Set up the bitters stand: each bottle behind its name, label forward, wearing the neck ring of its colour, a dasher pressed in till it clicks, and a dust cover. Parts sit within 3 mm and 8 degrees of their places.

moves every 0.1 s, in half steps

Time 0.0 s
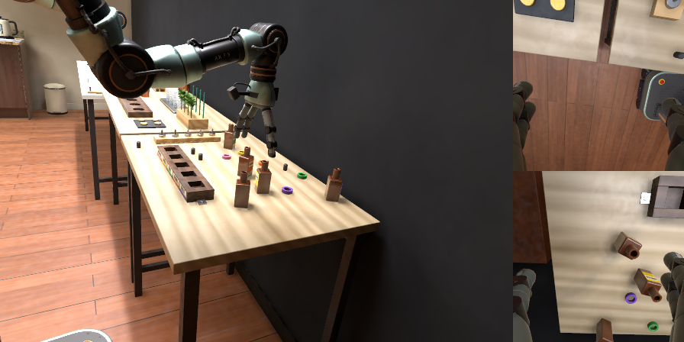C522 R502561450500600500447500585126t500425646i512574647m488574647e438519406 L361561600500600500553500415126t500575645i512426647m488426647e311483540

R500498497 L499496496
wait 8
Lt500499500i500501500m500501500
L497490491504500502500t500491500i500509500m500509500
L498484483506500503500t500488500i500512500m500512500
L499486484t500489500i500511500m500511500
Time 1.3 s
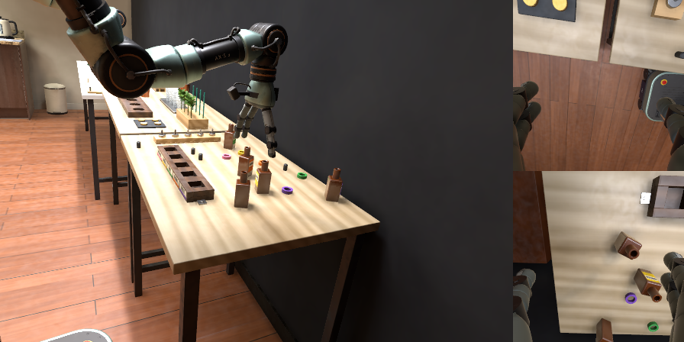C522 R502561450500600500447500585126t500425646i512574647m488574647e438519406 L360560599499600502553502415116t500567646i512434647m488434647e309479541

L499492490t500492500i500511500m500511500
Lt500493500i500511500m500511500
Lt500494500i500511500m500511500
Lt500494500i500511500m500511500
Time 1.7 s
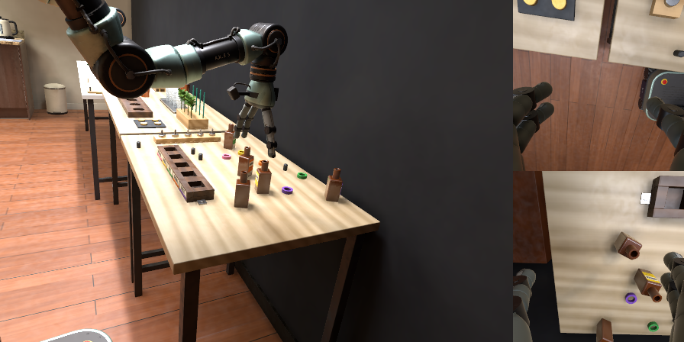C522 R502561450500600500447500585126t500425646i512574647m488574647e438519406 L361559598499600502553503415096t500559646i512445647m488445647e309478541

Lt500494500i500511497m500511497
L497494494t500493500i500511493m500511493
L496494493t500492499i500512487m500512487
L496494493t500491497i500507491m500507491
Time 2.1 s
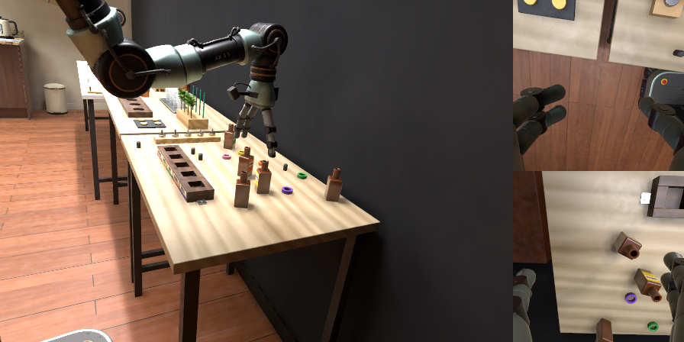C522 R502561450500600500447500585126t500425646i512574647m488574647e438519406 L360559598499600502553503415071t500550646i512462640m488462640e308477541

Lt500491494i500504493m500504493
Lt500491491i500503495m500503495
Lt500491489
Lt500496494i500501498m500501498
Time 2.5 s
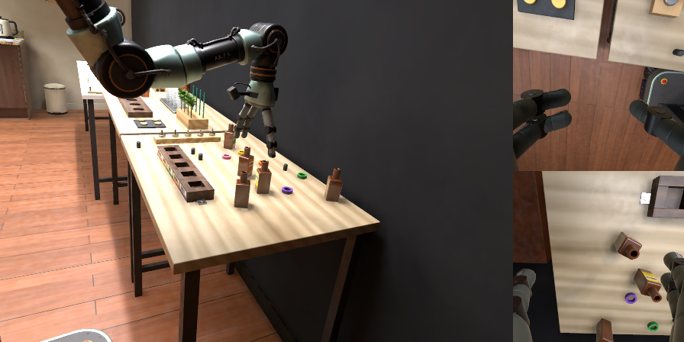C522 R502561450500600500447500585126t500425646i512574647m488574647e438519406 L360559598499600502553503415053t500538637i512468632m488468632e308476541

Lt500497495 B500501498
Lt500498496 B502504490
Lt500498501i500502499m500502499 B504509478
Lt500501502i500499500m500499500 B506514465
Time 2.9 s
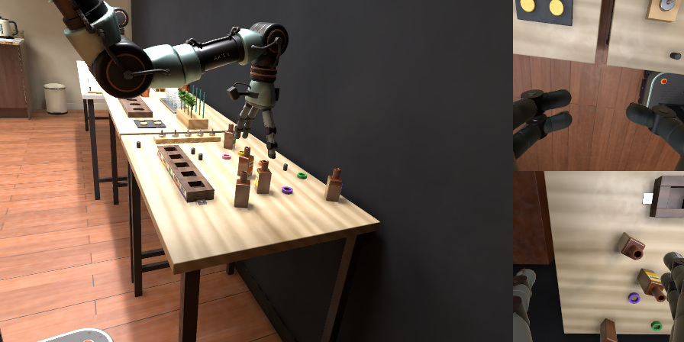C522 R503560448500600500449500586126t500425646i512574647m488574647e437519406 L363559598499600502551503414050t500534631i512468631m488468631e312476544

Lt500499500i500501500m500501500 B507518453
Lt500499497i500499500m500499500 B509523442
B511526433
B513529427
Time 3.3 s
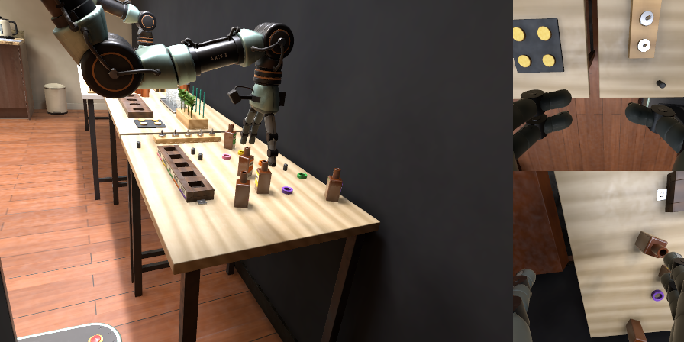C522 R505560434500600500464500593126t500425646i512574647m488574647e434519404 L393559606499600502536503407049t500533631i512468631m488468631e331477561

B514529423
B514531420
B514531418
B514531419
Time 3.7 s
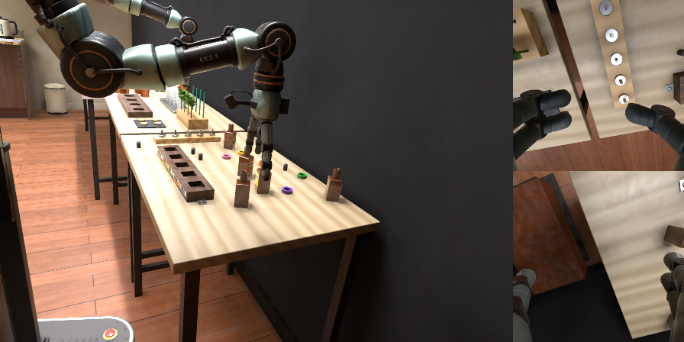C522 R504561416500600500486500599126t500425646i512574647m488574647e428519402 L434559609499600502514503401049t500533630i512467631m488467631e363476578

B514529423
B512527431
B510524439
B508520449
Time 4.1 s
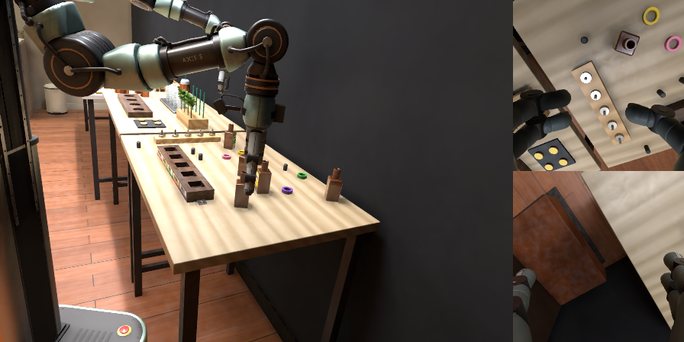C522 R501561400500600500506500600126t500425646i512574647m488574647e422519401 L470559603500600502494502400049t500533630i512467631m488467631e395476587

B507516458
R494498497 B505511470
B502506485
hold
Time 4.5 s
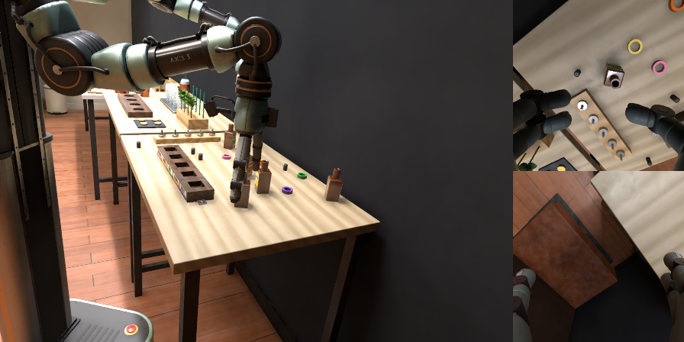C522 R498561393500600500515500599126t500425646i512574647m488574647e420519401 L486559598500600503485502401049t500533630i512467631m488467631e410476589

hold
hold
hold
hold
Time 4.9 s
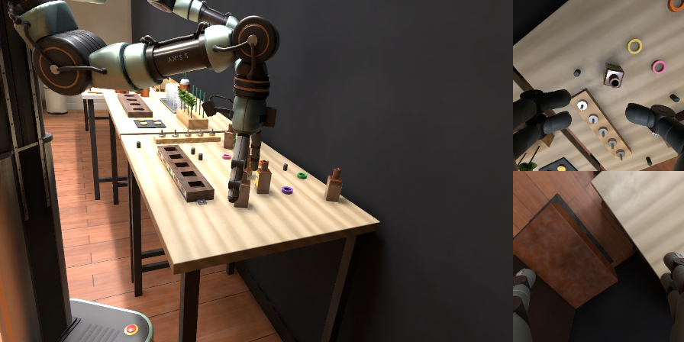C522 R497561393500600500515500599126t500425646i512574647m488574647e420519402 L485559598500600503485503401049t500533630i512467631m488467631e409476589

hold
hold
hold
hold
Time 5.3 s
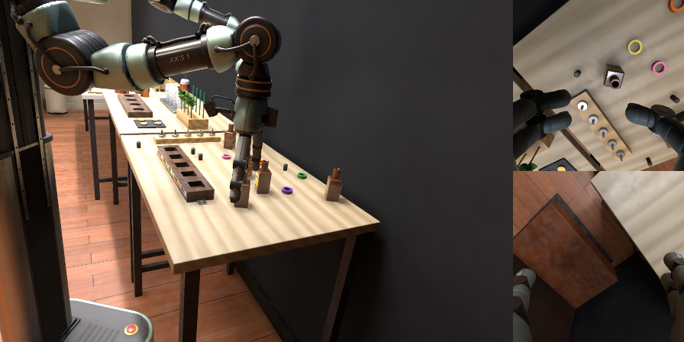C522 R497561393500600500515500599126t500425646i512574647m488574647e420519402 L486559598500600502485502401049t500533630i512467631m488467631e409476589

L491516493500488498500
L487538487500472498500
L480564480500456500500
L478578476502448500500
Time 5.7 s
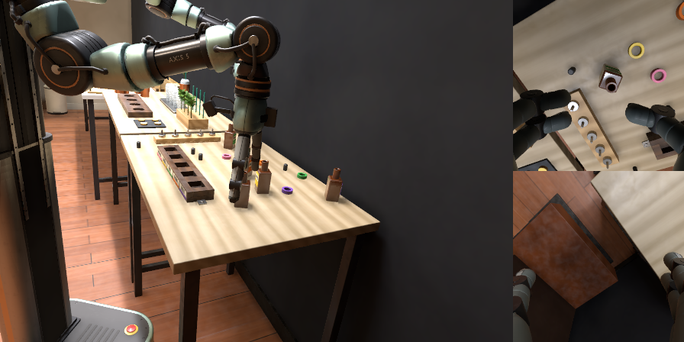C522 R497561393500600500515500599126t500425646i512574647m488574647e420519402 L484564596501600503498503400049t500533630i512467631m488467631e408483586

L477584473502446500500
L479580474500446500500
L484562482500460498500
L489542489502476498500
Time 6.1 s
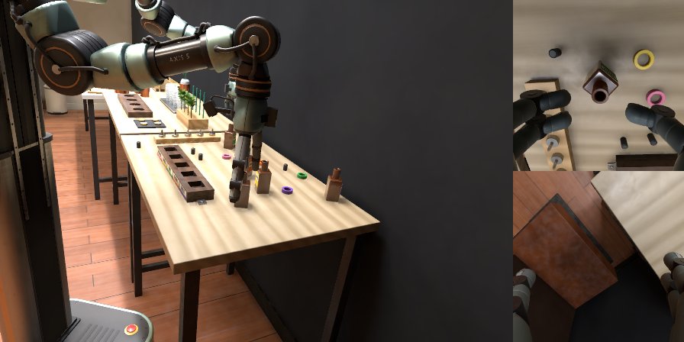C522 R497561393500600500515500599126t500425646i512574647m488574647e420519402 L480583591499600502537503407049t500534630i512467631m488467631e406497579

L492522495
L496506498500496500500
hold
hold
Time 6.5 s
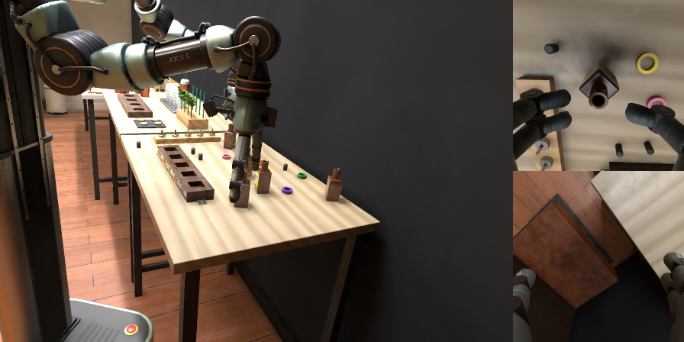C522 R497561393500600500515500599126t500425646i512574647m488574647e420519402 L480586591499600503542503409049t500534630i512467631m488467631e406499577

L498506498500532500500
L498514498500562500500
L498520498500576500500
L498522500500574500500
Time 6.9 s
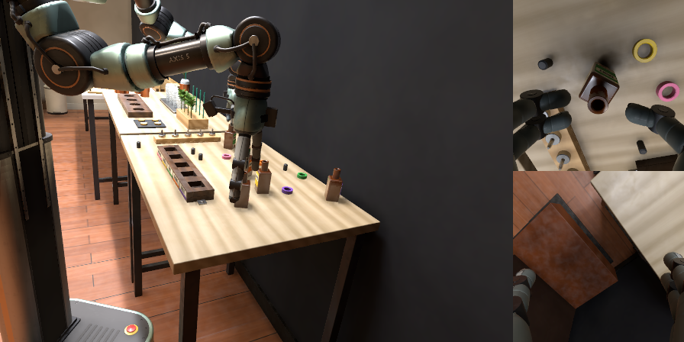C522 R497561393500600500515500599126t500425646i512574647m488574647e420519402 L480589591500600503509503400049t500534630i512467631m488467631e407501575

L498534498500568500500
L498544498502554500500
L498550498502532498500
L498544498500512498500t500496499i500505499m500505499
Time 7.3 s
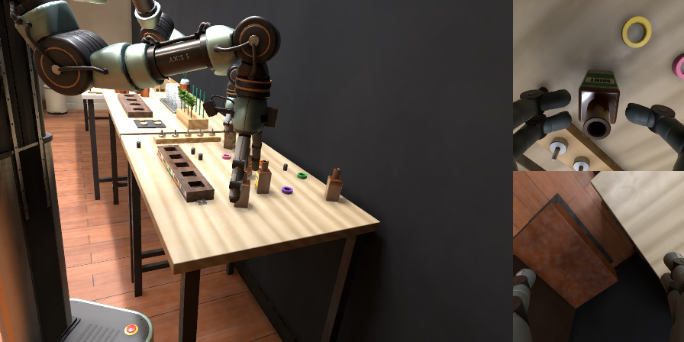C522 R497561393500600500515500599126t500425646i512574647m488574647e420519402 L480598591501600503471503404049t500534630i512467631m488467631e409506570

L498524498
Li500505500m500505500
L498496500t500495500i500505500m500505500
Lt500494500i500505500m500505500
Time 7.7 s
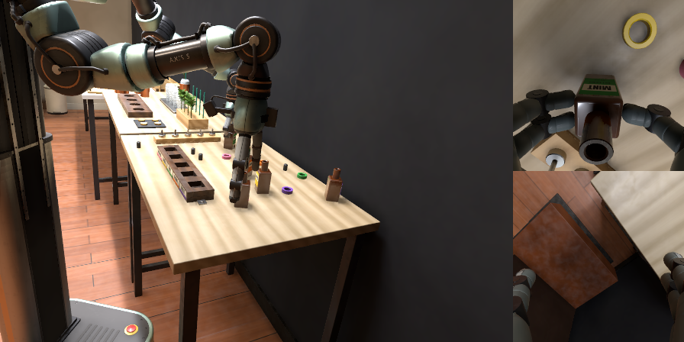C522 R497561393500600500515500599126t500425646i512574647m488574647e420519402 L480601590501600503470503405041t500530629i512472630m488472630e410508568

Lt500499500i500501500m500501500
Lt500495497i500504498m500503498
Lt500490495i500508496m500508496
R498498498 Lt500487495i500510496m500510496
hold
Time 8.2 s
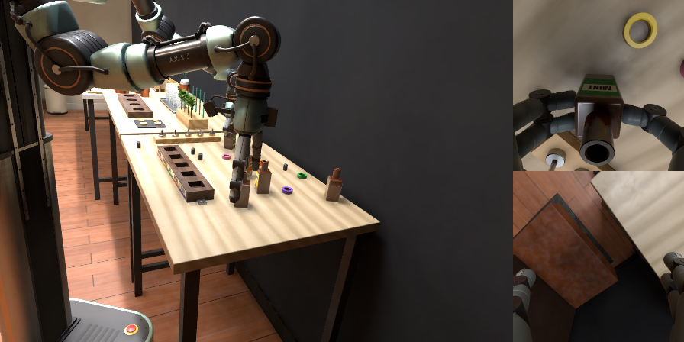C522 R497561393500600500515500599126t500425646i512574647m488574647e420519402 L480601591501600503470503405035t500526629i512474630m488474630e410508568

Lt500488495i500511497m500510497
L498488498t500488495
L496480496500504500500
L488464477500520500500
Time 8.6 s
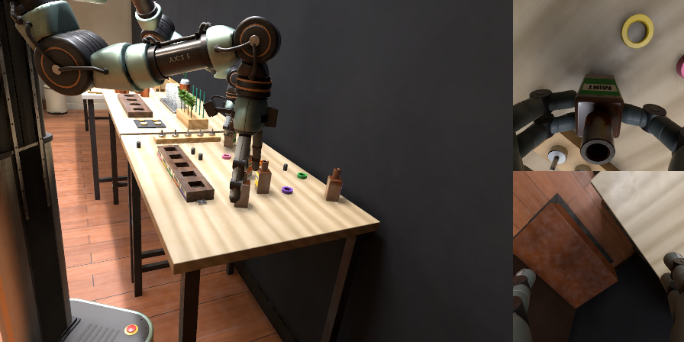C522 R497561393500600500515500599126t500425646i512574647m488574647e420519402 L480599590501600503468503405034t500526629i512475630m488475630e409507569

L477454453500540500500
L467460430500558500500
L460476417500568500500
L459488411500572500500t500489495i500509497m500509497
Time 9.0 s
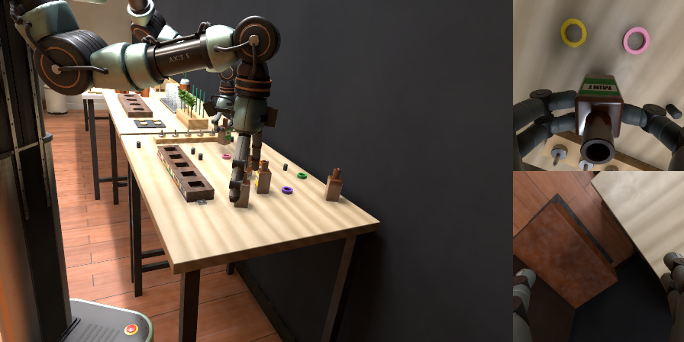C522 R497561393500600500515500599126t500425646i512574647m488574647e420519402 L474593576503600503432504427034t500526629i512475630m488475630e400503574

L461488411500574500500
L461490413500572502500
L463490414498572502500
L461490411498574502500
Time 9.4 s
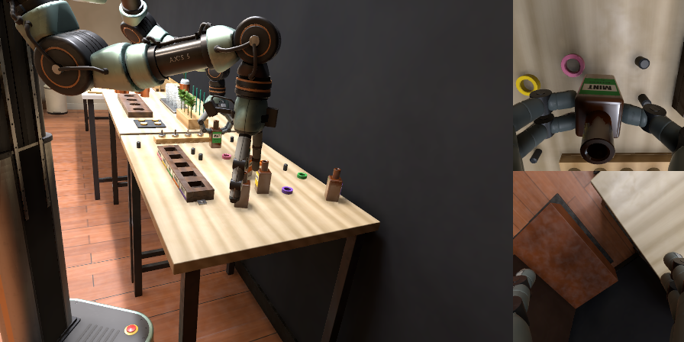C522 R497561393500600500515500599126t500425646i512574647m488574647e420519402 L467591558503600501405503470034t500526629i512475630m488475630e392505573

L461490413500574500500
L459490411500574500500
L459490411500572500500
L461490413500572500500
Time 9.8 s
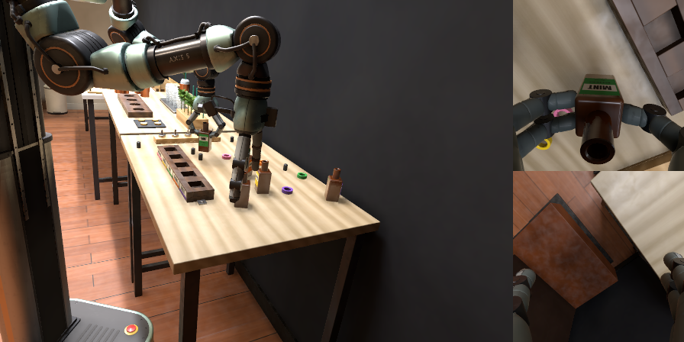C522 R497561393500600500515500599126t500425646i512574647m488574647e420519402 L459589540503600500403503522034t500526629i512475630m488475630e384511565

L461492413500574500500
L463496414500572502500
L461498411500572502500
L461498411500572500500
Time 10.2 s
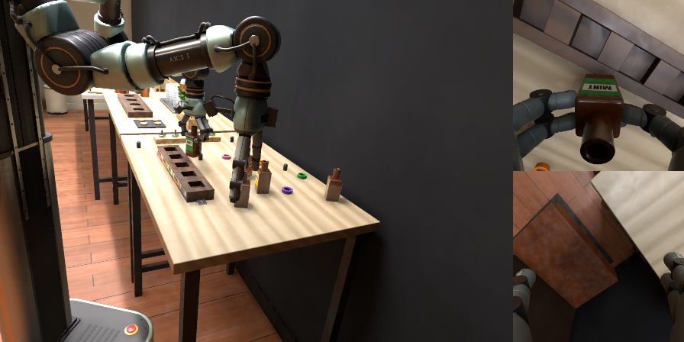C522 R497561393500600500515500599126t500425646i512574647m488574647e420519402 L452589523502600498426503567034t500526629i512475630m488475630e375520548

L462498418500570500500
L469504434500558500500
L481510456500538500500
L490510479500520502500
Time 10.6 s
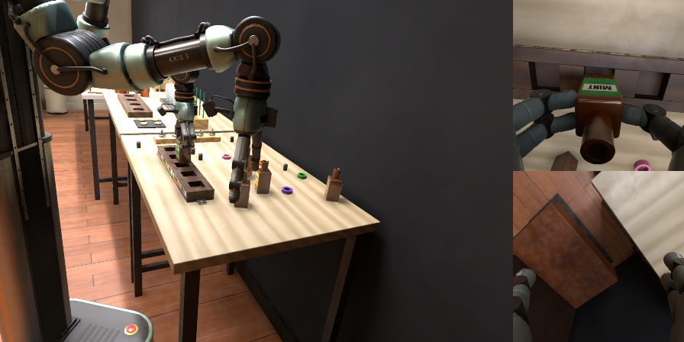C522 R497561393500600500515500599126t500425646i512574647m488574647e420519402 L446591510501600497454503589034t500526629i512475630m488475630e368525529

L497504494
hold
hold
hold
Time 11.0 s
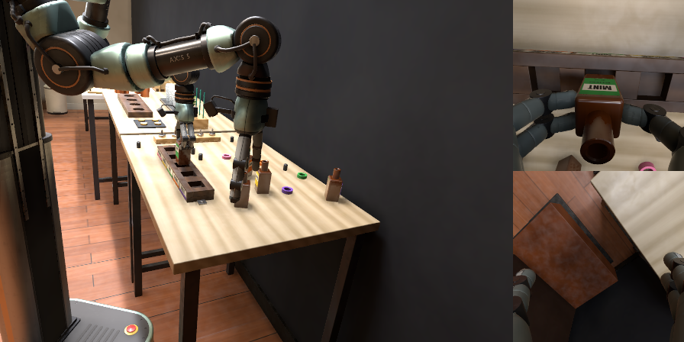C522 R497561393500600500515500599126t500425646i512574647m488574647e420519402 L446591510501600497455503589034t500526629i512475630m488475630e368525527

hold
hold
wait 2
L498500500500500498500
L496502500500498498500
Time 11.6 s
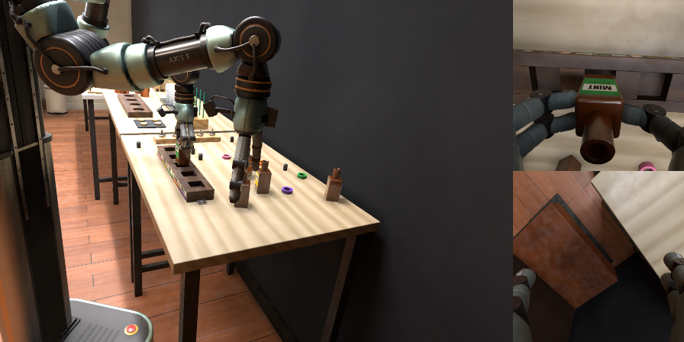C522 R497561393500600500515500599126t500425646i512574647m488574647e420519402 L447591510501600497455503589034t500526629i512475630m488475630e368525527

L494502497
L494502497
L496504500
L498506500
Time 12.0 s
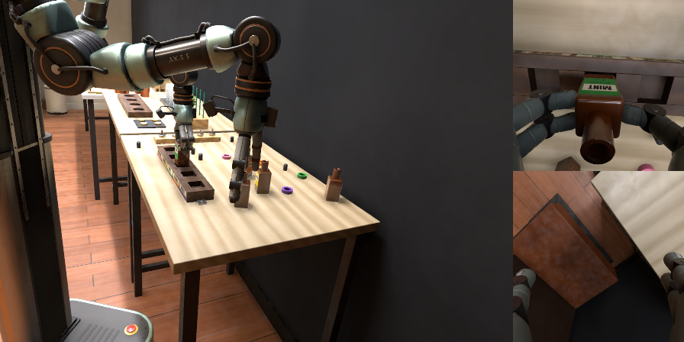C522 R497561393500600500515500599126t500425646i512574647m488574647e420519402 L446592510501600497454503589034t500526629i512475630m488475630e367525527

L498508500
L498510500
L498510500
L498508500
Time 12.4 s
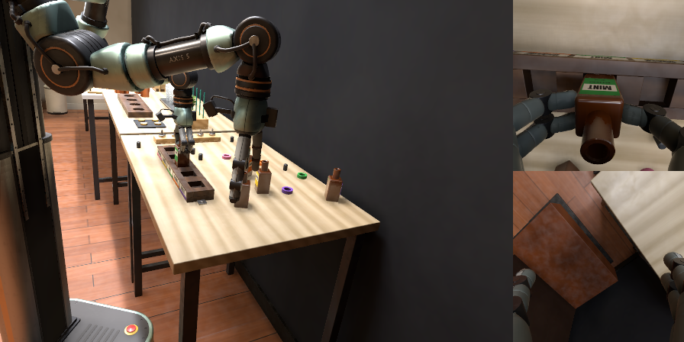C522 R497561393500600500515500599126t500425646i512574647m488574647e420519402 L446595510501600497454503589034t500526629i512475630m488475630e368525526

L498510500
L498510500
L498510500
hold
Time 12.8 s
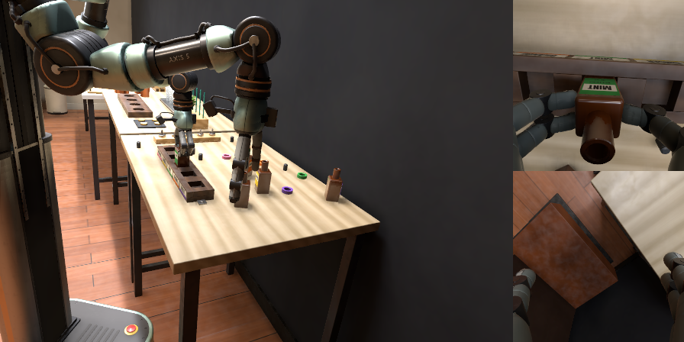C522 R497561393500600500515500599126t500425646i512574647m488574647e420519402 L446597510501600497454503589034t500526629i512475630m488475630e368525526

L498502500
L498498500
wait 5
Lt500493497i500506498m500505499
Lt500499500i500501500m500501500
Lt500501500i500499500m500499500
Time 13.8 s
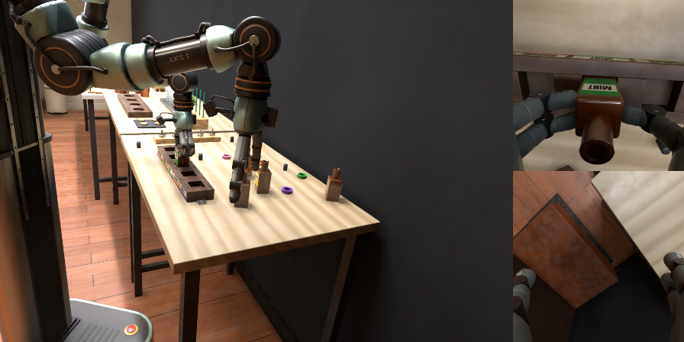C522 R497561393500600500515500599126t500425646i512574647m488574647e420519402 L446597510501600497454503589036t500527629i512474631m488474631e368525526

Lt500503500i500498500m500498500
Lt500503500i500497500m500497500
hold
hold
hold
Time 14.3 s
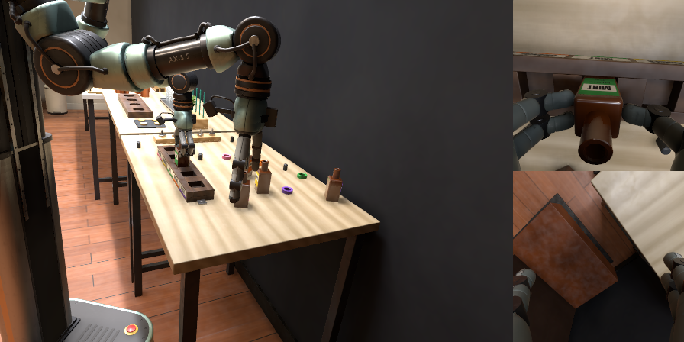C522 R497561393500600500515500599126t500425646i512574647m488574647e420519402 L446597510501600497454503589042t500530629i512471631m488471631e368525526

L498490500t500503500i500497500m500497500
L498468500
L502444498500498498500
L508428497500494498500
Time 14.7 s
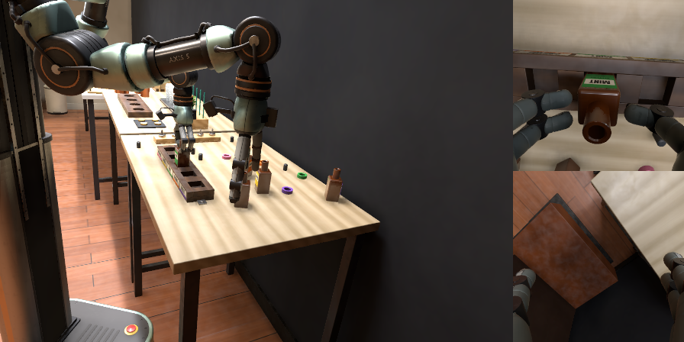C522 R497561393500600500515500599126t500425646i512574647m488574647e420519402 L446593510502600497454503589046t500532629i512469631m488469631e367525527

L527428491500484500500t500501501
L558450482500466500500
L587476475500450500500
L600494470500442502500
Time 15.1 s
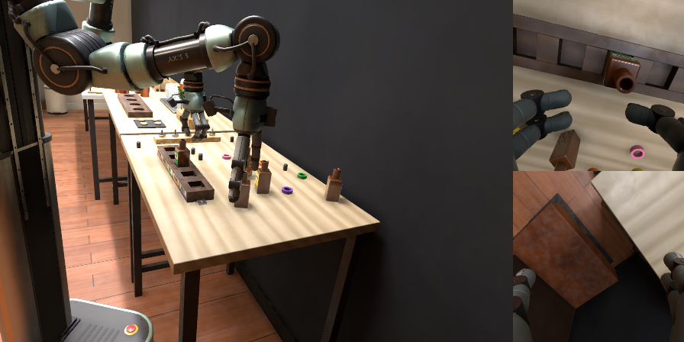C522 R497560393500600500515500599126t500425646i512574647m488574647e420519402 L457581507503600498436503577048t500533630i512468631m488468631e377529523

L602502470500442500500
L600504470500442500500
L598506470500442498500
L598504470500442498500
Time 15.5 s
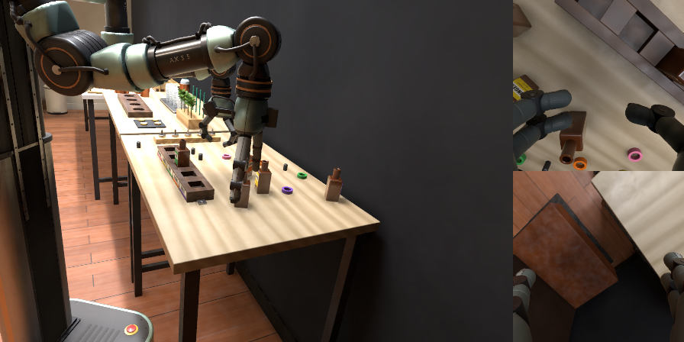C522 R498561393500600500515500599126t500425646i512574647m488574647e420519402 L476582502502600499413503549048t500534630i512468631m488468631e398531514

L599504472500442498500
L599504472500442498500
L597506472500444498500
L593506472498446498500
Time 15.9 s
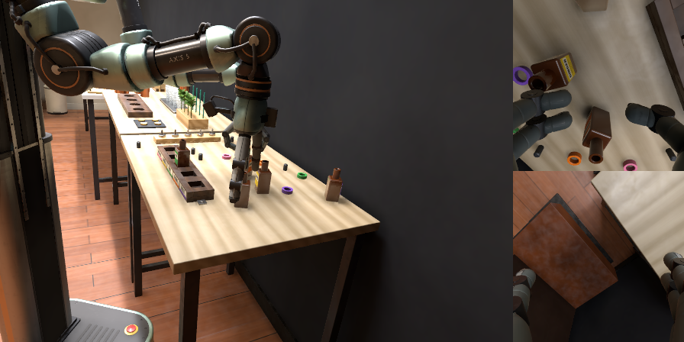C522 R497561393500600500515500599126t500425646i512574647m488574647e420519402 L499584495503600501400503505048t500533630i512468631m488468631e419528508

L579506476498454498500
L558508484500464498500
L533510489500478498500
L513506495500490498500
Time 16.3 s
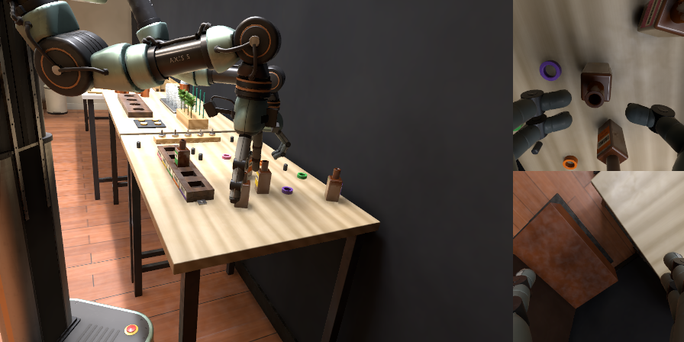C522 R497561393500600500515500599126t500425646i512574647m488574647e420519402 L512586492503600501402503478048t500533630i512468631m488468631e432522505

hold
hold
hold
L498516502498502500500
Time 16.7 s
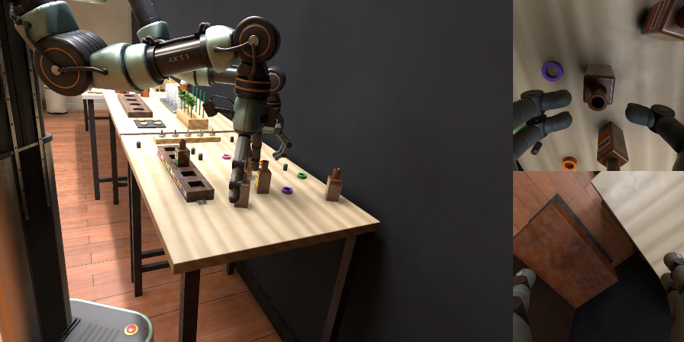C522 R497561393500600500515500599126t500425646i512574647m488574647e420519402 L513586491503600501403504477048t500533630i512468631m488468631e432522504

L498536502498502502500
L498552504
L498554502
L498548500
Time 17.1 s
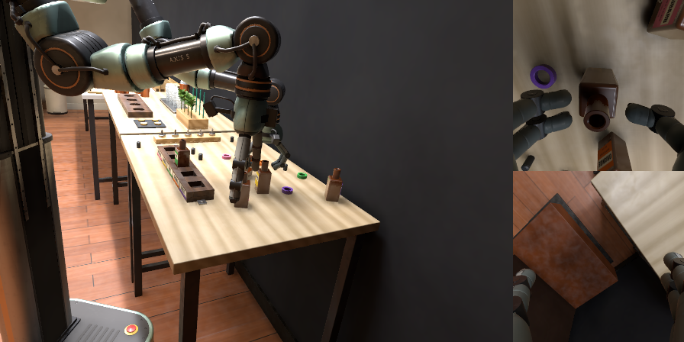C522 R497561393500600500515500599126t500425646i512574647m488574647e420519402 L513595492502600500402502478048t500533630i512468631m488468631e434521505

L498536500
L498518500
hold
hold
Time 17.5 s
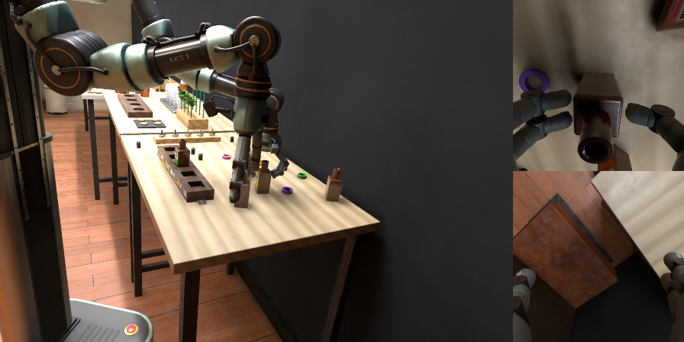C522 R497561393500600500515500599126t500425646i512574647m488574647e420519402 L513601492503600500402503478048t500533630i512468631m488468631e436520505

Lt500496499i500504500m500504500
Lt500495499i500505500m500505500
Li500505500m500505500
Lt500494500i500505500m500505500
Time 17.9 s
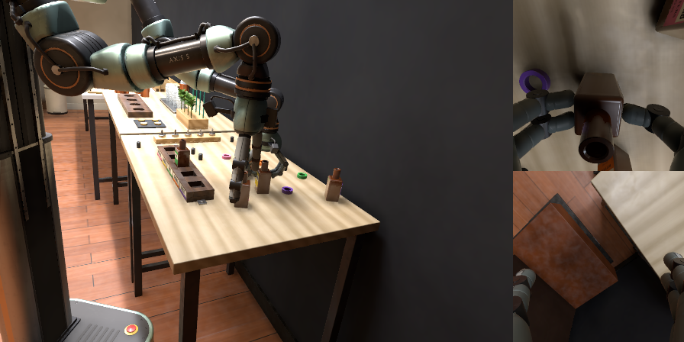C522 R497561393500600500515500599126t500425646i512574647m488574647e420519402 L513601492503600500402503478039t500529629i512472631m488472631e436520505

Lt500497500i500502500m500502500
Lt500497499i500503499m500502499
Lt500493496i500507497m500506497
Lt500488494i500510495m500511495
Li500510496m500510496
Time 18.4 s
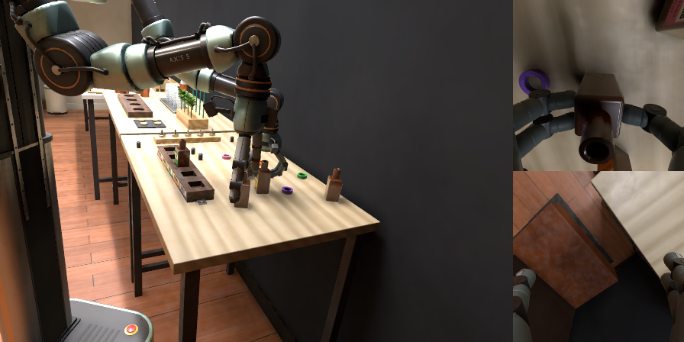C522 R497561393500600500515500599126t500425646i512574647m488574647e420519402 L513601492503600500402503478035t500526629i512474630m488474630e436520505

Lt500488495i500511496m500511496
hold
L498488500
L494478501m500510497
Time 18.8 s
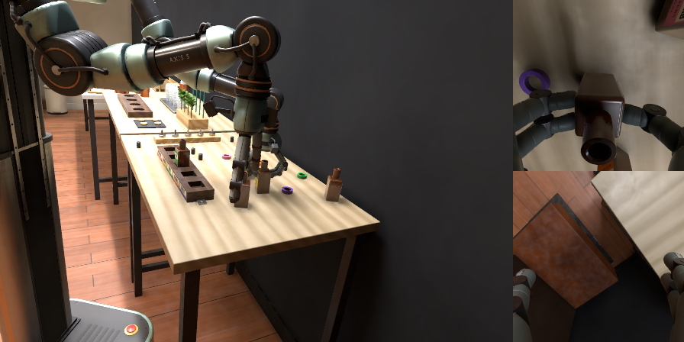C522 R497561393500600500515500599126t500425646i512574647m488574647e420519402 L513601492503600500402503478034t500526629i512475630m488475630e435521505

L477458510
L454440521500496500500
L428436535500494500500
L411444541500492500500
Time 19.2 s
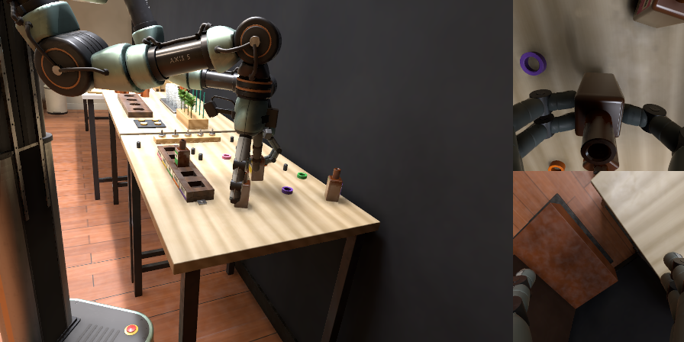C522 R497561393500600500515500599126t500425646i512574647m488574647e420519402 L505590496503600500403503476034t500526629i512475630m488475630e424526508

L405452546500492500500
L403454546500490500500
L405454546500490502500i500509497
L405454546500490502500
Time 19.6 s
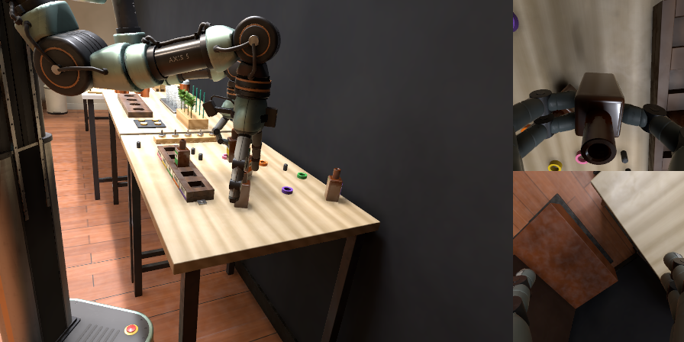C522 R497561393500600500515500599126t500425646i512574647m488574647e420519402 L486581505504600500405504470034t500526629i512475630m488475630e405531517

L405454546502492502500
L403454546502492502500
L400454548500490502500
L402460548500490500500
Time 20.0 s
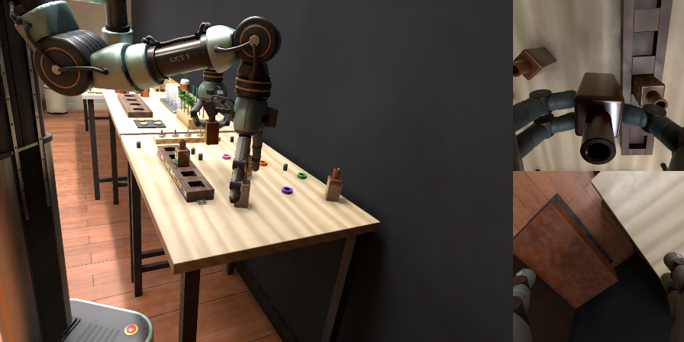C522 R497561393500600500515500599126t500425646i512574647m488574647e420519402 L466571514503600501407503464034t500526629i512475630m488475630e388528533

L402474548500490500500
L402490548500490502500
L411524541500492502500
L426558532500494502500
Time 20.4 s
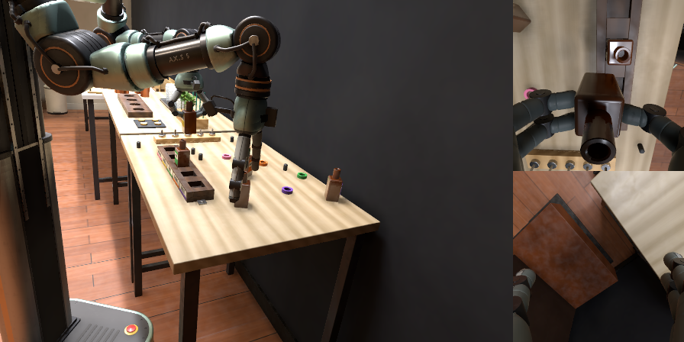C522 R497561393500600500515500599126t500425646i512574647m488574647e420519402 L448569523503600501409503458034t500526629i512475630m488475630e373514558

L445582522500494502500
L462588514
L477578508
L485552504
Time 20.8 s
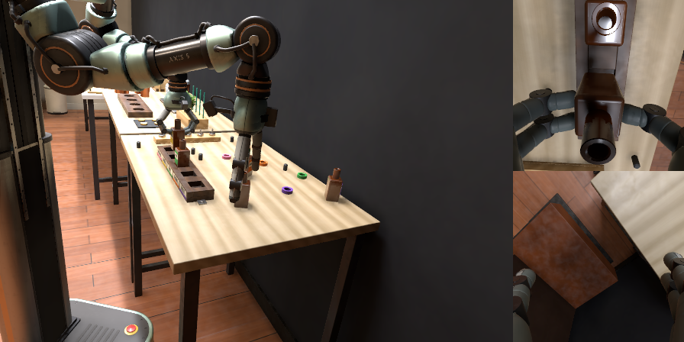C522 R497561393500600500515500599126t500425646i512574647m488574647e420519402 L438587527502600501411502455034t500526629i512475630m488475630e364512555

L492528501
hold
hold
hold
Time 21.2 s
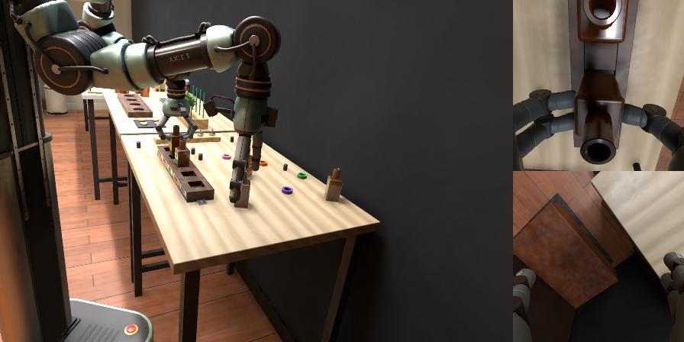C522 R497561393500600500515500599126t500425646i512574647m488574647e420519402 L437591528502600501410502455034t500526629i512475630m488475630e363513552

hold
L498498500500498500500
L500500500
L500504498500498498500
L498508498
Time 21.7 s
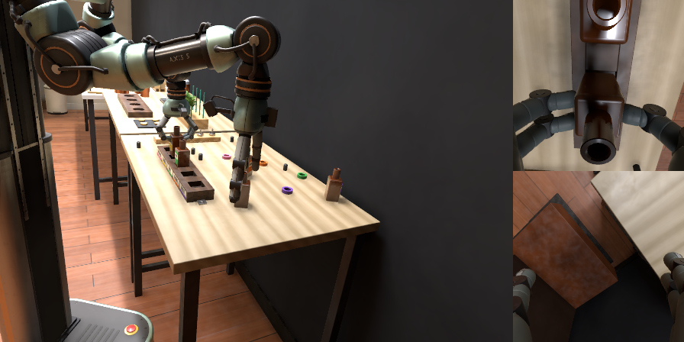C522 R497561393500600500515500599126t500425646i512574647m488574647e420519402 L438592528503600501411503454034t500526629i512475630m488475630e363513552

L496510500
L498510500
L498510498
L498510498
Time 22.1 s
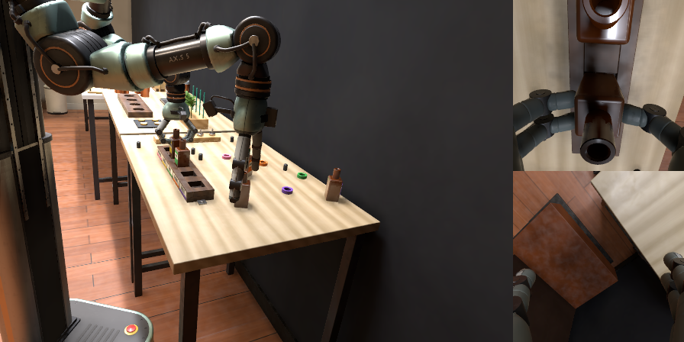C522 R497561393500600500515500599126t500425646i512574647m488574647e420519402 L437595527503600501411503454034t500526629i512474630m488475630e363514550

L498510500
L498508500
L498508500
L498508498
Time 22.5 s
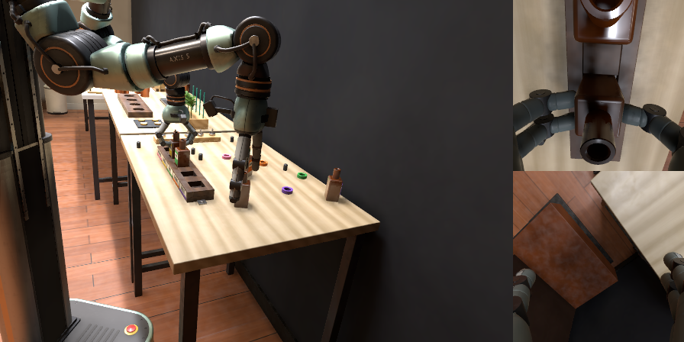C522 R497561393500600500515500599126t500425646i512574647m488574647e420519402 L437597528503600501411503454034t500526629i512475630m488475630e363515549

L498506498
hold
L498500500
L498498500
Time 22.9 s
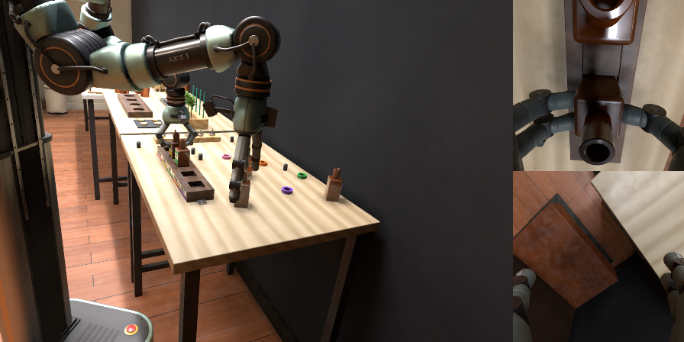C522 R497561393500600500515500599126t500425646i512574647m488574647e420519402 L437597528503600501411503454034t500526629i512474630m488474630e363515548

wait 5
Lt500494497i500505498m500506498
Lt500499500i500501500m500501500
Lt500501500i500499500m500499500
Lt500503500i500497500m500497500
hold
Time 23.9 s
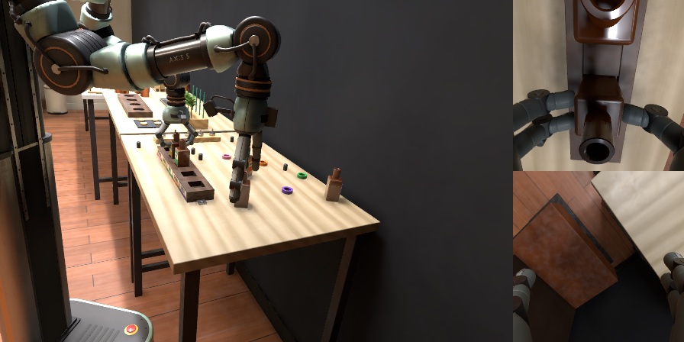C522 R497561393500600500515500599126t500425646i512574647m488574647e420519402 L438597528503600501411503454037t500527629i512473630m488473630e363515548

hold
Li500499500m500499500
hold
L498488500t500503500i500497500m500497500
L498464500
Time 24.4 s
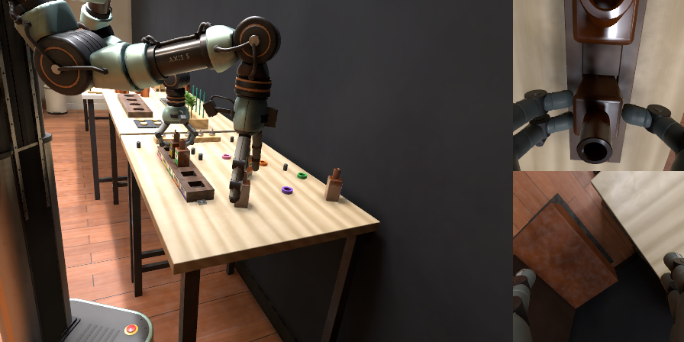C522 R497561393500600500515500599126t500425646i512574647m488574647e420519402 L437597528503600501411503454042t500530629i512471630m488471630e363515549

L502440502
L511422509
L530430525500502502500t500499500i500502500m500502500
L559458548500504502500
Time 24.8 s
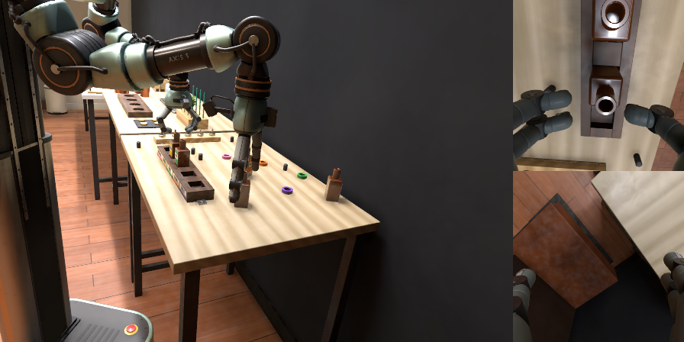C522 R497561393500600500515500599126t500425646i512574647m488574647e420519402 L440583530503600501411503455046t500532629i512469630m488469630e368509562

L579492567500506500500
L587516572500506500500
L583530569500506500500
L581538567
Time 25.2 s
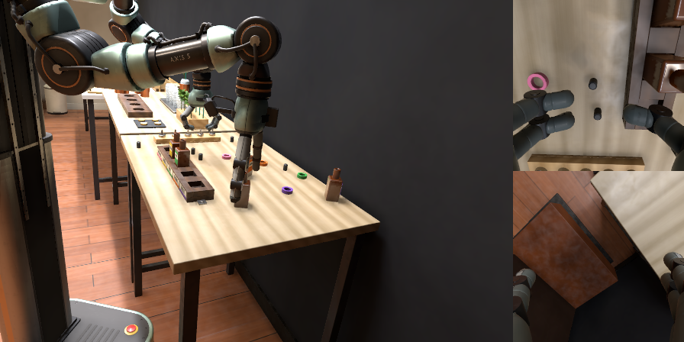C522 R498561393500600500515500599126t500425646i512574647m488574647e420519402 L458586544502600501409502458043t500531629i512470630m488470630e384506570

L578542565500504498500
L579544567500506498500
L579542567502506498500
L581544567502506498500
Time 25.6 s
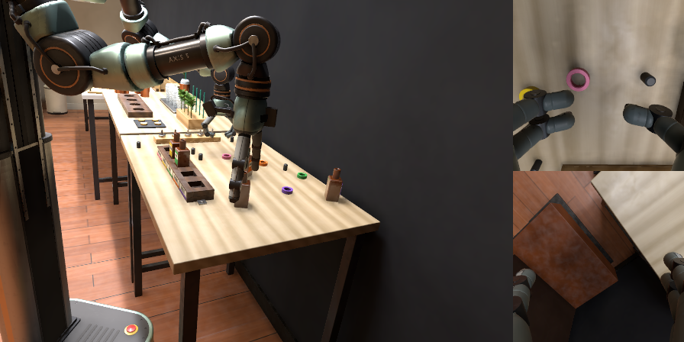C522 R497561393500600500515500599126t500425646i512574647m488574647e420519402 L474595558502600500408502462043t500531629i512470630m488470630e397512565

L581544567502506498500
L578542565502506498500
L567534555
L550526541502504498500
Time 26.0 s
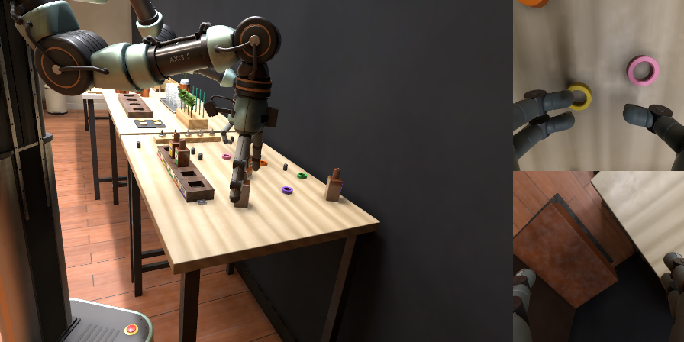C522 R497561393500600500515500599126t500425646i512574647m488574647e420519402 L489603571502600500406502465043t500531629i512470630m488471630e416515557

L528516525
L511506511
hold
L498496498500500500500
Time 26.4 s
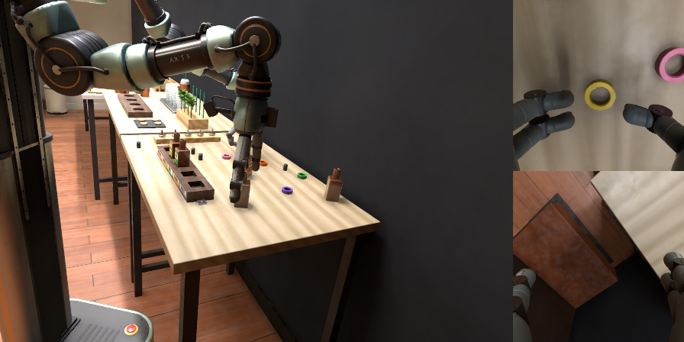C522 R497561393500600500515500599126t500425646i512574647m488574647e420519402 L494606575502600501406503466043t500531629i512470630m488471630e423514555

hold
hold
L496516498
L498534500500500498500
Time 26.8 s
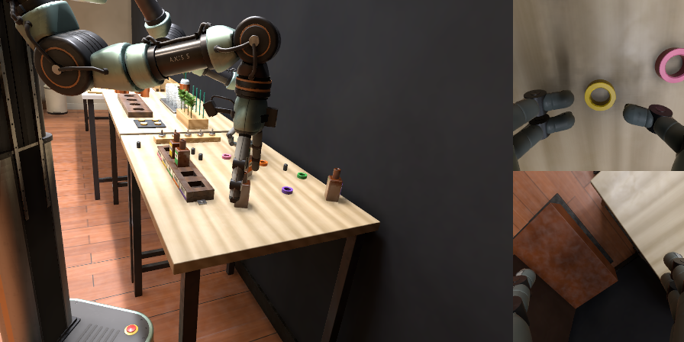C522 R497561393500600500515500599126t500425646i512574647m488574647e420519402 L494607575502600501406502466043t500531629i512470630m488471630e424514554

L496540498
L498530498
L496518498
L498504500
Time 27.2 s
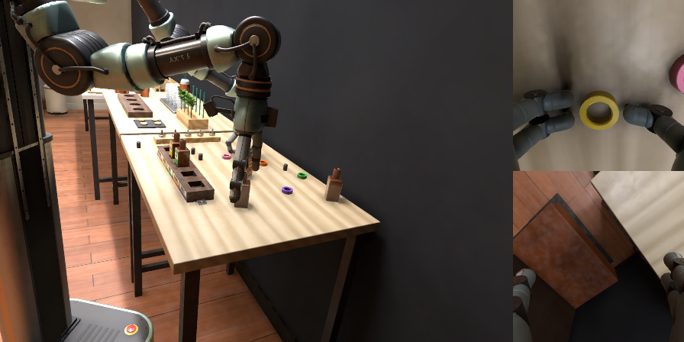C522 R497561393500600500515500599126t500425646i512574647m488574647e420519402 L494614575503600500406503466043t500531629i512470630m488471630e429514550

hold
Lt500495500i500504500m500504500
Lt500491500i500508500m500508500
Lt500497500i500501500m500501500
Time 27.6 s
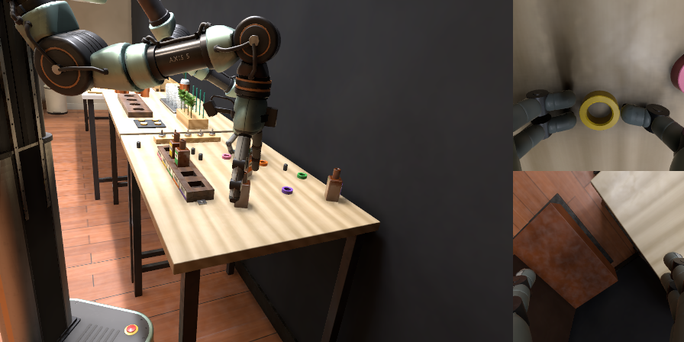C522 R497561393500600500515500599126t500425646i512574647m488574647e420519402 L494615575503600501406503466036t500527629i512474630m488474630e429514550

Lt500499500i500502500m500502500
Lt500499500i500505500m500505500
Li500505500m500505500
Lt500497500i500505500m500505500
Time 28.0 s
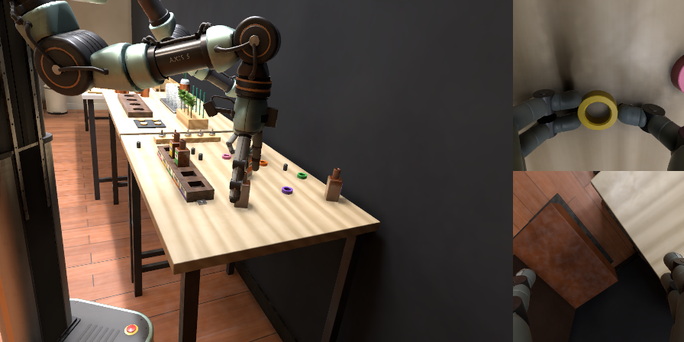C522 R497561393500600500515500599126t500425646i512574647m488574647e420519402 L494615575503600501406503466030t500525629i512478630m488478631e429514550

Lt500501500i500499500m500500499
Lt500498499i500501499m500502499
Lt500495498i500503498m500504498
Lt500494497i500505498
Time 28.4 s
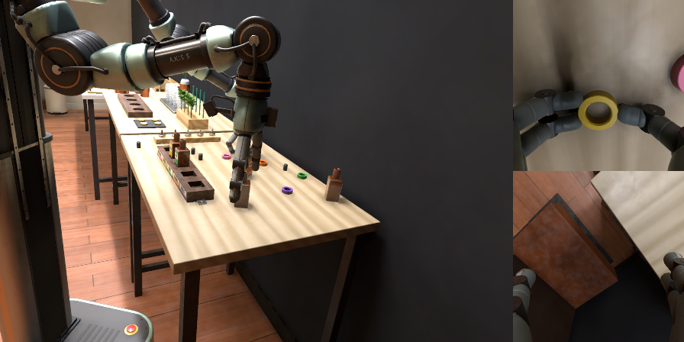C522 R497561393500600500515500599126t500425646i512574647m488574647e420519402 L494615575503600501406503466030t500525629i512478630m488478630e429514550

Lt500493498i500505499m500506499
Li500505499m500506498
L498488498
L494478497
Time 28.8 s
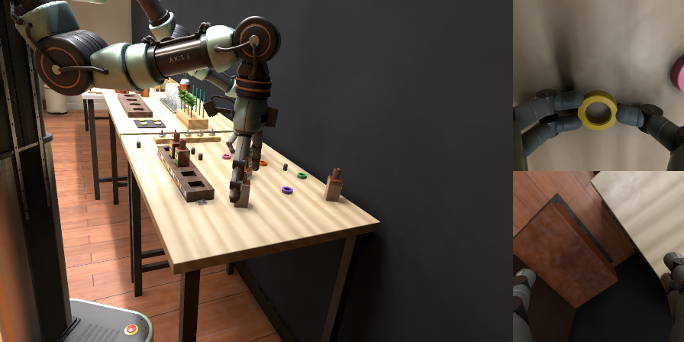C522 R497561393500600500515500599126t500425646i512574647m488574647e420519402 L494614575503600501406503466028t500523629i512479630m488478631e428514551

L485464488
L472452479
L459446468
L443448454
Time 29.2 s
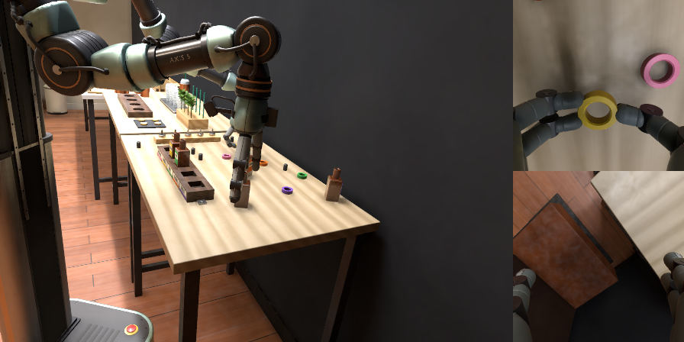C522 R497561393500600500515500599126t500425646i512574647m488574647e420519402 L491607573503600501406503466027t500523629i512479630m488478631e416516557

L428452440
L421452433
L419452431
L419454431
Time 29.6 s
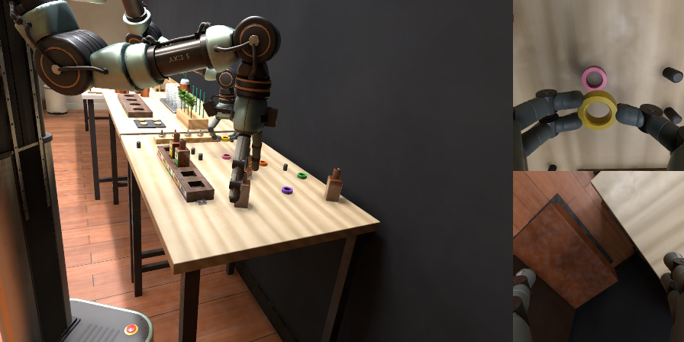C522 R497561393500600500515500599126t500425646i512574647m488574647e420519402 L475596559504600501406504466027t500523629i512479630m488478631e397513565

L419454433
L419454433
L417452431
L419456431500502502500
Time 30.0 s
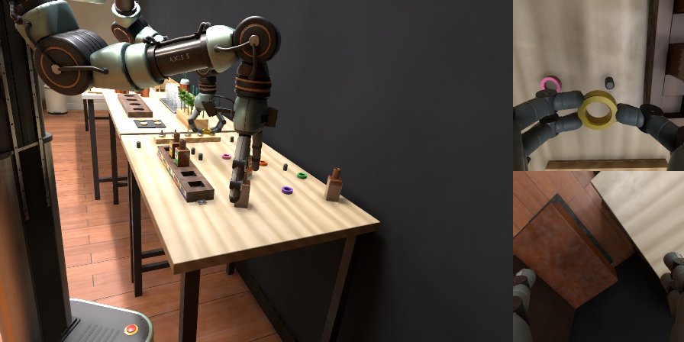C522 R497561393500600500515500599126t500425646i512574647m488574647e420519402 L458587545504600501406504466027t500523629i512479630m488478631e384507570

L417460431
L419474433
L424488438
L441502452
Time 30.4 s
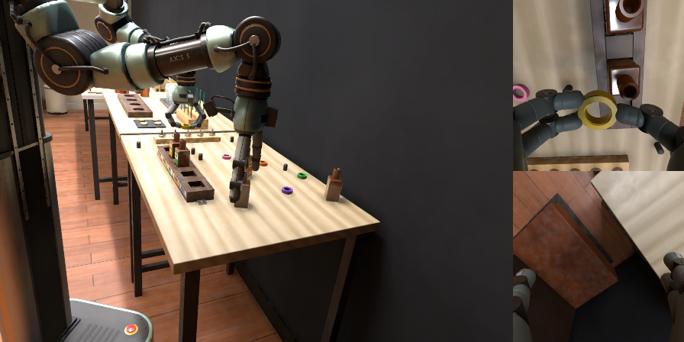C522 R497561393500600500515500599126t500425646i512574647m488574647e420519402 L442581531503600501406503467027t500523629i512479630m488478631e371507565

L461510468
L484508484
hold
hold
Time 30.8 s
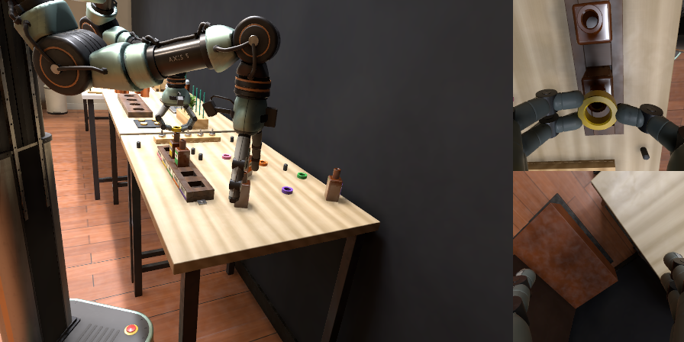C522 R497561393500600500515500599126t500425646i512574647m488574647e420519402 L438583527503600501406503467027t500523629i512479630m488478631e365510558

hold
hold
hold
L496500500
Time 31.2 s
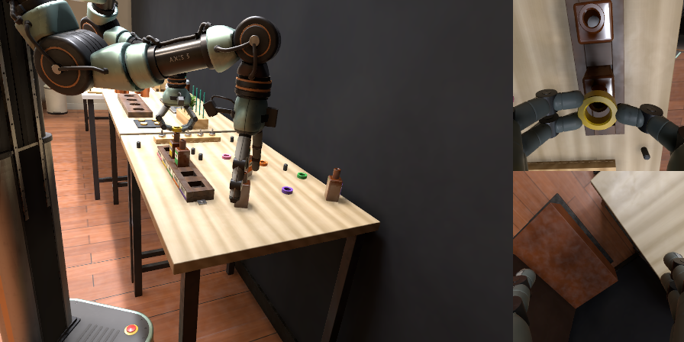C522 R497561393500600500515500599126t500425646i512574647m488574647e420519402 L438583527503600501406503467027t500523629i512479630m488478631e365510559

hold
L498504500
L498508500
L498510500
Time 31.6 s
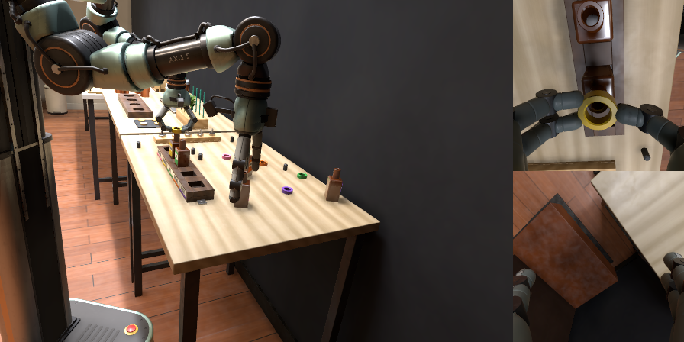C522 R497561393500600500515500599126t500425646i512574647m488574647e420519402 L438584528502600501406503467027t500523629i512479630m488478631e364510558

L498510500
L498510498
L498510498
L498510500
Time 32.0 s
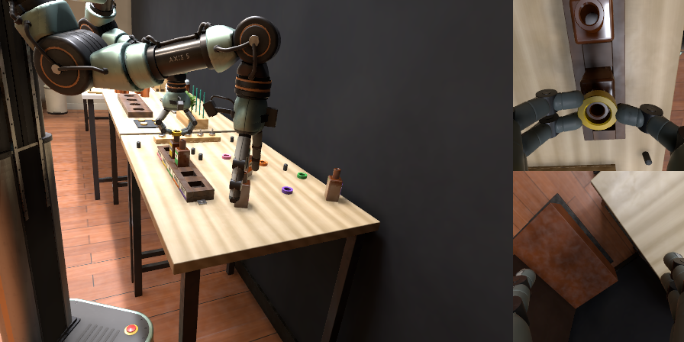C522 R497561393500600500515500599126t500425646i512574647m488574647e420519402 L438586527503600501406503467027t500523629i512479630m488478631e364511556

L498510500
L498510500
L498510498
L498510498
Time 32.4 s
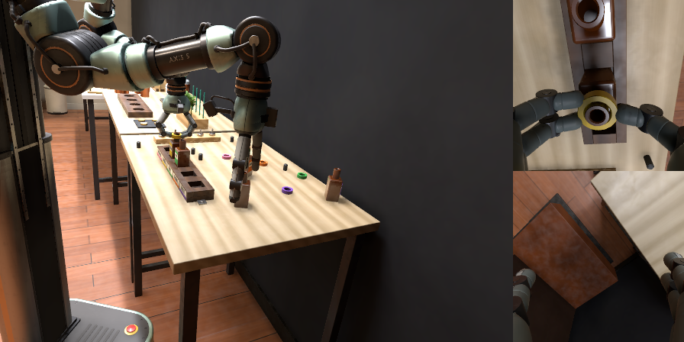C522 R497561393500600500515500599126t500425646i512574647m488574647e420519402 L438589527502600501406503467027t500523629i512479630m488478631e363512554

L498510500
L498510500
L498510500
L498510498
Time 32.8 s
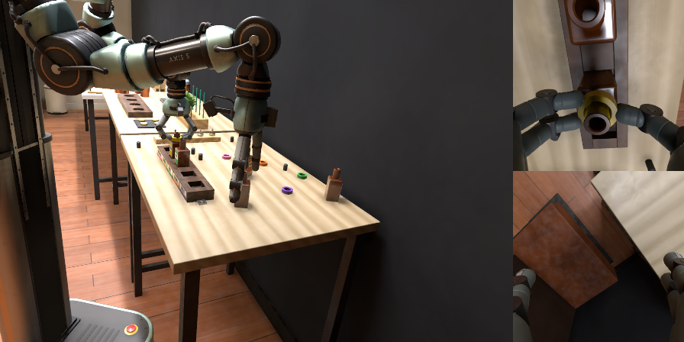C522 R497561393500600500515500599126t500425646i512574647m488574647e420519402 L438591527503600501406503467027t500523629i512479630m488478631e363513552

L496510500
hold
L498498500
hold
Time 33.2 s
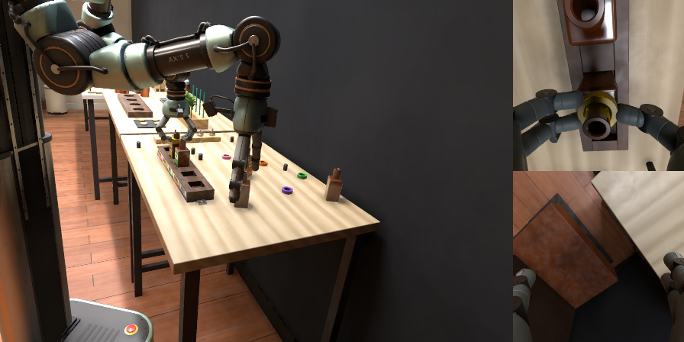C522 R497561393500600500515500599126t500425646i512574647m488574647e420519402 L438592527503600501406503467028t500523629i512479630m488478630e363513552

L498498500
hold
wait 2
Lt500497499i500503499m500504499
Lt500499500i500501500m500501500
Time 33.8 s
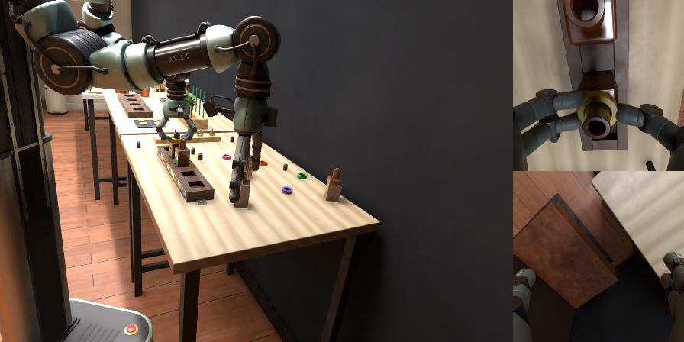C522 R497561393500600500515500599126t500425646i512574647m488574647e420519402 L438592527503600501406503467028t500524629i512479631m488478631e363513552

Lt500501500i500499500m500499500
Lt500503500i500497500m500497500
Lt500503500i500496500m500496500
Li500497500m500497500
Li500498500
hold
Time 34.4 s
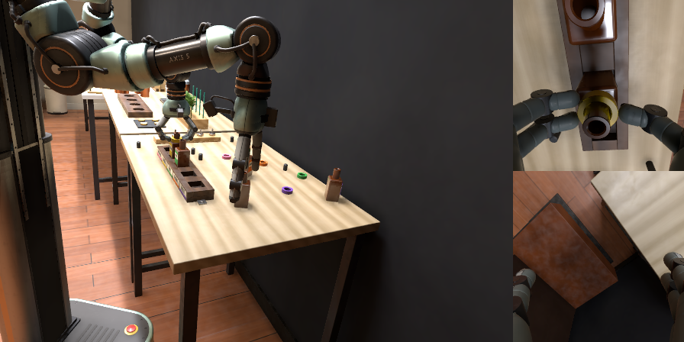C522 R497561393500600500515500599126t500425646i512574647m488574647e420519402 L438592527503600501406503467035t500527629i512475631m488474631e363513552

L498490500t500503500i500496500m500497500
L498476500
L503460506500502498500m500497500
L516442522500508498500
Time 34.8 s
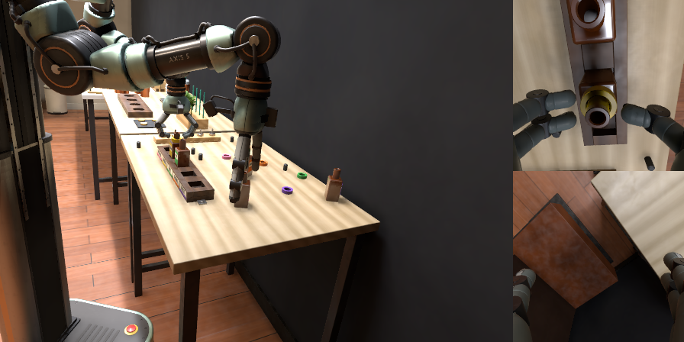C522 R497561393500600500515500599126t500425646i512574647m488574647e420519402 L438588528503600501406503467041t500529629i512472631m488472631e364511555

L531448546500516500500t500497500i500502499m500502499
L549474572500524502500t500494499i500504499m500504499
L559502591500530502500t500498500i500501500m500501500
L560514597500532500500t500497500i500502500m500502500
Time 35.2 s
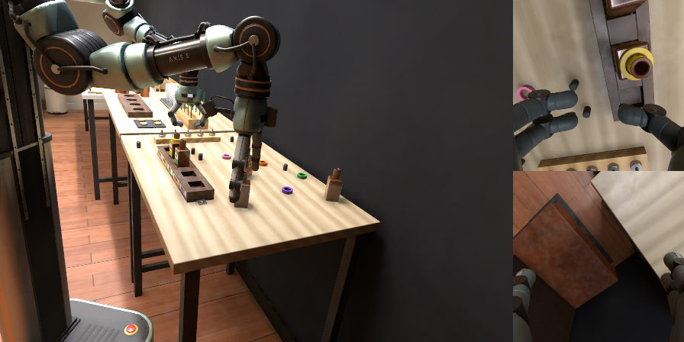C522 R497561393500600500515500599126t500425646i512574647m488574647e420519402 L447582541503600501402503483035t500526629i512474630m488474630e379498576

L552520598500532498500t500501501i500500501m500500501
L544522599500534498500t500501500i500501500m500502500
L537522603500534498500t500502500m500500501
L529522604500534500500t500501500m500500499
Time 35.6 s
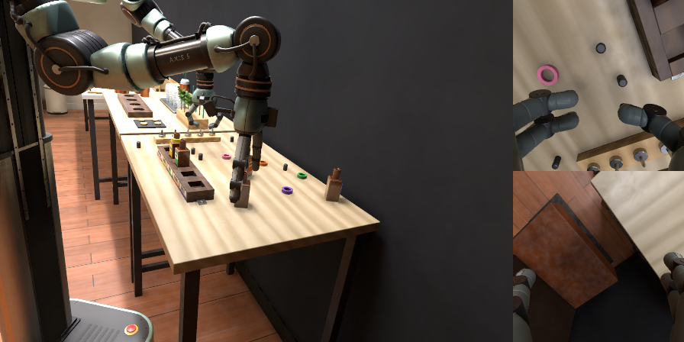C522 R497561393500600500515500599126t500425646i512574647m488574647e420519402 L457587562503600500400503506035t500527629i512474630m488475631e389489584

L523524609500534500500m500499500
L517524610500534500500
L508524611500534498500
L501522609500534498500
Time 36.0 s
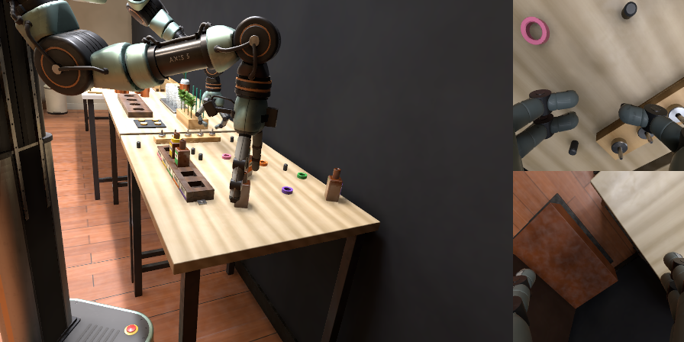C522 R497561393500600500515500599126t500425646i512574647m488574647e420519402 L461593585503600498405503530036t500527629i512474630m488474631e394489584

L493522608502532498500
L489520603502530498500
L486520593502528500500
L487514569502522500500
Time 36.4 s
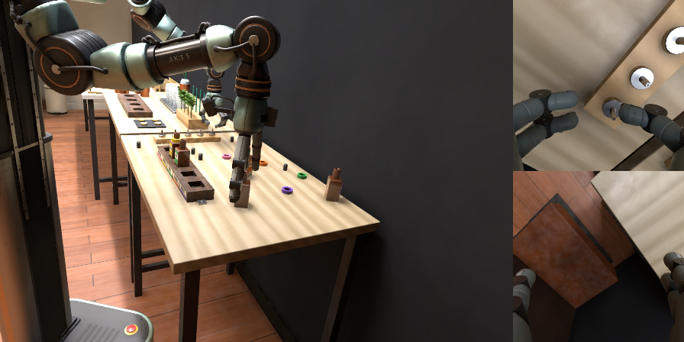C522 R497561393500600500515500599126t500425646i512574647m488574647e420519402 L459598607503600498413503549036t500527629i512474630m488474631e398493582

L490508541502514500500
L494502519
hold
hold
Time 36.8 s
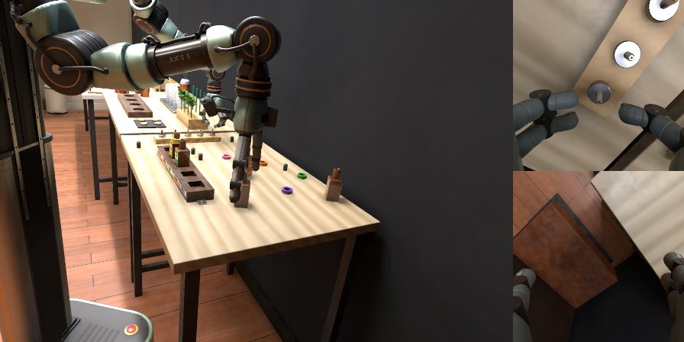C522 R497561393500600500515500599126t500425646i512574647m488574647e420519402 L458599613502600498416503554036t500527629i512474630m488474631e400495580

hold
L496518502
L496540504
L498550498
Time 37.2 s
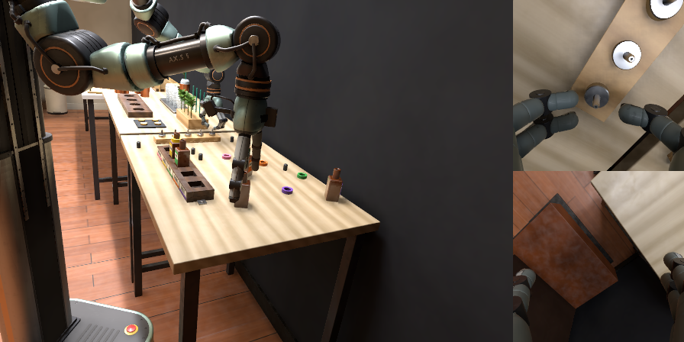C522 R497561393500600500515500599126t500425646i512574647m488574647e420519402 L458603613502600498416503554036t500527629i512474630m488474631e402499578

L498542498
L498522498
L496506498
hold
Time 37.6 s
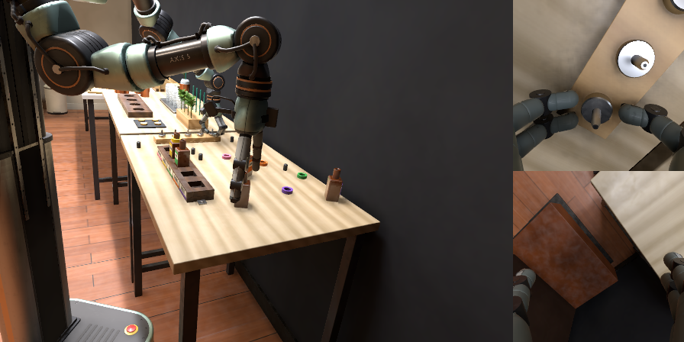C522 R498561393500600500515500599126t500425646i512574647m488574647e420519402 L458609613502600498416503555036t500527629i512474630m488474631e407504573

Lt500496500i500504500m500504500
Lt500491500i500508500m500508500
Lt500498499i500502499m500502499
Lt500496498i500503498m500504498
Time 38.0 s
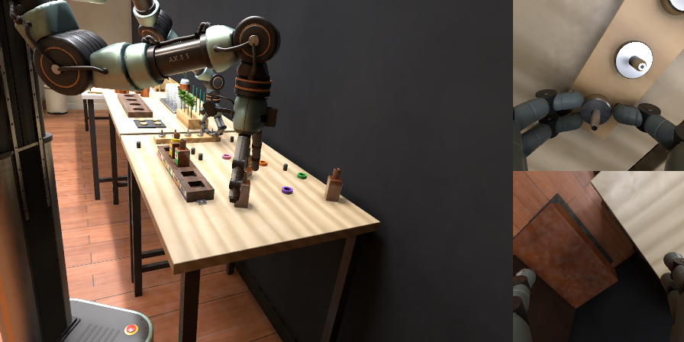C522 R497561393500600500515500599126t500425646i512574647m488574647e420519402 L458609613502600498416503555026t500522629i512479630m488478631e406504573

Lt500493496i500505497m500506497
Lt500492497i500506498
hold
Lt500494498i500506499m500506498
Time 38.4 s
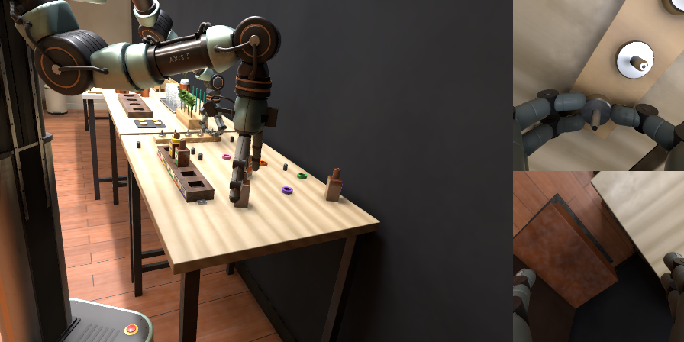C522 R497561393500600500515500599126t500425646i512574647m488574647e420519402 L458609613502600498416503554022t500519628i512481629m488480629e406504573

hold
Lt500493498m500507498
L498494500t500493497i500507498
L498480500t500495498i500504499m500505498
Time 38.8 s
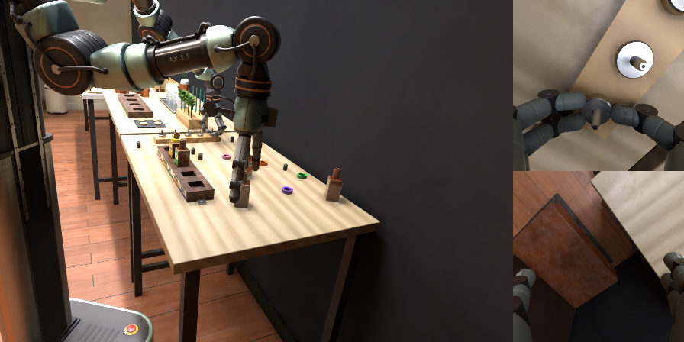C522 R497561393500600500515500599126t500425646i512574647m488574647e420519402 L458609613502600498416503554021t500519628i512481630m488481630e406503573

L499462494m500505498
L503450470i500505498
L507448438
L508454408
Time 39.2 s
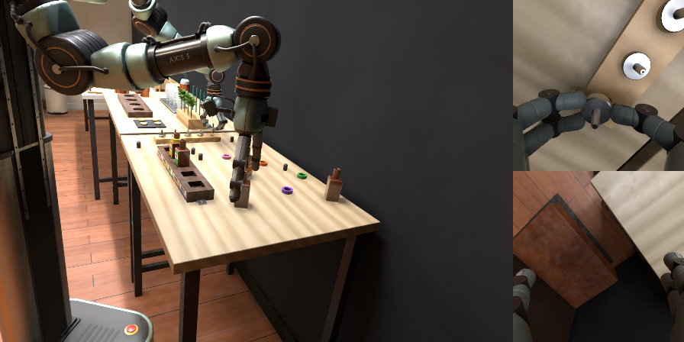C522 R497561393500600500515500599126t500425646i512574647m488574647e420519402 L459601607502600499416503554021t500519628i512481630m488481630e398496580

L507462394m500506498
L504464386t500494497i500506497m500506497
L500466387t500493497i500507497m500507497
L492464389
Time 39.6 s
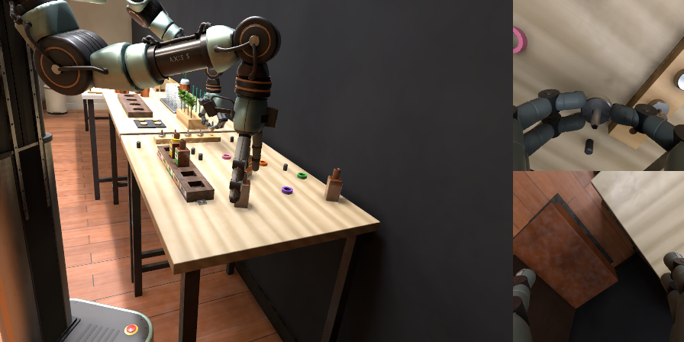C522 R497561393500600500515500599126t500425646i512574647m488574647e420519402 L460593585502600499416503555021t500519628i512481630m488481630e393490584

L483464392t500492497m500508497
L475464393
L471466392
L463466396
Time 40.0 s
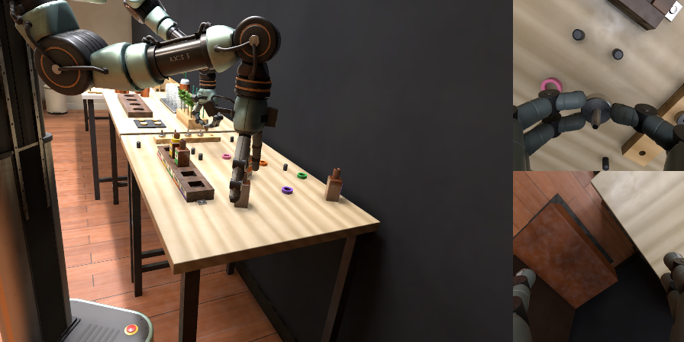C522 R497561393500600500515500599126t500425646i512574647m488574647e420519402 L457587563503600499416503554021t500519629i512481630m488481631e390487585

L454466399
L448464400
L444468402
L441474407
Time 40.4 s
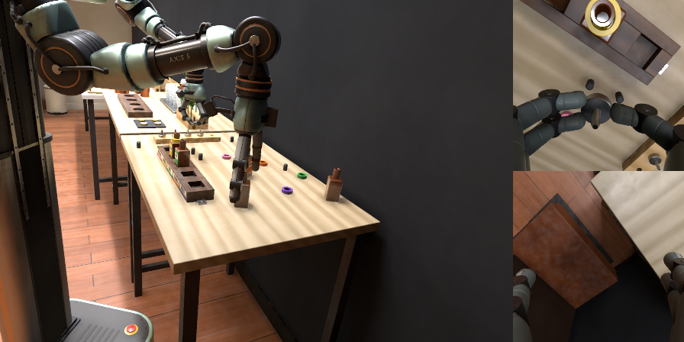C522 R497561393500600500515500599126t500425646i512574647m488574647e420519402 L447580542503600499416503554021t500519629i512481630m488481631e382491582

L441482415
L451496434
L466508456
L482510478
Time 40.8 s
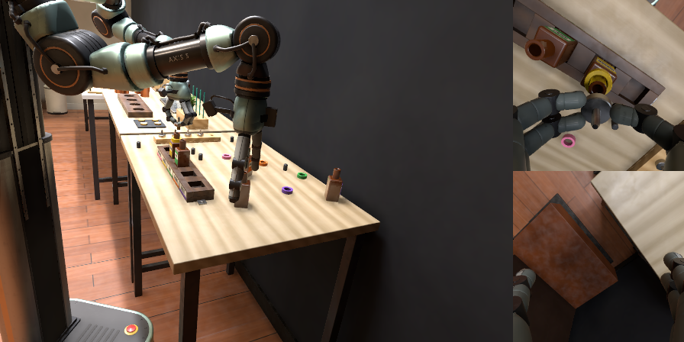C522 R497561393500600500515500599126t500425646i512574647m488574647e420519402 L438579529503600498416503554021t500519629i512481630m488481631e368503568

hold
hold
hold
hold
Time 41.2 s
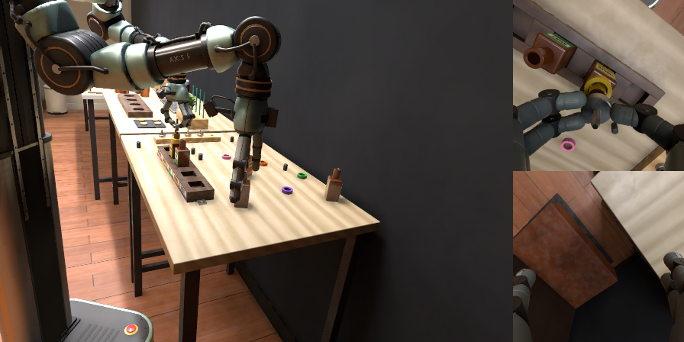C522 R497561393500600500515500599126t500425646i512574647m488574647e420519402 L437580528502600498416503554021t500519629i512481630m488481631e367505565

hold
hold
L498500498
L498502498
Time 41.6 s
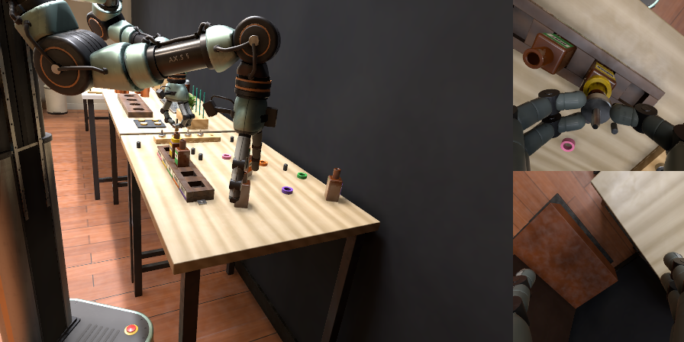C522 R497561393500600500515500599126t500425646i512574647m488574647e420519402 L437580528502600498416503554021t500519629i512481630m488481631e367505565

L498506498
L498510500
L498510500
L498510498
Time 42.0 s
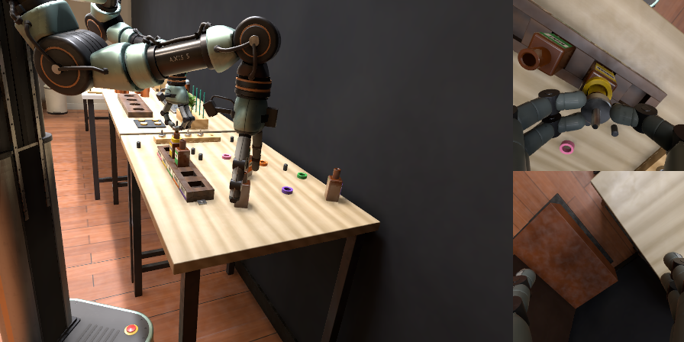C522 R497561393500600500515500599126t500425646i512574647m488574647e420519402 L437582528502600498416503554021t500519629i512481630m488481631e366506563

L496510498
L498510498
L498510500
L498506500
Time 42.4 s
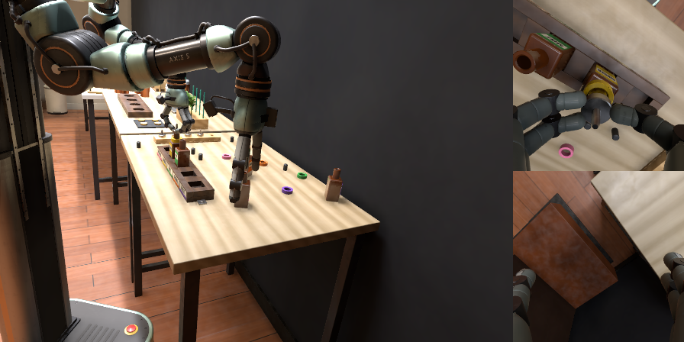C522 R497561393500600500515500599126t500425646i512574647m488574647e420519402 L437584527502600498416503554021t500519629i512481630m488481631e365508561

L498498500
hold
L498498500
hold
hold
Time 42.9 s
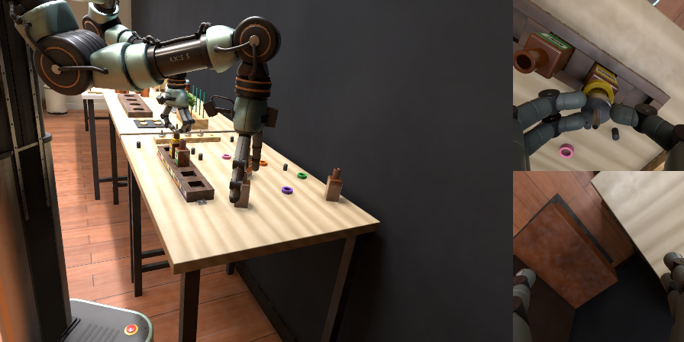C522 R497561393500600500515500599126t500425646i512574647m488574647e420519402 L437584528502600498416503554021t500519629i512481630m488481631e365508561

hold
L498506500
L498512500t500491496i500508497m500509496
L496518500
L496522500m500509496
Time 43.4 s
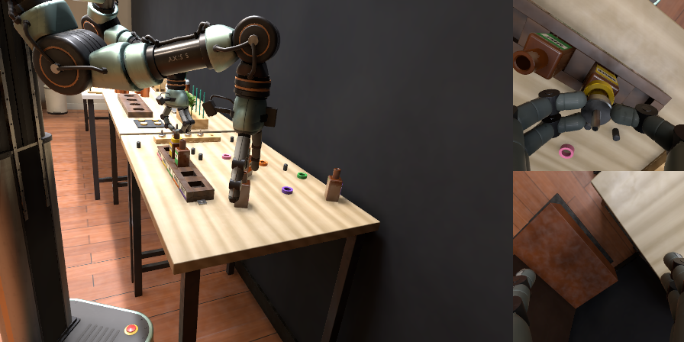C522 R497561393500600500515500599126t500425646i512574647m488574647e420519402 L437585527503600498416503555021t500519629i512482629m488481630e365508560

Lt500491496
L498510502
L498500502
L498490502
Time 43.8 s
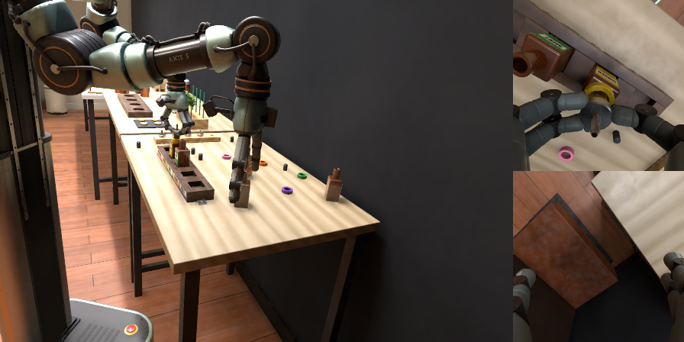C522 R497561393500600500515500599126t500425646i512574647m488574647e420519402 L437586527503600498416503555019t500518628i512483629m488481629e365509559

L496490502
hold
L496496500
hold
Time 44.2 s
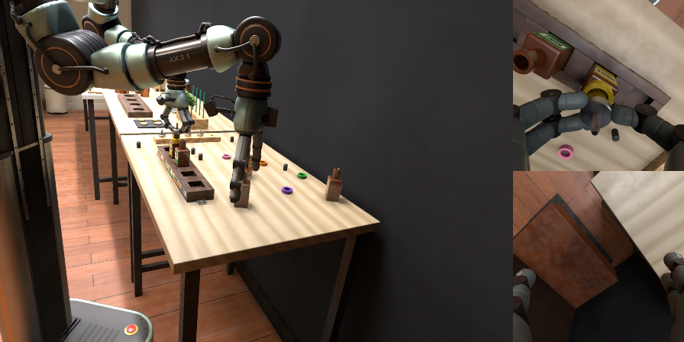C522 R497561393500600500515500599126t500425646i512574647m488574647e420519402 L437585528502600498416503554019t500518628i512483630m488481630e365508560

L498498498t500490495i500507497m500510496
L498506500t500489494i500508496m500511495
L498512500i500509496
L498516500
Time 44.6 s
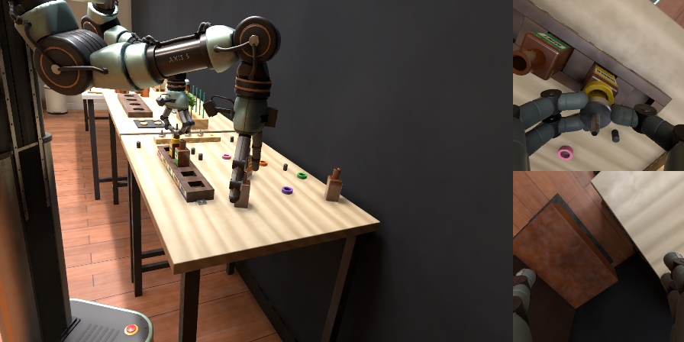C522 R497561393500600500515500599126t500425646i512574647m488574647e420519402 L437586528503600498416503554019t500518628i512483629m488481629e365509560

L498518500t500489495
hold
hold
L496498502
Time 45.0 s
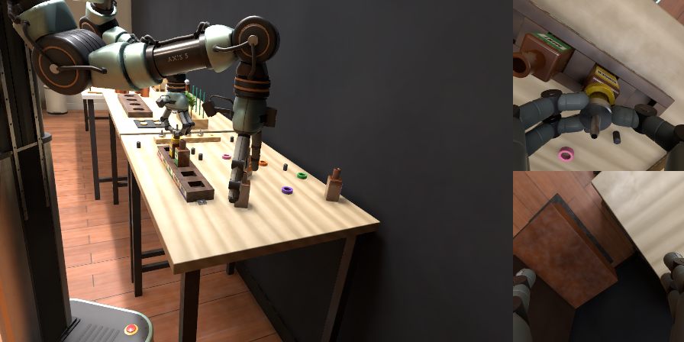C522 R497561393500600500515500599126t500425646i512574647m488574647e420519402 L437586527503600498416504555018t500518627i512484628m488482628e365510558

L496486502
L496486502
hold
hold
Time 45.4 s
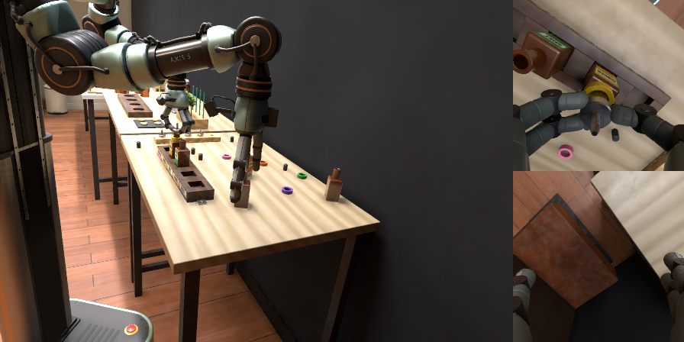C522 R498561393500600500515500599126t500425646i512574647m488574647e420519402 L437585528502600498416503554019t500518628i512483629m488481629e365508561

hold
hold
hold
hold
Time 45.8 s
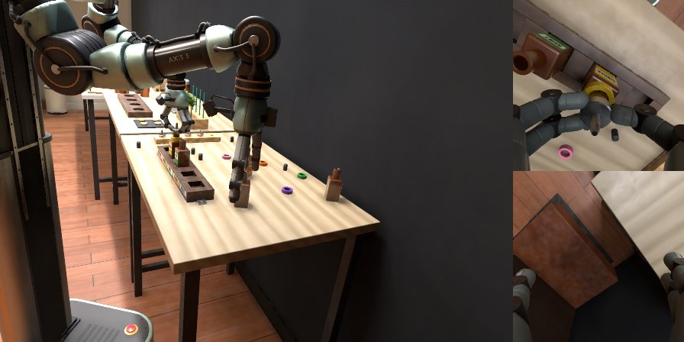C522 R497561393500600500515500599126t500425646i512574647m488574647e420519402 L437585528502600498416503554019t500518628i512483629m488481629e365508561

Lt500494497i500505498m500506498
Lt500500499i500501500m500501500
Lt500502500i500499500m500499500
Lt500503500i500497500m500497500
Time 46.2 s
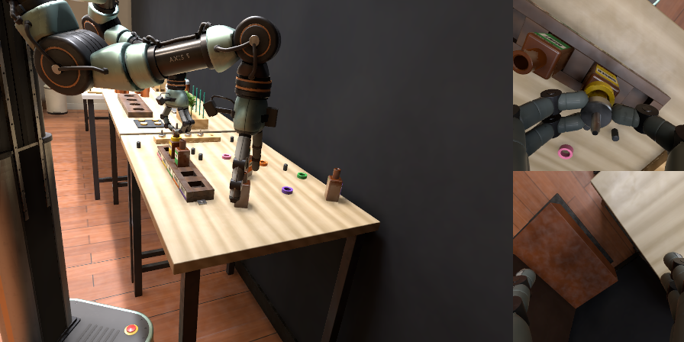C522 R497561393500600500515500599126t500425646i512574647m488574647e420519402 L437585528502600498416503554021t500520628i512483630m488481630e365508561

hold
hold
Li500499500
Lm500500499
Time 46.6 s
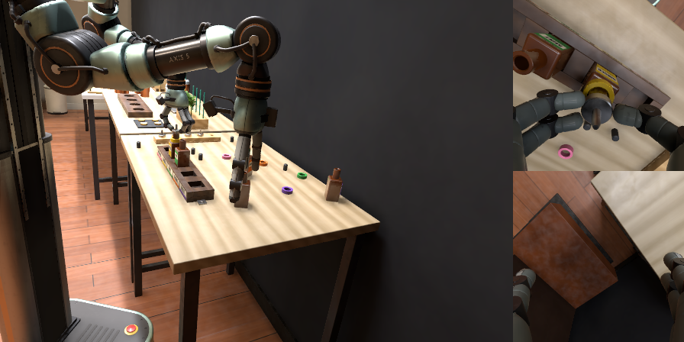C522 R497561393500600500515500599126t500425646i512574647m488574647e420519402 L437584528502600498416503554026t500522628i512480630m488478630e365508561

L498492500t500504500i500496500m500498500
L498478500t500504501i500496500m500497500
L511468509i500496500m500497501
L531468527
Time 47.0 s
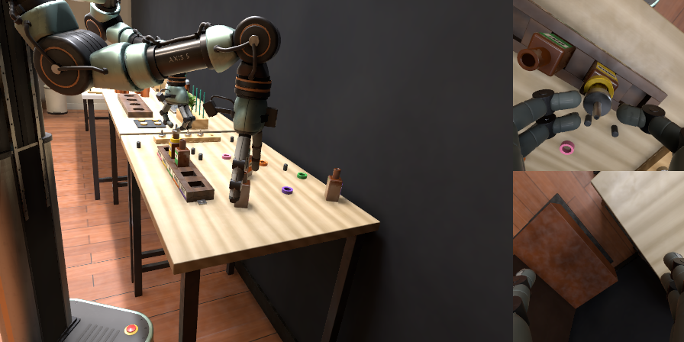C522 R497561393500600500515500599126t500425646i512574647m488574647e420519402 L438581528502600498416503554032t500525629i512476630m488476630e367506565

L551476548
L560488557
L555496554t500508501i500493500m500493500
L542496541i500492501m500492501
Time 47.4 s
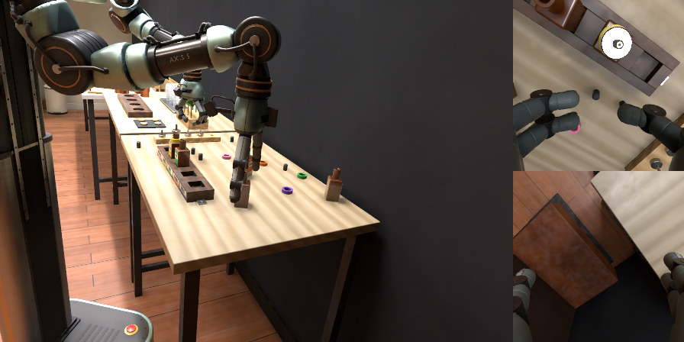C522 R498561393500600500515500599126t500425646i512574647m488574647e420519402 L449578539502600498416503554036t500527629i512474630m488474631e382496578

L524496523
hold
L498498500
hold
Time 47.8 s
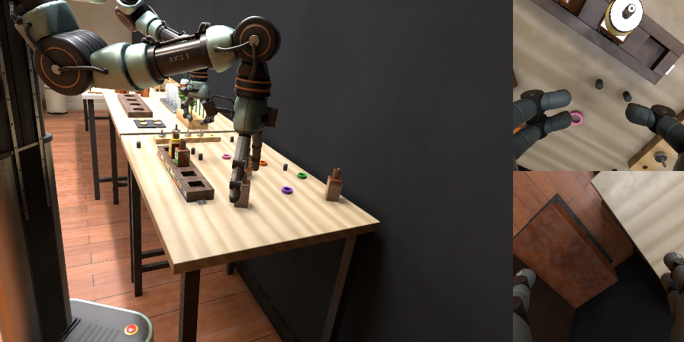C522 R497561393500600500515500599126t500425646i512574647m488574647e420519402 L452578542502600498416503554049t500534630i512468631m488468631e385494580

hold
B501501497
B502502488
B504504474
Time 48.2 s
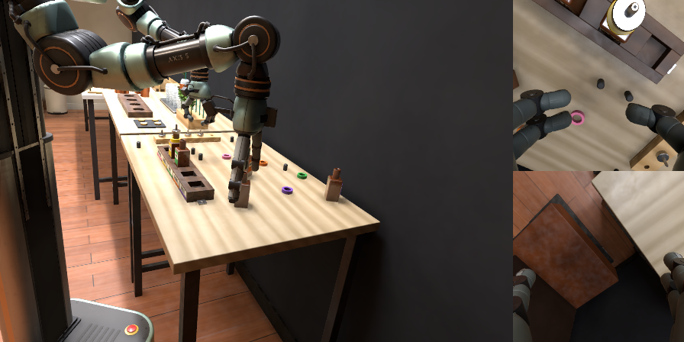C522 R497560392500600500517500599126t500425646i512574647m488574647e420519401 L454578541502600498417503555049t500534630i512468631m488468631e387494580

B507506460
B509508448
B511510438
B512511429
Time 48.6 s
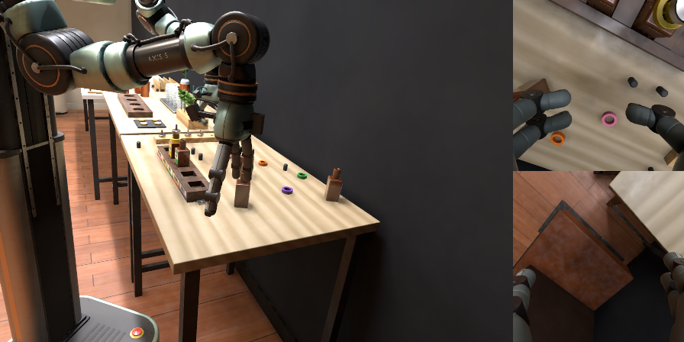C522 R490561377500600500530500595126t500425646i512574647m488574647e416519397 L469578531502600498425503567049t500534630i512468631m488468631e408495579

B514512424
B514512421
B514512420
B513512423
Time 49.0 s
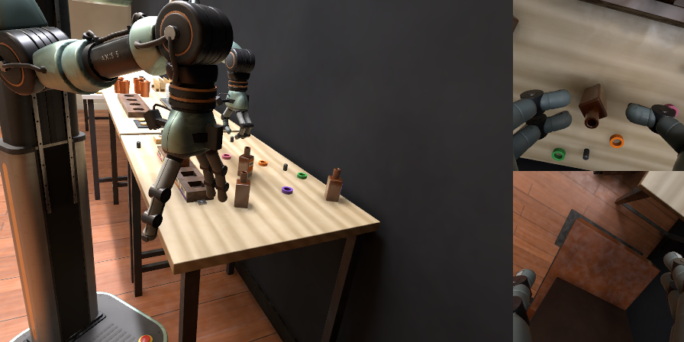C522 R478561359500600500548500588126t500425646i512574647m488574647e408519392 L487578514502600497440503580049t500534630i512468631m488468631e440495571

B513511427
B512510435
B510508444
B507507456
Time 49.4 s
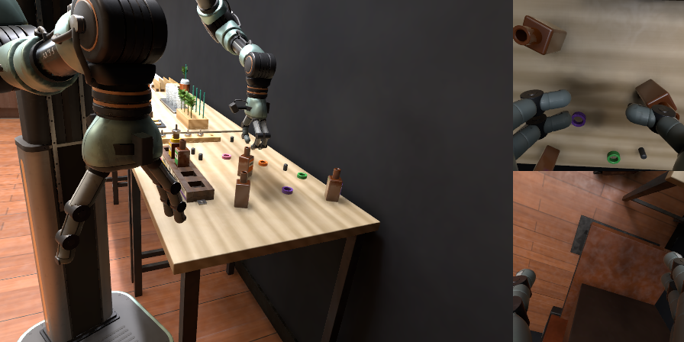C522 R462561342500600500564500576126t500425646i512574647m488574647e400519390 L502578493501600497457503590049t500534630i512468631m488468631e466495559

B505505470
B503503484
hold
hold
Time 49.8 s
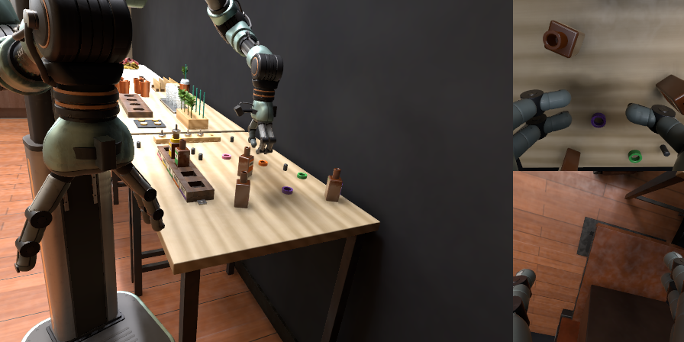C522 R455561337500600500570500571126t500425646i512574647m488574647e398519389 L506578484501600497464503593049t500534630i512468631m488468631e473494555

hold
hold
hold
L517500502500472500500
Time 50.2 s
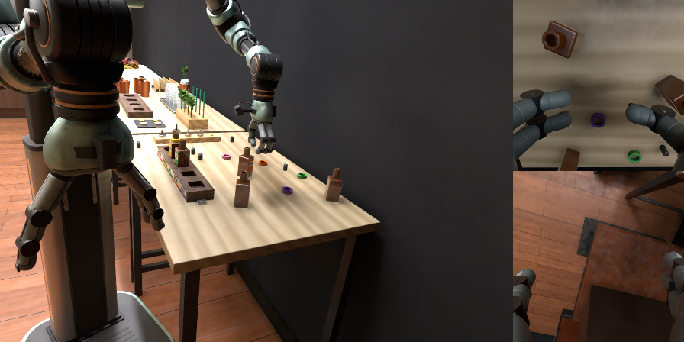C522 R456561337500600500570500571126t500425646i512574647m488574647e398519389 L506578485501600497464503593049t500534630i512468631m488468631e473494555

L534502504500442500500
L544502505500426500500
L544502505500424500500
L545502507499422498500
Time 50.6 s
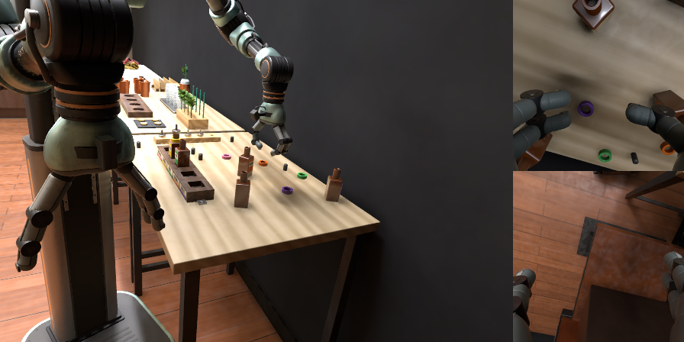C522 R456561337500600500570500571126t500425646i512574647m488574647e398519389 L514579486502600498425503567049t500534630i512468631m488468631e476495553

L544502505501422497500
L546504504502422499500
L545504502500424500500
L544502505499424498500
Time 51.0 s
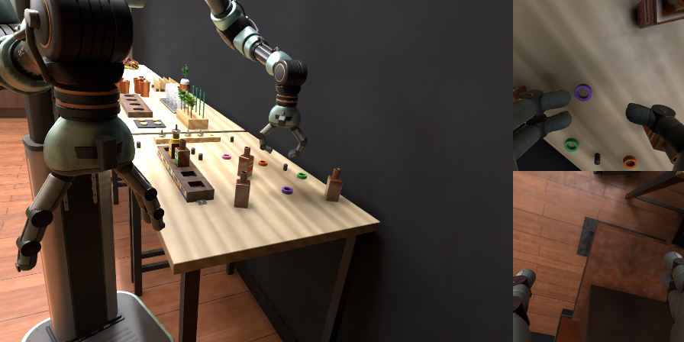C522 R456561337500600500570500571126t500425646i512574647m488574647e398519389 L524580487502600500402503518049t500534630i512468631m488468631e478499549

L545502507499422498500
L545502507500422500500
L544502505502424499500
L546502504502424499500
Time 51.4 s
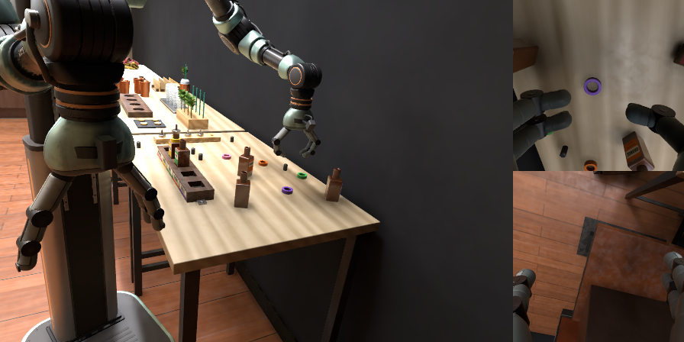C522 R456561337500600500570500571126t500425646i512574647m488574647e398519389 L534581488502600501407503463049t500534630i512468631m488468631e481502544

L545502502499424498500
L546502504499424498500
L544502505502424499500
L545502507502422499500
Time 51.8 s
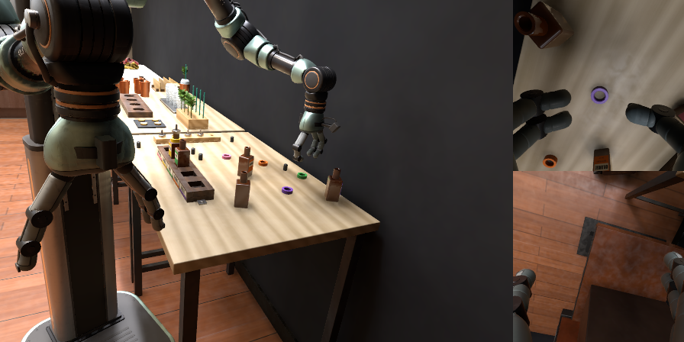C522 R456561337500600500570500571126t500425646i512574647m488574647e398519389 L544582489501600502440503420049t500534630i512468631m488468631e484505537

L547502506502424499500
L546504504499422498500
L544502505499422498500
L544502505502424499500
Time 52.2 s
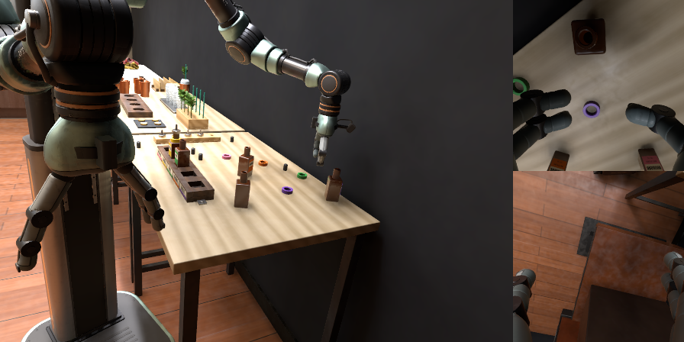C522 R456561337500600500570500571126t500425646i512574647m488574647e398519389 L553583490500600503485502401049t500534630i512468631m488468631e488507530

L544502505502424499500
L546502504502424499500
L545502507501424497500
L539508503499434498500
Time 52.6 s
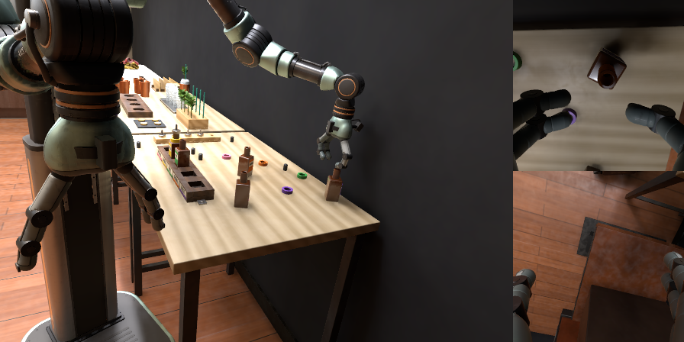C522 R456561337500600500570500571126t500425646i512574647m488574647e398519389 L564585491498600503545503411049t500534630i512468631m488468631e494508520

L531510503499446498500
L517506502502466499500
L507502508
hold
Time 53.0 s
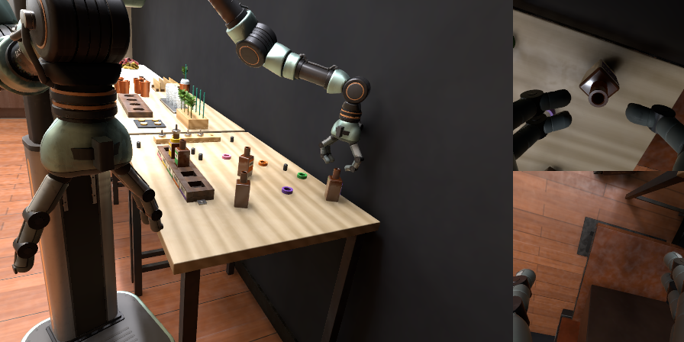C522 R455561337500600500570500571126t500425646i512574647m488574647e398519389 L569586491498600503567504426049t500534630i512468631m488468631e497507515

hold
L501500506495532503500
L499504507493560504500
L503504505495578507500
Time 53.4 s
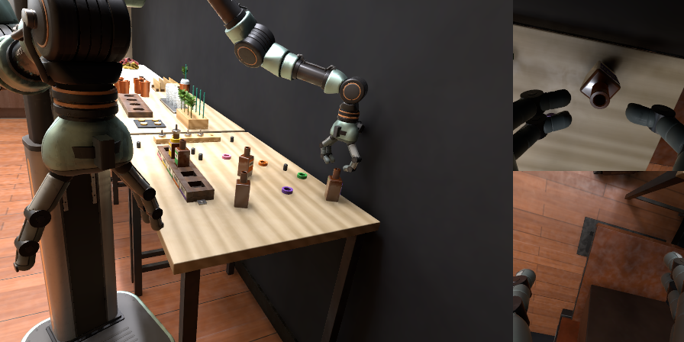C522 R455560337500600500570500571126t500425646i512574647m488574647e398519389 L568587491501600503552502414049t500534630i512467631m488468631e495508516

L506506503498580508500
L508508502500580509500
L505508502500578509500
L498502504499502503500
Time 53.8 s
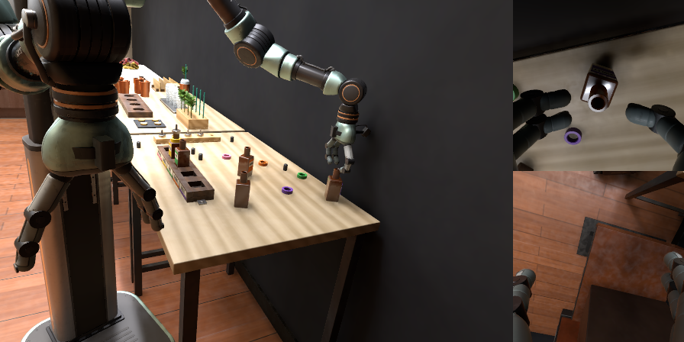C522 R455561337500600500570500571126t500425646i512574647m488574647e398519389 L569588491502600502521502402049t500534630i512467631m488468631e496508516

L500500504
hold
hold
hold
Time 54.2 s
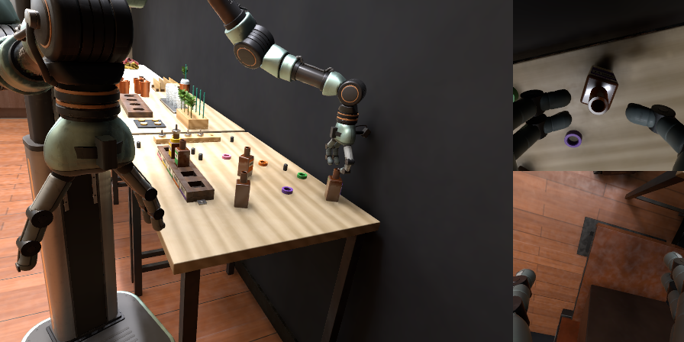C522 R456561337500600500570500571126t500425646i512574647m488574647e398519389 L569588491503600503521502402049t500534630i512467631m488468631e495508517

L489492497500506509500
L480488493500514512500
L475488489500530509500
L477488492500544504500
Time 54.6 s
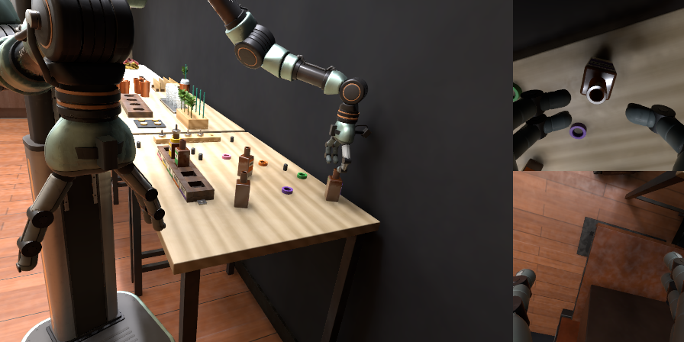C522 R456561337500600500570500571126t500425646i512574647m488574647e398519389 L566587490498600503510503401049t500534630i512467631m488468631e495508517

L483492494501562502500
L489494497500572500500
L495498498500578500500
L498498501500578500500
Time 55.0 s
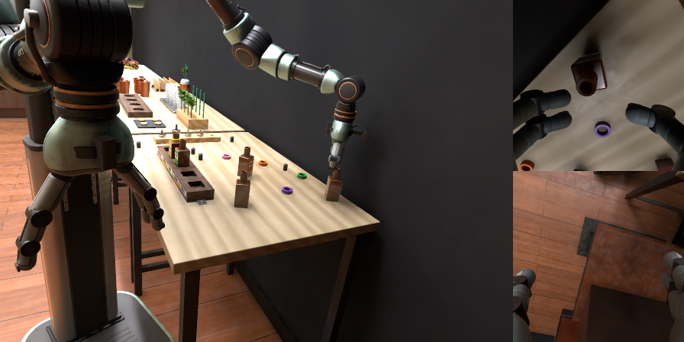C522 R455561337500600500570500571126t500425646i512574647m488574647e398519389 L564586489500600504463504407049t500534630i512467631m488468631e493509518

L501498502500578500500
L501496502500576500500
L502496503500578500500
L504496502500578500500
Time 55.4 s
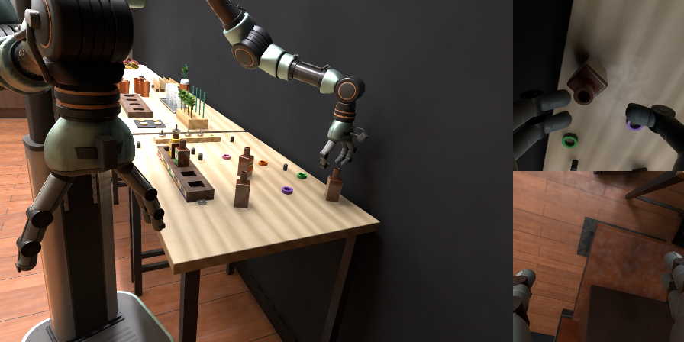C522 R456561337500600500570500571126t500425646i512574647m488574647e398519389 L565586490502600504420503441049t500534630i512467631m488468631e493509519

L505498504500576500500
L506496503498570501500
L507496505500558500500
L507496505499548498500
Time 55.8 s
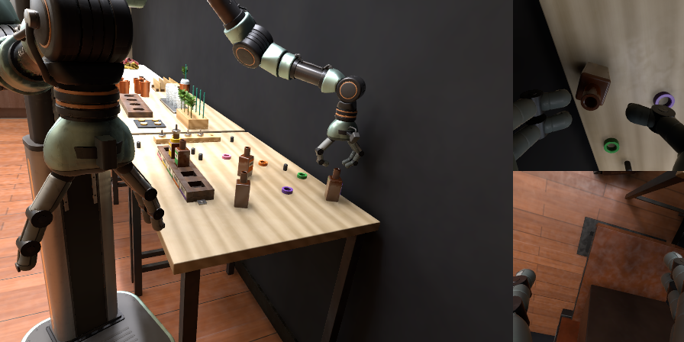C522 R456561337500600500570500571126t500425646i512574647m488574647e398519389 L567586490503600502401503486049t500534630i512467631m488468631e494508519

L505498504500534500500
L502498503500522500500
L498498501500510500500
hold
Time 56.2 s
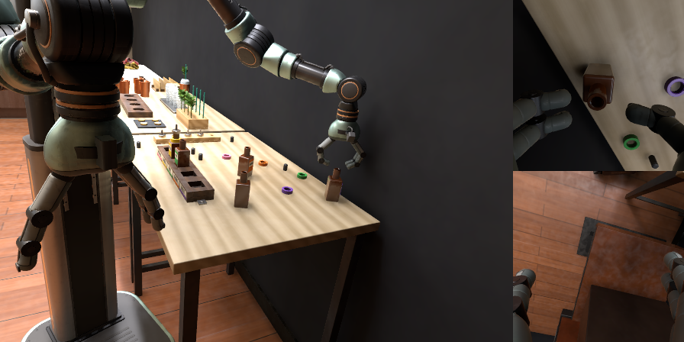C522 R456561337500600500570500571126t500425646i512574647m488574647e398519389 L568586491503600502400503504049t500534630i512467631m488468631e495508519

hold
L498496501
hold
L498506501
L498526501497500499500
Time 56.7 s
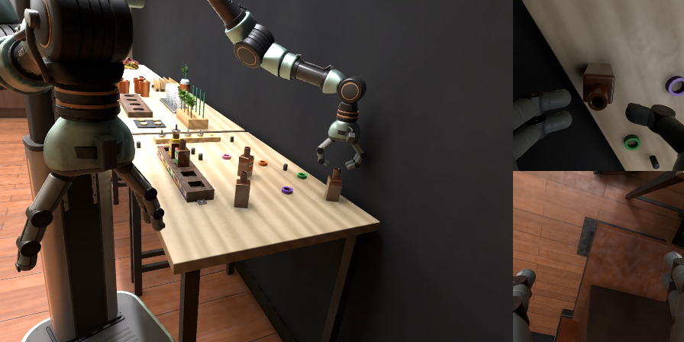C522 R456561337500600500570500571126t500425646i512574647m488574647e398519389 L569588491503600502400503504049t500534630i512467631m488468631e495508518

L500544500496500500500
L500554500
L497552499
L497544499
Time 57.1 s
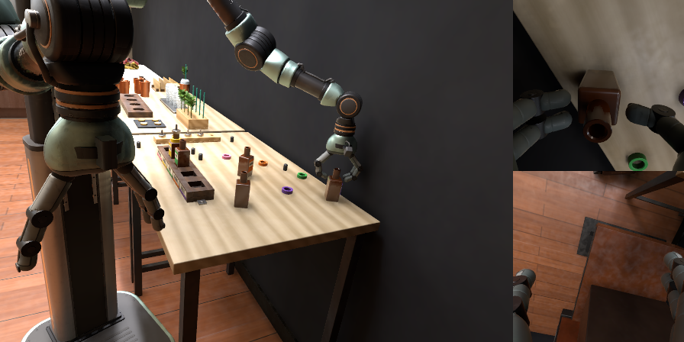C522 R456561337500600500570500571126t500425646i512574647m488574647e398519389 L569599491503600500400503504049t500534630i512467631m488468631e496509512

L497528499t500495499i500505499m500505499
hold
hold
Lt500494500i500505500m500505500
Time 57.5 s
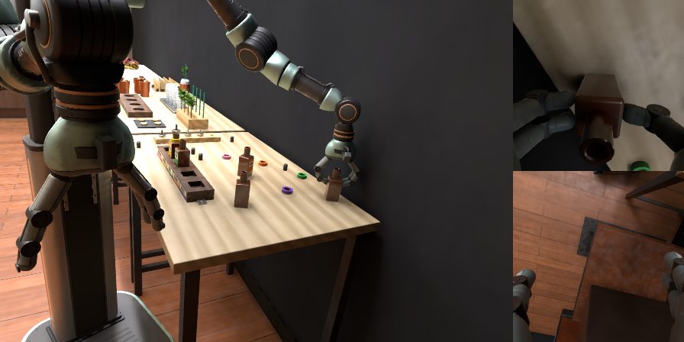C522 R456561337500600500570500571126t500425646i512574647m488574647e398519389 L569601491503600500400503504040t500529629i512472630m488472631e496510508

Li500505500m500505500
Lt500498500i500502500m500502500
Lt500496498i500503499m500503498
Lt500491496i500507497m500507497
Lt500487494i500510496m500510496
Lm500510496
Lt500487495i500511496m500511496
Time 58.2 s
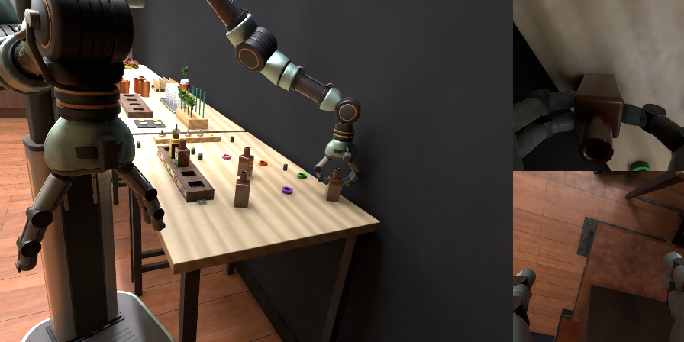C522 R456561337500600500570500571126t500425646i512574647m488574647e398519389 L569601491503600500400503504035t500526629i512474630m488474630e496510508

hold
L496492500
L497486499
L486472499499508498500
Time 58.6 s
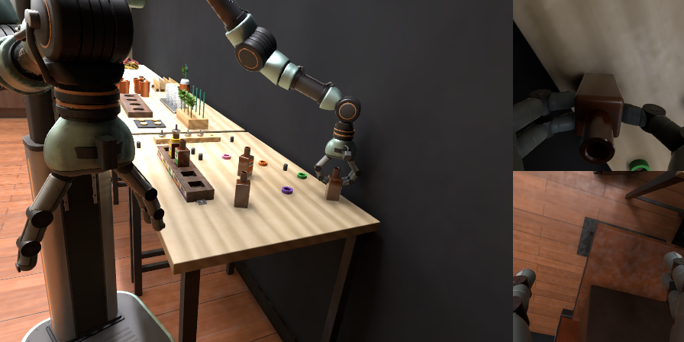C522 R456561337500600500570500571126t500425646i512574647m488574647e398519389 L569600491503600500400503504034t500526630i512474630m488474630e496510509

L466456496499524498500
L440448495500540500500t500489495i500509497m500510497
L416454490500556500500
L398464487500570500500
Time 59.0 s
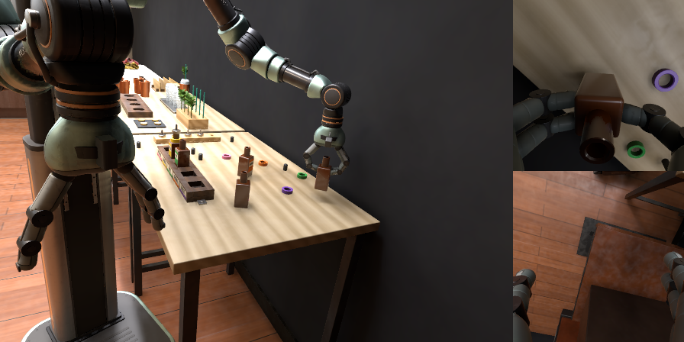C522 R456561337500600500570500571126t500425646i512574647m488574647e398519389 L556591489504600499407504536034t500526630i512474630m488474630e488510525

L393470485501574502500
L395472486501574502500m500509497
L395474486499576503500
L393474485498578501500
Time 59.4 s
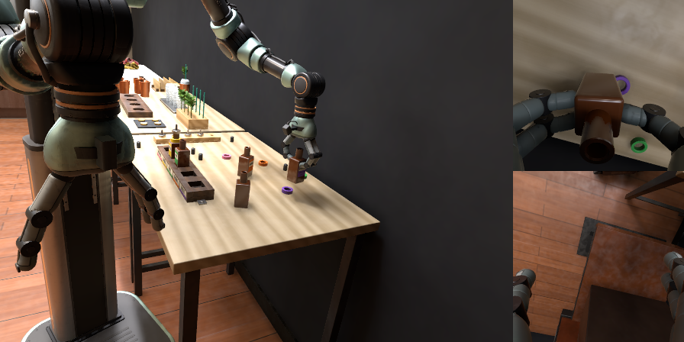C522 R456561337500600500570500571126t500425646i512574647m488574647e398519389 L534586486502600498438503579034t500526630i512474630m488474631e479506540

L395472486498574501500
L395474486501574502500
L394474484501576502500
L394476484498576501500
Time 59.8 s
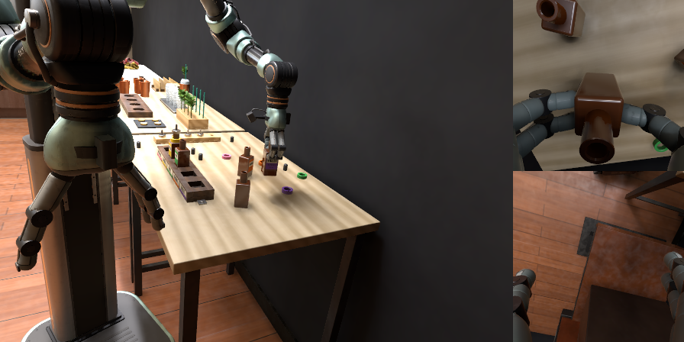C522 R456561337500600500570500571126t500425646i512574647m488574647e398519389 L513581483501600497487503599034t500526630i512474630m488474631e473502549

L393480485498576501500
L393488485501576502500
L395496486501572502500
L393504485500574500500
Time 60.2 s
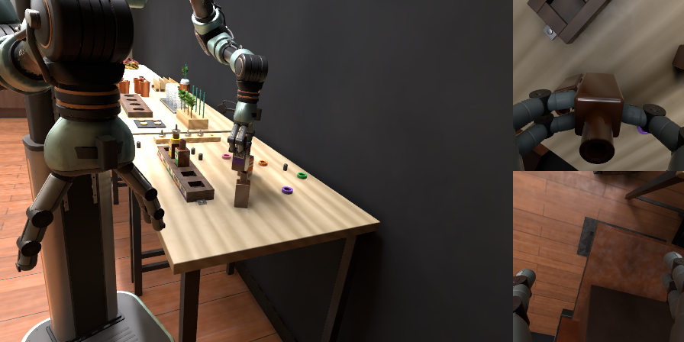C522 R456561337500600500570500571126t500425646i512574647m488574647e398519389 L495579480499600497533503594034t500526630i512474630m488474631e460505551

L393516485500576500500
L393528485500576500500
L397536485500572500500
L409540485500564500500
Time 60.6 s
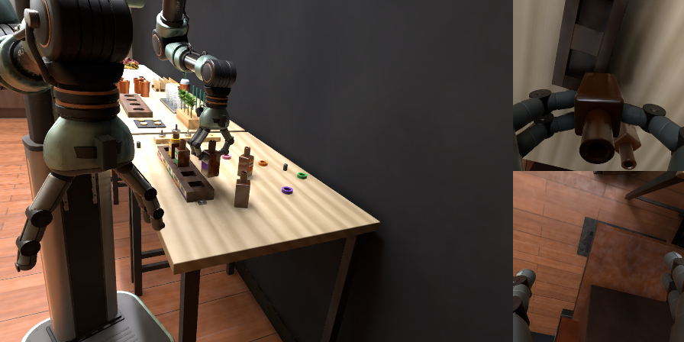C522 R455561337500600500570500571126t500425646i512574647m488574647e398519389 L471586476497600498579503561034t500526630i512474630m488474631e427514541

L434536489500546500500
L459530496500530500500
L483516498500514500500
hold
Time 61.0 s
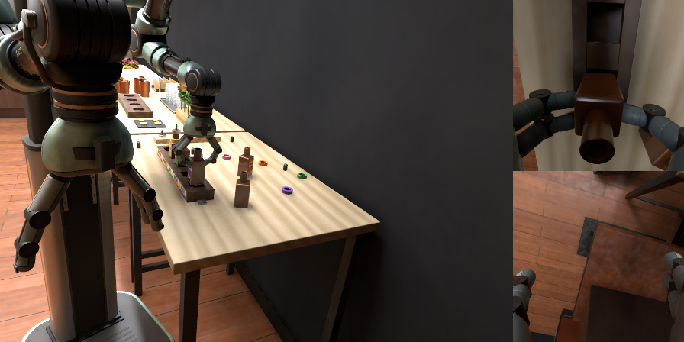C522 R455561337500600500570500571126t500425646i512574647m488574647e398519389 L464591475497600499589503545034t500526630i512474630m488474631e412514532

hold
L498498504500500500500
hold
L499498503
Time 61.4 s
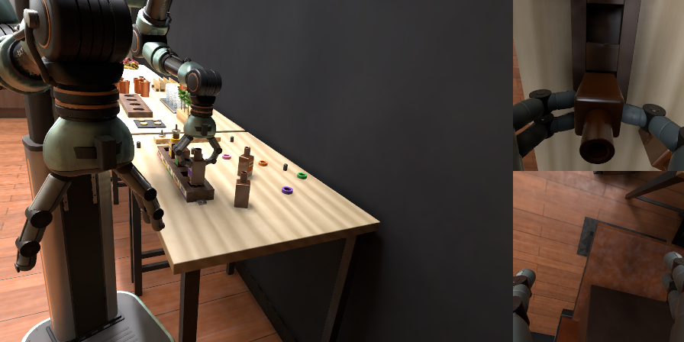C522 R455561337500600500570500571126t500425646i512574647m488574647e398519389 L464591475497600499589503545034t500526630i512474630m488474631e412514532

L502502503
L504504502
L501506502
L498508501
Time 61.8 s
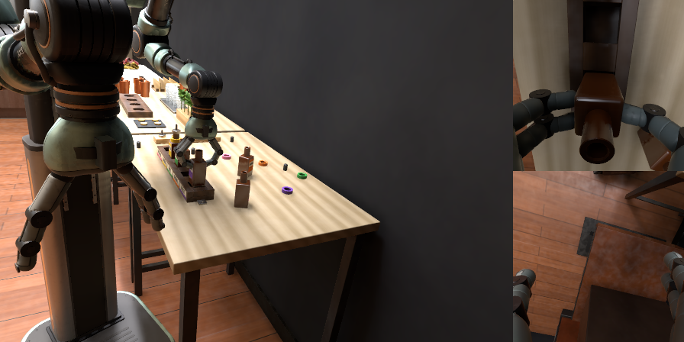C522 R456561337500600500570500571126t500425646i512574647m488574647e398519389 L464593476497600499589503545034t500526630i512474630m488474631e413515533

L497510502
L498510501
L498510501
L498510501
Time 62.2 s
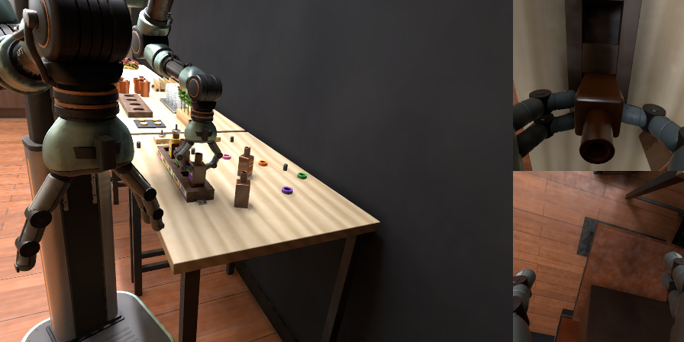C522 R455561337500600500570500571126t500425646i512574647m488574647e398519389 L464595476497600499589503545034t500526630i512474630m488474631e413515532

L498510501
L498510501
L498510501
L497508499
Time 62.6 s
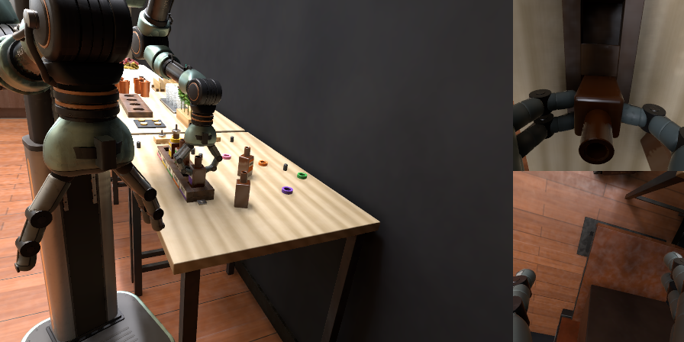C522 R455561337500600500570500571126t500425646i512574647m488574647e398519389 L464597476497600499589503545034t500526629i512474630m488474630e413515531

hold
L498498501
hold
hold
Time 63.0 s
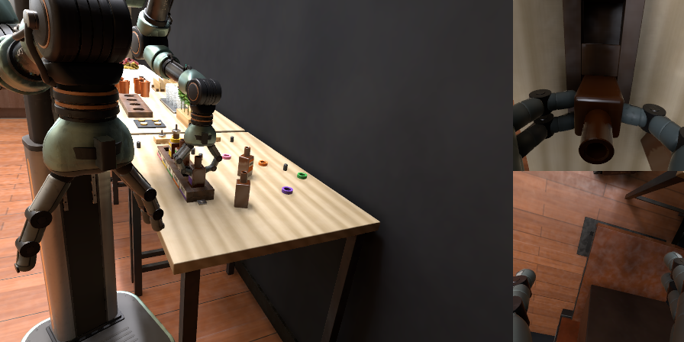C522 R456561337500600500570500571126t500425646i512574647m488574647e398519389 L464597476497600499589503545035t500526629i512474630m488474630e413515531

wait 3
Lt500494498i500505499m500505499
Lt500499500i500501500m500501500
Lt500502500i500499500m500499500
Lt500503500i500497500m500497500
Lt500503500
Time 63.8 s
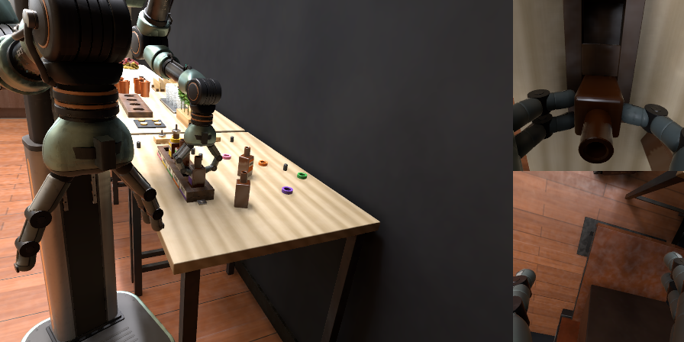C522 R455561337500600500570500571126t500425646i512574647m488574647e398519389 L464597476497600499589503545039t500528630i512472631m488472631e413515531

hold
hold
hold
L498486501t500503500i500497500m500497500
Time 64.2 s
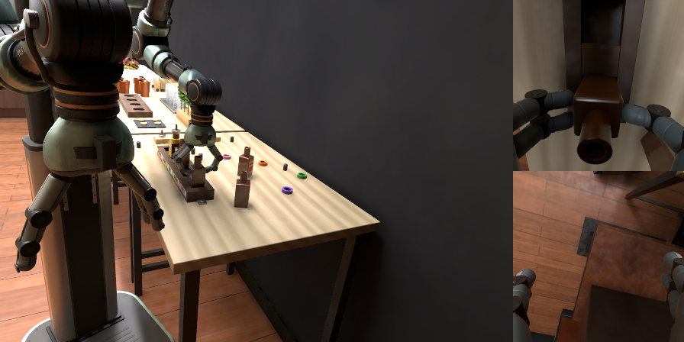C522 R455561337500600500570500571126t500425646i512574647m488574647e398519389 L464597476497600499589503545042t500530630i512471631m488471631e413515531

L498462501
L505438502501498497500
L516424507501494497500
L537434513500488500500t500498500i500502500m500502500
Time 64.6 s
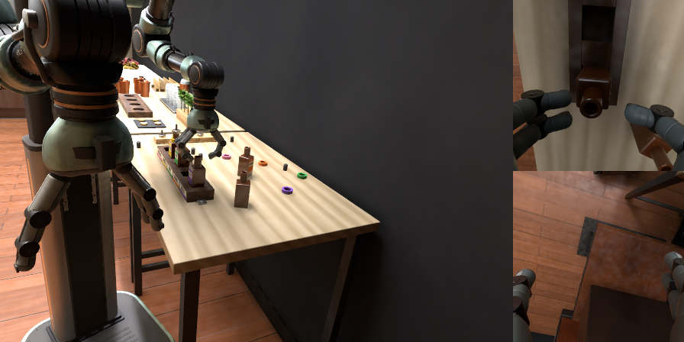C522 R455561337500600500570500571126t500425646i512574647m488574647e398519389 L466584476498600499588502548047t500533630i512468631m488468631e414514535

L566460520501482502500t500498500
L588486526500478500500
L599506529500474500500
L602516530498472501500
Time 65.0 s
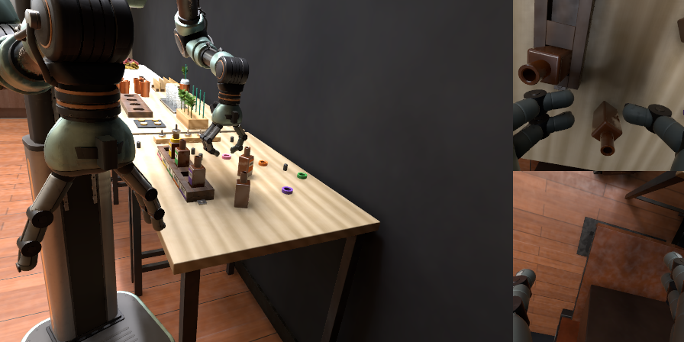C522 R456561337500600500570500571126t500425646i512574647m488574647e398519389 L485583482498600499579502562043t500531630i512470631m488470631e443510549

L606524529500470500500
L602528530500470500500
L599536529500472500500
L598544527499474498500
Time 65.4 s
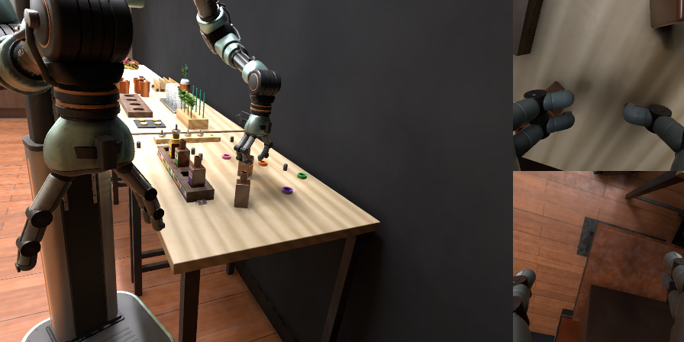C522 R456561337500600500570500571126t500425646i512574647m488574647e398519389 L506590488497600498564503576043t500531630i512470631m488470631e464504551

L594550527499474498500
L591552527499474498500
L588552526499476498500
L582550523501478497500
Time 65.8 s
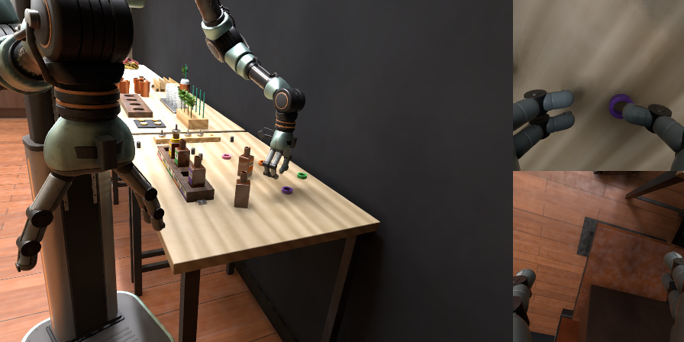C522 R456561337500600500570500571126t500425646i512574647m488574647e398519389 L526601493498600497550504587043t500531630i512470631m488470631e470509543

L565538518502482499500
L544526512502488499500
L519510505501494497500
L504502502
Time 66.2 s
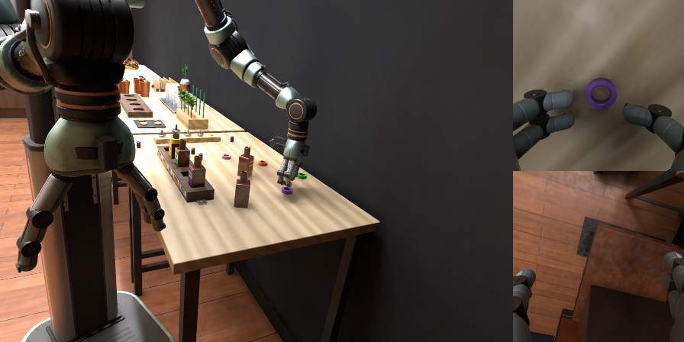C522 R456561337500600500570500571126t500425646i512574647m488574647e398519389 L534606495498600498543503590043t500531630i512470631m488470631e474512535

hold
hold
L495516503
L495534503
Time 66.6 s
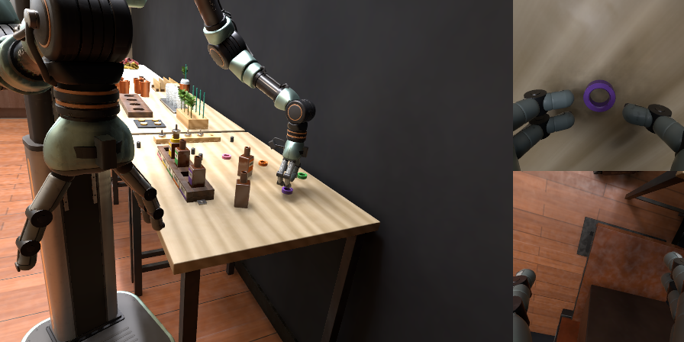C522 R456561337500600500570500571126t500425646i512574647m488574647e398519389 L533609496499600498543503590043t500531630i512470631m488470631e474513535

L496540500498500501500
L497532499
L498518501
hold
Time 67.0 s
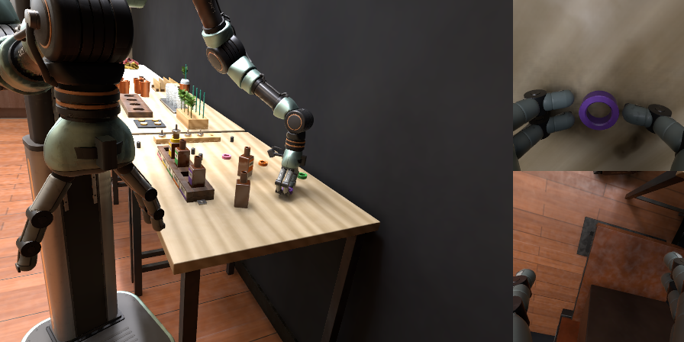C522 R456561337500600500570500571126t500425646i512574647m488574647e398519389 L534615496498600497543503590043t500530629i512470631m488470631e473516530

hold
Lt500495500i500504500m500505500
Lt500494500i500511500m500511500
Li500507500m500505500
Lt500497500i500505500m500506500
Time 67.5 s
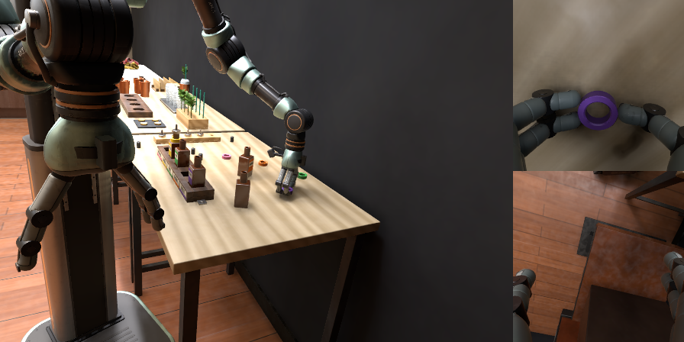C522 R456561337500600500570500571126t500425646i512574647m488574647e398519389 L534615496498600497543503590031t500526630i512477631m488477631e473516530

Lt500502499i500500499m500501499
Lt500500499i500502499m500503499
Lt500497498i500504498m500505498
Lt500495498i500505498m500505498
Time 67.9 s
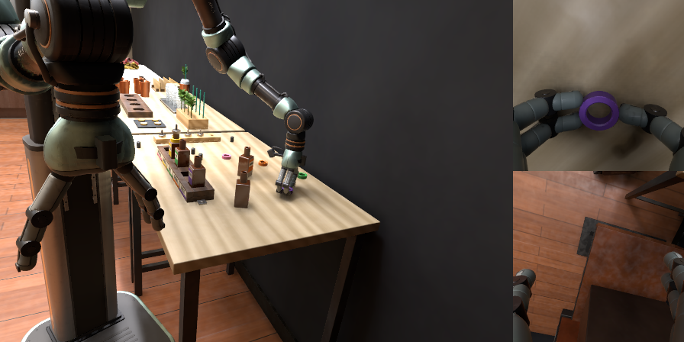C522 R456561337500600500570500571126t500425646i512574647m488574647e398519389 L534614496498600497543503590030t500526629i512479630m488479631e473516530

Lt500493498i500506498m500506498
Li500505499m500506498
hold
L497490499
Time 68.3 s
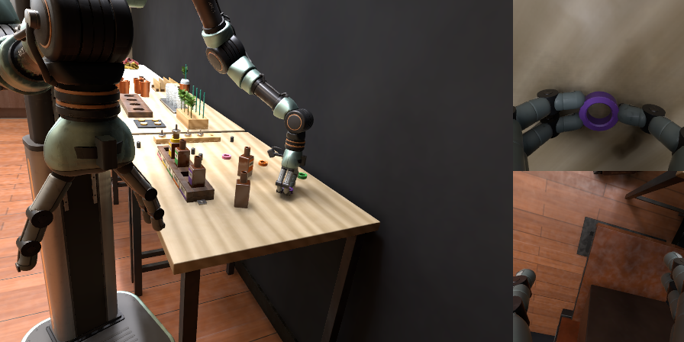C522 R456561337500600500570500571126t500425646i512574647m488574647e398519389 L534615496498600497543503590028t500525629i512480630m488479630e473516530

L495478498t500493498i500505498
L476456495
L456434491
L433428483
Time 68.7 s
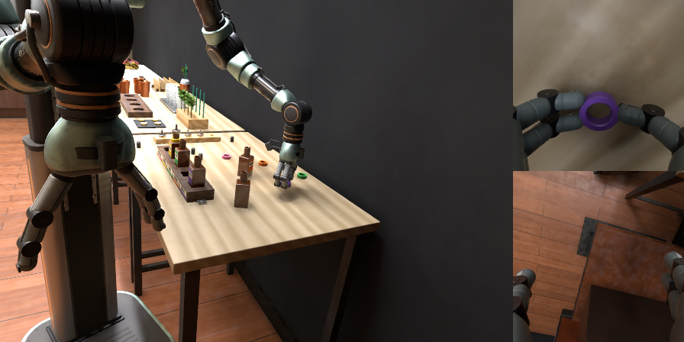C522 R456561337500600500570500571126t500425646i512574647m488574647e398519389 L531609495499600497543503590028t500525629i512480630m488479631e472512537

L415432477
L405438474
L405440474
L404444472
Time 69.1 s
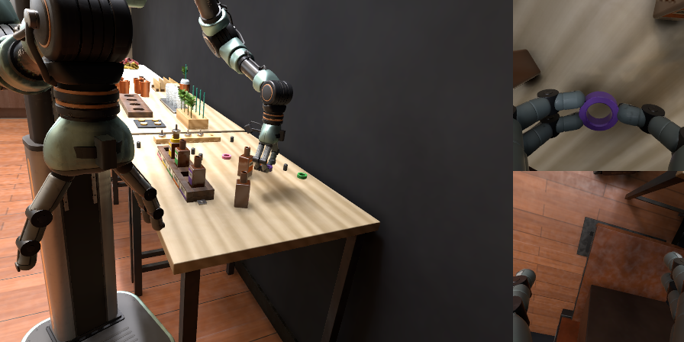C522 R455561337500600500570500571126t500425646i512574647m488574647e398519389 L512594490499600497543503590028t500525629i512480630m488479631e467505549

L402448473
L396456471
L395464472
L390470468
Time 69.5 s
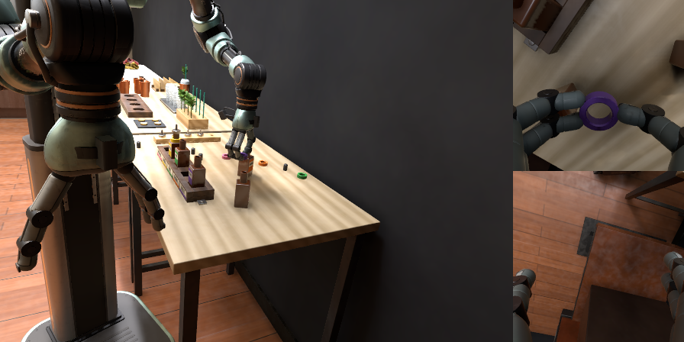C522 R456561337500600500570500571126t500425646i512574647m488574647e398519389 L491585484499600497543503590028t500525629i512480630m488479631e455504553

L391474470
L396484471
L404492472
L425502478
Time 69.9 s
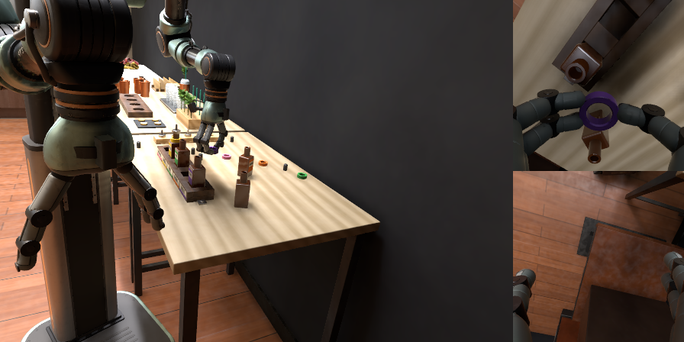C522 R455561337500600500570500571126t500425646i512574647m488574647e398519389 L473581478499600497543503590028t500525629i512480630m488479631e425512543

L445510485
L471512493
hold
hold
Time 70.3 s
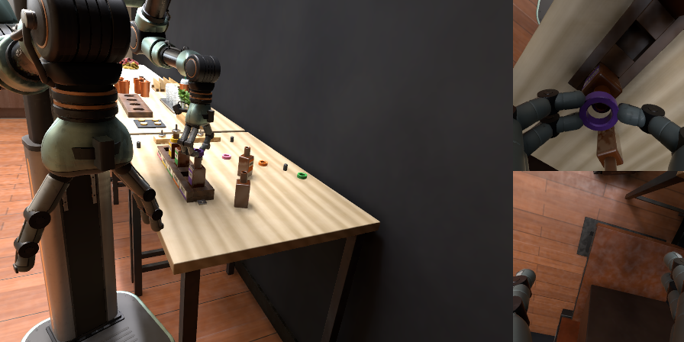C522 R455561337500600500570500571126t500425646i512574647m488574647e398519389 L463583475499600497543503590028t500525629i512480630m488479631e411512534

hold
L498498501
hold
hold
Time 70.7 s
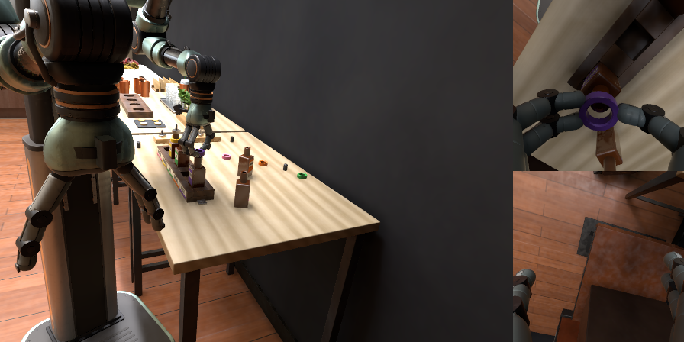C522 R456561337500600500570500571126t500425646i512574647m488574647e398519389 L464583475498600497543503590028t500525629i512480630m488479631e411512535

L498500501
L498504501501500497500
L498508501
L497510502
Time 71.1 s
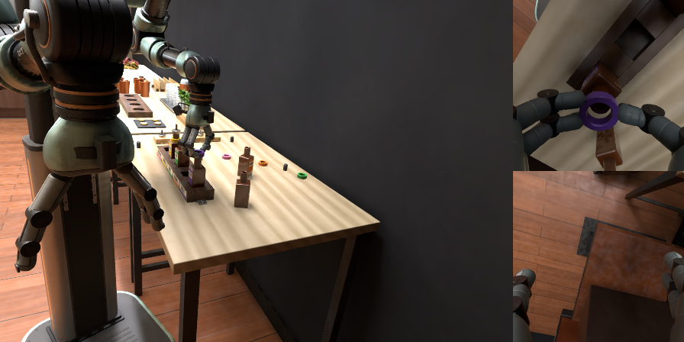C522 R456561337500600500570500571126t500425646i512574647m488574647e398519389 L463584475500600497543502590028t500525629i512480630m488479631e409512533

L498510501
L498510501
L498510501
L498512501
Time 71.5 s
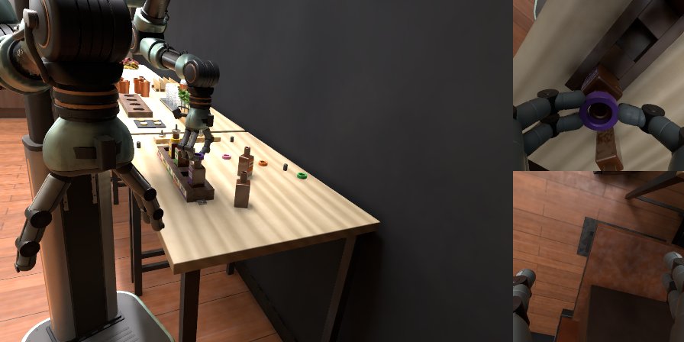C522 R455561337500600500570500571126t500425646i512574647m488574647e398519389 L463586475500600497543502590028t500525629i512480630m488479631e409512533

L498512501
L498510501
L498510501
L498510501
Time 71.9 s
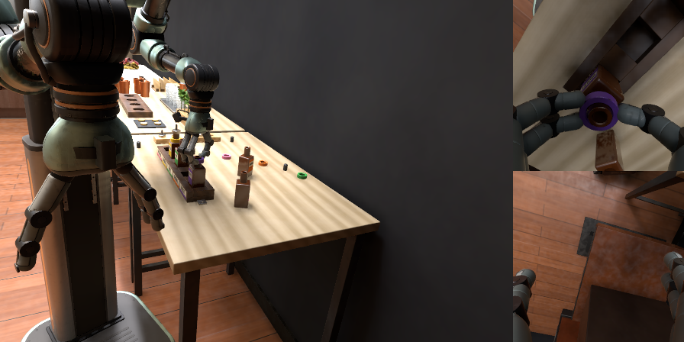C522 R455561337500600500570500571126t500425646i512574647m488574647e398519389 L463589475500600497543502590028t500525629i512480630m488479631e410513533

L498510501
L498510501
L498512501
L498510501
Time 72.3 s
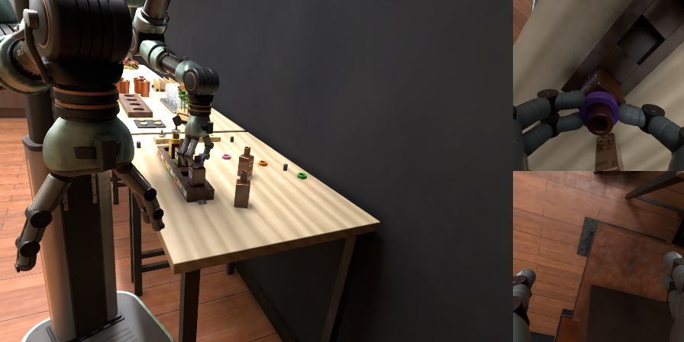C522 R455561337500600500570500571126t500425646i512574647m488574647e398519389 L463591475500600497543502590028t500525629i512480630m488479631e410513532

L498510501
hold
L498498501
hold
hold
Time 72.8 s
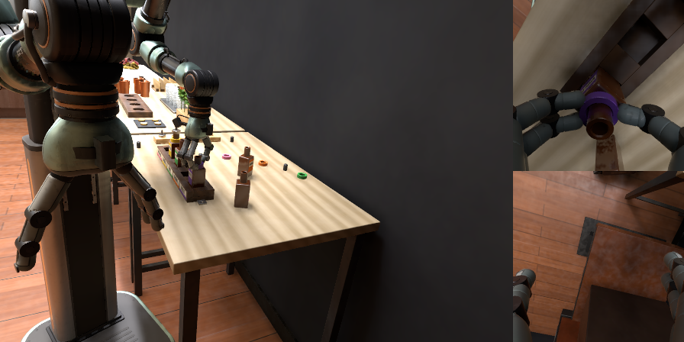C522 R455561337500600500570500571126t500425646i512574647m488574647e398519389 L463592475500600497543502590028t500525629i512480630m488479631e410514532

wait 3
Lt500495498m500504499
Lt500498500i500502500m500501500
Lt500501500i500499500m500499500
Lt500502500i500498500m500498500
Lt500504500i500496500m500497500
hold
hold
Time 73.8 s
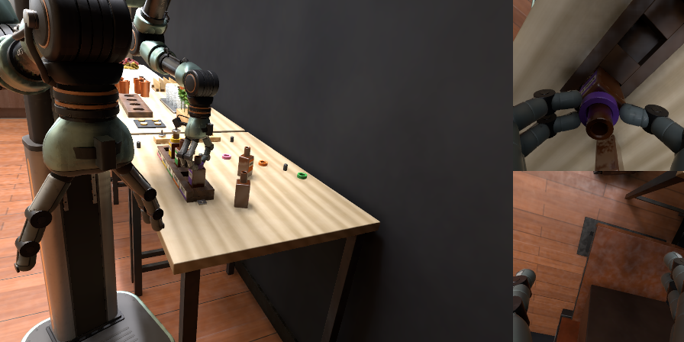C522 R455561337500600500570500571126t500425646i512574647m488574647e398519389 L463592475500600497543502590035t500529629i512476631m488476631e410513532

Lt500502500
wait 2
L498496501t500503500i500496500m500495500
L498484501t500502500i500495500
L502468503499500503500t500500501
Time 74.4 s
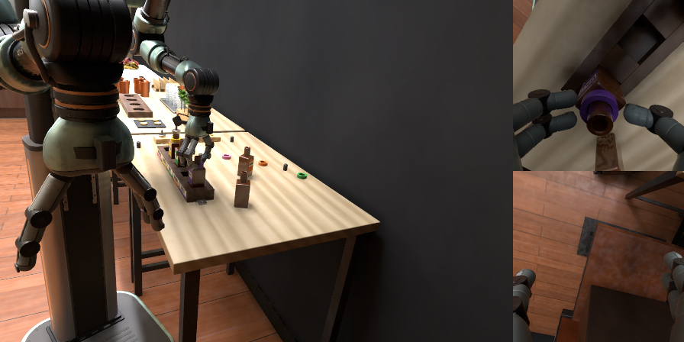C522 R455561337500600500570500571126t500425646i512574647m488574647e398519389 L463590475499600497543503590042t500532629i512472631m488472631e410513532

L519450512499498503500
L537442525t500499500
L556460537500496500500
L567488545500494500500
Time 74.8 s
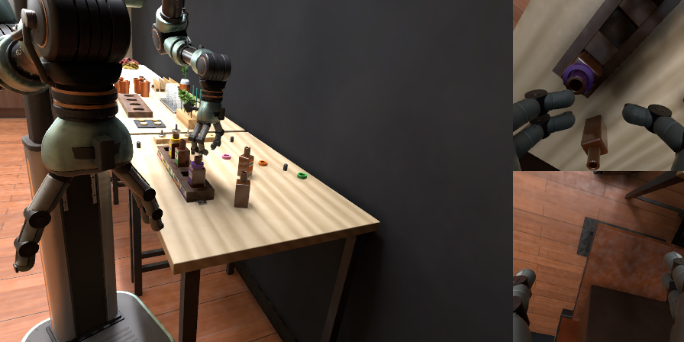C522 R455561337500600500570500571126t500425646i512574647m488574647e398519389 L472581481499600497541503591043t500531629i512471631m488471631e426510546

L576508549500492500500
L582518552500492500500
L590526557500492500500
L591528559500492500500
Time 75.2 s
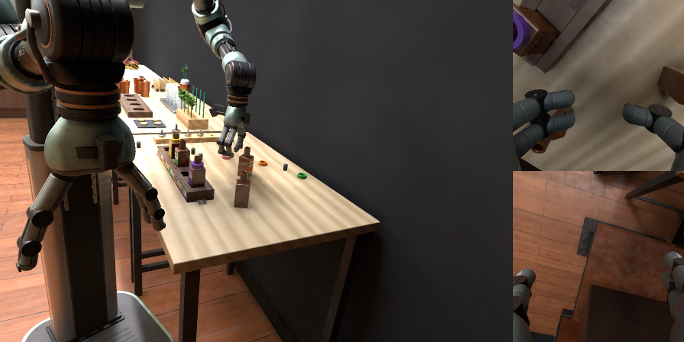C522 R456561337500600500570500571126t500425646i512574647m488574647e398519389 L490586492499600497536503593043t500531629i512471631m488471631e458496559

L594528560500492500500
L594528560499492498500
L593528558499492498500
L592530561499492498500
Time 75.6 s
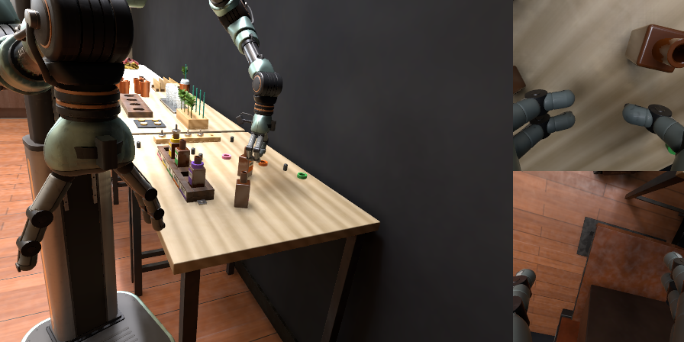C522 R456561337500600500570500571126t500425646i512574647m488574647e398519389 L507592503499600497531503595043t500531629i512471631m488471631e474486559

L591528559500492500500
L592528561500492500500
L593530558499492498500
L591530559501492497500
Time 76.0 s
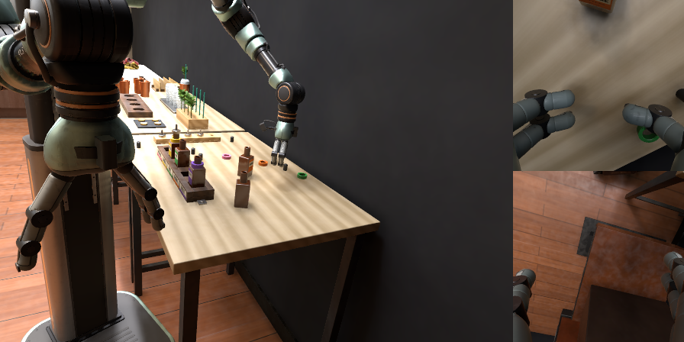C522 R456561337500600500570500571126t500425646i512574647m488574647e398519389 L529599517499600496524504597043t500531629i512471631m488471631e478490555

L591528559501492497500
L590528557502492499500
L580526551502494499500
L558520538502494499500
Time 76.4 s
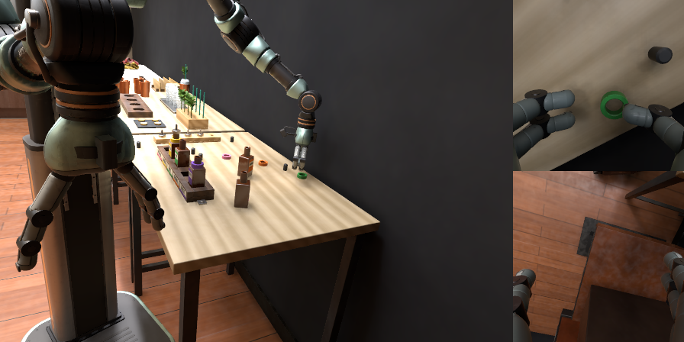C522 R456561337500600500570500571126t500425646i512574647m488574647e398519389 L547605528499600496519504598043t500531629i512471631m488471631e482500544

L538512527
hold
L500498504
hold
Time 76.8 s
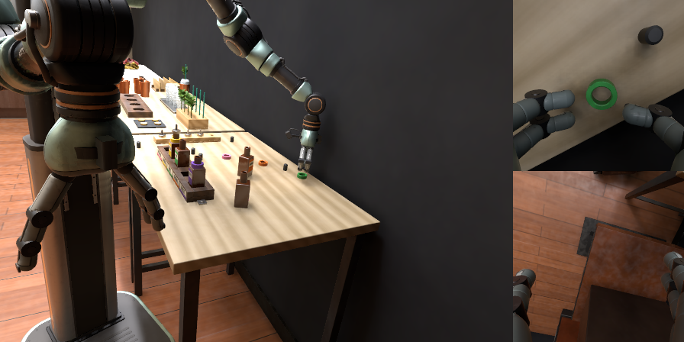C522 R456561337500600500570500571126t500425646i512574647m488574647e398519389 L550606530499600497518503598043t500531629i512471631m488471631e485503539

hold
L498516501
L499536503
L498542501499500498500
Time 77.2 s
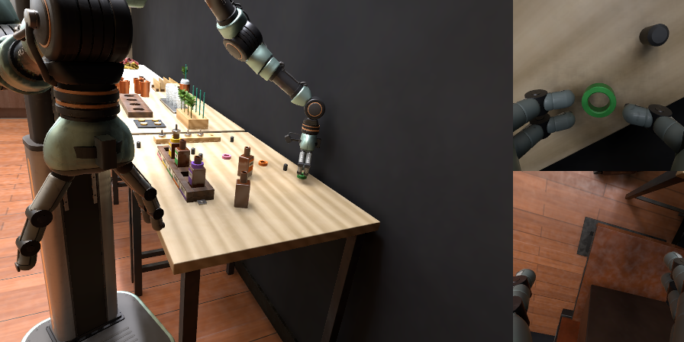C522 R456561337500600500570500571126t500425646i512574647m488574647e398519389 L550611531499600497518503598043t500531629i512471631m488471631e486505535

L497532499
L496518500
hold
hold
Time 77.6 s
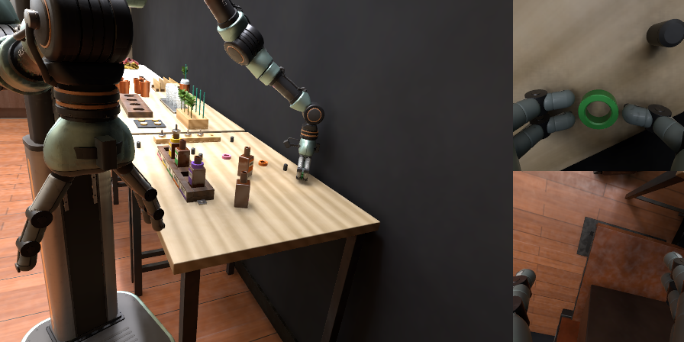C522 R456561337500600500570500571126t500425646i512574647m488574647e398519389 L550615531500600497519503598042t500530629i512471631m488471631e487508531

Lt500495501i500504500m500505500
Li500505500
Li500505500m500506500
Lt500497500i500505500m500506499
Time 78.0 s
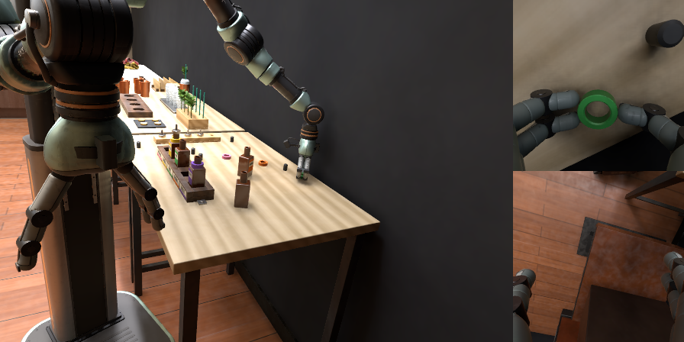C522 R456561337500600500570500571126t500425646i512574647m488574647e398519389 L550615531500600497519503598033t500526630i512475631m488476631e487508531

Lt500498500i500505500m500506500
Lt500498500i500505500
Lt500501499i500501499m500501499
Lt500498498i500502498m500502498
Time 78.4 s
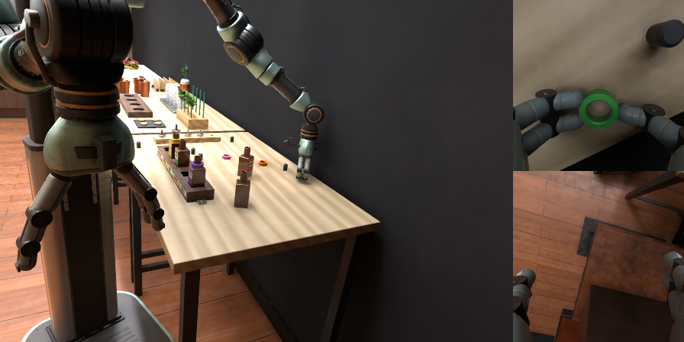C522 R456561337500600500570500571126t500425646i512574647m488574647e398519389 L550615531500600497519503598030t500526629i512478631m488479631e487508531

Lt500496498i500503498m500504498
Lt500495498m500504498
Lt500493498i500505499m500506498
hold
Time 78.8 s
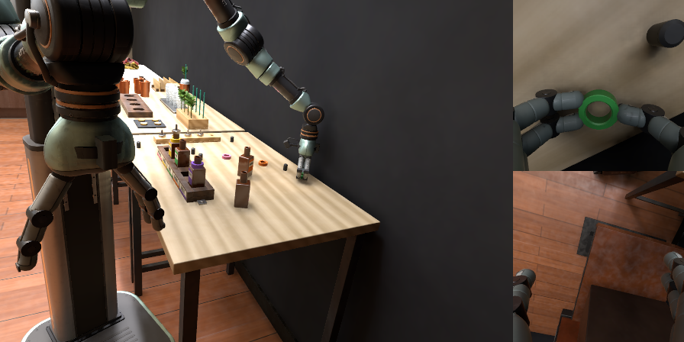C522 R456561337500600500570500571126t500425646i512574647m488574647e398519389 L550615531500600497518503598028t500525629i512479630m488479630e487508531

hold
L497490499i500506498
L496478498
L490458487
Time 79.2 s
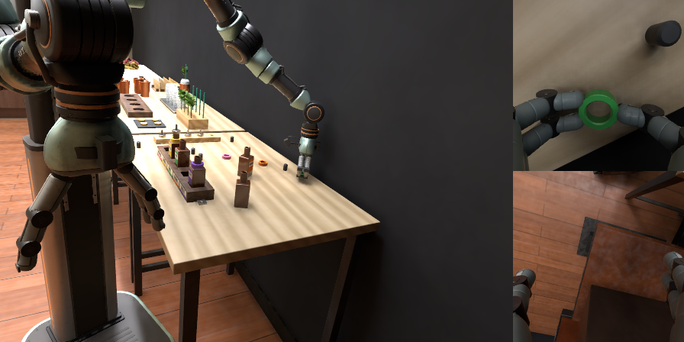C522 R456561337500600500570500571126t500425646i512574647m488574647e398519389 L550613530500600497518503598028t500524629i512479630m488480631e486507533

L480442472
L463436452
L453442437
L450446427
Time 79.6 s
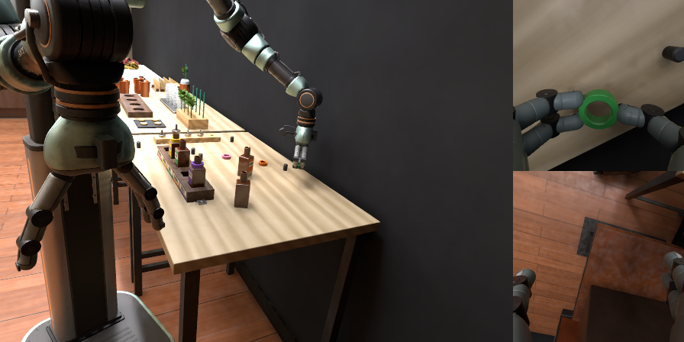C522 R456561337500600500570500571126t500425646i512574647m488574647e398519389 L544602522500600497518503598028t500524629i512479630m488480631e481499546

L451448426
L450448425
L452450428
L454452432
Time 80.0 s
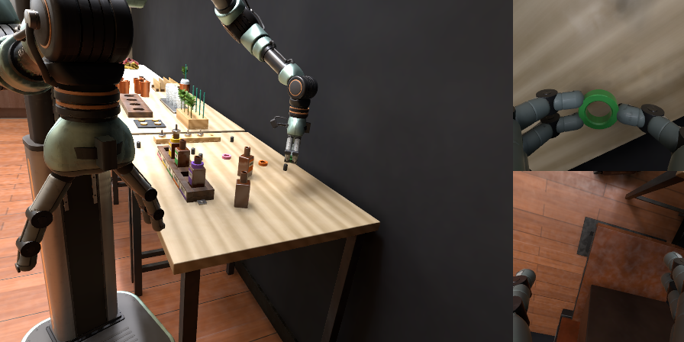C522 R456561337500600500570500571126t500425646i512574647m488574647e398519389 L534590504500600497518503598028t500524629i512479630m488480631e481493551

L458456439
L465466451
L475476468
L486486483
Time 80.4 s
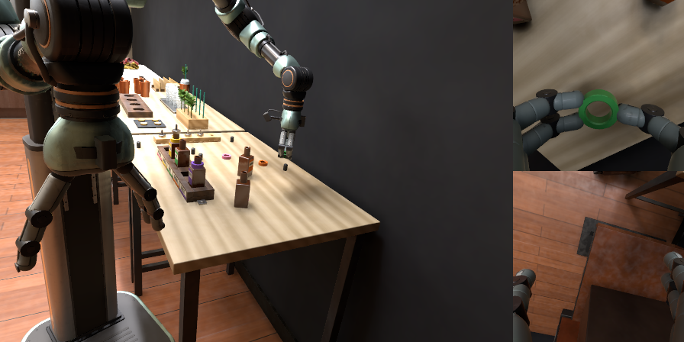C522 R456561337500600500570500571126t500425646i512574647m488574647e398519389 L528585496500600497518503598028t500524629i512479630m488480631e481491552

hold
hold
hold
B498499503
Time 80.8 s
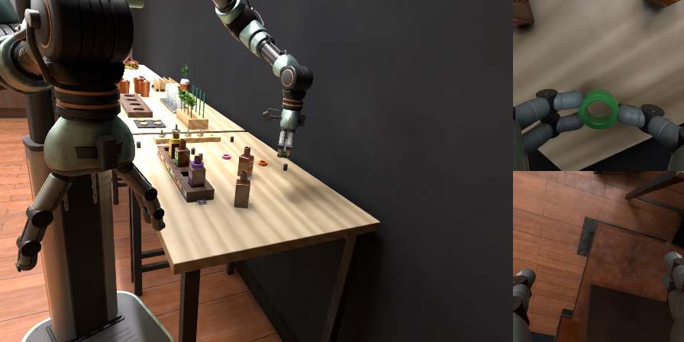C522 R456561337500600500570500571126t500425646i512574647m488574647e398519389 L528584495500600497518503598028t500524629i512479630m488480631e481491552

B493494514
B485488529
B477481544
B470476557
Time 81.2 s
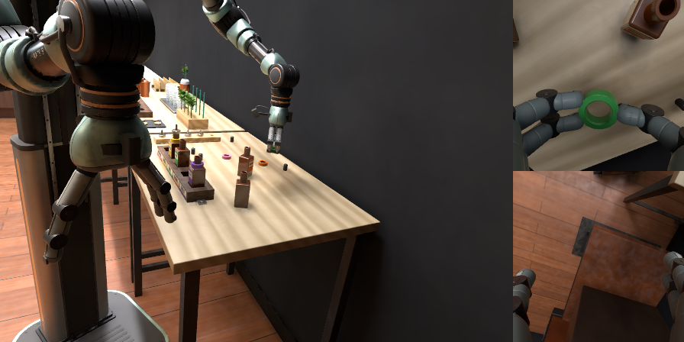C522 R459561344499600500563500578126t500425646i512574647m488574647e396519391 L516585508500600497509503600028t500524629i512479630m488480631e468491560

B465471567
B463469573
B461466577
B463468574
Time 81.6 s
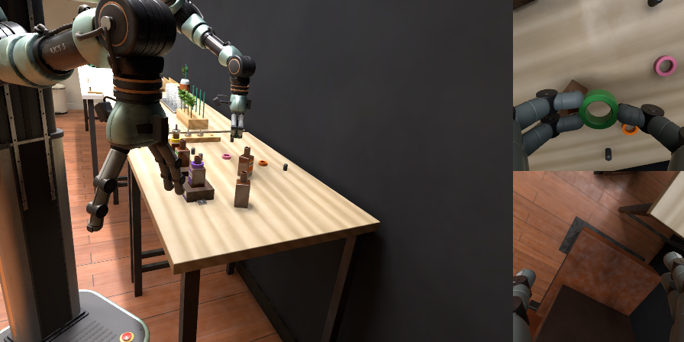C522 R461560363500600500546500589126t500425646i512574647m488574647e391519394 L483584535501600496488504599028t500524629i512479630m488480631e428491574

B464469571
B468473565
B473478553
B481485538
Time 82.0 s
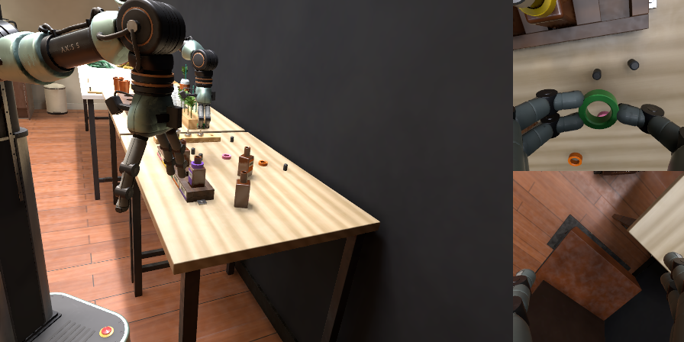C522 R461560377500600500530500595126t500425646i512574647m488574647e387519397 L453584550502600497472504596028t500524629i512479630m488480631e389492580

B488491523
hold
L506500498502500502500
hold
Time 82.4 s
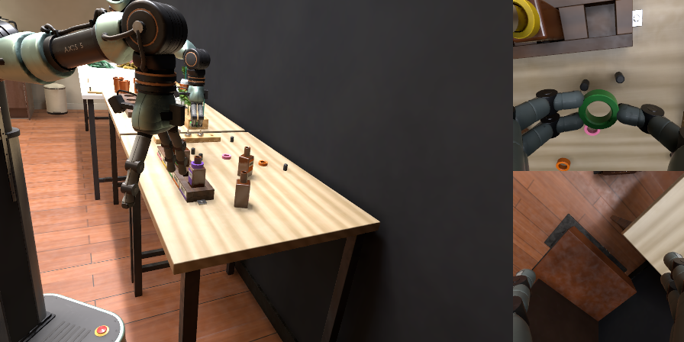C522 R462561379500600500527500596126t500425646i512574647m488574647e386519397 L449584552501600498469503595028t500524629i512479630m488480631e381492580

hold
hold
hold
hold
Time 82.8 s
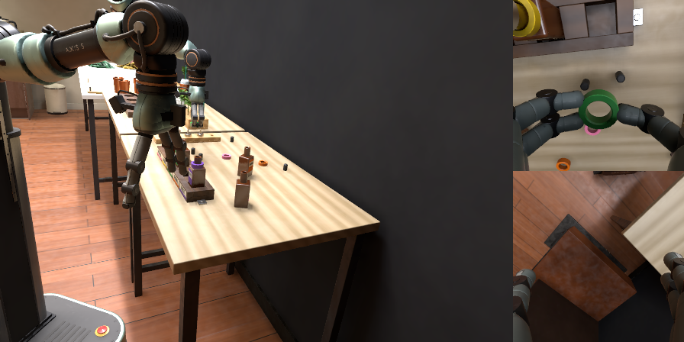C522 R461560379500600500527500596126t500425646i512574647m488574647e386519397 L449584552501600498469503595028t500524629i512479630m488480631e381492580

hold
hold
L498490480500488500500
L495480458500474500500
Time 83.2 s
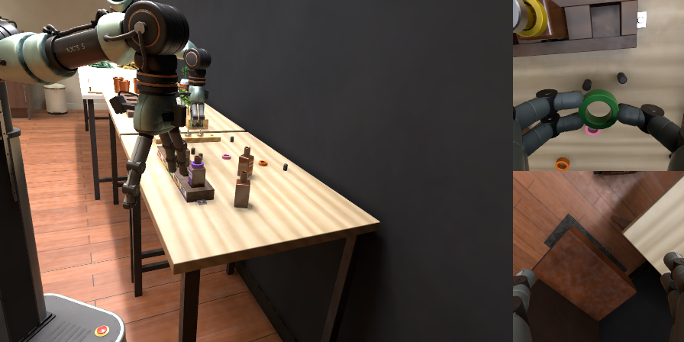C522 R462561379500600500527500596126t500425646i512574647m488574647e386519397 L449583550501600498464503593028t500524629i512479630m488480631e381492580

L493470434500460500500
R494498498 L491464420500450500500
L491462410500444500500
L493464404500440500500
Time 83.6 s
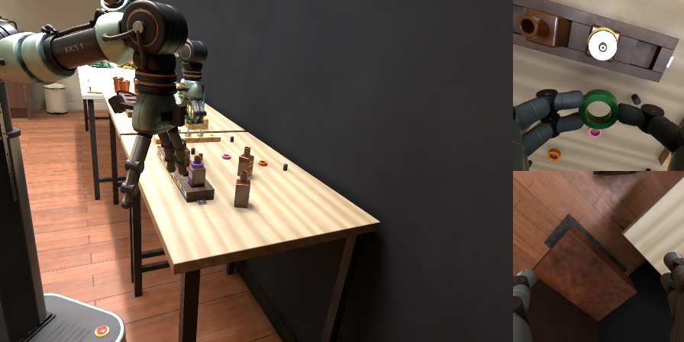C522 R461561379500600500527500596126t500425646i512574647m488574647e386519397 L448576533502600498433503575028t500524629i512479630m488480631e379501574

L493476404500438500500
L493492404500438500500
L493516410500444500500
L493536426500454500500
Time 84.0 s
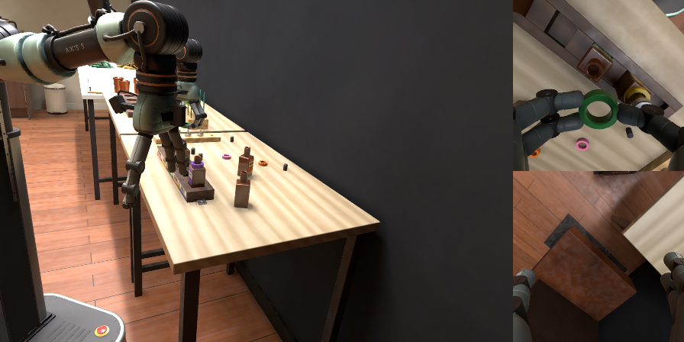C522 R461561379500600500527500596126t500425646i512574647m488574647e386519397 L447577515502600499409503541028t500524629i512479630m488480631e374520552

L493542450500470500500
L496536472500484500500
L498520490
L498506498500498498500
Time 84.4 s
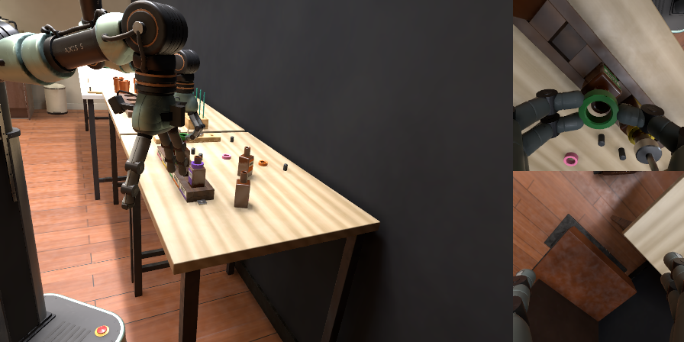C522 R461561379500600500527500596126t500425646i512574647m488574647e386519397 L447583509502600499405502531028t500524629i512479630m488480631e371526539

hold
hold
L496498500
L496500502
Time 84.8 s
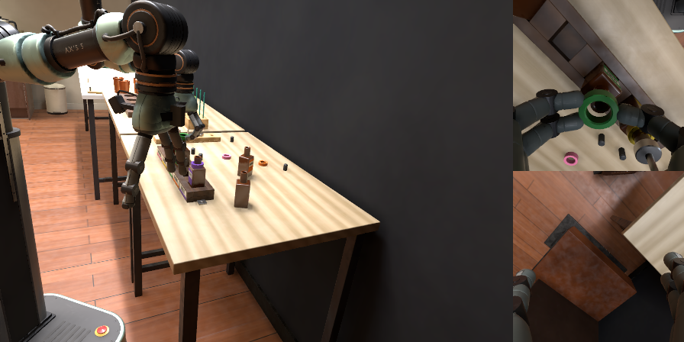C522 R461561379500600500527500596126t500425646i512574647m488574647e386519397 L447583510503600499405503531028t500524629i512479630m488480631e371526539

L494502504
L496504504
L496506502
L498508500
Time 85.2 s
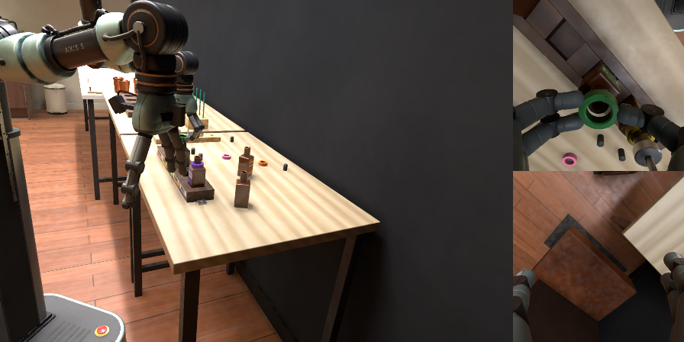C522 R461561379500600500527500596126t500425646i512574647m488574647e386519397 L446584510503600499405503531028t500524629i512479630m488480631e370526539

L498508498
L498510498
L498510498
L496510500
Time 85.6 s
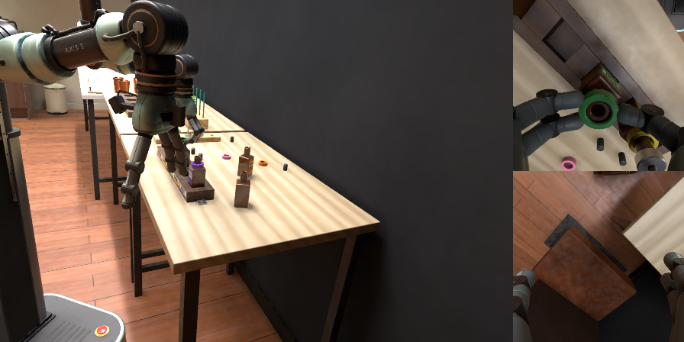C522 R461561379500600500527500596126t500425646i512574647m488574647e386519397 L446587510503600499405503531028t500524629i512479630m488480631e370526538

L498510500
L498510500
L498510500
L498510500
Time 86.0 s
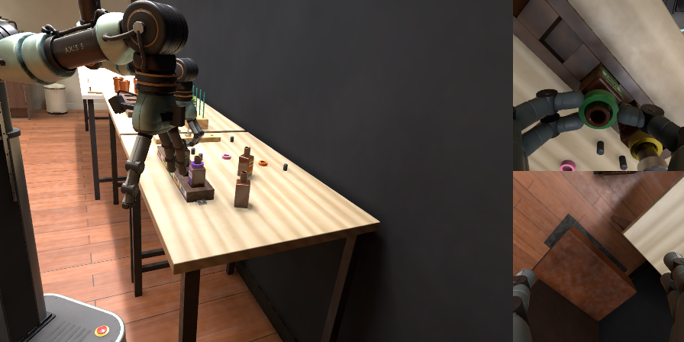C522 R461561379500600500527500596126t500425646i512574647m488574647e386519397 L446589510503600499405503531028t500524629i512479630m488480631e370527537

L498510500
L498510500
L498510500
L498510498
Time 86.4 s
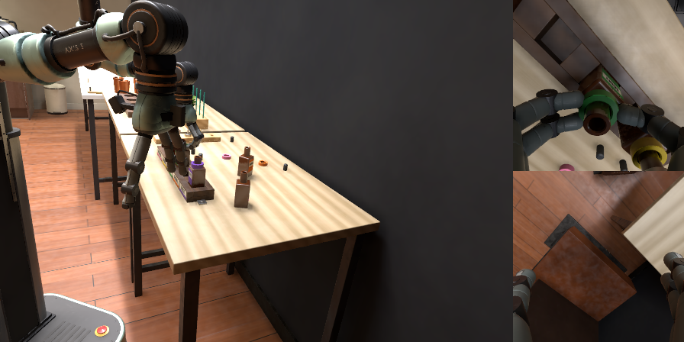C522 R461561379500600500527500596126t500425646i512574647m488574647e386519397 L446592510503600499405503531028t500524629i512479630m488480631e369527537

L498508498
L498498500t500495499
hold
hold
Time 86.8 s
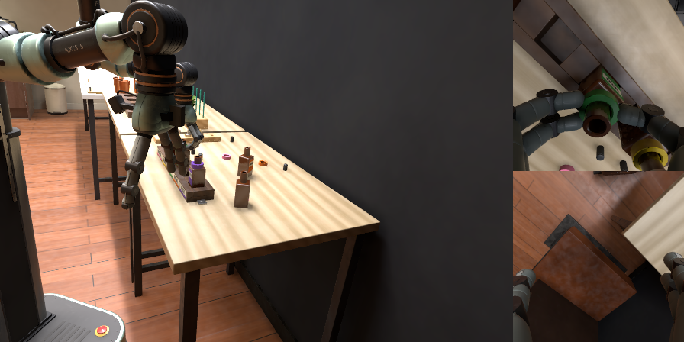C522 R461561379500600500527500596126t500425646i512574647m488574647e386519397 L446592510503600499405503531028t500525629i512480630m488480630e369527536

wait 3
Li500505498
Lt500498499i500502499m500502499
Lt500501500i500499500m500499500
Lt500502500i500498500m500498500
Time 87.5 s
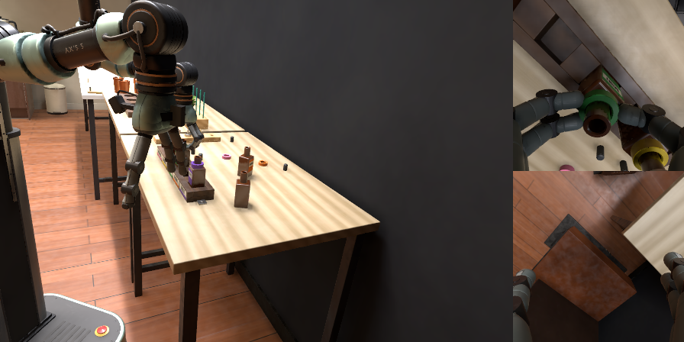C522 R461561379500600500527500596126t500425646i512574647m488574647e386519397 L446592510503600499405503531031t500526629i512478631m488478631e369527536

Lt500503500i500497500m500497500
Lt500503500i500497500m500497500
Lt500503500
hold
Lt500502500m500499500
hold
Lt500500501i500498500m500498500
L498486498t500501501i500496500m500495500
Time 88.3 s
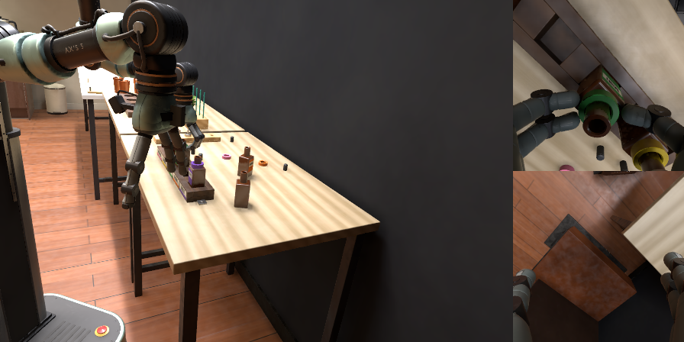C522 R461561379500600500527500596126t500425646i512574647m488574647e386519397 L446592510503600499405503531038t500530629i512475631m488475631e369527536

L498472498i500496500
L512452502m500497500
L530440508500502500500t500499500
L560452513500506500500t500503500i500496500m500496500
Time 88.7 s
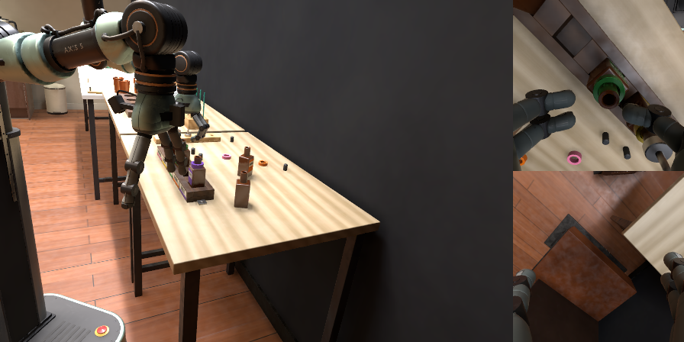C522 R461561379500600500527500596126t500425646i512574647m488574647e386519397 L449584511503600499405503531042t500530630i512471631m488471631e373526539

L588478517500508500500
L604498518500508500500
L606504518500508500500
L606506518500510500500
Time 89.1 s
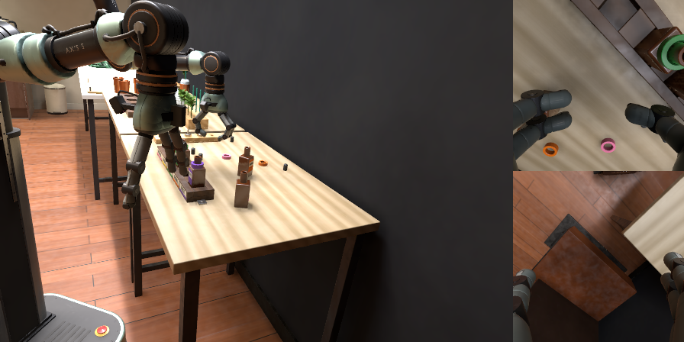C522 R462561379500600500527500596126t500425646i512574647m488574647e386519397 L472582515502600498407503538048t500533630i512468631m488468631e391525538

L602508518500510500500
L600508518502508498500
L594508517502508498500
L578510513500508498500
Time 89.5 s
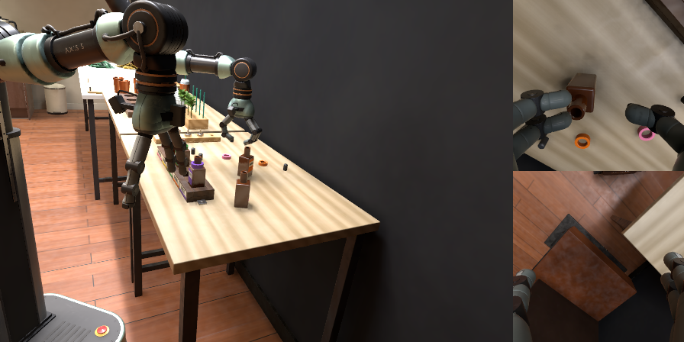C522 R461561379500600500527500596126t500425646i512574647m488574647e386519397 L493585519502600499410502544048t500533630i512468631m488468631e411520531

L554512511
L526510506
L508502502
hold
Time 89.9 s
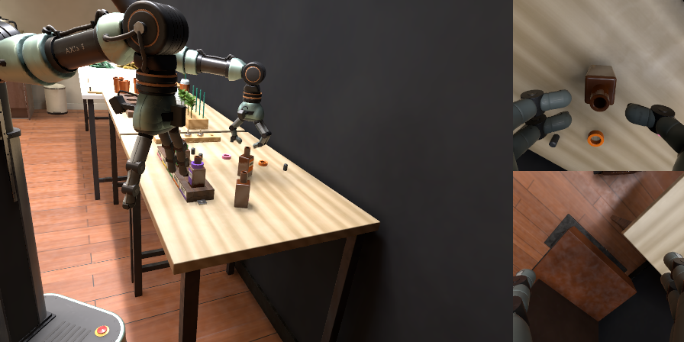C522 R461561379500600500527500596126t500425646i512574647m488574647e385519397 L499587520502600498411503545048t500533630i512468631m488468631e418517528

hold
L496516500
L496538500502502498500
L496554500
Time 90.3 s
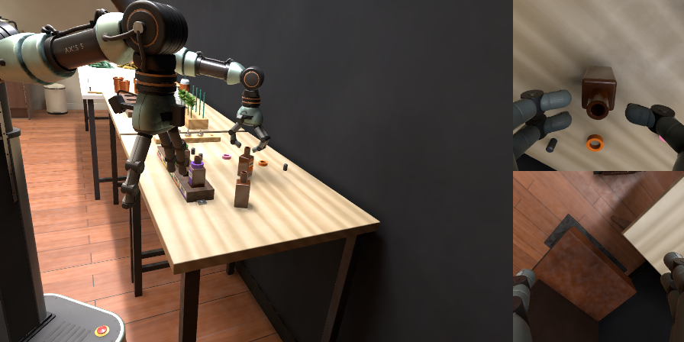C522 R461561379500600500527500596126t500425646i512574647m488574647e385519397 L498592521503600499411503546048t500533630i512468631m488468631e419517527

L498554500
L498546500
L498536500t500496500i500504500m500505500
L496518500i500505500
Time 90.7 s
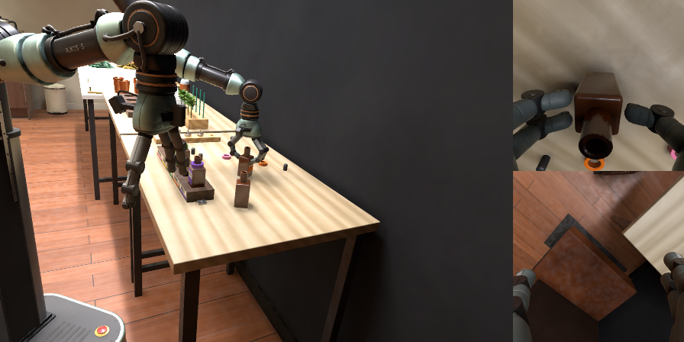C522 R461561379500600500527500596126t500425646i512574647m488574647e386519397 L499601521503600499411503546045t500532630i512469631m488469631e421516524

Li500505500
Lt500494500i500505500m500505500
Li500505500m500505500
Lt500499499i500501499m500501499
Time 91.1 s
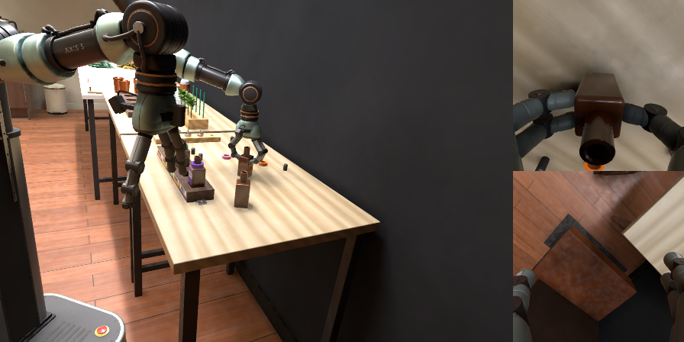C522 R461561379500600500527500596126t500425646i512574647m488574647e385519397 L499601521503600499411503546037t500527630i512474631m488474631e421516523

Lt500496497i500504498m500504498
Lt500490495i500508496m500508496
Lt500487494i500510496m500510496
L498496498t500489495
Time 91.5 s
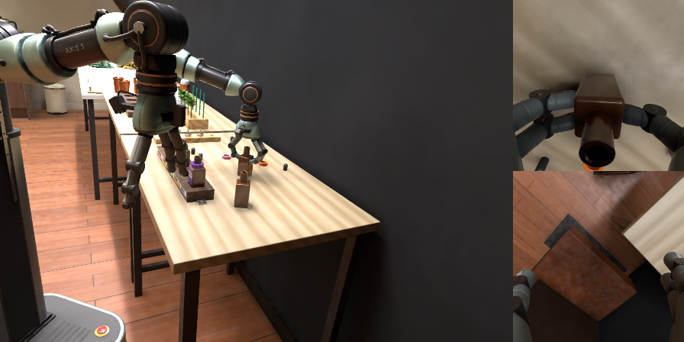C522 R461561379500600500527500596126t500425646i512574647m488574647e385519397 L498602521503600499411503546035t500526629i512474630m488474630e421516524

L498494498t500488495i500511496m500511496
L498488498
L494478498500502500500
L482464490500522500500m500510497
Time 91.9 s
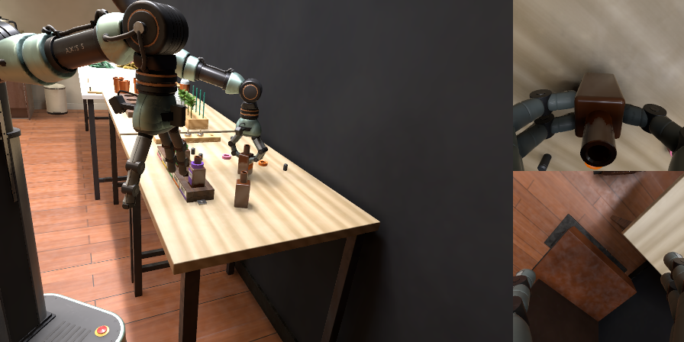C522 R461561379500600500527500596126t500425646i512574647m488574647e385519397 L498600520503600499411503546034t500526629i512475630m488475630e420516524

L466456481500544500500
L454462473500562500500
L448474469500570500500
L445484467500574502500
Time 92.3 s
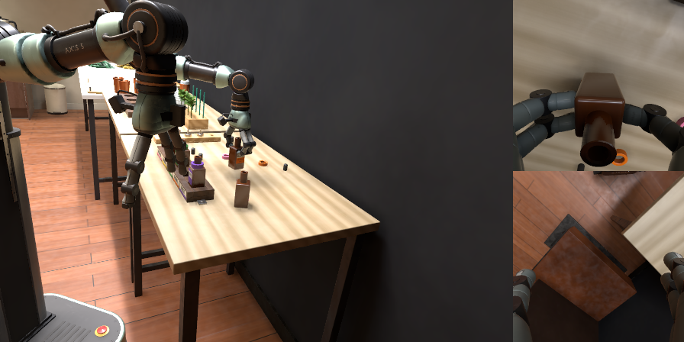C522 R461561379500600500527500596126t500425646i512574647m488574647e385519397 L489593515503600498441503581034t500526629i512475630m488475630e410522527

L447488467500572502500t500489495i500509497m500509497
L449488467500572500500
L447488467500574500500
L448488469500574500500
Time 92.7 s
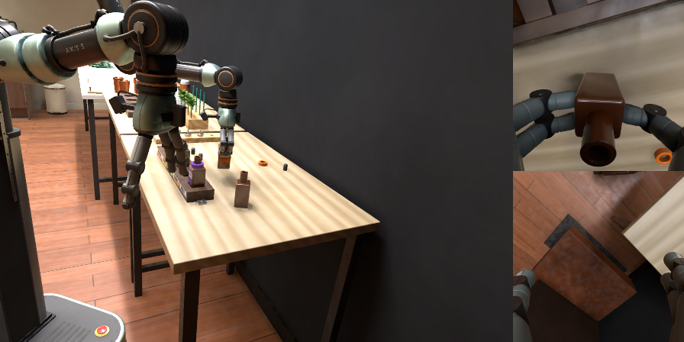C522 R461561379500600500527500596126t500425646i512574647m488574647e386519397 L479591508501600497489503599034t500526629i512475630m488475630e401525526

L445490467500574502500
L447492467500572502500
L449494467500572500500
L450494469500574500500
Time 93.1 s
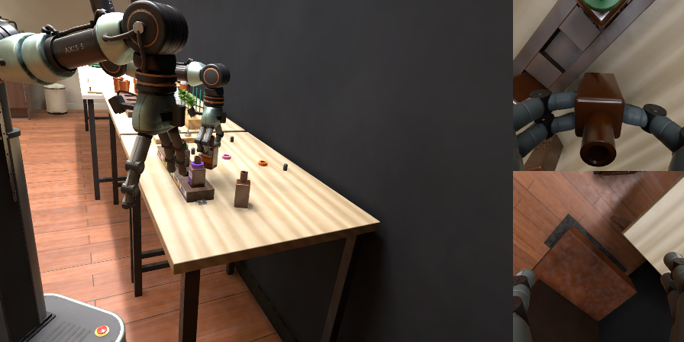C522 R461561379500600500527500596126t500425646i512574647m488574647e386519397 L468590501500600497541503591034t500526629i512475630m488475630e392528524

L448496469500574500500
L447498467500574502500
L450500469500570502500
L456506473500562500500
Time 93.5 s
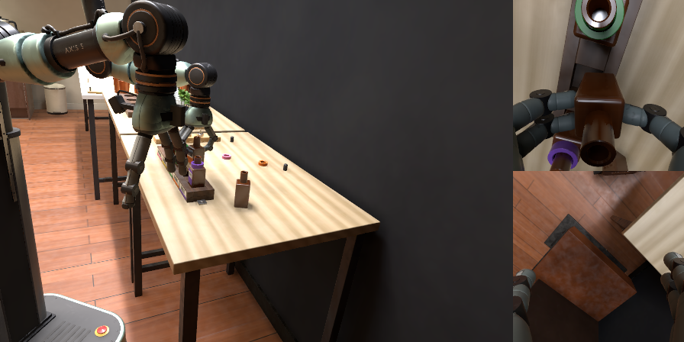C522 R461561379500600500527500596126t500425646i512574647m488574647e386519397 L458590495498600498580503560034t500526629i512475630m488475630e384531518

L464510479500548500500
L478508488500528500500
hold
L498498500
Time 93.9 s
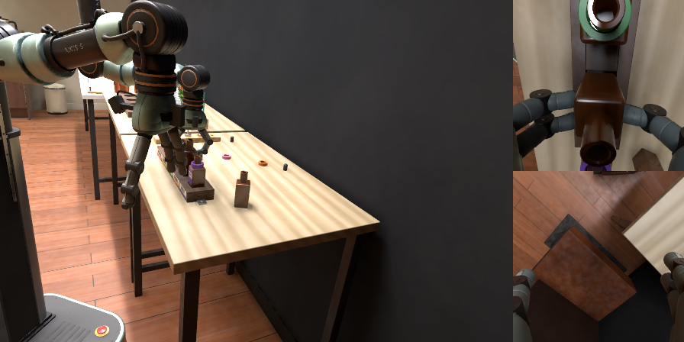C522 R461561379500600500527500596126t500425646i512574647m488574647e386519397 L455591493497600498589503545034t500526629i512475630m488475630e380531515

hold
hold
L498500498
L500502498500502500500
L500504498
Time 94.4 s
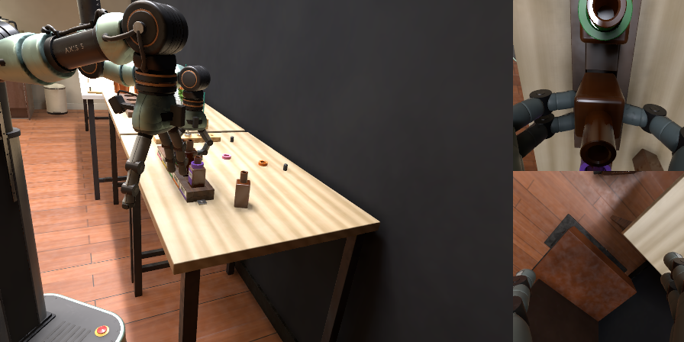C522 R461561379500600500527500596126t500425646i512574647m488574647e386519397 L455592492497600498589503545034t500526629i512475630m488475630e380531515

L500506500
L498510500
L498510502
L496510500
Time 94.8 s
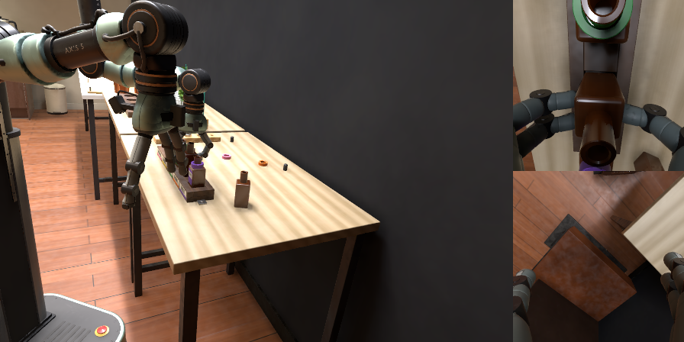C522 R461561379500600500527500596126t500425646i512574647m488574647e386519397 L455594492497600498590503544034t500526629i512475630m488475630e380531515

L498508500
L498510500
L498510500
L498510500
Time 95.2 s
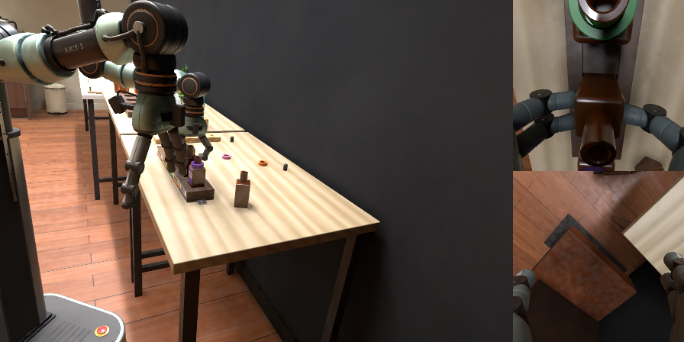C522 R461561379500600500527500596126t500425646i512574647m488574647e386519397 L455597493497600498590503544034t500526629i512475630m488475630e380531515

L498508500
L498506500
L498504500
L498498500
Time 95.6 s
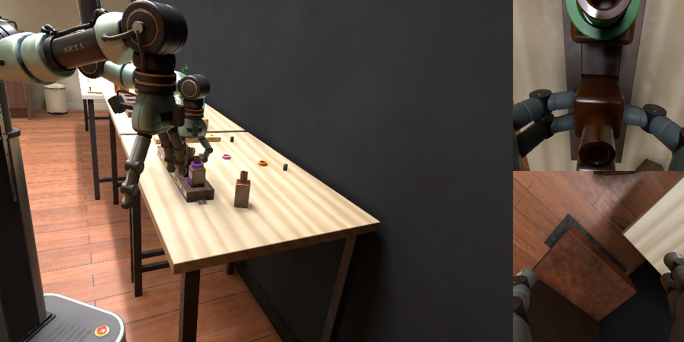C522 R461561379500600500527500596126t500425646i512574647m488574647e386519397 L455598493498600498590503544034t500526629i512475630m488475630e380531515

hold
hold
hold
hold
hold
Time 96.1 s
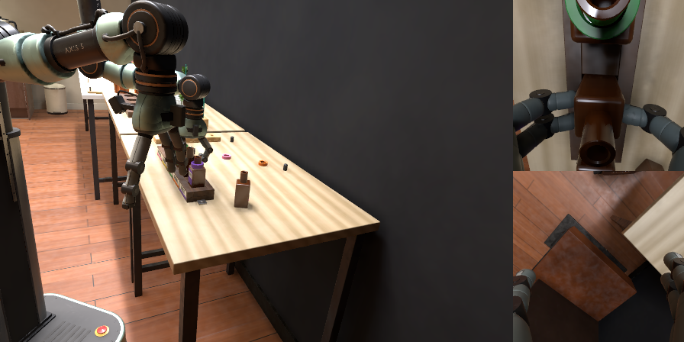C522 R461561379500600500527500596126t500425646i512574647m488574647e386519397 L455598492497600498590503544034t500526629i512475630m488475630e380531515

Lt500490496i500509497m500509497
Lt500495499i500504499m500504499
Lt500501500i500500501m500500501
Lt500502500i500498500m500498500
Lt500503500i500497500m500497500
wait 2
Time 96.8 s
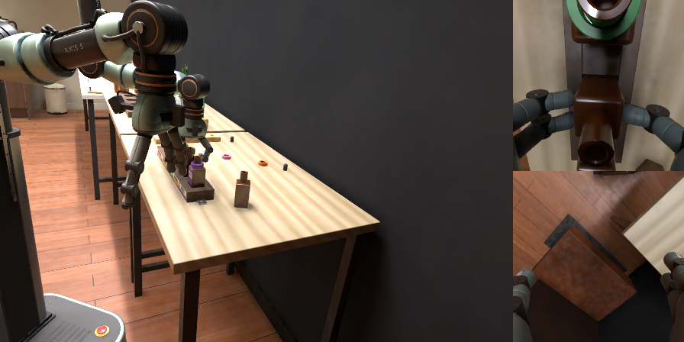C522 R461561379500600500527500596126t500425646i512574647m488574647e386519397 L455598493497600498590503544040t500529629i512472631m488472631e380531515

Lt500501500
hold
L498480500t500503500i500497500m500497500
L498456500
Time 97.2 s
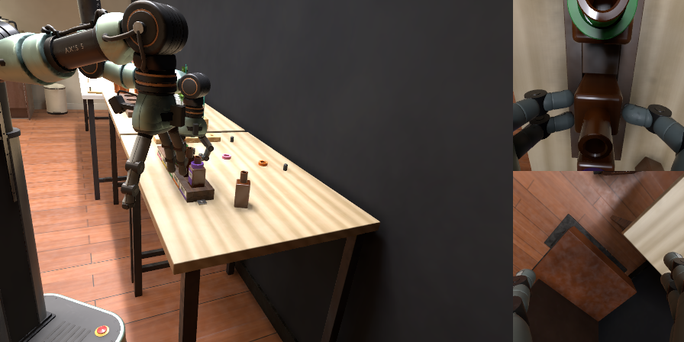C522 R461561379500600500527500596126t500425646i512574647m488574647e386519397 L455595493497600498590503544044t500531629i512470631m488470631e380531515

L500436508500498500500
L500424518500494500500t500497500i500502500m500502500
L509438546500486500500i500501500m500501500
L515458580500478500500t500493499i500504499m500504499
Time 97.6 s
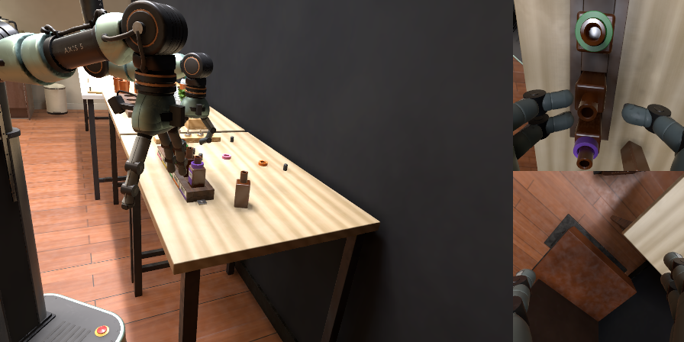C522 R461561379500600500527500596126t500425646i512574647m488574647e386519397 L457582499498600498586503550042t500529629i512470631m488470631e381531521

L522482602500472502500t500497500i500504500m500504500
L522494610500468502500t500496499i500504499m500504499
L520504608500468500500t500502500i500501500m500501500
L516510608500468498500t500499500i500502500m500502500
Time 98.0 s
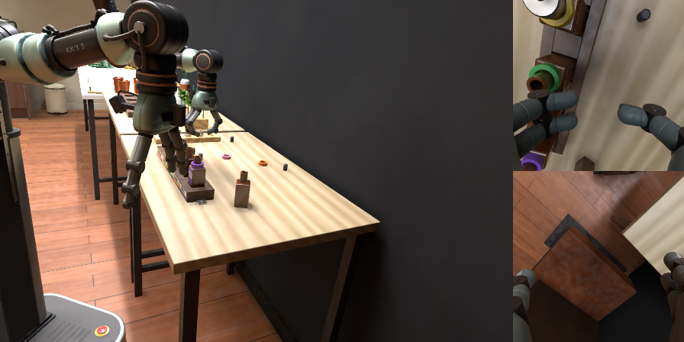C522 R461561379500600500527500596126t500425646i512574647m488574647e386519397 L461582521498600498573503568036t500527629i512473630m488473630e386523544

L508516604500470500500t500502501i500500501m500500501
L504518606500468500500t500499500i500502500m500502500
L500518606500468500500t500500501i500500501m500500501
L496518608500468498500m500501500
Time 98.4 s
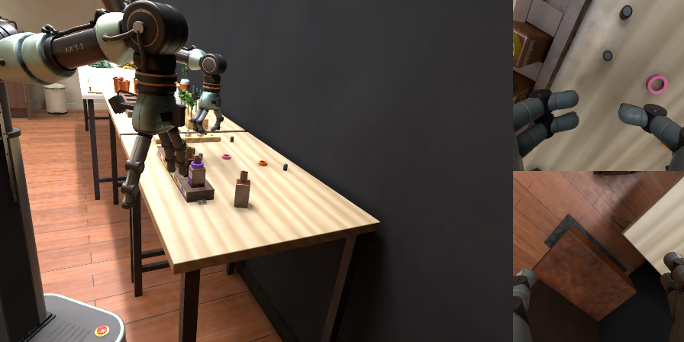C522 R461561379500600500527500596126t500425646i512574647m488574647e386519397 L462586543498600497556504583035t500527629i512474631m488474631e387512561

L492518606500468498500m500499500
L488518604500468500500
L484518606500468500500
L482518602500470500500
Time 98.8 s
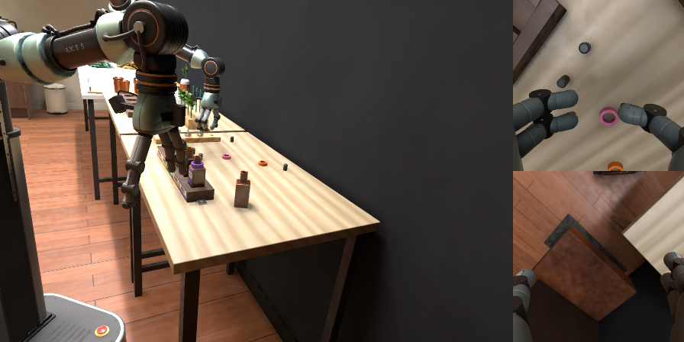C522 R461561379500600500527500596126t500425646i512574647m488574647e386519397 L460591565499600496536504593036t500527630i512474631m488474631e387502572

L478518602502470500500
L474518602502468498500
L468518603502468498500
L464518601500470500500
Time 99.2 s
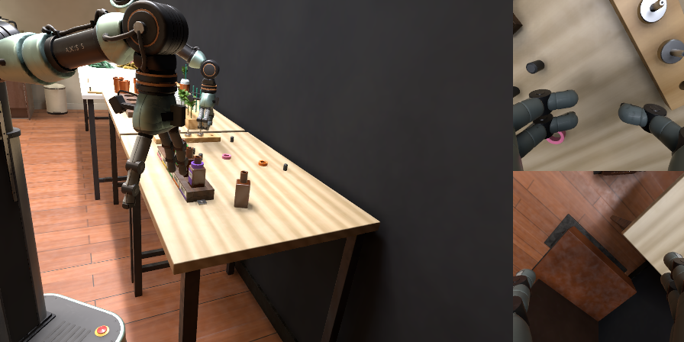C522 R461561379500600500527500596126t500425646i512574647m488574647e386519397 L454595586500600497514503599036t500527630i512474631m488474631e387496577

L462518599500470500500
L463516591500472500500
L467512577502476500500
L475508554502484500500
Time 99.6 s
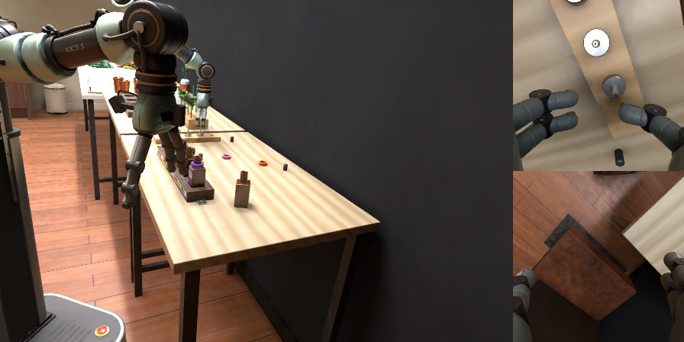C522 R461561379500600500527500596126t500425646i512574647m488574647e386519397 L447598604500600496496504600036t500527630i512474631m488474631e388495577

L482504530502490500500
hold
hold
L498498498
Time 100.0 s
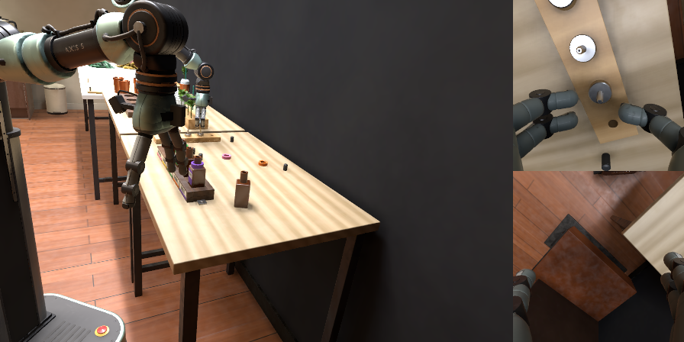C522 R461561379500600500527500596126t500425646i512574647m488574647e386519397 L446599606500600497493503600036t500527630i512474631m488474631e388495577

hold
L498504500
L498524502500500498500
L498542502
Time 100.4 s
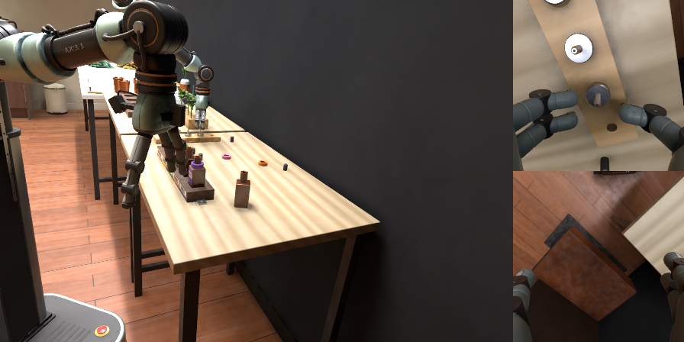C522 R461561379500600500527500596126t500425646i512574647m488574647e386519397 L446603607501600497493503600036t500527630i512474631m488474631e390497575

L498546500
L498536498
L496520498
hold
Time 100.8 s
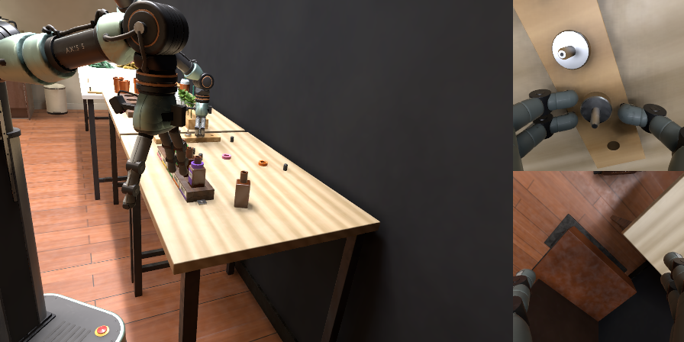C522 R461561379500600500527500596126t500425646i512574647m488574647e386519397 L446609607501600497493503600036t500526629i512474631m488474631e396503568

L496500498t500501500i500500499
Lt500495500i500507499m500506500
Li500506499
Lt500497499i500503499m500503499
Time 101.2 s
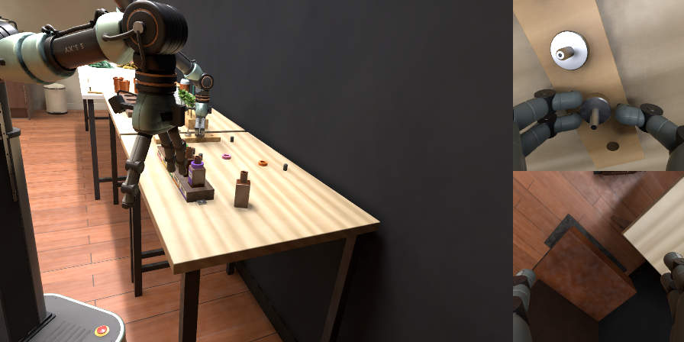C522 R461561379500600500527500596126t500425646i512574647m488574647e386519397 L446609607501600497493503600027t500523629i512479630m488478631e396503568

Lt500494498i500505498m500505498
Lt500492497i500506497m500506497
hold
Lt500494498i500506498m500505498
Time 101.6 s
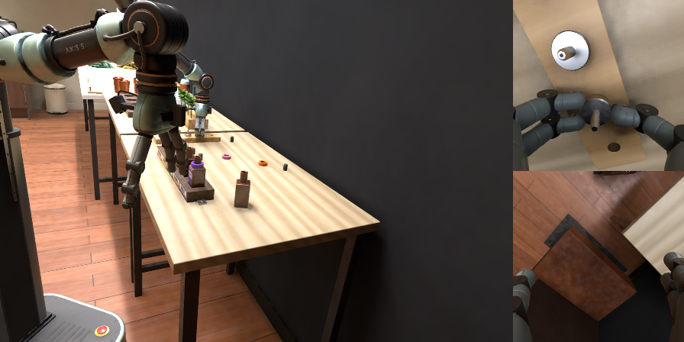C522 R461561379500600500527500596126t500425646i512574647m488574647e386519397 L446610607501600497493503600022t500519628i512480629m488481629e396503568

Lt500494498
Li500507498m500506498
Lt500493498
L498492500
L498474500
L496458494t500493497i500508497m500507498
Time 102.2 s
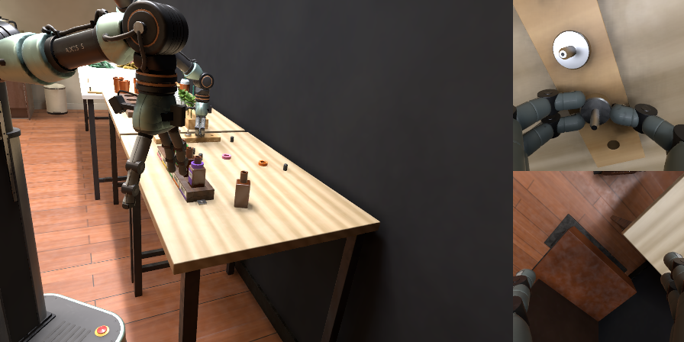C522 R461561379500600500527500596126t500425646i512574647m488574647e386519397 L446608607501600497493503600021t500519628i512480630m488480630e394502570

L492452474
L487458448
L483476424
L481492410
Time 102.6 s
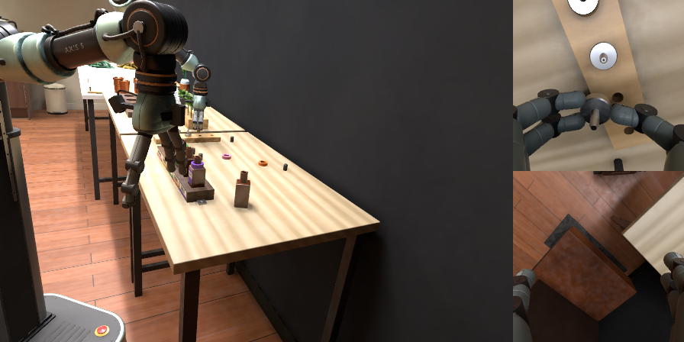C522 R461560379500600500527500596126t500425646i512574647m488574647e386519397 L445600598501600497493503600021t500519628i512480630m488481630e384494578

L481502408
L485504420
L487504440
L489502460
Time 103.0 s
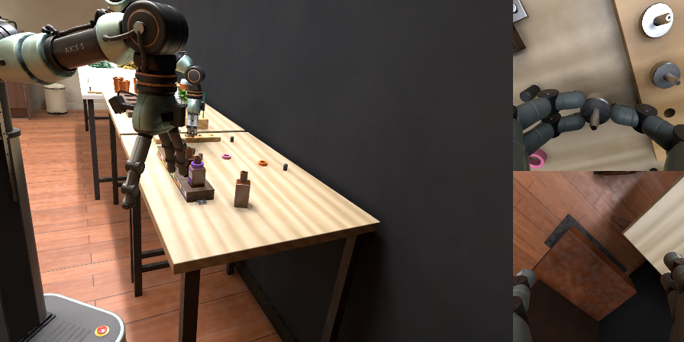C522 R461561379500600500527500596126t500425646i512574647m488574647e386519397 L442601582501600497493503600021t500519628i512480630m488481630e379493579

L494500480
hold
hold
B500501498
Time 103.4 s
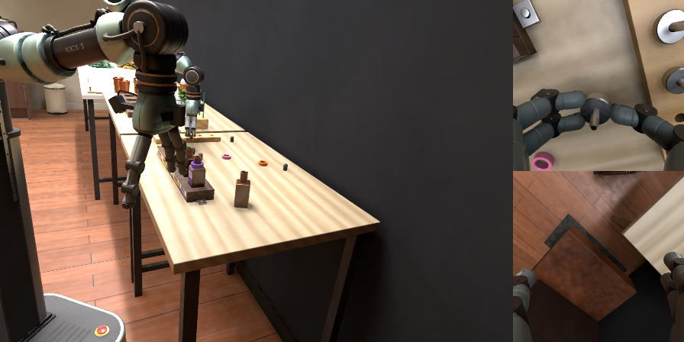C522 R461561379500600500527500596126t500425646i512574647m488574647e386519397 L441602580501600497493503600021t500519628i512480630m488481630e378494579

B502504490
B505511477
B508518461
B511524447
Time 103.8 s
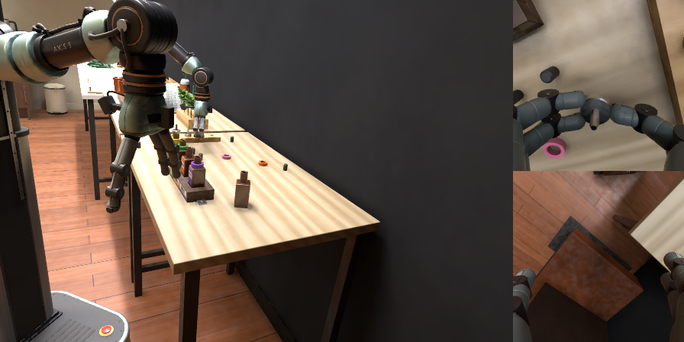C522 R458560375500600500533500594126t500425646i512574647m488574647e385519398 L451601577501600497499503600021t500519628i512480630m488481630e388494580

B513528437
B515532430
B516534425
B516534424
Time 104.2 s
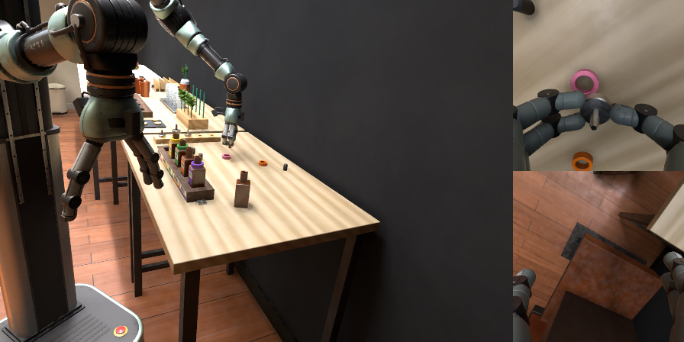C522 R450561365500600500551500586126t500425646i512574647m488574647e382519401 L482602564500600497518503598021t500519628i512480630m488481630e420494579

B516533426
B515531430
B512526441
B510521451
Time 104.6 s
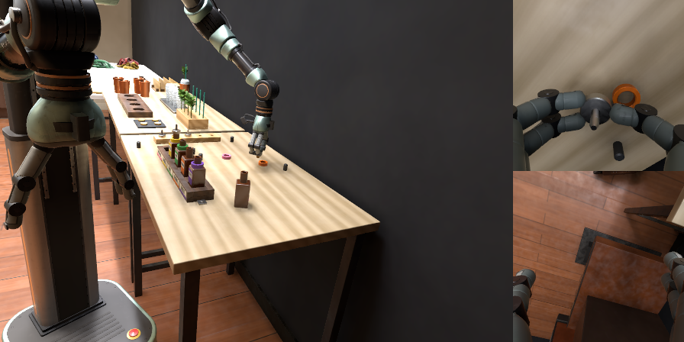C522 R439561355500600500568500573126t500425646i512574647m488574647e379519405 L512602543499600497539503592021t500519628i512480630m488481630e452494571

B507516464
B504509481
hold
hold
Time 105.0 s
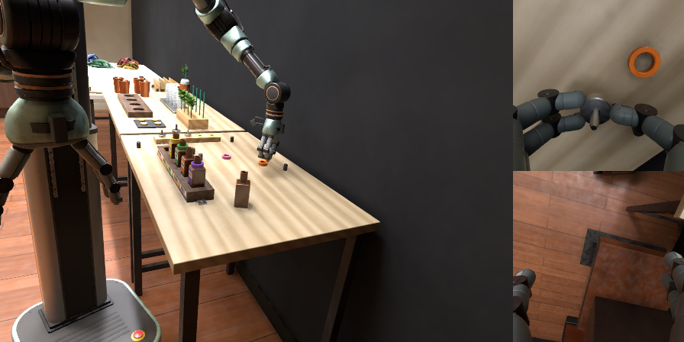C522 R435561353500600500571500570126t500425646i512574647m488574647e378519406 L518602537499600497543503590021t500519628i512480630m488481630e462494568

hold
hold
hold
hold
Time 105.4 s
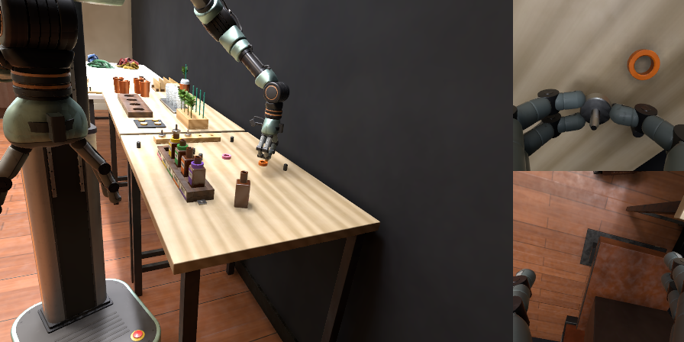C522 R435561353500600500571500570126t500425646i512574647m488574647e378519406 L517602537499600497543503590021t500519628i512480630m488481630e462494567

L484490484
L466482467
L448472447
L438468434501500502500
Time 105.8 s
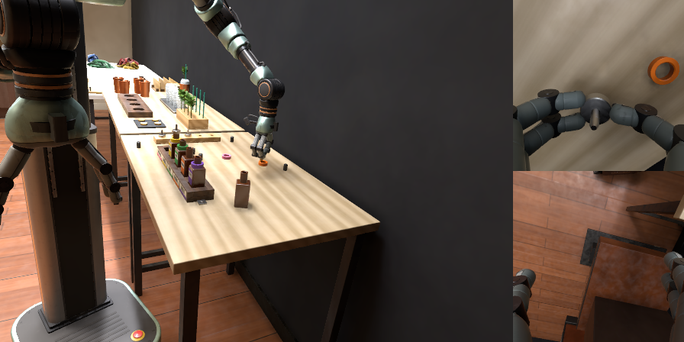C522 R435561353500600500571500570126t500425646i512574647m488574647e378519406 L512599531499600497543503590021t500519628i512480630m488481630e461491570

L433464426
L433466426
L430466425
L429464423
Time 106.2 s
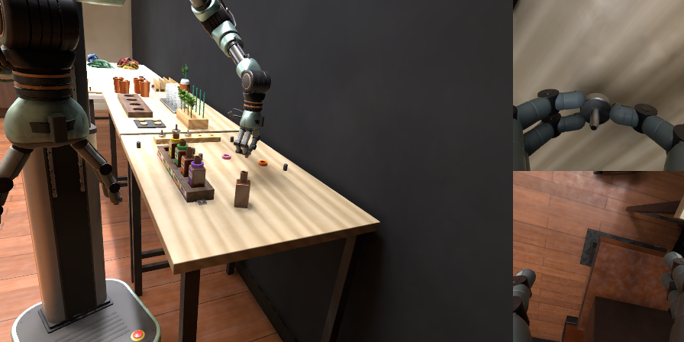C522 R435561353500600500571500570126t500425646i512574647m488574647e379519406 L497591514499600497543503590021t500519628i512480630m488481630e458492571

L430464425
R496498500 L429464423
L430466425
L431464422
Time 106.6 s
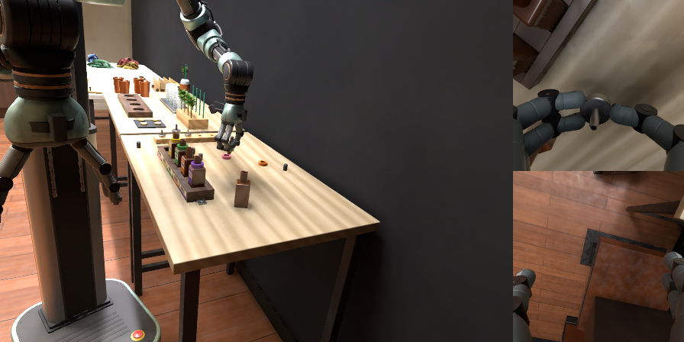C522 R435561353500600500571500570126t500425646i512574647m488574647e379519406 L483584498498600497543503590021t500519628i512480630m488481630e448503567

L432464424500500500500
L431466422
L433474426
L435484429
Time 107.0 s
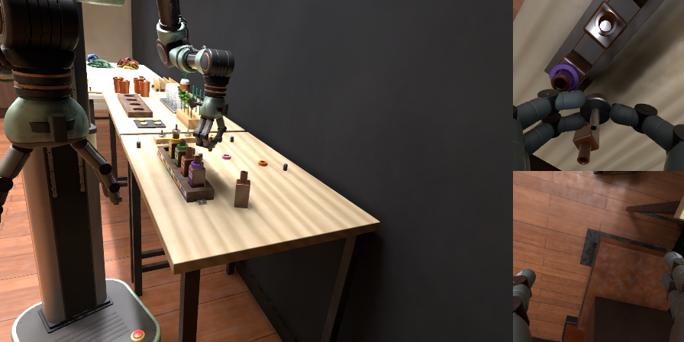C522 R435561353500600500571500570126t500425646i512574647m488574647e379519406 L470579482499600497543503590021t500519628i512480630m488481630e428520552

L450498446
L465508465
L482510485
hold
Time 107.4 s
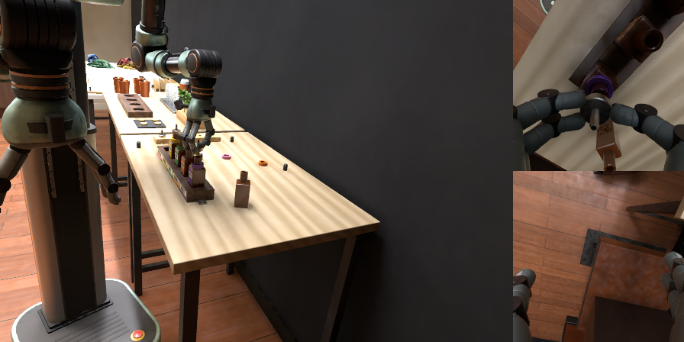C522 R435561353500600500571500570126t500425646i512574647m488574647e379519406 L464580475498600498543503590021t500519628i512480630m488481630e413525537

hold
hold
hold
hold
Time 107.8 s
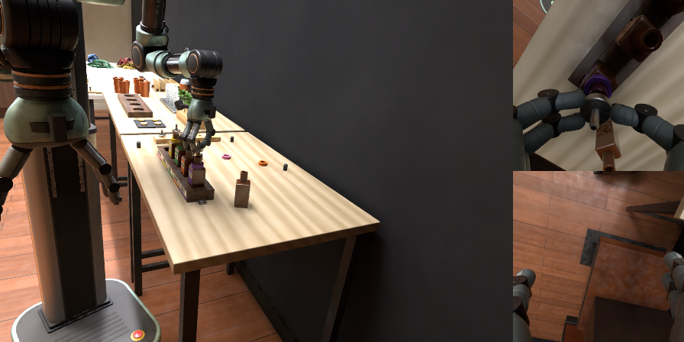C522 R435561353500600500571500570126t500425646i512574647m488574647e379519406 L464580476498600497543503590021t500519628i512480630m488481630e412525537

L498500501
L499500503497500499500
L499504505496500498500
L498508504
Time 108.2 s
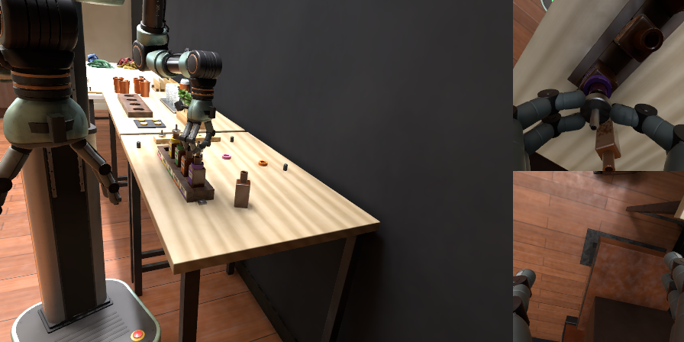C522 R435561353500600500571500570126t500425646i512574647m488574647e379519406 L464581476499600496543504590021t500519628i512480630m488481630e413525538

L498510501
L498510501t500493498i500509496m500507496
L500510500
L498510501
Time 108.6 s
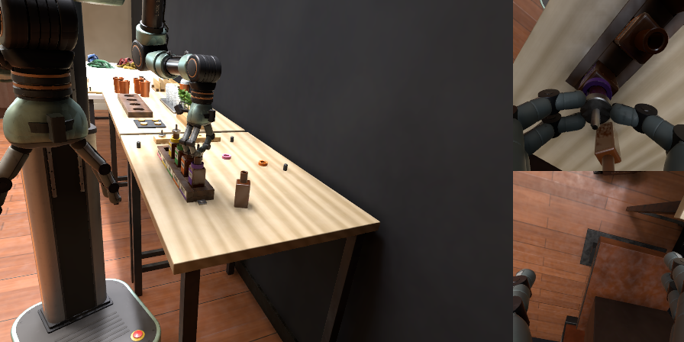C522 R435561353500600500571500570126t500425646i512574647m488574647e379519406 L464583476499600496543504590021t500519629i512481630m488481630e412525538

L498510501
L498510501
L498506501
L498498501
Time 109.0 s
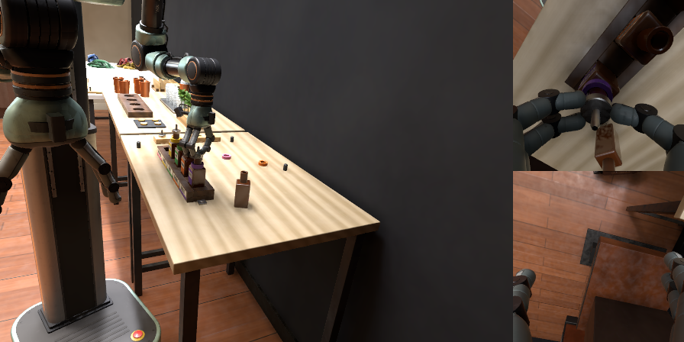C522 R435561353500600500571500570126t500425646i512574647m488574647e379519406 L464584476500600496543504590021t500519629i512481630m488481630e412525538

hold
hold
hold
hold
hold
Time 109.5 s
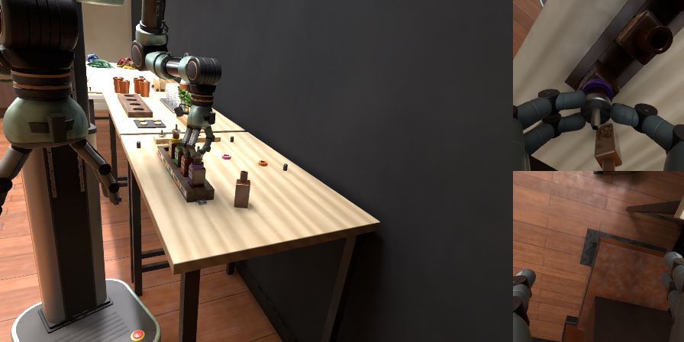C522 R435561353500600500571500570126t500425646i512574647m488574647e379519406 L464584476499600496543504590021t500519629i512481630m488481630e412525538

L497506502
L497512502t500492496m500508497
L497518502i500509496
L497522502t500491496
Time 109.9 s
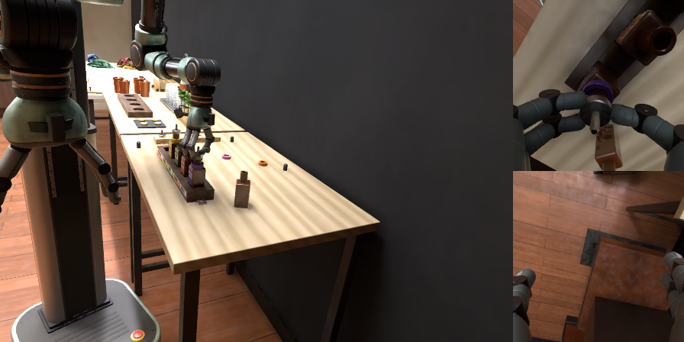C522 R435561353500600500571500570126t500425646i512574647m488574647e379519406 L464586476500600496543504590019t500518627i512482629m488482629e412525538

L499518503m500507497
hold
L498492501
L498478501t500494498i500505499m500506498
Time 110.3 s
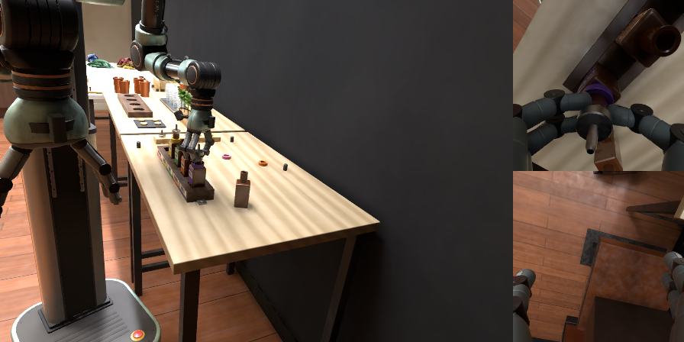C522 R435561353500600500571500570126t500425646i512574647m488574647e379519406 L464587476499600496543504590013t500515627i512486628m488484629e411525538

Lt500495498i500504499m500505499
L498490501t500496499i500504500m500504500
Lt500497499i500503499
Lt500498499m500503499
L498500501t500499500i500501500m500501499
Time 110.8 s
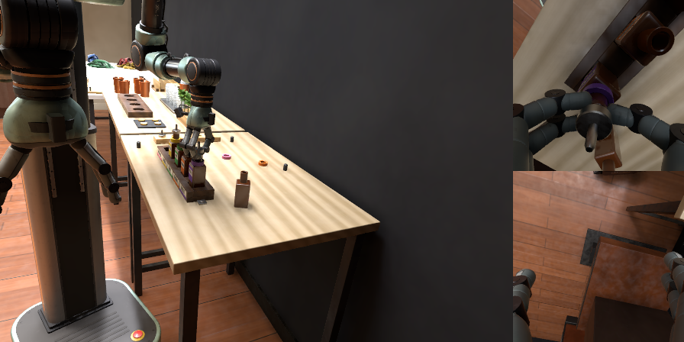C522 R435561353500600500571500570126t500425646i512574647m488574647e379519406 L464585476499600496543504590012t500515628i512486629m488485630e412525538

L498506501t500501500
L498512501i500499500m500500499
L498514501t500499500i500501500m500502500
L498514501
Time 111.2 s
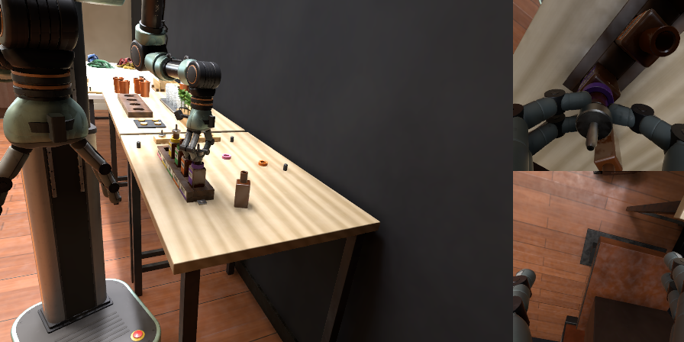C522 R435561353500600500571500570126t500425646i512574647m488574647e379519406 L464587476499600496543504590013t500516628i512486630m488485630e411525538

L498510501m500501500
L498502501
L498486501
L498474501
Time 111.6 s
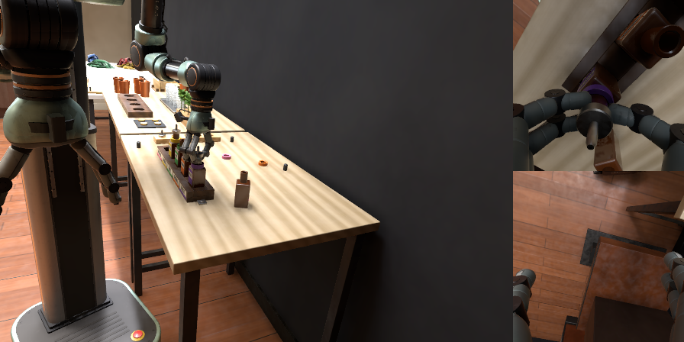C522 R435561353500600500571500570126t500425646i512574647m488574647e379519406 L464588476499600496543504590013t500516629i512486630m488485630e411525538

L498476501
Lt500499500
hold
hold
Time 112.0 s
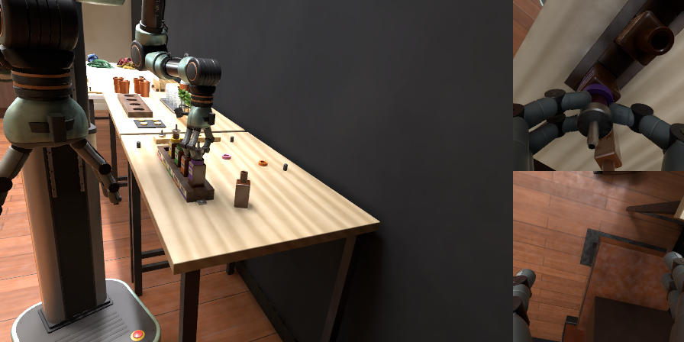C522 R435561353500600500571500570126t500425646i512574647m488574647e379519406 L464585476499600496543504590013t500516629i512486630m488485630e412525538

L498506501t500500499i500501500
L498514501i500500501m500500501
L498520501
L498518501t500499500i500500499
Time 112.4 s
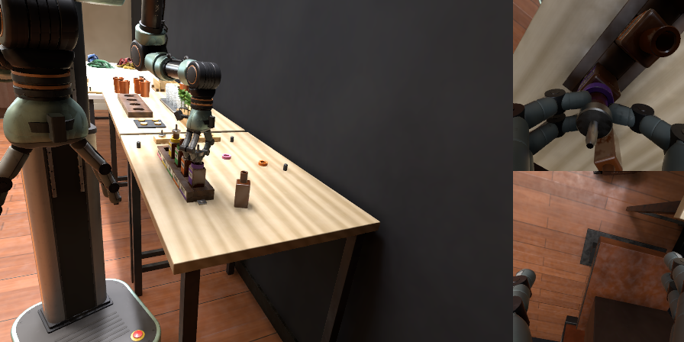C522 R435561353500600500571500570126t500425646i512574647m488574647e379519406 L464588476499600496543504590014t500516629i512485631m488484631e411525538

L498512501i500500499
L498502501m500500499
L498482501
L498468501
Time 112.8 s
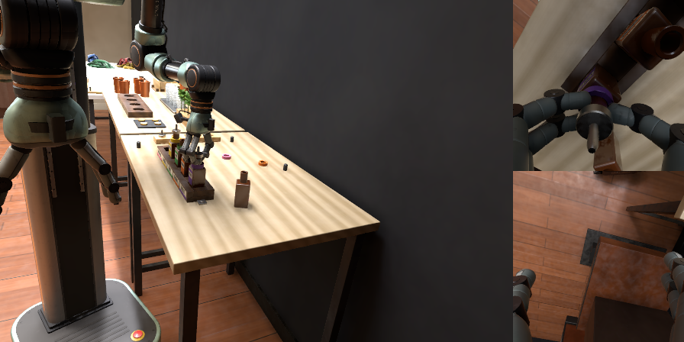C522 R435561353500600500571500570126t500425646i512574647m488574647e379519406 L464589476499600496543504590014t500516629i512485630m488484631e411525538

L498472501i500501500m500501500
L498488501m500501500
hold
hold
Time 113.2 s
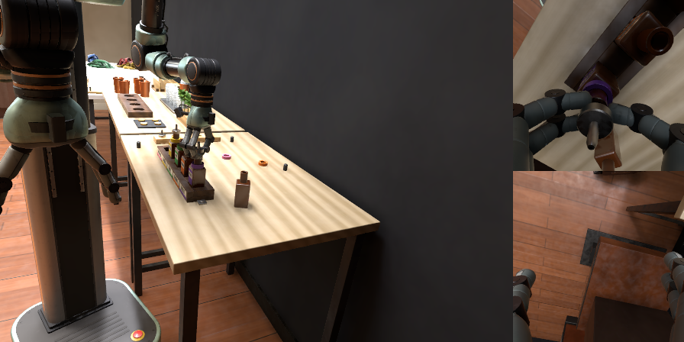C522 R435561353500600500571500570126t500425646i512574647m488574647e379519406 L464585476499600496543504590013t500515629i512486630m488485631e412525538

hold
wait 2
L498500501i500499500
hold
hold
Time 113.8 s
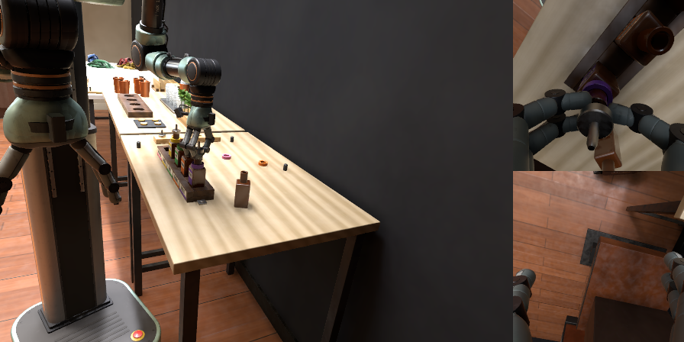C522 R435561353500600500571500570126t500425646i512574647m488574647e379519406 L464585476499600496543504590013t500515629i512486630m488485631e412525538

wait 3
L497500499t500501500
Lt500502500i500498501m500499500
Lt500504500i500496501m500497500
hold
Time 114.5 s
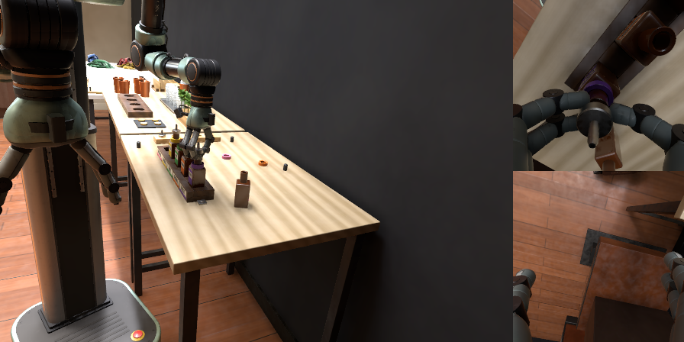C522 R435561353500600500571500570126t500425646i512574647m488574647e379519406 L464585476499600496543504590017t500518629i512483631m488483631e411525538

hold
hold
L498500501
L498502501
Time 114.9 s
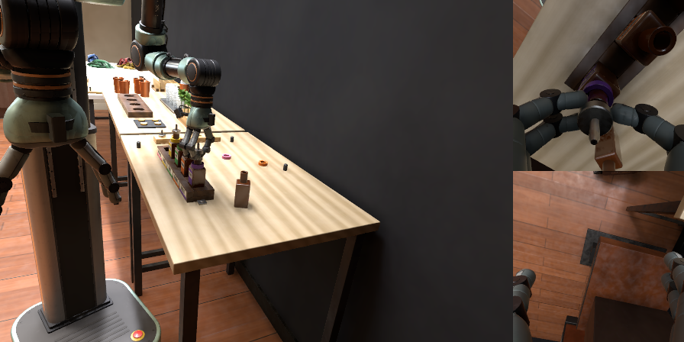C522 R435561353500600500571500570126t500425646i512574647m488574647e379519406 L464585476499600496543504590020t500519629i512482631m488482631e411525538

L498504501
L498506501
L498508501
L498508501
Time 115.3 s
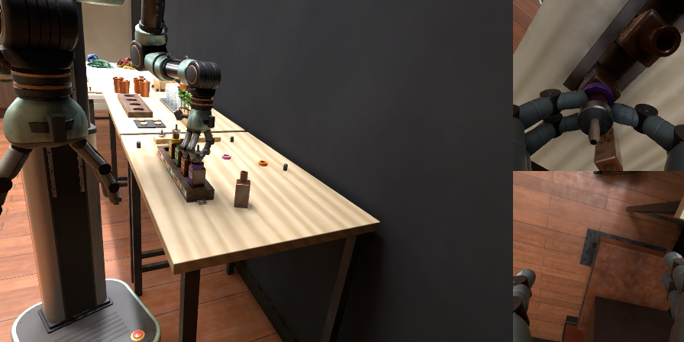C522 R435561353500600500571500570126t500425646i512574647m488574647e379519406 L464587476499600496543504590020t500519629i512482631m488482631e411525538

L498506501
hold
L498500501
hold
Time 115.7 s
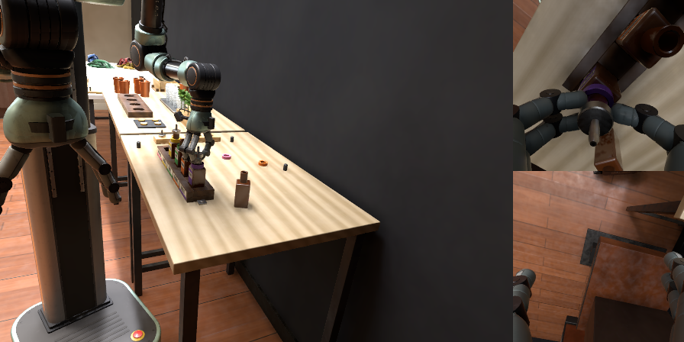C522 R435561353500600500571500570126t500425646i512574647m488574647e379519406 L464588476499600496543504590020t500519629i512482631m488482631e411525537

hold
Lt500501500i500499500m500499500
Lt500507501i500493500m500493500
Lt500507500
hold
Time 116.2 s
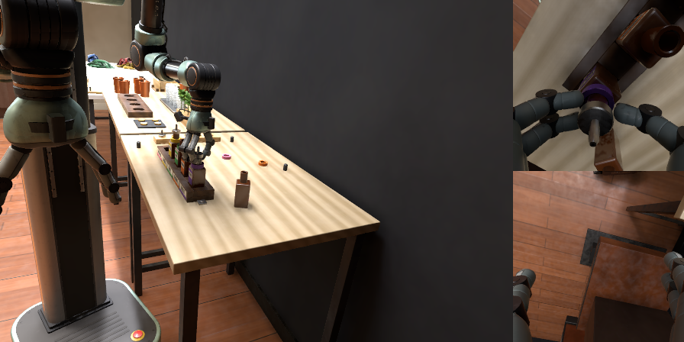C522 R435561353500600500571500570126t500425646i512574647m488574647e379519406 L464588476499600496543504590030t500524630i512477631m488477631e411525537

Lt500502500
hold
hold
L498488501
L498476501503500501500
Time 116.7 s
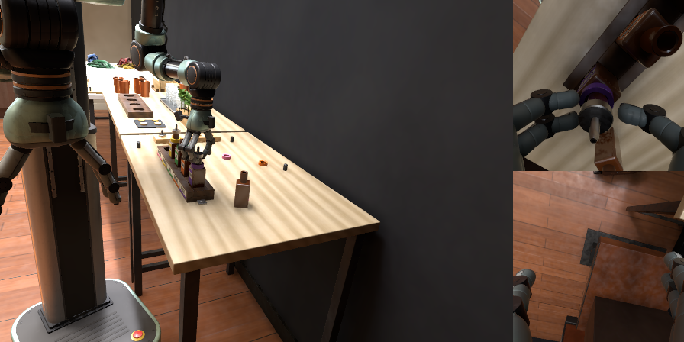C522 R435561353500600500571500570126t500425646i512574647m488574647e379519406 L464587476499600496543504590034t500526630i512475631m488475631e411525537

L498466501
L500464500
L499474503
hold
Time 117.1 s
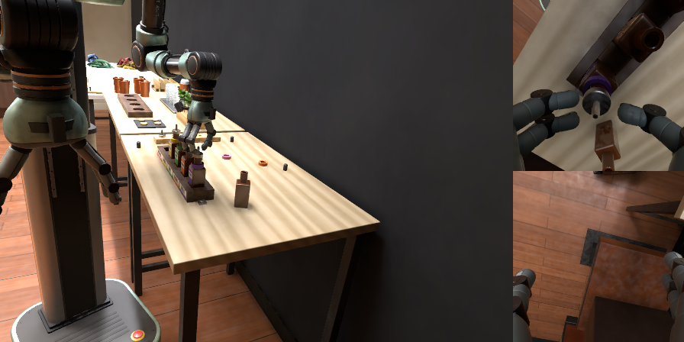C522 R435561353500600500571500570126t500425646i512574647m488574647e379519406 L464581476499600497543503590034t500526630i512475631m488475631e412525538

hold
L498498501t500497500i500502500m500502500
Lt500488500i500510500m500510500
Lt500487500i500512500m500512500
Li500512500m500512500
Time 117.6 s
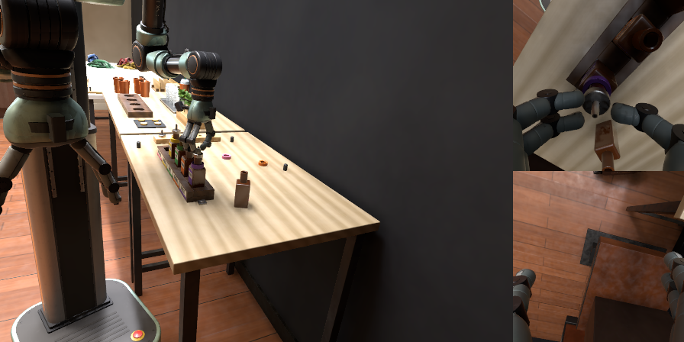C522 R435561353500600500571500570126t500425646i512574647m488574647e379519406 L464581476499600497543503590018t500517630i512482631m488482631e413525538

Lt500494500i500506500m500505500
Lt500506499i500501499m500501499
Lt500500497i500505497m500505497
Lt500498500i500502500m500502500
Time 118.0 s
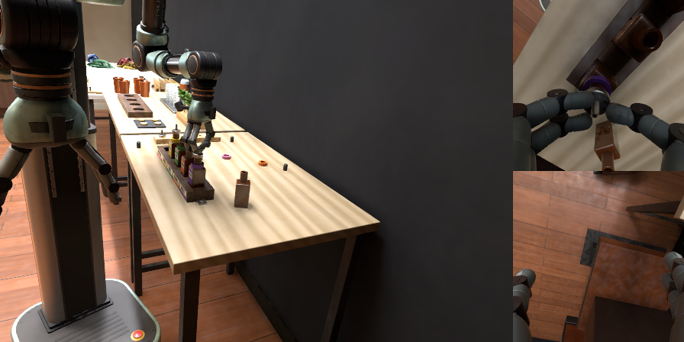C522 R435561353500600500571500570126t500425646i512574647m488574647e379519406 L464581476499600497543503590011t500516629i512488630m488488630e413525538

Lt500495498i500504499m500504499
Lt500500501i500499501m500499501
Lt500498500i500502500m500501500
Lt500494498i500505498m500505498
Lt500500501i500500501m500500501
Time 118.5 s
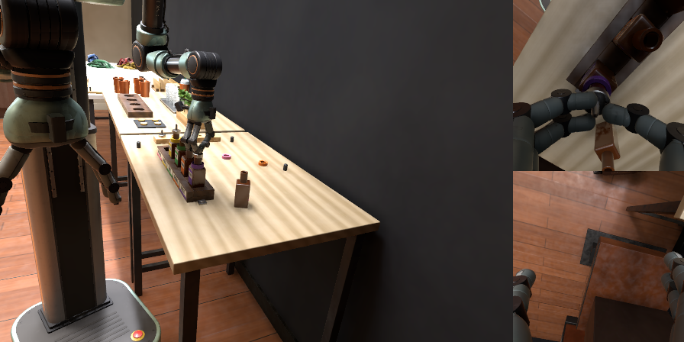C522 R435561353500600500571500570126t500425646i512574647m488574647e379519406 L464581476499600497543503590002t500511628i512492630m488491630e413525538

Lt500501501i500498501
hold
hold
L498502501m500499500
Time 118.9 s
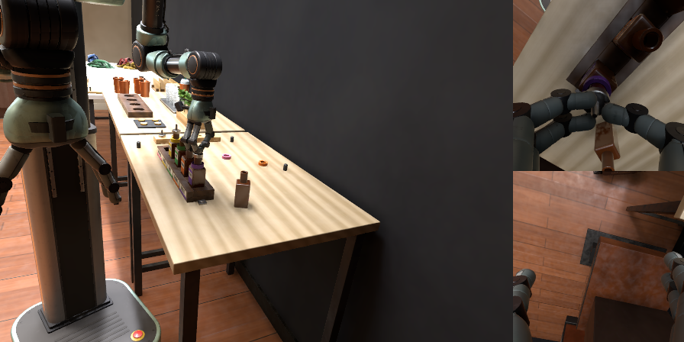C522 R435561353500600500571500570126t500425646i512574647m488574647e379519406 L464581476499600497543503590004t500512629i512490631m488490631e413525538

L498506501
L498510501
L498512501
L498512501
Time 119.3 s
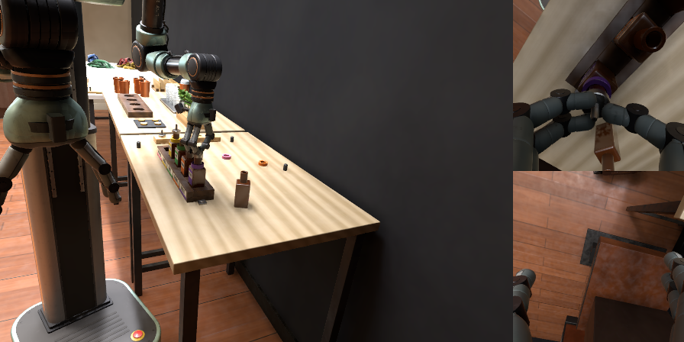C522 R435561353500600500571500570126t500425646i512574647m488574647e379519406 L464582476499600497543503590005t500512629i512490630m488490630e412525537

L498514501t500500501
L498514501
Lm500499501
hold
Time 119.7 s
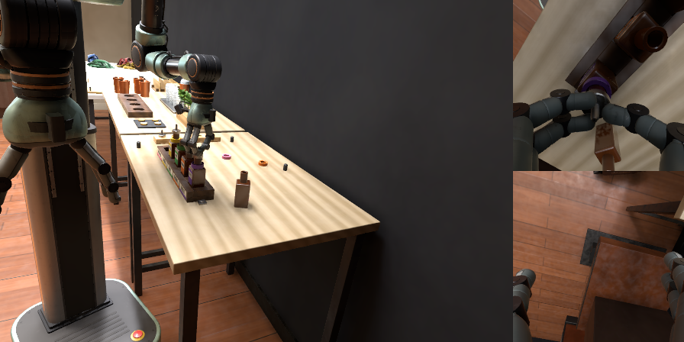C522 R435561353500600500571500570126t500425646i512574647m488574647e379519406 L464583476499600497543503590005t500512628i512490630m488490630e412525537

Lt500498500i500501500m500501500
L497512502t500497499i500502499m500502499
L497504502t500498500i500501500m500501500
L497492502t500502501i500497501m500497501
L498474504t500506502i500494502m500494502
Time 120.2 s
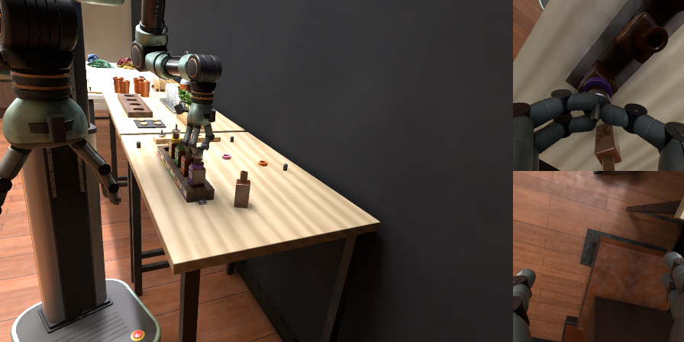C522 R435561353500600500571500570126t500425646i512574647m488574647e379519406 L464582476499600497543503590003t500510628i512491629m488490629e412525537

L499460503t500507502i500493502m500494502
L511458522m500496501
L529466548
L544484570i500499500m500499500
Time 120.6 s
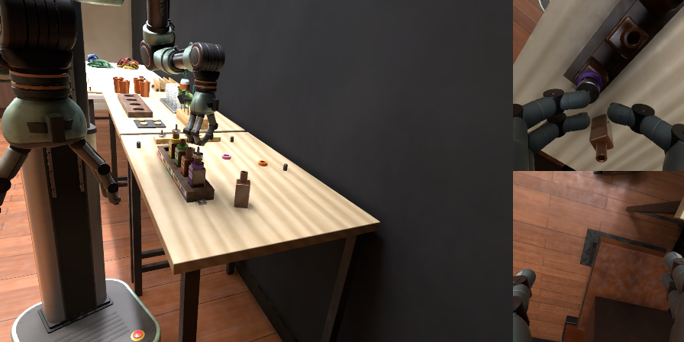C522 R435561353500600500571500570126t500425646i512574647m488574647e379519406 L467575480499600497543503590015t500517629i512484631m488485631e421522546

L552506576
L555522581t500505500i500495500m500495500
L553530582t500512501i500487500m500486500
L556538587t500513501
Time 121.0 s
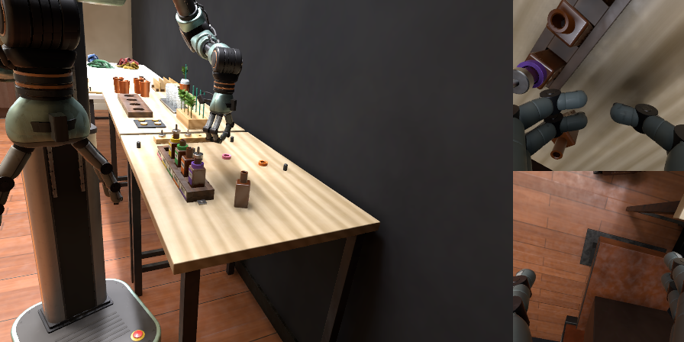C522 R435560353500600500571500570126t500425646i512574647m488574647e379519406 L478579497499600497543503590025t500522630i512480631m488480631e447502569

L556540587500500500500
L557542589
L559542591
L559542588t500500499
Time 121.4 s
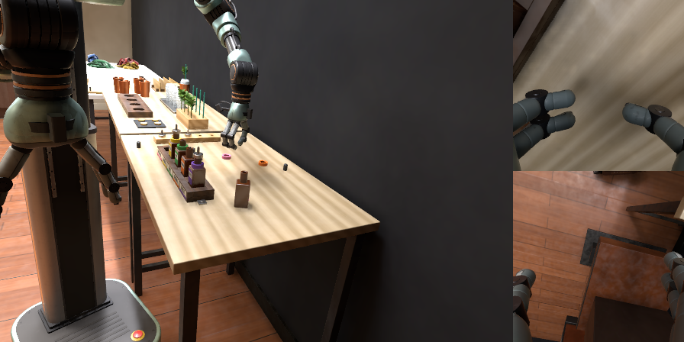C522 R435561353500600500571500570126t500425646i512574647m488574647e379519406 L490588515498600497543503590043t500531630i512471631m488471631e461483575

L558542586
L559542591
L556540590
L556540587
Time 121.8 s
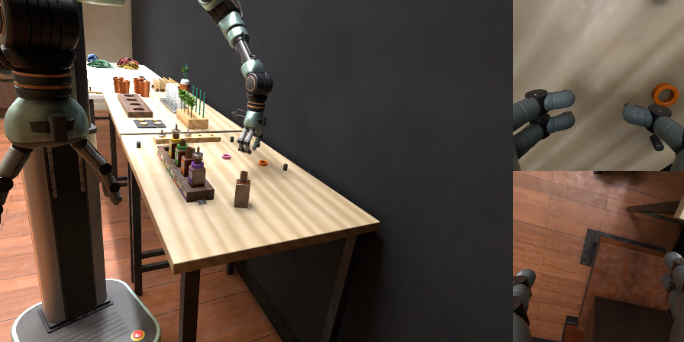C522 R435561353500600500571500570126t500425646i512574647m488574647e378519406 L503597534498600497543503590043t500531629i512471631m488471631e463482574

L555542586
L551538579
L539528563
L523518540
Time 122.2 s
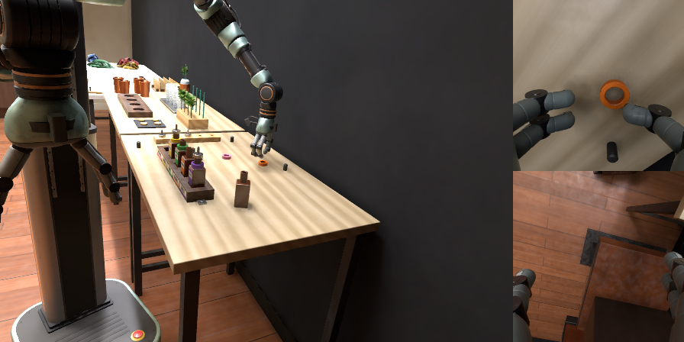C522 R435561353500600500571500570126t500425646i512574647m488574647e378519406 L514605550498600497543504590043t500531629i512471631m488471631e461490571

L509508520
hold
hold
hold
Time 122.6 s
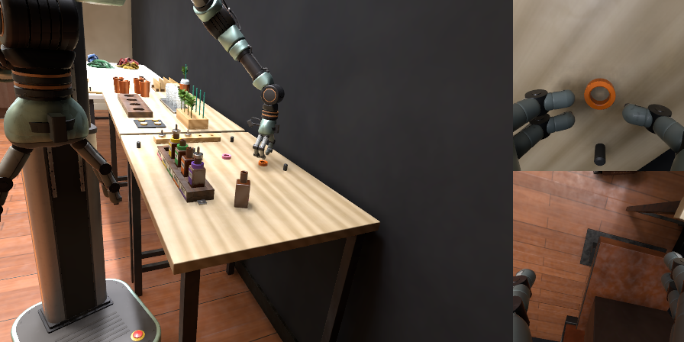C522 R435561353500600500571500570126t500425646i512574647m488574647e378519406 L515606552499600497543503590043t500531629i512471631m488471631e461492570

hold
hold
L497496499
hold
hold
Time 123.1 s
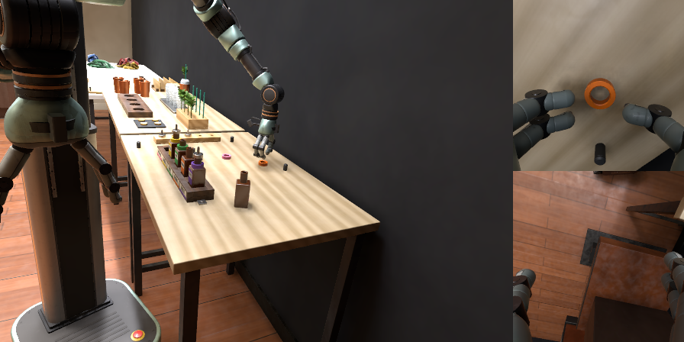C522 R435561353500600500571500570126t500425646i512574647m488574647e378519406 L515606552499600497543503590043t500531629i512471631m488471631e461492570

L496516500
L496534500
L496542498
L499534498
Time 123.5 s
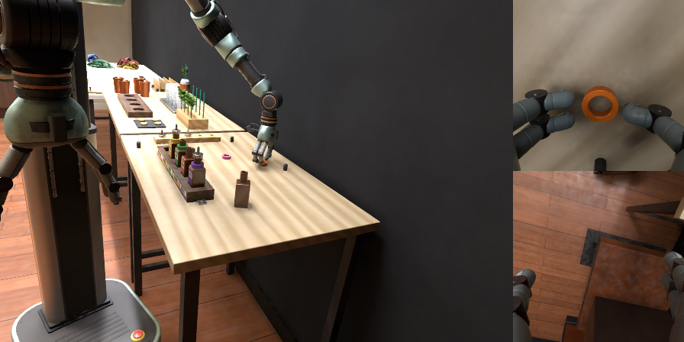C522 R435561353500600500571500570126t500425646i512574647m488574647e378519406 L515612552498600497543503590043t500531629i512471631m488471631e459499566

L497520499500500500500
hold
hold
Lt500495501i500505500m500505500
Lm500510500
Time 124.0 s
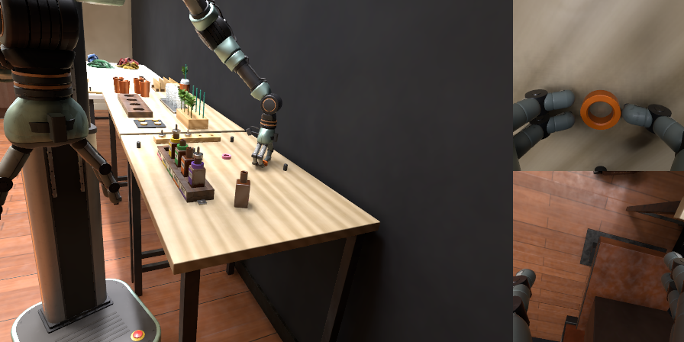C522 R435561353500600500571500570126t500425646i512574647m488574647e378519406 L515615552498600497543503590041t500530629i512472631m488471631e458501564

Li500505500m500505500
Lt500497500i500505500m500505500
Li500505500m500504500
Lt500498500
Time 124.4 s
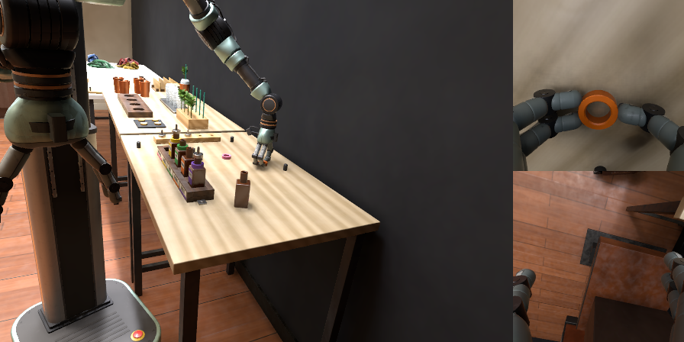C522 R435561353500600500571500570126t500425646i512574647m488574647e378519406 L515615552498600497543503590030t500525630i512478631m488478631e458501564

Lt500501499i500501499m500501499
Lt500498498i500502498m500502498
Lt500495497i500503497m500504497
hold
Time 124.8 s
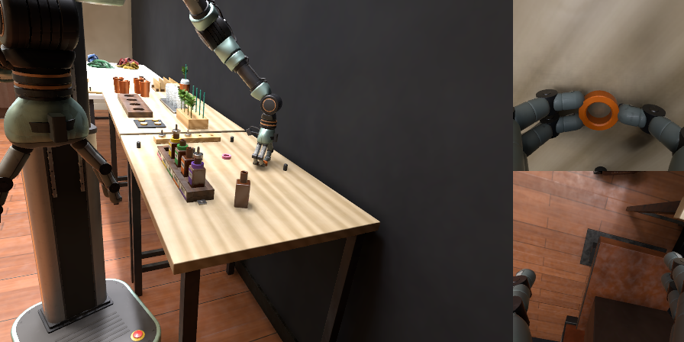C522 R435561353500600500571500570126t500425646i512574647m488574647e378519406 L515615552498600497543503590028t500525628i512480630m488479630e458501564

Lt500493498i500505499m500506498
Lt500494499
hold
L498488501
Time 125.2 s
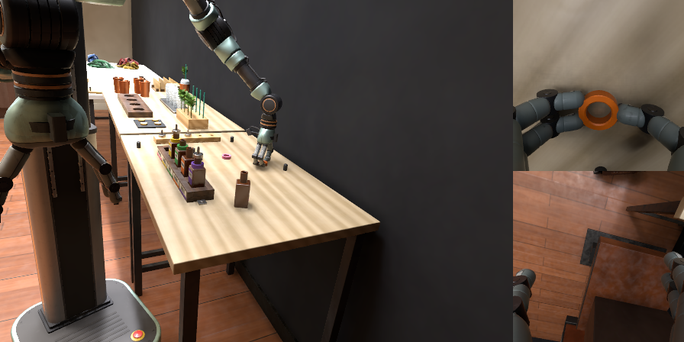C522 R435561353500600500571500570126t500425646i512574647m488574647e378519406 L515615552498600497543503590028t500524629i512480630m488479630e458501564

L496478498
L489458478
L478442455500502500500
L467442429500504500500
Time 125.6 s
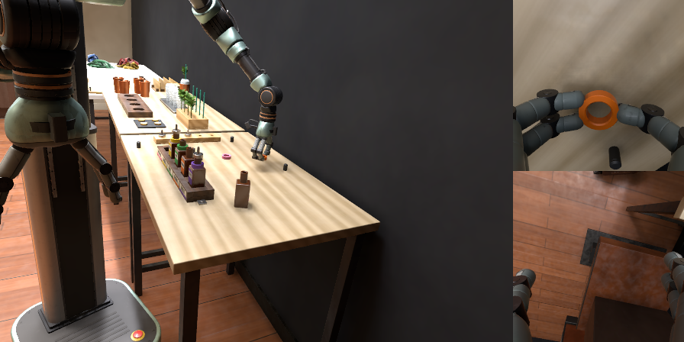C522 R435561353500600500571500570126t500425646i512574647m488574647e378519406 L513607548499600497544503590028t500524629i512480630m488480630e459494569

L456452410500504500500
L447458403498504501500
L442458406498504501500
L439458413500504500500
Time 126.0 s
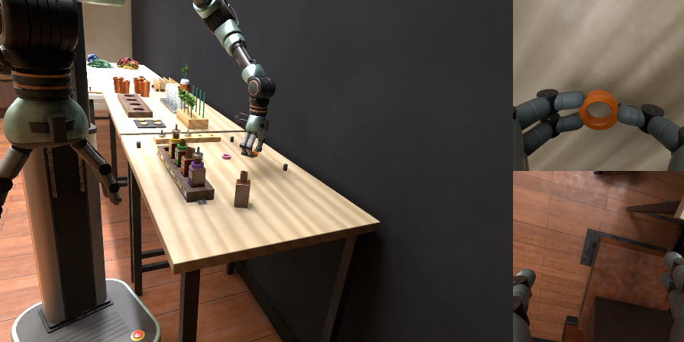C522 R435561353500600500571500570126t500425646i512574647m488574647e378519406 L502597526499600497547503588028t500524629i512480630m488480630e460489572

L433458414500504500500
L425458421498504501500
L418458425498506501500
L415458432
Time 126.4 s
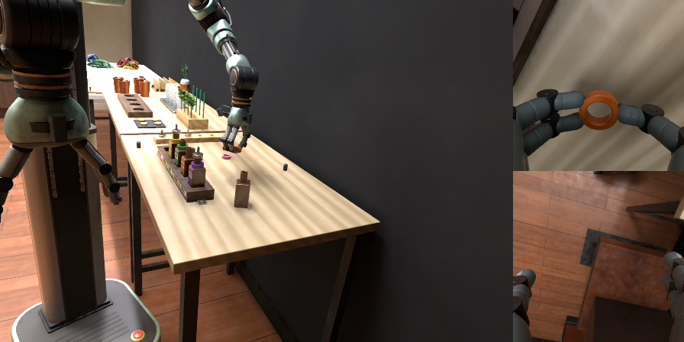C522 R435561353500600500571500570126t500425646i512574647m488574647e379519406 L487589510499600497550503587028t500524629i512480630m488480630e455491573

L413458435500504500500
L406458439500504500500
L403464446500506500500
L401476454
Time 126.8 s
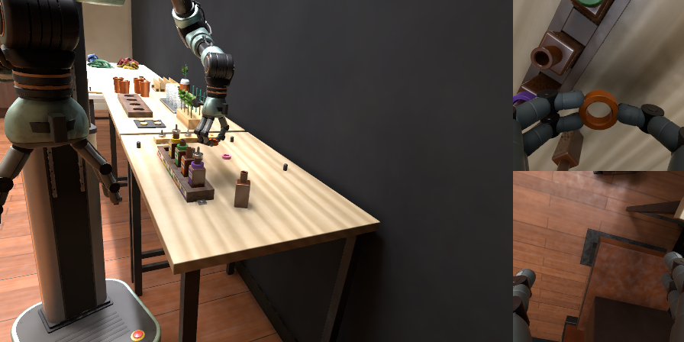C522 R435561353500600500571500570126t500425646i512574647m488574647e379519406 L468581498499600497553503585028t500524629i512480630m488480630e439502570

L405488461501504502500
L425504472
L447514481500502500500
L474512492500502500500
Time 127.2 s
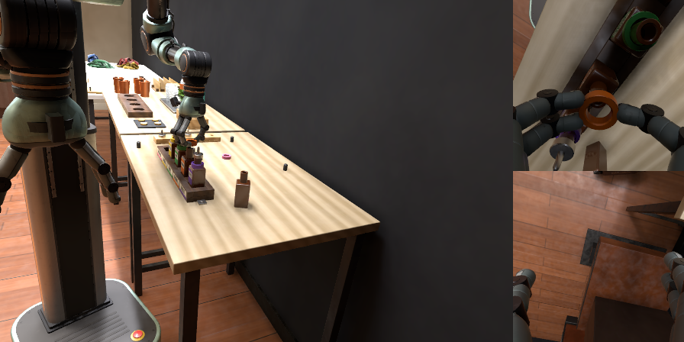C522 R435561353500600500571500570126t500425646i512574647m488574647e379519406 L455582492498600497554503584028t500524629i512480630m488480630e413513560

L490506499
hold
hold
hold
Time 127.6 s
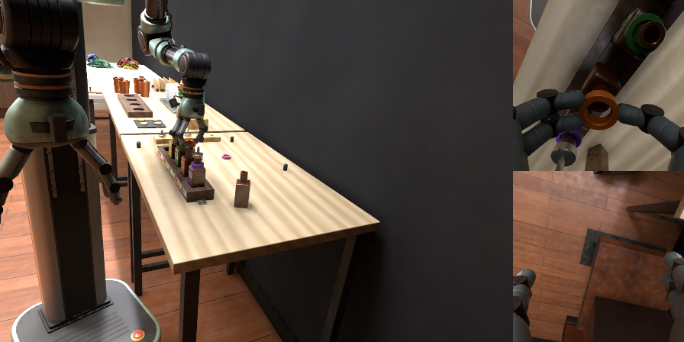C522 R435561353500600500571500570126t500425646i512574647m488574647e379519406 L455583492498600497554503584028t500524629i512480630m488480630e410513558

hold
hold
L498500501499500498500
L498504501
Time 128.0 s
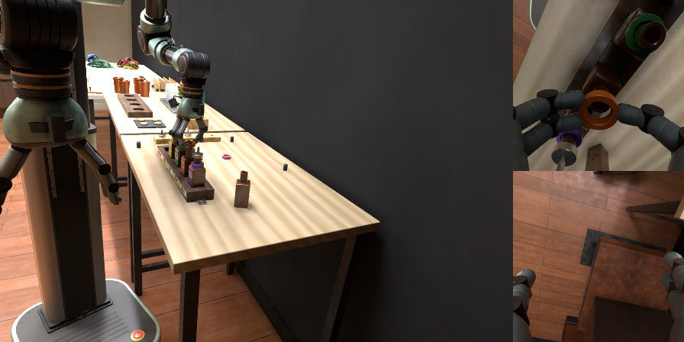C522 R435561353500600500571500570126t500425646i512574647m488574647e379519406 L455583492499600497554503584028t500524629i512480630m488480630e410513558

L498508501499500498500
L498510501
L498510501
L498510501
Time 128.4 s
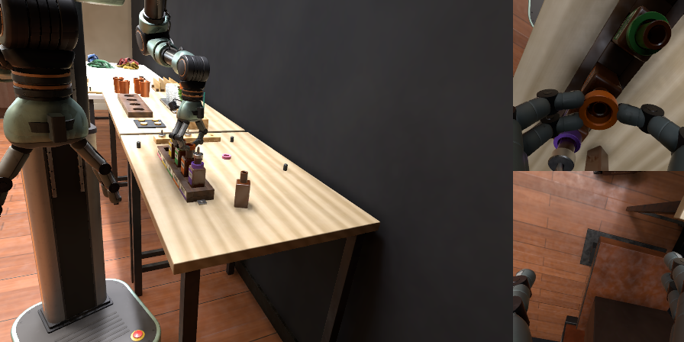C522 R435561353500600500571500570126t500425646i512574647m488574647e379519406 L455585493499600497554503584028t500524629i512480630m488480630e409513558

L498510501
L498510501
L498510501
L498512501
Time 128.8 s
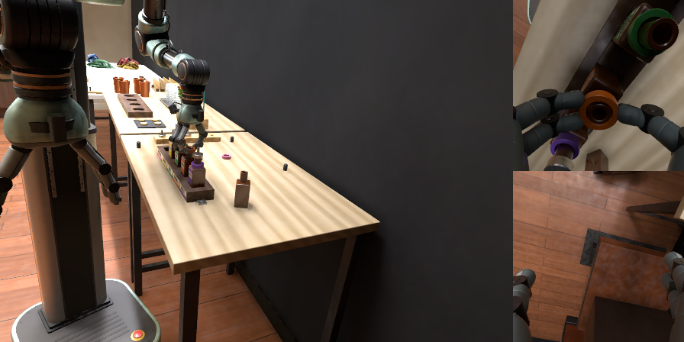C522 R435561353500600500571500570126t500425646i512574647m488574647e379519406 L455588493499600497554503584028t500524629i512480630m488480630e408514557

L498510501
L498510501
L498510501
L498510501
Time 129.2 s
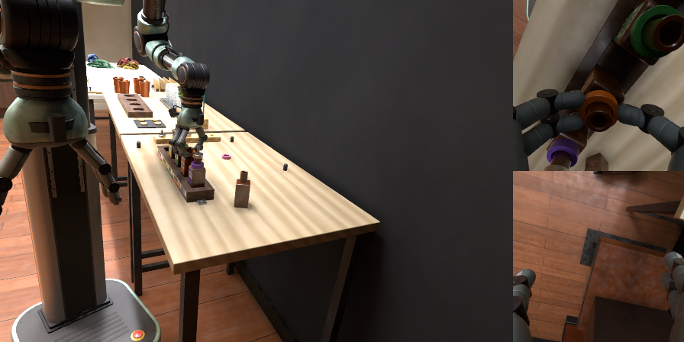C522 R435561353500600500571500570126t500425646i512574647m488574647e379519406 L455590493499600497554503584028t500524629i512480630m488480630e408514556

L498510501
L498510501
L498510501
L498506501
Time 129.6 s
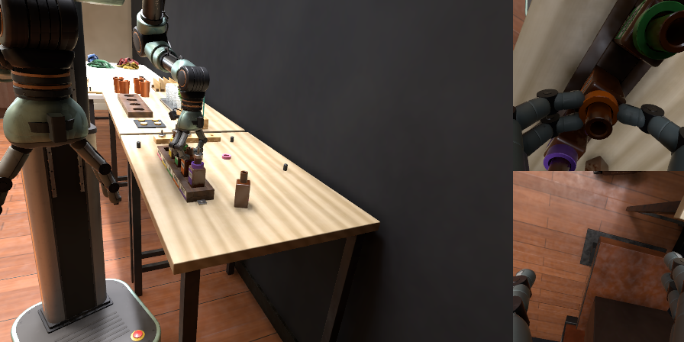C522 R435561353500600500571500570126t500425646i512574647m488574647e379519406 L455592492499600497554503584027t500524629i512480630m488480630e407515555

L498498501
hold
hold
hold
hold
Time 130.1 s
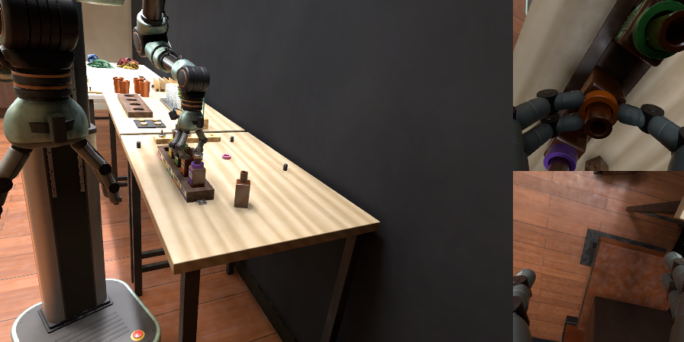C522 R435561353500600500571500570126t500425646i512574647m488574647e379519406 L455592492499600497554503584028t500524629i512480630m488480630e407515555

hold
Lt500496499i500504499m500504499
Lt500499500i500501500m500501500
Lt500501500i500499500m500499500
Lt500502500i500498500m500498500
Lt500504500i500496500m500496500
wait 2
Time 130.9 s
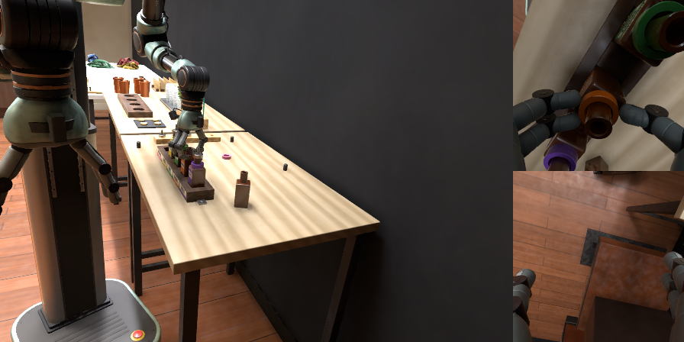C522 R435561353500600500571500570126t500425646i512574647m488574647e379519406 L455592492499600497554503584034t500528629i512476631m488476631e407515555

Lt500502500
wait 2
L498496501t500504501i500496500m500496500
L498482501
L501462502503500501500t500501501
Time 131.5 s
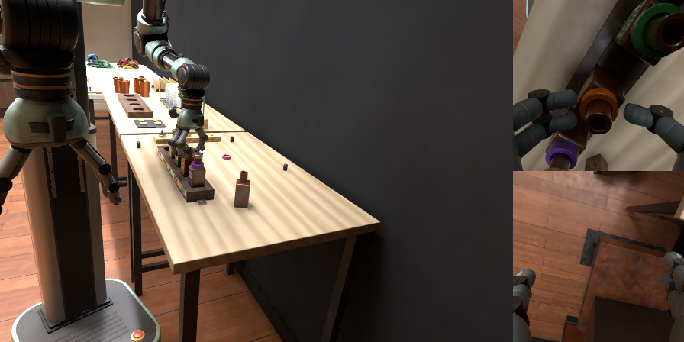C522 R435561353500600500571500570126t500425646i512574647m488574647e379519406 L455590493499600497554503584043t500532630i512472631m488472631e408515556

L514440504t500499500
L534428506500500500500t500497500i500505500m500505500
L561442513t500491500
L581466519t500493500i500505500m500505500
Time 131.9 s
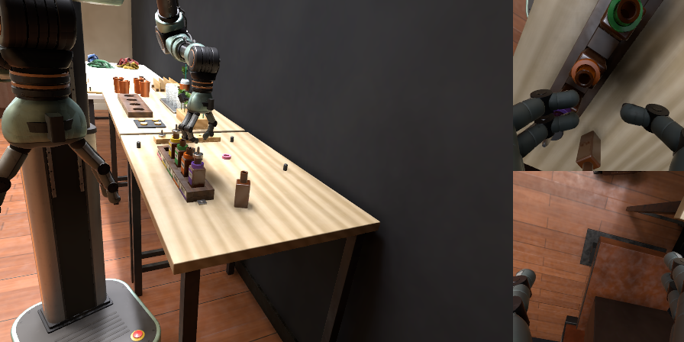C522 R435561353500600500571500570126t500425646i512574647m488574647e379519406 L461579494499600497554503584037t500529630i512475631m488475631e424510564

L594498526i500505500m500505500
L601520529i500505500m500505500
L604532534t500499500
L600534539t500498500
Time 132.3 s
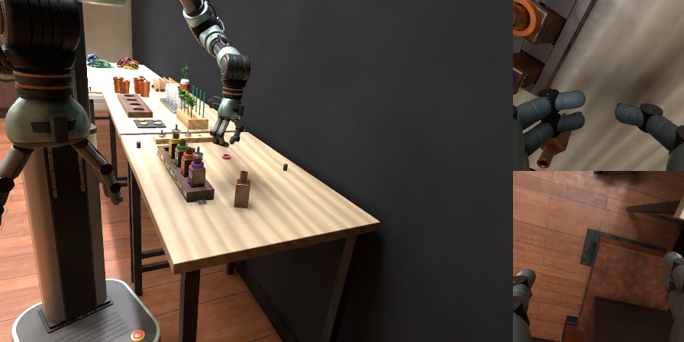C522 R435561353500600500571500570126t500425646i512574647m488574647e379519406 L485582501498600498554503584026t500523630i512481631m488480631e450499570

L595532543t500499500
L595534551t500499499i500502499m500502499
L595536558t500499500i500500499m500500499
L590536561t500498500i500499500
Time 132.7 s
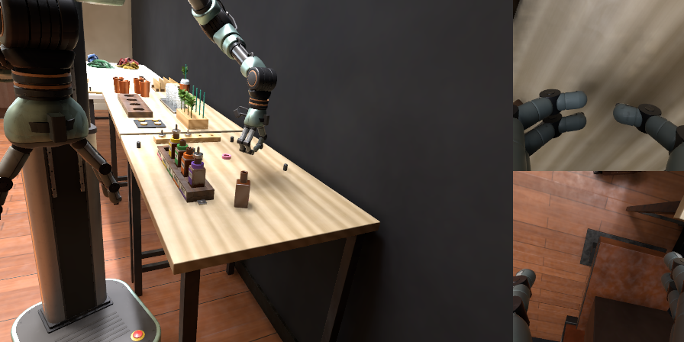C522 R435561353500600500571500570126t500425646i512574647m488574647e378519406 L505590512498600497554503584023t500522629i512482630m488481630e460495568

L585536566i500499500m500499500
L579534570
L576534573
L575534579
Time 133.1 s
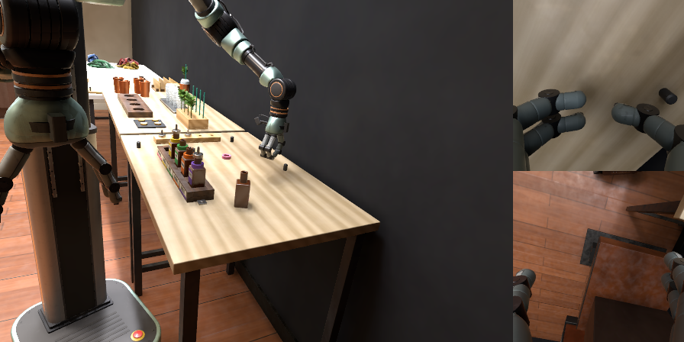C522 R435561353500600500571500570126t500425646i512574647m488574647e378519406 L522598526498600497554504584023t500521630i512481630m488481630e464498563

L569532580
L565532582
L550528568
L533520548
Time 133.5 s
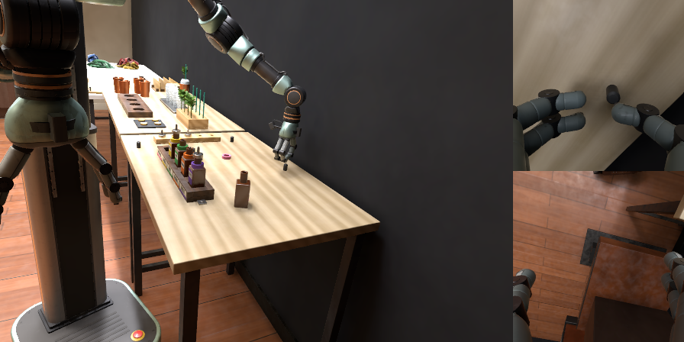C522 R435561353500600500571500570126t500425646i512574647m488574647e378519406 L534604540498600497554504584023t500521630i512481630m488481630e468502555

L515512526
hold
hold
hold
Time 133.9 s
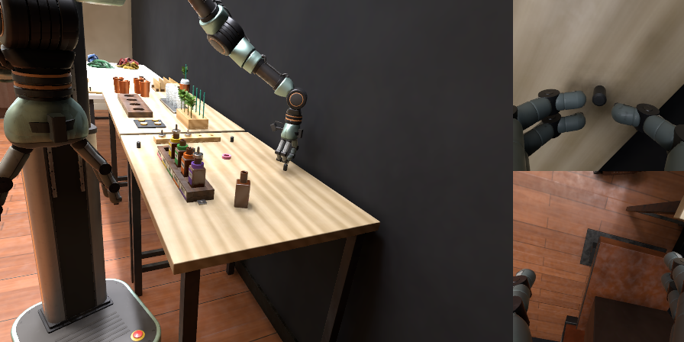C522 R435561353500600500571500570126t500425646i512574647m488574647e378519406 L536606544499600497554503584023t500521630i512481630m488481630e470504552

L498512504
L498526504
L497532502
L497526499
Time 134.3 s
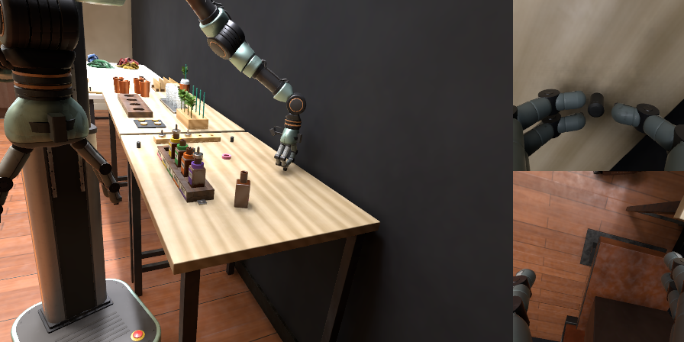C522 R435561353500600500571500570126t500425646i512574647m488574647e378519406 L536610544499600497554503584023t500521630i512481630m488481630e471506547

L495514499
L496502500
hold
Lt500496500i500504501m500504501
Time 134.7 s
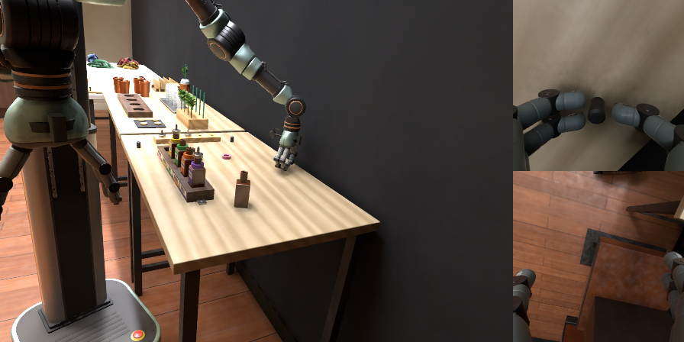C522 R435561353500600500571500570126t500425646i512574647m488574647e378519406 L536613544499600498554503584022t500520630i512481630m488481630e472507545

Lt500495500
Lt500495500i500505500m500505500
Lt500496500i500506500m500506500
Lt500497500i500506500m500506500
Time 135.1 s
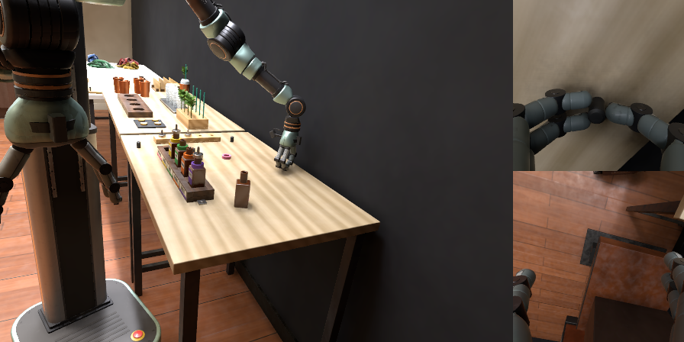C522 R435561353500600500571500570126t500425646i512574647m488574647e378519406 L536613544499600498554503584011t500515630i512487631m488487631e472507545

Lt500497500i500505500m500505500
Lt500497500i500506500m500506500
Lt500501500i500506500m500503500
Lt500500499i500501499m500501499
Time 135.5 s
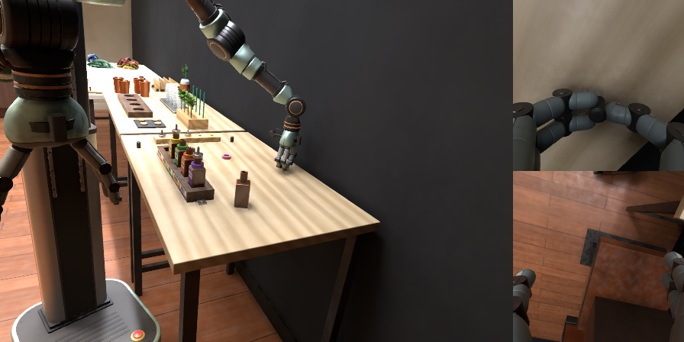C522 R435561353500600500571500570126t500425646i512574647m488574647e378519406 L536612544499600498554503584006t500515630i512492632m488491632e472507545

Lt500497497i500501498m500502498
Lt500494496i500502497m500503497
hold
Lt500495498i500504498m500504498
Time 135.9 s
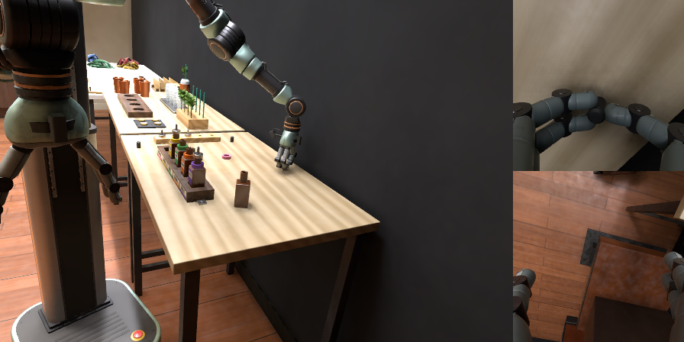C522 R435561353500600500571500570126t500425646i512574647m488574647e378519406 L536613544499600498554503584005t500513629i512491631m488491631e472507545

hold
hold
L498490501
L496478498
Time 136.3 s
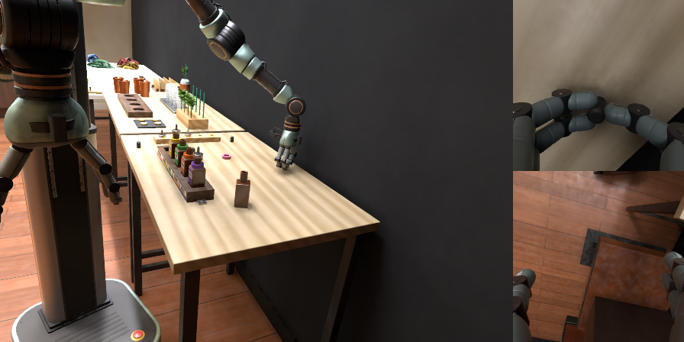C522 R435561353500600500571500570126t500425646i512574647m488574647e378519406 L536612544499600498554503584005t500513629i512491631m488491631e472507545

L489460481
L479448464500498500500
L465446441
L454450418500496500500
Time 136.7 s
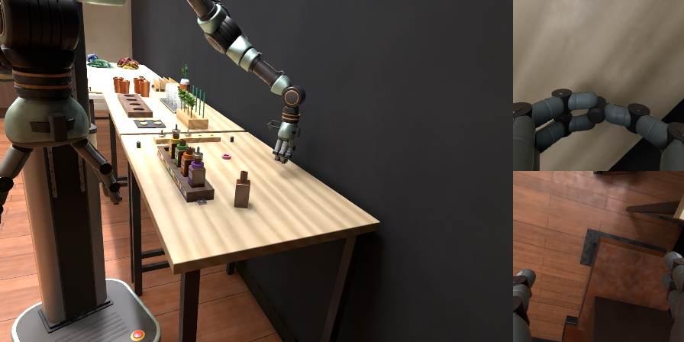C522 R435561353500600500571500570126t500425646i512574647m488574647e378519406 L531602535499600498553502585005t500513629i512491631m488491631e467502556

L444456405
L440458403498496501500
L436458408498496501500
L431458411499496503500
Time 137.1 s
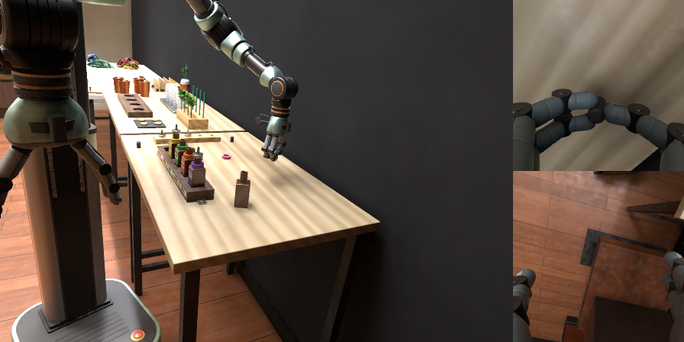C522 R435561353500600500571500570126t500425646i512574647m488574647e378519406 L521595518499600498551502586005t500513629i512491631m488491631e464501561

L424458415499496503500
L422458419498496501500
L416456422500496500500
L415458427500496500500
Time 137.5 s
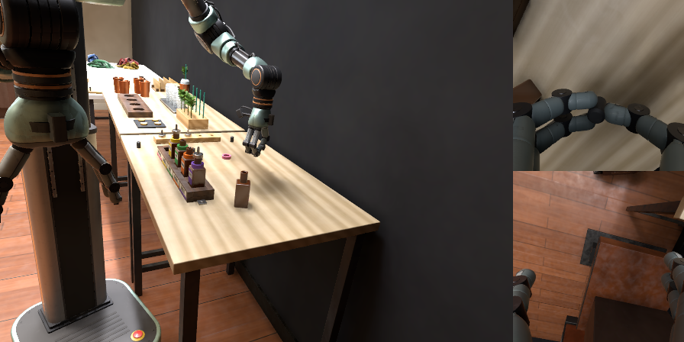C522 R435561353500600500571500570126t500425646i512574647m488574647e378519406 L504585499499600498548502587005t500513629i512491631m488491631e458504561

L413458431500496500500
L408460436498496501500
L403458439498496501500
L400460445501496502500
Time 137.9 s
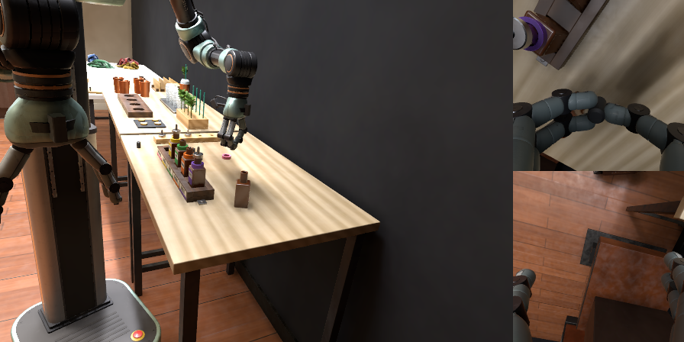C522 R435561353500600500571500570126t500425646i512574647m488574647e379519406 L485577485499600497546503589005t500513629i512491631m488491631e446514556

L401462451501496502500
L401468454500496500500
L416482464500496500500
L436498475
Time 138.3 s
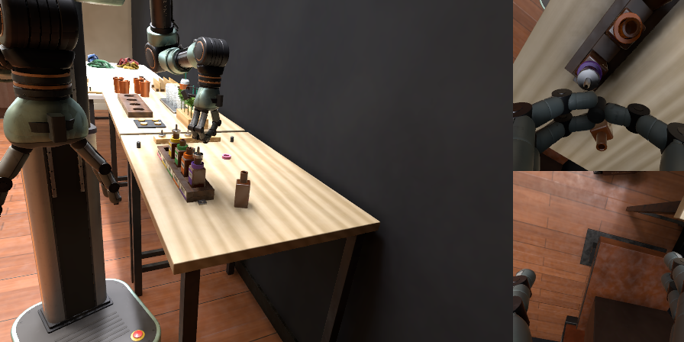C522 R435561353500600500571500570126t500425646i512574647m488574647e379519406 L468572477499600497543503590005t500513629i512491631m488491631e422524542

L462508487
L485506495
Lt500496499i500505497m500505497
hold
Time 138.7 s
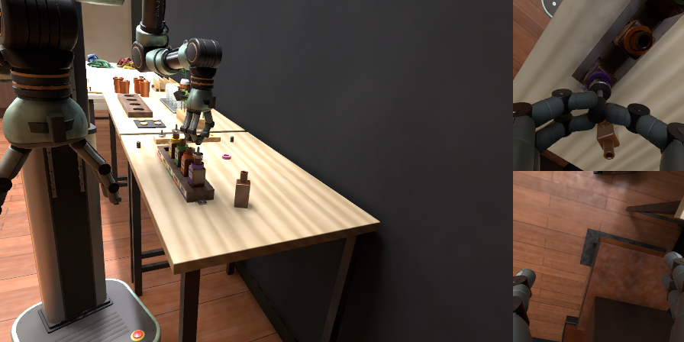C522 R435561353500600500571500570126t500425646i512574647m488574647e379519406 L464573475499600498543503590005t500513629i512491631m488491631e413526537

hold
hold
hold
L498500501497500502500
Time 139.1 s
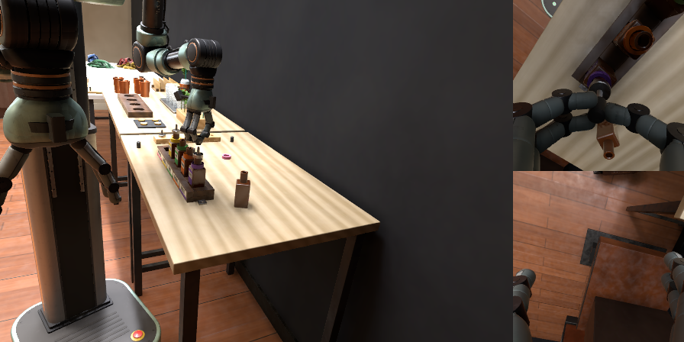C522 R435561353500600500571500570126t500425646i512574647m488574647e379519406 L464573475499600497543503590005t500513629i512491631m488491631e413526537

L498502501495500503500
L498506501
L498510501
L498512501
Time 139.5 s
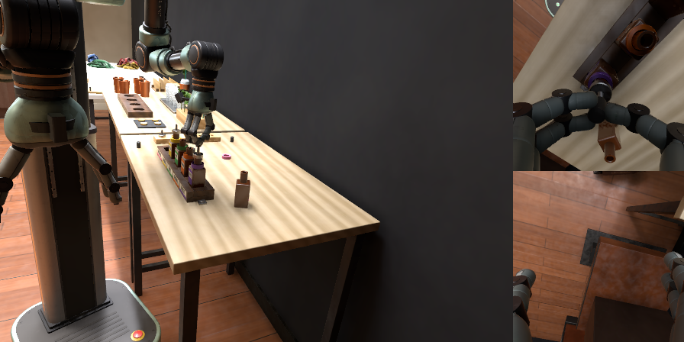C522 R435561353500600500571500570126t500425646i512574647m488574647e379519406 L464575475497600495543505590005t500513629i512491631m488491631e415525539

L498510501
L498510501
L498510501
L498512501
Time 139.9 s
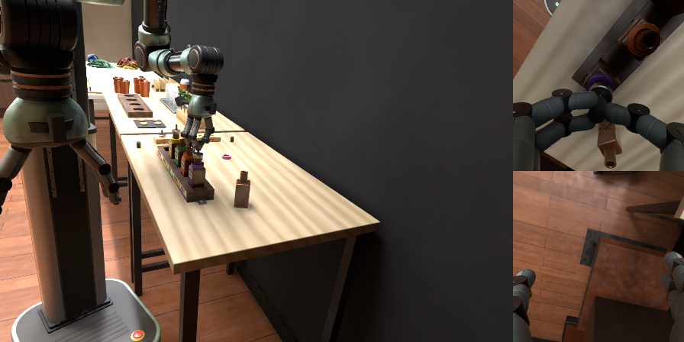C522 R435561353500600500571500570126t500425646i512574647m488574647e379519406 L464577475497600495543505590005t500513629i512491631m488491631e414525539

L498510501
L498510501
L498510501
L498510501
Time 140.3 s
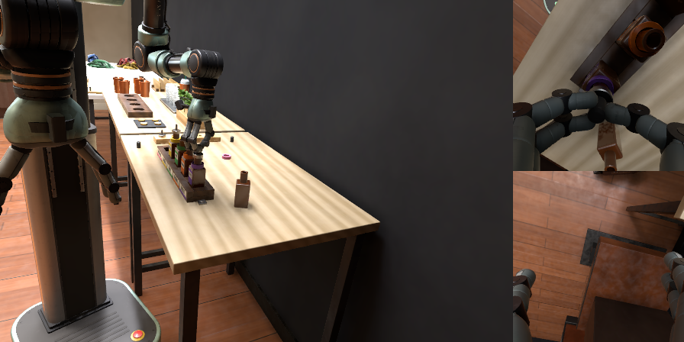C522 R435561353500600500571500570126t500425646i512574647m488574647e379519406 L464580475497600495543505590005t500513629i512491631m488491631e414525538

L498508501
L498498501
hold
hold
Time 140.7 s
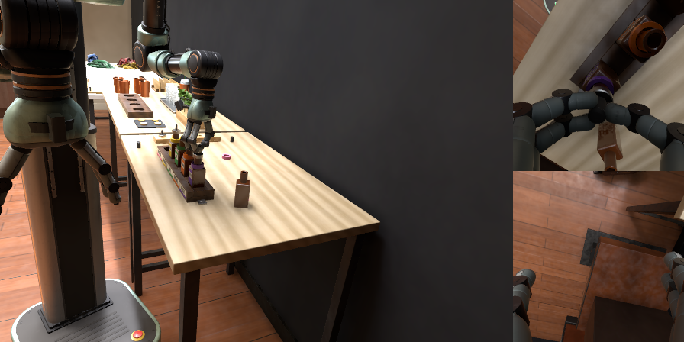C522 R435561353500600500571500570126t500425646i512574647m488574647e379519406 L464580475497600495543505590005t500513630i512491630m488491630e414525538

hold
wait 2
Lt500497498i500503498m500504498
Lt500499499i500501499m500501499
Lt500501500i500499500m500499500
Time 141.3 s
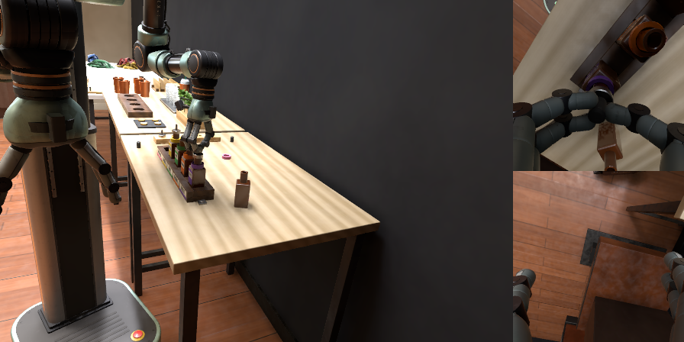C522 R435561353500600500571500570126t500425646i512574647m488574647e379519406 L464580475497600495543505590005t500513629i512491630m488491630e414525538

Lt500502500i500498500m500498500
Lt500504500i500496500m500496500
hold
Li500497500m500496500
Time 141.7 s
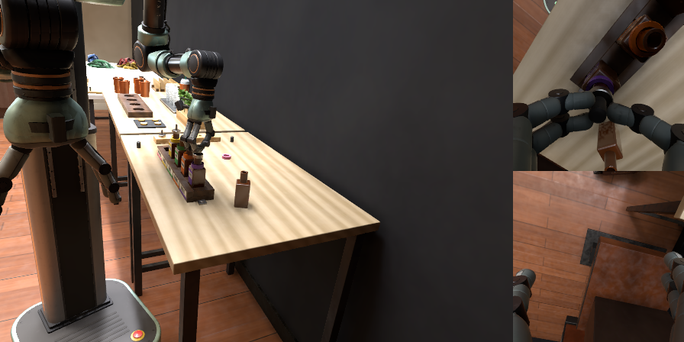C522 R435561353500600500571500570126t500425646i512574647m488574647e379519406 L464580475497600495543505590012t500517629i512488630m488488631e414525538

Lt500499500i500497500
L498496501t500502500i500495500m500496500
L498480501501500497500m500496500
L500466500502496496500m500497500
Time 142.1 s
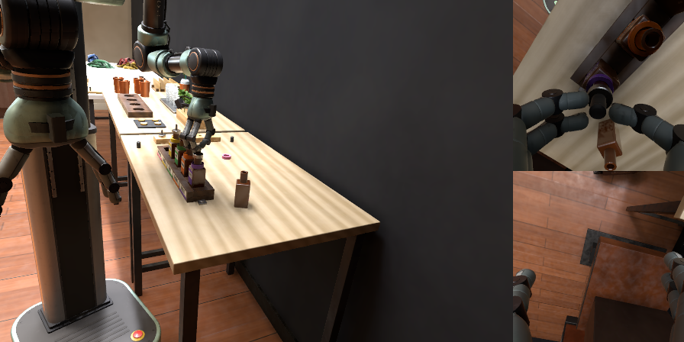C522 R435561353500600500571500570126t500425646i512574647m488574647e379519406 L464578475498600496543505590018t500519629i512483631m488483631e414525538

L510462497503476498500
L524468493502454499500
L536486490500436500500
L541504490500426500500
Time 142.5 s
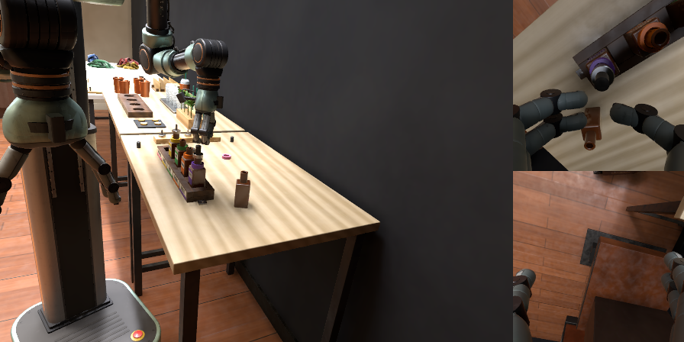C522 R435561353500600500571500570126t500425646i512574647m488574647e379519406 L470573474500600497510503599020t500519629i512482631m488482631e419526537

L544514488500424500500
L542516489500424500500t500503500i500496500m500497500
L542516489500422500500t500511501i500488500m500488500
L540516488500422500500t500514502i500486501m500486501
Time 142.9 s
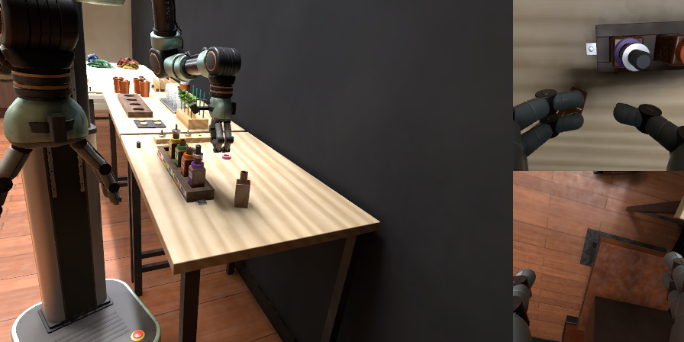C522 R435561353500600500571500570126t500425646i512574647m488574647e379519406 L479577471501600497457503590032t500525630i512476631m488476631e427527535

L541516487499424498500
L542516489499424498500
L542516489500424500500
L541516487500424500500t500501499
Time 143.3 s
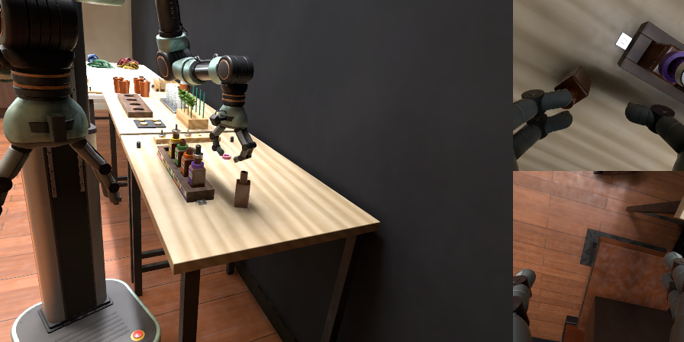C522 R435561353500600500571500570126t500425646i512574647m488574647e378519406 L488581469502600499416503554048t500534631i512468631m488468632e434528531

L541516487499424498500
L540518488501424497500
L534520491500434500500
L528520493500446500500
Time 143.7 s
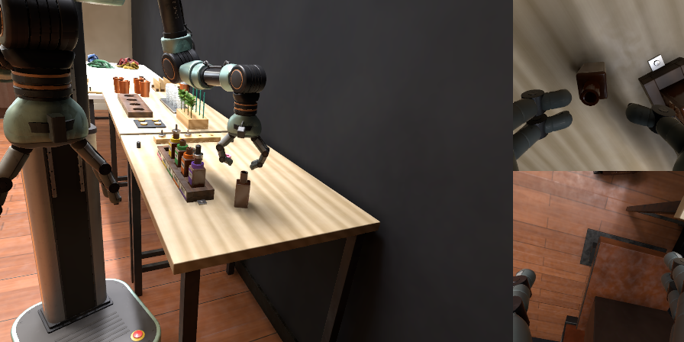C522 R435561353500600500571500570126t500425646i512574647m488574647e378519406 L496585466503600500400503507049t500534630i512468632m488468632e440529525

L517514497499468498500
L505504497499488498500
hold
hold
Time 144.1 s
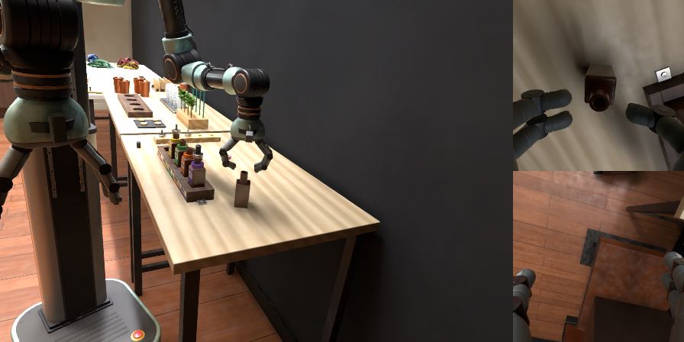C522 R435561353500600500571500570126t500425646i512574647m488574647e378519406 L498587466503600500400503497049t500534630i512468632m488468632e442529524

L497516502500500500500
L497536502
L497552502
L497554502
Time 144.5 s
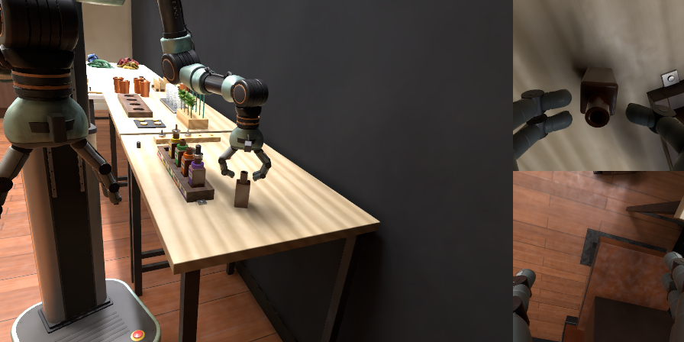C522 R435561353500600500571500570126t500425646i512574647m488574647e378519406 L498595466503600501400503497049t500534630i512468632m488468632e440529523

L497548502
L498536501
L498518501
L498506501
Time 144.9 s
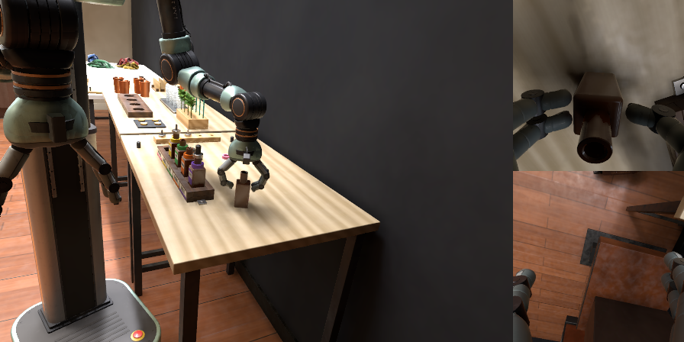C522 R435561353500600500571500570126t500425646i512574647m488574647e378519406 L498601466503600501400503497049t500534630i512468632m488468632e440529521

hold
Lt500496499i500504499m500504499
Lt500495499
Li500504499m500504499
Lt500494500i500505500m500505500
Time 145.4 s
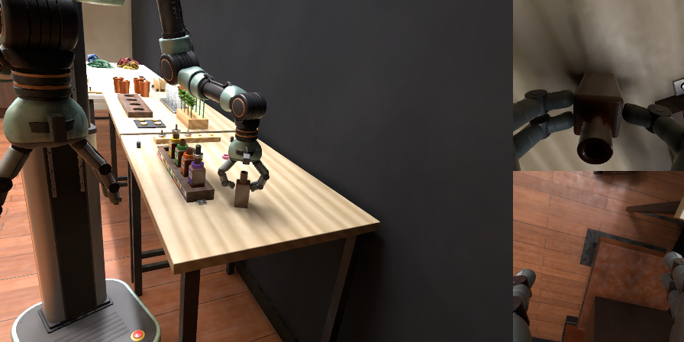C522 R435561353500600500571500570126t500425646i512574647m488574647e378519406 L498601466503600500400503497041t500530629i512471631m488471631e440529521

Lt500494500i500505500m500505500
Lt500498500i500502500m500502500
Lt500497498i500503498m500503498
Lt500492496i500507497m500507497
Lt500488494i500510495m500511495
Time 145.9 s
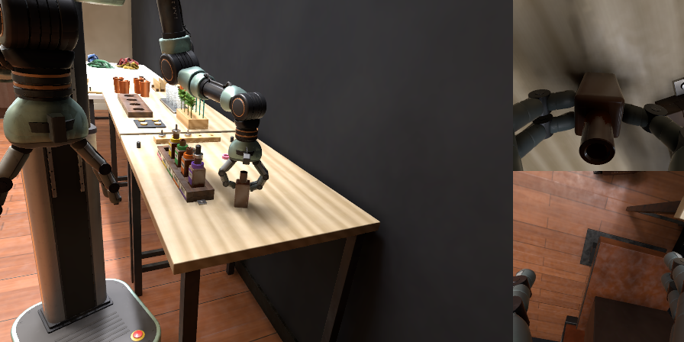C522 R435561353500600500571500570126t500425646i512574647m488574647e378519406 L498602466503600500400503497036t500527629i512474630m488474630e440529521

Li500510496m500510496
L498496501t500488495i500511496m500511496
L498488501i500510497
L498476501
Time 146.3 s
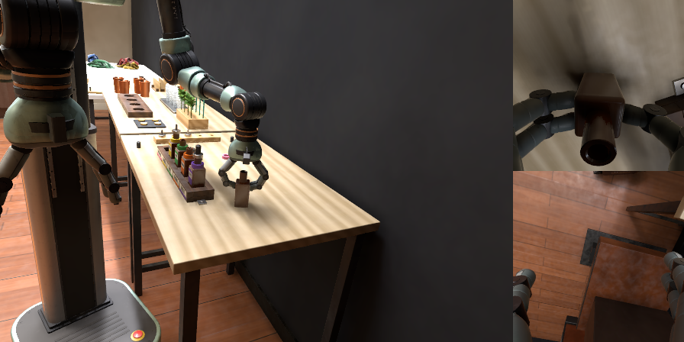C522 R435561353500600500571500570126t500425646i512574647m488574647e378519406 L498601466503600500400503497034t500526629i512475630m488475630e440529521

L497450499
L496422500
L498402501
L499396503
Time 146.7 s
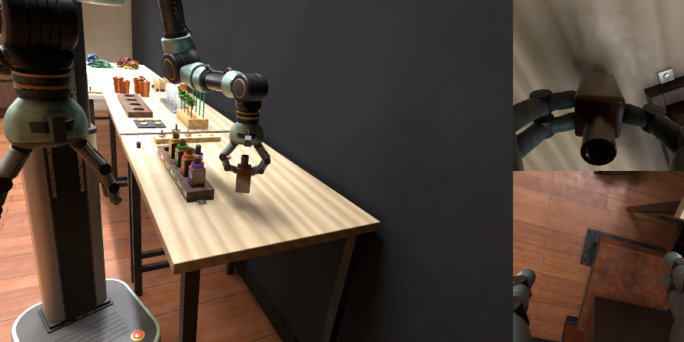C522 R435561353500600500571500570126t500425646i512574647m488574647e378519406 L498590466503600500400503497034t500526629i512475630m488475630e441529524

L498394501
L498400501
L498422501m500509497
L498444501
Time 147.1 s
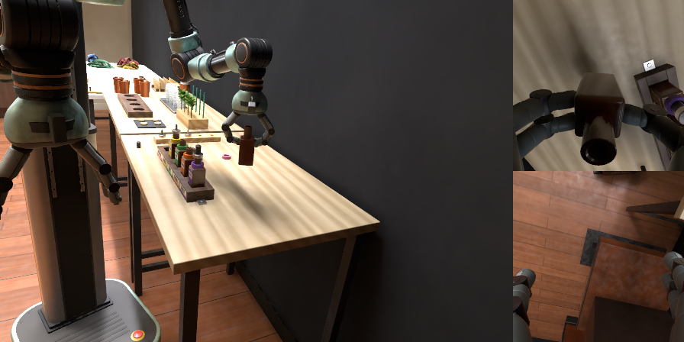C522 R435561353500600500571500570126t500425646i512574647m488574647e378519406 L498569466503600500400503497034t500526629i512475630m488475630e447527527

L497472499
L497488499
hold
hold
B497500500
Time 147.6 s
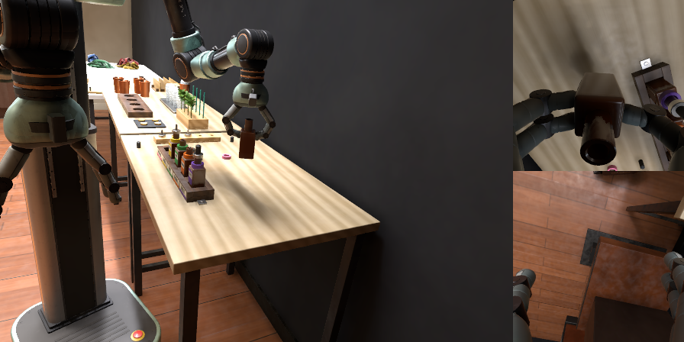C522 R435561353500600500571500570126t500425646i512574647m488574647e378519406 L498564466503600500400503497034t500526629i512475630m488474630e449526527

B490501502
B478502504
B466504506
B455505508
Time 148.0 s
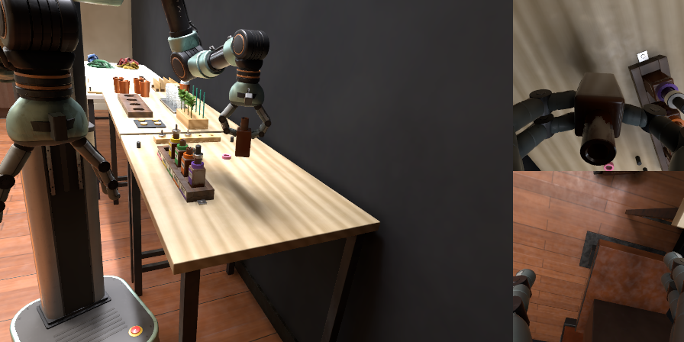C522 R432561359499600501571500571126t500425646i512574647m488574647e374520413 L494565472503600501400503496034t500526629i512475630m488474630e443526534

B447506510
B439506512
B434507512
B432507512
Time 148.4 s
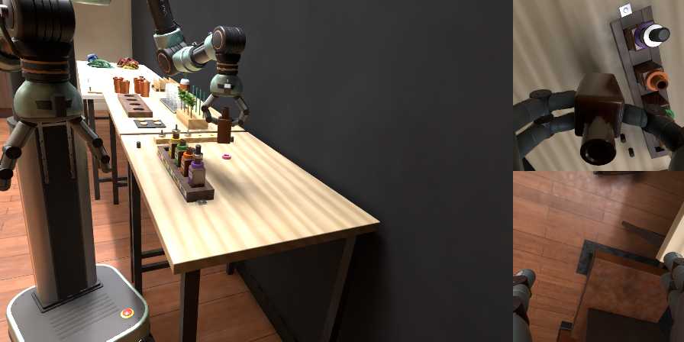C522 R420560381500600500568500573126t500425646i512574647m488574647e361520432 L478564497503600500400503493034t500526629i512475630m488474630e426526555

B432507513
B433506513
B437506512
B441506511
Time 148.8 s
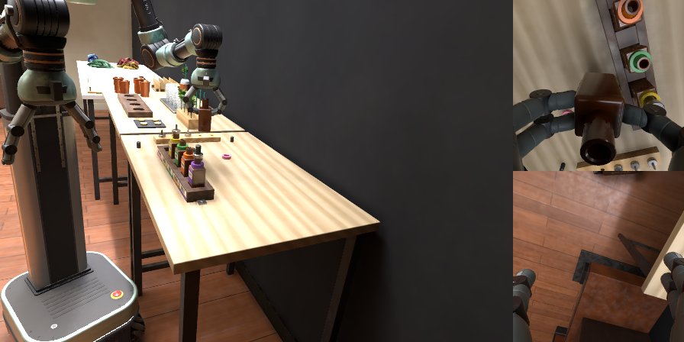C522 R406560404500600500566500575126t500425646i512574647m488574647e345519453 L459564522503600501401503490034t500526629i512475630m488474630e406526578

B449506510
B459505508
B469503506
B480502503
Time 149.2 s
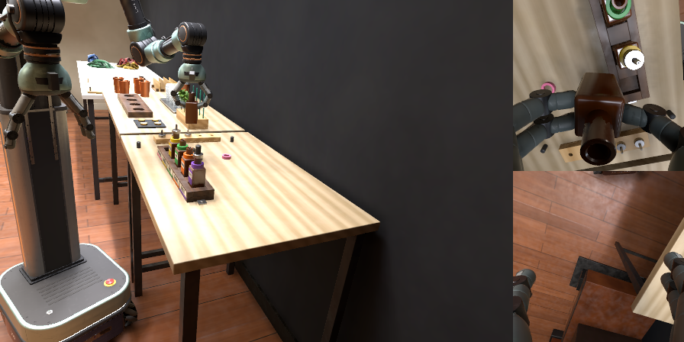C522 R396560420500600500564500577126t500425646i512574647m488574647e335519466 L447564539503600500401503487034t500526629i512475630m488474630e392526593

hold
hold
hold
hold
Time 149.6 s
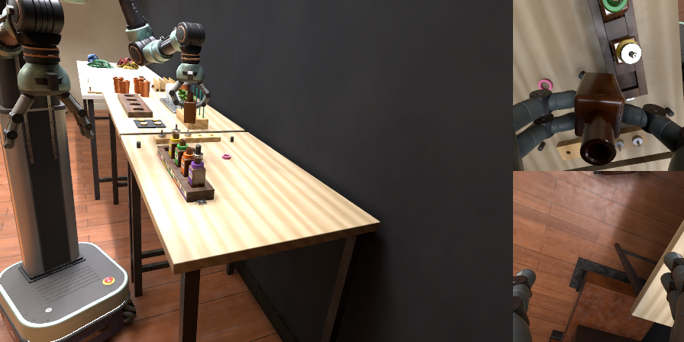C522 R396561420500600500564500577126t500425646i512574647m488574647e334519468 L446565539503600501401503487034t500526629i512475630m488474630e391526594

hold
hold
hold
hold
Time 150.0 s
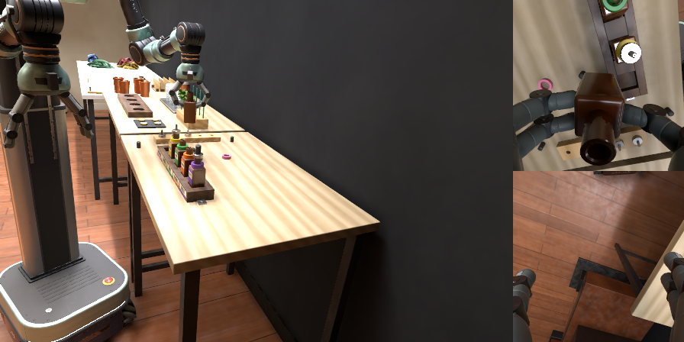C522 R395560421500600500564500577126t500425646i512574647m488574647e333519468 L446564540503600501401503487034t500526629i512475630m488474630e391526595

hold
R499500498 L499498498500504500500
L492498502500530500500
L483498506500558500500
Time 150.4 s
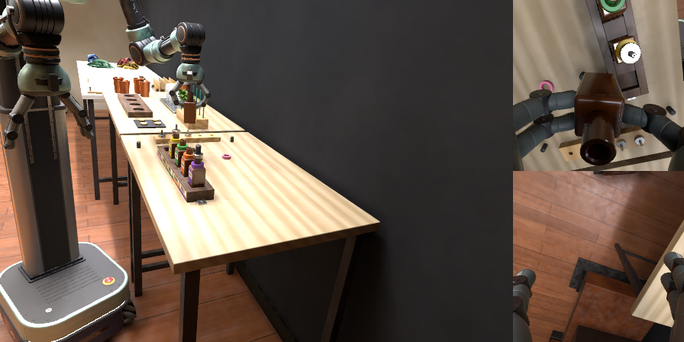C522 R395561420500600500564500577126t500425646i512574647m488574647e333519468 L446565539503600500400503495034t500526629i512475630m488474630e391526595

L479500507500572500500
L481498507500572500500
L483500506500574500500
L483500506500576500500
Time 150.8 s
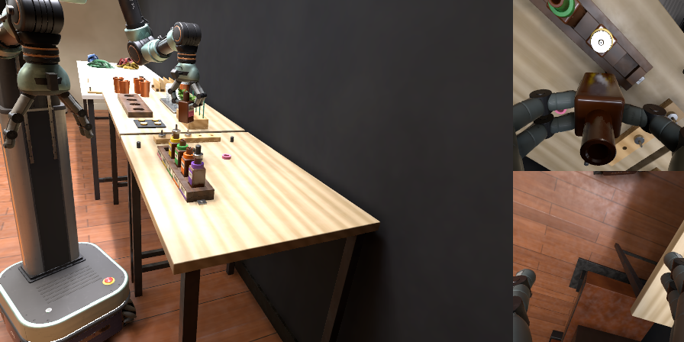C522 R395561421500600500564500577126t500425646i512574647m488574647e333519468 L442565541503600499411503545034t500526629i512475630m488474630e388526598

L485500505500574500500
L482500504500574500500
L480504505498576501500
L480508505498576501500
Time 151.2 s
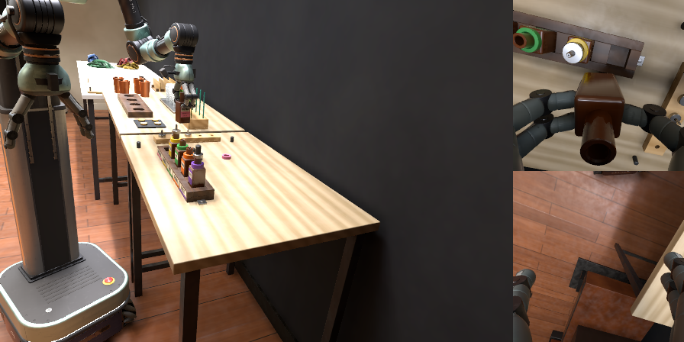C522 R395561421500600500564500577126t500425646i512574647m488574647e333519468 L439566541502600497446503584034t500526629i512475630m488474630e386526601

L481514507500574500500
L482520504500574500500
L482526504500576500500
L483530506500576500500
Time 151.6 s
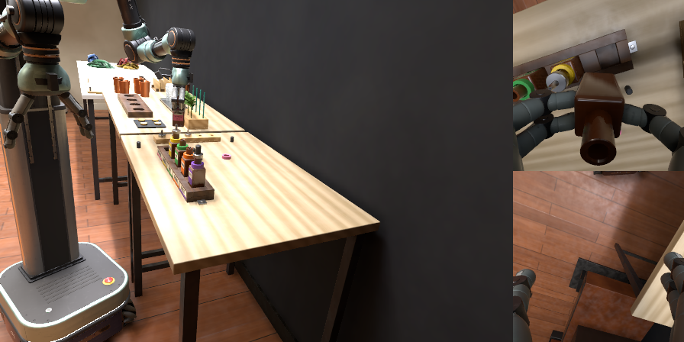C522 R395561421500600500564500577126t500425646i512574647m488574647e333519468 L436570542500600497496503600034t500526629i512475630m488474630e383526602

L483534506500576500500
L483536506500572500500
L480540505499574498500
L482542504499574498500
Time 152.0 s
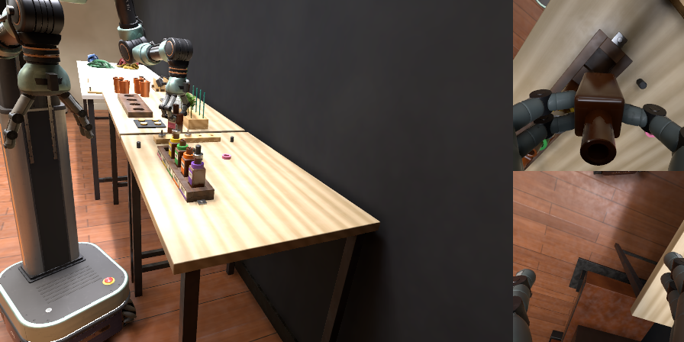C522 R395561421500600500564500577126t500425646i512574647m488574647e333519468 L432578543498600497547503588034t500526629i512475630m488474630e378527602

L482544504500574500500
L483546506500572500500
L485546505500562500500
L488540503500544500500
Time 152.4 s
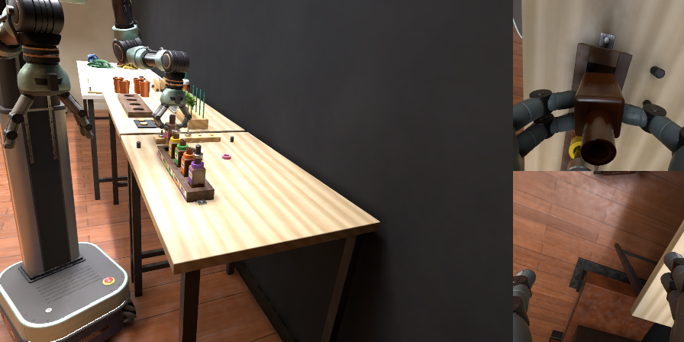C522 R395561421500600500564500577126t500425646i512574647m488574647e333519468 L429588544497600498584503555034t500526629i512475630m488474630e373528600

L492524502500524500500
L496508502499510498500
hold
hold
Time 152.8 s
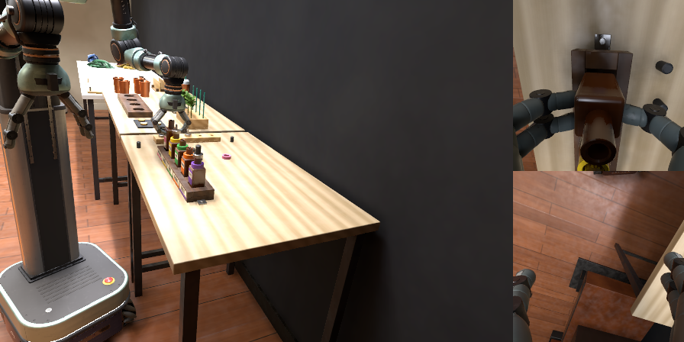C522 R395561421500600500564500577126t500425646i512574647m488574647e333519468 L429592544497600498589503545034t500526629i512475630m488474630e371528599

hold
L498498501502500499500
L499500503501498497500t500488494i500509498m500509498
L498504501501498497500
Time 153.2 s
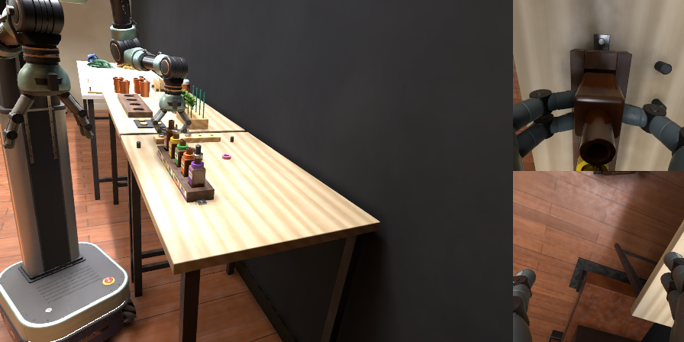C522 R395561421500600500564500577126t500425646i512574647m488574647e333519468 L429592544498600499589502546035t500526629i512475630m488474630e371528599

L496508502
L498510501
L498510501m500509497
L498508501t500489495i500509497
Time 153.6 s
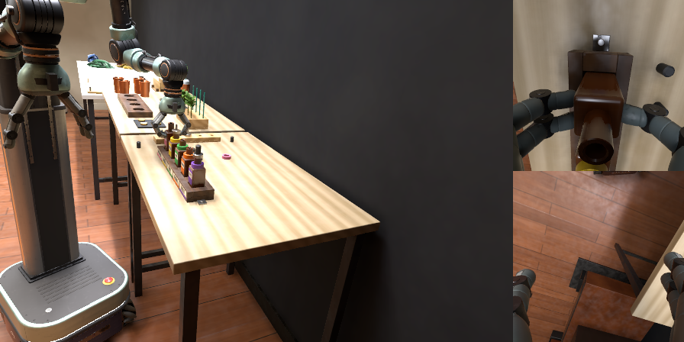C522 R395561421500600500564500577126t500425646i512574647m488574647e333519468 L429595545498600499589502546035t500526629i512474631m488474631e371528598

L498508501
L498510501t500490495m500508497
L497510499
L498510501
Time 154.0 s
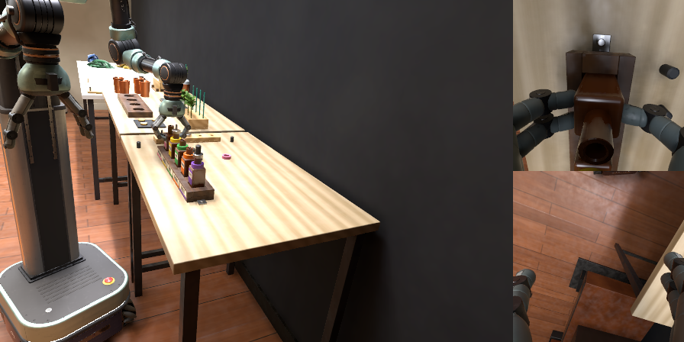C522 R395561421500600500564500577126t500425646i512574647m488574647e333519468 L429597545498600499589502546035t500526629i512474631m488474631e370528597

L498508501i500508497
L498504501
hold
Lt500489495i500508497
Li500509497m500509497
L498498501
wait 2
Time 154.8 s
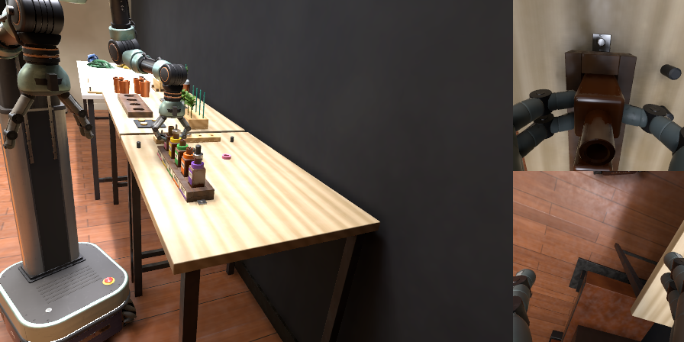C522 R395561421500600500564500577126t500425646i512574647m488574647e333519468 L429598545498600499589502546035t500526629i512475630m488474630e370528597

hold
L498498501
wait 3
Li500508497m500508497
Lt500495498i500504499m500504499
Lt500501500i500500501m500500501
Lt500502500i500498500m500498500
Lt500503500i500497500m500497500
hold
hold
Lt500501500i500499500
hold
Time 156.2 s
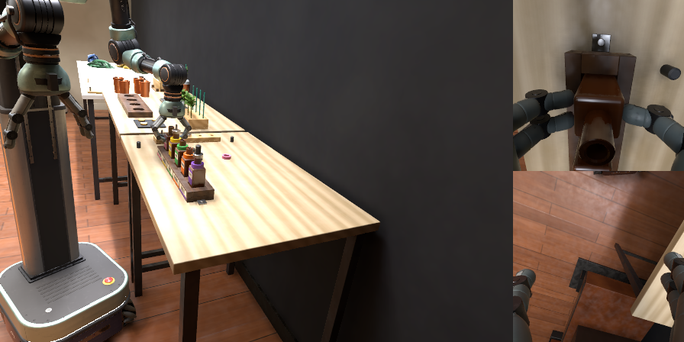C522 R395561421500600500564500577126t500425646i512574647m488574647e333519468 L429598545498600499589502546041t500530629i512471631m488471631e370528597

L498482501t500503501i500497500m500497500
L498460501
L499438507500498500500
L498426514499492503500t500497500i500502500m500502500
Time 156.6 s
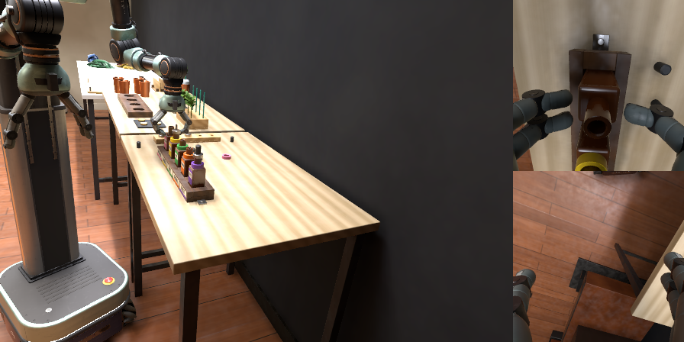C522 R395561421500600500564500577126t500425646i512574647m488574647e333519468 L429591545499600499589502546046t500532630i512469631m488469631e371528600

L502438543501476502500i500505500m500505500
L507460576500456500500
L508490598500442500500t500497499i500501499m500501499
L508510602498438501500t500499500i500501500m500501500
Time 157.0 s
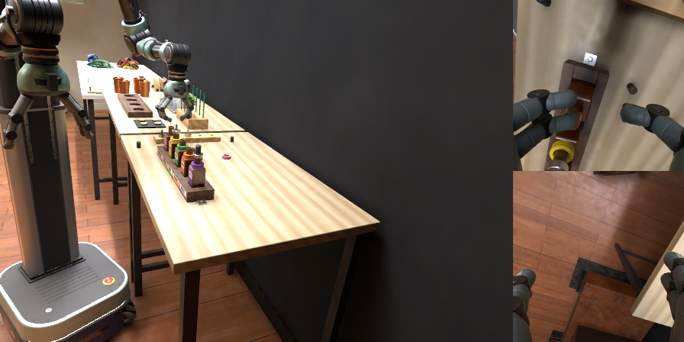C522 R395561420500600500564500577126t500425646i512574647m488574647e333519468 L430582555499600499577502564039t500529630i512473631m488473631e380517620

L509526601498438501500t500498499i500502499m500502499
L509536600500438500500t500495498i500506498m500506498
L507540596500440500500t500492497i500508498m500508498
L506542594500442500500t500500501i500499501m500500501
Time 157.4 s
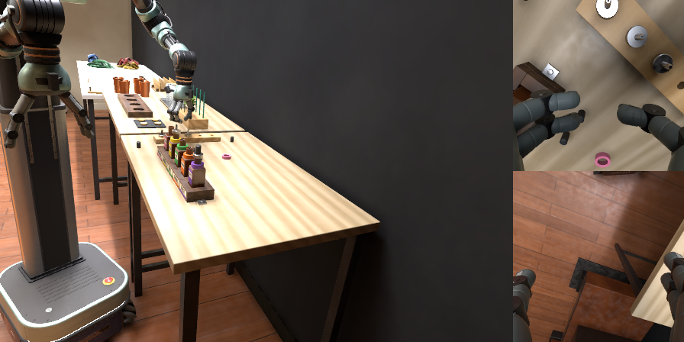C522 R395561421500600500564500577126t500425646i512574647m488574647e333519468 L432588576499600498542502591033t500525628i512476629m488476629e389498638

L507540591500444500500t500503502
L507540591500446500500
L506530574500456500500
L503522554502466499500m500499500
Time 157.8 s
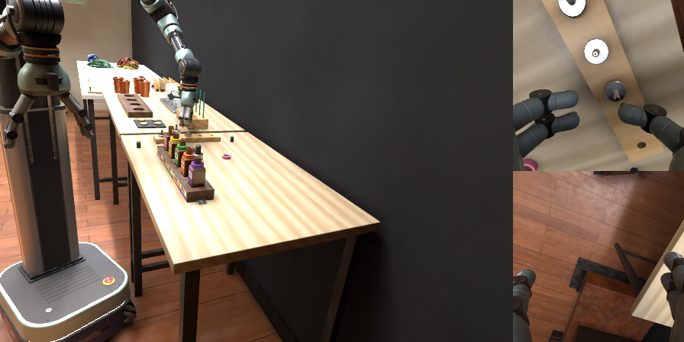C522 R395561421500600500564500577126t500425646i512574647m488574647e333519468 L434597597499600497501503600035t500527630i512474631m488475631e393488644

L500512529502480499500m500499500
L497504512
hold
hold
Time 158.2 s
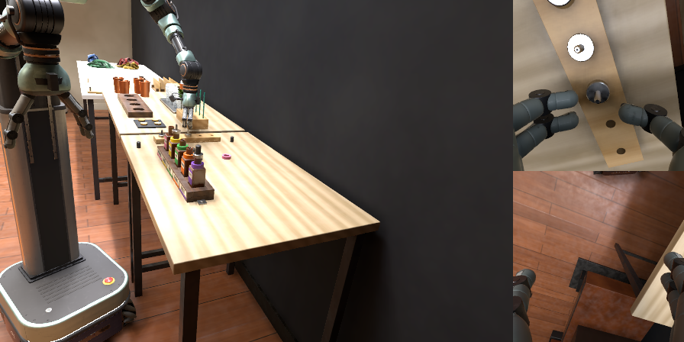C522 R395561421500600500564500577126t500425646i512574647m488574647e333519468 L434599601500600498492502600036t500527630i512474631m488474631e393487644

L499520498499500498500
L497540499497500497500
L496548500
L496540500
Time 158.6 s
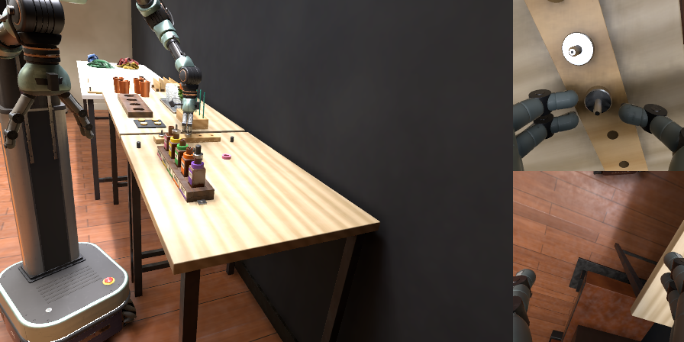C522 R395561421500600500564500577126t500425646i512574647m488574647e333519468 L434606601501600497491504600036t500527630i512474631m488474631e387495641

L497524499
hold
hold
Lt500496500i500504500m500504500
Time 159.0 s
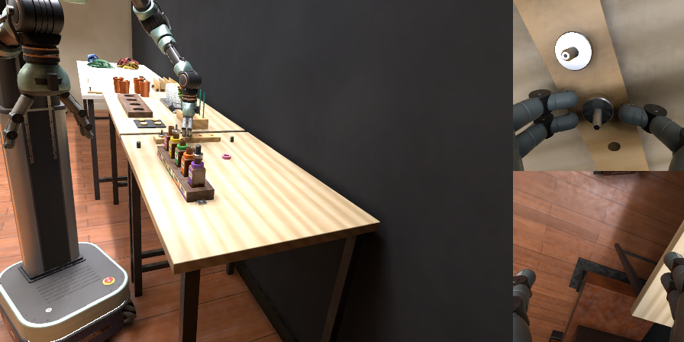C522 R395561421500600500564500577126t500425646i512574647m488574647e334519468 L434609600501600497492503600036t500527629i512474631m488474631e385499639

Lt500492500i500508500m500508500
Lt500498499i500502499m500502499
L497500499t500496498i500504498m500504498
Lt500493497i500506497m500506497
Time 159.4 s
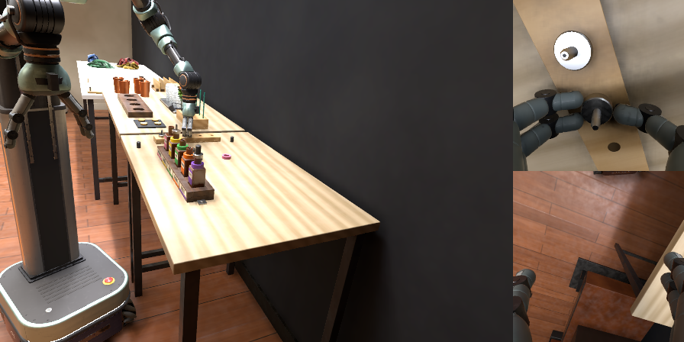C522 R395561421500600500564500577126t500425646i512574647m488574647e334519468 L434609601501600497492503600026t500522628i512479630m488479630e385499639

L497498499t500492497
hold
Lt500493497i500506498m500506498
Lt500493498
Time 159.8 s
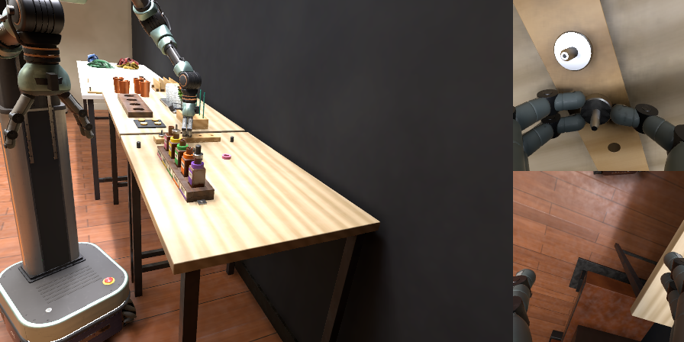C522 R395561421500600500564500577126t500425646i512574647m488574647e334519468 L434609601501600497492503600021t500519628i512480629m488481629e385499639

Li500507498m500507498
L497494499t500493497
L498480501
L500462496
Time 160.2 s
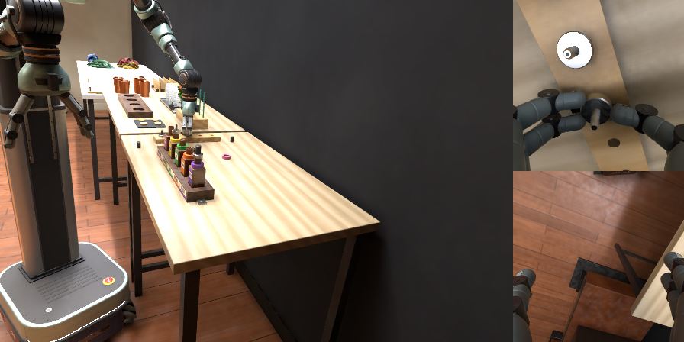C522 R395561421500600500564500577126t500425646i512574647m488574647e334519468 L434608600501600497492503600021t500519628i512481630m488481630e386498639

L503448472500502500500
L507442444500504500500
L511444420500506500500
L516446405500508500500
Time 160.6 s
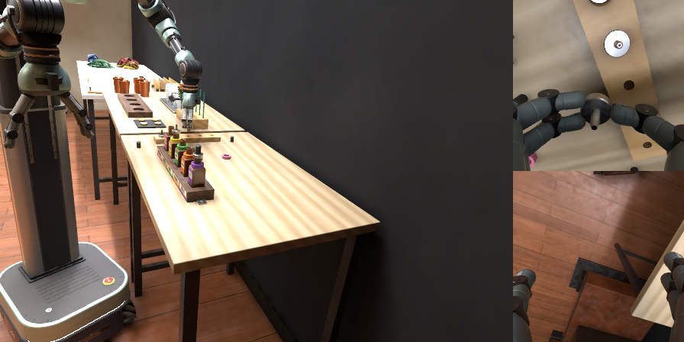C522 R395561421500600500564500577126t500425646i512574647m488574647e333519468 L437596588501600497495503600021t500519628i512481630m488481630e390494641

L517450398500508500500
L516454400500506500500
L516452396500506500500
L515452398500508500500
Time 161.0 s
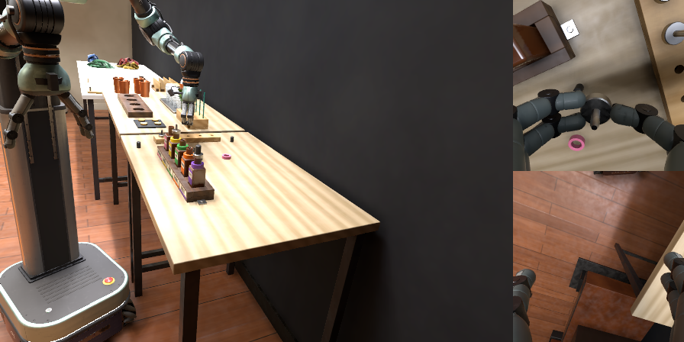C522 R395561421500600500564500577126t500425646i512574647m488574647e333519468 L441586567501600497500503600021t500519628i512481630m488481630e389507630

L517452398500508500500
L517454399500508500500
L517454398500506500500
L517458398500506500500
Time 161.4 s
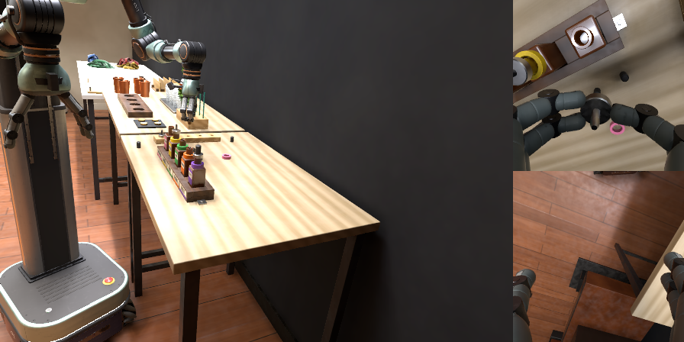C522 R395561421500600500564500577126t500425646i512574647m488574647e333519468 L445577547500600497505503600021t500519628i512481630m488481630e389522609

L517470393500508500500
L518482390500508500500
L517496389500508500500
L518504390499508498500
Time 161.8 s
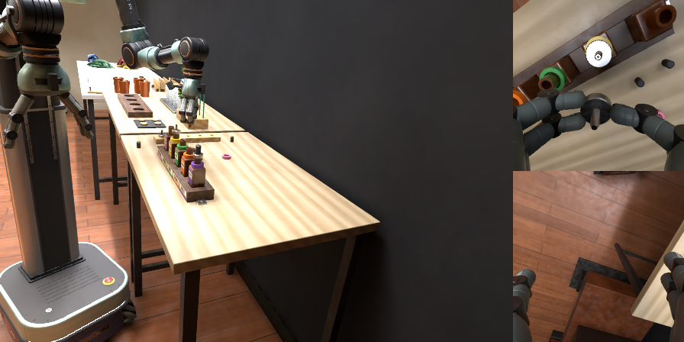C522 R395561421500600500564500577126t500425646i512574647m488574647e333519468 L449575524499600497511504599021t500519628i512481630m488481630e389529580

L518508390499508498500
L517506393501508497500
L516506396499508498500
L516508400500506500500
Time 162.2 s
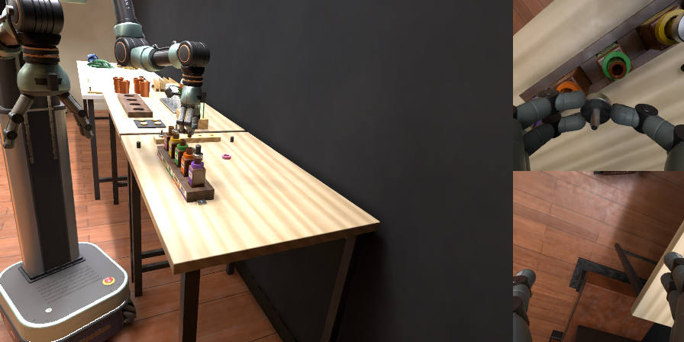C522 R395561420500600500564500577126t500425646i512574647m488574647e333519468 L453577502500600497517503599021t500519628i512481630m488481630e392526557

L513514428500504500500
L508516450499504498500
L503510479
L500500496
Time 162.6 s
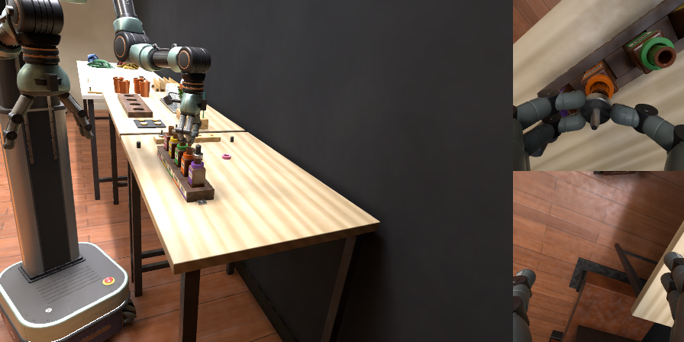C522 R395561420500600500564500577126t500425646i512574647m488574647e333519468 L455580492500600497519503598021t500519628i512481630m488481630e395522547

hold
hold
hold
hold
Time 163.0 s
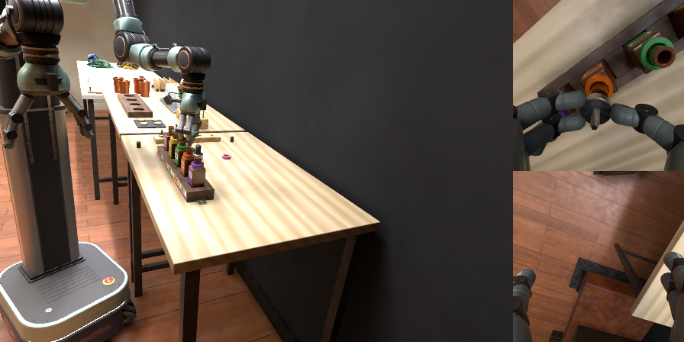C522 R395561421500600500564500577126t500425646i512574647m488574647e333519468 L455580493500600497519503598021t500519628i512481630m488481630e395522547

L499500503
hold
hold
L499498503
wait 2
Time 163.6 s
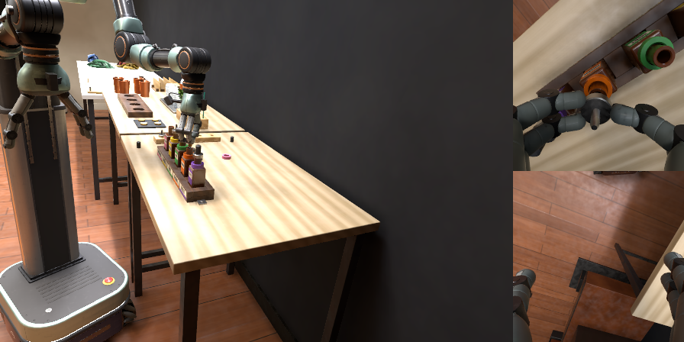C522 R395561421500600500564500577126t500425646i512574647m488574647e333519468 L455580493500600497519503598021t500519628i512481630m488481630e395522547

hold
L496500502498500501500
L497502503
L497506503
L496508502
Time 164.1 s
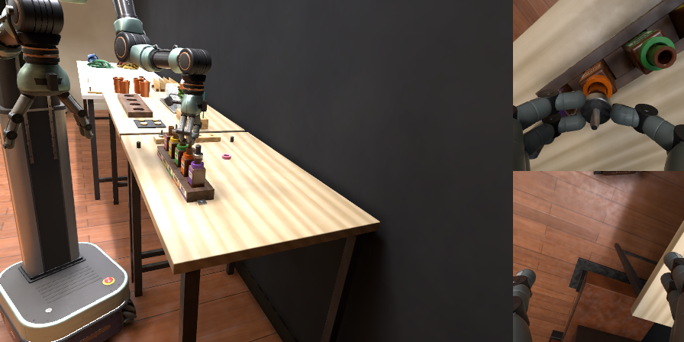C522 R395561421500600500564500577126t500425646i512574647m488574647e333519468 L455581493500600496519504598021t500519628i512481630m488481630e395522548

L496510502
L498512501
L498510501
L498510501
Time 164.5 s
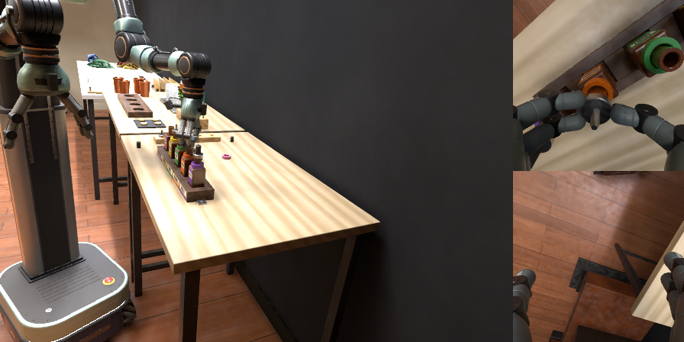C522 R395561420500600500564500577126t500425646i512574647m488574647e333519468 L455584493500600496519504598021t500519628i512481630m488481630e395522548

L498510501
hold
L497498503
hold
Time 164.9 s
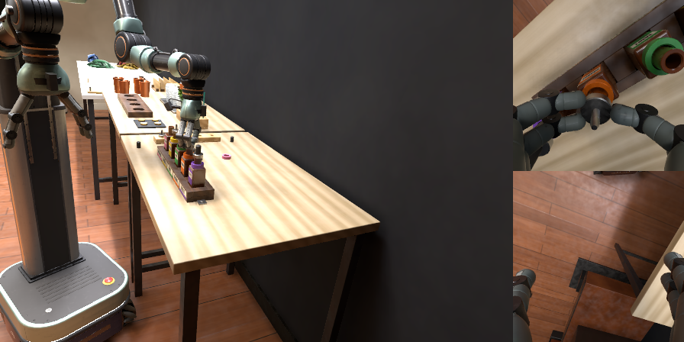C522 R395561421500600500564500577126t500425646i512574647m488574647e333519468 L455584493500600496519504598021t500519628i512481630m488481630e395522548

L498498501
hold
L498498501
hold
Lt500495498i500506497m500506497
Lt500498499i500502499m500502499
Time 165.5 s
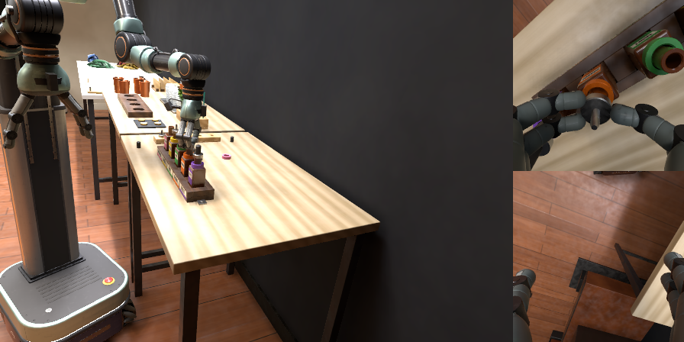C522 R395561421500600500564500577126t500425646i512574647m488574647e333519468 L455584493499600496519504598021t500519628i512481630m488481630e395522548

Lt500501500i500499500m500499500
Lt500502500i500498500m500498500
Lt500503500i500497500m500497500
hold
hold
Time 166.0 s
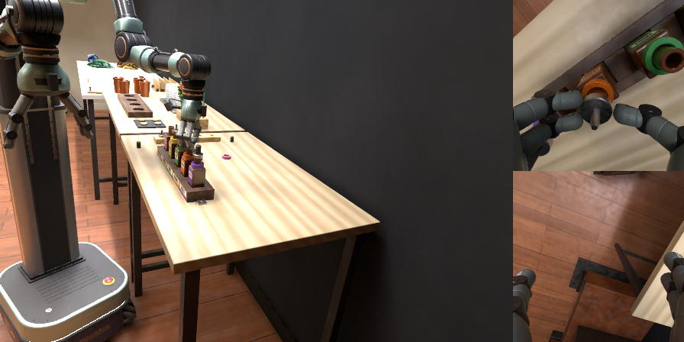C522 R395561421500600500564500577126t500425646i512574647m488574647e333519468 L455584493499600496519504598027t500522628i512478630m488478630e395522548

Lt500501500m500499500
L498496501t500501501
L499484503
L499474503t500495501i500504500m500504500
L499478503t500488500i500512500m500512500
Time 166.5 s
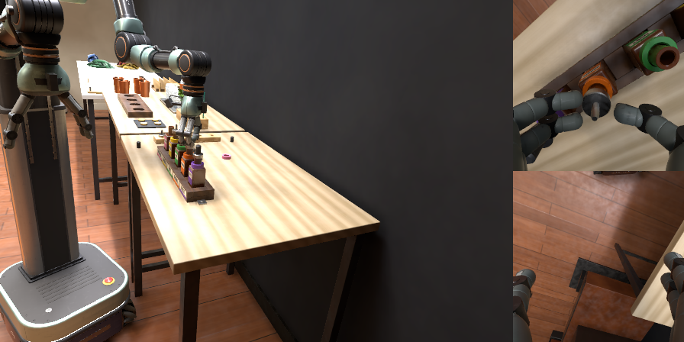C522 R395561420500600500564500577126t500425646i512574647m488574647e333519468 L455582493500600496519504598027t500523629i512478630m488478630e395522548

Lt500492500i500509500m500509500
Lt500497498i500502499m500502499
Lt500502500i500502500m500502500
Lt500500501i500503500m500503500
Lt500498501
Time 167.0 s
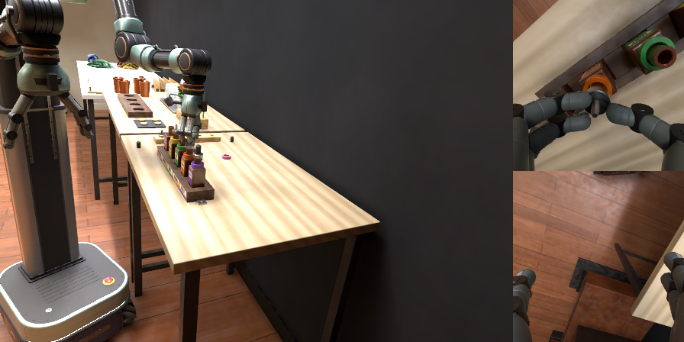C522 R395561420500600500564500577126t500425646i512574647m488574647e333519468 L455581493500600496519504598012t500516629i512486630m488487630e395522548

Lt500496500
Lt500494497i500505498m500505498
Lt500498500i500501500m500501500
Lt500497498i500503499m500503499
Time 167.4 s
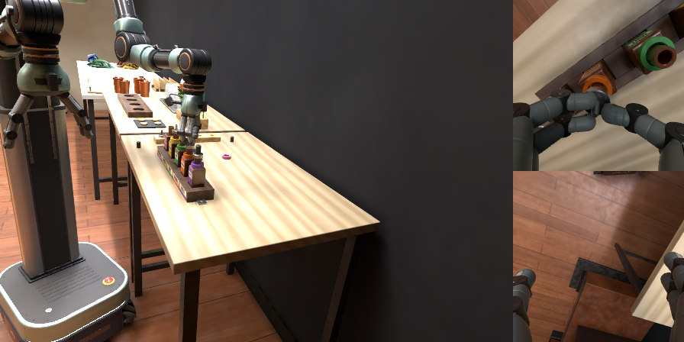C522 R395561421500600500564500577126t500425646i512574647m488574647e333519468 L455581493500600496519504598003t500511628i512491629m488491629e395522548

L496504502t500501501i500499501m500499501
L496510502
L498512501
L498512501t500501501
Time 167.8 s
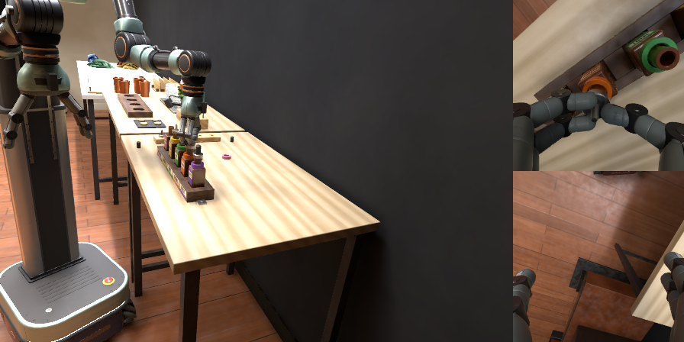C522 R395561421500600500564500577126t500425646i512574647m488574647e333519468 L455582493500600496519504598003t500511628i512490630m488491630e395522548

L499514503i500499501m500499501
L499516503t500501502m500498501
L499516503i500498502m500498502
Lt500501503
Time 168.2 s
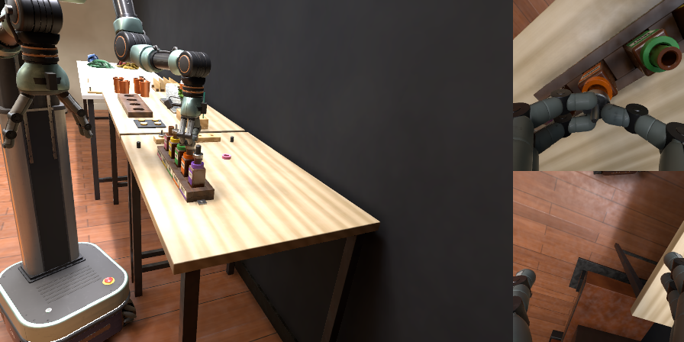C522 R395561421500600500564500577126t500425646i512574647m488574647e333519468 L455583493500600496519504598003t500511628i512491629m488491629e396522548

Lm500498502
Lt500502504i500498503
Lt500507504i500492503m500492502
L496504502t500509504i500491503m500490502
L498492501503500501500t500511504i500489503m500489502
L499474503t500510504i500491502m500492502
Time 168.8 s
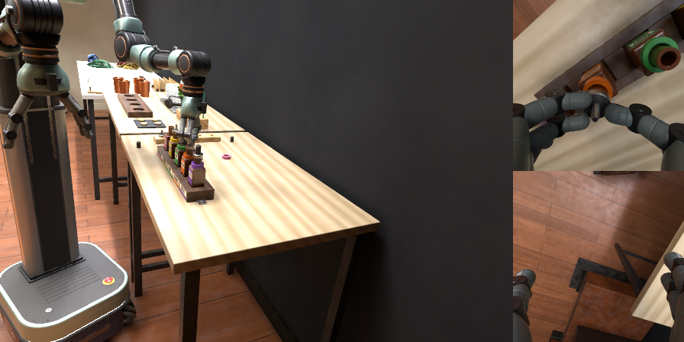C522 R395561420500600500564500577126t500425646i512574647m488574647e333519468 L455582493500600496519504598015t500516630i512484631m488483631e395522548

L500460509t500507503i500494501m500498500
L506456532499502498500t500500499i500501499m500503499
L517466560500506500500t500496498i500504499m500504499
L528488584500510500500
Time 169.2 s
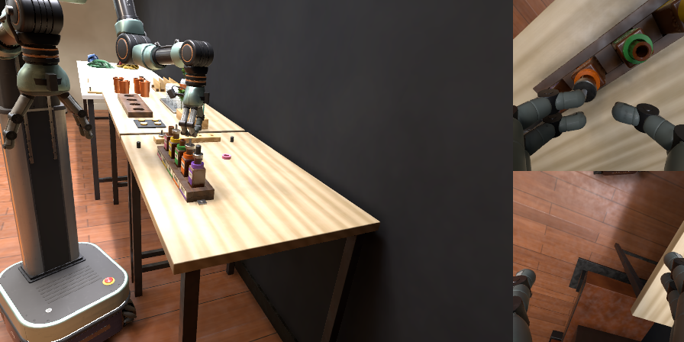C522 R395561420500600500564500577126t500425646i512574647m488574647e333520468 L457575499500600497520503598022t500520631i512481632m488482631e396523552

L535510596500512500500t500503499i500497499m500496500
L535532594500510500500t500513501i500488499m500487500
L535544594500510500500t500512501m500488500
L532550589500510500500
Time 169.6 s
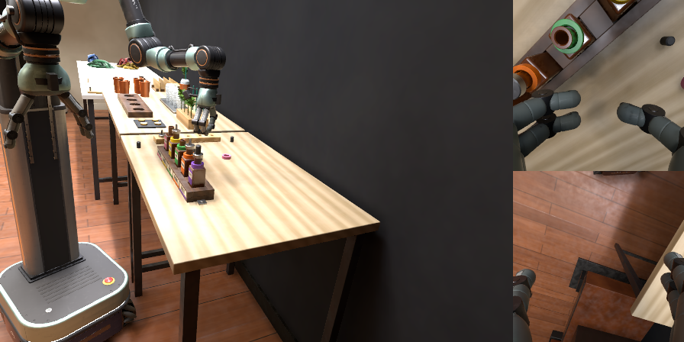C522 R395561421500600500564500577126t500425646i512574647m488574647e333519468 L464580518500600497528503596037t500528631i512474631m488474631e401525568

L529552588500510500500t500503500
L529552586500510500500
L531552587500510500500t500500499
L532554589500510500500
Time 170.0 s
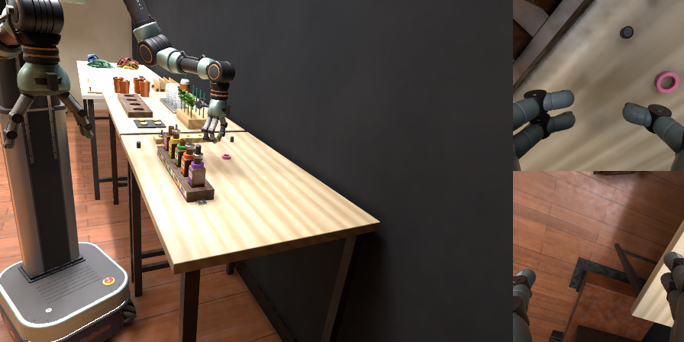C522 R395561421500600500564500577126t500425646i512574647m488574647e333519468 L470590534499600497534503594043t500531631i512470630m488471631e405523581

L532552589499510498500
L528550584499510498500
L526548580500510500500
L520536561
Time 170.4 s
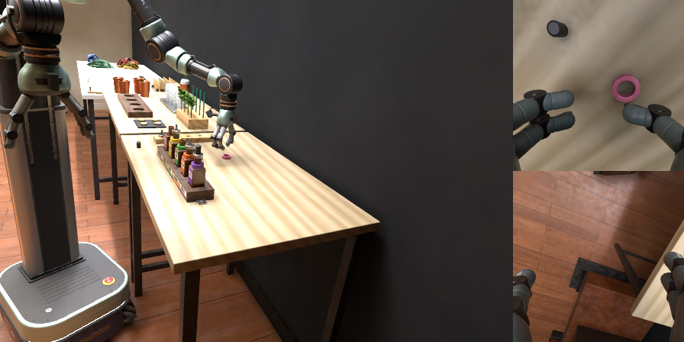C522 R395561421500600500564500577126t500425646i512574647m488574647e333519468 L477603554498600497541504591043t500531630i512470630m488471631e409520588

L515522542501504497500
L506510522
hold
L497496499500500500500
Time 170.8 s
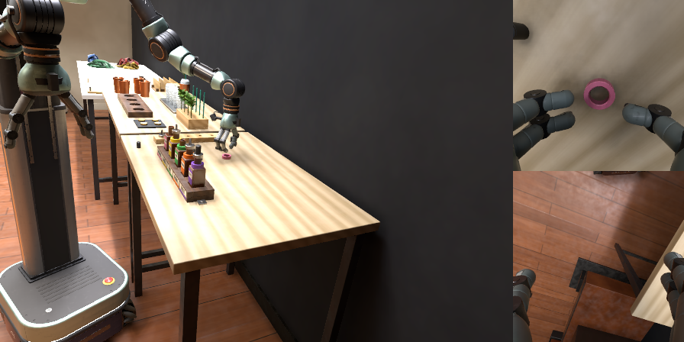C522 R395561421500600500564500577126t500425646i512574647m488574647e333519468 L479606559499600497543503590043t500531630i512470630m488471631e411519590

L497496499
hold
hold
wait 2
L495496498
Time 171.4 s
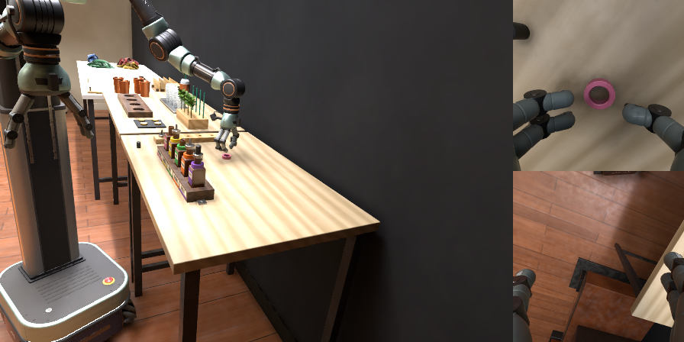C522 R395561421500600500564500577126t500425646i512574647m488574647e333519468 L479606559499600497543503590043t500531630i512470630m488471631e411519590

hold
hold
hold
L497516499
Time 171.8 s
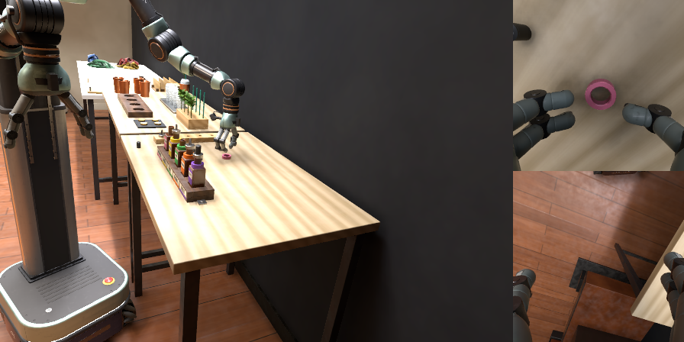C522 R395561421500600500564500577126t500425646i512574647m488574647e333519468 L479606559499600497543503590043t500531630i512470630m488471631e411519590

L497534499
L497542499
L498534501
L498520501
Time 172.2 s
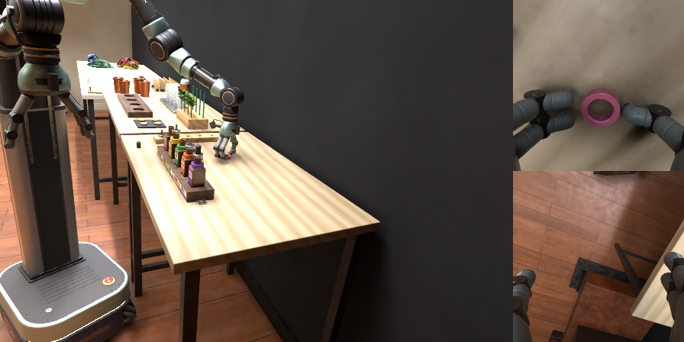C522 R395561421500600500564500577126t500425646i512574647m488574647e333519468 L479614559499600497543503590043t500531630i512470630m488471631e413519584

hold
hold
Lt500495500i500504500m500505500
Li500511500
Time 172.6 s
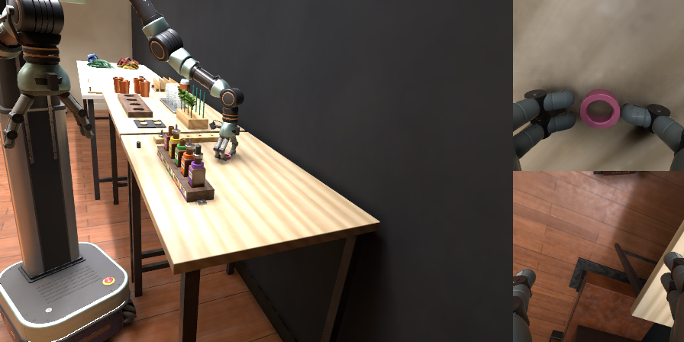C522 R395561421500600500564500577126t500425646i512574647m488574647e333519468 L479615559499600497543503590041t500530629i512471630m488471631e413518584

Lt500495500i500510500m500505500
Li500505500m500505500
Lt500503500i500499500m500505500
Lt500502500i500501500m500501500
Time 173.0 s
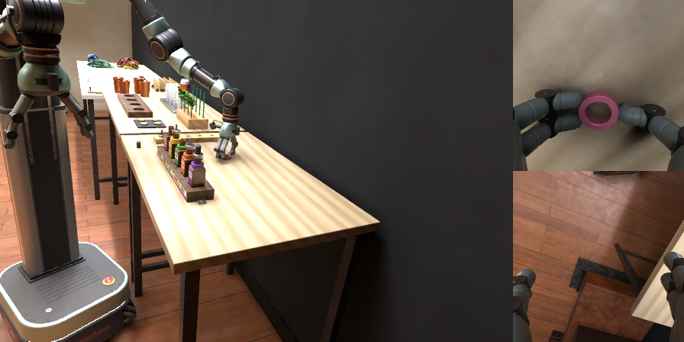C522 R395561421500600500564500577126t500425646i512574647m488574647e333519468 L479615559499600497543503590031t500527629i512478631m488478631e413518584

Lt500499499i500503499m500501499
Lt500495498i500506498m500503498
Lt500496499i500504499m500503499
Li500504500
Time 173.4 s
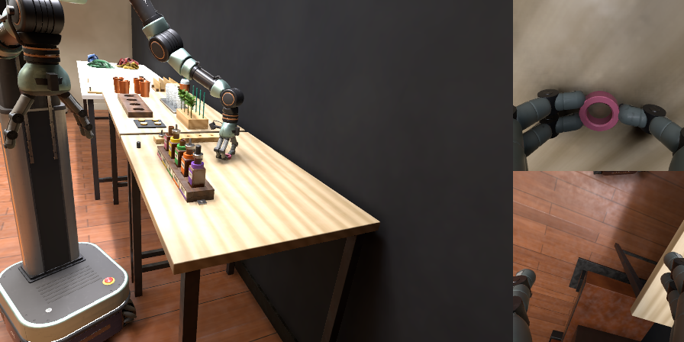C522 R395561421500600500564500577126t500425646i512574647m488574647e333519468 L479615559499600497543503590029t500526628i512480630m488479630e413518584

Li500504499
L497488499t500496499i500505499m500503499
L496478500i500505498
L483456497500502500500t500494499i500506498m500504499
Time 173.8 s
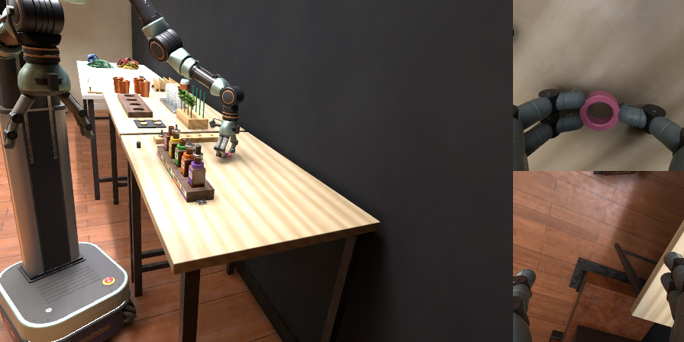C522 R395561421500600500564500577126t500425646i512574647m488574647e333519468 L479612559499600497543503590028t500526629i512481631m488480630e412519585

L464436493m500504499
L440430484500504500500t500494498m500505499
L423430481500506500500t500493497i500507497m500505498
L414436476500506500500m500506498
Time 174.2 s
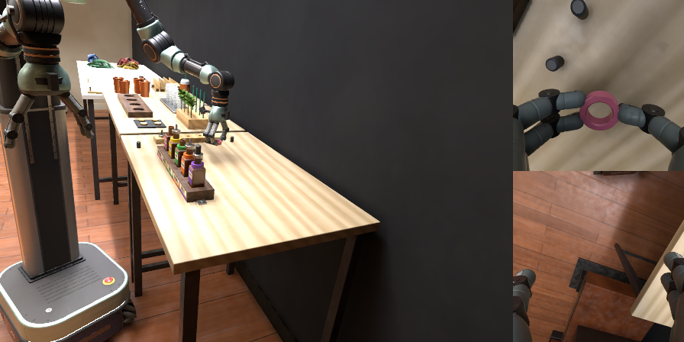C522 R395561421500600500564500577126t500425646i512574647m488574647e333519468 L467598556499600497546503589028t500525629i512481631m488480631e403521597

L414438476501506502500
L416440475499506503500i500508497
L416438475499506503500
L409442476498506501500
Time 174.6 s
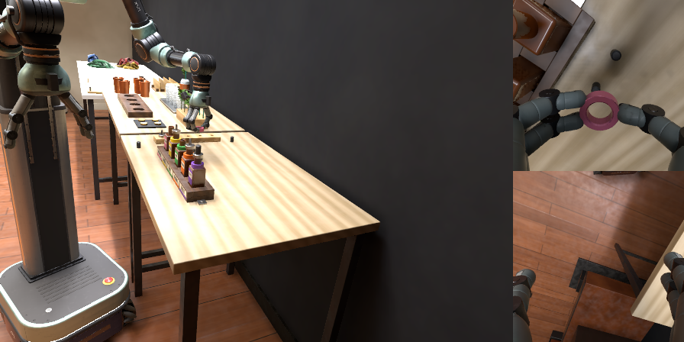C522 R395561421500600500564500577126t500425646i512574647m488574647e333519468 L450586551499600497550503587027t500525629i512481631m488480631e392522605

L407450475500506500500
L407470475501506502500
L414488476501506502500
L432504481501506502500
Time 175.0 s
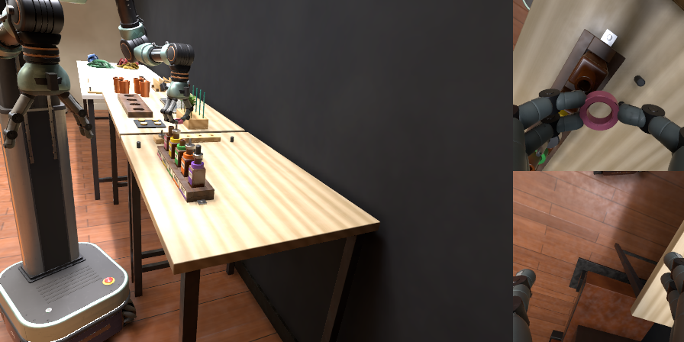C522 R395561421500600500564500577126t500425646i512574647m488574647e333519468 L432581546499600497553503584027t500525629i512481631m488480631e379526605

L455512488
L480510494500502500500
hold
L498500501
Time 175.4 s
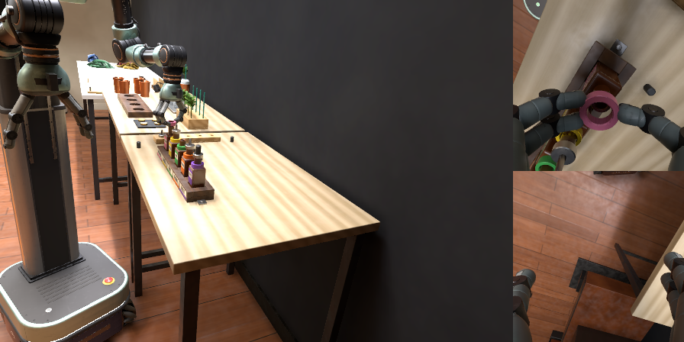C522 R395561421500600500564500577126t500425646i512574647m488574647e333519468 L428583544499600498555503584027t500525629i512481631m488480631e372527602

hold
hold
L498500501
L499502503
L499504503
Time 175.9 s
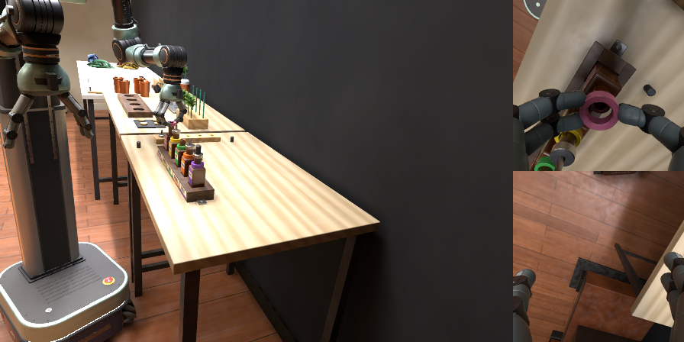C522 R395561421500600500564500577126t500425646i512574647m488574647e333519468 L428583544499600498555503584027t500525629i512481631m488480631e372527602

L497508503
L496510502
L498510501
L497510499
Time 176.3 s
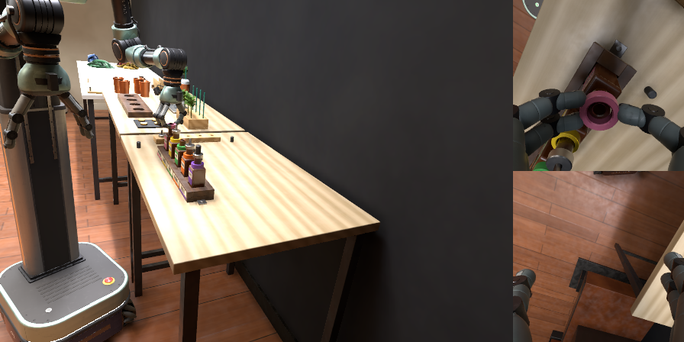C522 R395561421500600500564500577126t500425646i512574647m488574647e333519468 L428586545498600498555503584027t500525629i512481631m488480631e372527602

L498510501
L498510501
L498510501
L497510499
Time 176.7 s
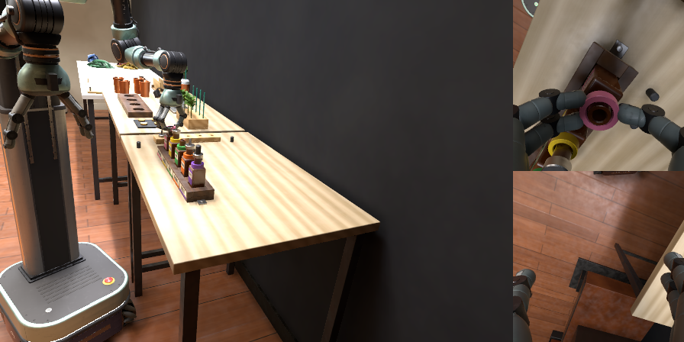C522 R395561421500600500564500577126t500425646i512574647m488574647e333519468 L428588545498600498555503584027t500525629i512481631m488480631e371527601

L498510501
L498510501
L498510501
L498510501
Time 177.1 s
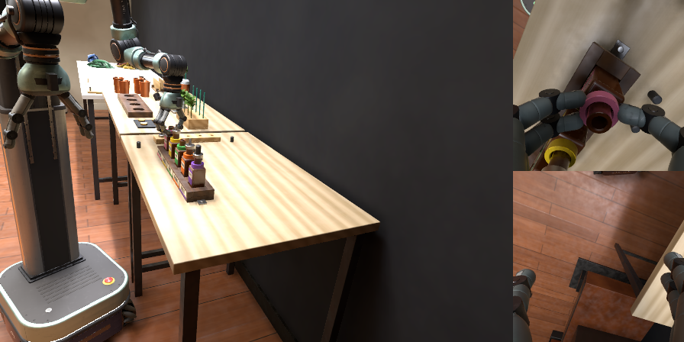C522 R395561421500600500564500577126t500425646i512574647m488574647e333519468 L428591545498600498555503584027t500525629i512481631m488480631e371528600

L498510501
L496510502
L496506500
L498498501
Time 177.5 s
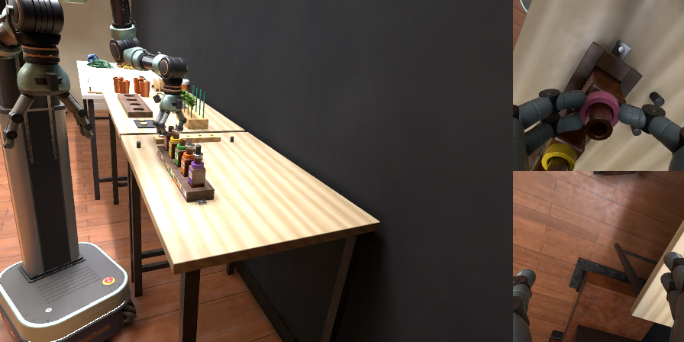C522 R395561421500600500564500577126t500425646i512574647m488574647e333519468 L428592545499600497555503584028t500525629i512481631m488480631e370528600

hold
hold
L498498501
hold
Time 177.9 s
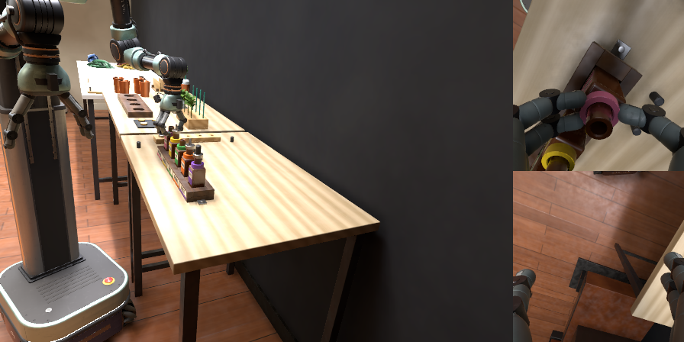C522 R395561421500600500564500577126t500425646i512574647m488574647e333519468 L428592545498600498555503584027t500525629i512481631m488480631e371528600

hold
Lt500496499i500505498m500503499
Lt500499500i500501500m500501500
Lt500501500i500499500m500499500
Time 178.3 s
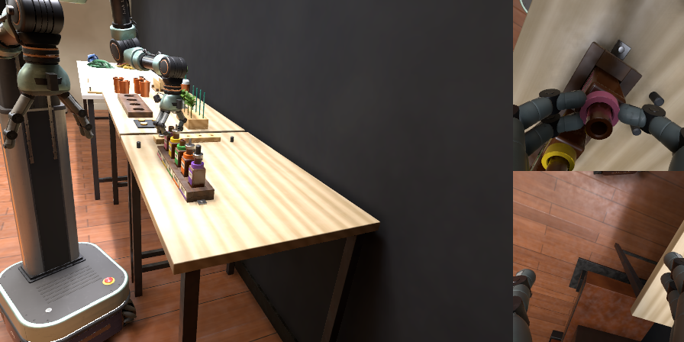C522 R395561421500600500564500577126t500425646i512574647m488574647e333519468 L428592545499600498555503584028t500525629i512481631m488480631e371528600

Lt500503500i500497500m500497500
Lt500504500i500496500m500496500
Lt500504500i500496500m500496500
hold
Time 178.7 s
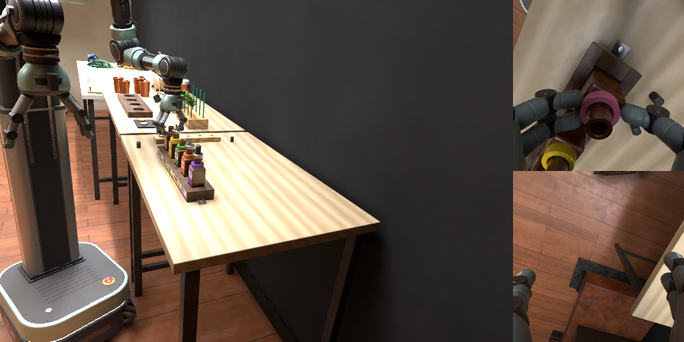C522 R395561421500600500564500577126t500425646i512574647m488574647e333519468 L428592545499600498555503584035t500529629i512478631m488476631e371528600

Lt500502500
Lt500498500i500497500m500498500
Lt500497500i500497499
Li500498499
Lt500498500m500500499
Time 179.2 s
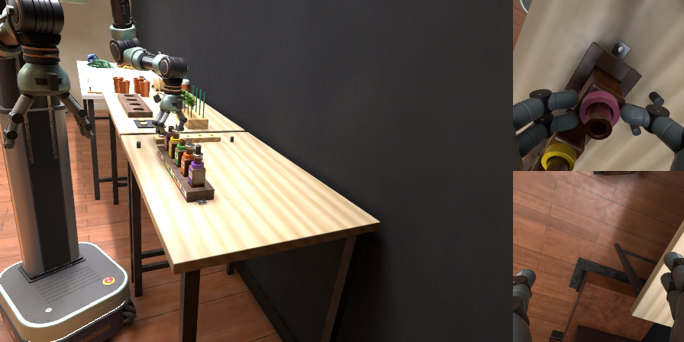C522 R395561421500600500564500577126t500425646i512574647m488574647e333519468 L428592545499600498555503584038t500529629i512474631m488474631e371528600

L498492501t500502500i500497500m500497499
L496478502
L494462507500498500500
L489446523498492501500m500499500
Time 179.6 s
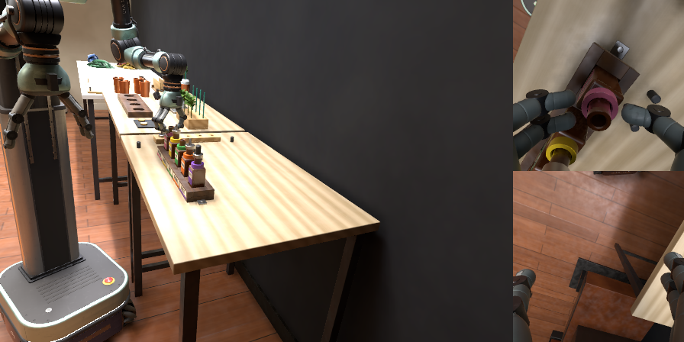C522 R395561421500600500564500577126t500425646i512574647m488574647e333519468 L428588545499600497554503584041t500530629i512472631m488471630e371527602

L479448545500484500500t500498500i500501500m500501500
L467474572500476500500t500495499i500503499m500503499
L460504589500470500500t500499500i500501500m500500501
L459526592500470500500t500497499i500502499m500502499
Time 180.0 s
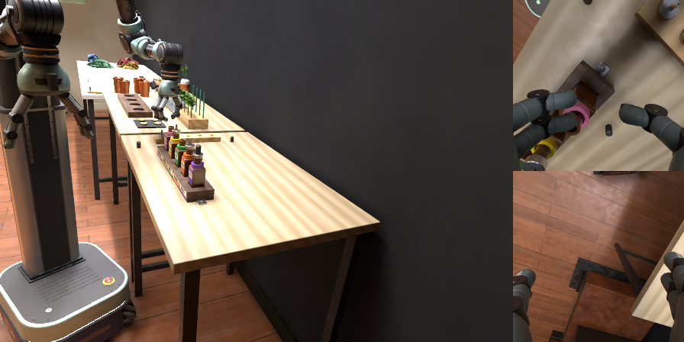C522 R395561421500600500564500577126t500425646i512574647m488574647e333519468 L422583558499600497541503591037t500527629i512473630m488473630e373517621

L460538589500470500500t500496499i500504499m500503499
L462546584500470500500t500494498i500505498m500505498
L462548584500470500500t500502501i500500501m500500501
L464546579500472500500t500503501m500499501
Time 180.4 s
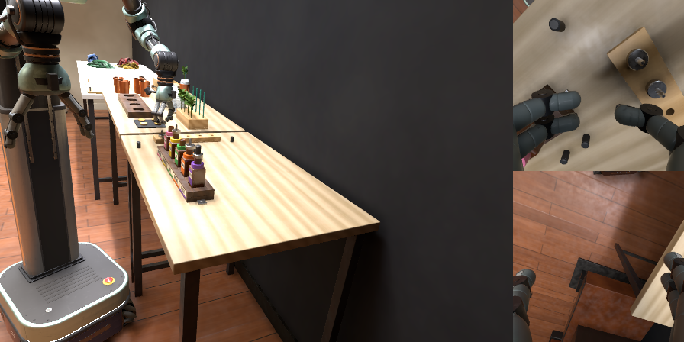C522 R395561421500600500564500577126t500425646i512574647m488574647e334519468 L415592576500600497520503598030t500523628i512477629m488475629e373503637

L467542572500476500500t500504502
L475530556500482500500
L484518536499488498500
L491508515499494498500
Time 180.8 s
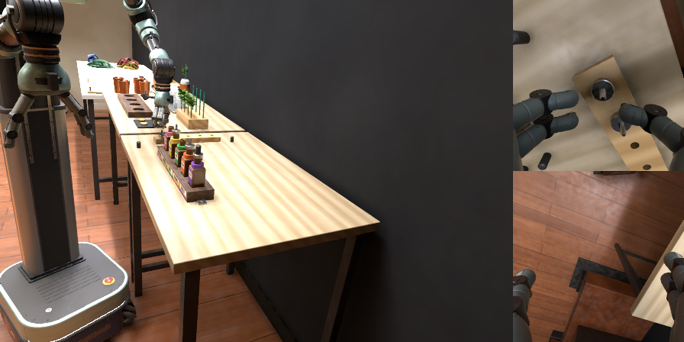C522 R395561421500600500564500577126t500425646i512574647m488574647e334519468 L410599587500600497506503600036t500527630i512474631m488474630e372495643

L495502504500498500500
hold
hold
L500520500
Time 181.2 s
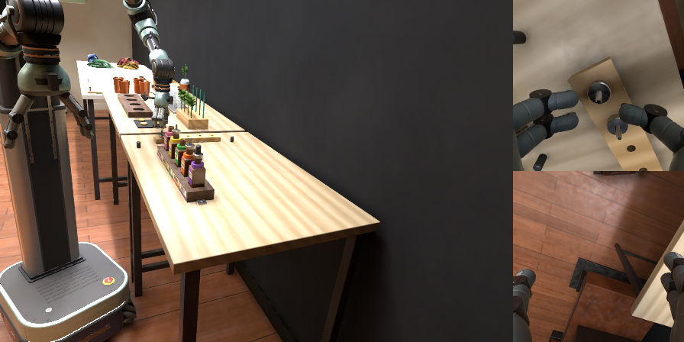C522 R395561421500600500564500577126t500425646i512574647m488574647e334519468 L409599588500600497505503600036t500527630i512474631m488474630e371495643

L500542500
L497548499
L497542499
L497524499
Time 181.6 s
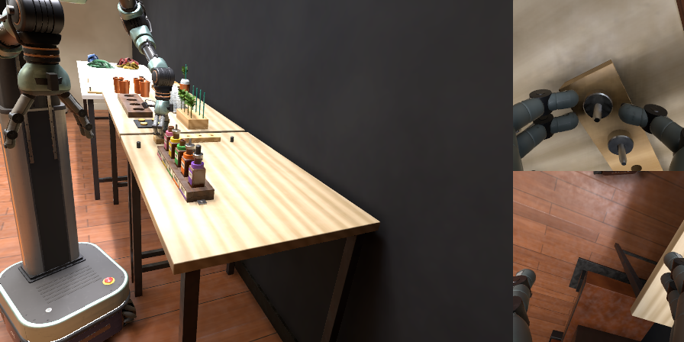C522 R395561421500600500564500577126t500425646i512574647m488574647e334519468 L410608588500600497505503600036t500527630i512474631m488474630e366503637

hold
hold
Lt500494500i500504500m500504500
Li500511500m500511500
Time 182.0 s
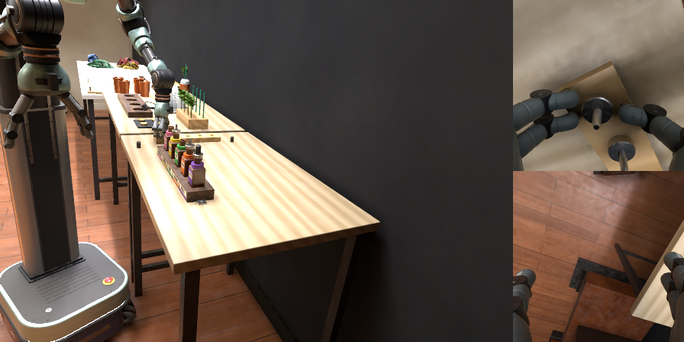C522 R395561421500600500564500577126t500425646i512574647m488574647e334519468 L410609588500600497506503600032t500525629i512476631m488476630e365504636

hold
Li500505500m500505501
Lt500503500m500499500
Lt500499499i500502498m500501499
Lt500495497i500505497m500504497
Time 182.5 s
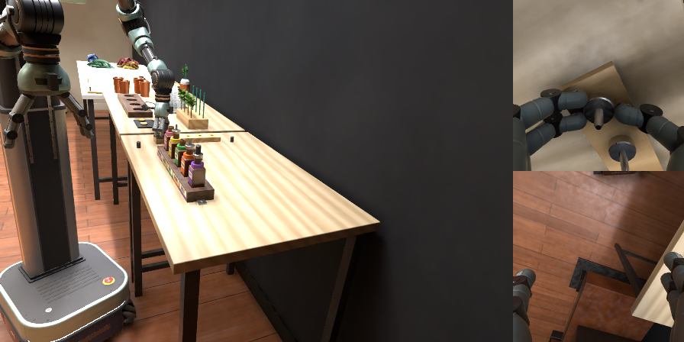C522 R395561421500600500564500577126t500425646i512574647m488574647e334519468 L410609588500600497505503600024t500523629i512482631m488482630e365504636

Lt500492497i500507497m500507497
Li500506497
Lt500492497i500508497m500507497
L498496501m500508497
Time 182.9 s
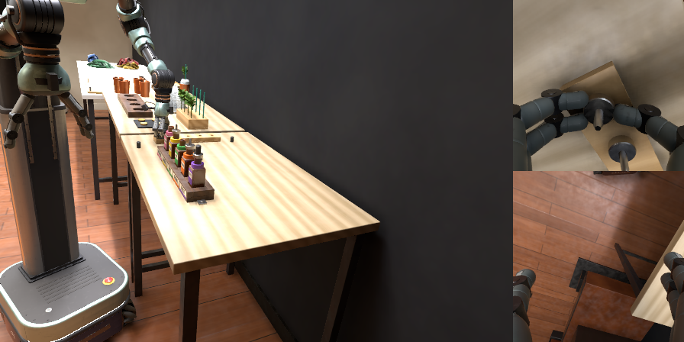C522 R395561421500600500564500577126t500425646i512574647m488574647e334519468 L410609588500600497505503600021t500521628i512483630m488483630e365504636

L498480501i500509497
L499462498t500492497
L508444479500502500500
L516436458501504502500
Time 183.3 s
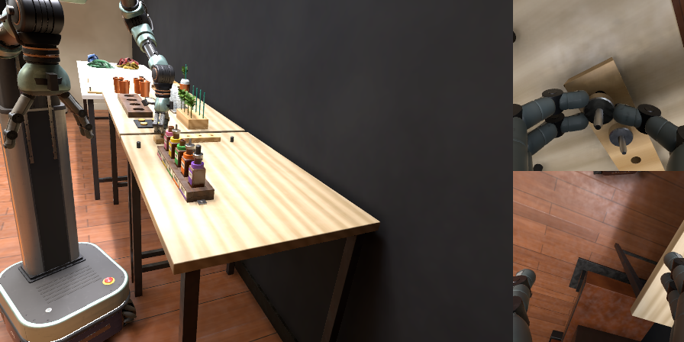C522 R395561421500600500564500577126t500425646i512574647m488574647e334519468 L410603587500600497506503600021t500522629i512484631m488484630e368500640

L525436435500506500500
L533438423500506500500
L534440416500506500500
L532440417500508500500
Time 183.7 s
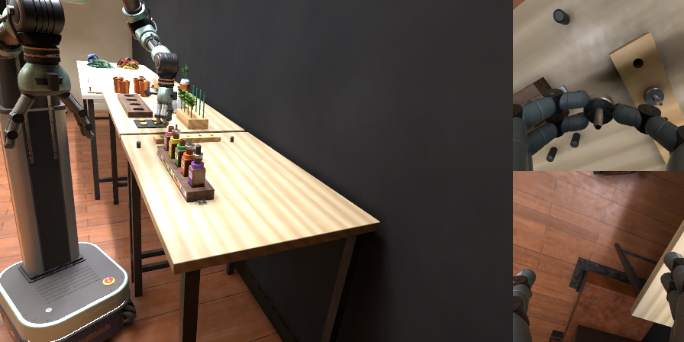C522 R395561421500600500564500577126t500425646i512574647m488574647e334519468 L417590572500600497510503599021t500522629i512484631m488484630e373506635

L534440416500508500500
L534444416500506500500
L536456415500506500500
L533472419500508500500
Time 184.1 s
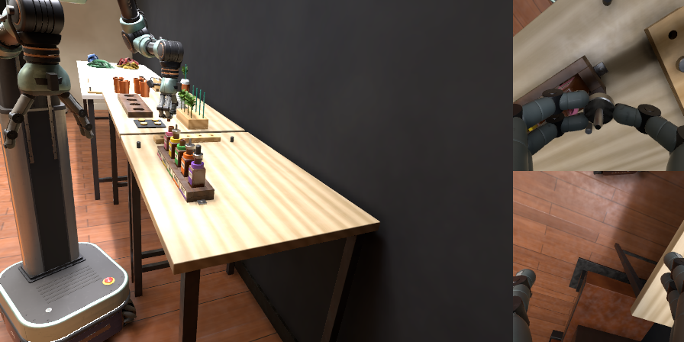C522 R395561421500600500564500577126t500425646i512574647m488574647e334519468 L425580555500600497515503599021t500522629i512484631m488484630e375519618

L524492434
L515508456500504500500
L505510482
hold
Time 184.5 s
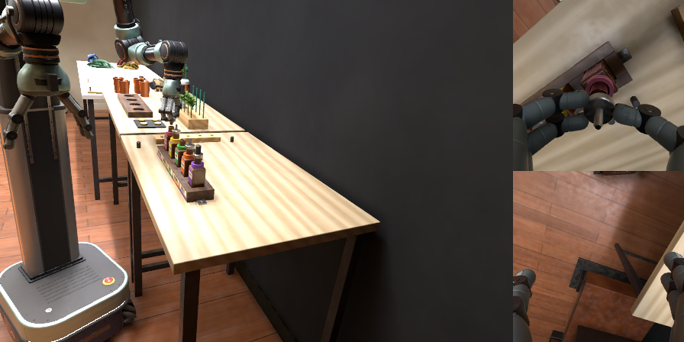C522 R395561420500600500564500577126t500425646i512574647m488574647e333519468 L429580545499600497518503598021t500522629i512484631m488484630e374526604

L499498503
hold
hold
hold
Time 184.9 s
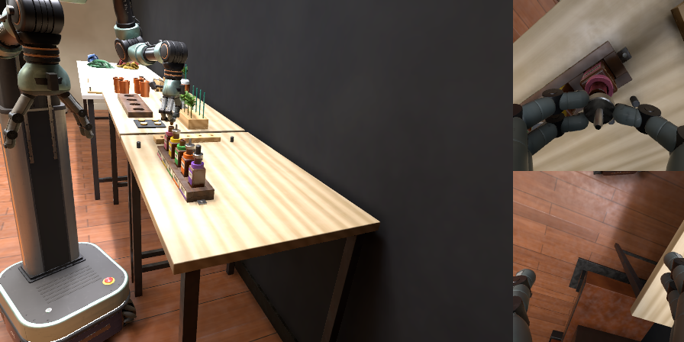C522 R395561421500600500564500577126t500425646i512574647m488574647e333519468 L429580545499600497518503598021t500522629i512484631m488484630e374526604

hold
L498498501
hold
hold
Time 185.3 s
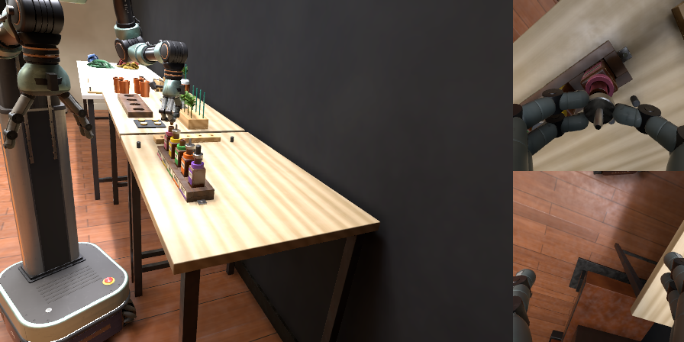C522 R395561421500600500564500577126t500425646i512574647m488574647e333519468 L429580545499600497518503598021t500522629i512484631m488484630e374526604

L498500501
L495500498497500499500
L495500498
L496500500
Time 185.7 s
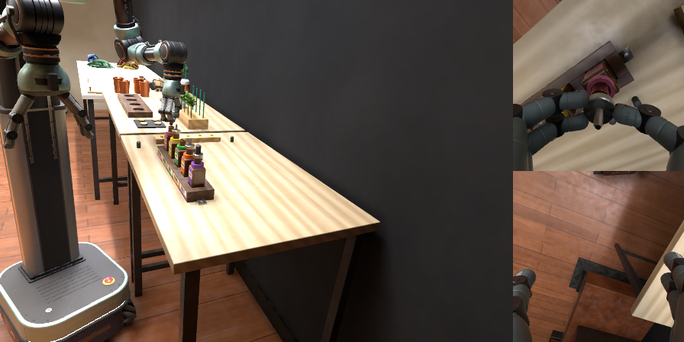C522 R395561421500600500564500577126t500425646i512574647m488574647e333519468 L429580545499600496518504598021t500522629i512484631m488484630e373526604

L498504501
L498508501
L497510499
L497510499
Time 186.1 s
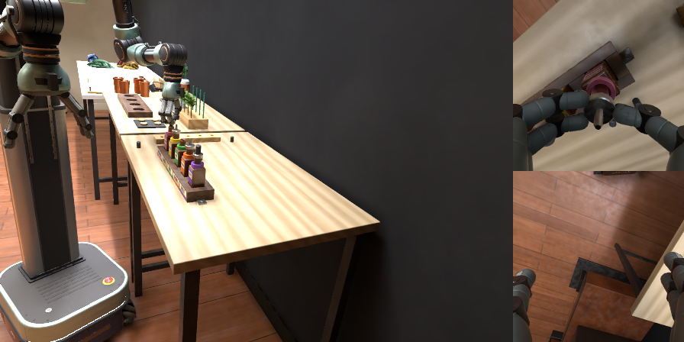C522 R395561421500600500564500577126t500425646i512574647m488574647e333519468 L429582545499600496518504598021t500522629i512484631m488484630e373526604

L498510501
L496510502
L496510502
L496508502
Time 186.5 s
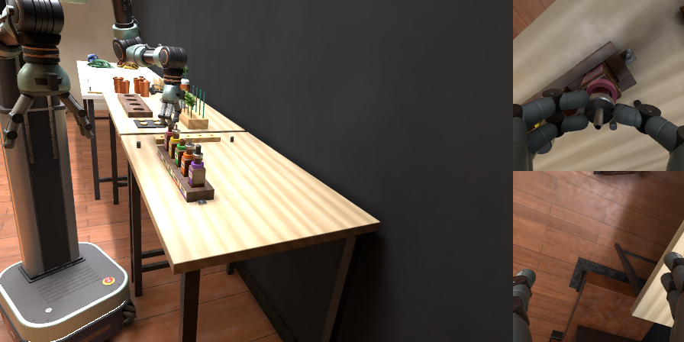C522 R395561421500600500564500577126t500425646i512574647m488574647e333519468 L429584544499600496518504598021t500522629i512484631m488484630e372527603

hold
L498498501
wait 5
Lt500495498i500506497m500505497
Lt500499500i500502500m500501500
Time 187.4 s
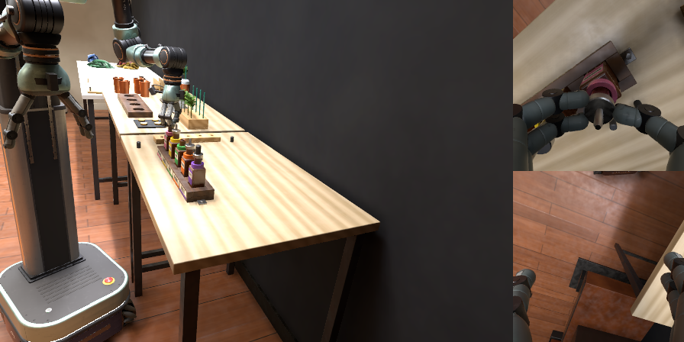C522 R395561421500600500564500577126t500425646i512574647m488574647e333519468 L429584544499600496518504598021t500522629i512484631m488484630e372527603

Lt500501500i500499500m500499500
Lt500503500i500497500m500497500
Lt500504500i500496500m500496500
Lt500504500i500496500m500496500
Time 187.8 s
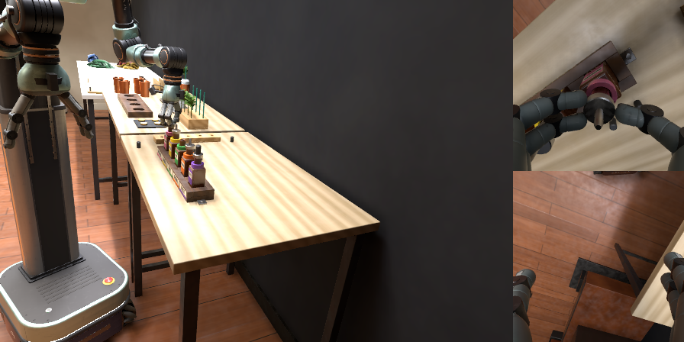C522 R395561421500600500564500577126t500425646i512574647m488574647e333519468 L429584544499600496518504598026t500524629i512481631m488481631e372527603

Lt500501500i500495500m500496500
Lt500499500i500497499m500497500
hold
hold
L496494502t500499501
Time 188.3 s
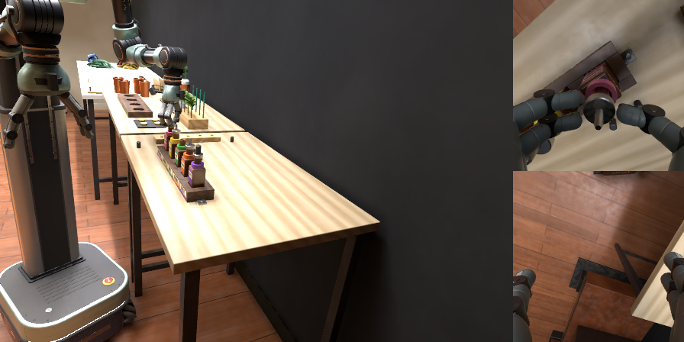C522 R395561421500600500564500577126t500425646i512574647m488574647e333519468 L429584544499600496518504598030t500525629i512477631m488477631e372527603

L498482505
L499474507t500493500i500506500m500506500
L501482506t500487500i500512500m500512500
L499492503t500491500i500509500m500509500
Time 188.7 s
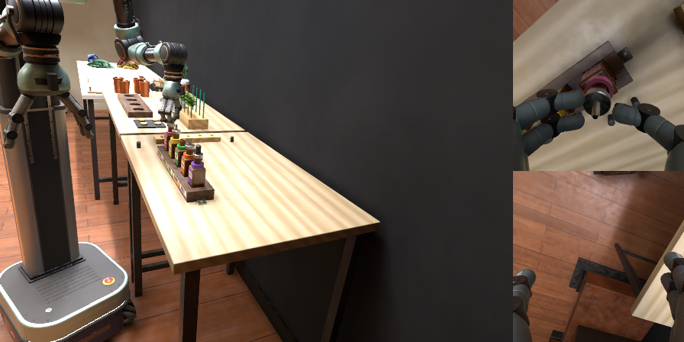C522 R395561421500600500564500577126t500425646i512574647m488574647e333519468 L429581545500600496518504598020t500519629i512482631m488482631e374526605

Lt500497498i500503498m500503498
Lt500501500i500504500m500504500
Lt500500501m500503500
Lt500498501
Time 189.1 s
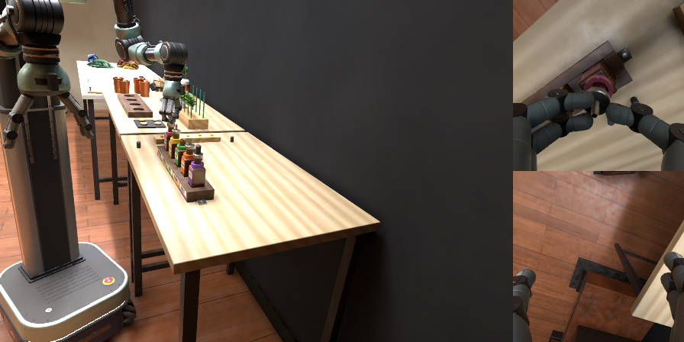C522 R395561421500600500564500577126t500425646i512574647m488574647e333519468 L429581545500600496518504598009t500515630i512489631m488489630e374526605

Lt500499499i500501499
Lt500492496i500506497m500506497
Lt500500499i500501500m500501500
L498500501t500496499i500503499m500503499
L498506501t500501502i500498501m500497501
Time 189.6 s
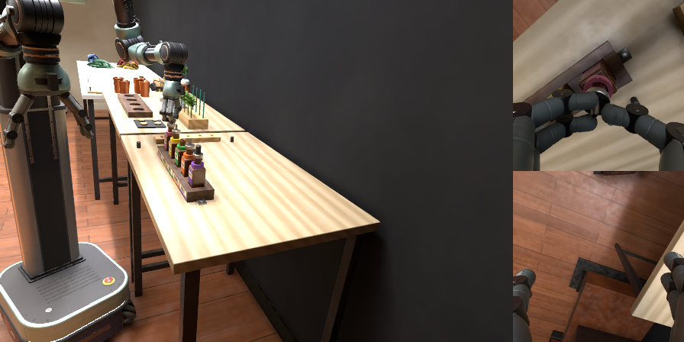C522 R395561421500600500564500577126t500425646i512574647m488574647e333519468 L429581545499600496518504598003t500511628i512492630m488492630e374526605

L498510501i500498501m500498501
L498512501
L498512501
L498514501m500499501
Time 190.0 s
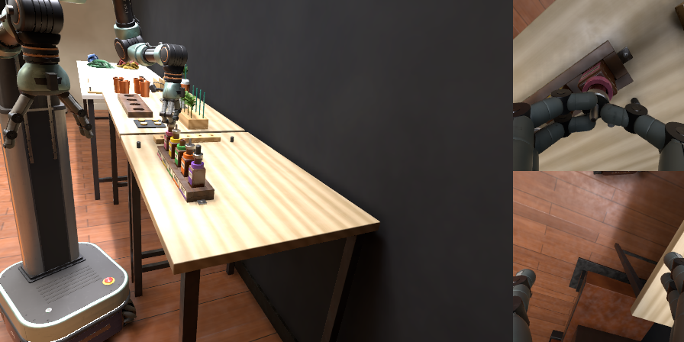C522 R395561421500600500564500577126t500425646i512574647m488574647e333519468 L429582545500600496518504598003t500511628i512491629m488490630e373526605

L498516501t500501502
Li500498502
Lt500502503m500498502
Lt500502504i500497503
hold
L498512501t500508504i500491503m500491502
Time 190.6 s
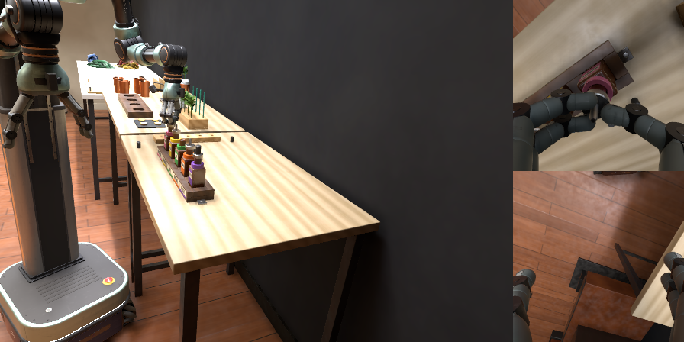C522 R395561421500600500564500577126t500425646i512574647m488574647e334519468 L429583545500600496518504598003t500511628i512491629m488490629e373526604

L498502501t500510505i500489504m500490503
L498488501503500501500t500511505i500488504m500489503
L498470501t500510504
L489460505i500496501m500499500
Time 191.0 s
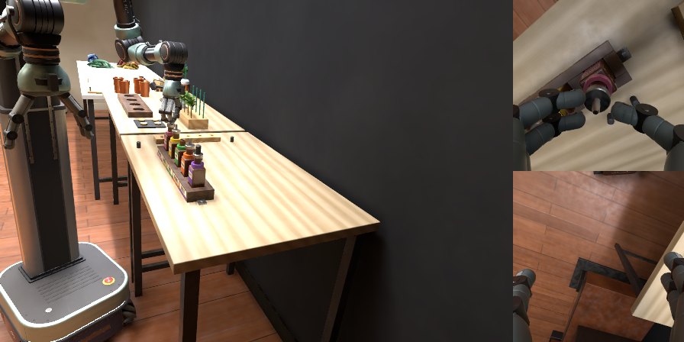C522 R395561420500600500564500577126t500425646i512574647m488574647e334519468 L429580545499600497518503598023t500520632i512480633m488480632e374526604

L466460518t500499499i500502499m500503499
L443476529t500495498i500504498
L430510535t500495498i500504498m500503499
L426542534t500500498i500500498m500499499
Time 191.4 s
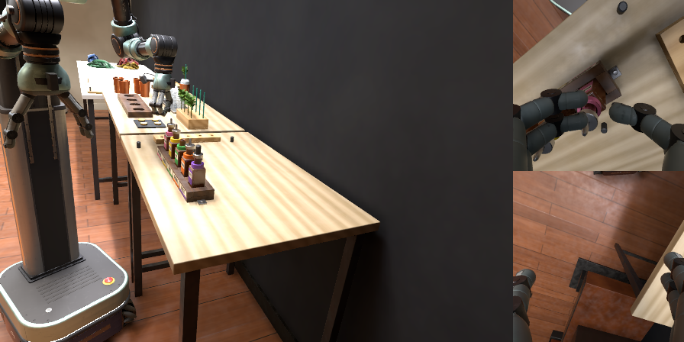C522 R395561421500600500564500577126t500425646i512574647m488574647e333519468 L418578551500600497518503598018t500518630i512483631m488483631e367523612

L427562534t500502499i500499499
L433570531
L437574531
L437574531
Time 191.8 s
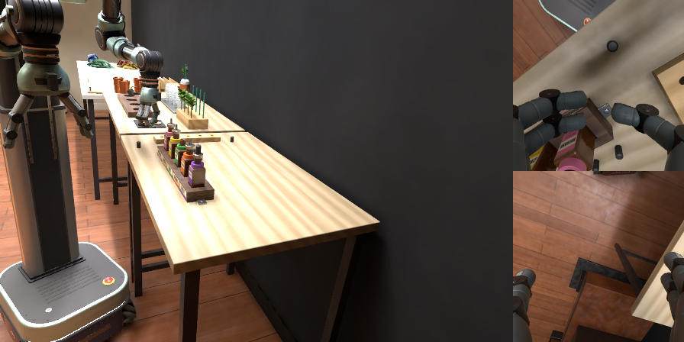C522 R395561421500600500564500577126t500425646i512574647m488574647e334519468 L404592557499600497518503598022t500520629i512482630m488481630e351519614

L437570531
L444562526
L458548519
L475532512
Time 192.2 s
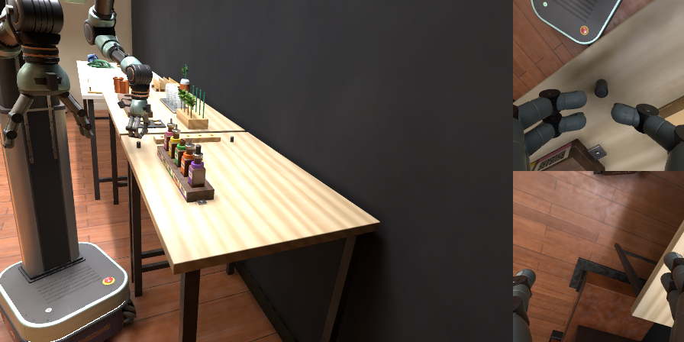C522 R395561421500600500564500577126t500425646i512574647m488574647e334519468 L394604562500600497518503598022t500520629i512481630m488481630e340516613

L487516506
hold
hold
hold
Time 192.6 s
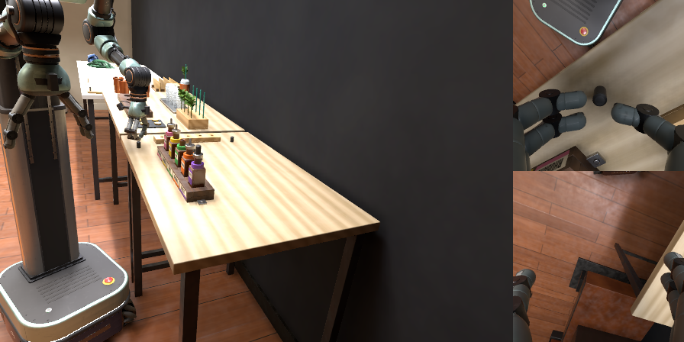C522 R395561420500600500564500577126t500425646i512574647m488574647e334519468 L394606562500600497518503598022t500520629i512481630m488481630e339515613

L499514503
L500530504
L499536503
L499530503
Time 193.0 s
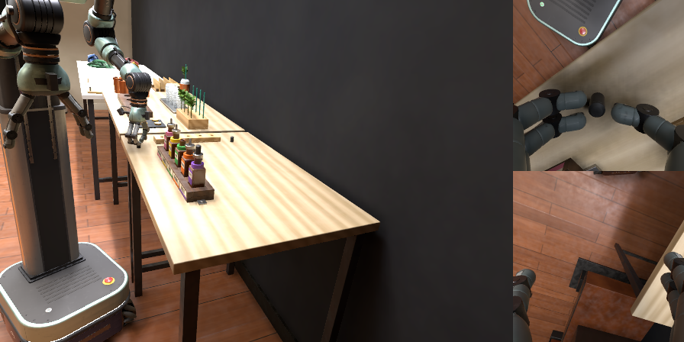C522 R395561421500600500564500577126t500425646i512574647m488574647e334519468 L394611563499600497518503598022t500520629i512481630m488481630e340517611

L500518500
hold
hold
Lt500495500i500504500m500504500
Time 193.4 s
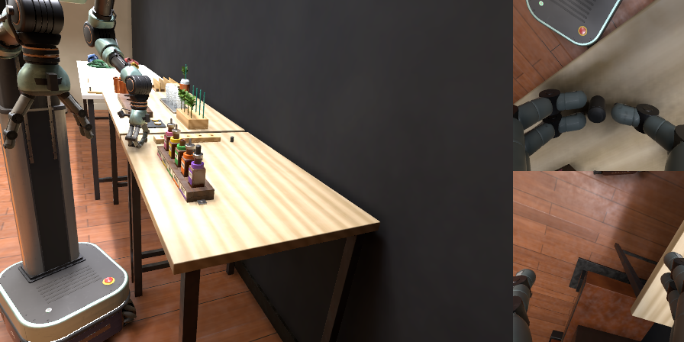C522 R395561421500600500564500577126t500425646i512574647m488574647e334519468 L394613563500600497518503598022t500520629i512481630m488481630e341517610

Lt500494500i500505500m500505500
Lm500505500
Lt500496500i500505500m500505500
Li500505500m500505500
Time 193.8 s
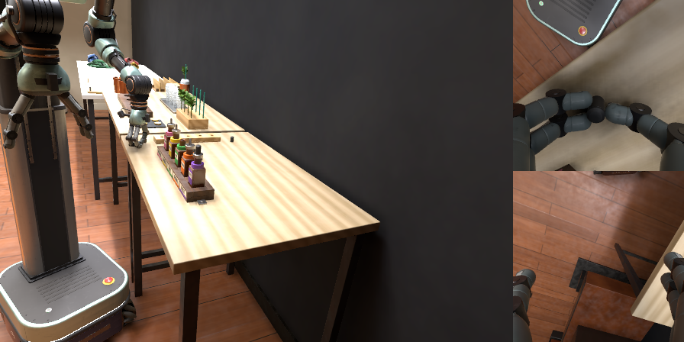C522 R395561421500600500564500577126t500425646i512574647m488574647e334519468 L394613563500600497518503598010t500514630i512487630m488487631e341517610

Lt500497500i500505500m500505500
Lt500497500i500505500m500505500
Lt500500499i500500499m500501500
Lt500499498i500501499m500501499
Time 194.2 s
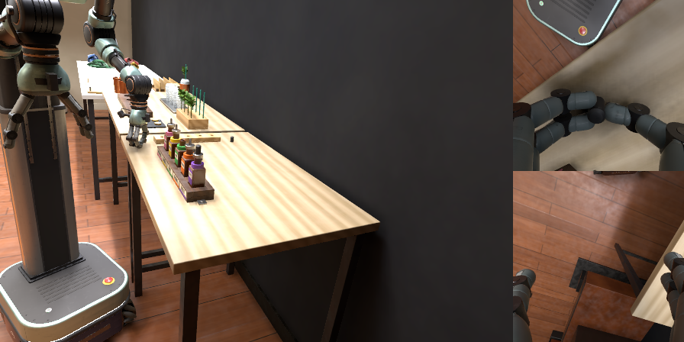C522 R395561421500600500564500577126t500425646i512574647m488574647e334519468 L394613563500600497518503598006t500513630i512490631m488490631e341517610

Lt500497497i500502498m500502498
Lt500495497i500503498m500503497
Lt500496498m500503498
L498498501t500496498i500504498m500504498
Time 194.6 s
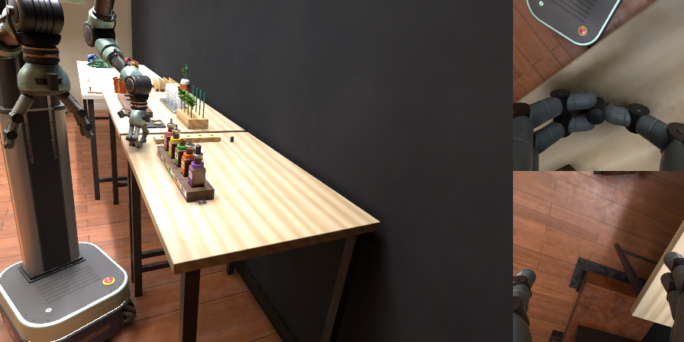C522 R395561421500600500564500577126t500425646i512574647m488574647e334519468 L394613563500600497518503598005t500512628i512490630m488490630e341517610

L498490501
L500478500
L511454495m500503499
L525430486
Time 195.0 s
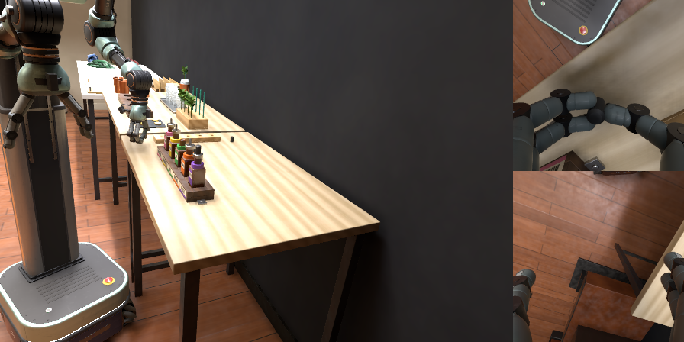C522 R395561421500600500564500577126t500425646i512574647m488574647e334519468 L395609562500600497518503598005t500512629i512490630m488491630e341516612

L545416477
L556414470
L564414466
L564418466
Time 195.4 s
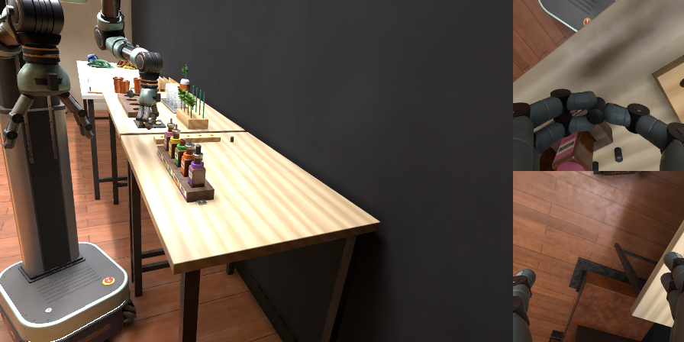C522 R395561421500600500564500577126t500425646i512574647m488574647e334519468 L405591557500600497518503598005t500512629i512490630m488491630e350519614

L566416465
L565420468
L569432464
L571450463
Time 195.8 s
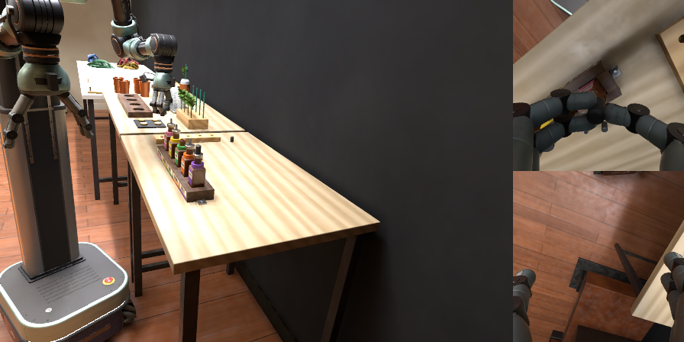C522 R395561421500600500564500577126t500425646i512574647m488574647e333519468 L420576550500600497518503598005t500512629i512490630m488491630e368523611

L556480470
L539502480
L517508490
hold
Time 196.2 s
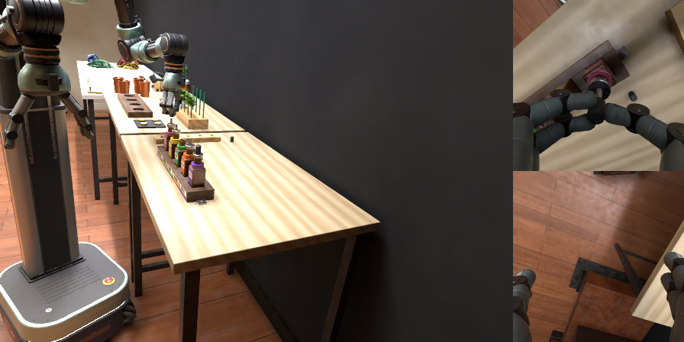C522 R395561420500600500564500577126t500425646i512574647m488574647e333519468 L429574545499600497518503598005t500512629i512490630m488491630e376526605

hold
hold
hold
hold
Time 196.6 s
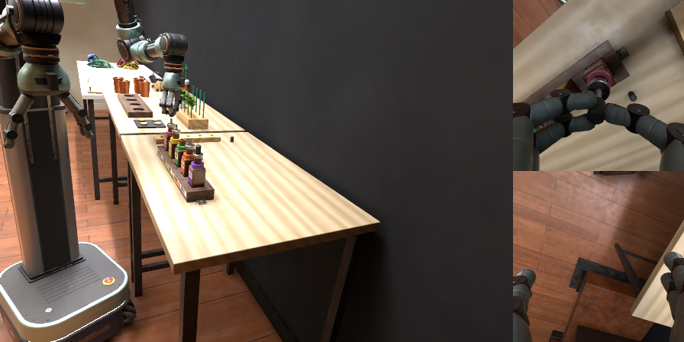C522 R395561421500600500564500577126t500425646i512574647m488574647e333519468 L429574545499600497518503598005t500512629i512490630m488491630e376526605

L497500499
L496500500496500500500
L494504501
L496506502
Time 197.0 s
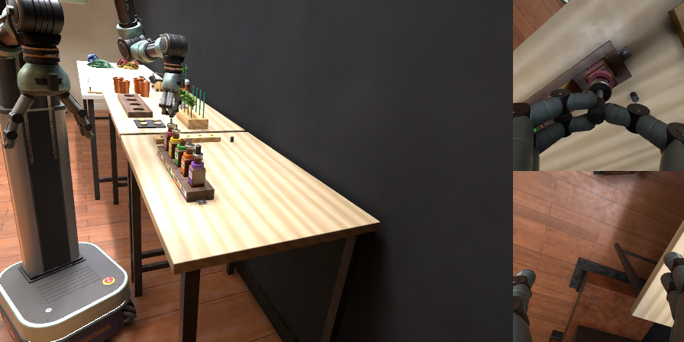C522 R395561421500600500564500577126t500425646i512574647m488574647e333519468 L429575545499600495518505598005t500512629i512490630m488491630e376525606

L496510502498500501500
L498510501
L498512501
L497510499
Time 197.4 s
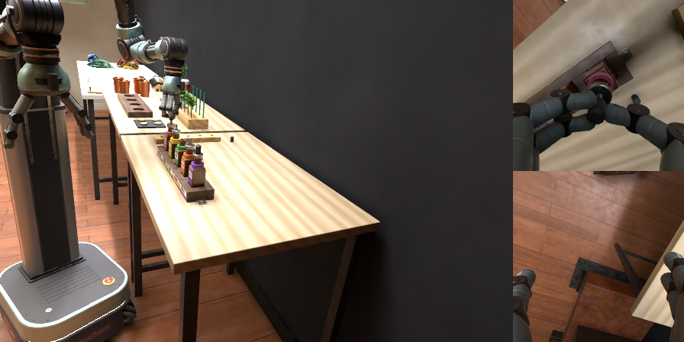C522 R395561421500600500564500577126t500425646i512574647m488574647e333519468 L429577545499600494518506598005t500512629i512490630m488491630e375525606

L498510501
L498510501
L498510501
L498510501
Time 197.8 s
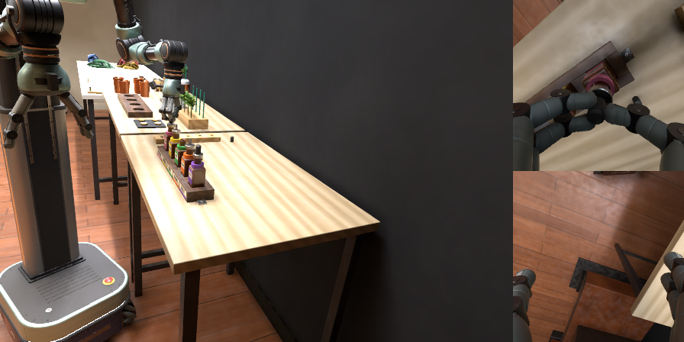C522 R395561421500600500564500577126t500425646i512574647m488574647e333519468 L429580545499600494518506598005t500512629i512490630m488491630e374525606

L498510501
Lt500497499i500505498m500504498
L496502500
L498498501
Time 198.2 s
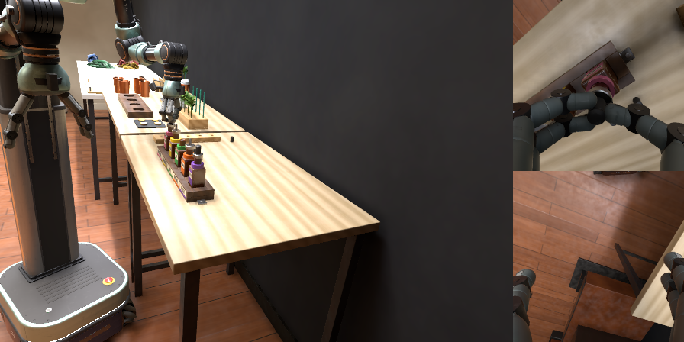C522 R395561421500600500564500577126t500425646i512574647m488574647e333519468 L429581545499600494518506598005t500513629i512490630m488491630e374526605

L498498501
hold
hold
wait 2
Lt500497499i500503498m500502499
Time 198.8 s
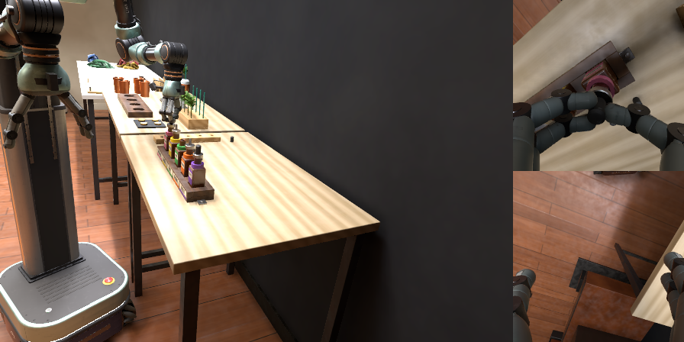C522 R395561421500600500564500577126t500425646i512574647m488574647e333519468 L429581545499600494518506598005t500513629i512491630m488491630e374526605

Lt500499500i500501500m500501500
Lt500501500i500499500m500499500
Lt500503500i500497500m500497500
Lt500504500i500496500m500496500
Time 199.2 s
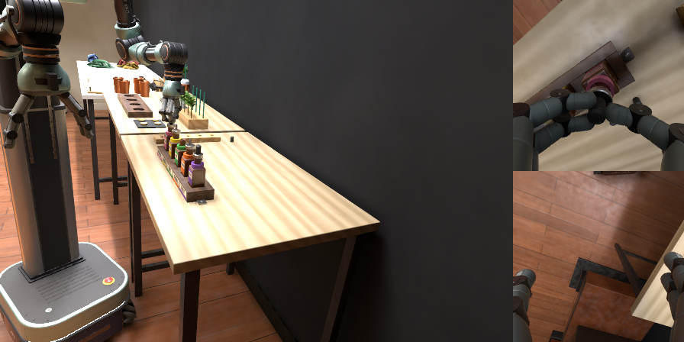C522 R395561421500600500564500577126t500425646i512574647m488574647e333519468 L429581545499600494518506598009t500515629i512489630m488489630e374526606

Lt500503500
Lt500501500i500497500m500497500
hold
L497492499502500499500t500502500i500495500m500495500
L497478499504500498500i500496500
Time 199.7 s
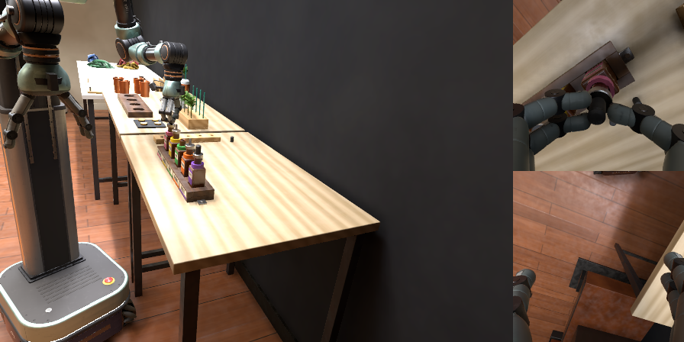C522 R395561421500600500564500577126t500425646i512574647m488574647e333519468 L429580545499600495518505598014t500517629i512485630m488485630e374526605

L497464508506498499500
L493458538504496500500
L490466569502496499500
L485488593500494500500
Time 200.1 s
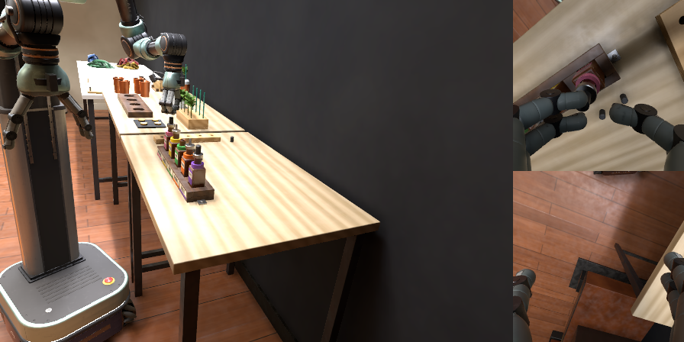C522 R395561420500600500564500577126t500425646i512574647m488574647e333519468 L428573551500600498516502599019t500519629i512482630m488482630e378520615

L484510600500492500500t500504500i500496500m500496500
L485536597498492501500t500509501i500492500m500492500
L485556591498494501500t500508501
L486564584500494500500t500505500
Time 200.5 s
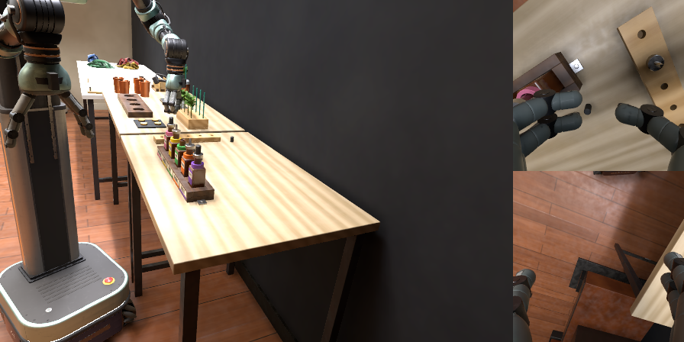C522 R395560421500600500564500577126t500425646i512574647m488574647e333519468 L425580571500600497511503599032t500525630i512476631m488476630e388498639

L486566584500494500500
L486564584500494500500
L487562581500494500500
L490552564
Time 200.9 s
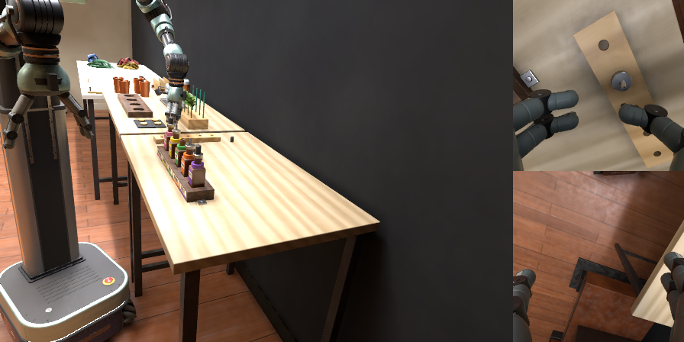C522 R395561421500600500564500577126t500425646i512574647m488574647e333519468 L423594588500600497507503600036t500527629i512474631m488474630e387490644

L491538544500496500500
L494518520
L496504506
L497498499
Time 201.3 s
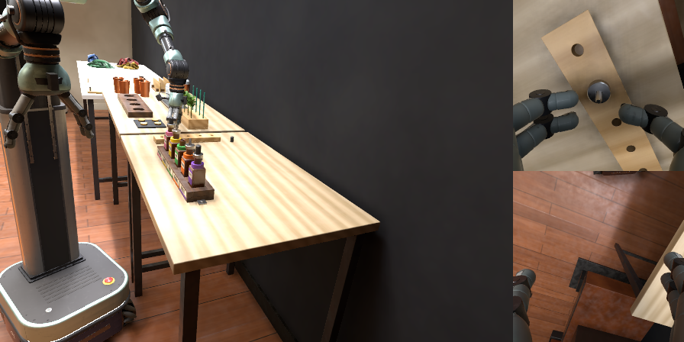C522 R395561421500600500564500577126t500425646i512574647m488574647e334519468 L422599594500600497505503600036t500527629i512474631m488474630e384490645

hold
L497502499
L498520501
L498540501
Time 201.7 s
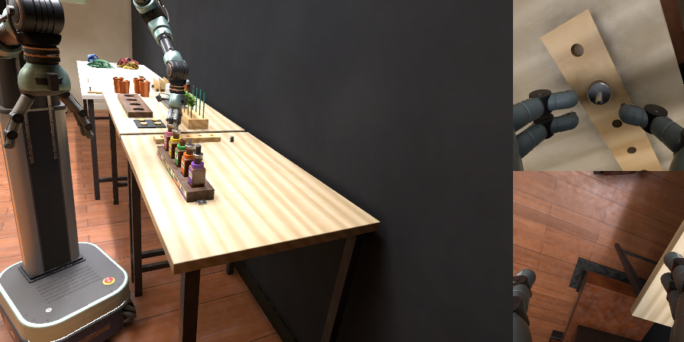C522 R395561421500600500564500577126t500425646i512574647m488574647e334519468 L422600594500600497505503600036t500527629i512474631m488474630e382492644

L498546501
L496542500
L496524500
L497508499
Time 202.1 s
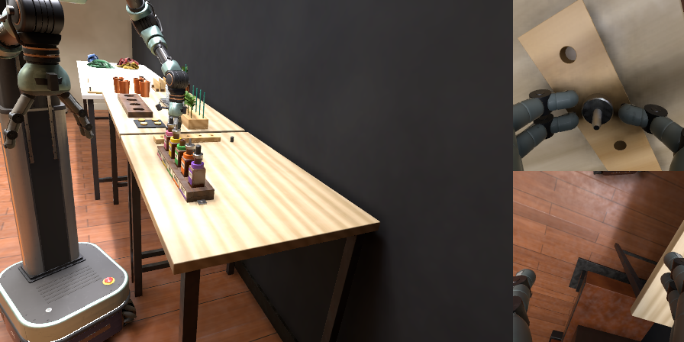C522 R395561421500600500564500577126t500425646i512574647m488574647e334519468 L422609594499600497505503600036t500527629i512474631m488474630e376501638

Lt500500501
Lt500495501i500504500m500504500
L498500501499500498500t500492501i500508500m500508500
Lt500496499i500502499m500502499
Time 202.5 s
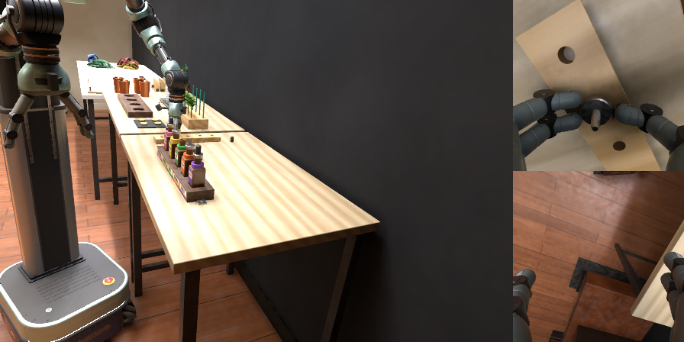C522 R395561421500600500564500577126t500425646i512574647m488574647e334519468 L422609595500600497505503600026t500522629i512479630m488479630e376501638

Lt500494498i500504498m500504498
Lt500493497i500505497m500505497
L499498498
L499494498i500505499m500505499
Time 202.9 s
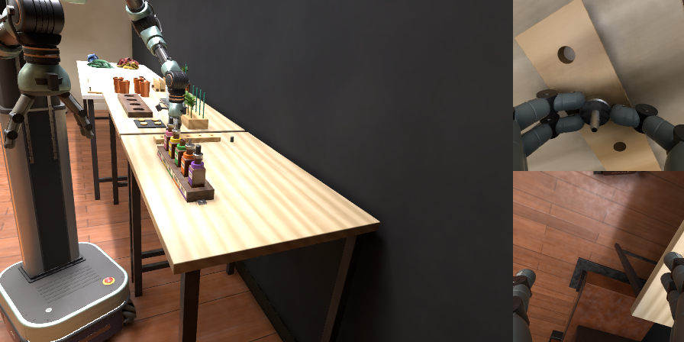C522 R395561421500600500564500577126t500425646i512574647m488574647e334519468 L422610594500600497505503600022t500519627i512480629m488480629e376501638

L497478499t500494499i500506499m500506499
L500460496t500494498
L516448477500502500500t500493498i500507498m500507498
L535444453t500493497
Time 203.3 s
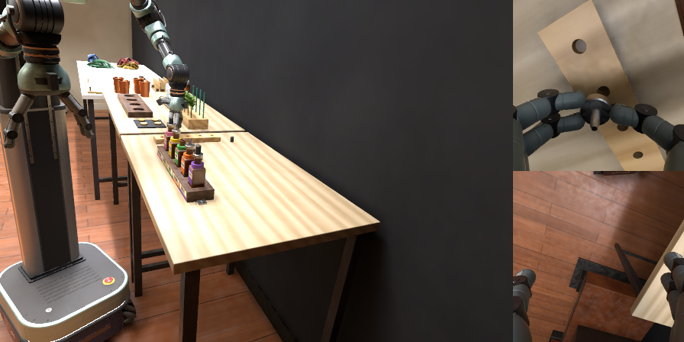C522 R395561421500600500564500577126t500425646i512574647m488574647e334519468 L424602591500600497506503600021t500519628i512481630m488480630e380496641

L551444430500504500500t500492497m500508497
L558446416i500507497
L556452410500504500500
L553450405500504500500
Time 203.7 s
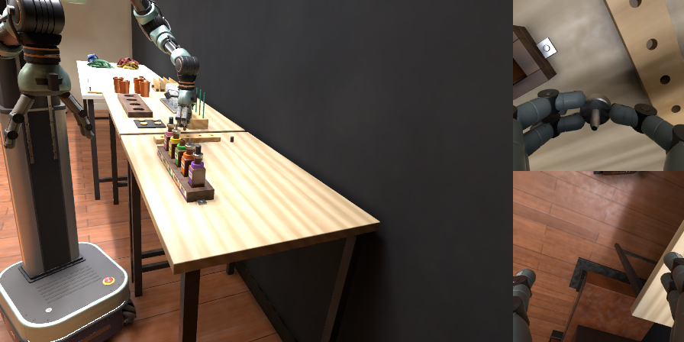C522 R395561421500600500564500577126t500425646i512574647m488574647e334519468 L435593577500600497508503600021t500518629i512481630m488480630e387503634

L544452405500506500500
L540450400
L533450399502504499500
L527450397502504499500
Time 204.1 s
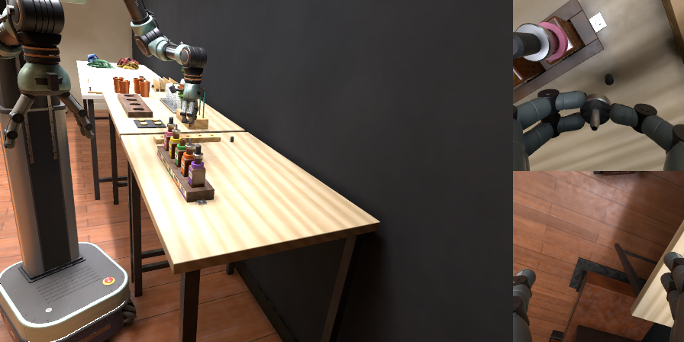C522 R395561421500600500564500577126t500425646i512574647m488574647e333519468 L444583557500600497511503599021t500518629i512481630m488480630e389518616

L521452393500506500500
L516458391500506500500
L505472387
L496488387499504498500
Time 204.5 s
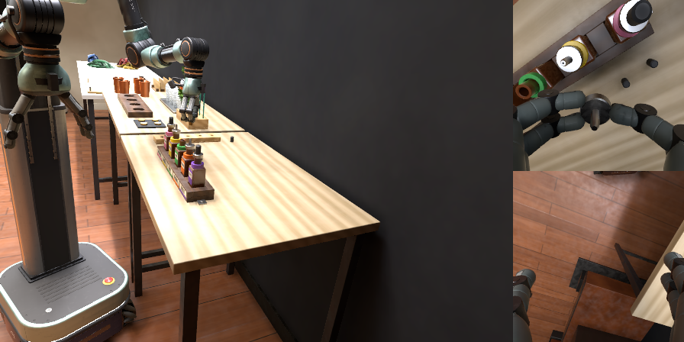C522 R395561421500600500564500577126t500425646i512574647m488574647e333519468 L448575531499600497515503599021t500518629i512481630m488480630e390528589

L490506388499504498500
L487516396500504500500
L488522422500504500500
L492522449
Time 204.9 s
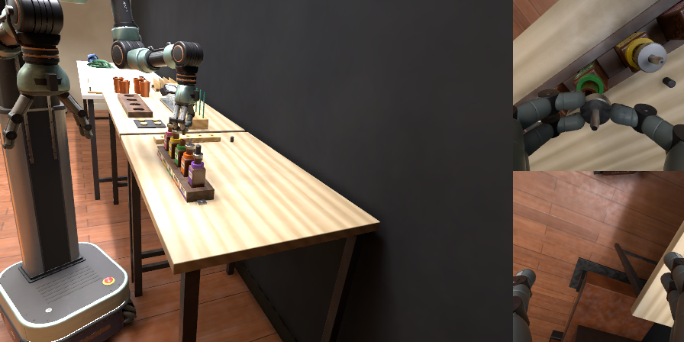C522 R395561420500600500564500577126t500425646i512574647m488574647e333519468 L446579512499600498518503598021t500518629i512481630m488480630e386529565

L496514478
L498504492499500498500
hold
L497498503
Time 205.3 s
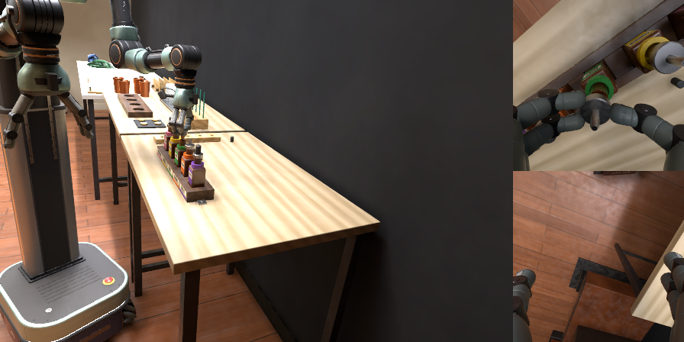C522 R395561421500600500564500577126t500425646i512574647m488574647e333519468 L446580510500600497518503598021t500518629i512481630m488480630e385529562

hold
L497500503
L498500505
L500502504
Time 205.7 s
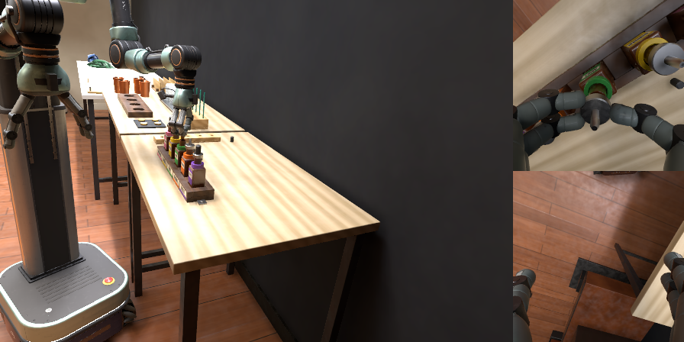C522 R395561420500600500564500577126t500425646i512574647m488574647e333519468 L446580511500600497518503598021t500518629i512481630m488480630e385529563

L499502503
L498504501
L498508501
L498510501
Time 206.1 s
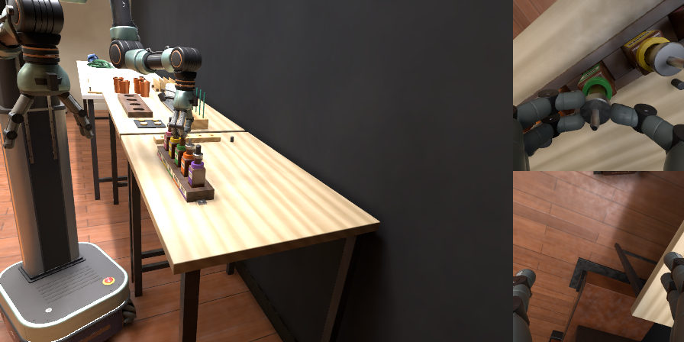C522 R395561421500600500564500577126t500425646i512574647m488574647e333519468 L446582511500600497518503598021t500518629i512481630m488480630e385529563

L498510501
L498510501
L497510503
L496510502
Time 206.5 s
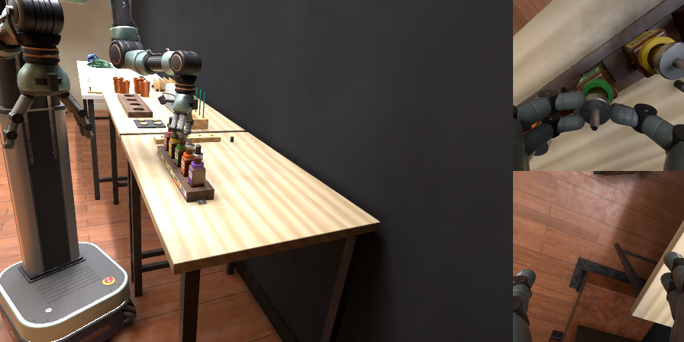C522 R395561420500600500564500577126t500425646i512574647m488574647e333519468 L446584511500600497518503598021t500518629i512481630m488480630e385529563

hold
L498498501
hold
hold
hold
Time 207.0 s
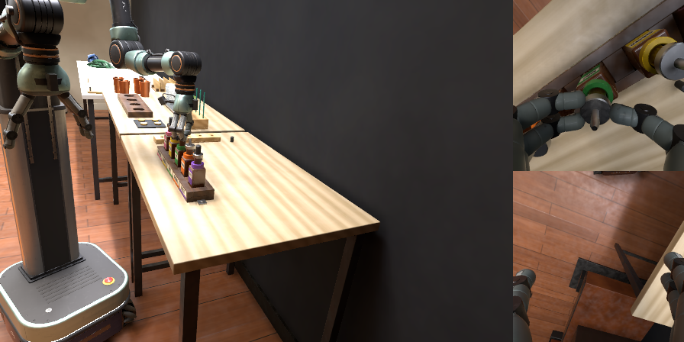C522 R395561420500600500564500577126t500425646i512574647m488574647e333519468 L446584511500600497518503598021t500518629i512481630m488480630e385529563

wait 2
Lt500494497m500507497
Lt500497499i500503499m500503499
Lt500501500i500499500m500499500
Lt500502500i500498500m500498500
Lt500503500i500497500m500497500
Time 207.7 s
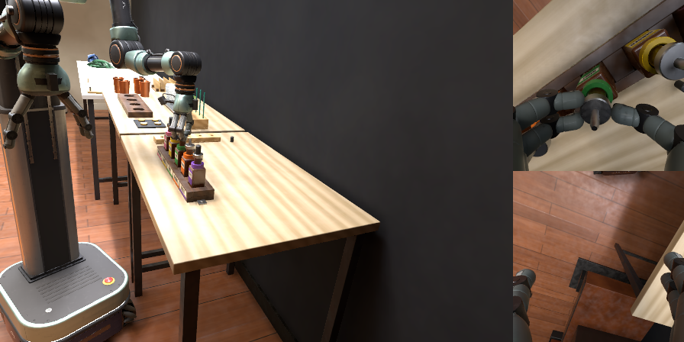C522 R395561421500600500564500577126t500425646i512574647m488574647e333519468 L446584511500600497518503598025t500521629i512479631m488478631e385529563

hold
Li500498500m500498500
Lt500502500i500499500m500499500
L498496501
L498486501t500502501
L499474503
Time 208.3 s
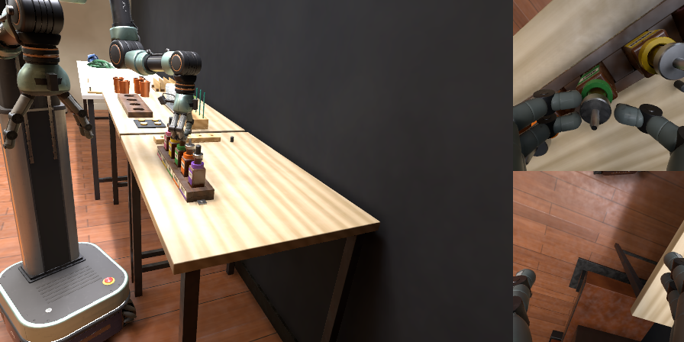C522 R395561421500600500564500577126t500425646i512574647m488574647e333519468 L446584511500600497518503598029t500523629i512477631m488477631e385529563

L499476503
hold
hold
Lt500497500i500503500m500503500
Lt500489500i500511500m500511500
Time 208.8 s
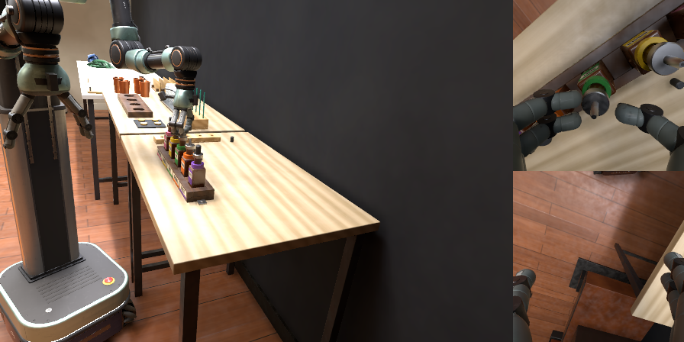C522 R395561421500600500564500577126t500425646i512574647m488574647e333519468 L446581511500600497518503598029t500523630i512477631m488477631e385529563

Lt500488500i500512500m500512500
Lt500498499i500502499m500502499
Lt500503500i500502500m500502500
Lt500501500i500503500m500503500
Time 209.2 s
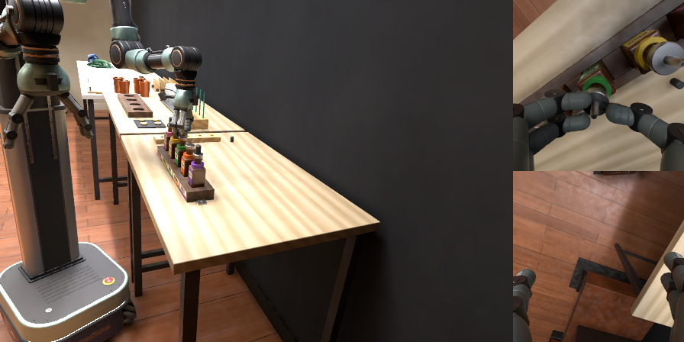C522 R395561421500600500564500577126t500425646i512574647m488574647e333519468 L446581511500600497518503598013t500515629i512486630m488485630e385529563

Lt500498500
Lt500495500
Lt500496498i500503499m500503499
Lt500491495i500507496m500507496
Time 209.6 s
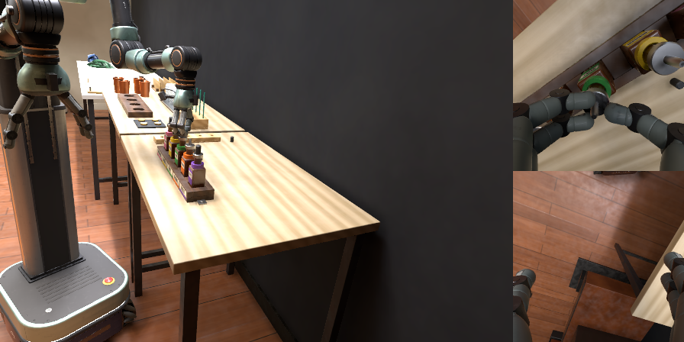C522 R395561421500600500564500577126t500425646i512574647m488574647e333519468 L446581511500600497518503598008t500514630i512489631m488489631e385529563

Lt500500499i500501500m500501500
L498502501t500497499i500503499m500503499
L498508501t500502503i500497502m500497502
L498512501
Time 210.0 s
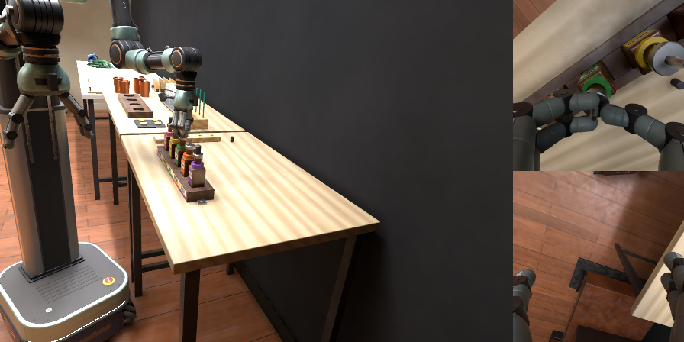C522 R395561421500600500564500577126t500425646i512574647m488574647e333519468 L446582511500600497518503598001t500510628i512492629m488492629e385529563

L498514501
L498514501i500498501
L498516501t500502502i500497502
L498516501m500497502
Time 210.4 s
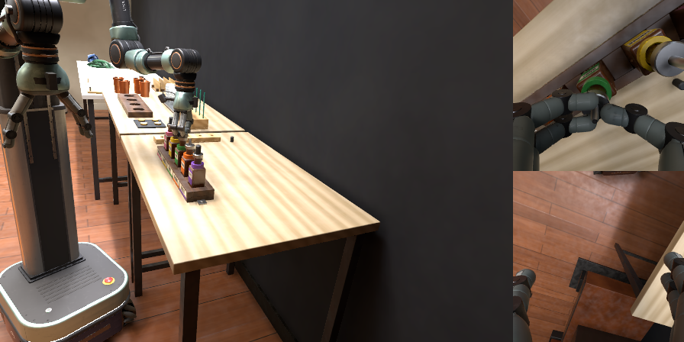C522 R395560421500600500564500577126t500425646i512574647m488574647e333519468 L446583511501600497518503598002t500511628i512492629m488491629e385529563

Li500496503
Lt500502503m500497503
Lt500503504i500496504
Lt500506504i500492504m500493503
L496504502t500510504i500488504m500489503
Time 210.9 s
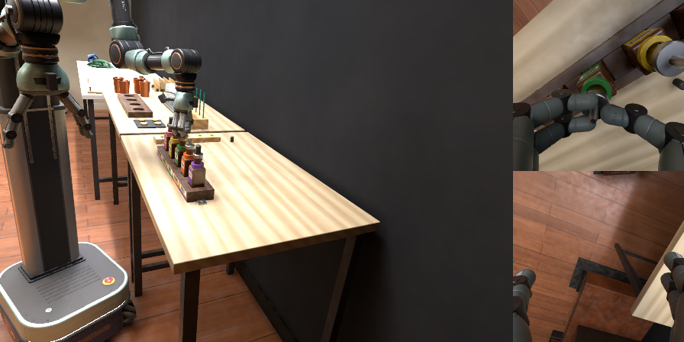C522 R395561421500600500564500577126t500425646i512574647m488574647e334519468 L446583511500600497518503598003t500511628i512491629m488490629e385529563

L496494502t500512505i500487504m500488504
L496478502t500511504i500488503m500489503
L498462505t500508503i500492502
L504456527500502500500t500499499i500501499m500502499
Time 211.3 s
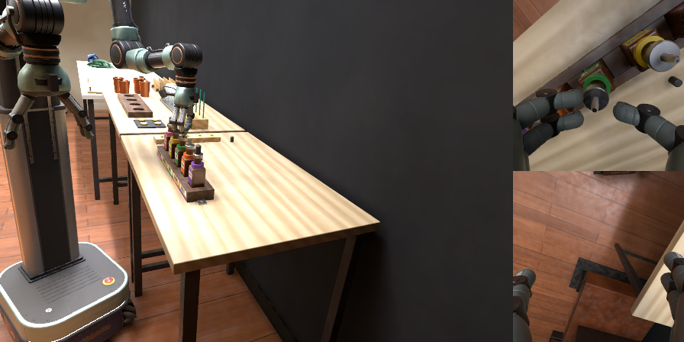C522 R395561420500600500564500577126t500425646i512574647m488574647e333519468 L447578511500600497518503598028t500523632i512478633m488478633e385529563

L512464554500506500500t500495497i500505498m500505498
L519488579498508501500i500506498
L524512595498510501500t500500499i500501499m500500499
L526534600500510500500
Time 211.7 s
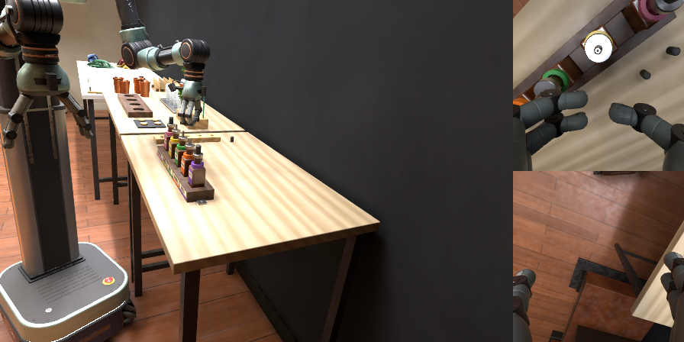C522 R395561421500600500564500577126t500425646i512574647m488574647e333519468 L451577528500600497524503597019t500519630i512482631m488482631e390529578

L525544597500510500500
L521560583500508500500
L518574573500508500500
L511584552
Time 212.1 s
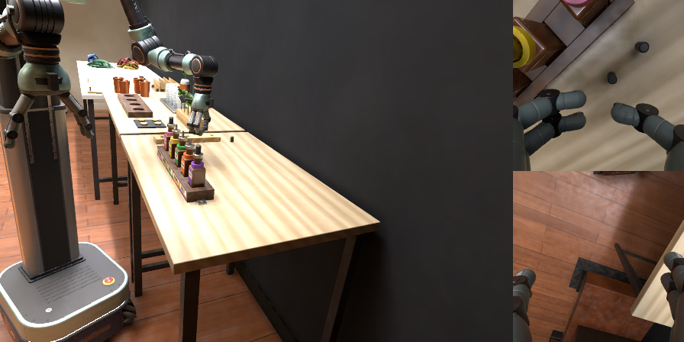C522 R395561421500600500564500577126t500425646i512574647m488574647e333519468 L455590544499600497530503595022t500520630i512481631m488481631e393526595

L507588534500504500500
L500574515
L498556505
L498530501501500497500
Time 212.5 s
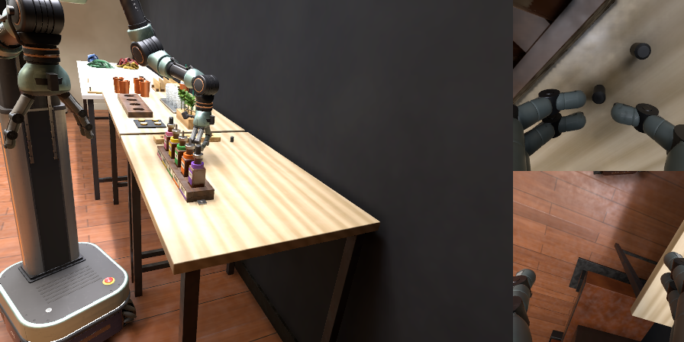C522 R395561421500600500564500577126t500425646i512574647m488574647e333519468 L456605547498600497531504595022t500520630i512481631m488481631e393526593

hold
hold
hold
hold
hold
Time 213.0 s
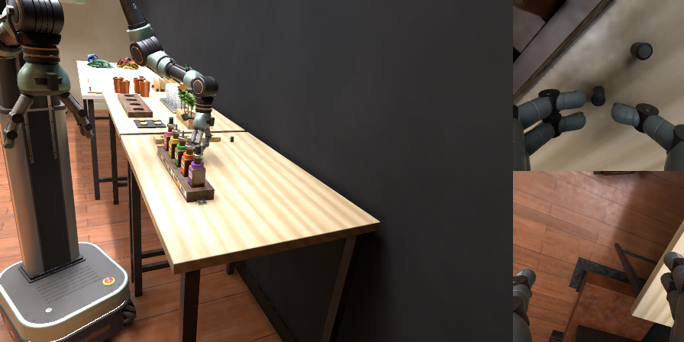C522 R395561421500600500564500577126t500425646i512574647m488574647e333519468 L456605548499600497531503595022t500520630i512481631m488481631e393526593

L497514499
L497530499
L497534499
L498528501
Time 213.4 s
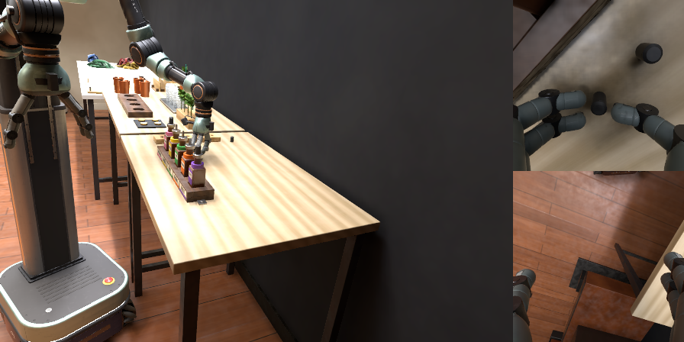C522 R395561421500600500564500577126t500425646i512574647m488574647e333519468 L456610547499600497531503595022t500520630i512481631m488481631e393527590

L498516501
hold
hold
Lt500496500i500504500m500505500
Lt500495500i500505500
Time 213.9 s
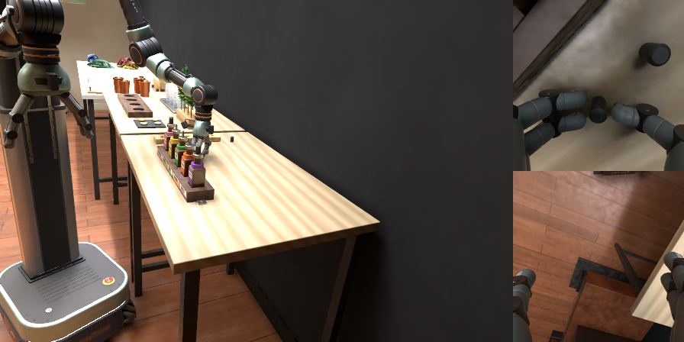C522 R395561421500600500564500577126t500425646i512574647m488574647e333519468 L456613547499600497531503595021t500520630i512481631m488482631e393527589

Li500505500m500505500
Lt500496500i500505500m500505500
Lt500497500i500505500m500505500
Lt500497500i500505500m500505500
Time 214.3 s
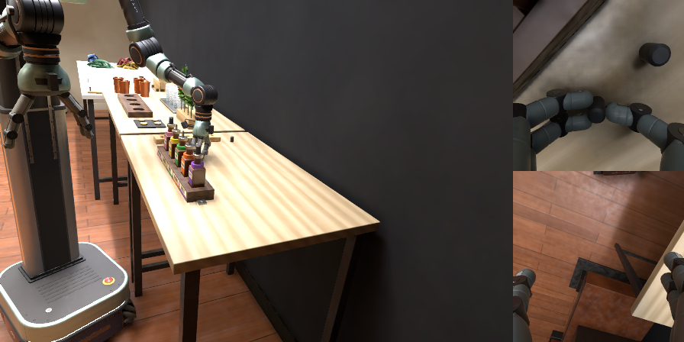C522 R395561421500600500564500577126t500425646i512574647m488574647e333519468 L456613547499600497531503595009t500514630i512488631m488488631e393527589

Lt500496500i500505500m500505500
Lt500501500i500506500m500501500
Lt500499499i500501499m500501499
Lt500497497i500502498m500503498
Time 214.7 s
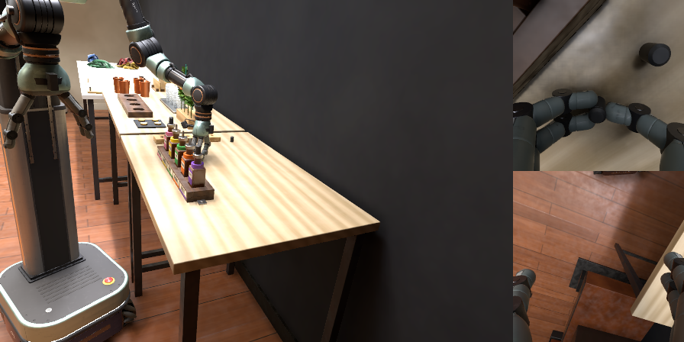C522 R395561421500600500564500577126t500425646i512574647m488574647e333519468 L456613547499600497531503595006t500514630i512491632m488490631e393527589

Lt500495496i500502497m500503497
Lt500497497i500502498m500502498
L498496501t500496498i500503498m500503498
L498490501t500496499m500504499
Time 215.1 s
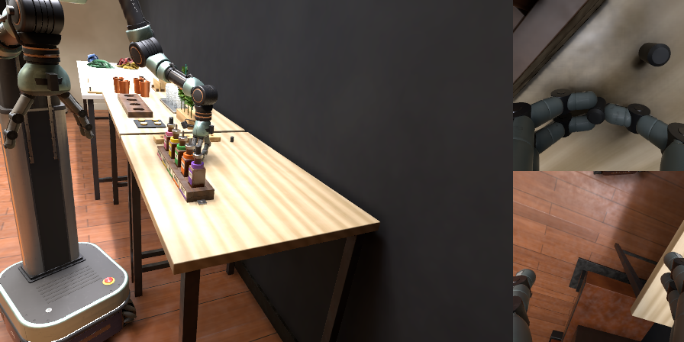C522 R395561421500600500564500577126t500425646i512574647m488574647e333519468 L456613547499600497531503595005t500513628i512490630m488490630e393527589

L498478501
L498446501
L497416497i500504498m500504498
L493396485
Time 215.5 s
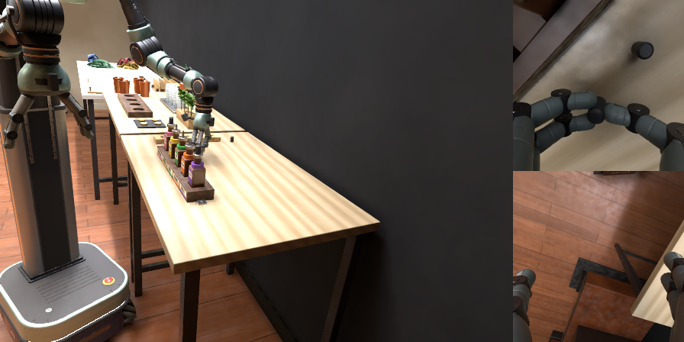C522 R395561421500600500564500577126t500425646i512574647m488574647e333519468 L456603547500600497531503595005t500513629i512490631m488491631e393526594

L488392468t500496498
L485402448t500495498i500505498
L479414426m500505498
L474428411
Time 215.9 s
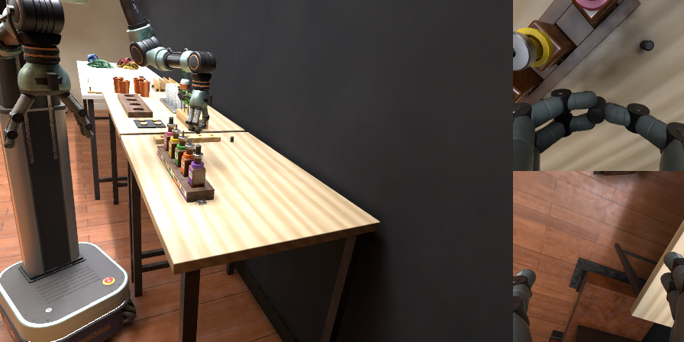C522 R395561421500600500564500577126t500425646i512574647m488574647e333519468 L453583537500600497531503595005t500513629i512490631m488491631e392527590

L471440403
L470452397
L471464403
L476484425
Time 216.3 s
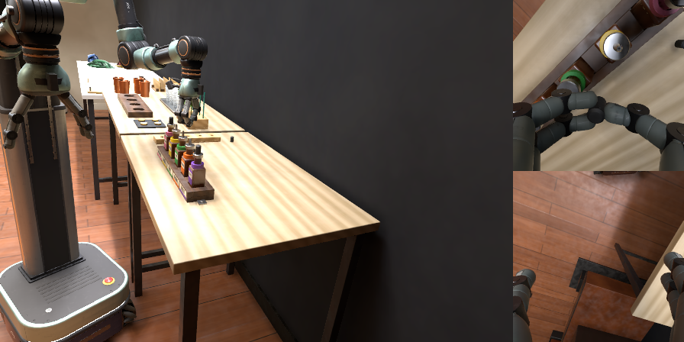C522 R395561420500600500564500577126t500425646i512574647m488574647e333519468 L448573517499600497531503595005t500513630i512491631m488491631e388529569

L483502448
L492508477498500501500
L496504495
hold
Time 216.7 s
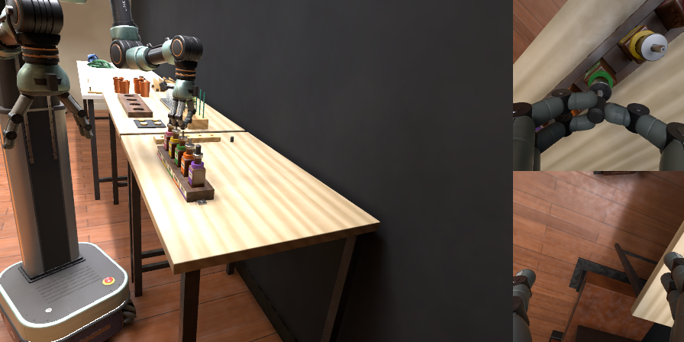C522 R395561420500600500564500577126t500425646i512574647m488574647e333519468 L446574510499600497531503595005t500513630i512491631m488491631e386529562

hold
hold
hold
hold
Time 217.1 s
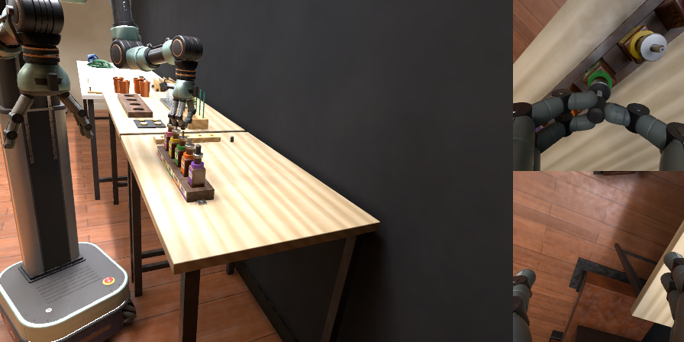C522 R395561421500600500564500577126t500425646i512574647m488574647e333519468 L446574510499600497531504595005t500513630i512491631m488491631e386529562

L498500501496500502500
L499502503494500501500
L499506503t500496498i500505497m500505496
L496510502
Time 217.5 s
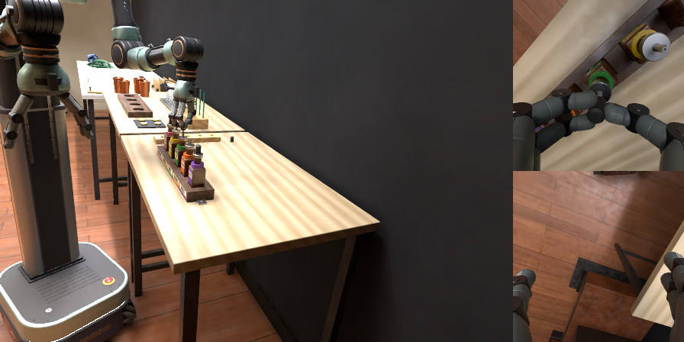C522 R395561421500600500564500577126t500425646i512574647m488574647e333519468 L446575510499600494531506595005t500513630i512491631m488491631e386529564

L498512501
L498510501
L498510501
L498510501
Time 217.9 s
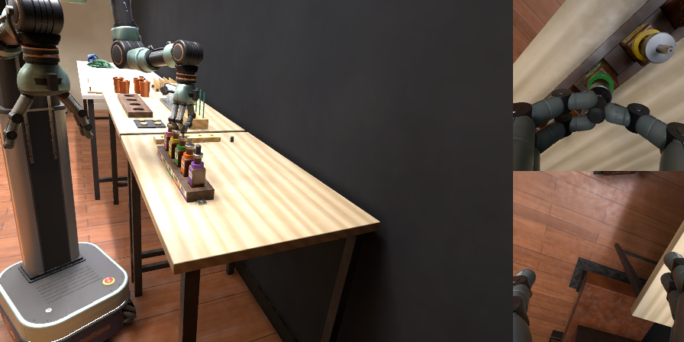C522 R395561420500600500564500577126t500425646i512574647m488574647e333519468 L446577510499600494531506595005t500513630i512491631m488491631e386529564

L498510501
L498510501
L498510501
L496510502
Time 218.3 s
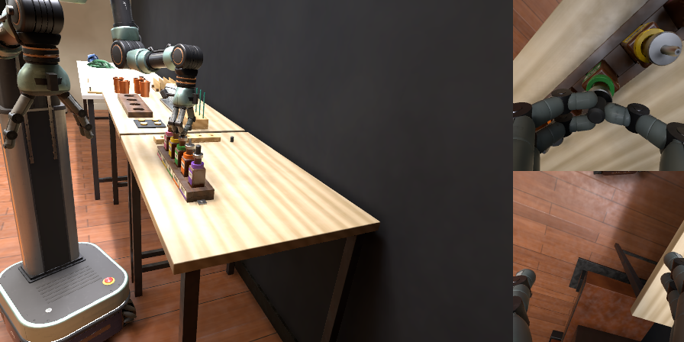C522 R395561421500600500564500577126t500425646i512574647m488574647e333519468 L446580510499600494531506595005t500513630i512491631m488491631e386529564

L498506501
hold
L498498501
hold
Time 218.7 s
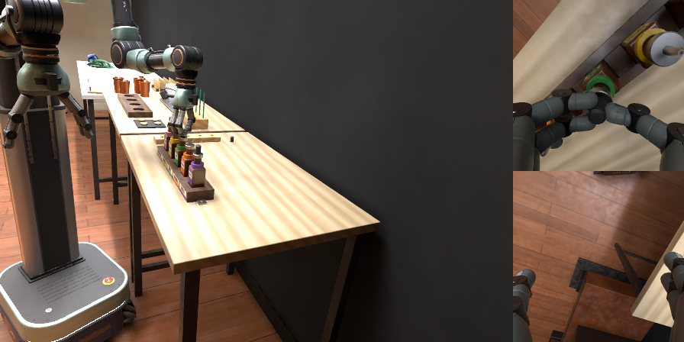C522 R395561421500600500564500577126t500425646i512574647m488574647e333519468 L446580510499600494531506595005t500513629i512491631m488491630e386529564

hold
hold
hold
hold
Lt500497499i500502499m500503499
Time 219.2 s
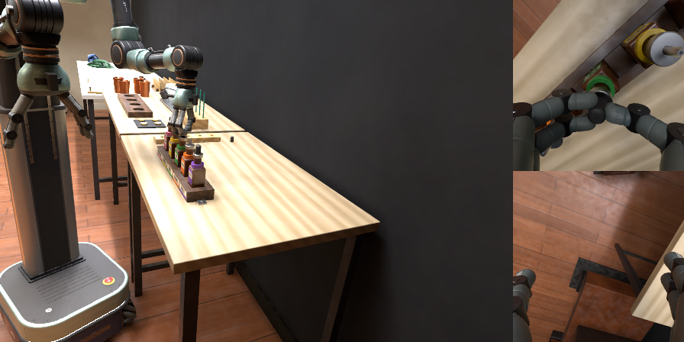C522 R395561421500600500564500577126t500425646i512574647m488574647e333519468 L446580510499600494531506595005t500513629i512491631m488491630e386529564

Lt500499500i500501500m500501500
Lt500502500i500499500m500499500
Lt500503500i500497500m500497500
Lt500504500i500496500m500496500
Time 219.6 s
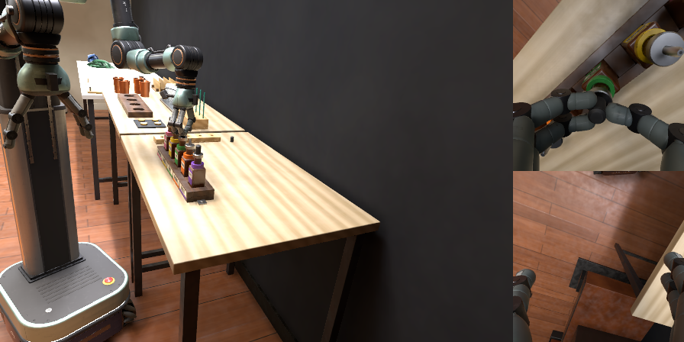C522 R395561421500600500564500577126t500425646i512574647m488574647e333519468 L446580510499600494531506595008t500515630i512490631m488490631e386529564

L498498501
Lt500501500i500496500m500497500
Lt500499500
L498490501502500499500t500502500i500495500m500495500
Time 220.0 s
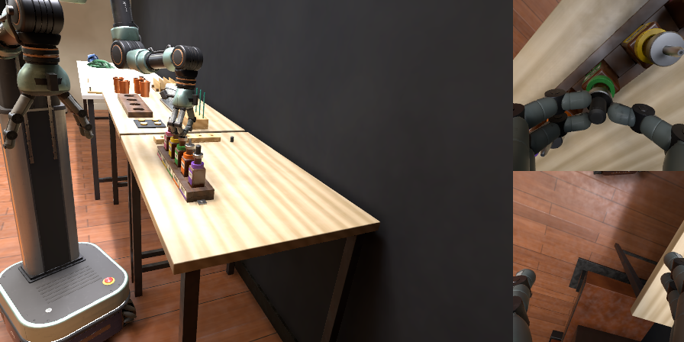C522 R395561421500600500564500577126t500425646i512574647m488574647e333519468 L446580510499600494531506595014t500517630i512485631m488486631e386529564

L498474501504500500500
L498460514506498499500
L500460542504494500500
L499472573502490499500
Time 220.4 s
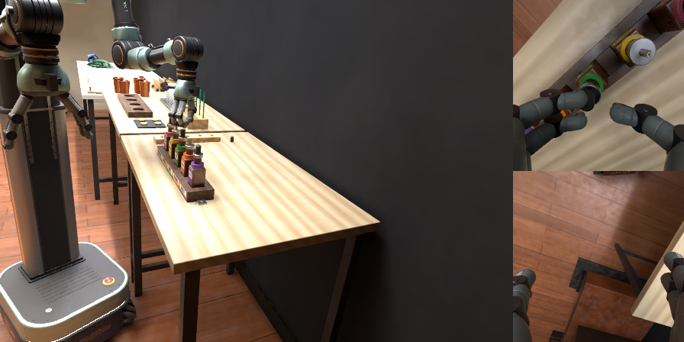C522 R395561420500600500564500577126t500425646i512574647m488574647e333519468 L446573515499600497528503596020t500519630i512482631m488482631e386529566

L501486598500486500500
L500502610500484500500t500501500i500499500m500499500
L501512612500482500500
L498526606501484502500
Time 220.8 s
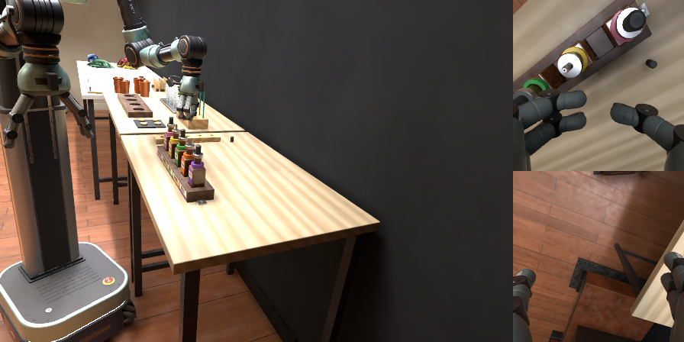C522 R395561421500600500564500577126t500425646i512574647m488574647e333519468 L446574537500600497517503598021t500520630i512481631m488481631e389528590

L500548590501486502500
L500568581500488500500
L500578571500490500500
L498584567500490500500
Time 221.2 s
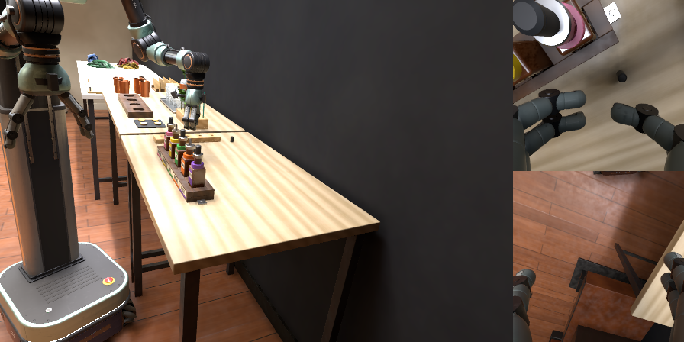C522 R395561421500600500564500577126t500425646i512574647m488574647e333519468 L447589553499600497509503600022t500520630i512481631m488481631e389522608

L498588554500492500500
L498580538499494498500
L497562523
L497538512
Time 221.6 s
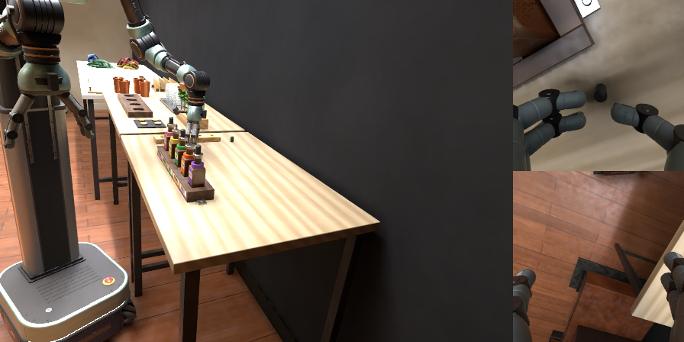C522 R395561421500600500564500577126t500425646i512574647m488574647e333519468 L447604561499600497505503600022t500520630i512481631m488481631e387522609

L497516503
hold
hold
hold
hold
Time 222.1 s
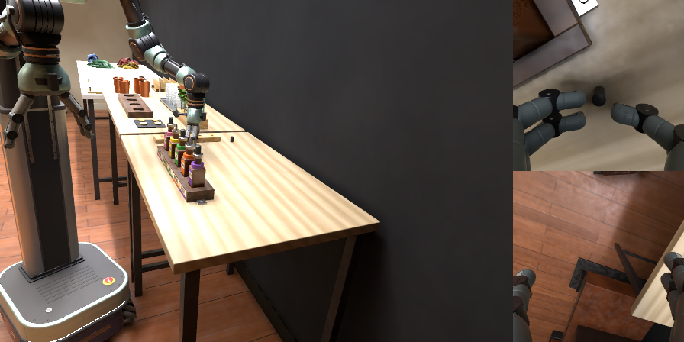C522 R395561421500600500564500577126t500425646i512574647m488574647e333519468 L446606561500600497505503600022t500520630i512481631m488481631e386523609

L498514501
L498530501
L497534499
L497528499
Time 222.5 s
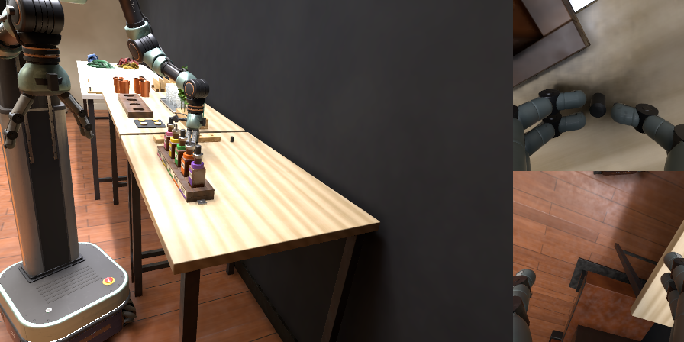C522 R395561421500600500564500577126t500425646i512574647m488574647e333519468 L446611561499600497505503600022t500520630i512481631m488481631e386524606

L498516501
L498504501
hold
Lt500495500i500505500m500505500
hold
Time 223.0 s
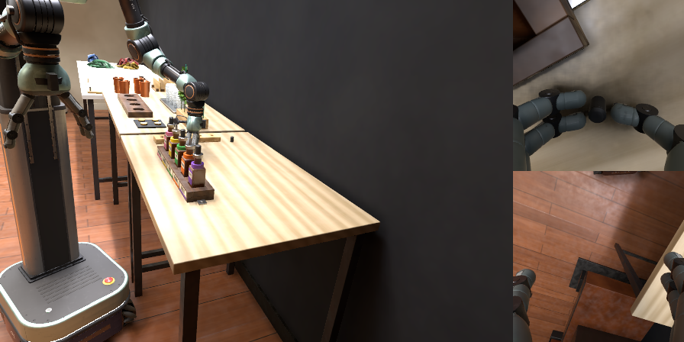C522 R395561421500600500564500577126t500425646i512574647m488574647e333519468 L447613561500600497505503600020t500519630i512482631m488482631e386524605

Lt500495500i500506500m500505500
Lt500497500i500506500m500505500
Lt500497500i500506500m500505500
Lt500497500i500506500m500505500
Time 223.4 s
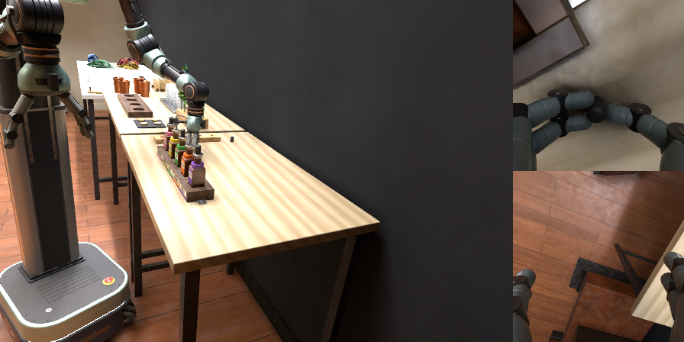C522 R395561421500600500564500577126t500425646i512574647m488574647e333519468 L447613561500600497505503600008t500514630i512489631m488488631e386524605

Lt500496500i500506500m500506500
Lt500500499i500501499m500501499
Lt500498498i500502498m500502498
Lt500496497i500503497m500503497
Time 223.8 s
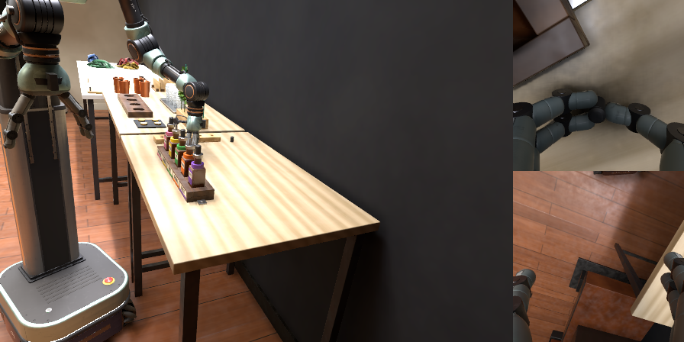C522 R395561421500600500564500577126t500425646i512574647m488574647e333519468 L447613561500600497505503600006t500514630i512491631m488490631e386524605

Lt500495497i500504497
hold
L497496499t500495498i500505498m500505498
L497490499
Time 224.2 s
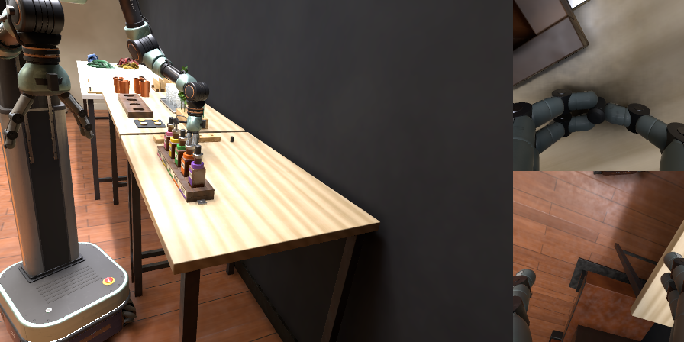C522 R395561421500600500564500577126t500425646i512574647m488574647e333519468 L447613561500600497505503600005t500513629i512491631m488490631e386524605

L497478499
L497450499
L497422493
L493406479
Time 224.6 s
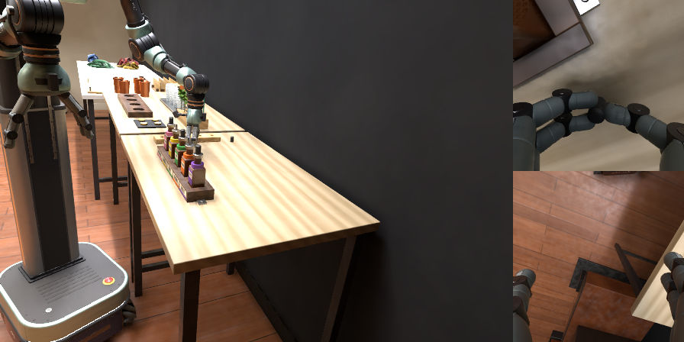C522 R395561421500600500564500577126t500425646i512574647m488574647e333519468 L446604560500600497505503600005t500513629i512491631m488491631e386522609

L488400464
L483406448
L480414437
L477420427
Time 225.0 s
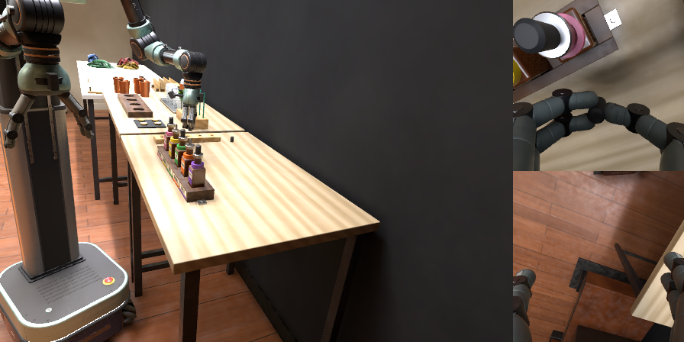C522 R395561421500600500564500577126t500425646i512574647m488574647e333519468 L444585551500600497505503600005t500513629i512491631m488491631e387523608

L477426421
L474442415
L474460415
L477486431
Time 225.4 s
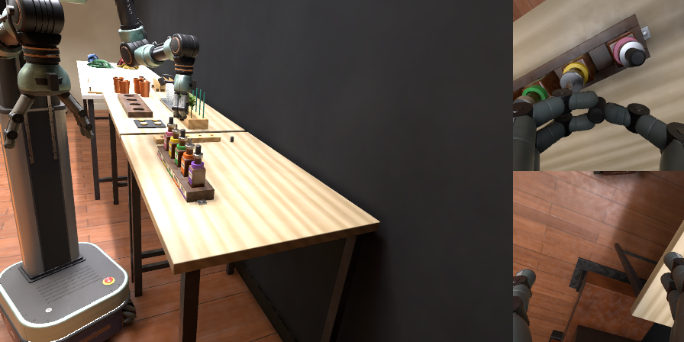C522 R395561421500600500564500577126t500425646i512574647m488574647e333519468 L439573534500600497505503600005t500513629i512491631m488491631e382529589

L485504454
L492510477
hold
hold
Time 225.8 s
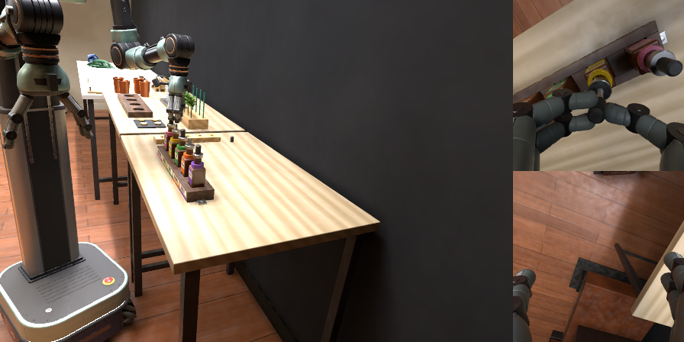C522 R395561420500600500564500577126t500425646i512574647m488574647e333519468 L438574527500600497505503600005t500513629i512491631m488491631e379531581

hold
hold
hold
hold
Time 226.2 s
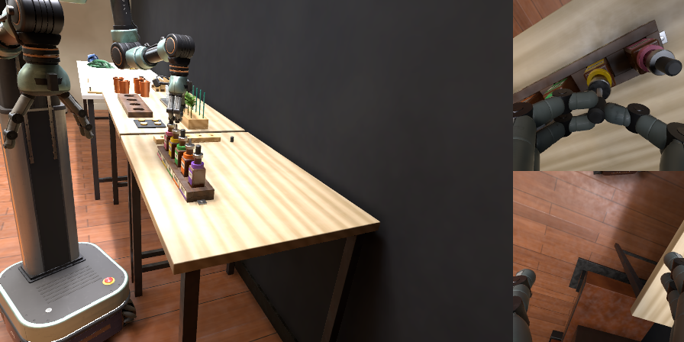C522 R395561421500600500564500577126t500425646i512574647m488574647e333519468 L438574527500600497505503600005t500513629i512491631m488491631e379531581

L496500502496500500500
L497504503
L497508503
L496510502
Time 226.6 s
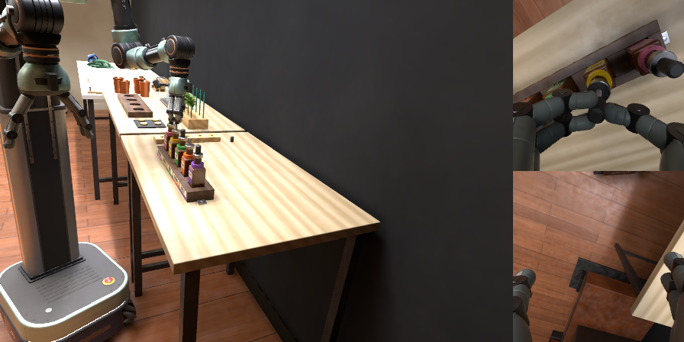C522 R395561421500600500564500577126t500425646i512574647m488574647e333519468 L438575528500600495505505600005t500513629i512491631m488491631e379531582

L498510501
L498510501
L498510501
L498510501
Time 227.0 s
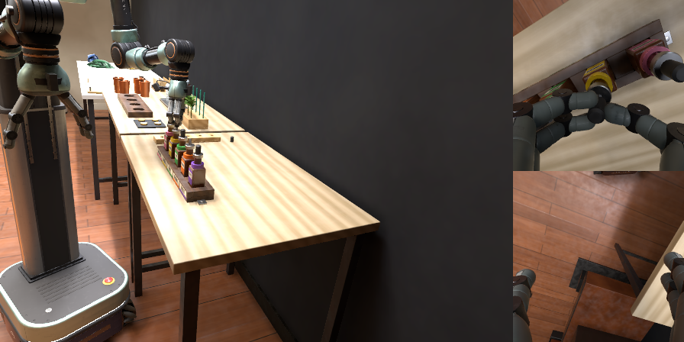C522 R395561420500600500564500577126t500425646i512574647m488574647e333519468 L437578528500600495505505600005t500513629i512491631m488491631e378531583

L498510501
L498510501
L498510501
L498510501
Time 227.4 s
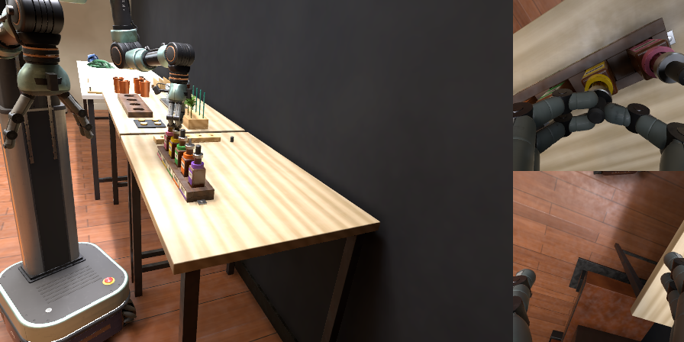C522 R395561421500600500564500577126t500425646i512574647m488574647e333519468 L438580528500600495505505600005t500513629i512491631m488491631e378531582

L498508501
L498498501
hold
hold
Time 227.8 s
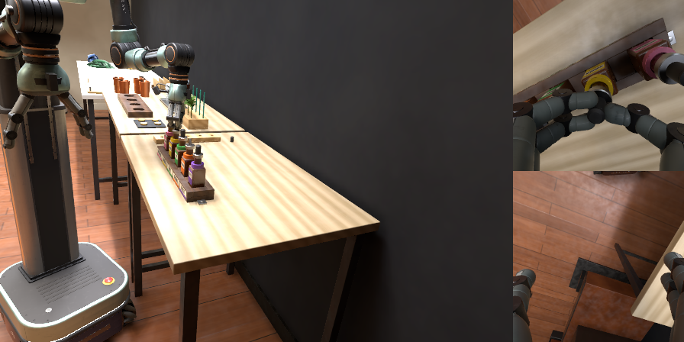C522 R395561421500600500564500577126t500425646i512574647m488574647e333519468 L437580528500600495505505600005t500513629i512491631m488491631e378531582

hold
hold
hold
Lt500497498i500504497m500504497
Lt500499499i500502499m500502499
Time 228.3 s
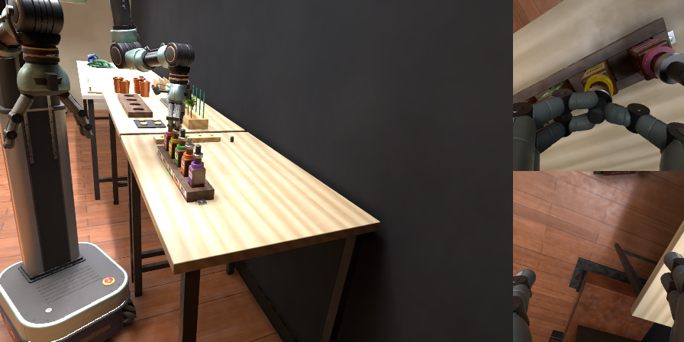C522 R395561421500600500564500577126t500425646i512574647m488574647e333519468 L437580528500600495505505600005t500513629i512491631m488491631e378531582

L498498501t500501500i500499500m500499500
Lt500502500i500498500m500498500
Lt500503500i500496500m500496500
Lt500504500i500496500m500496500
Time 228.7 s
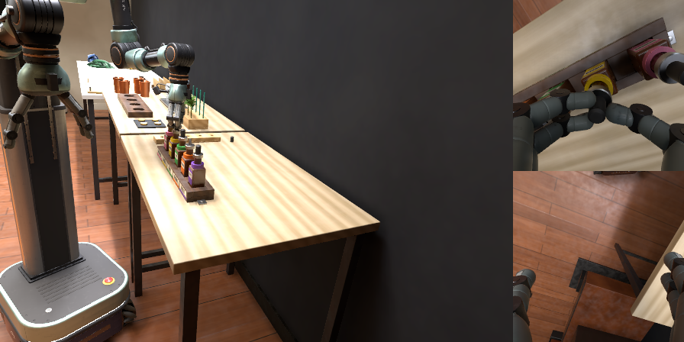C522 R395561421500600500564500577126t500425646i512574647m488574647e333519468 L438580528500600495505505600009t500515629i512489631m488489631e378531582

Lt500503500
Lt500501500i500496500m500497500
L498496501i500496500m500497500
L498482501t500502500i500495499m500496499
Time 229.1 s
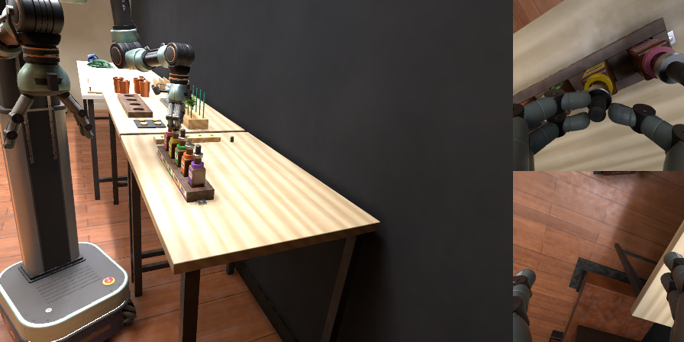C522 R395561421500600500564500577126t500425646i512574647m488574647e333519468 L437580528499600495505505600016t500517629i512484631m488484631e378531582

L499466503504500498500
L509460524i500498500m500498500
L523466551
L539488579
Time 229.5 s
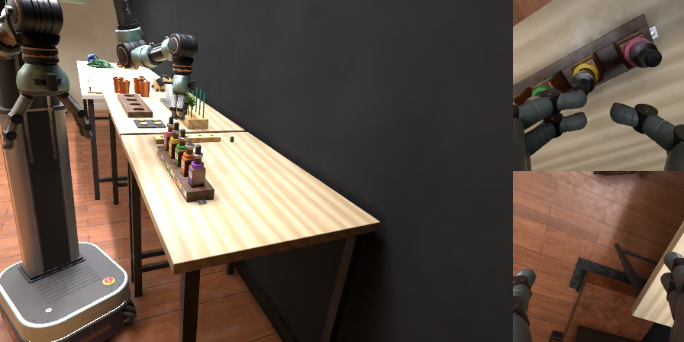C522 R395561420500600500564500577126t500425646i512574647m488574647e333519468 L441573534501600497505503600020t500519629i512482631m488482631e382530588

L545510594t500501500i500499500m500499500
L547528597
L545534594
L545536592
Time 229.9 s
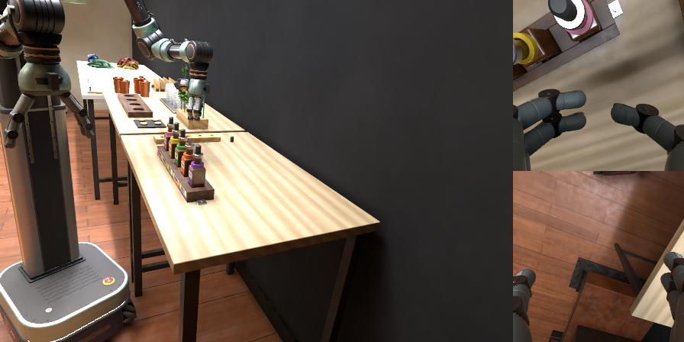C522 R395561421500600500564500577126t500425646i512574647m488574647e333519468 L449578551500600497505503600022t500520629i512481631m488481631e393520610

L545536592
L543536588
L545538592
L545538592
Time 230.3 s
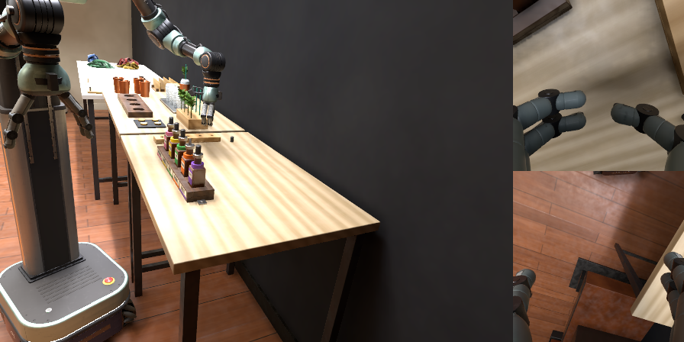C522 R395561421500600500564500577126t500425646i512574647m488574647e333519468 L460587572500600496505504600022t500520629i512481631m488481631e400509622

L545536592
L545536592
L544536590
L544538590
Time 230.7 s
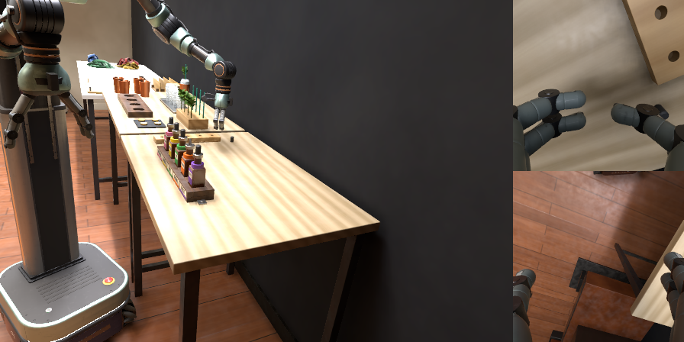C522 R395561421500600500564500577126t500425646i512574647m488574647e333519468 L470595591500600496505504600022t500520629i512481631m488481631e404504626

L544538590
L543536588
L541534585
L530528565
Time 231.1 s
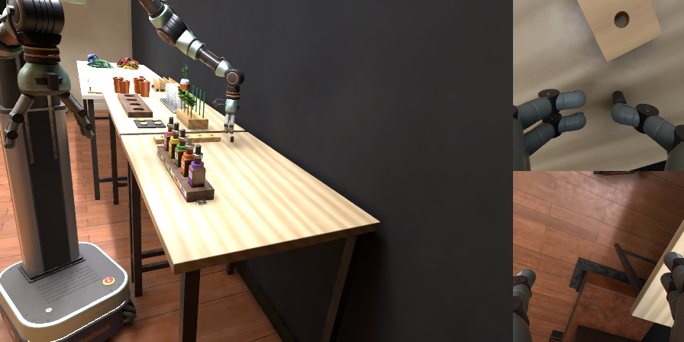C522 R395561421500600500564500577126t500425646i512574647m488574647e333519468 L479603609500600496505504600022t500520629i512481631m488481631e409505621

L518520544
L508510523
hold
L496498502
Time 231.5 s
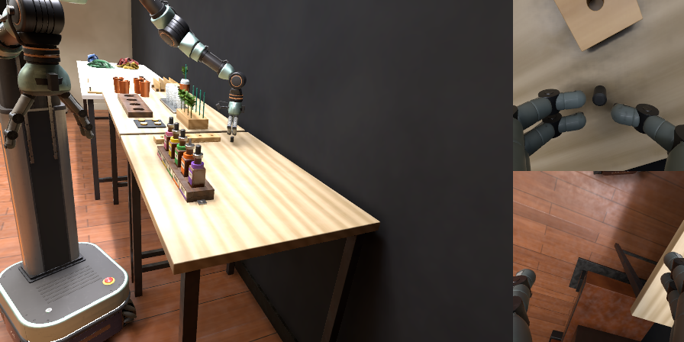C522 R395561421500600500564500577126t500425646i512574647m488574647e333519468 L481606613500600496505504600022t500520629i512481631m488481631e412506617

hold
L496498502
L498512501
L498526501501498502500
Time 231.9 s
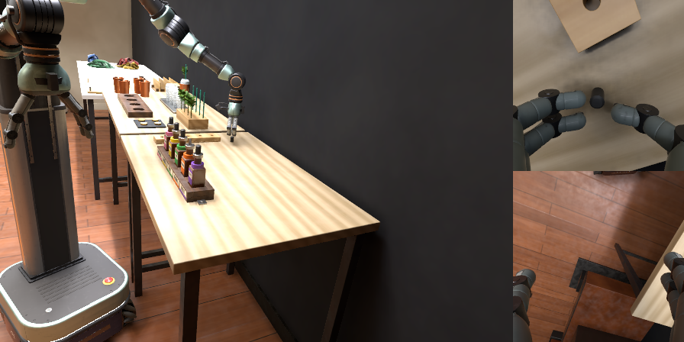C522 R395561421500600500564500577126t500425646i512574647m488574647e333519468 L481607614500600497505503600022t500520629i512481631m488481631e413506616

L497532499
L497526499502500499500
L496514500
L496504500
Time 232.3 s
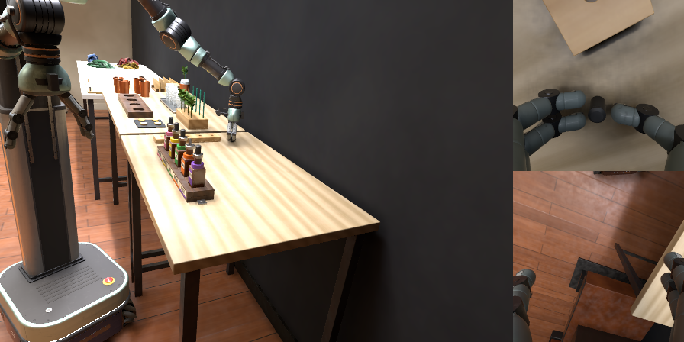C522 R395561421500600500564500577126t500425646i512574647m488574647e333519468 L481613614500600497505503600022t500520629i512481631m488481631e416508609

hold
Lt500496500i500504500m500504500
Lt500495500i500505500m500505500
Li500505500m500505500
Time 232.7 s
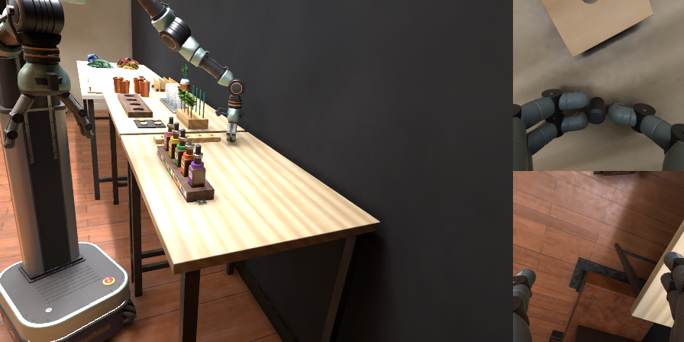C522 R395561421500600500564500577126t500425646i512574647m488574647e333519468 L481613614500600497505503600015t500517629i512484631m488484631e416508609

Lt500497501i500505500m500505500
Lt500497501i500505500m500505500
Lt500497500i500505500m500505500
Lt500496500i500505500m500505500
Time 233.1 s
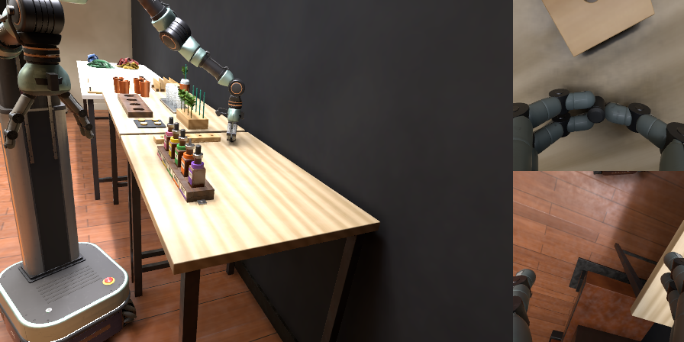C522 R395561421500600500564500577126t500425646i512574647m488574647e333519468 L481613614500600497505503600008t500514630i512489631m488489631e416508609

Lt500501500i500506500m500501500
Lt500499499i500501499m500501499
Lt500497497i500502498m500502498
hold
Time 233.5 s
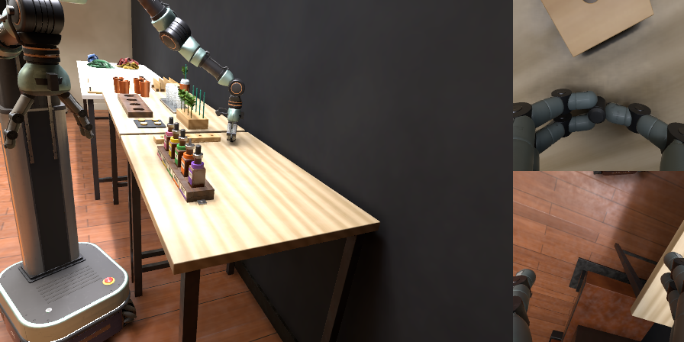C522 R395561421500600500564500577126t500425646i512574647m488574647e333519468 L481613614500600497505503600006t500513629i512491631m488490631e416508609

hold
Lt500496499i500503499m500503499
L497490499
L497480497
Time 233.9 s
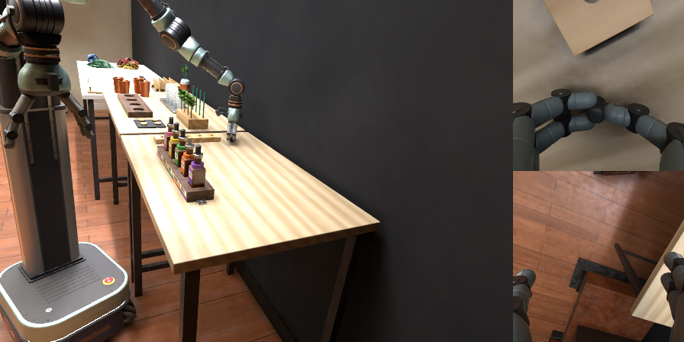C522 R395561421500600500564500577126t500425646i512574647m488574647e333519468 L481612614500600497505503600005t500513629i512490631m488490631e415508609

L493464481
L489450461
L481446434
L474454411t500497498i500504497m500504498
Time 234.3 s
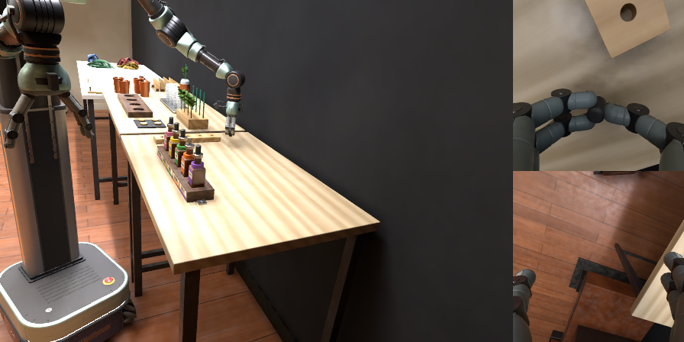C522 R395561421500600500564500577126t500425646i512574647m488574647e333519468 L479604606500600498505502600005t500512629i512490631m488490631e410507618

L474462395t500496498m500505497
L476466390i500505497
L475468393
L474466391
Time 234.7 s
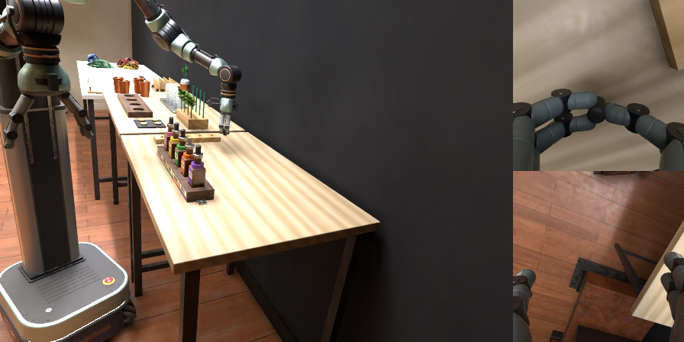C522 R395561421500600500564500577126t500425646i512574647m488574647e333519468 L475597585500600498505502600005t500513629i512490631m488491630e406510617

L472466392m500504498
L472466392
L474466391
L474466391
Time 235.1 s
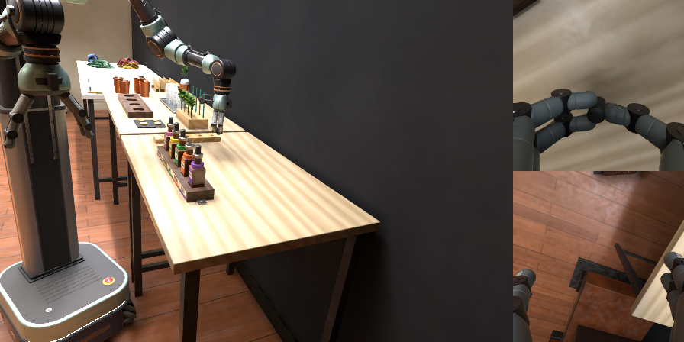C522 R395561421500600500564500577126t500425646i512574647m488574647e333519468 L469590560500600497505503600005t500513629i512490631m488491630e404517607

L473466389
L472466392
L473466394
L475466393
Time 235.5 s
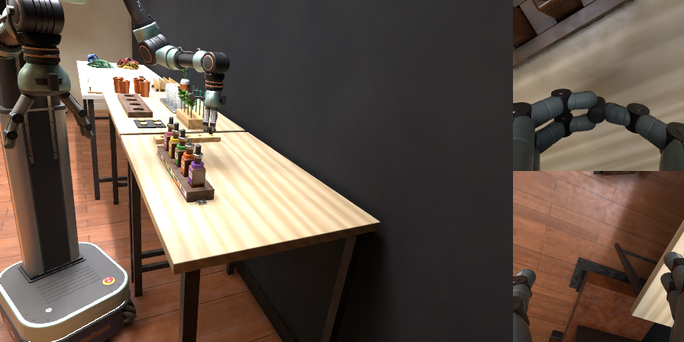C522 R395561421500600500564500577126t500425646i512574647m488574647e333519468 L464583537500600497505503600005t500513629i512490631m488491630e401524590

L474464391
L474466391
L473466394
L472466392
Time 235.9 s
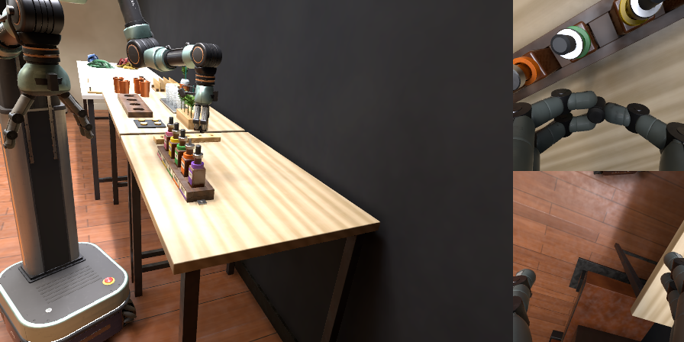C522 R395561421500600500564500577126t500425646i512574647m488574647e333519468 L460577515500600497505503600005t500513629i512490631m488491630e398526568

L474468395
L475472397
L478484413
L485502443
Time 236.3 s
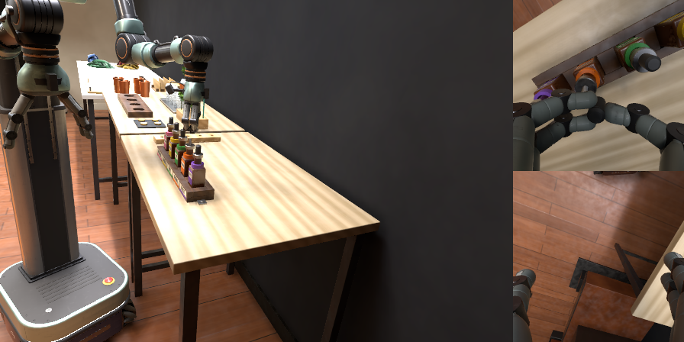C522 R395561420500600500564500577126t500425646i512574647m488574647e333519468 L455573495500600498505502600005t500513629i512490631m488491630e395523550

L490508469
L496504491
hold
hold
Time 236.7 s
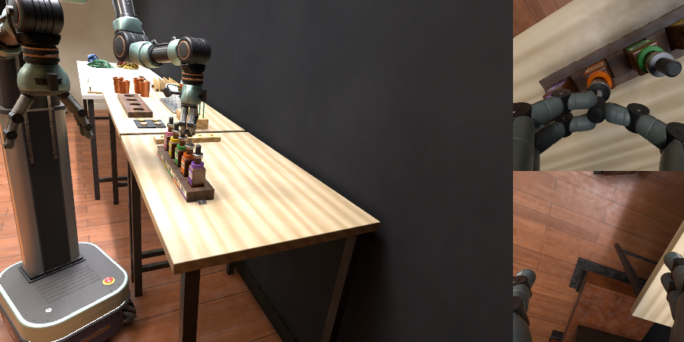C522 R395561421500600500564500577126t500425646i512574647m488574647e333519468 L455574493500600497505503600005t500513629i512490631m488491630e395522546

hold
hold
hold
L500500500496500500500
L501502502494500501500
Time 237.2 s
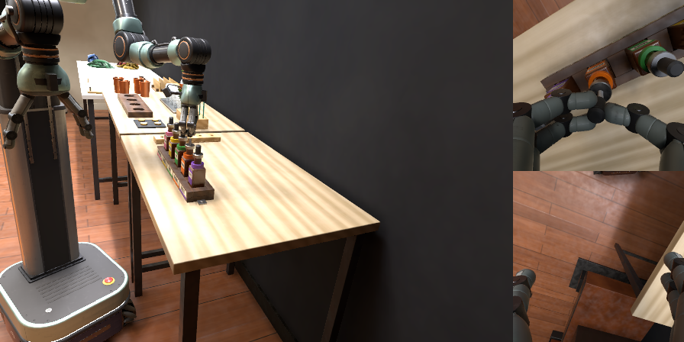C522 R395561420500600500564500577126t500425646i512574647m488574647e333519468 L455574492500600496505504600005t500513629i512490631m488491630e395522547

L499506503
L499508503
L496510502
L498510501
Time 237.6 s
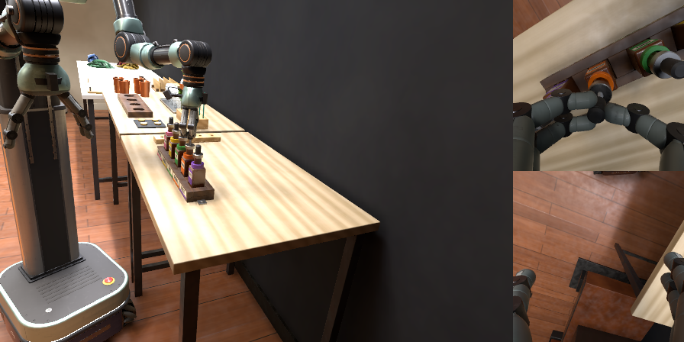C522 R395561421500600500564500577126t500425646i512574647m488574647e333519468 L455576492499600495505505600005t500513629i512490631m488491630e395522548

L498510501
L499510503
L499510503
L496510502
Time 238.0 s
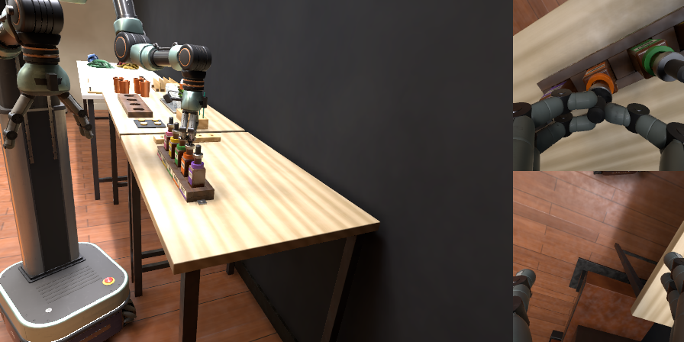C522 R395561421500600500564500577126t500425646i512574647m488574647e333519468 L455579493499600495505505600005t500513629i512491631m488491630e395522548

L498510501
L498510501
L498510501
hold
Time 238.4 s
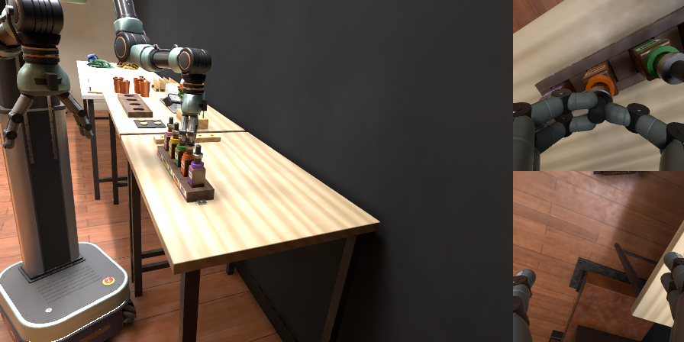C522 R395561421500600500564500577126t500425646i512574647m488574647e333519468 L455580492500600495505505600005t500513629i512491630m488491630e395522548

L498498501
hold
hold
hold
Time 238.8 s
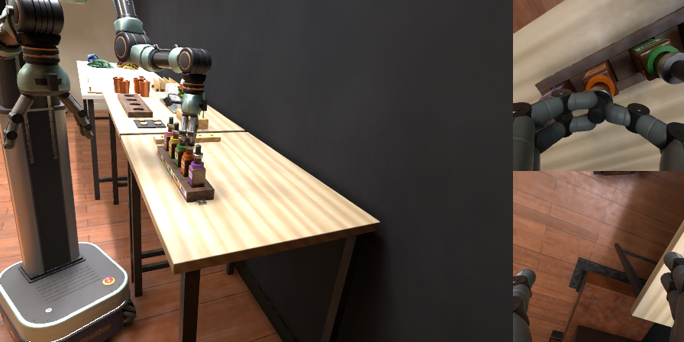C522 R395561420500600500564500577126t500425646i512574647m488574647e333519468 L455580492499600495505505600005t500513629i512491631m488491630e395522548

hold
L497498503
Lt500497498i500504497m500502499
Lt500499500i500501499m500501500
Lt500501500i500499500m500499500
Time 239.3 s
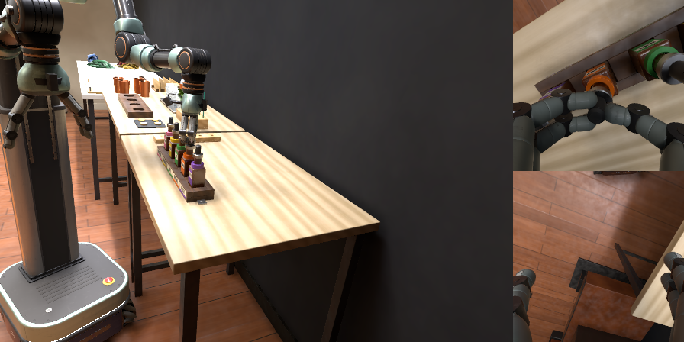C522 R395561421500600500564500577126t500425646i512574647m488574647e333519468 L455580493499600495505505600005t500513629i512491631m488491630e395522548

Lt500502500i500498500m500498500
Lt500504500i500496500m500496500
hold
hold
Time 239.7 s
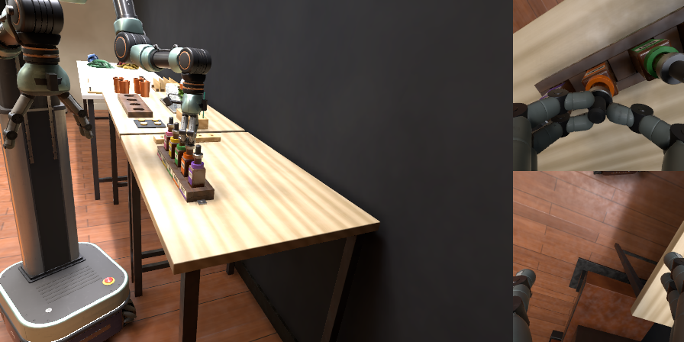C522 R395561420500600500564500577126t500425646i512574647m488574647e333519468 L455580493499600495505505600012t500516630i512487631m488488630e395522548

Lt500500499i500498500m500497500
L498494501t500502500i500496500m500495500
L498480501502500499500i500496500
L497462499504500498500
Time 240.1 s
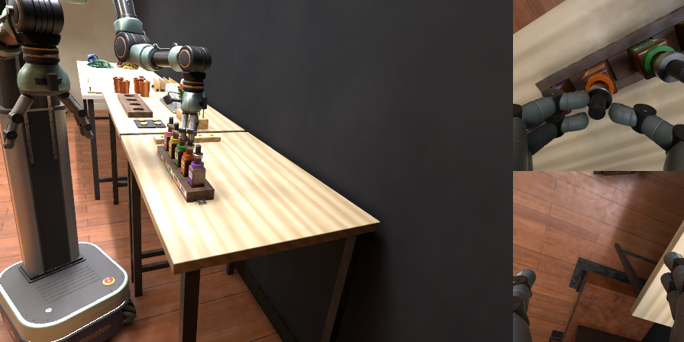C522 R395561421500600500564500577126t500425646i512574647m488574647e333519468 L455578493500600496505504600018t500518629i512483631m488483631e395522548

L504440494
L511426491t500503500i500497500m500497500
L519418484t500511501i500489500m500489500
L522418481t500515501i500485501m500485501
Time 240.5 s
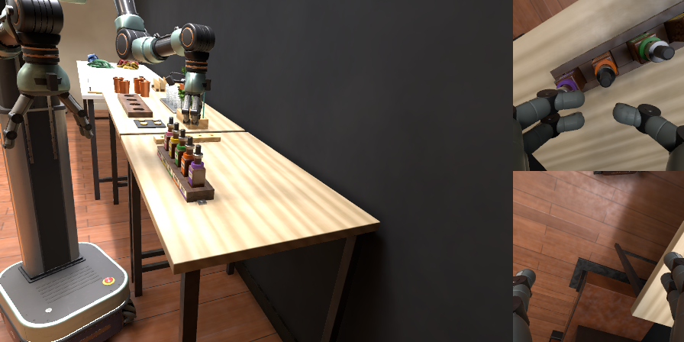C522 R395561421500600500564500577126t500425646i512574647m488574647e333519468 L458563490500600496505504600030t500524630i512477631m488477631e398520544

L519434484t500512501
L513454490
L506476495
hold
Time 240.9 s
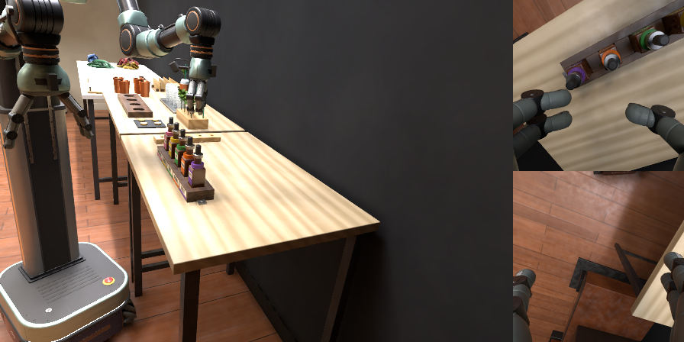C522 R395561420500600500564500577126t500425646i512574647m488574647e333519468 L461555488500600496505504600049t500534631i512468632m488468632e402516541

hold
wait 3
L497498503
hold
hold
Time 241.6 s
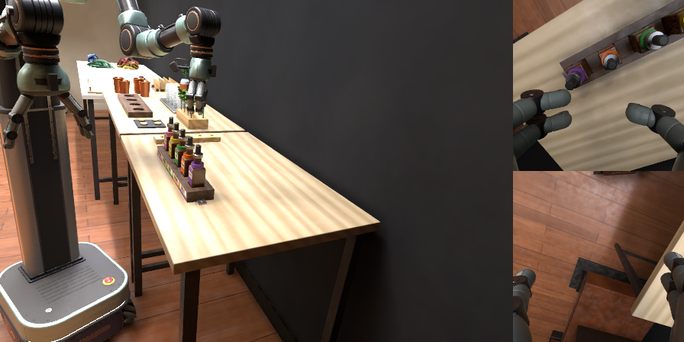C522 R395561420500600500564500577126t500425646i512574647m488574647e333519468 L461555488500600496505504600049t500534631i512467632m488467632e402516541

hold
hold
hold
hold
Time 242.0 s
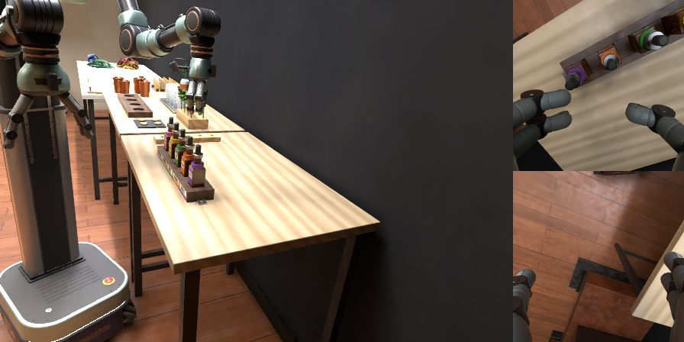C522 R395561421500600500564500577126t500425646i512574647m488574647e333519468 L461555488500600496505504600049t500534631i512467632m488467632e402516541

hold
hold
hold
hold
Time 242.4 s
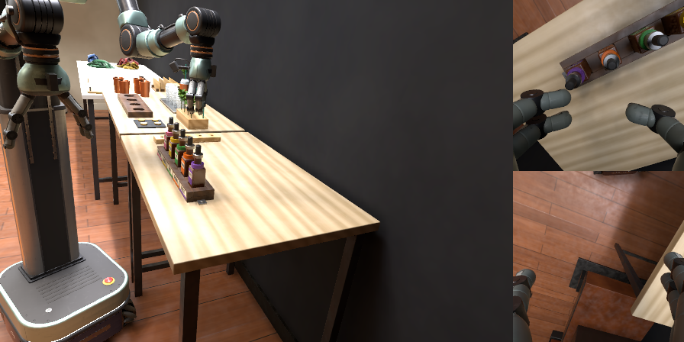C522 R395561420500600500564500577126t500425646i512574647m488574647e333519468 L461555488500600496505504600049t500534631i512467632m488467632e402516541

done
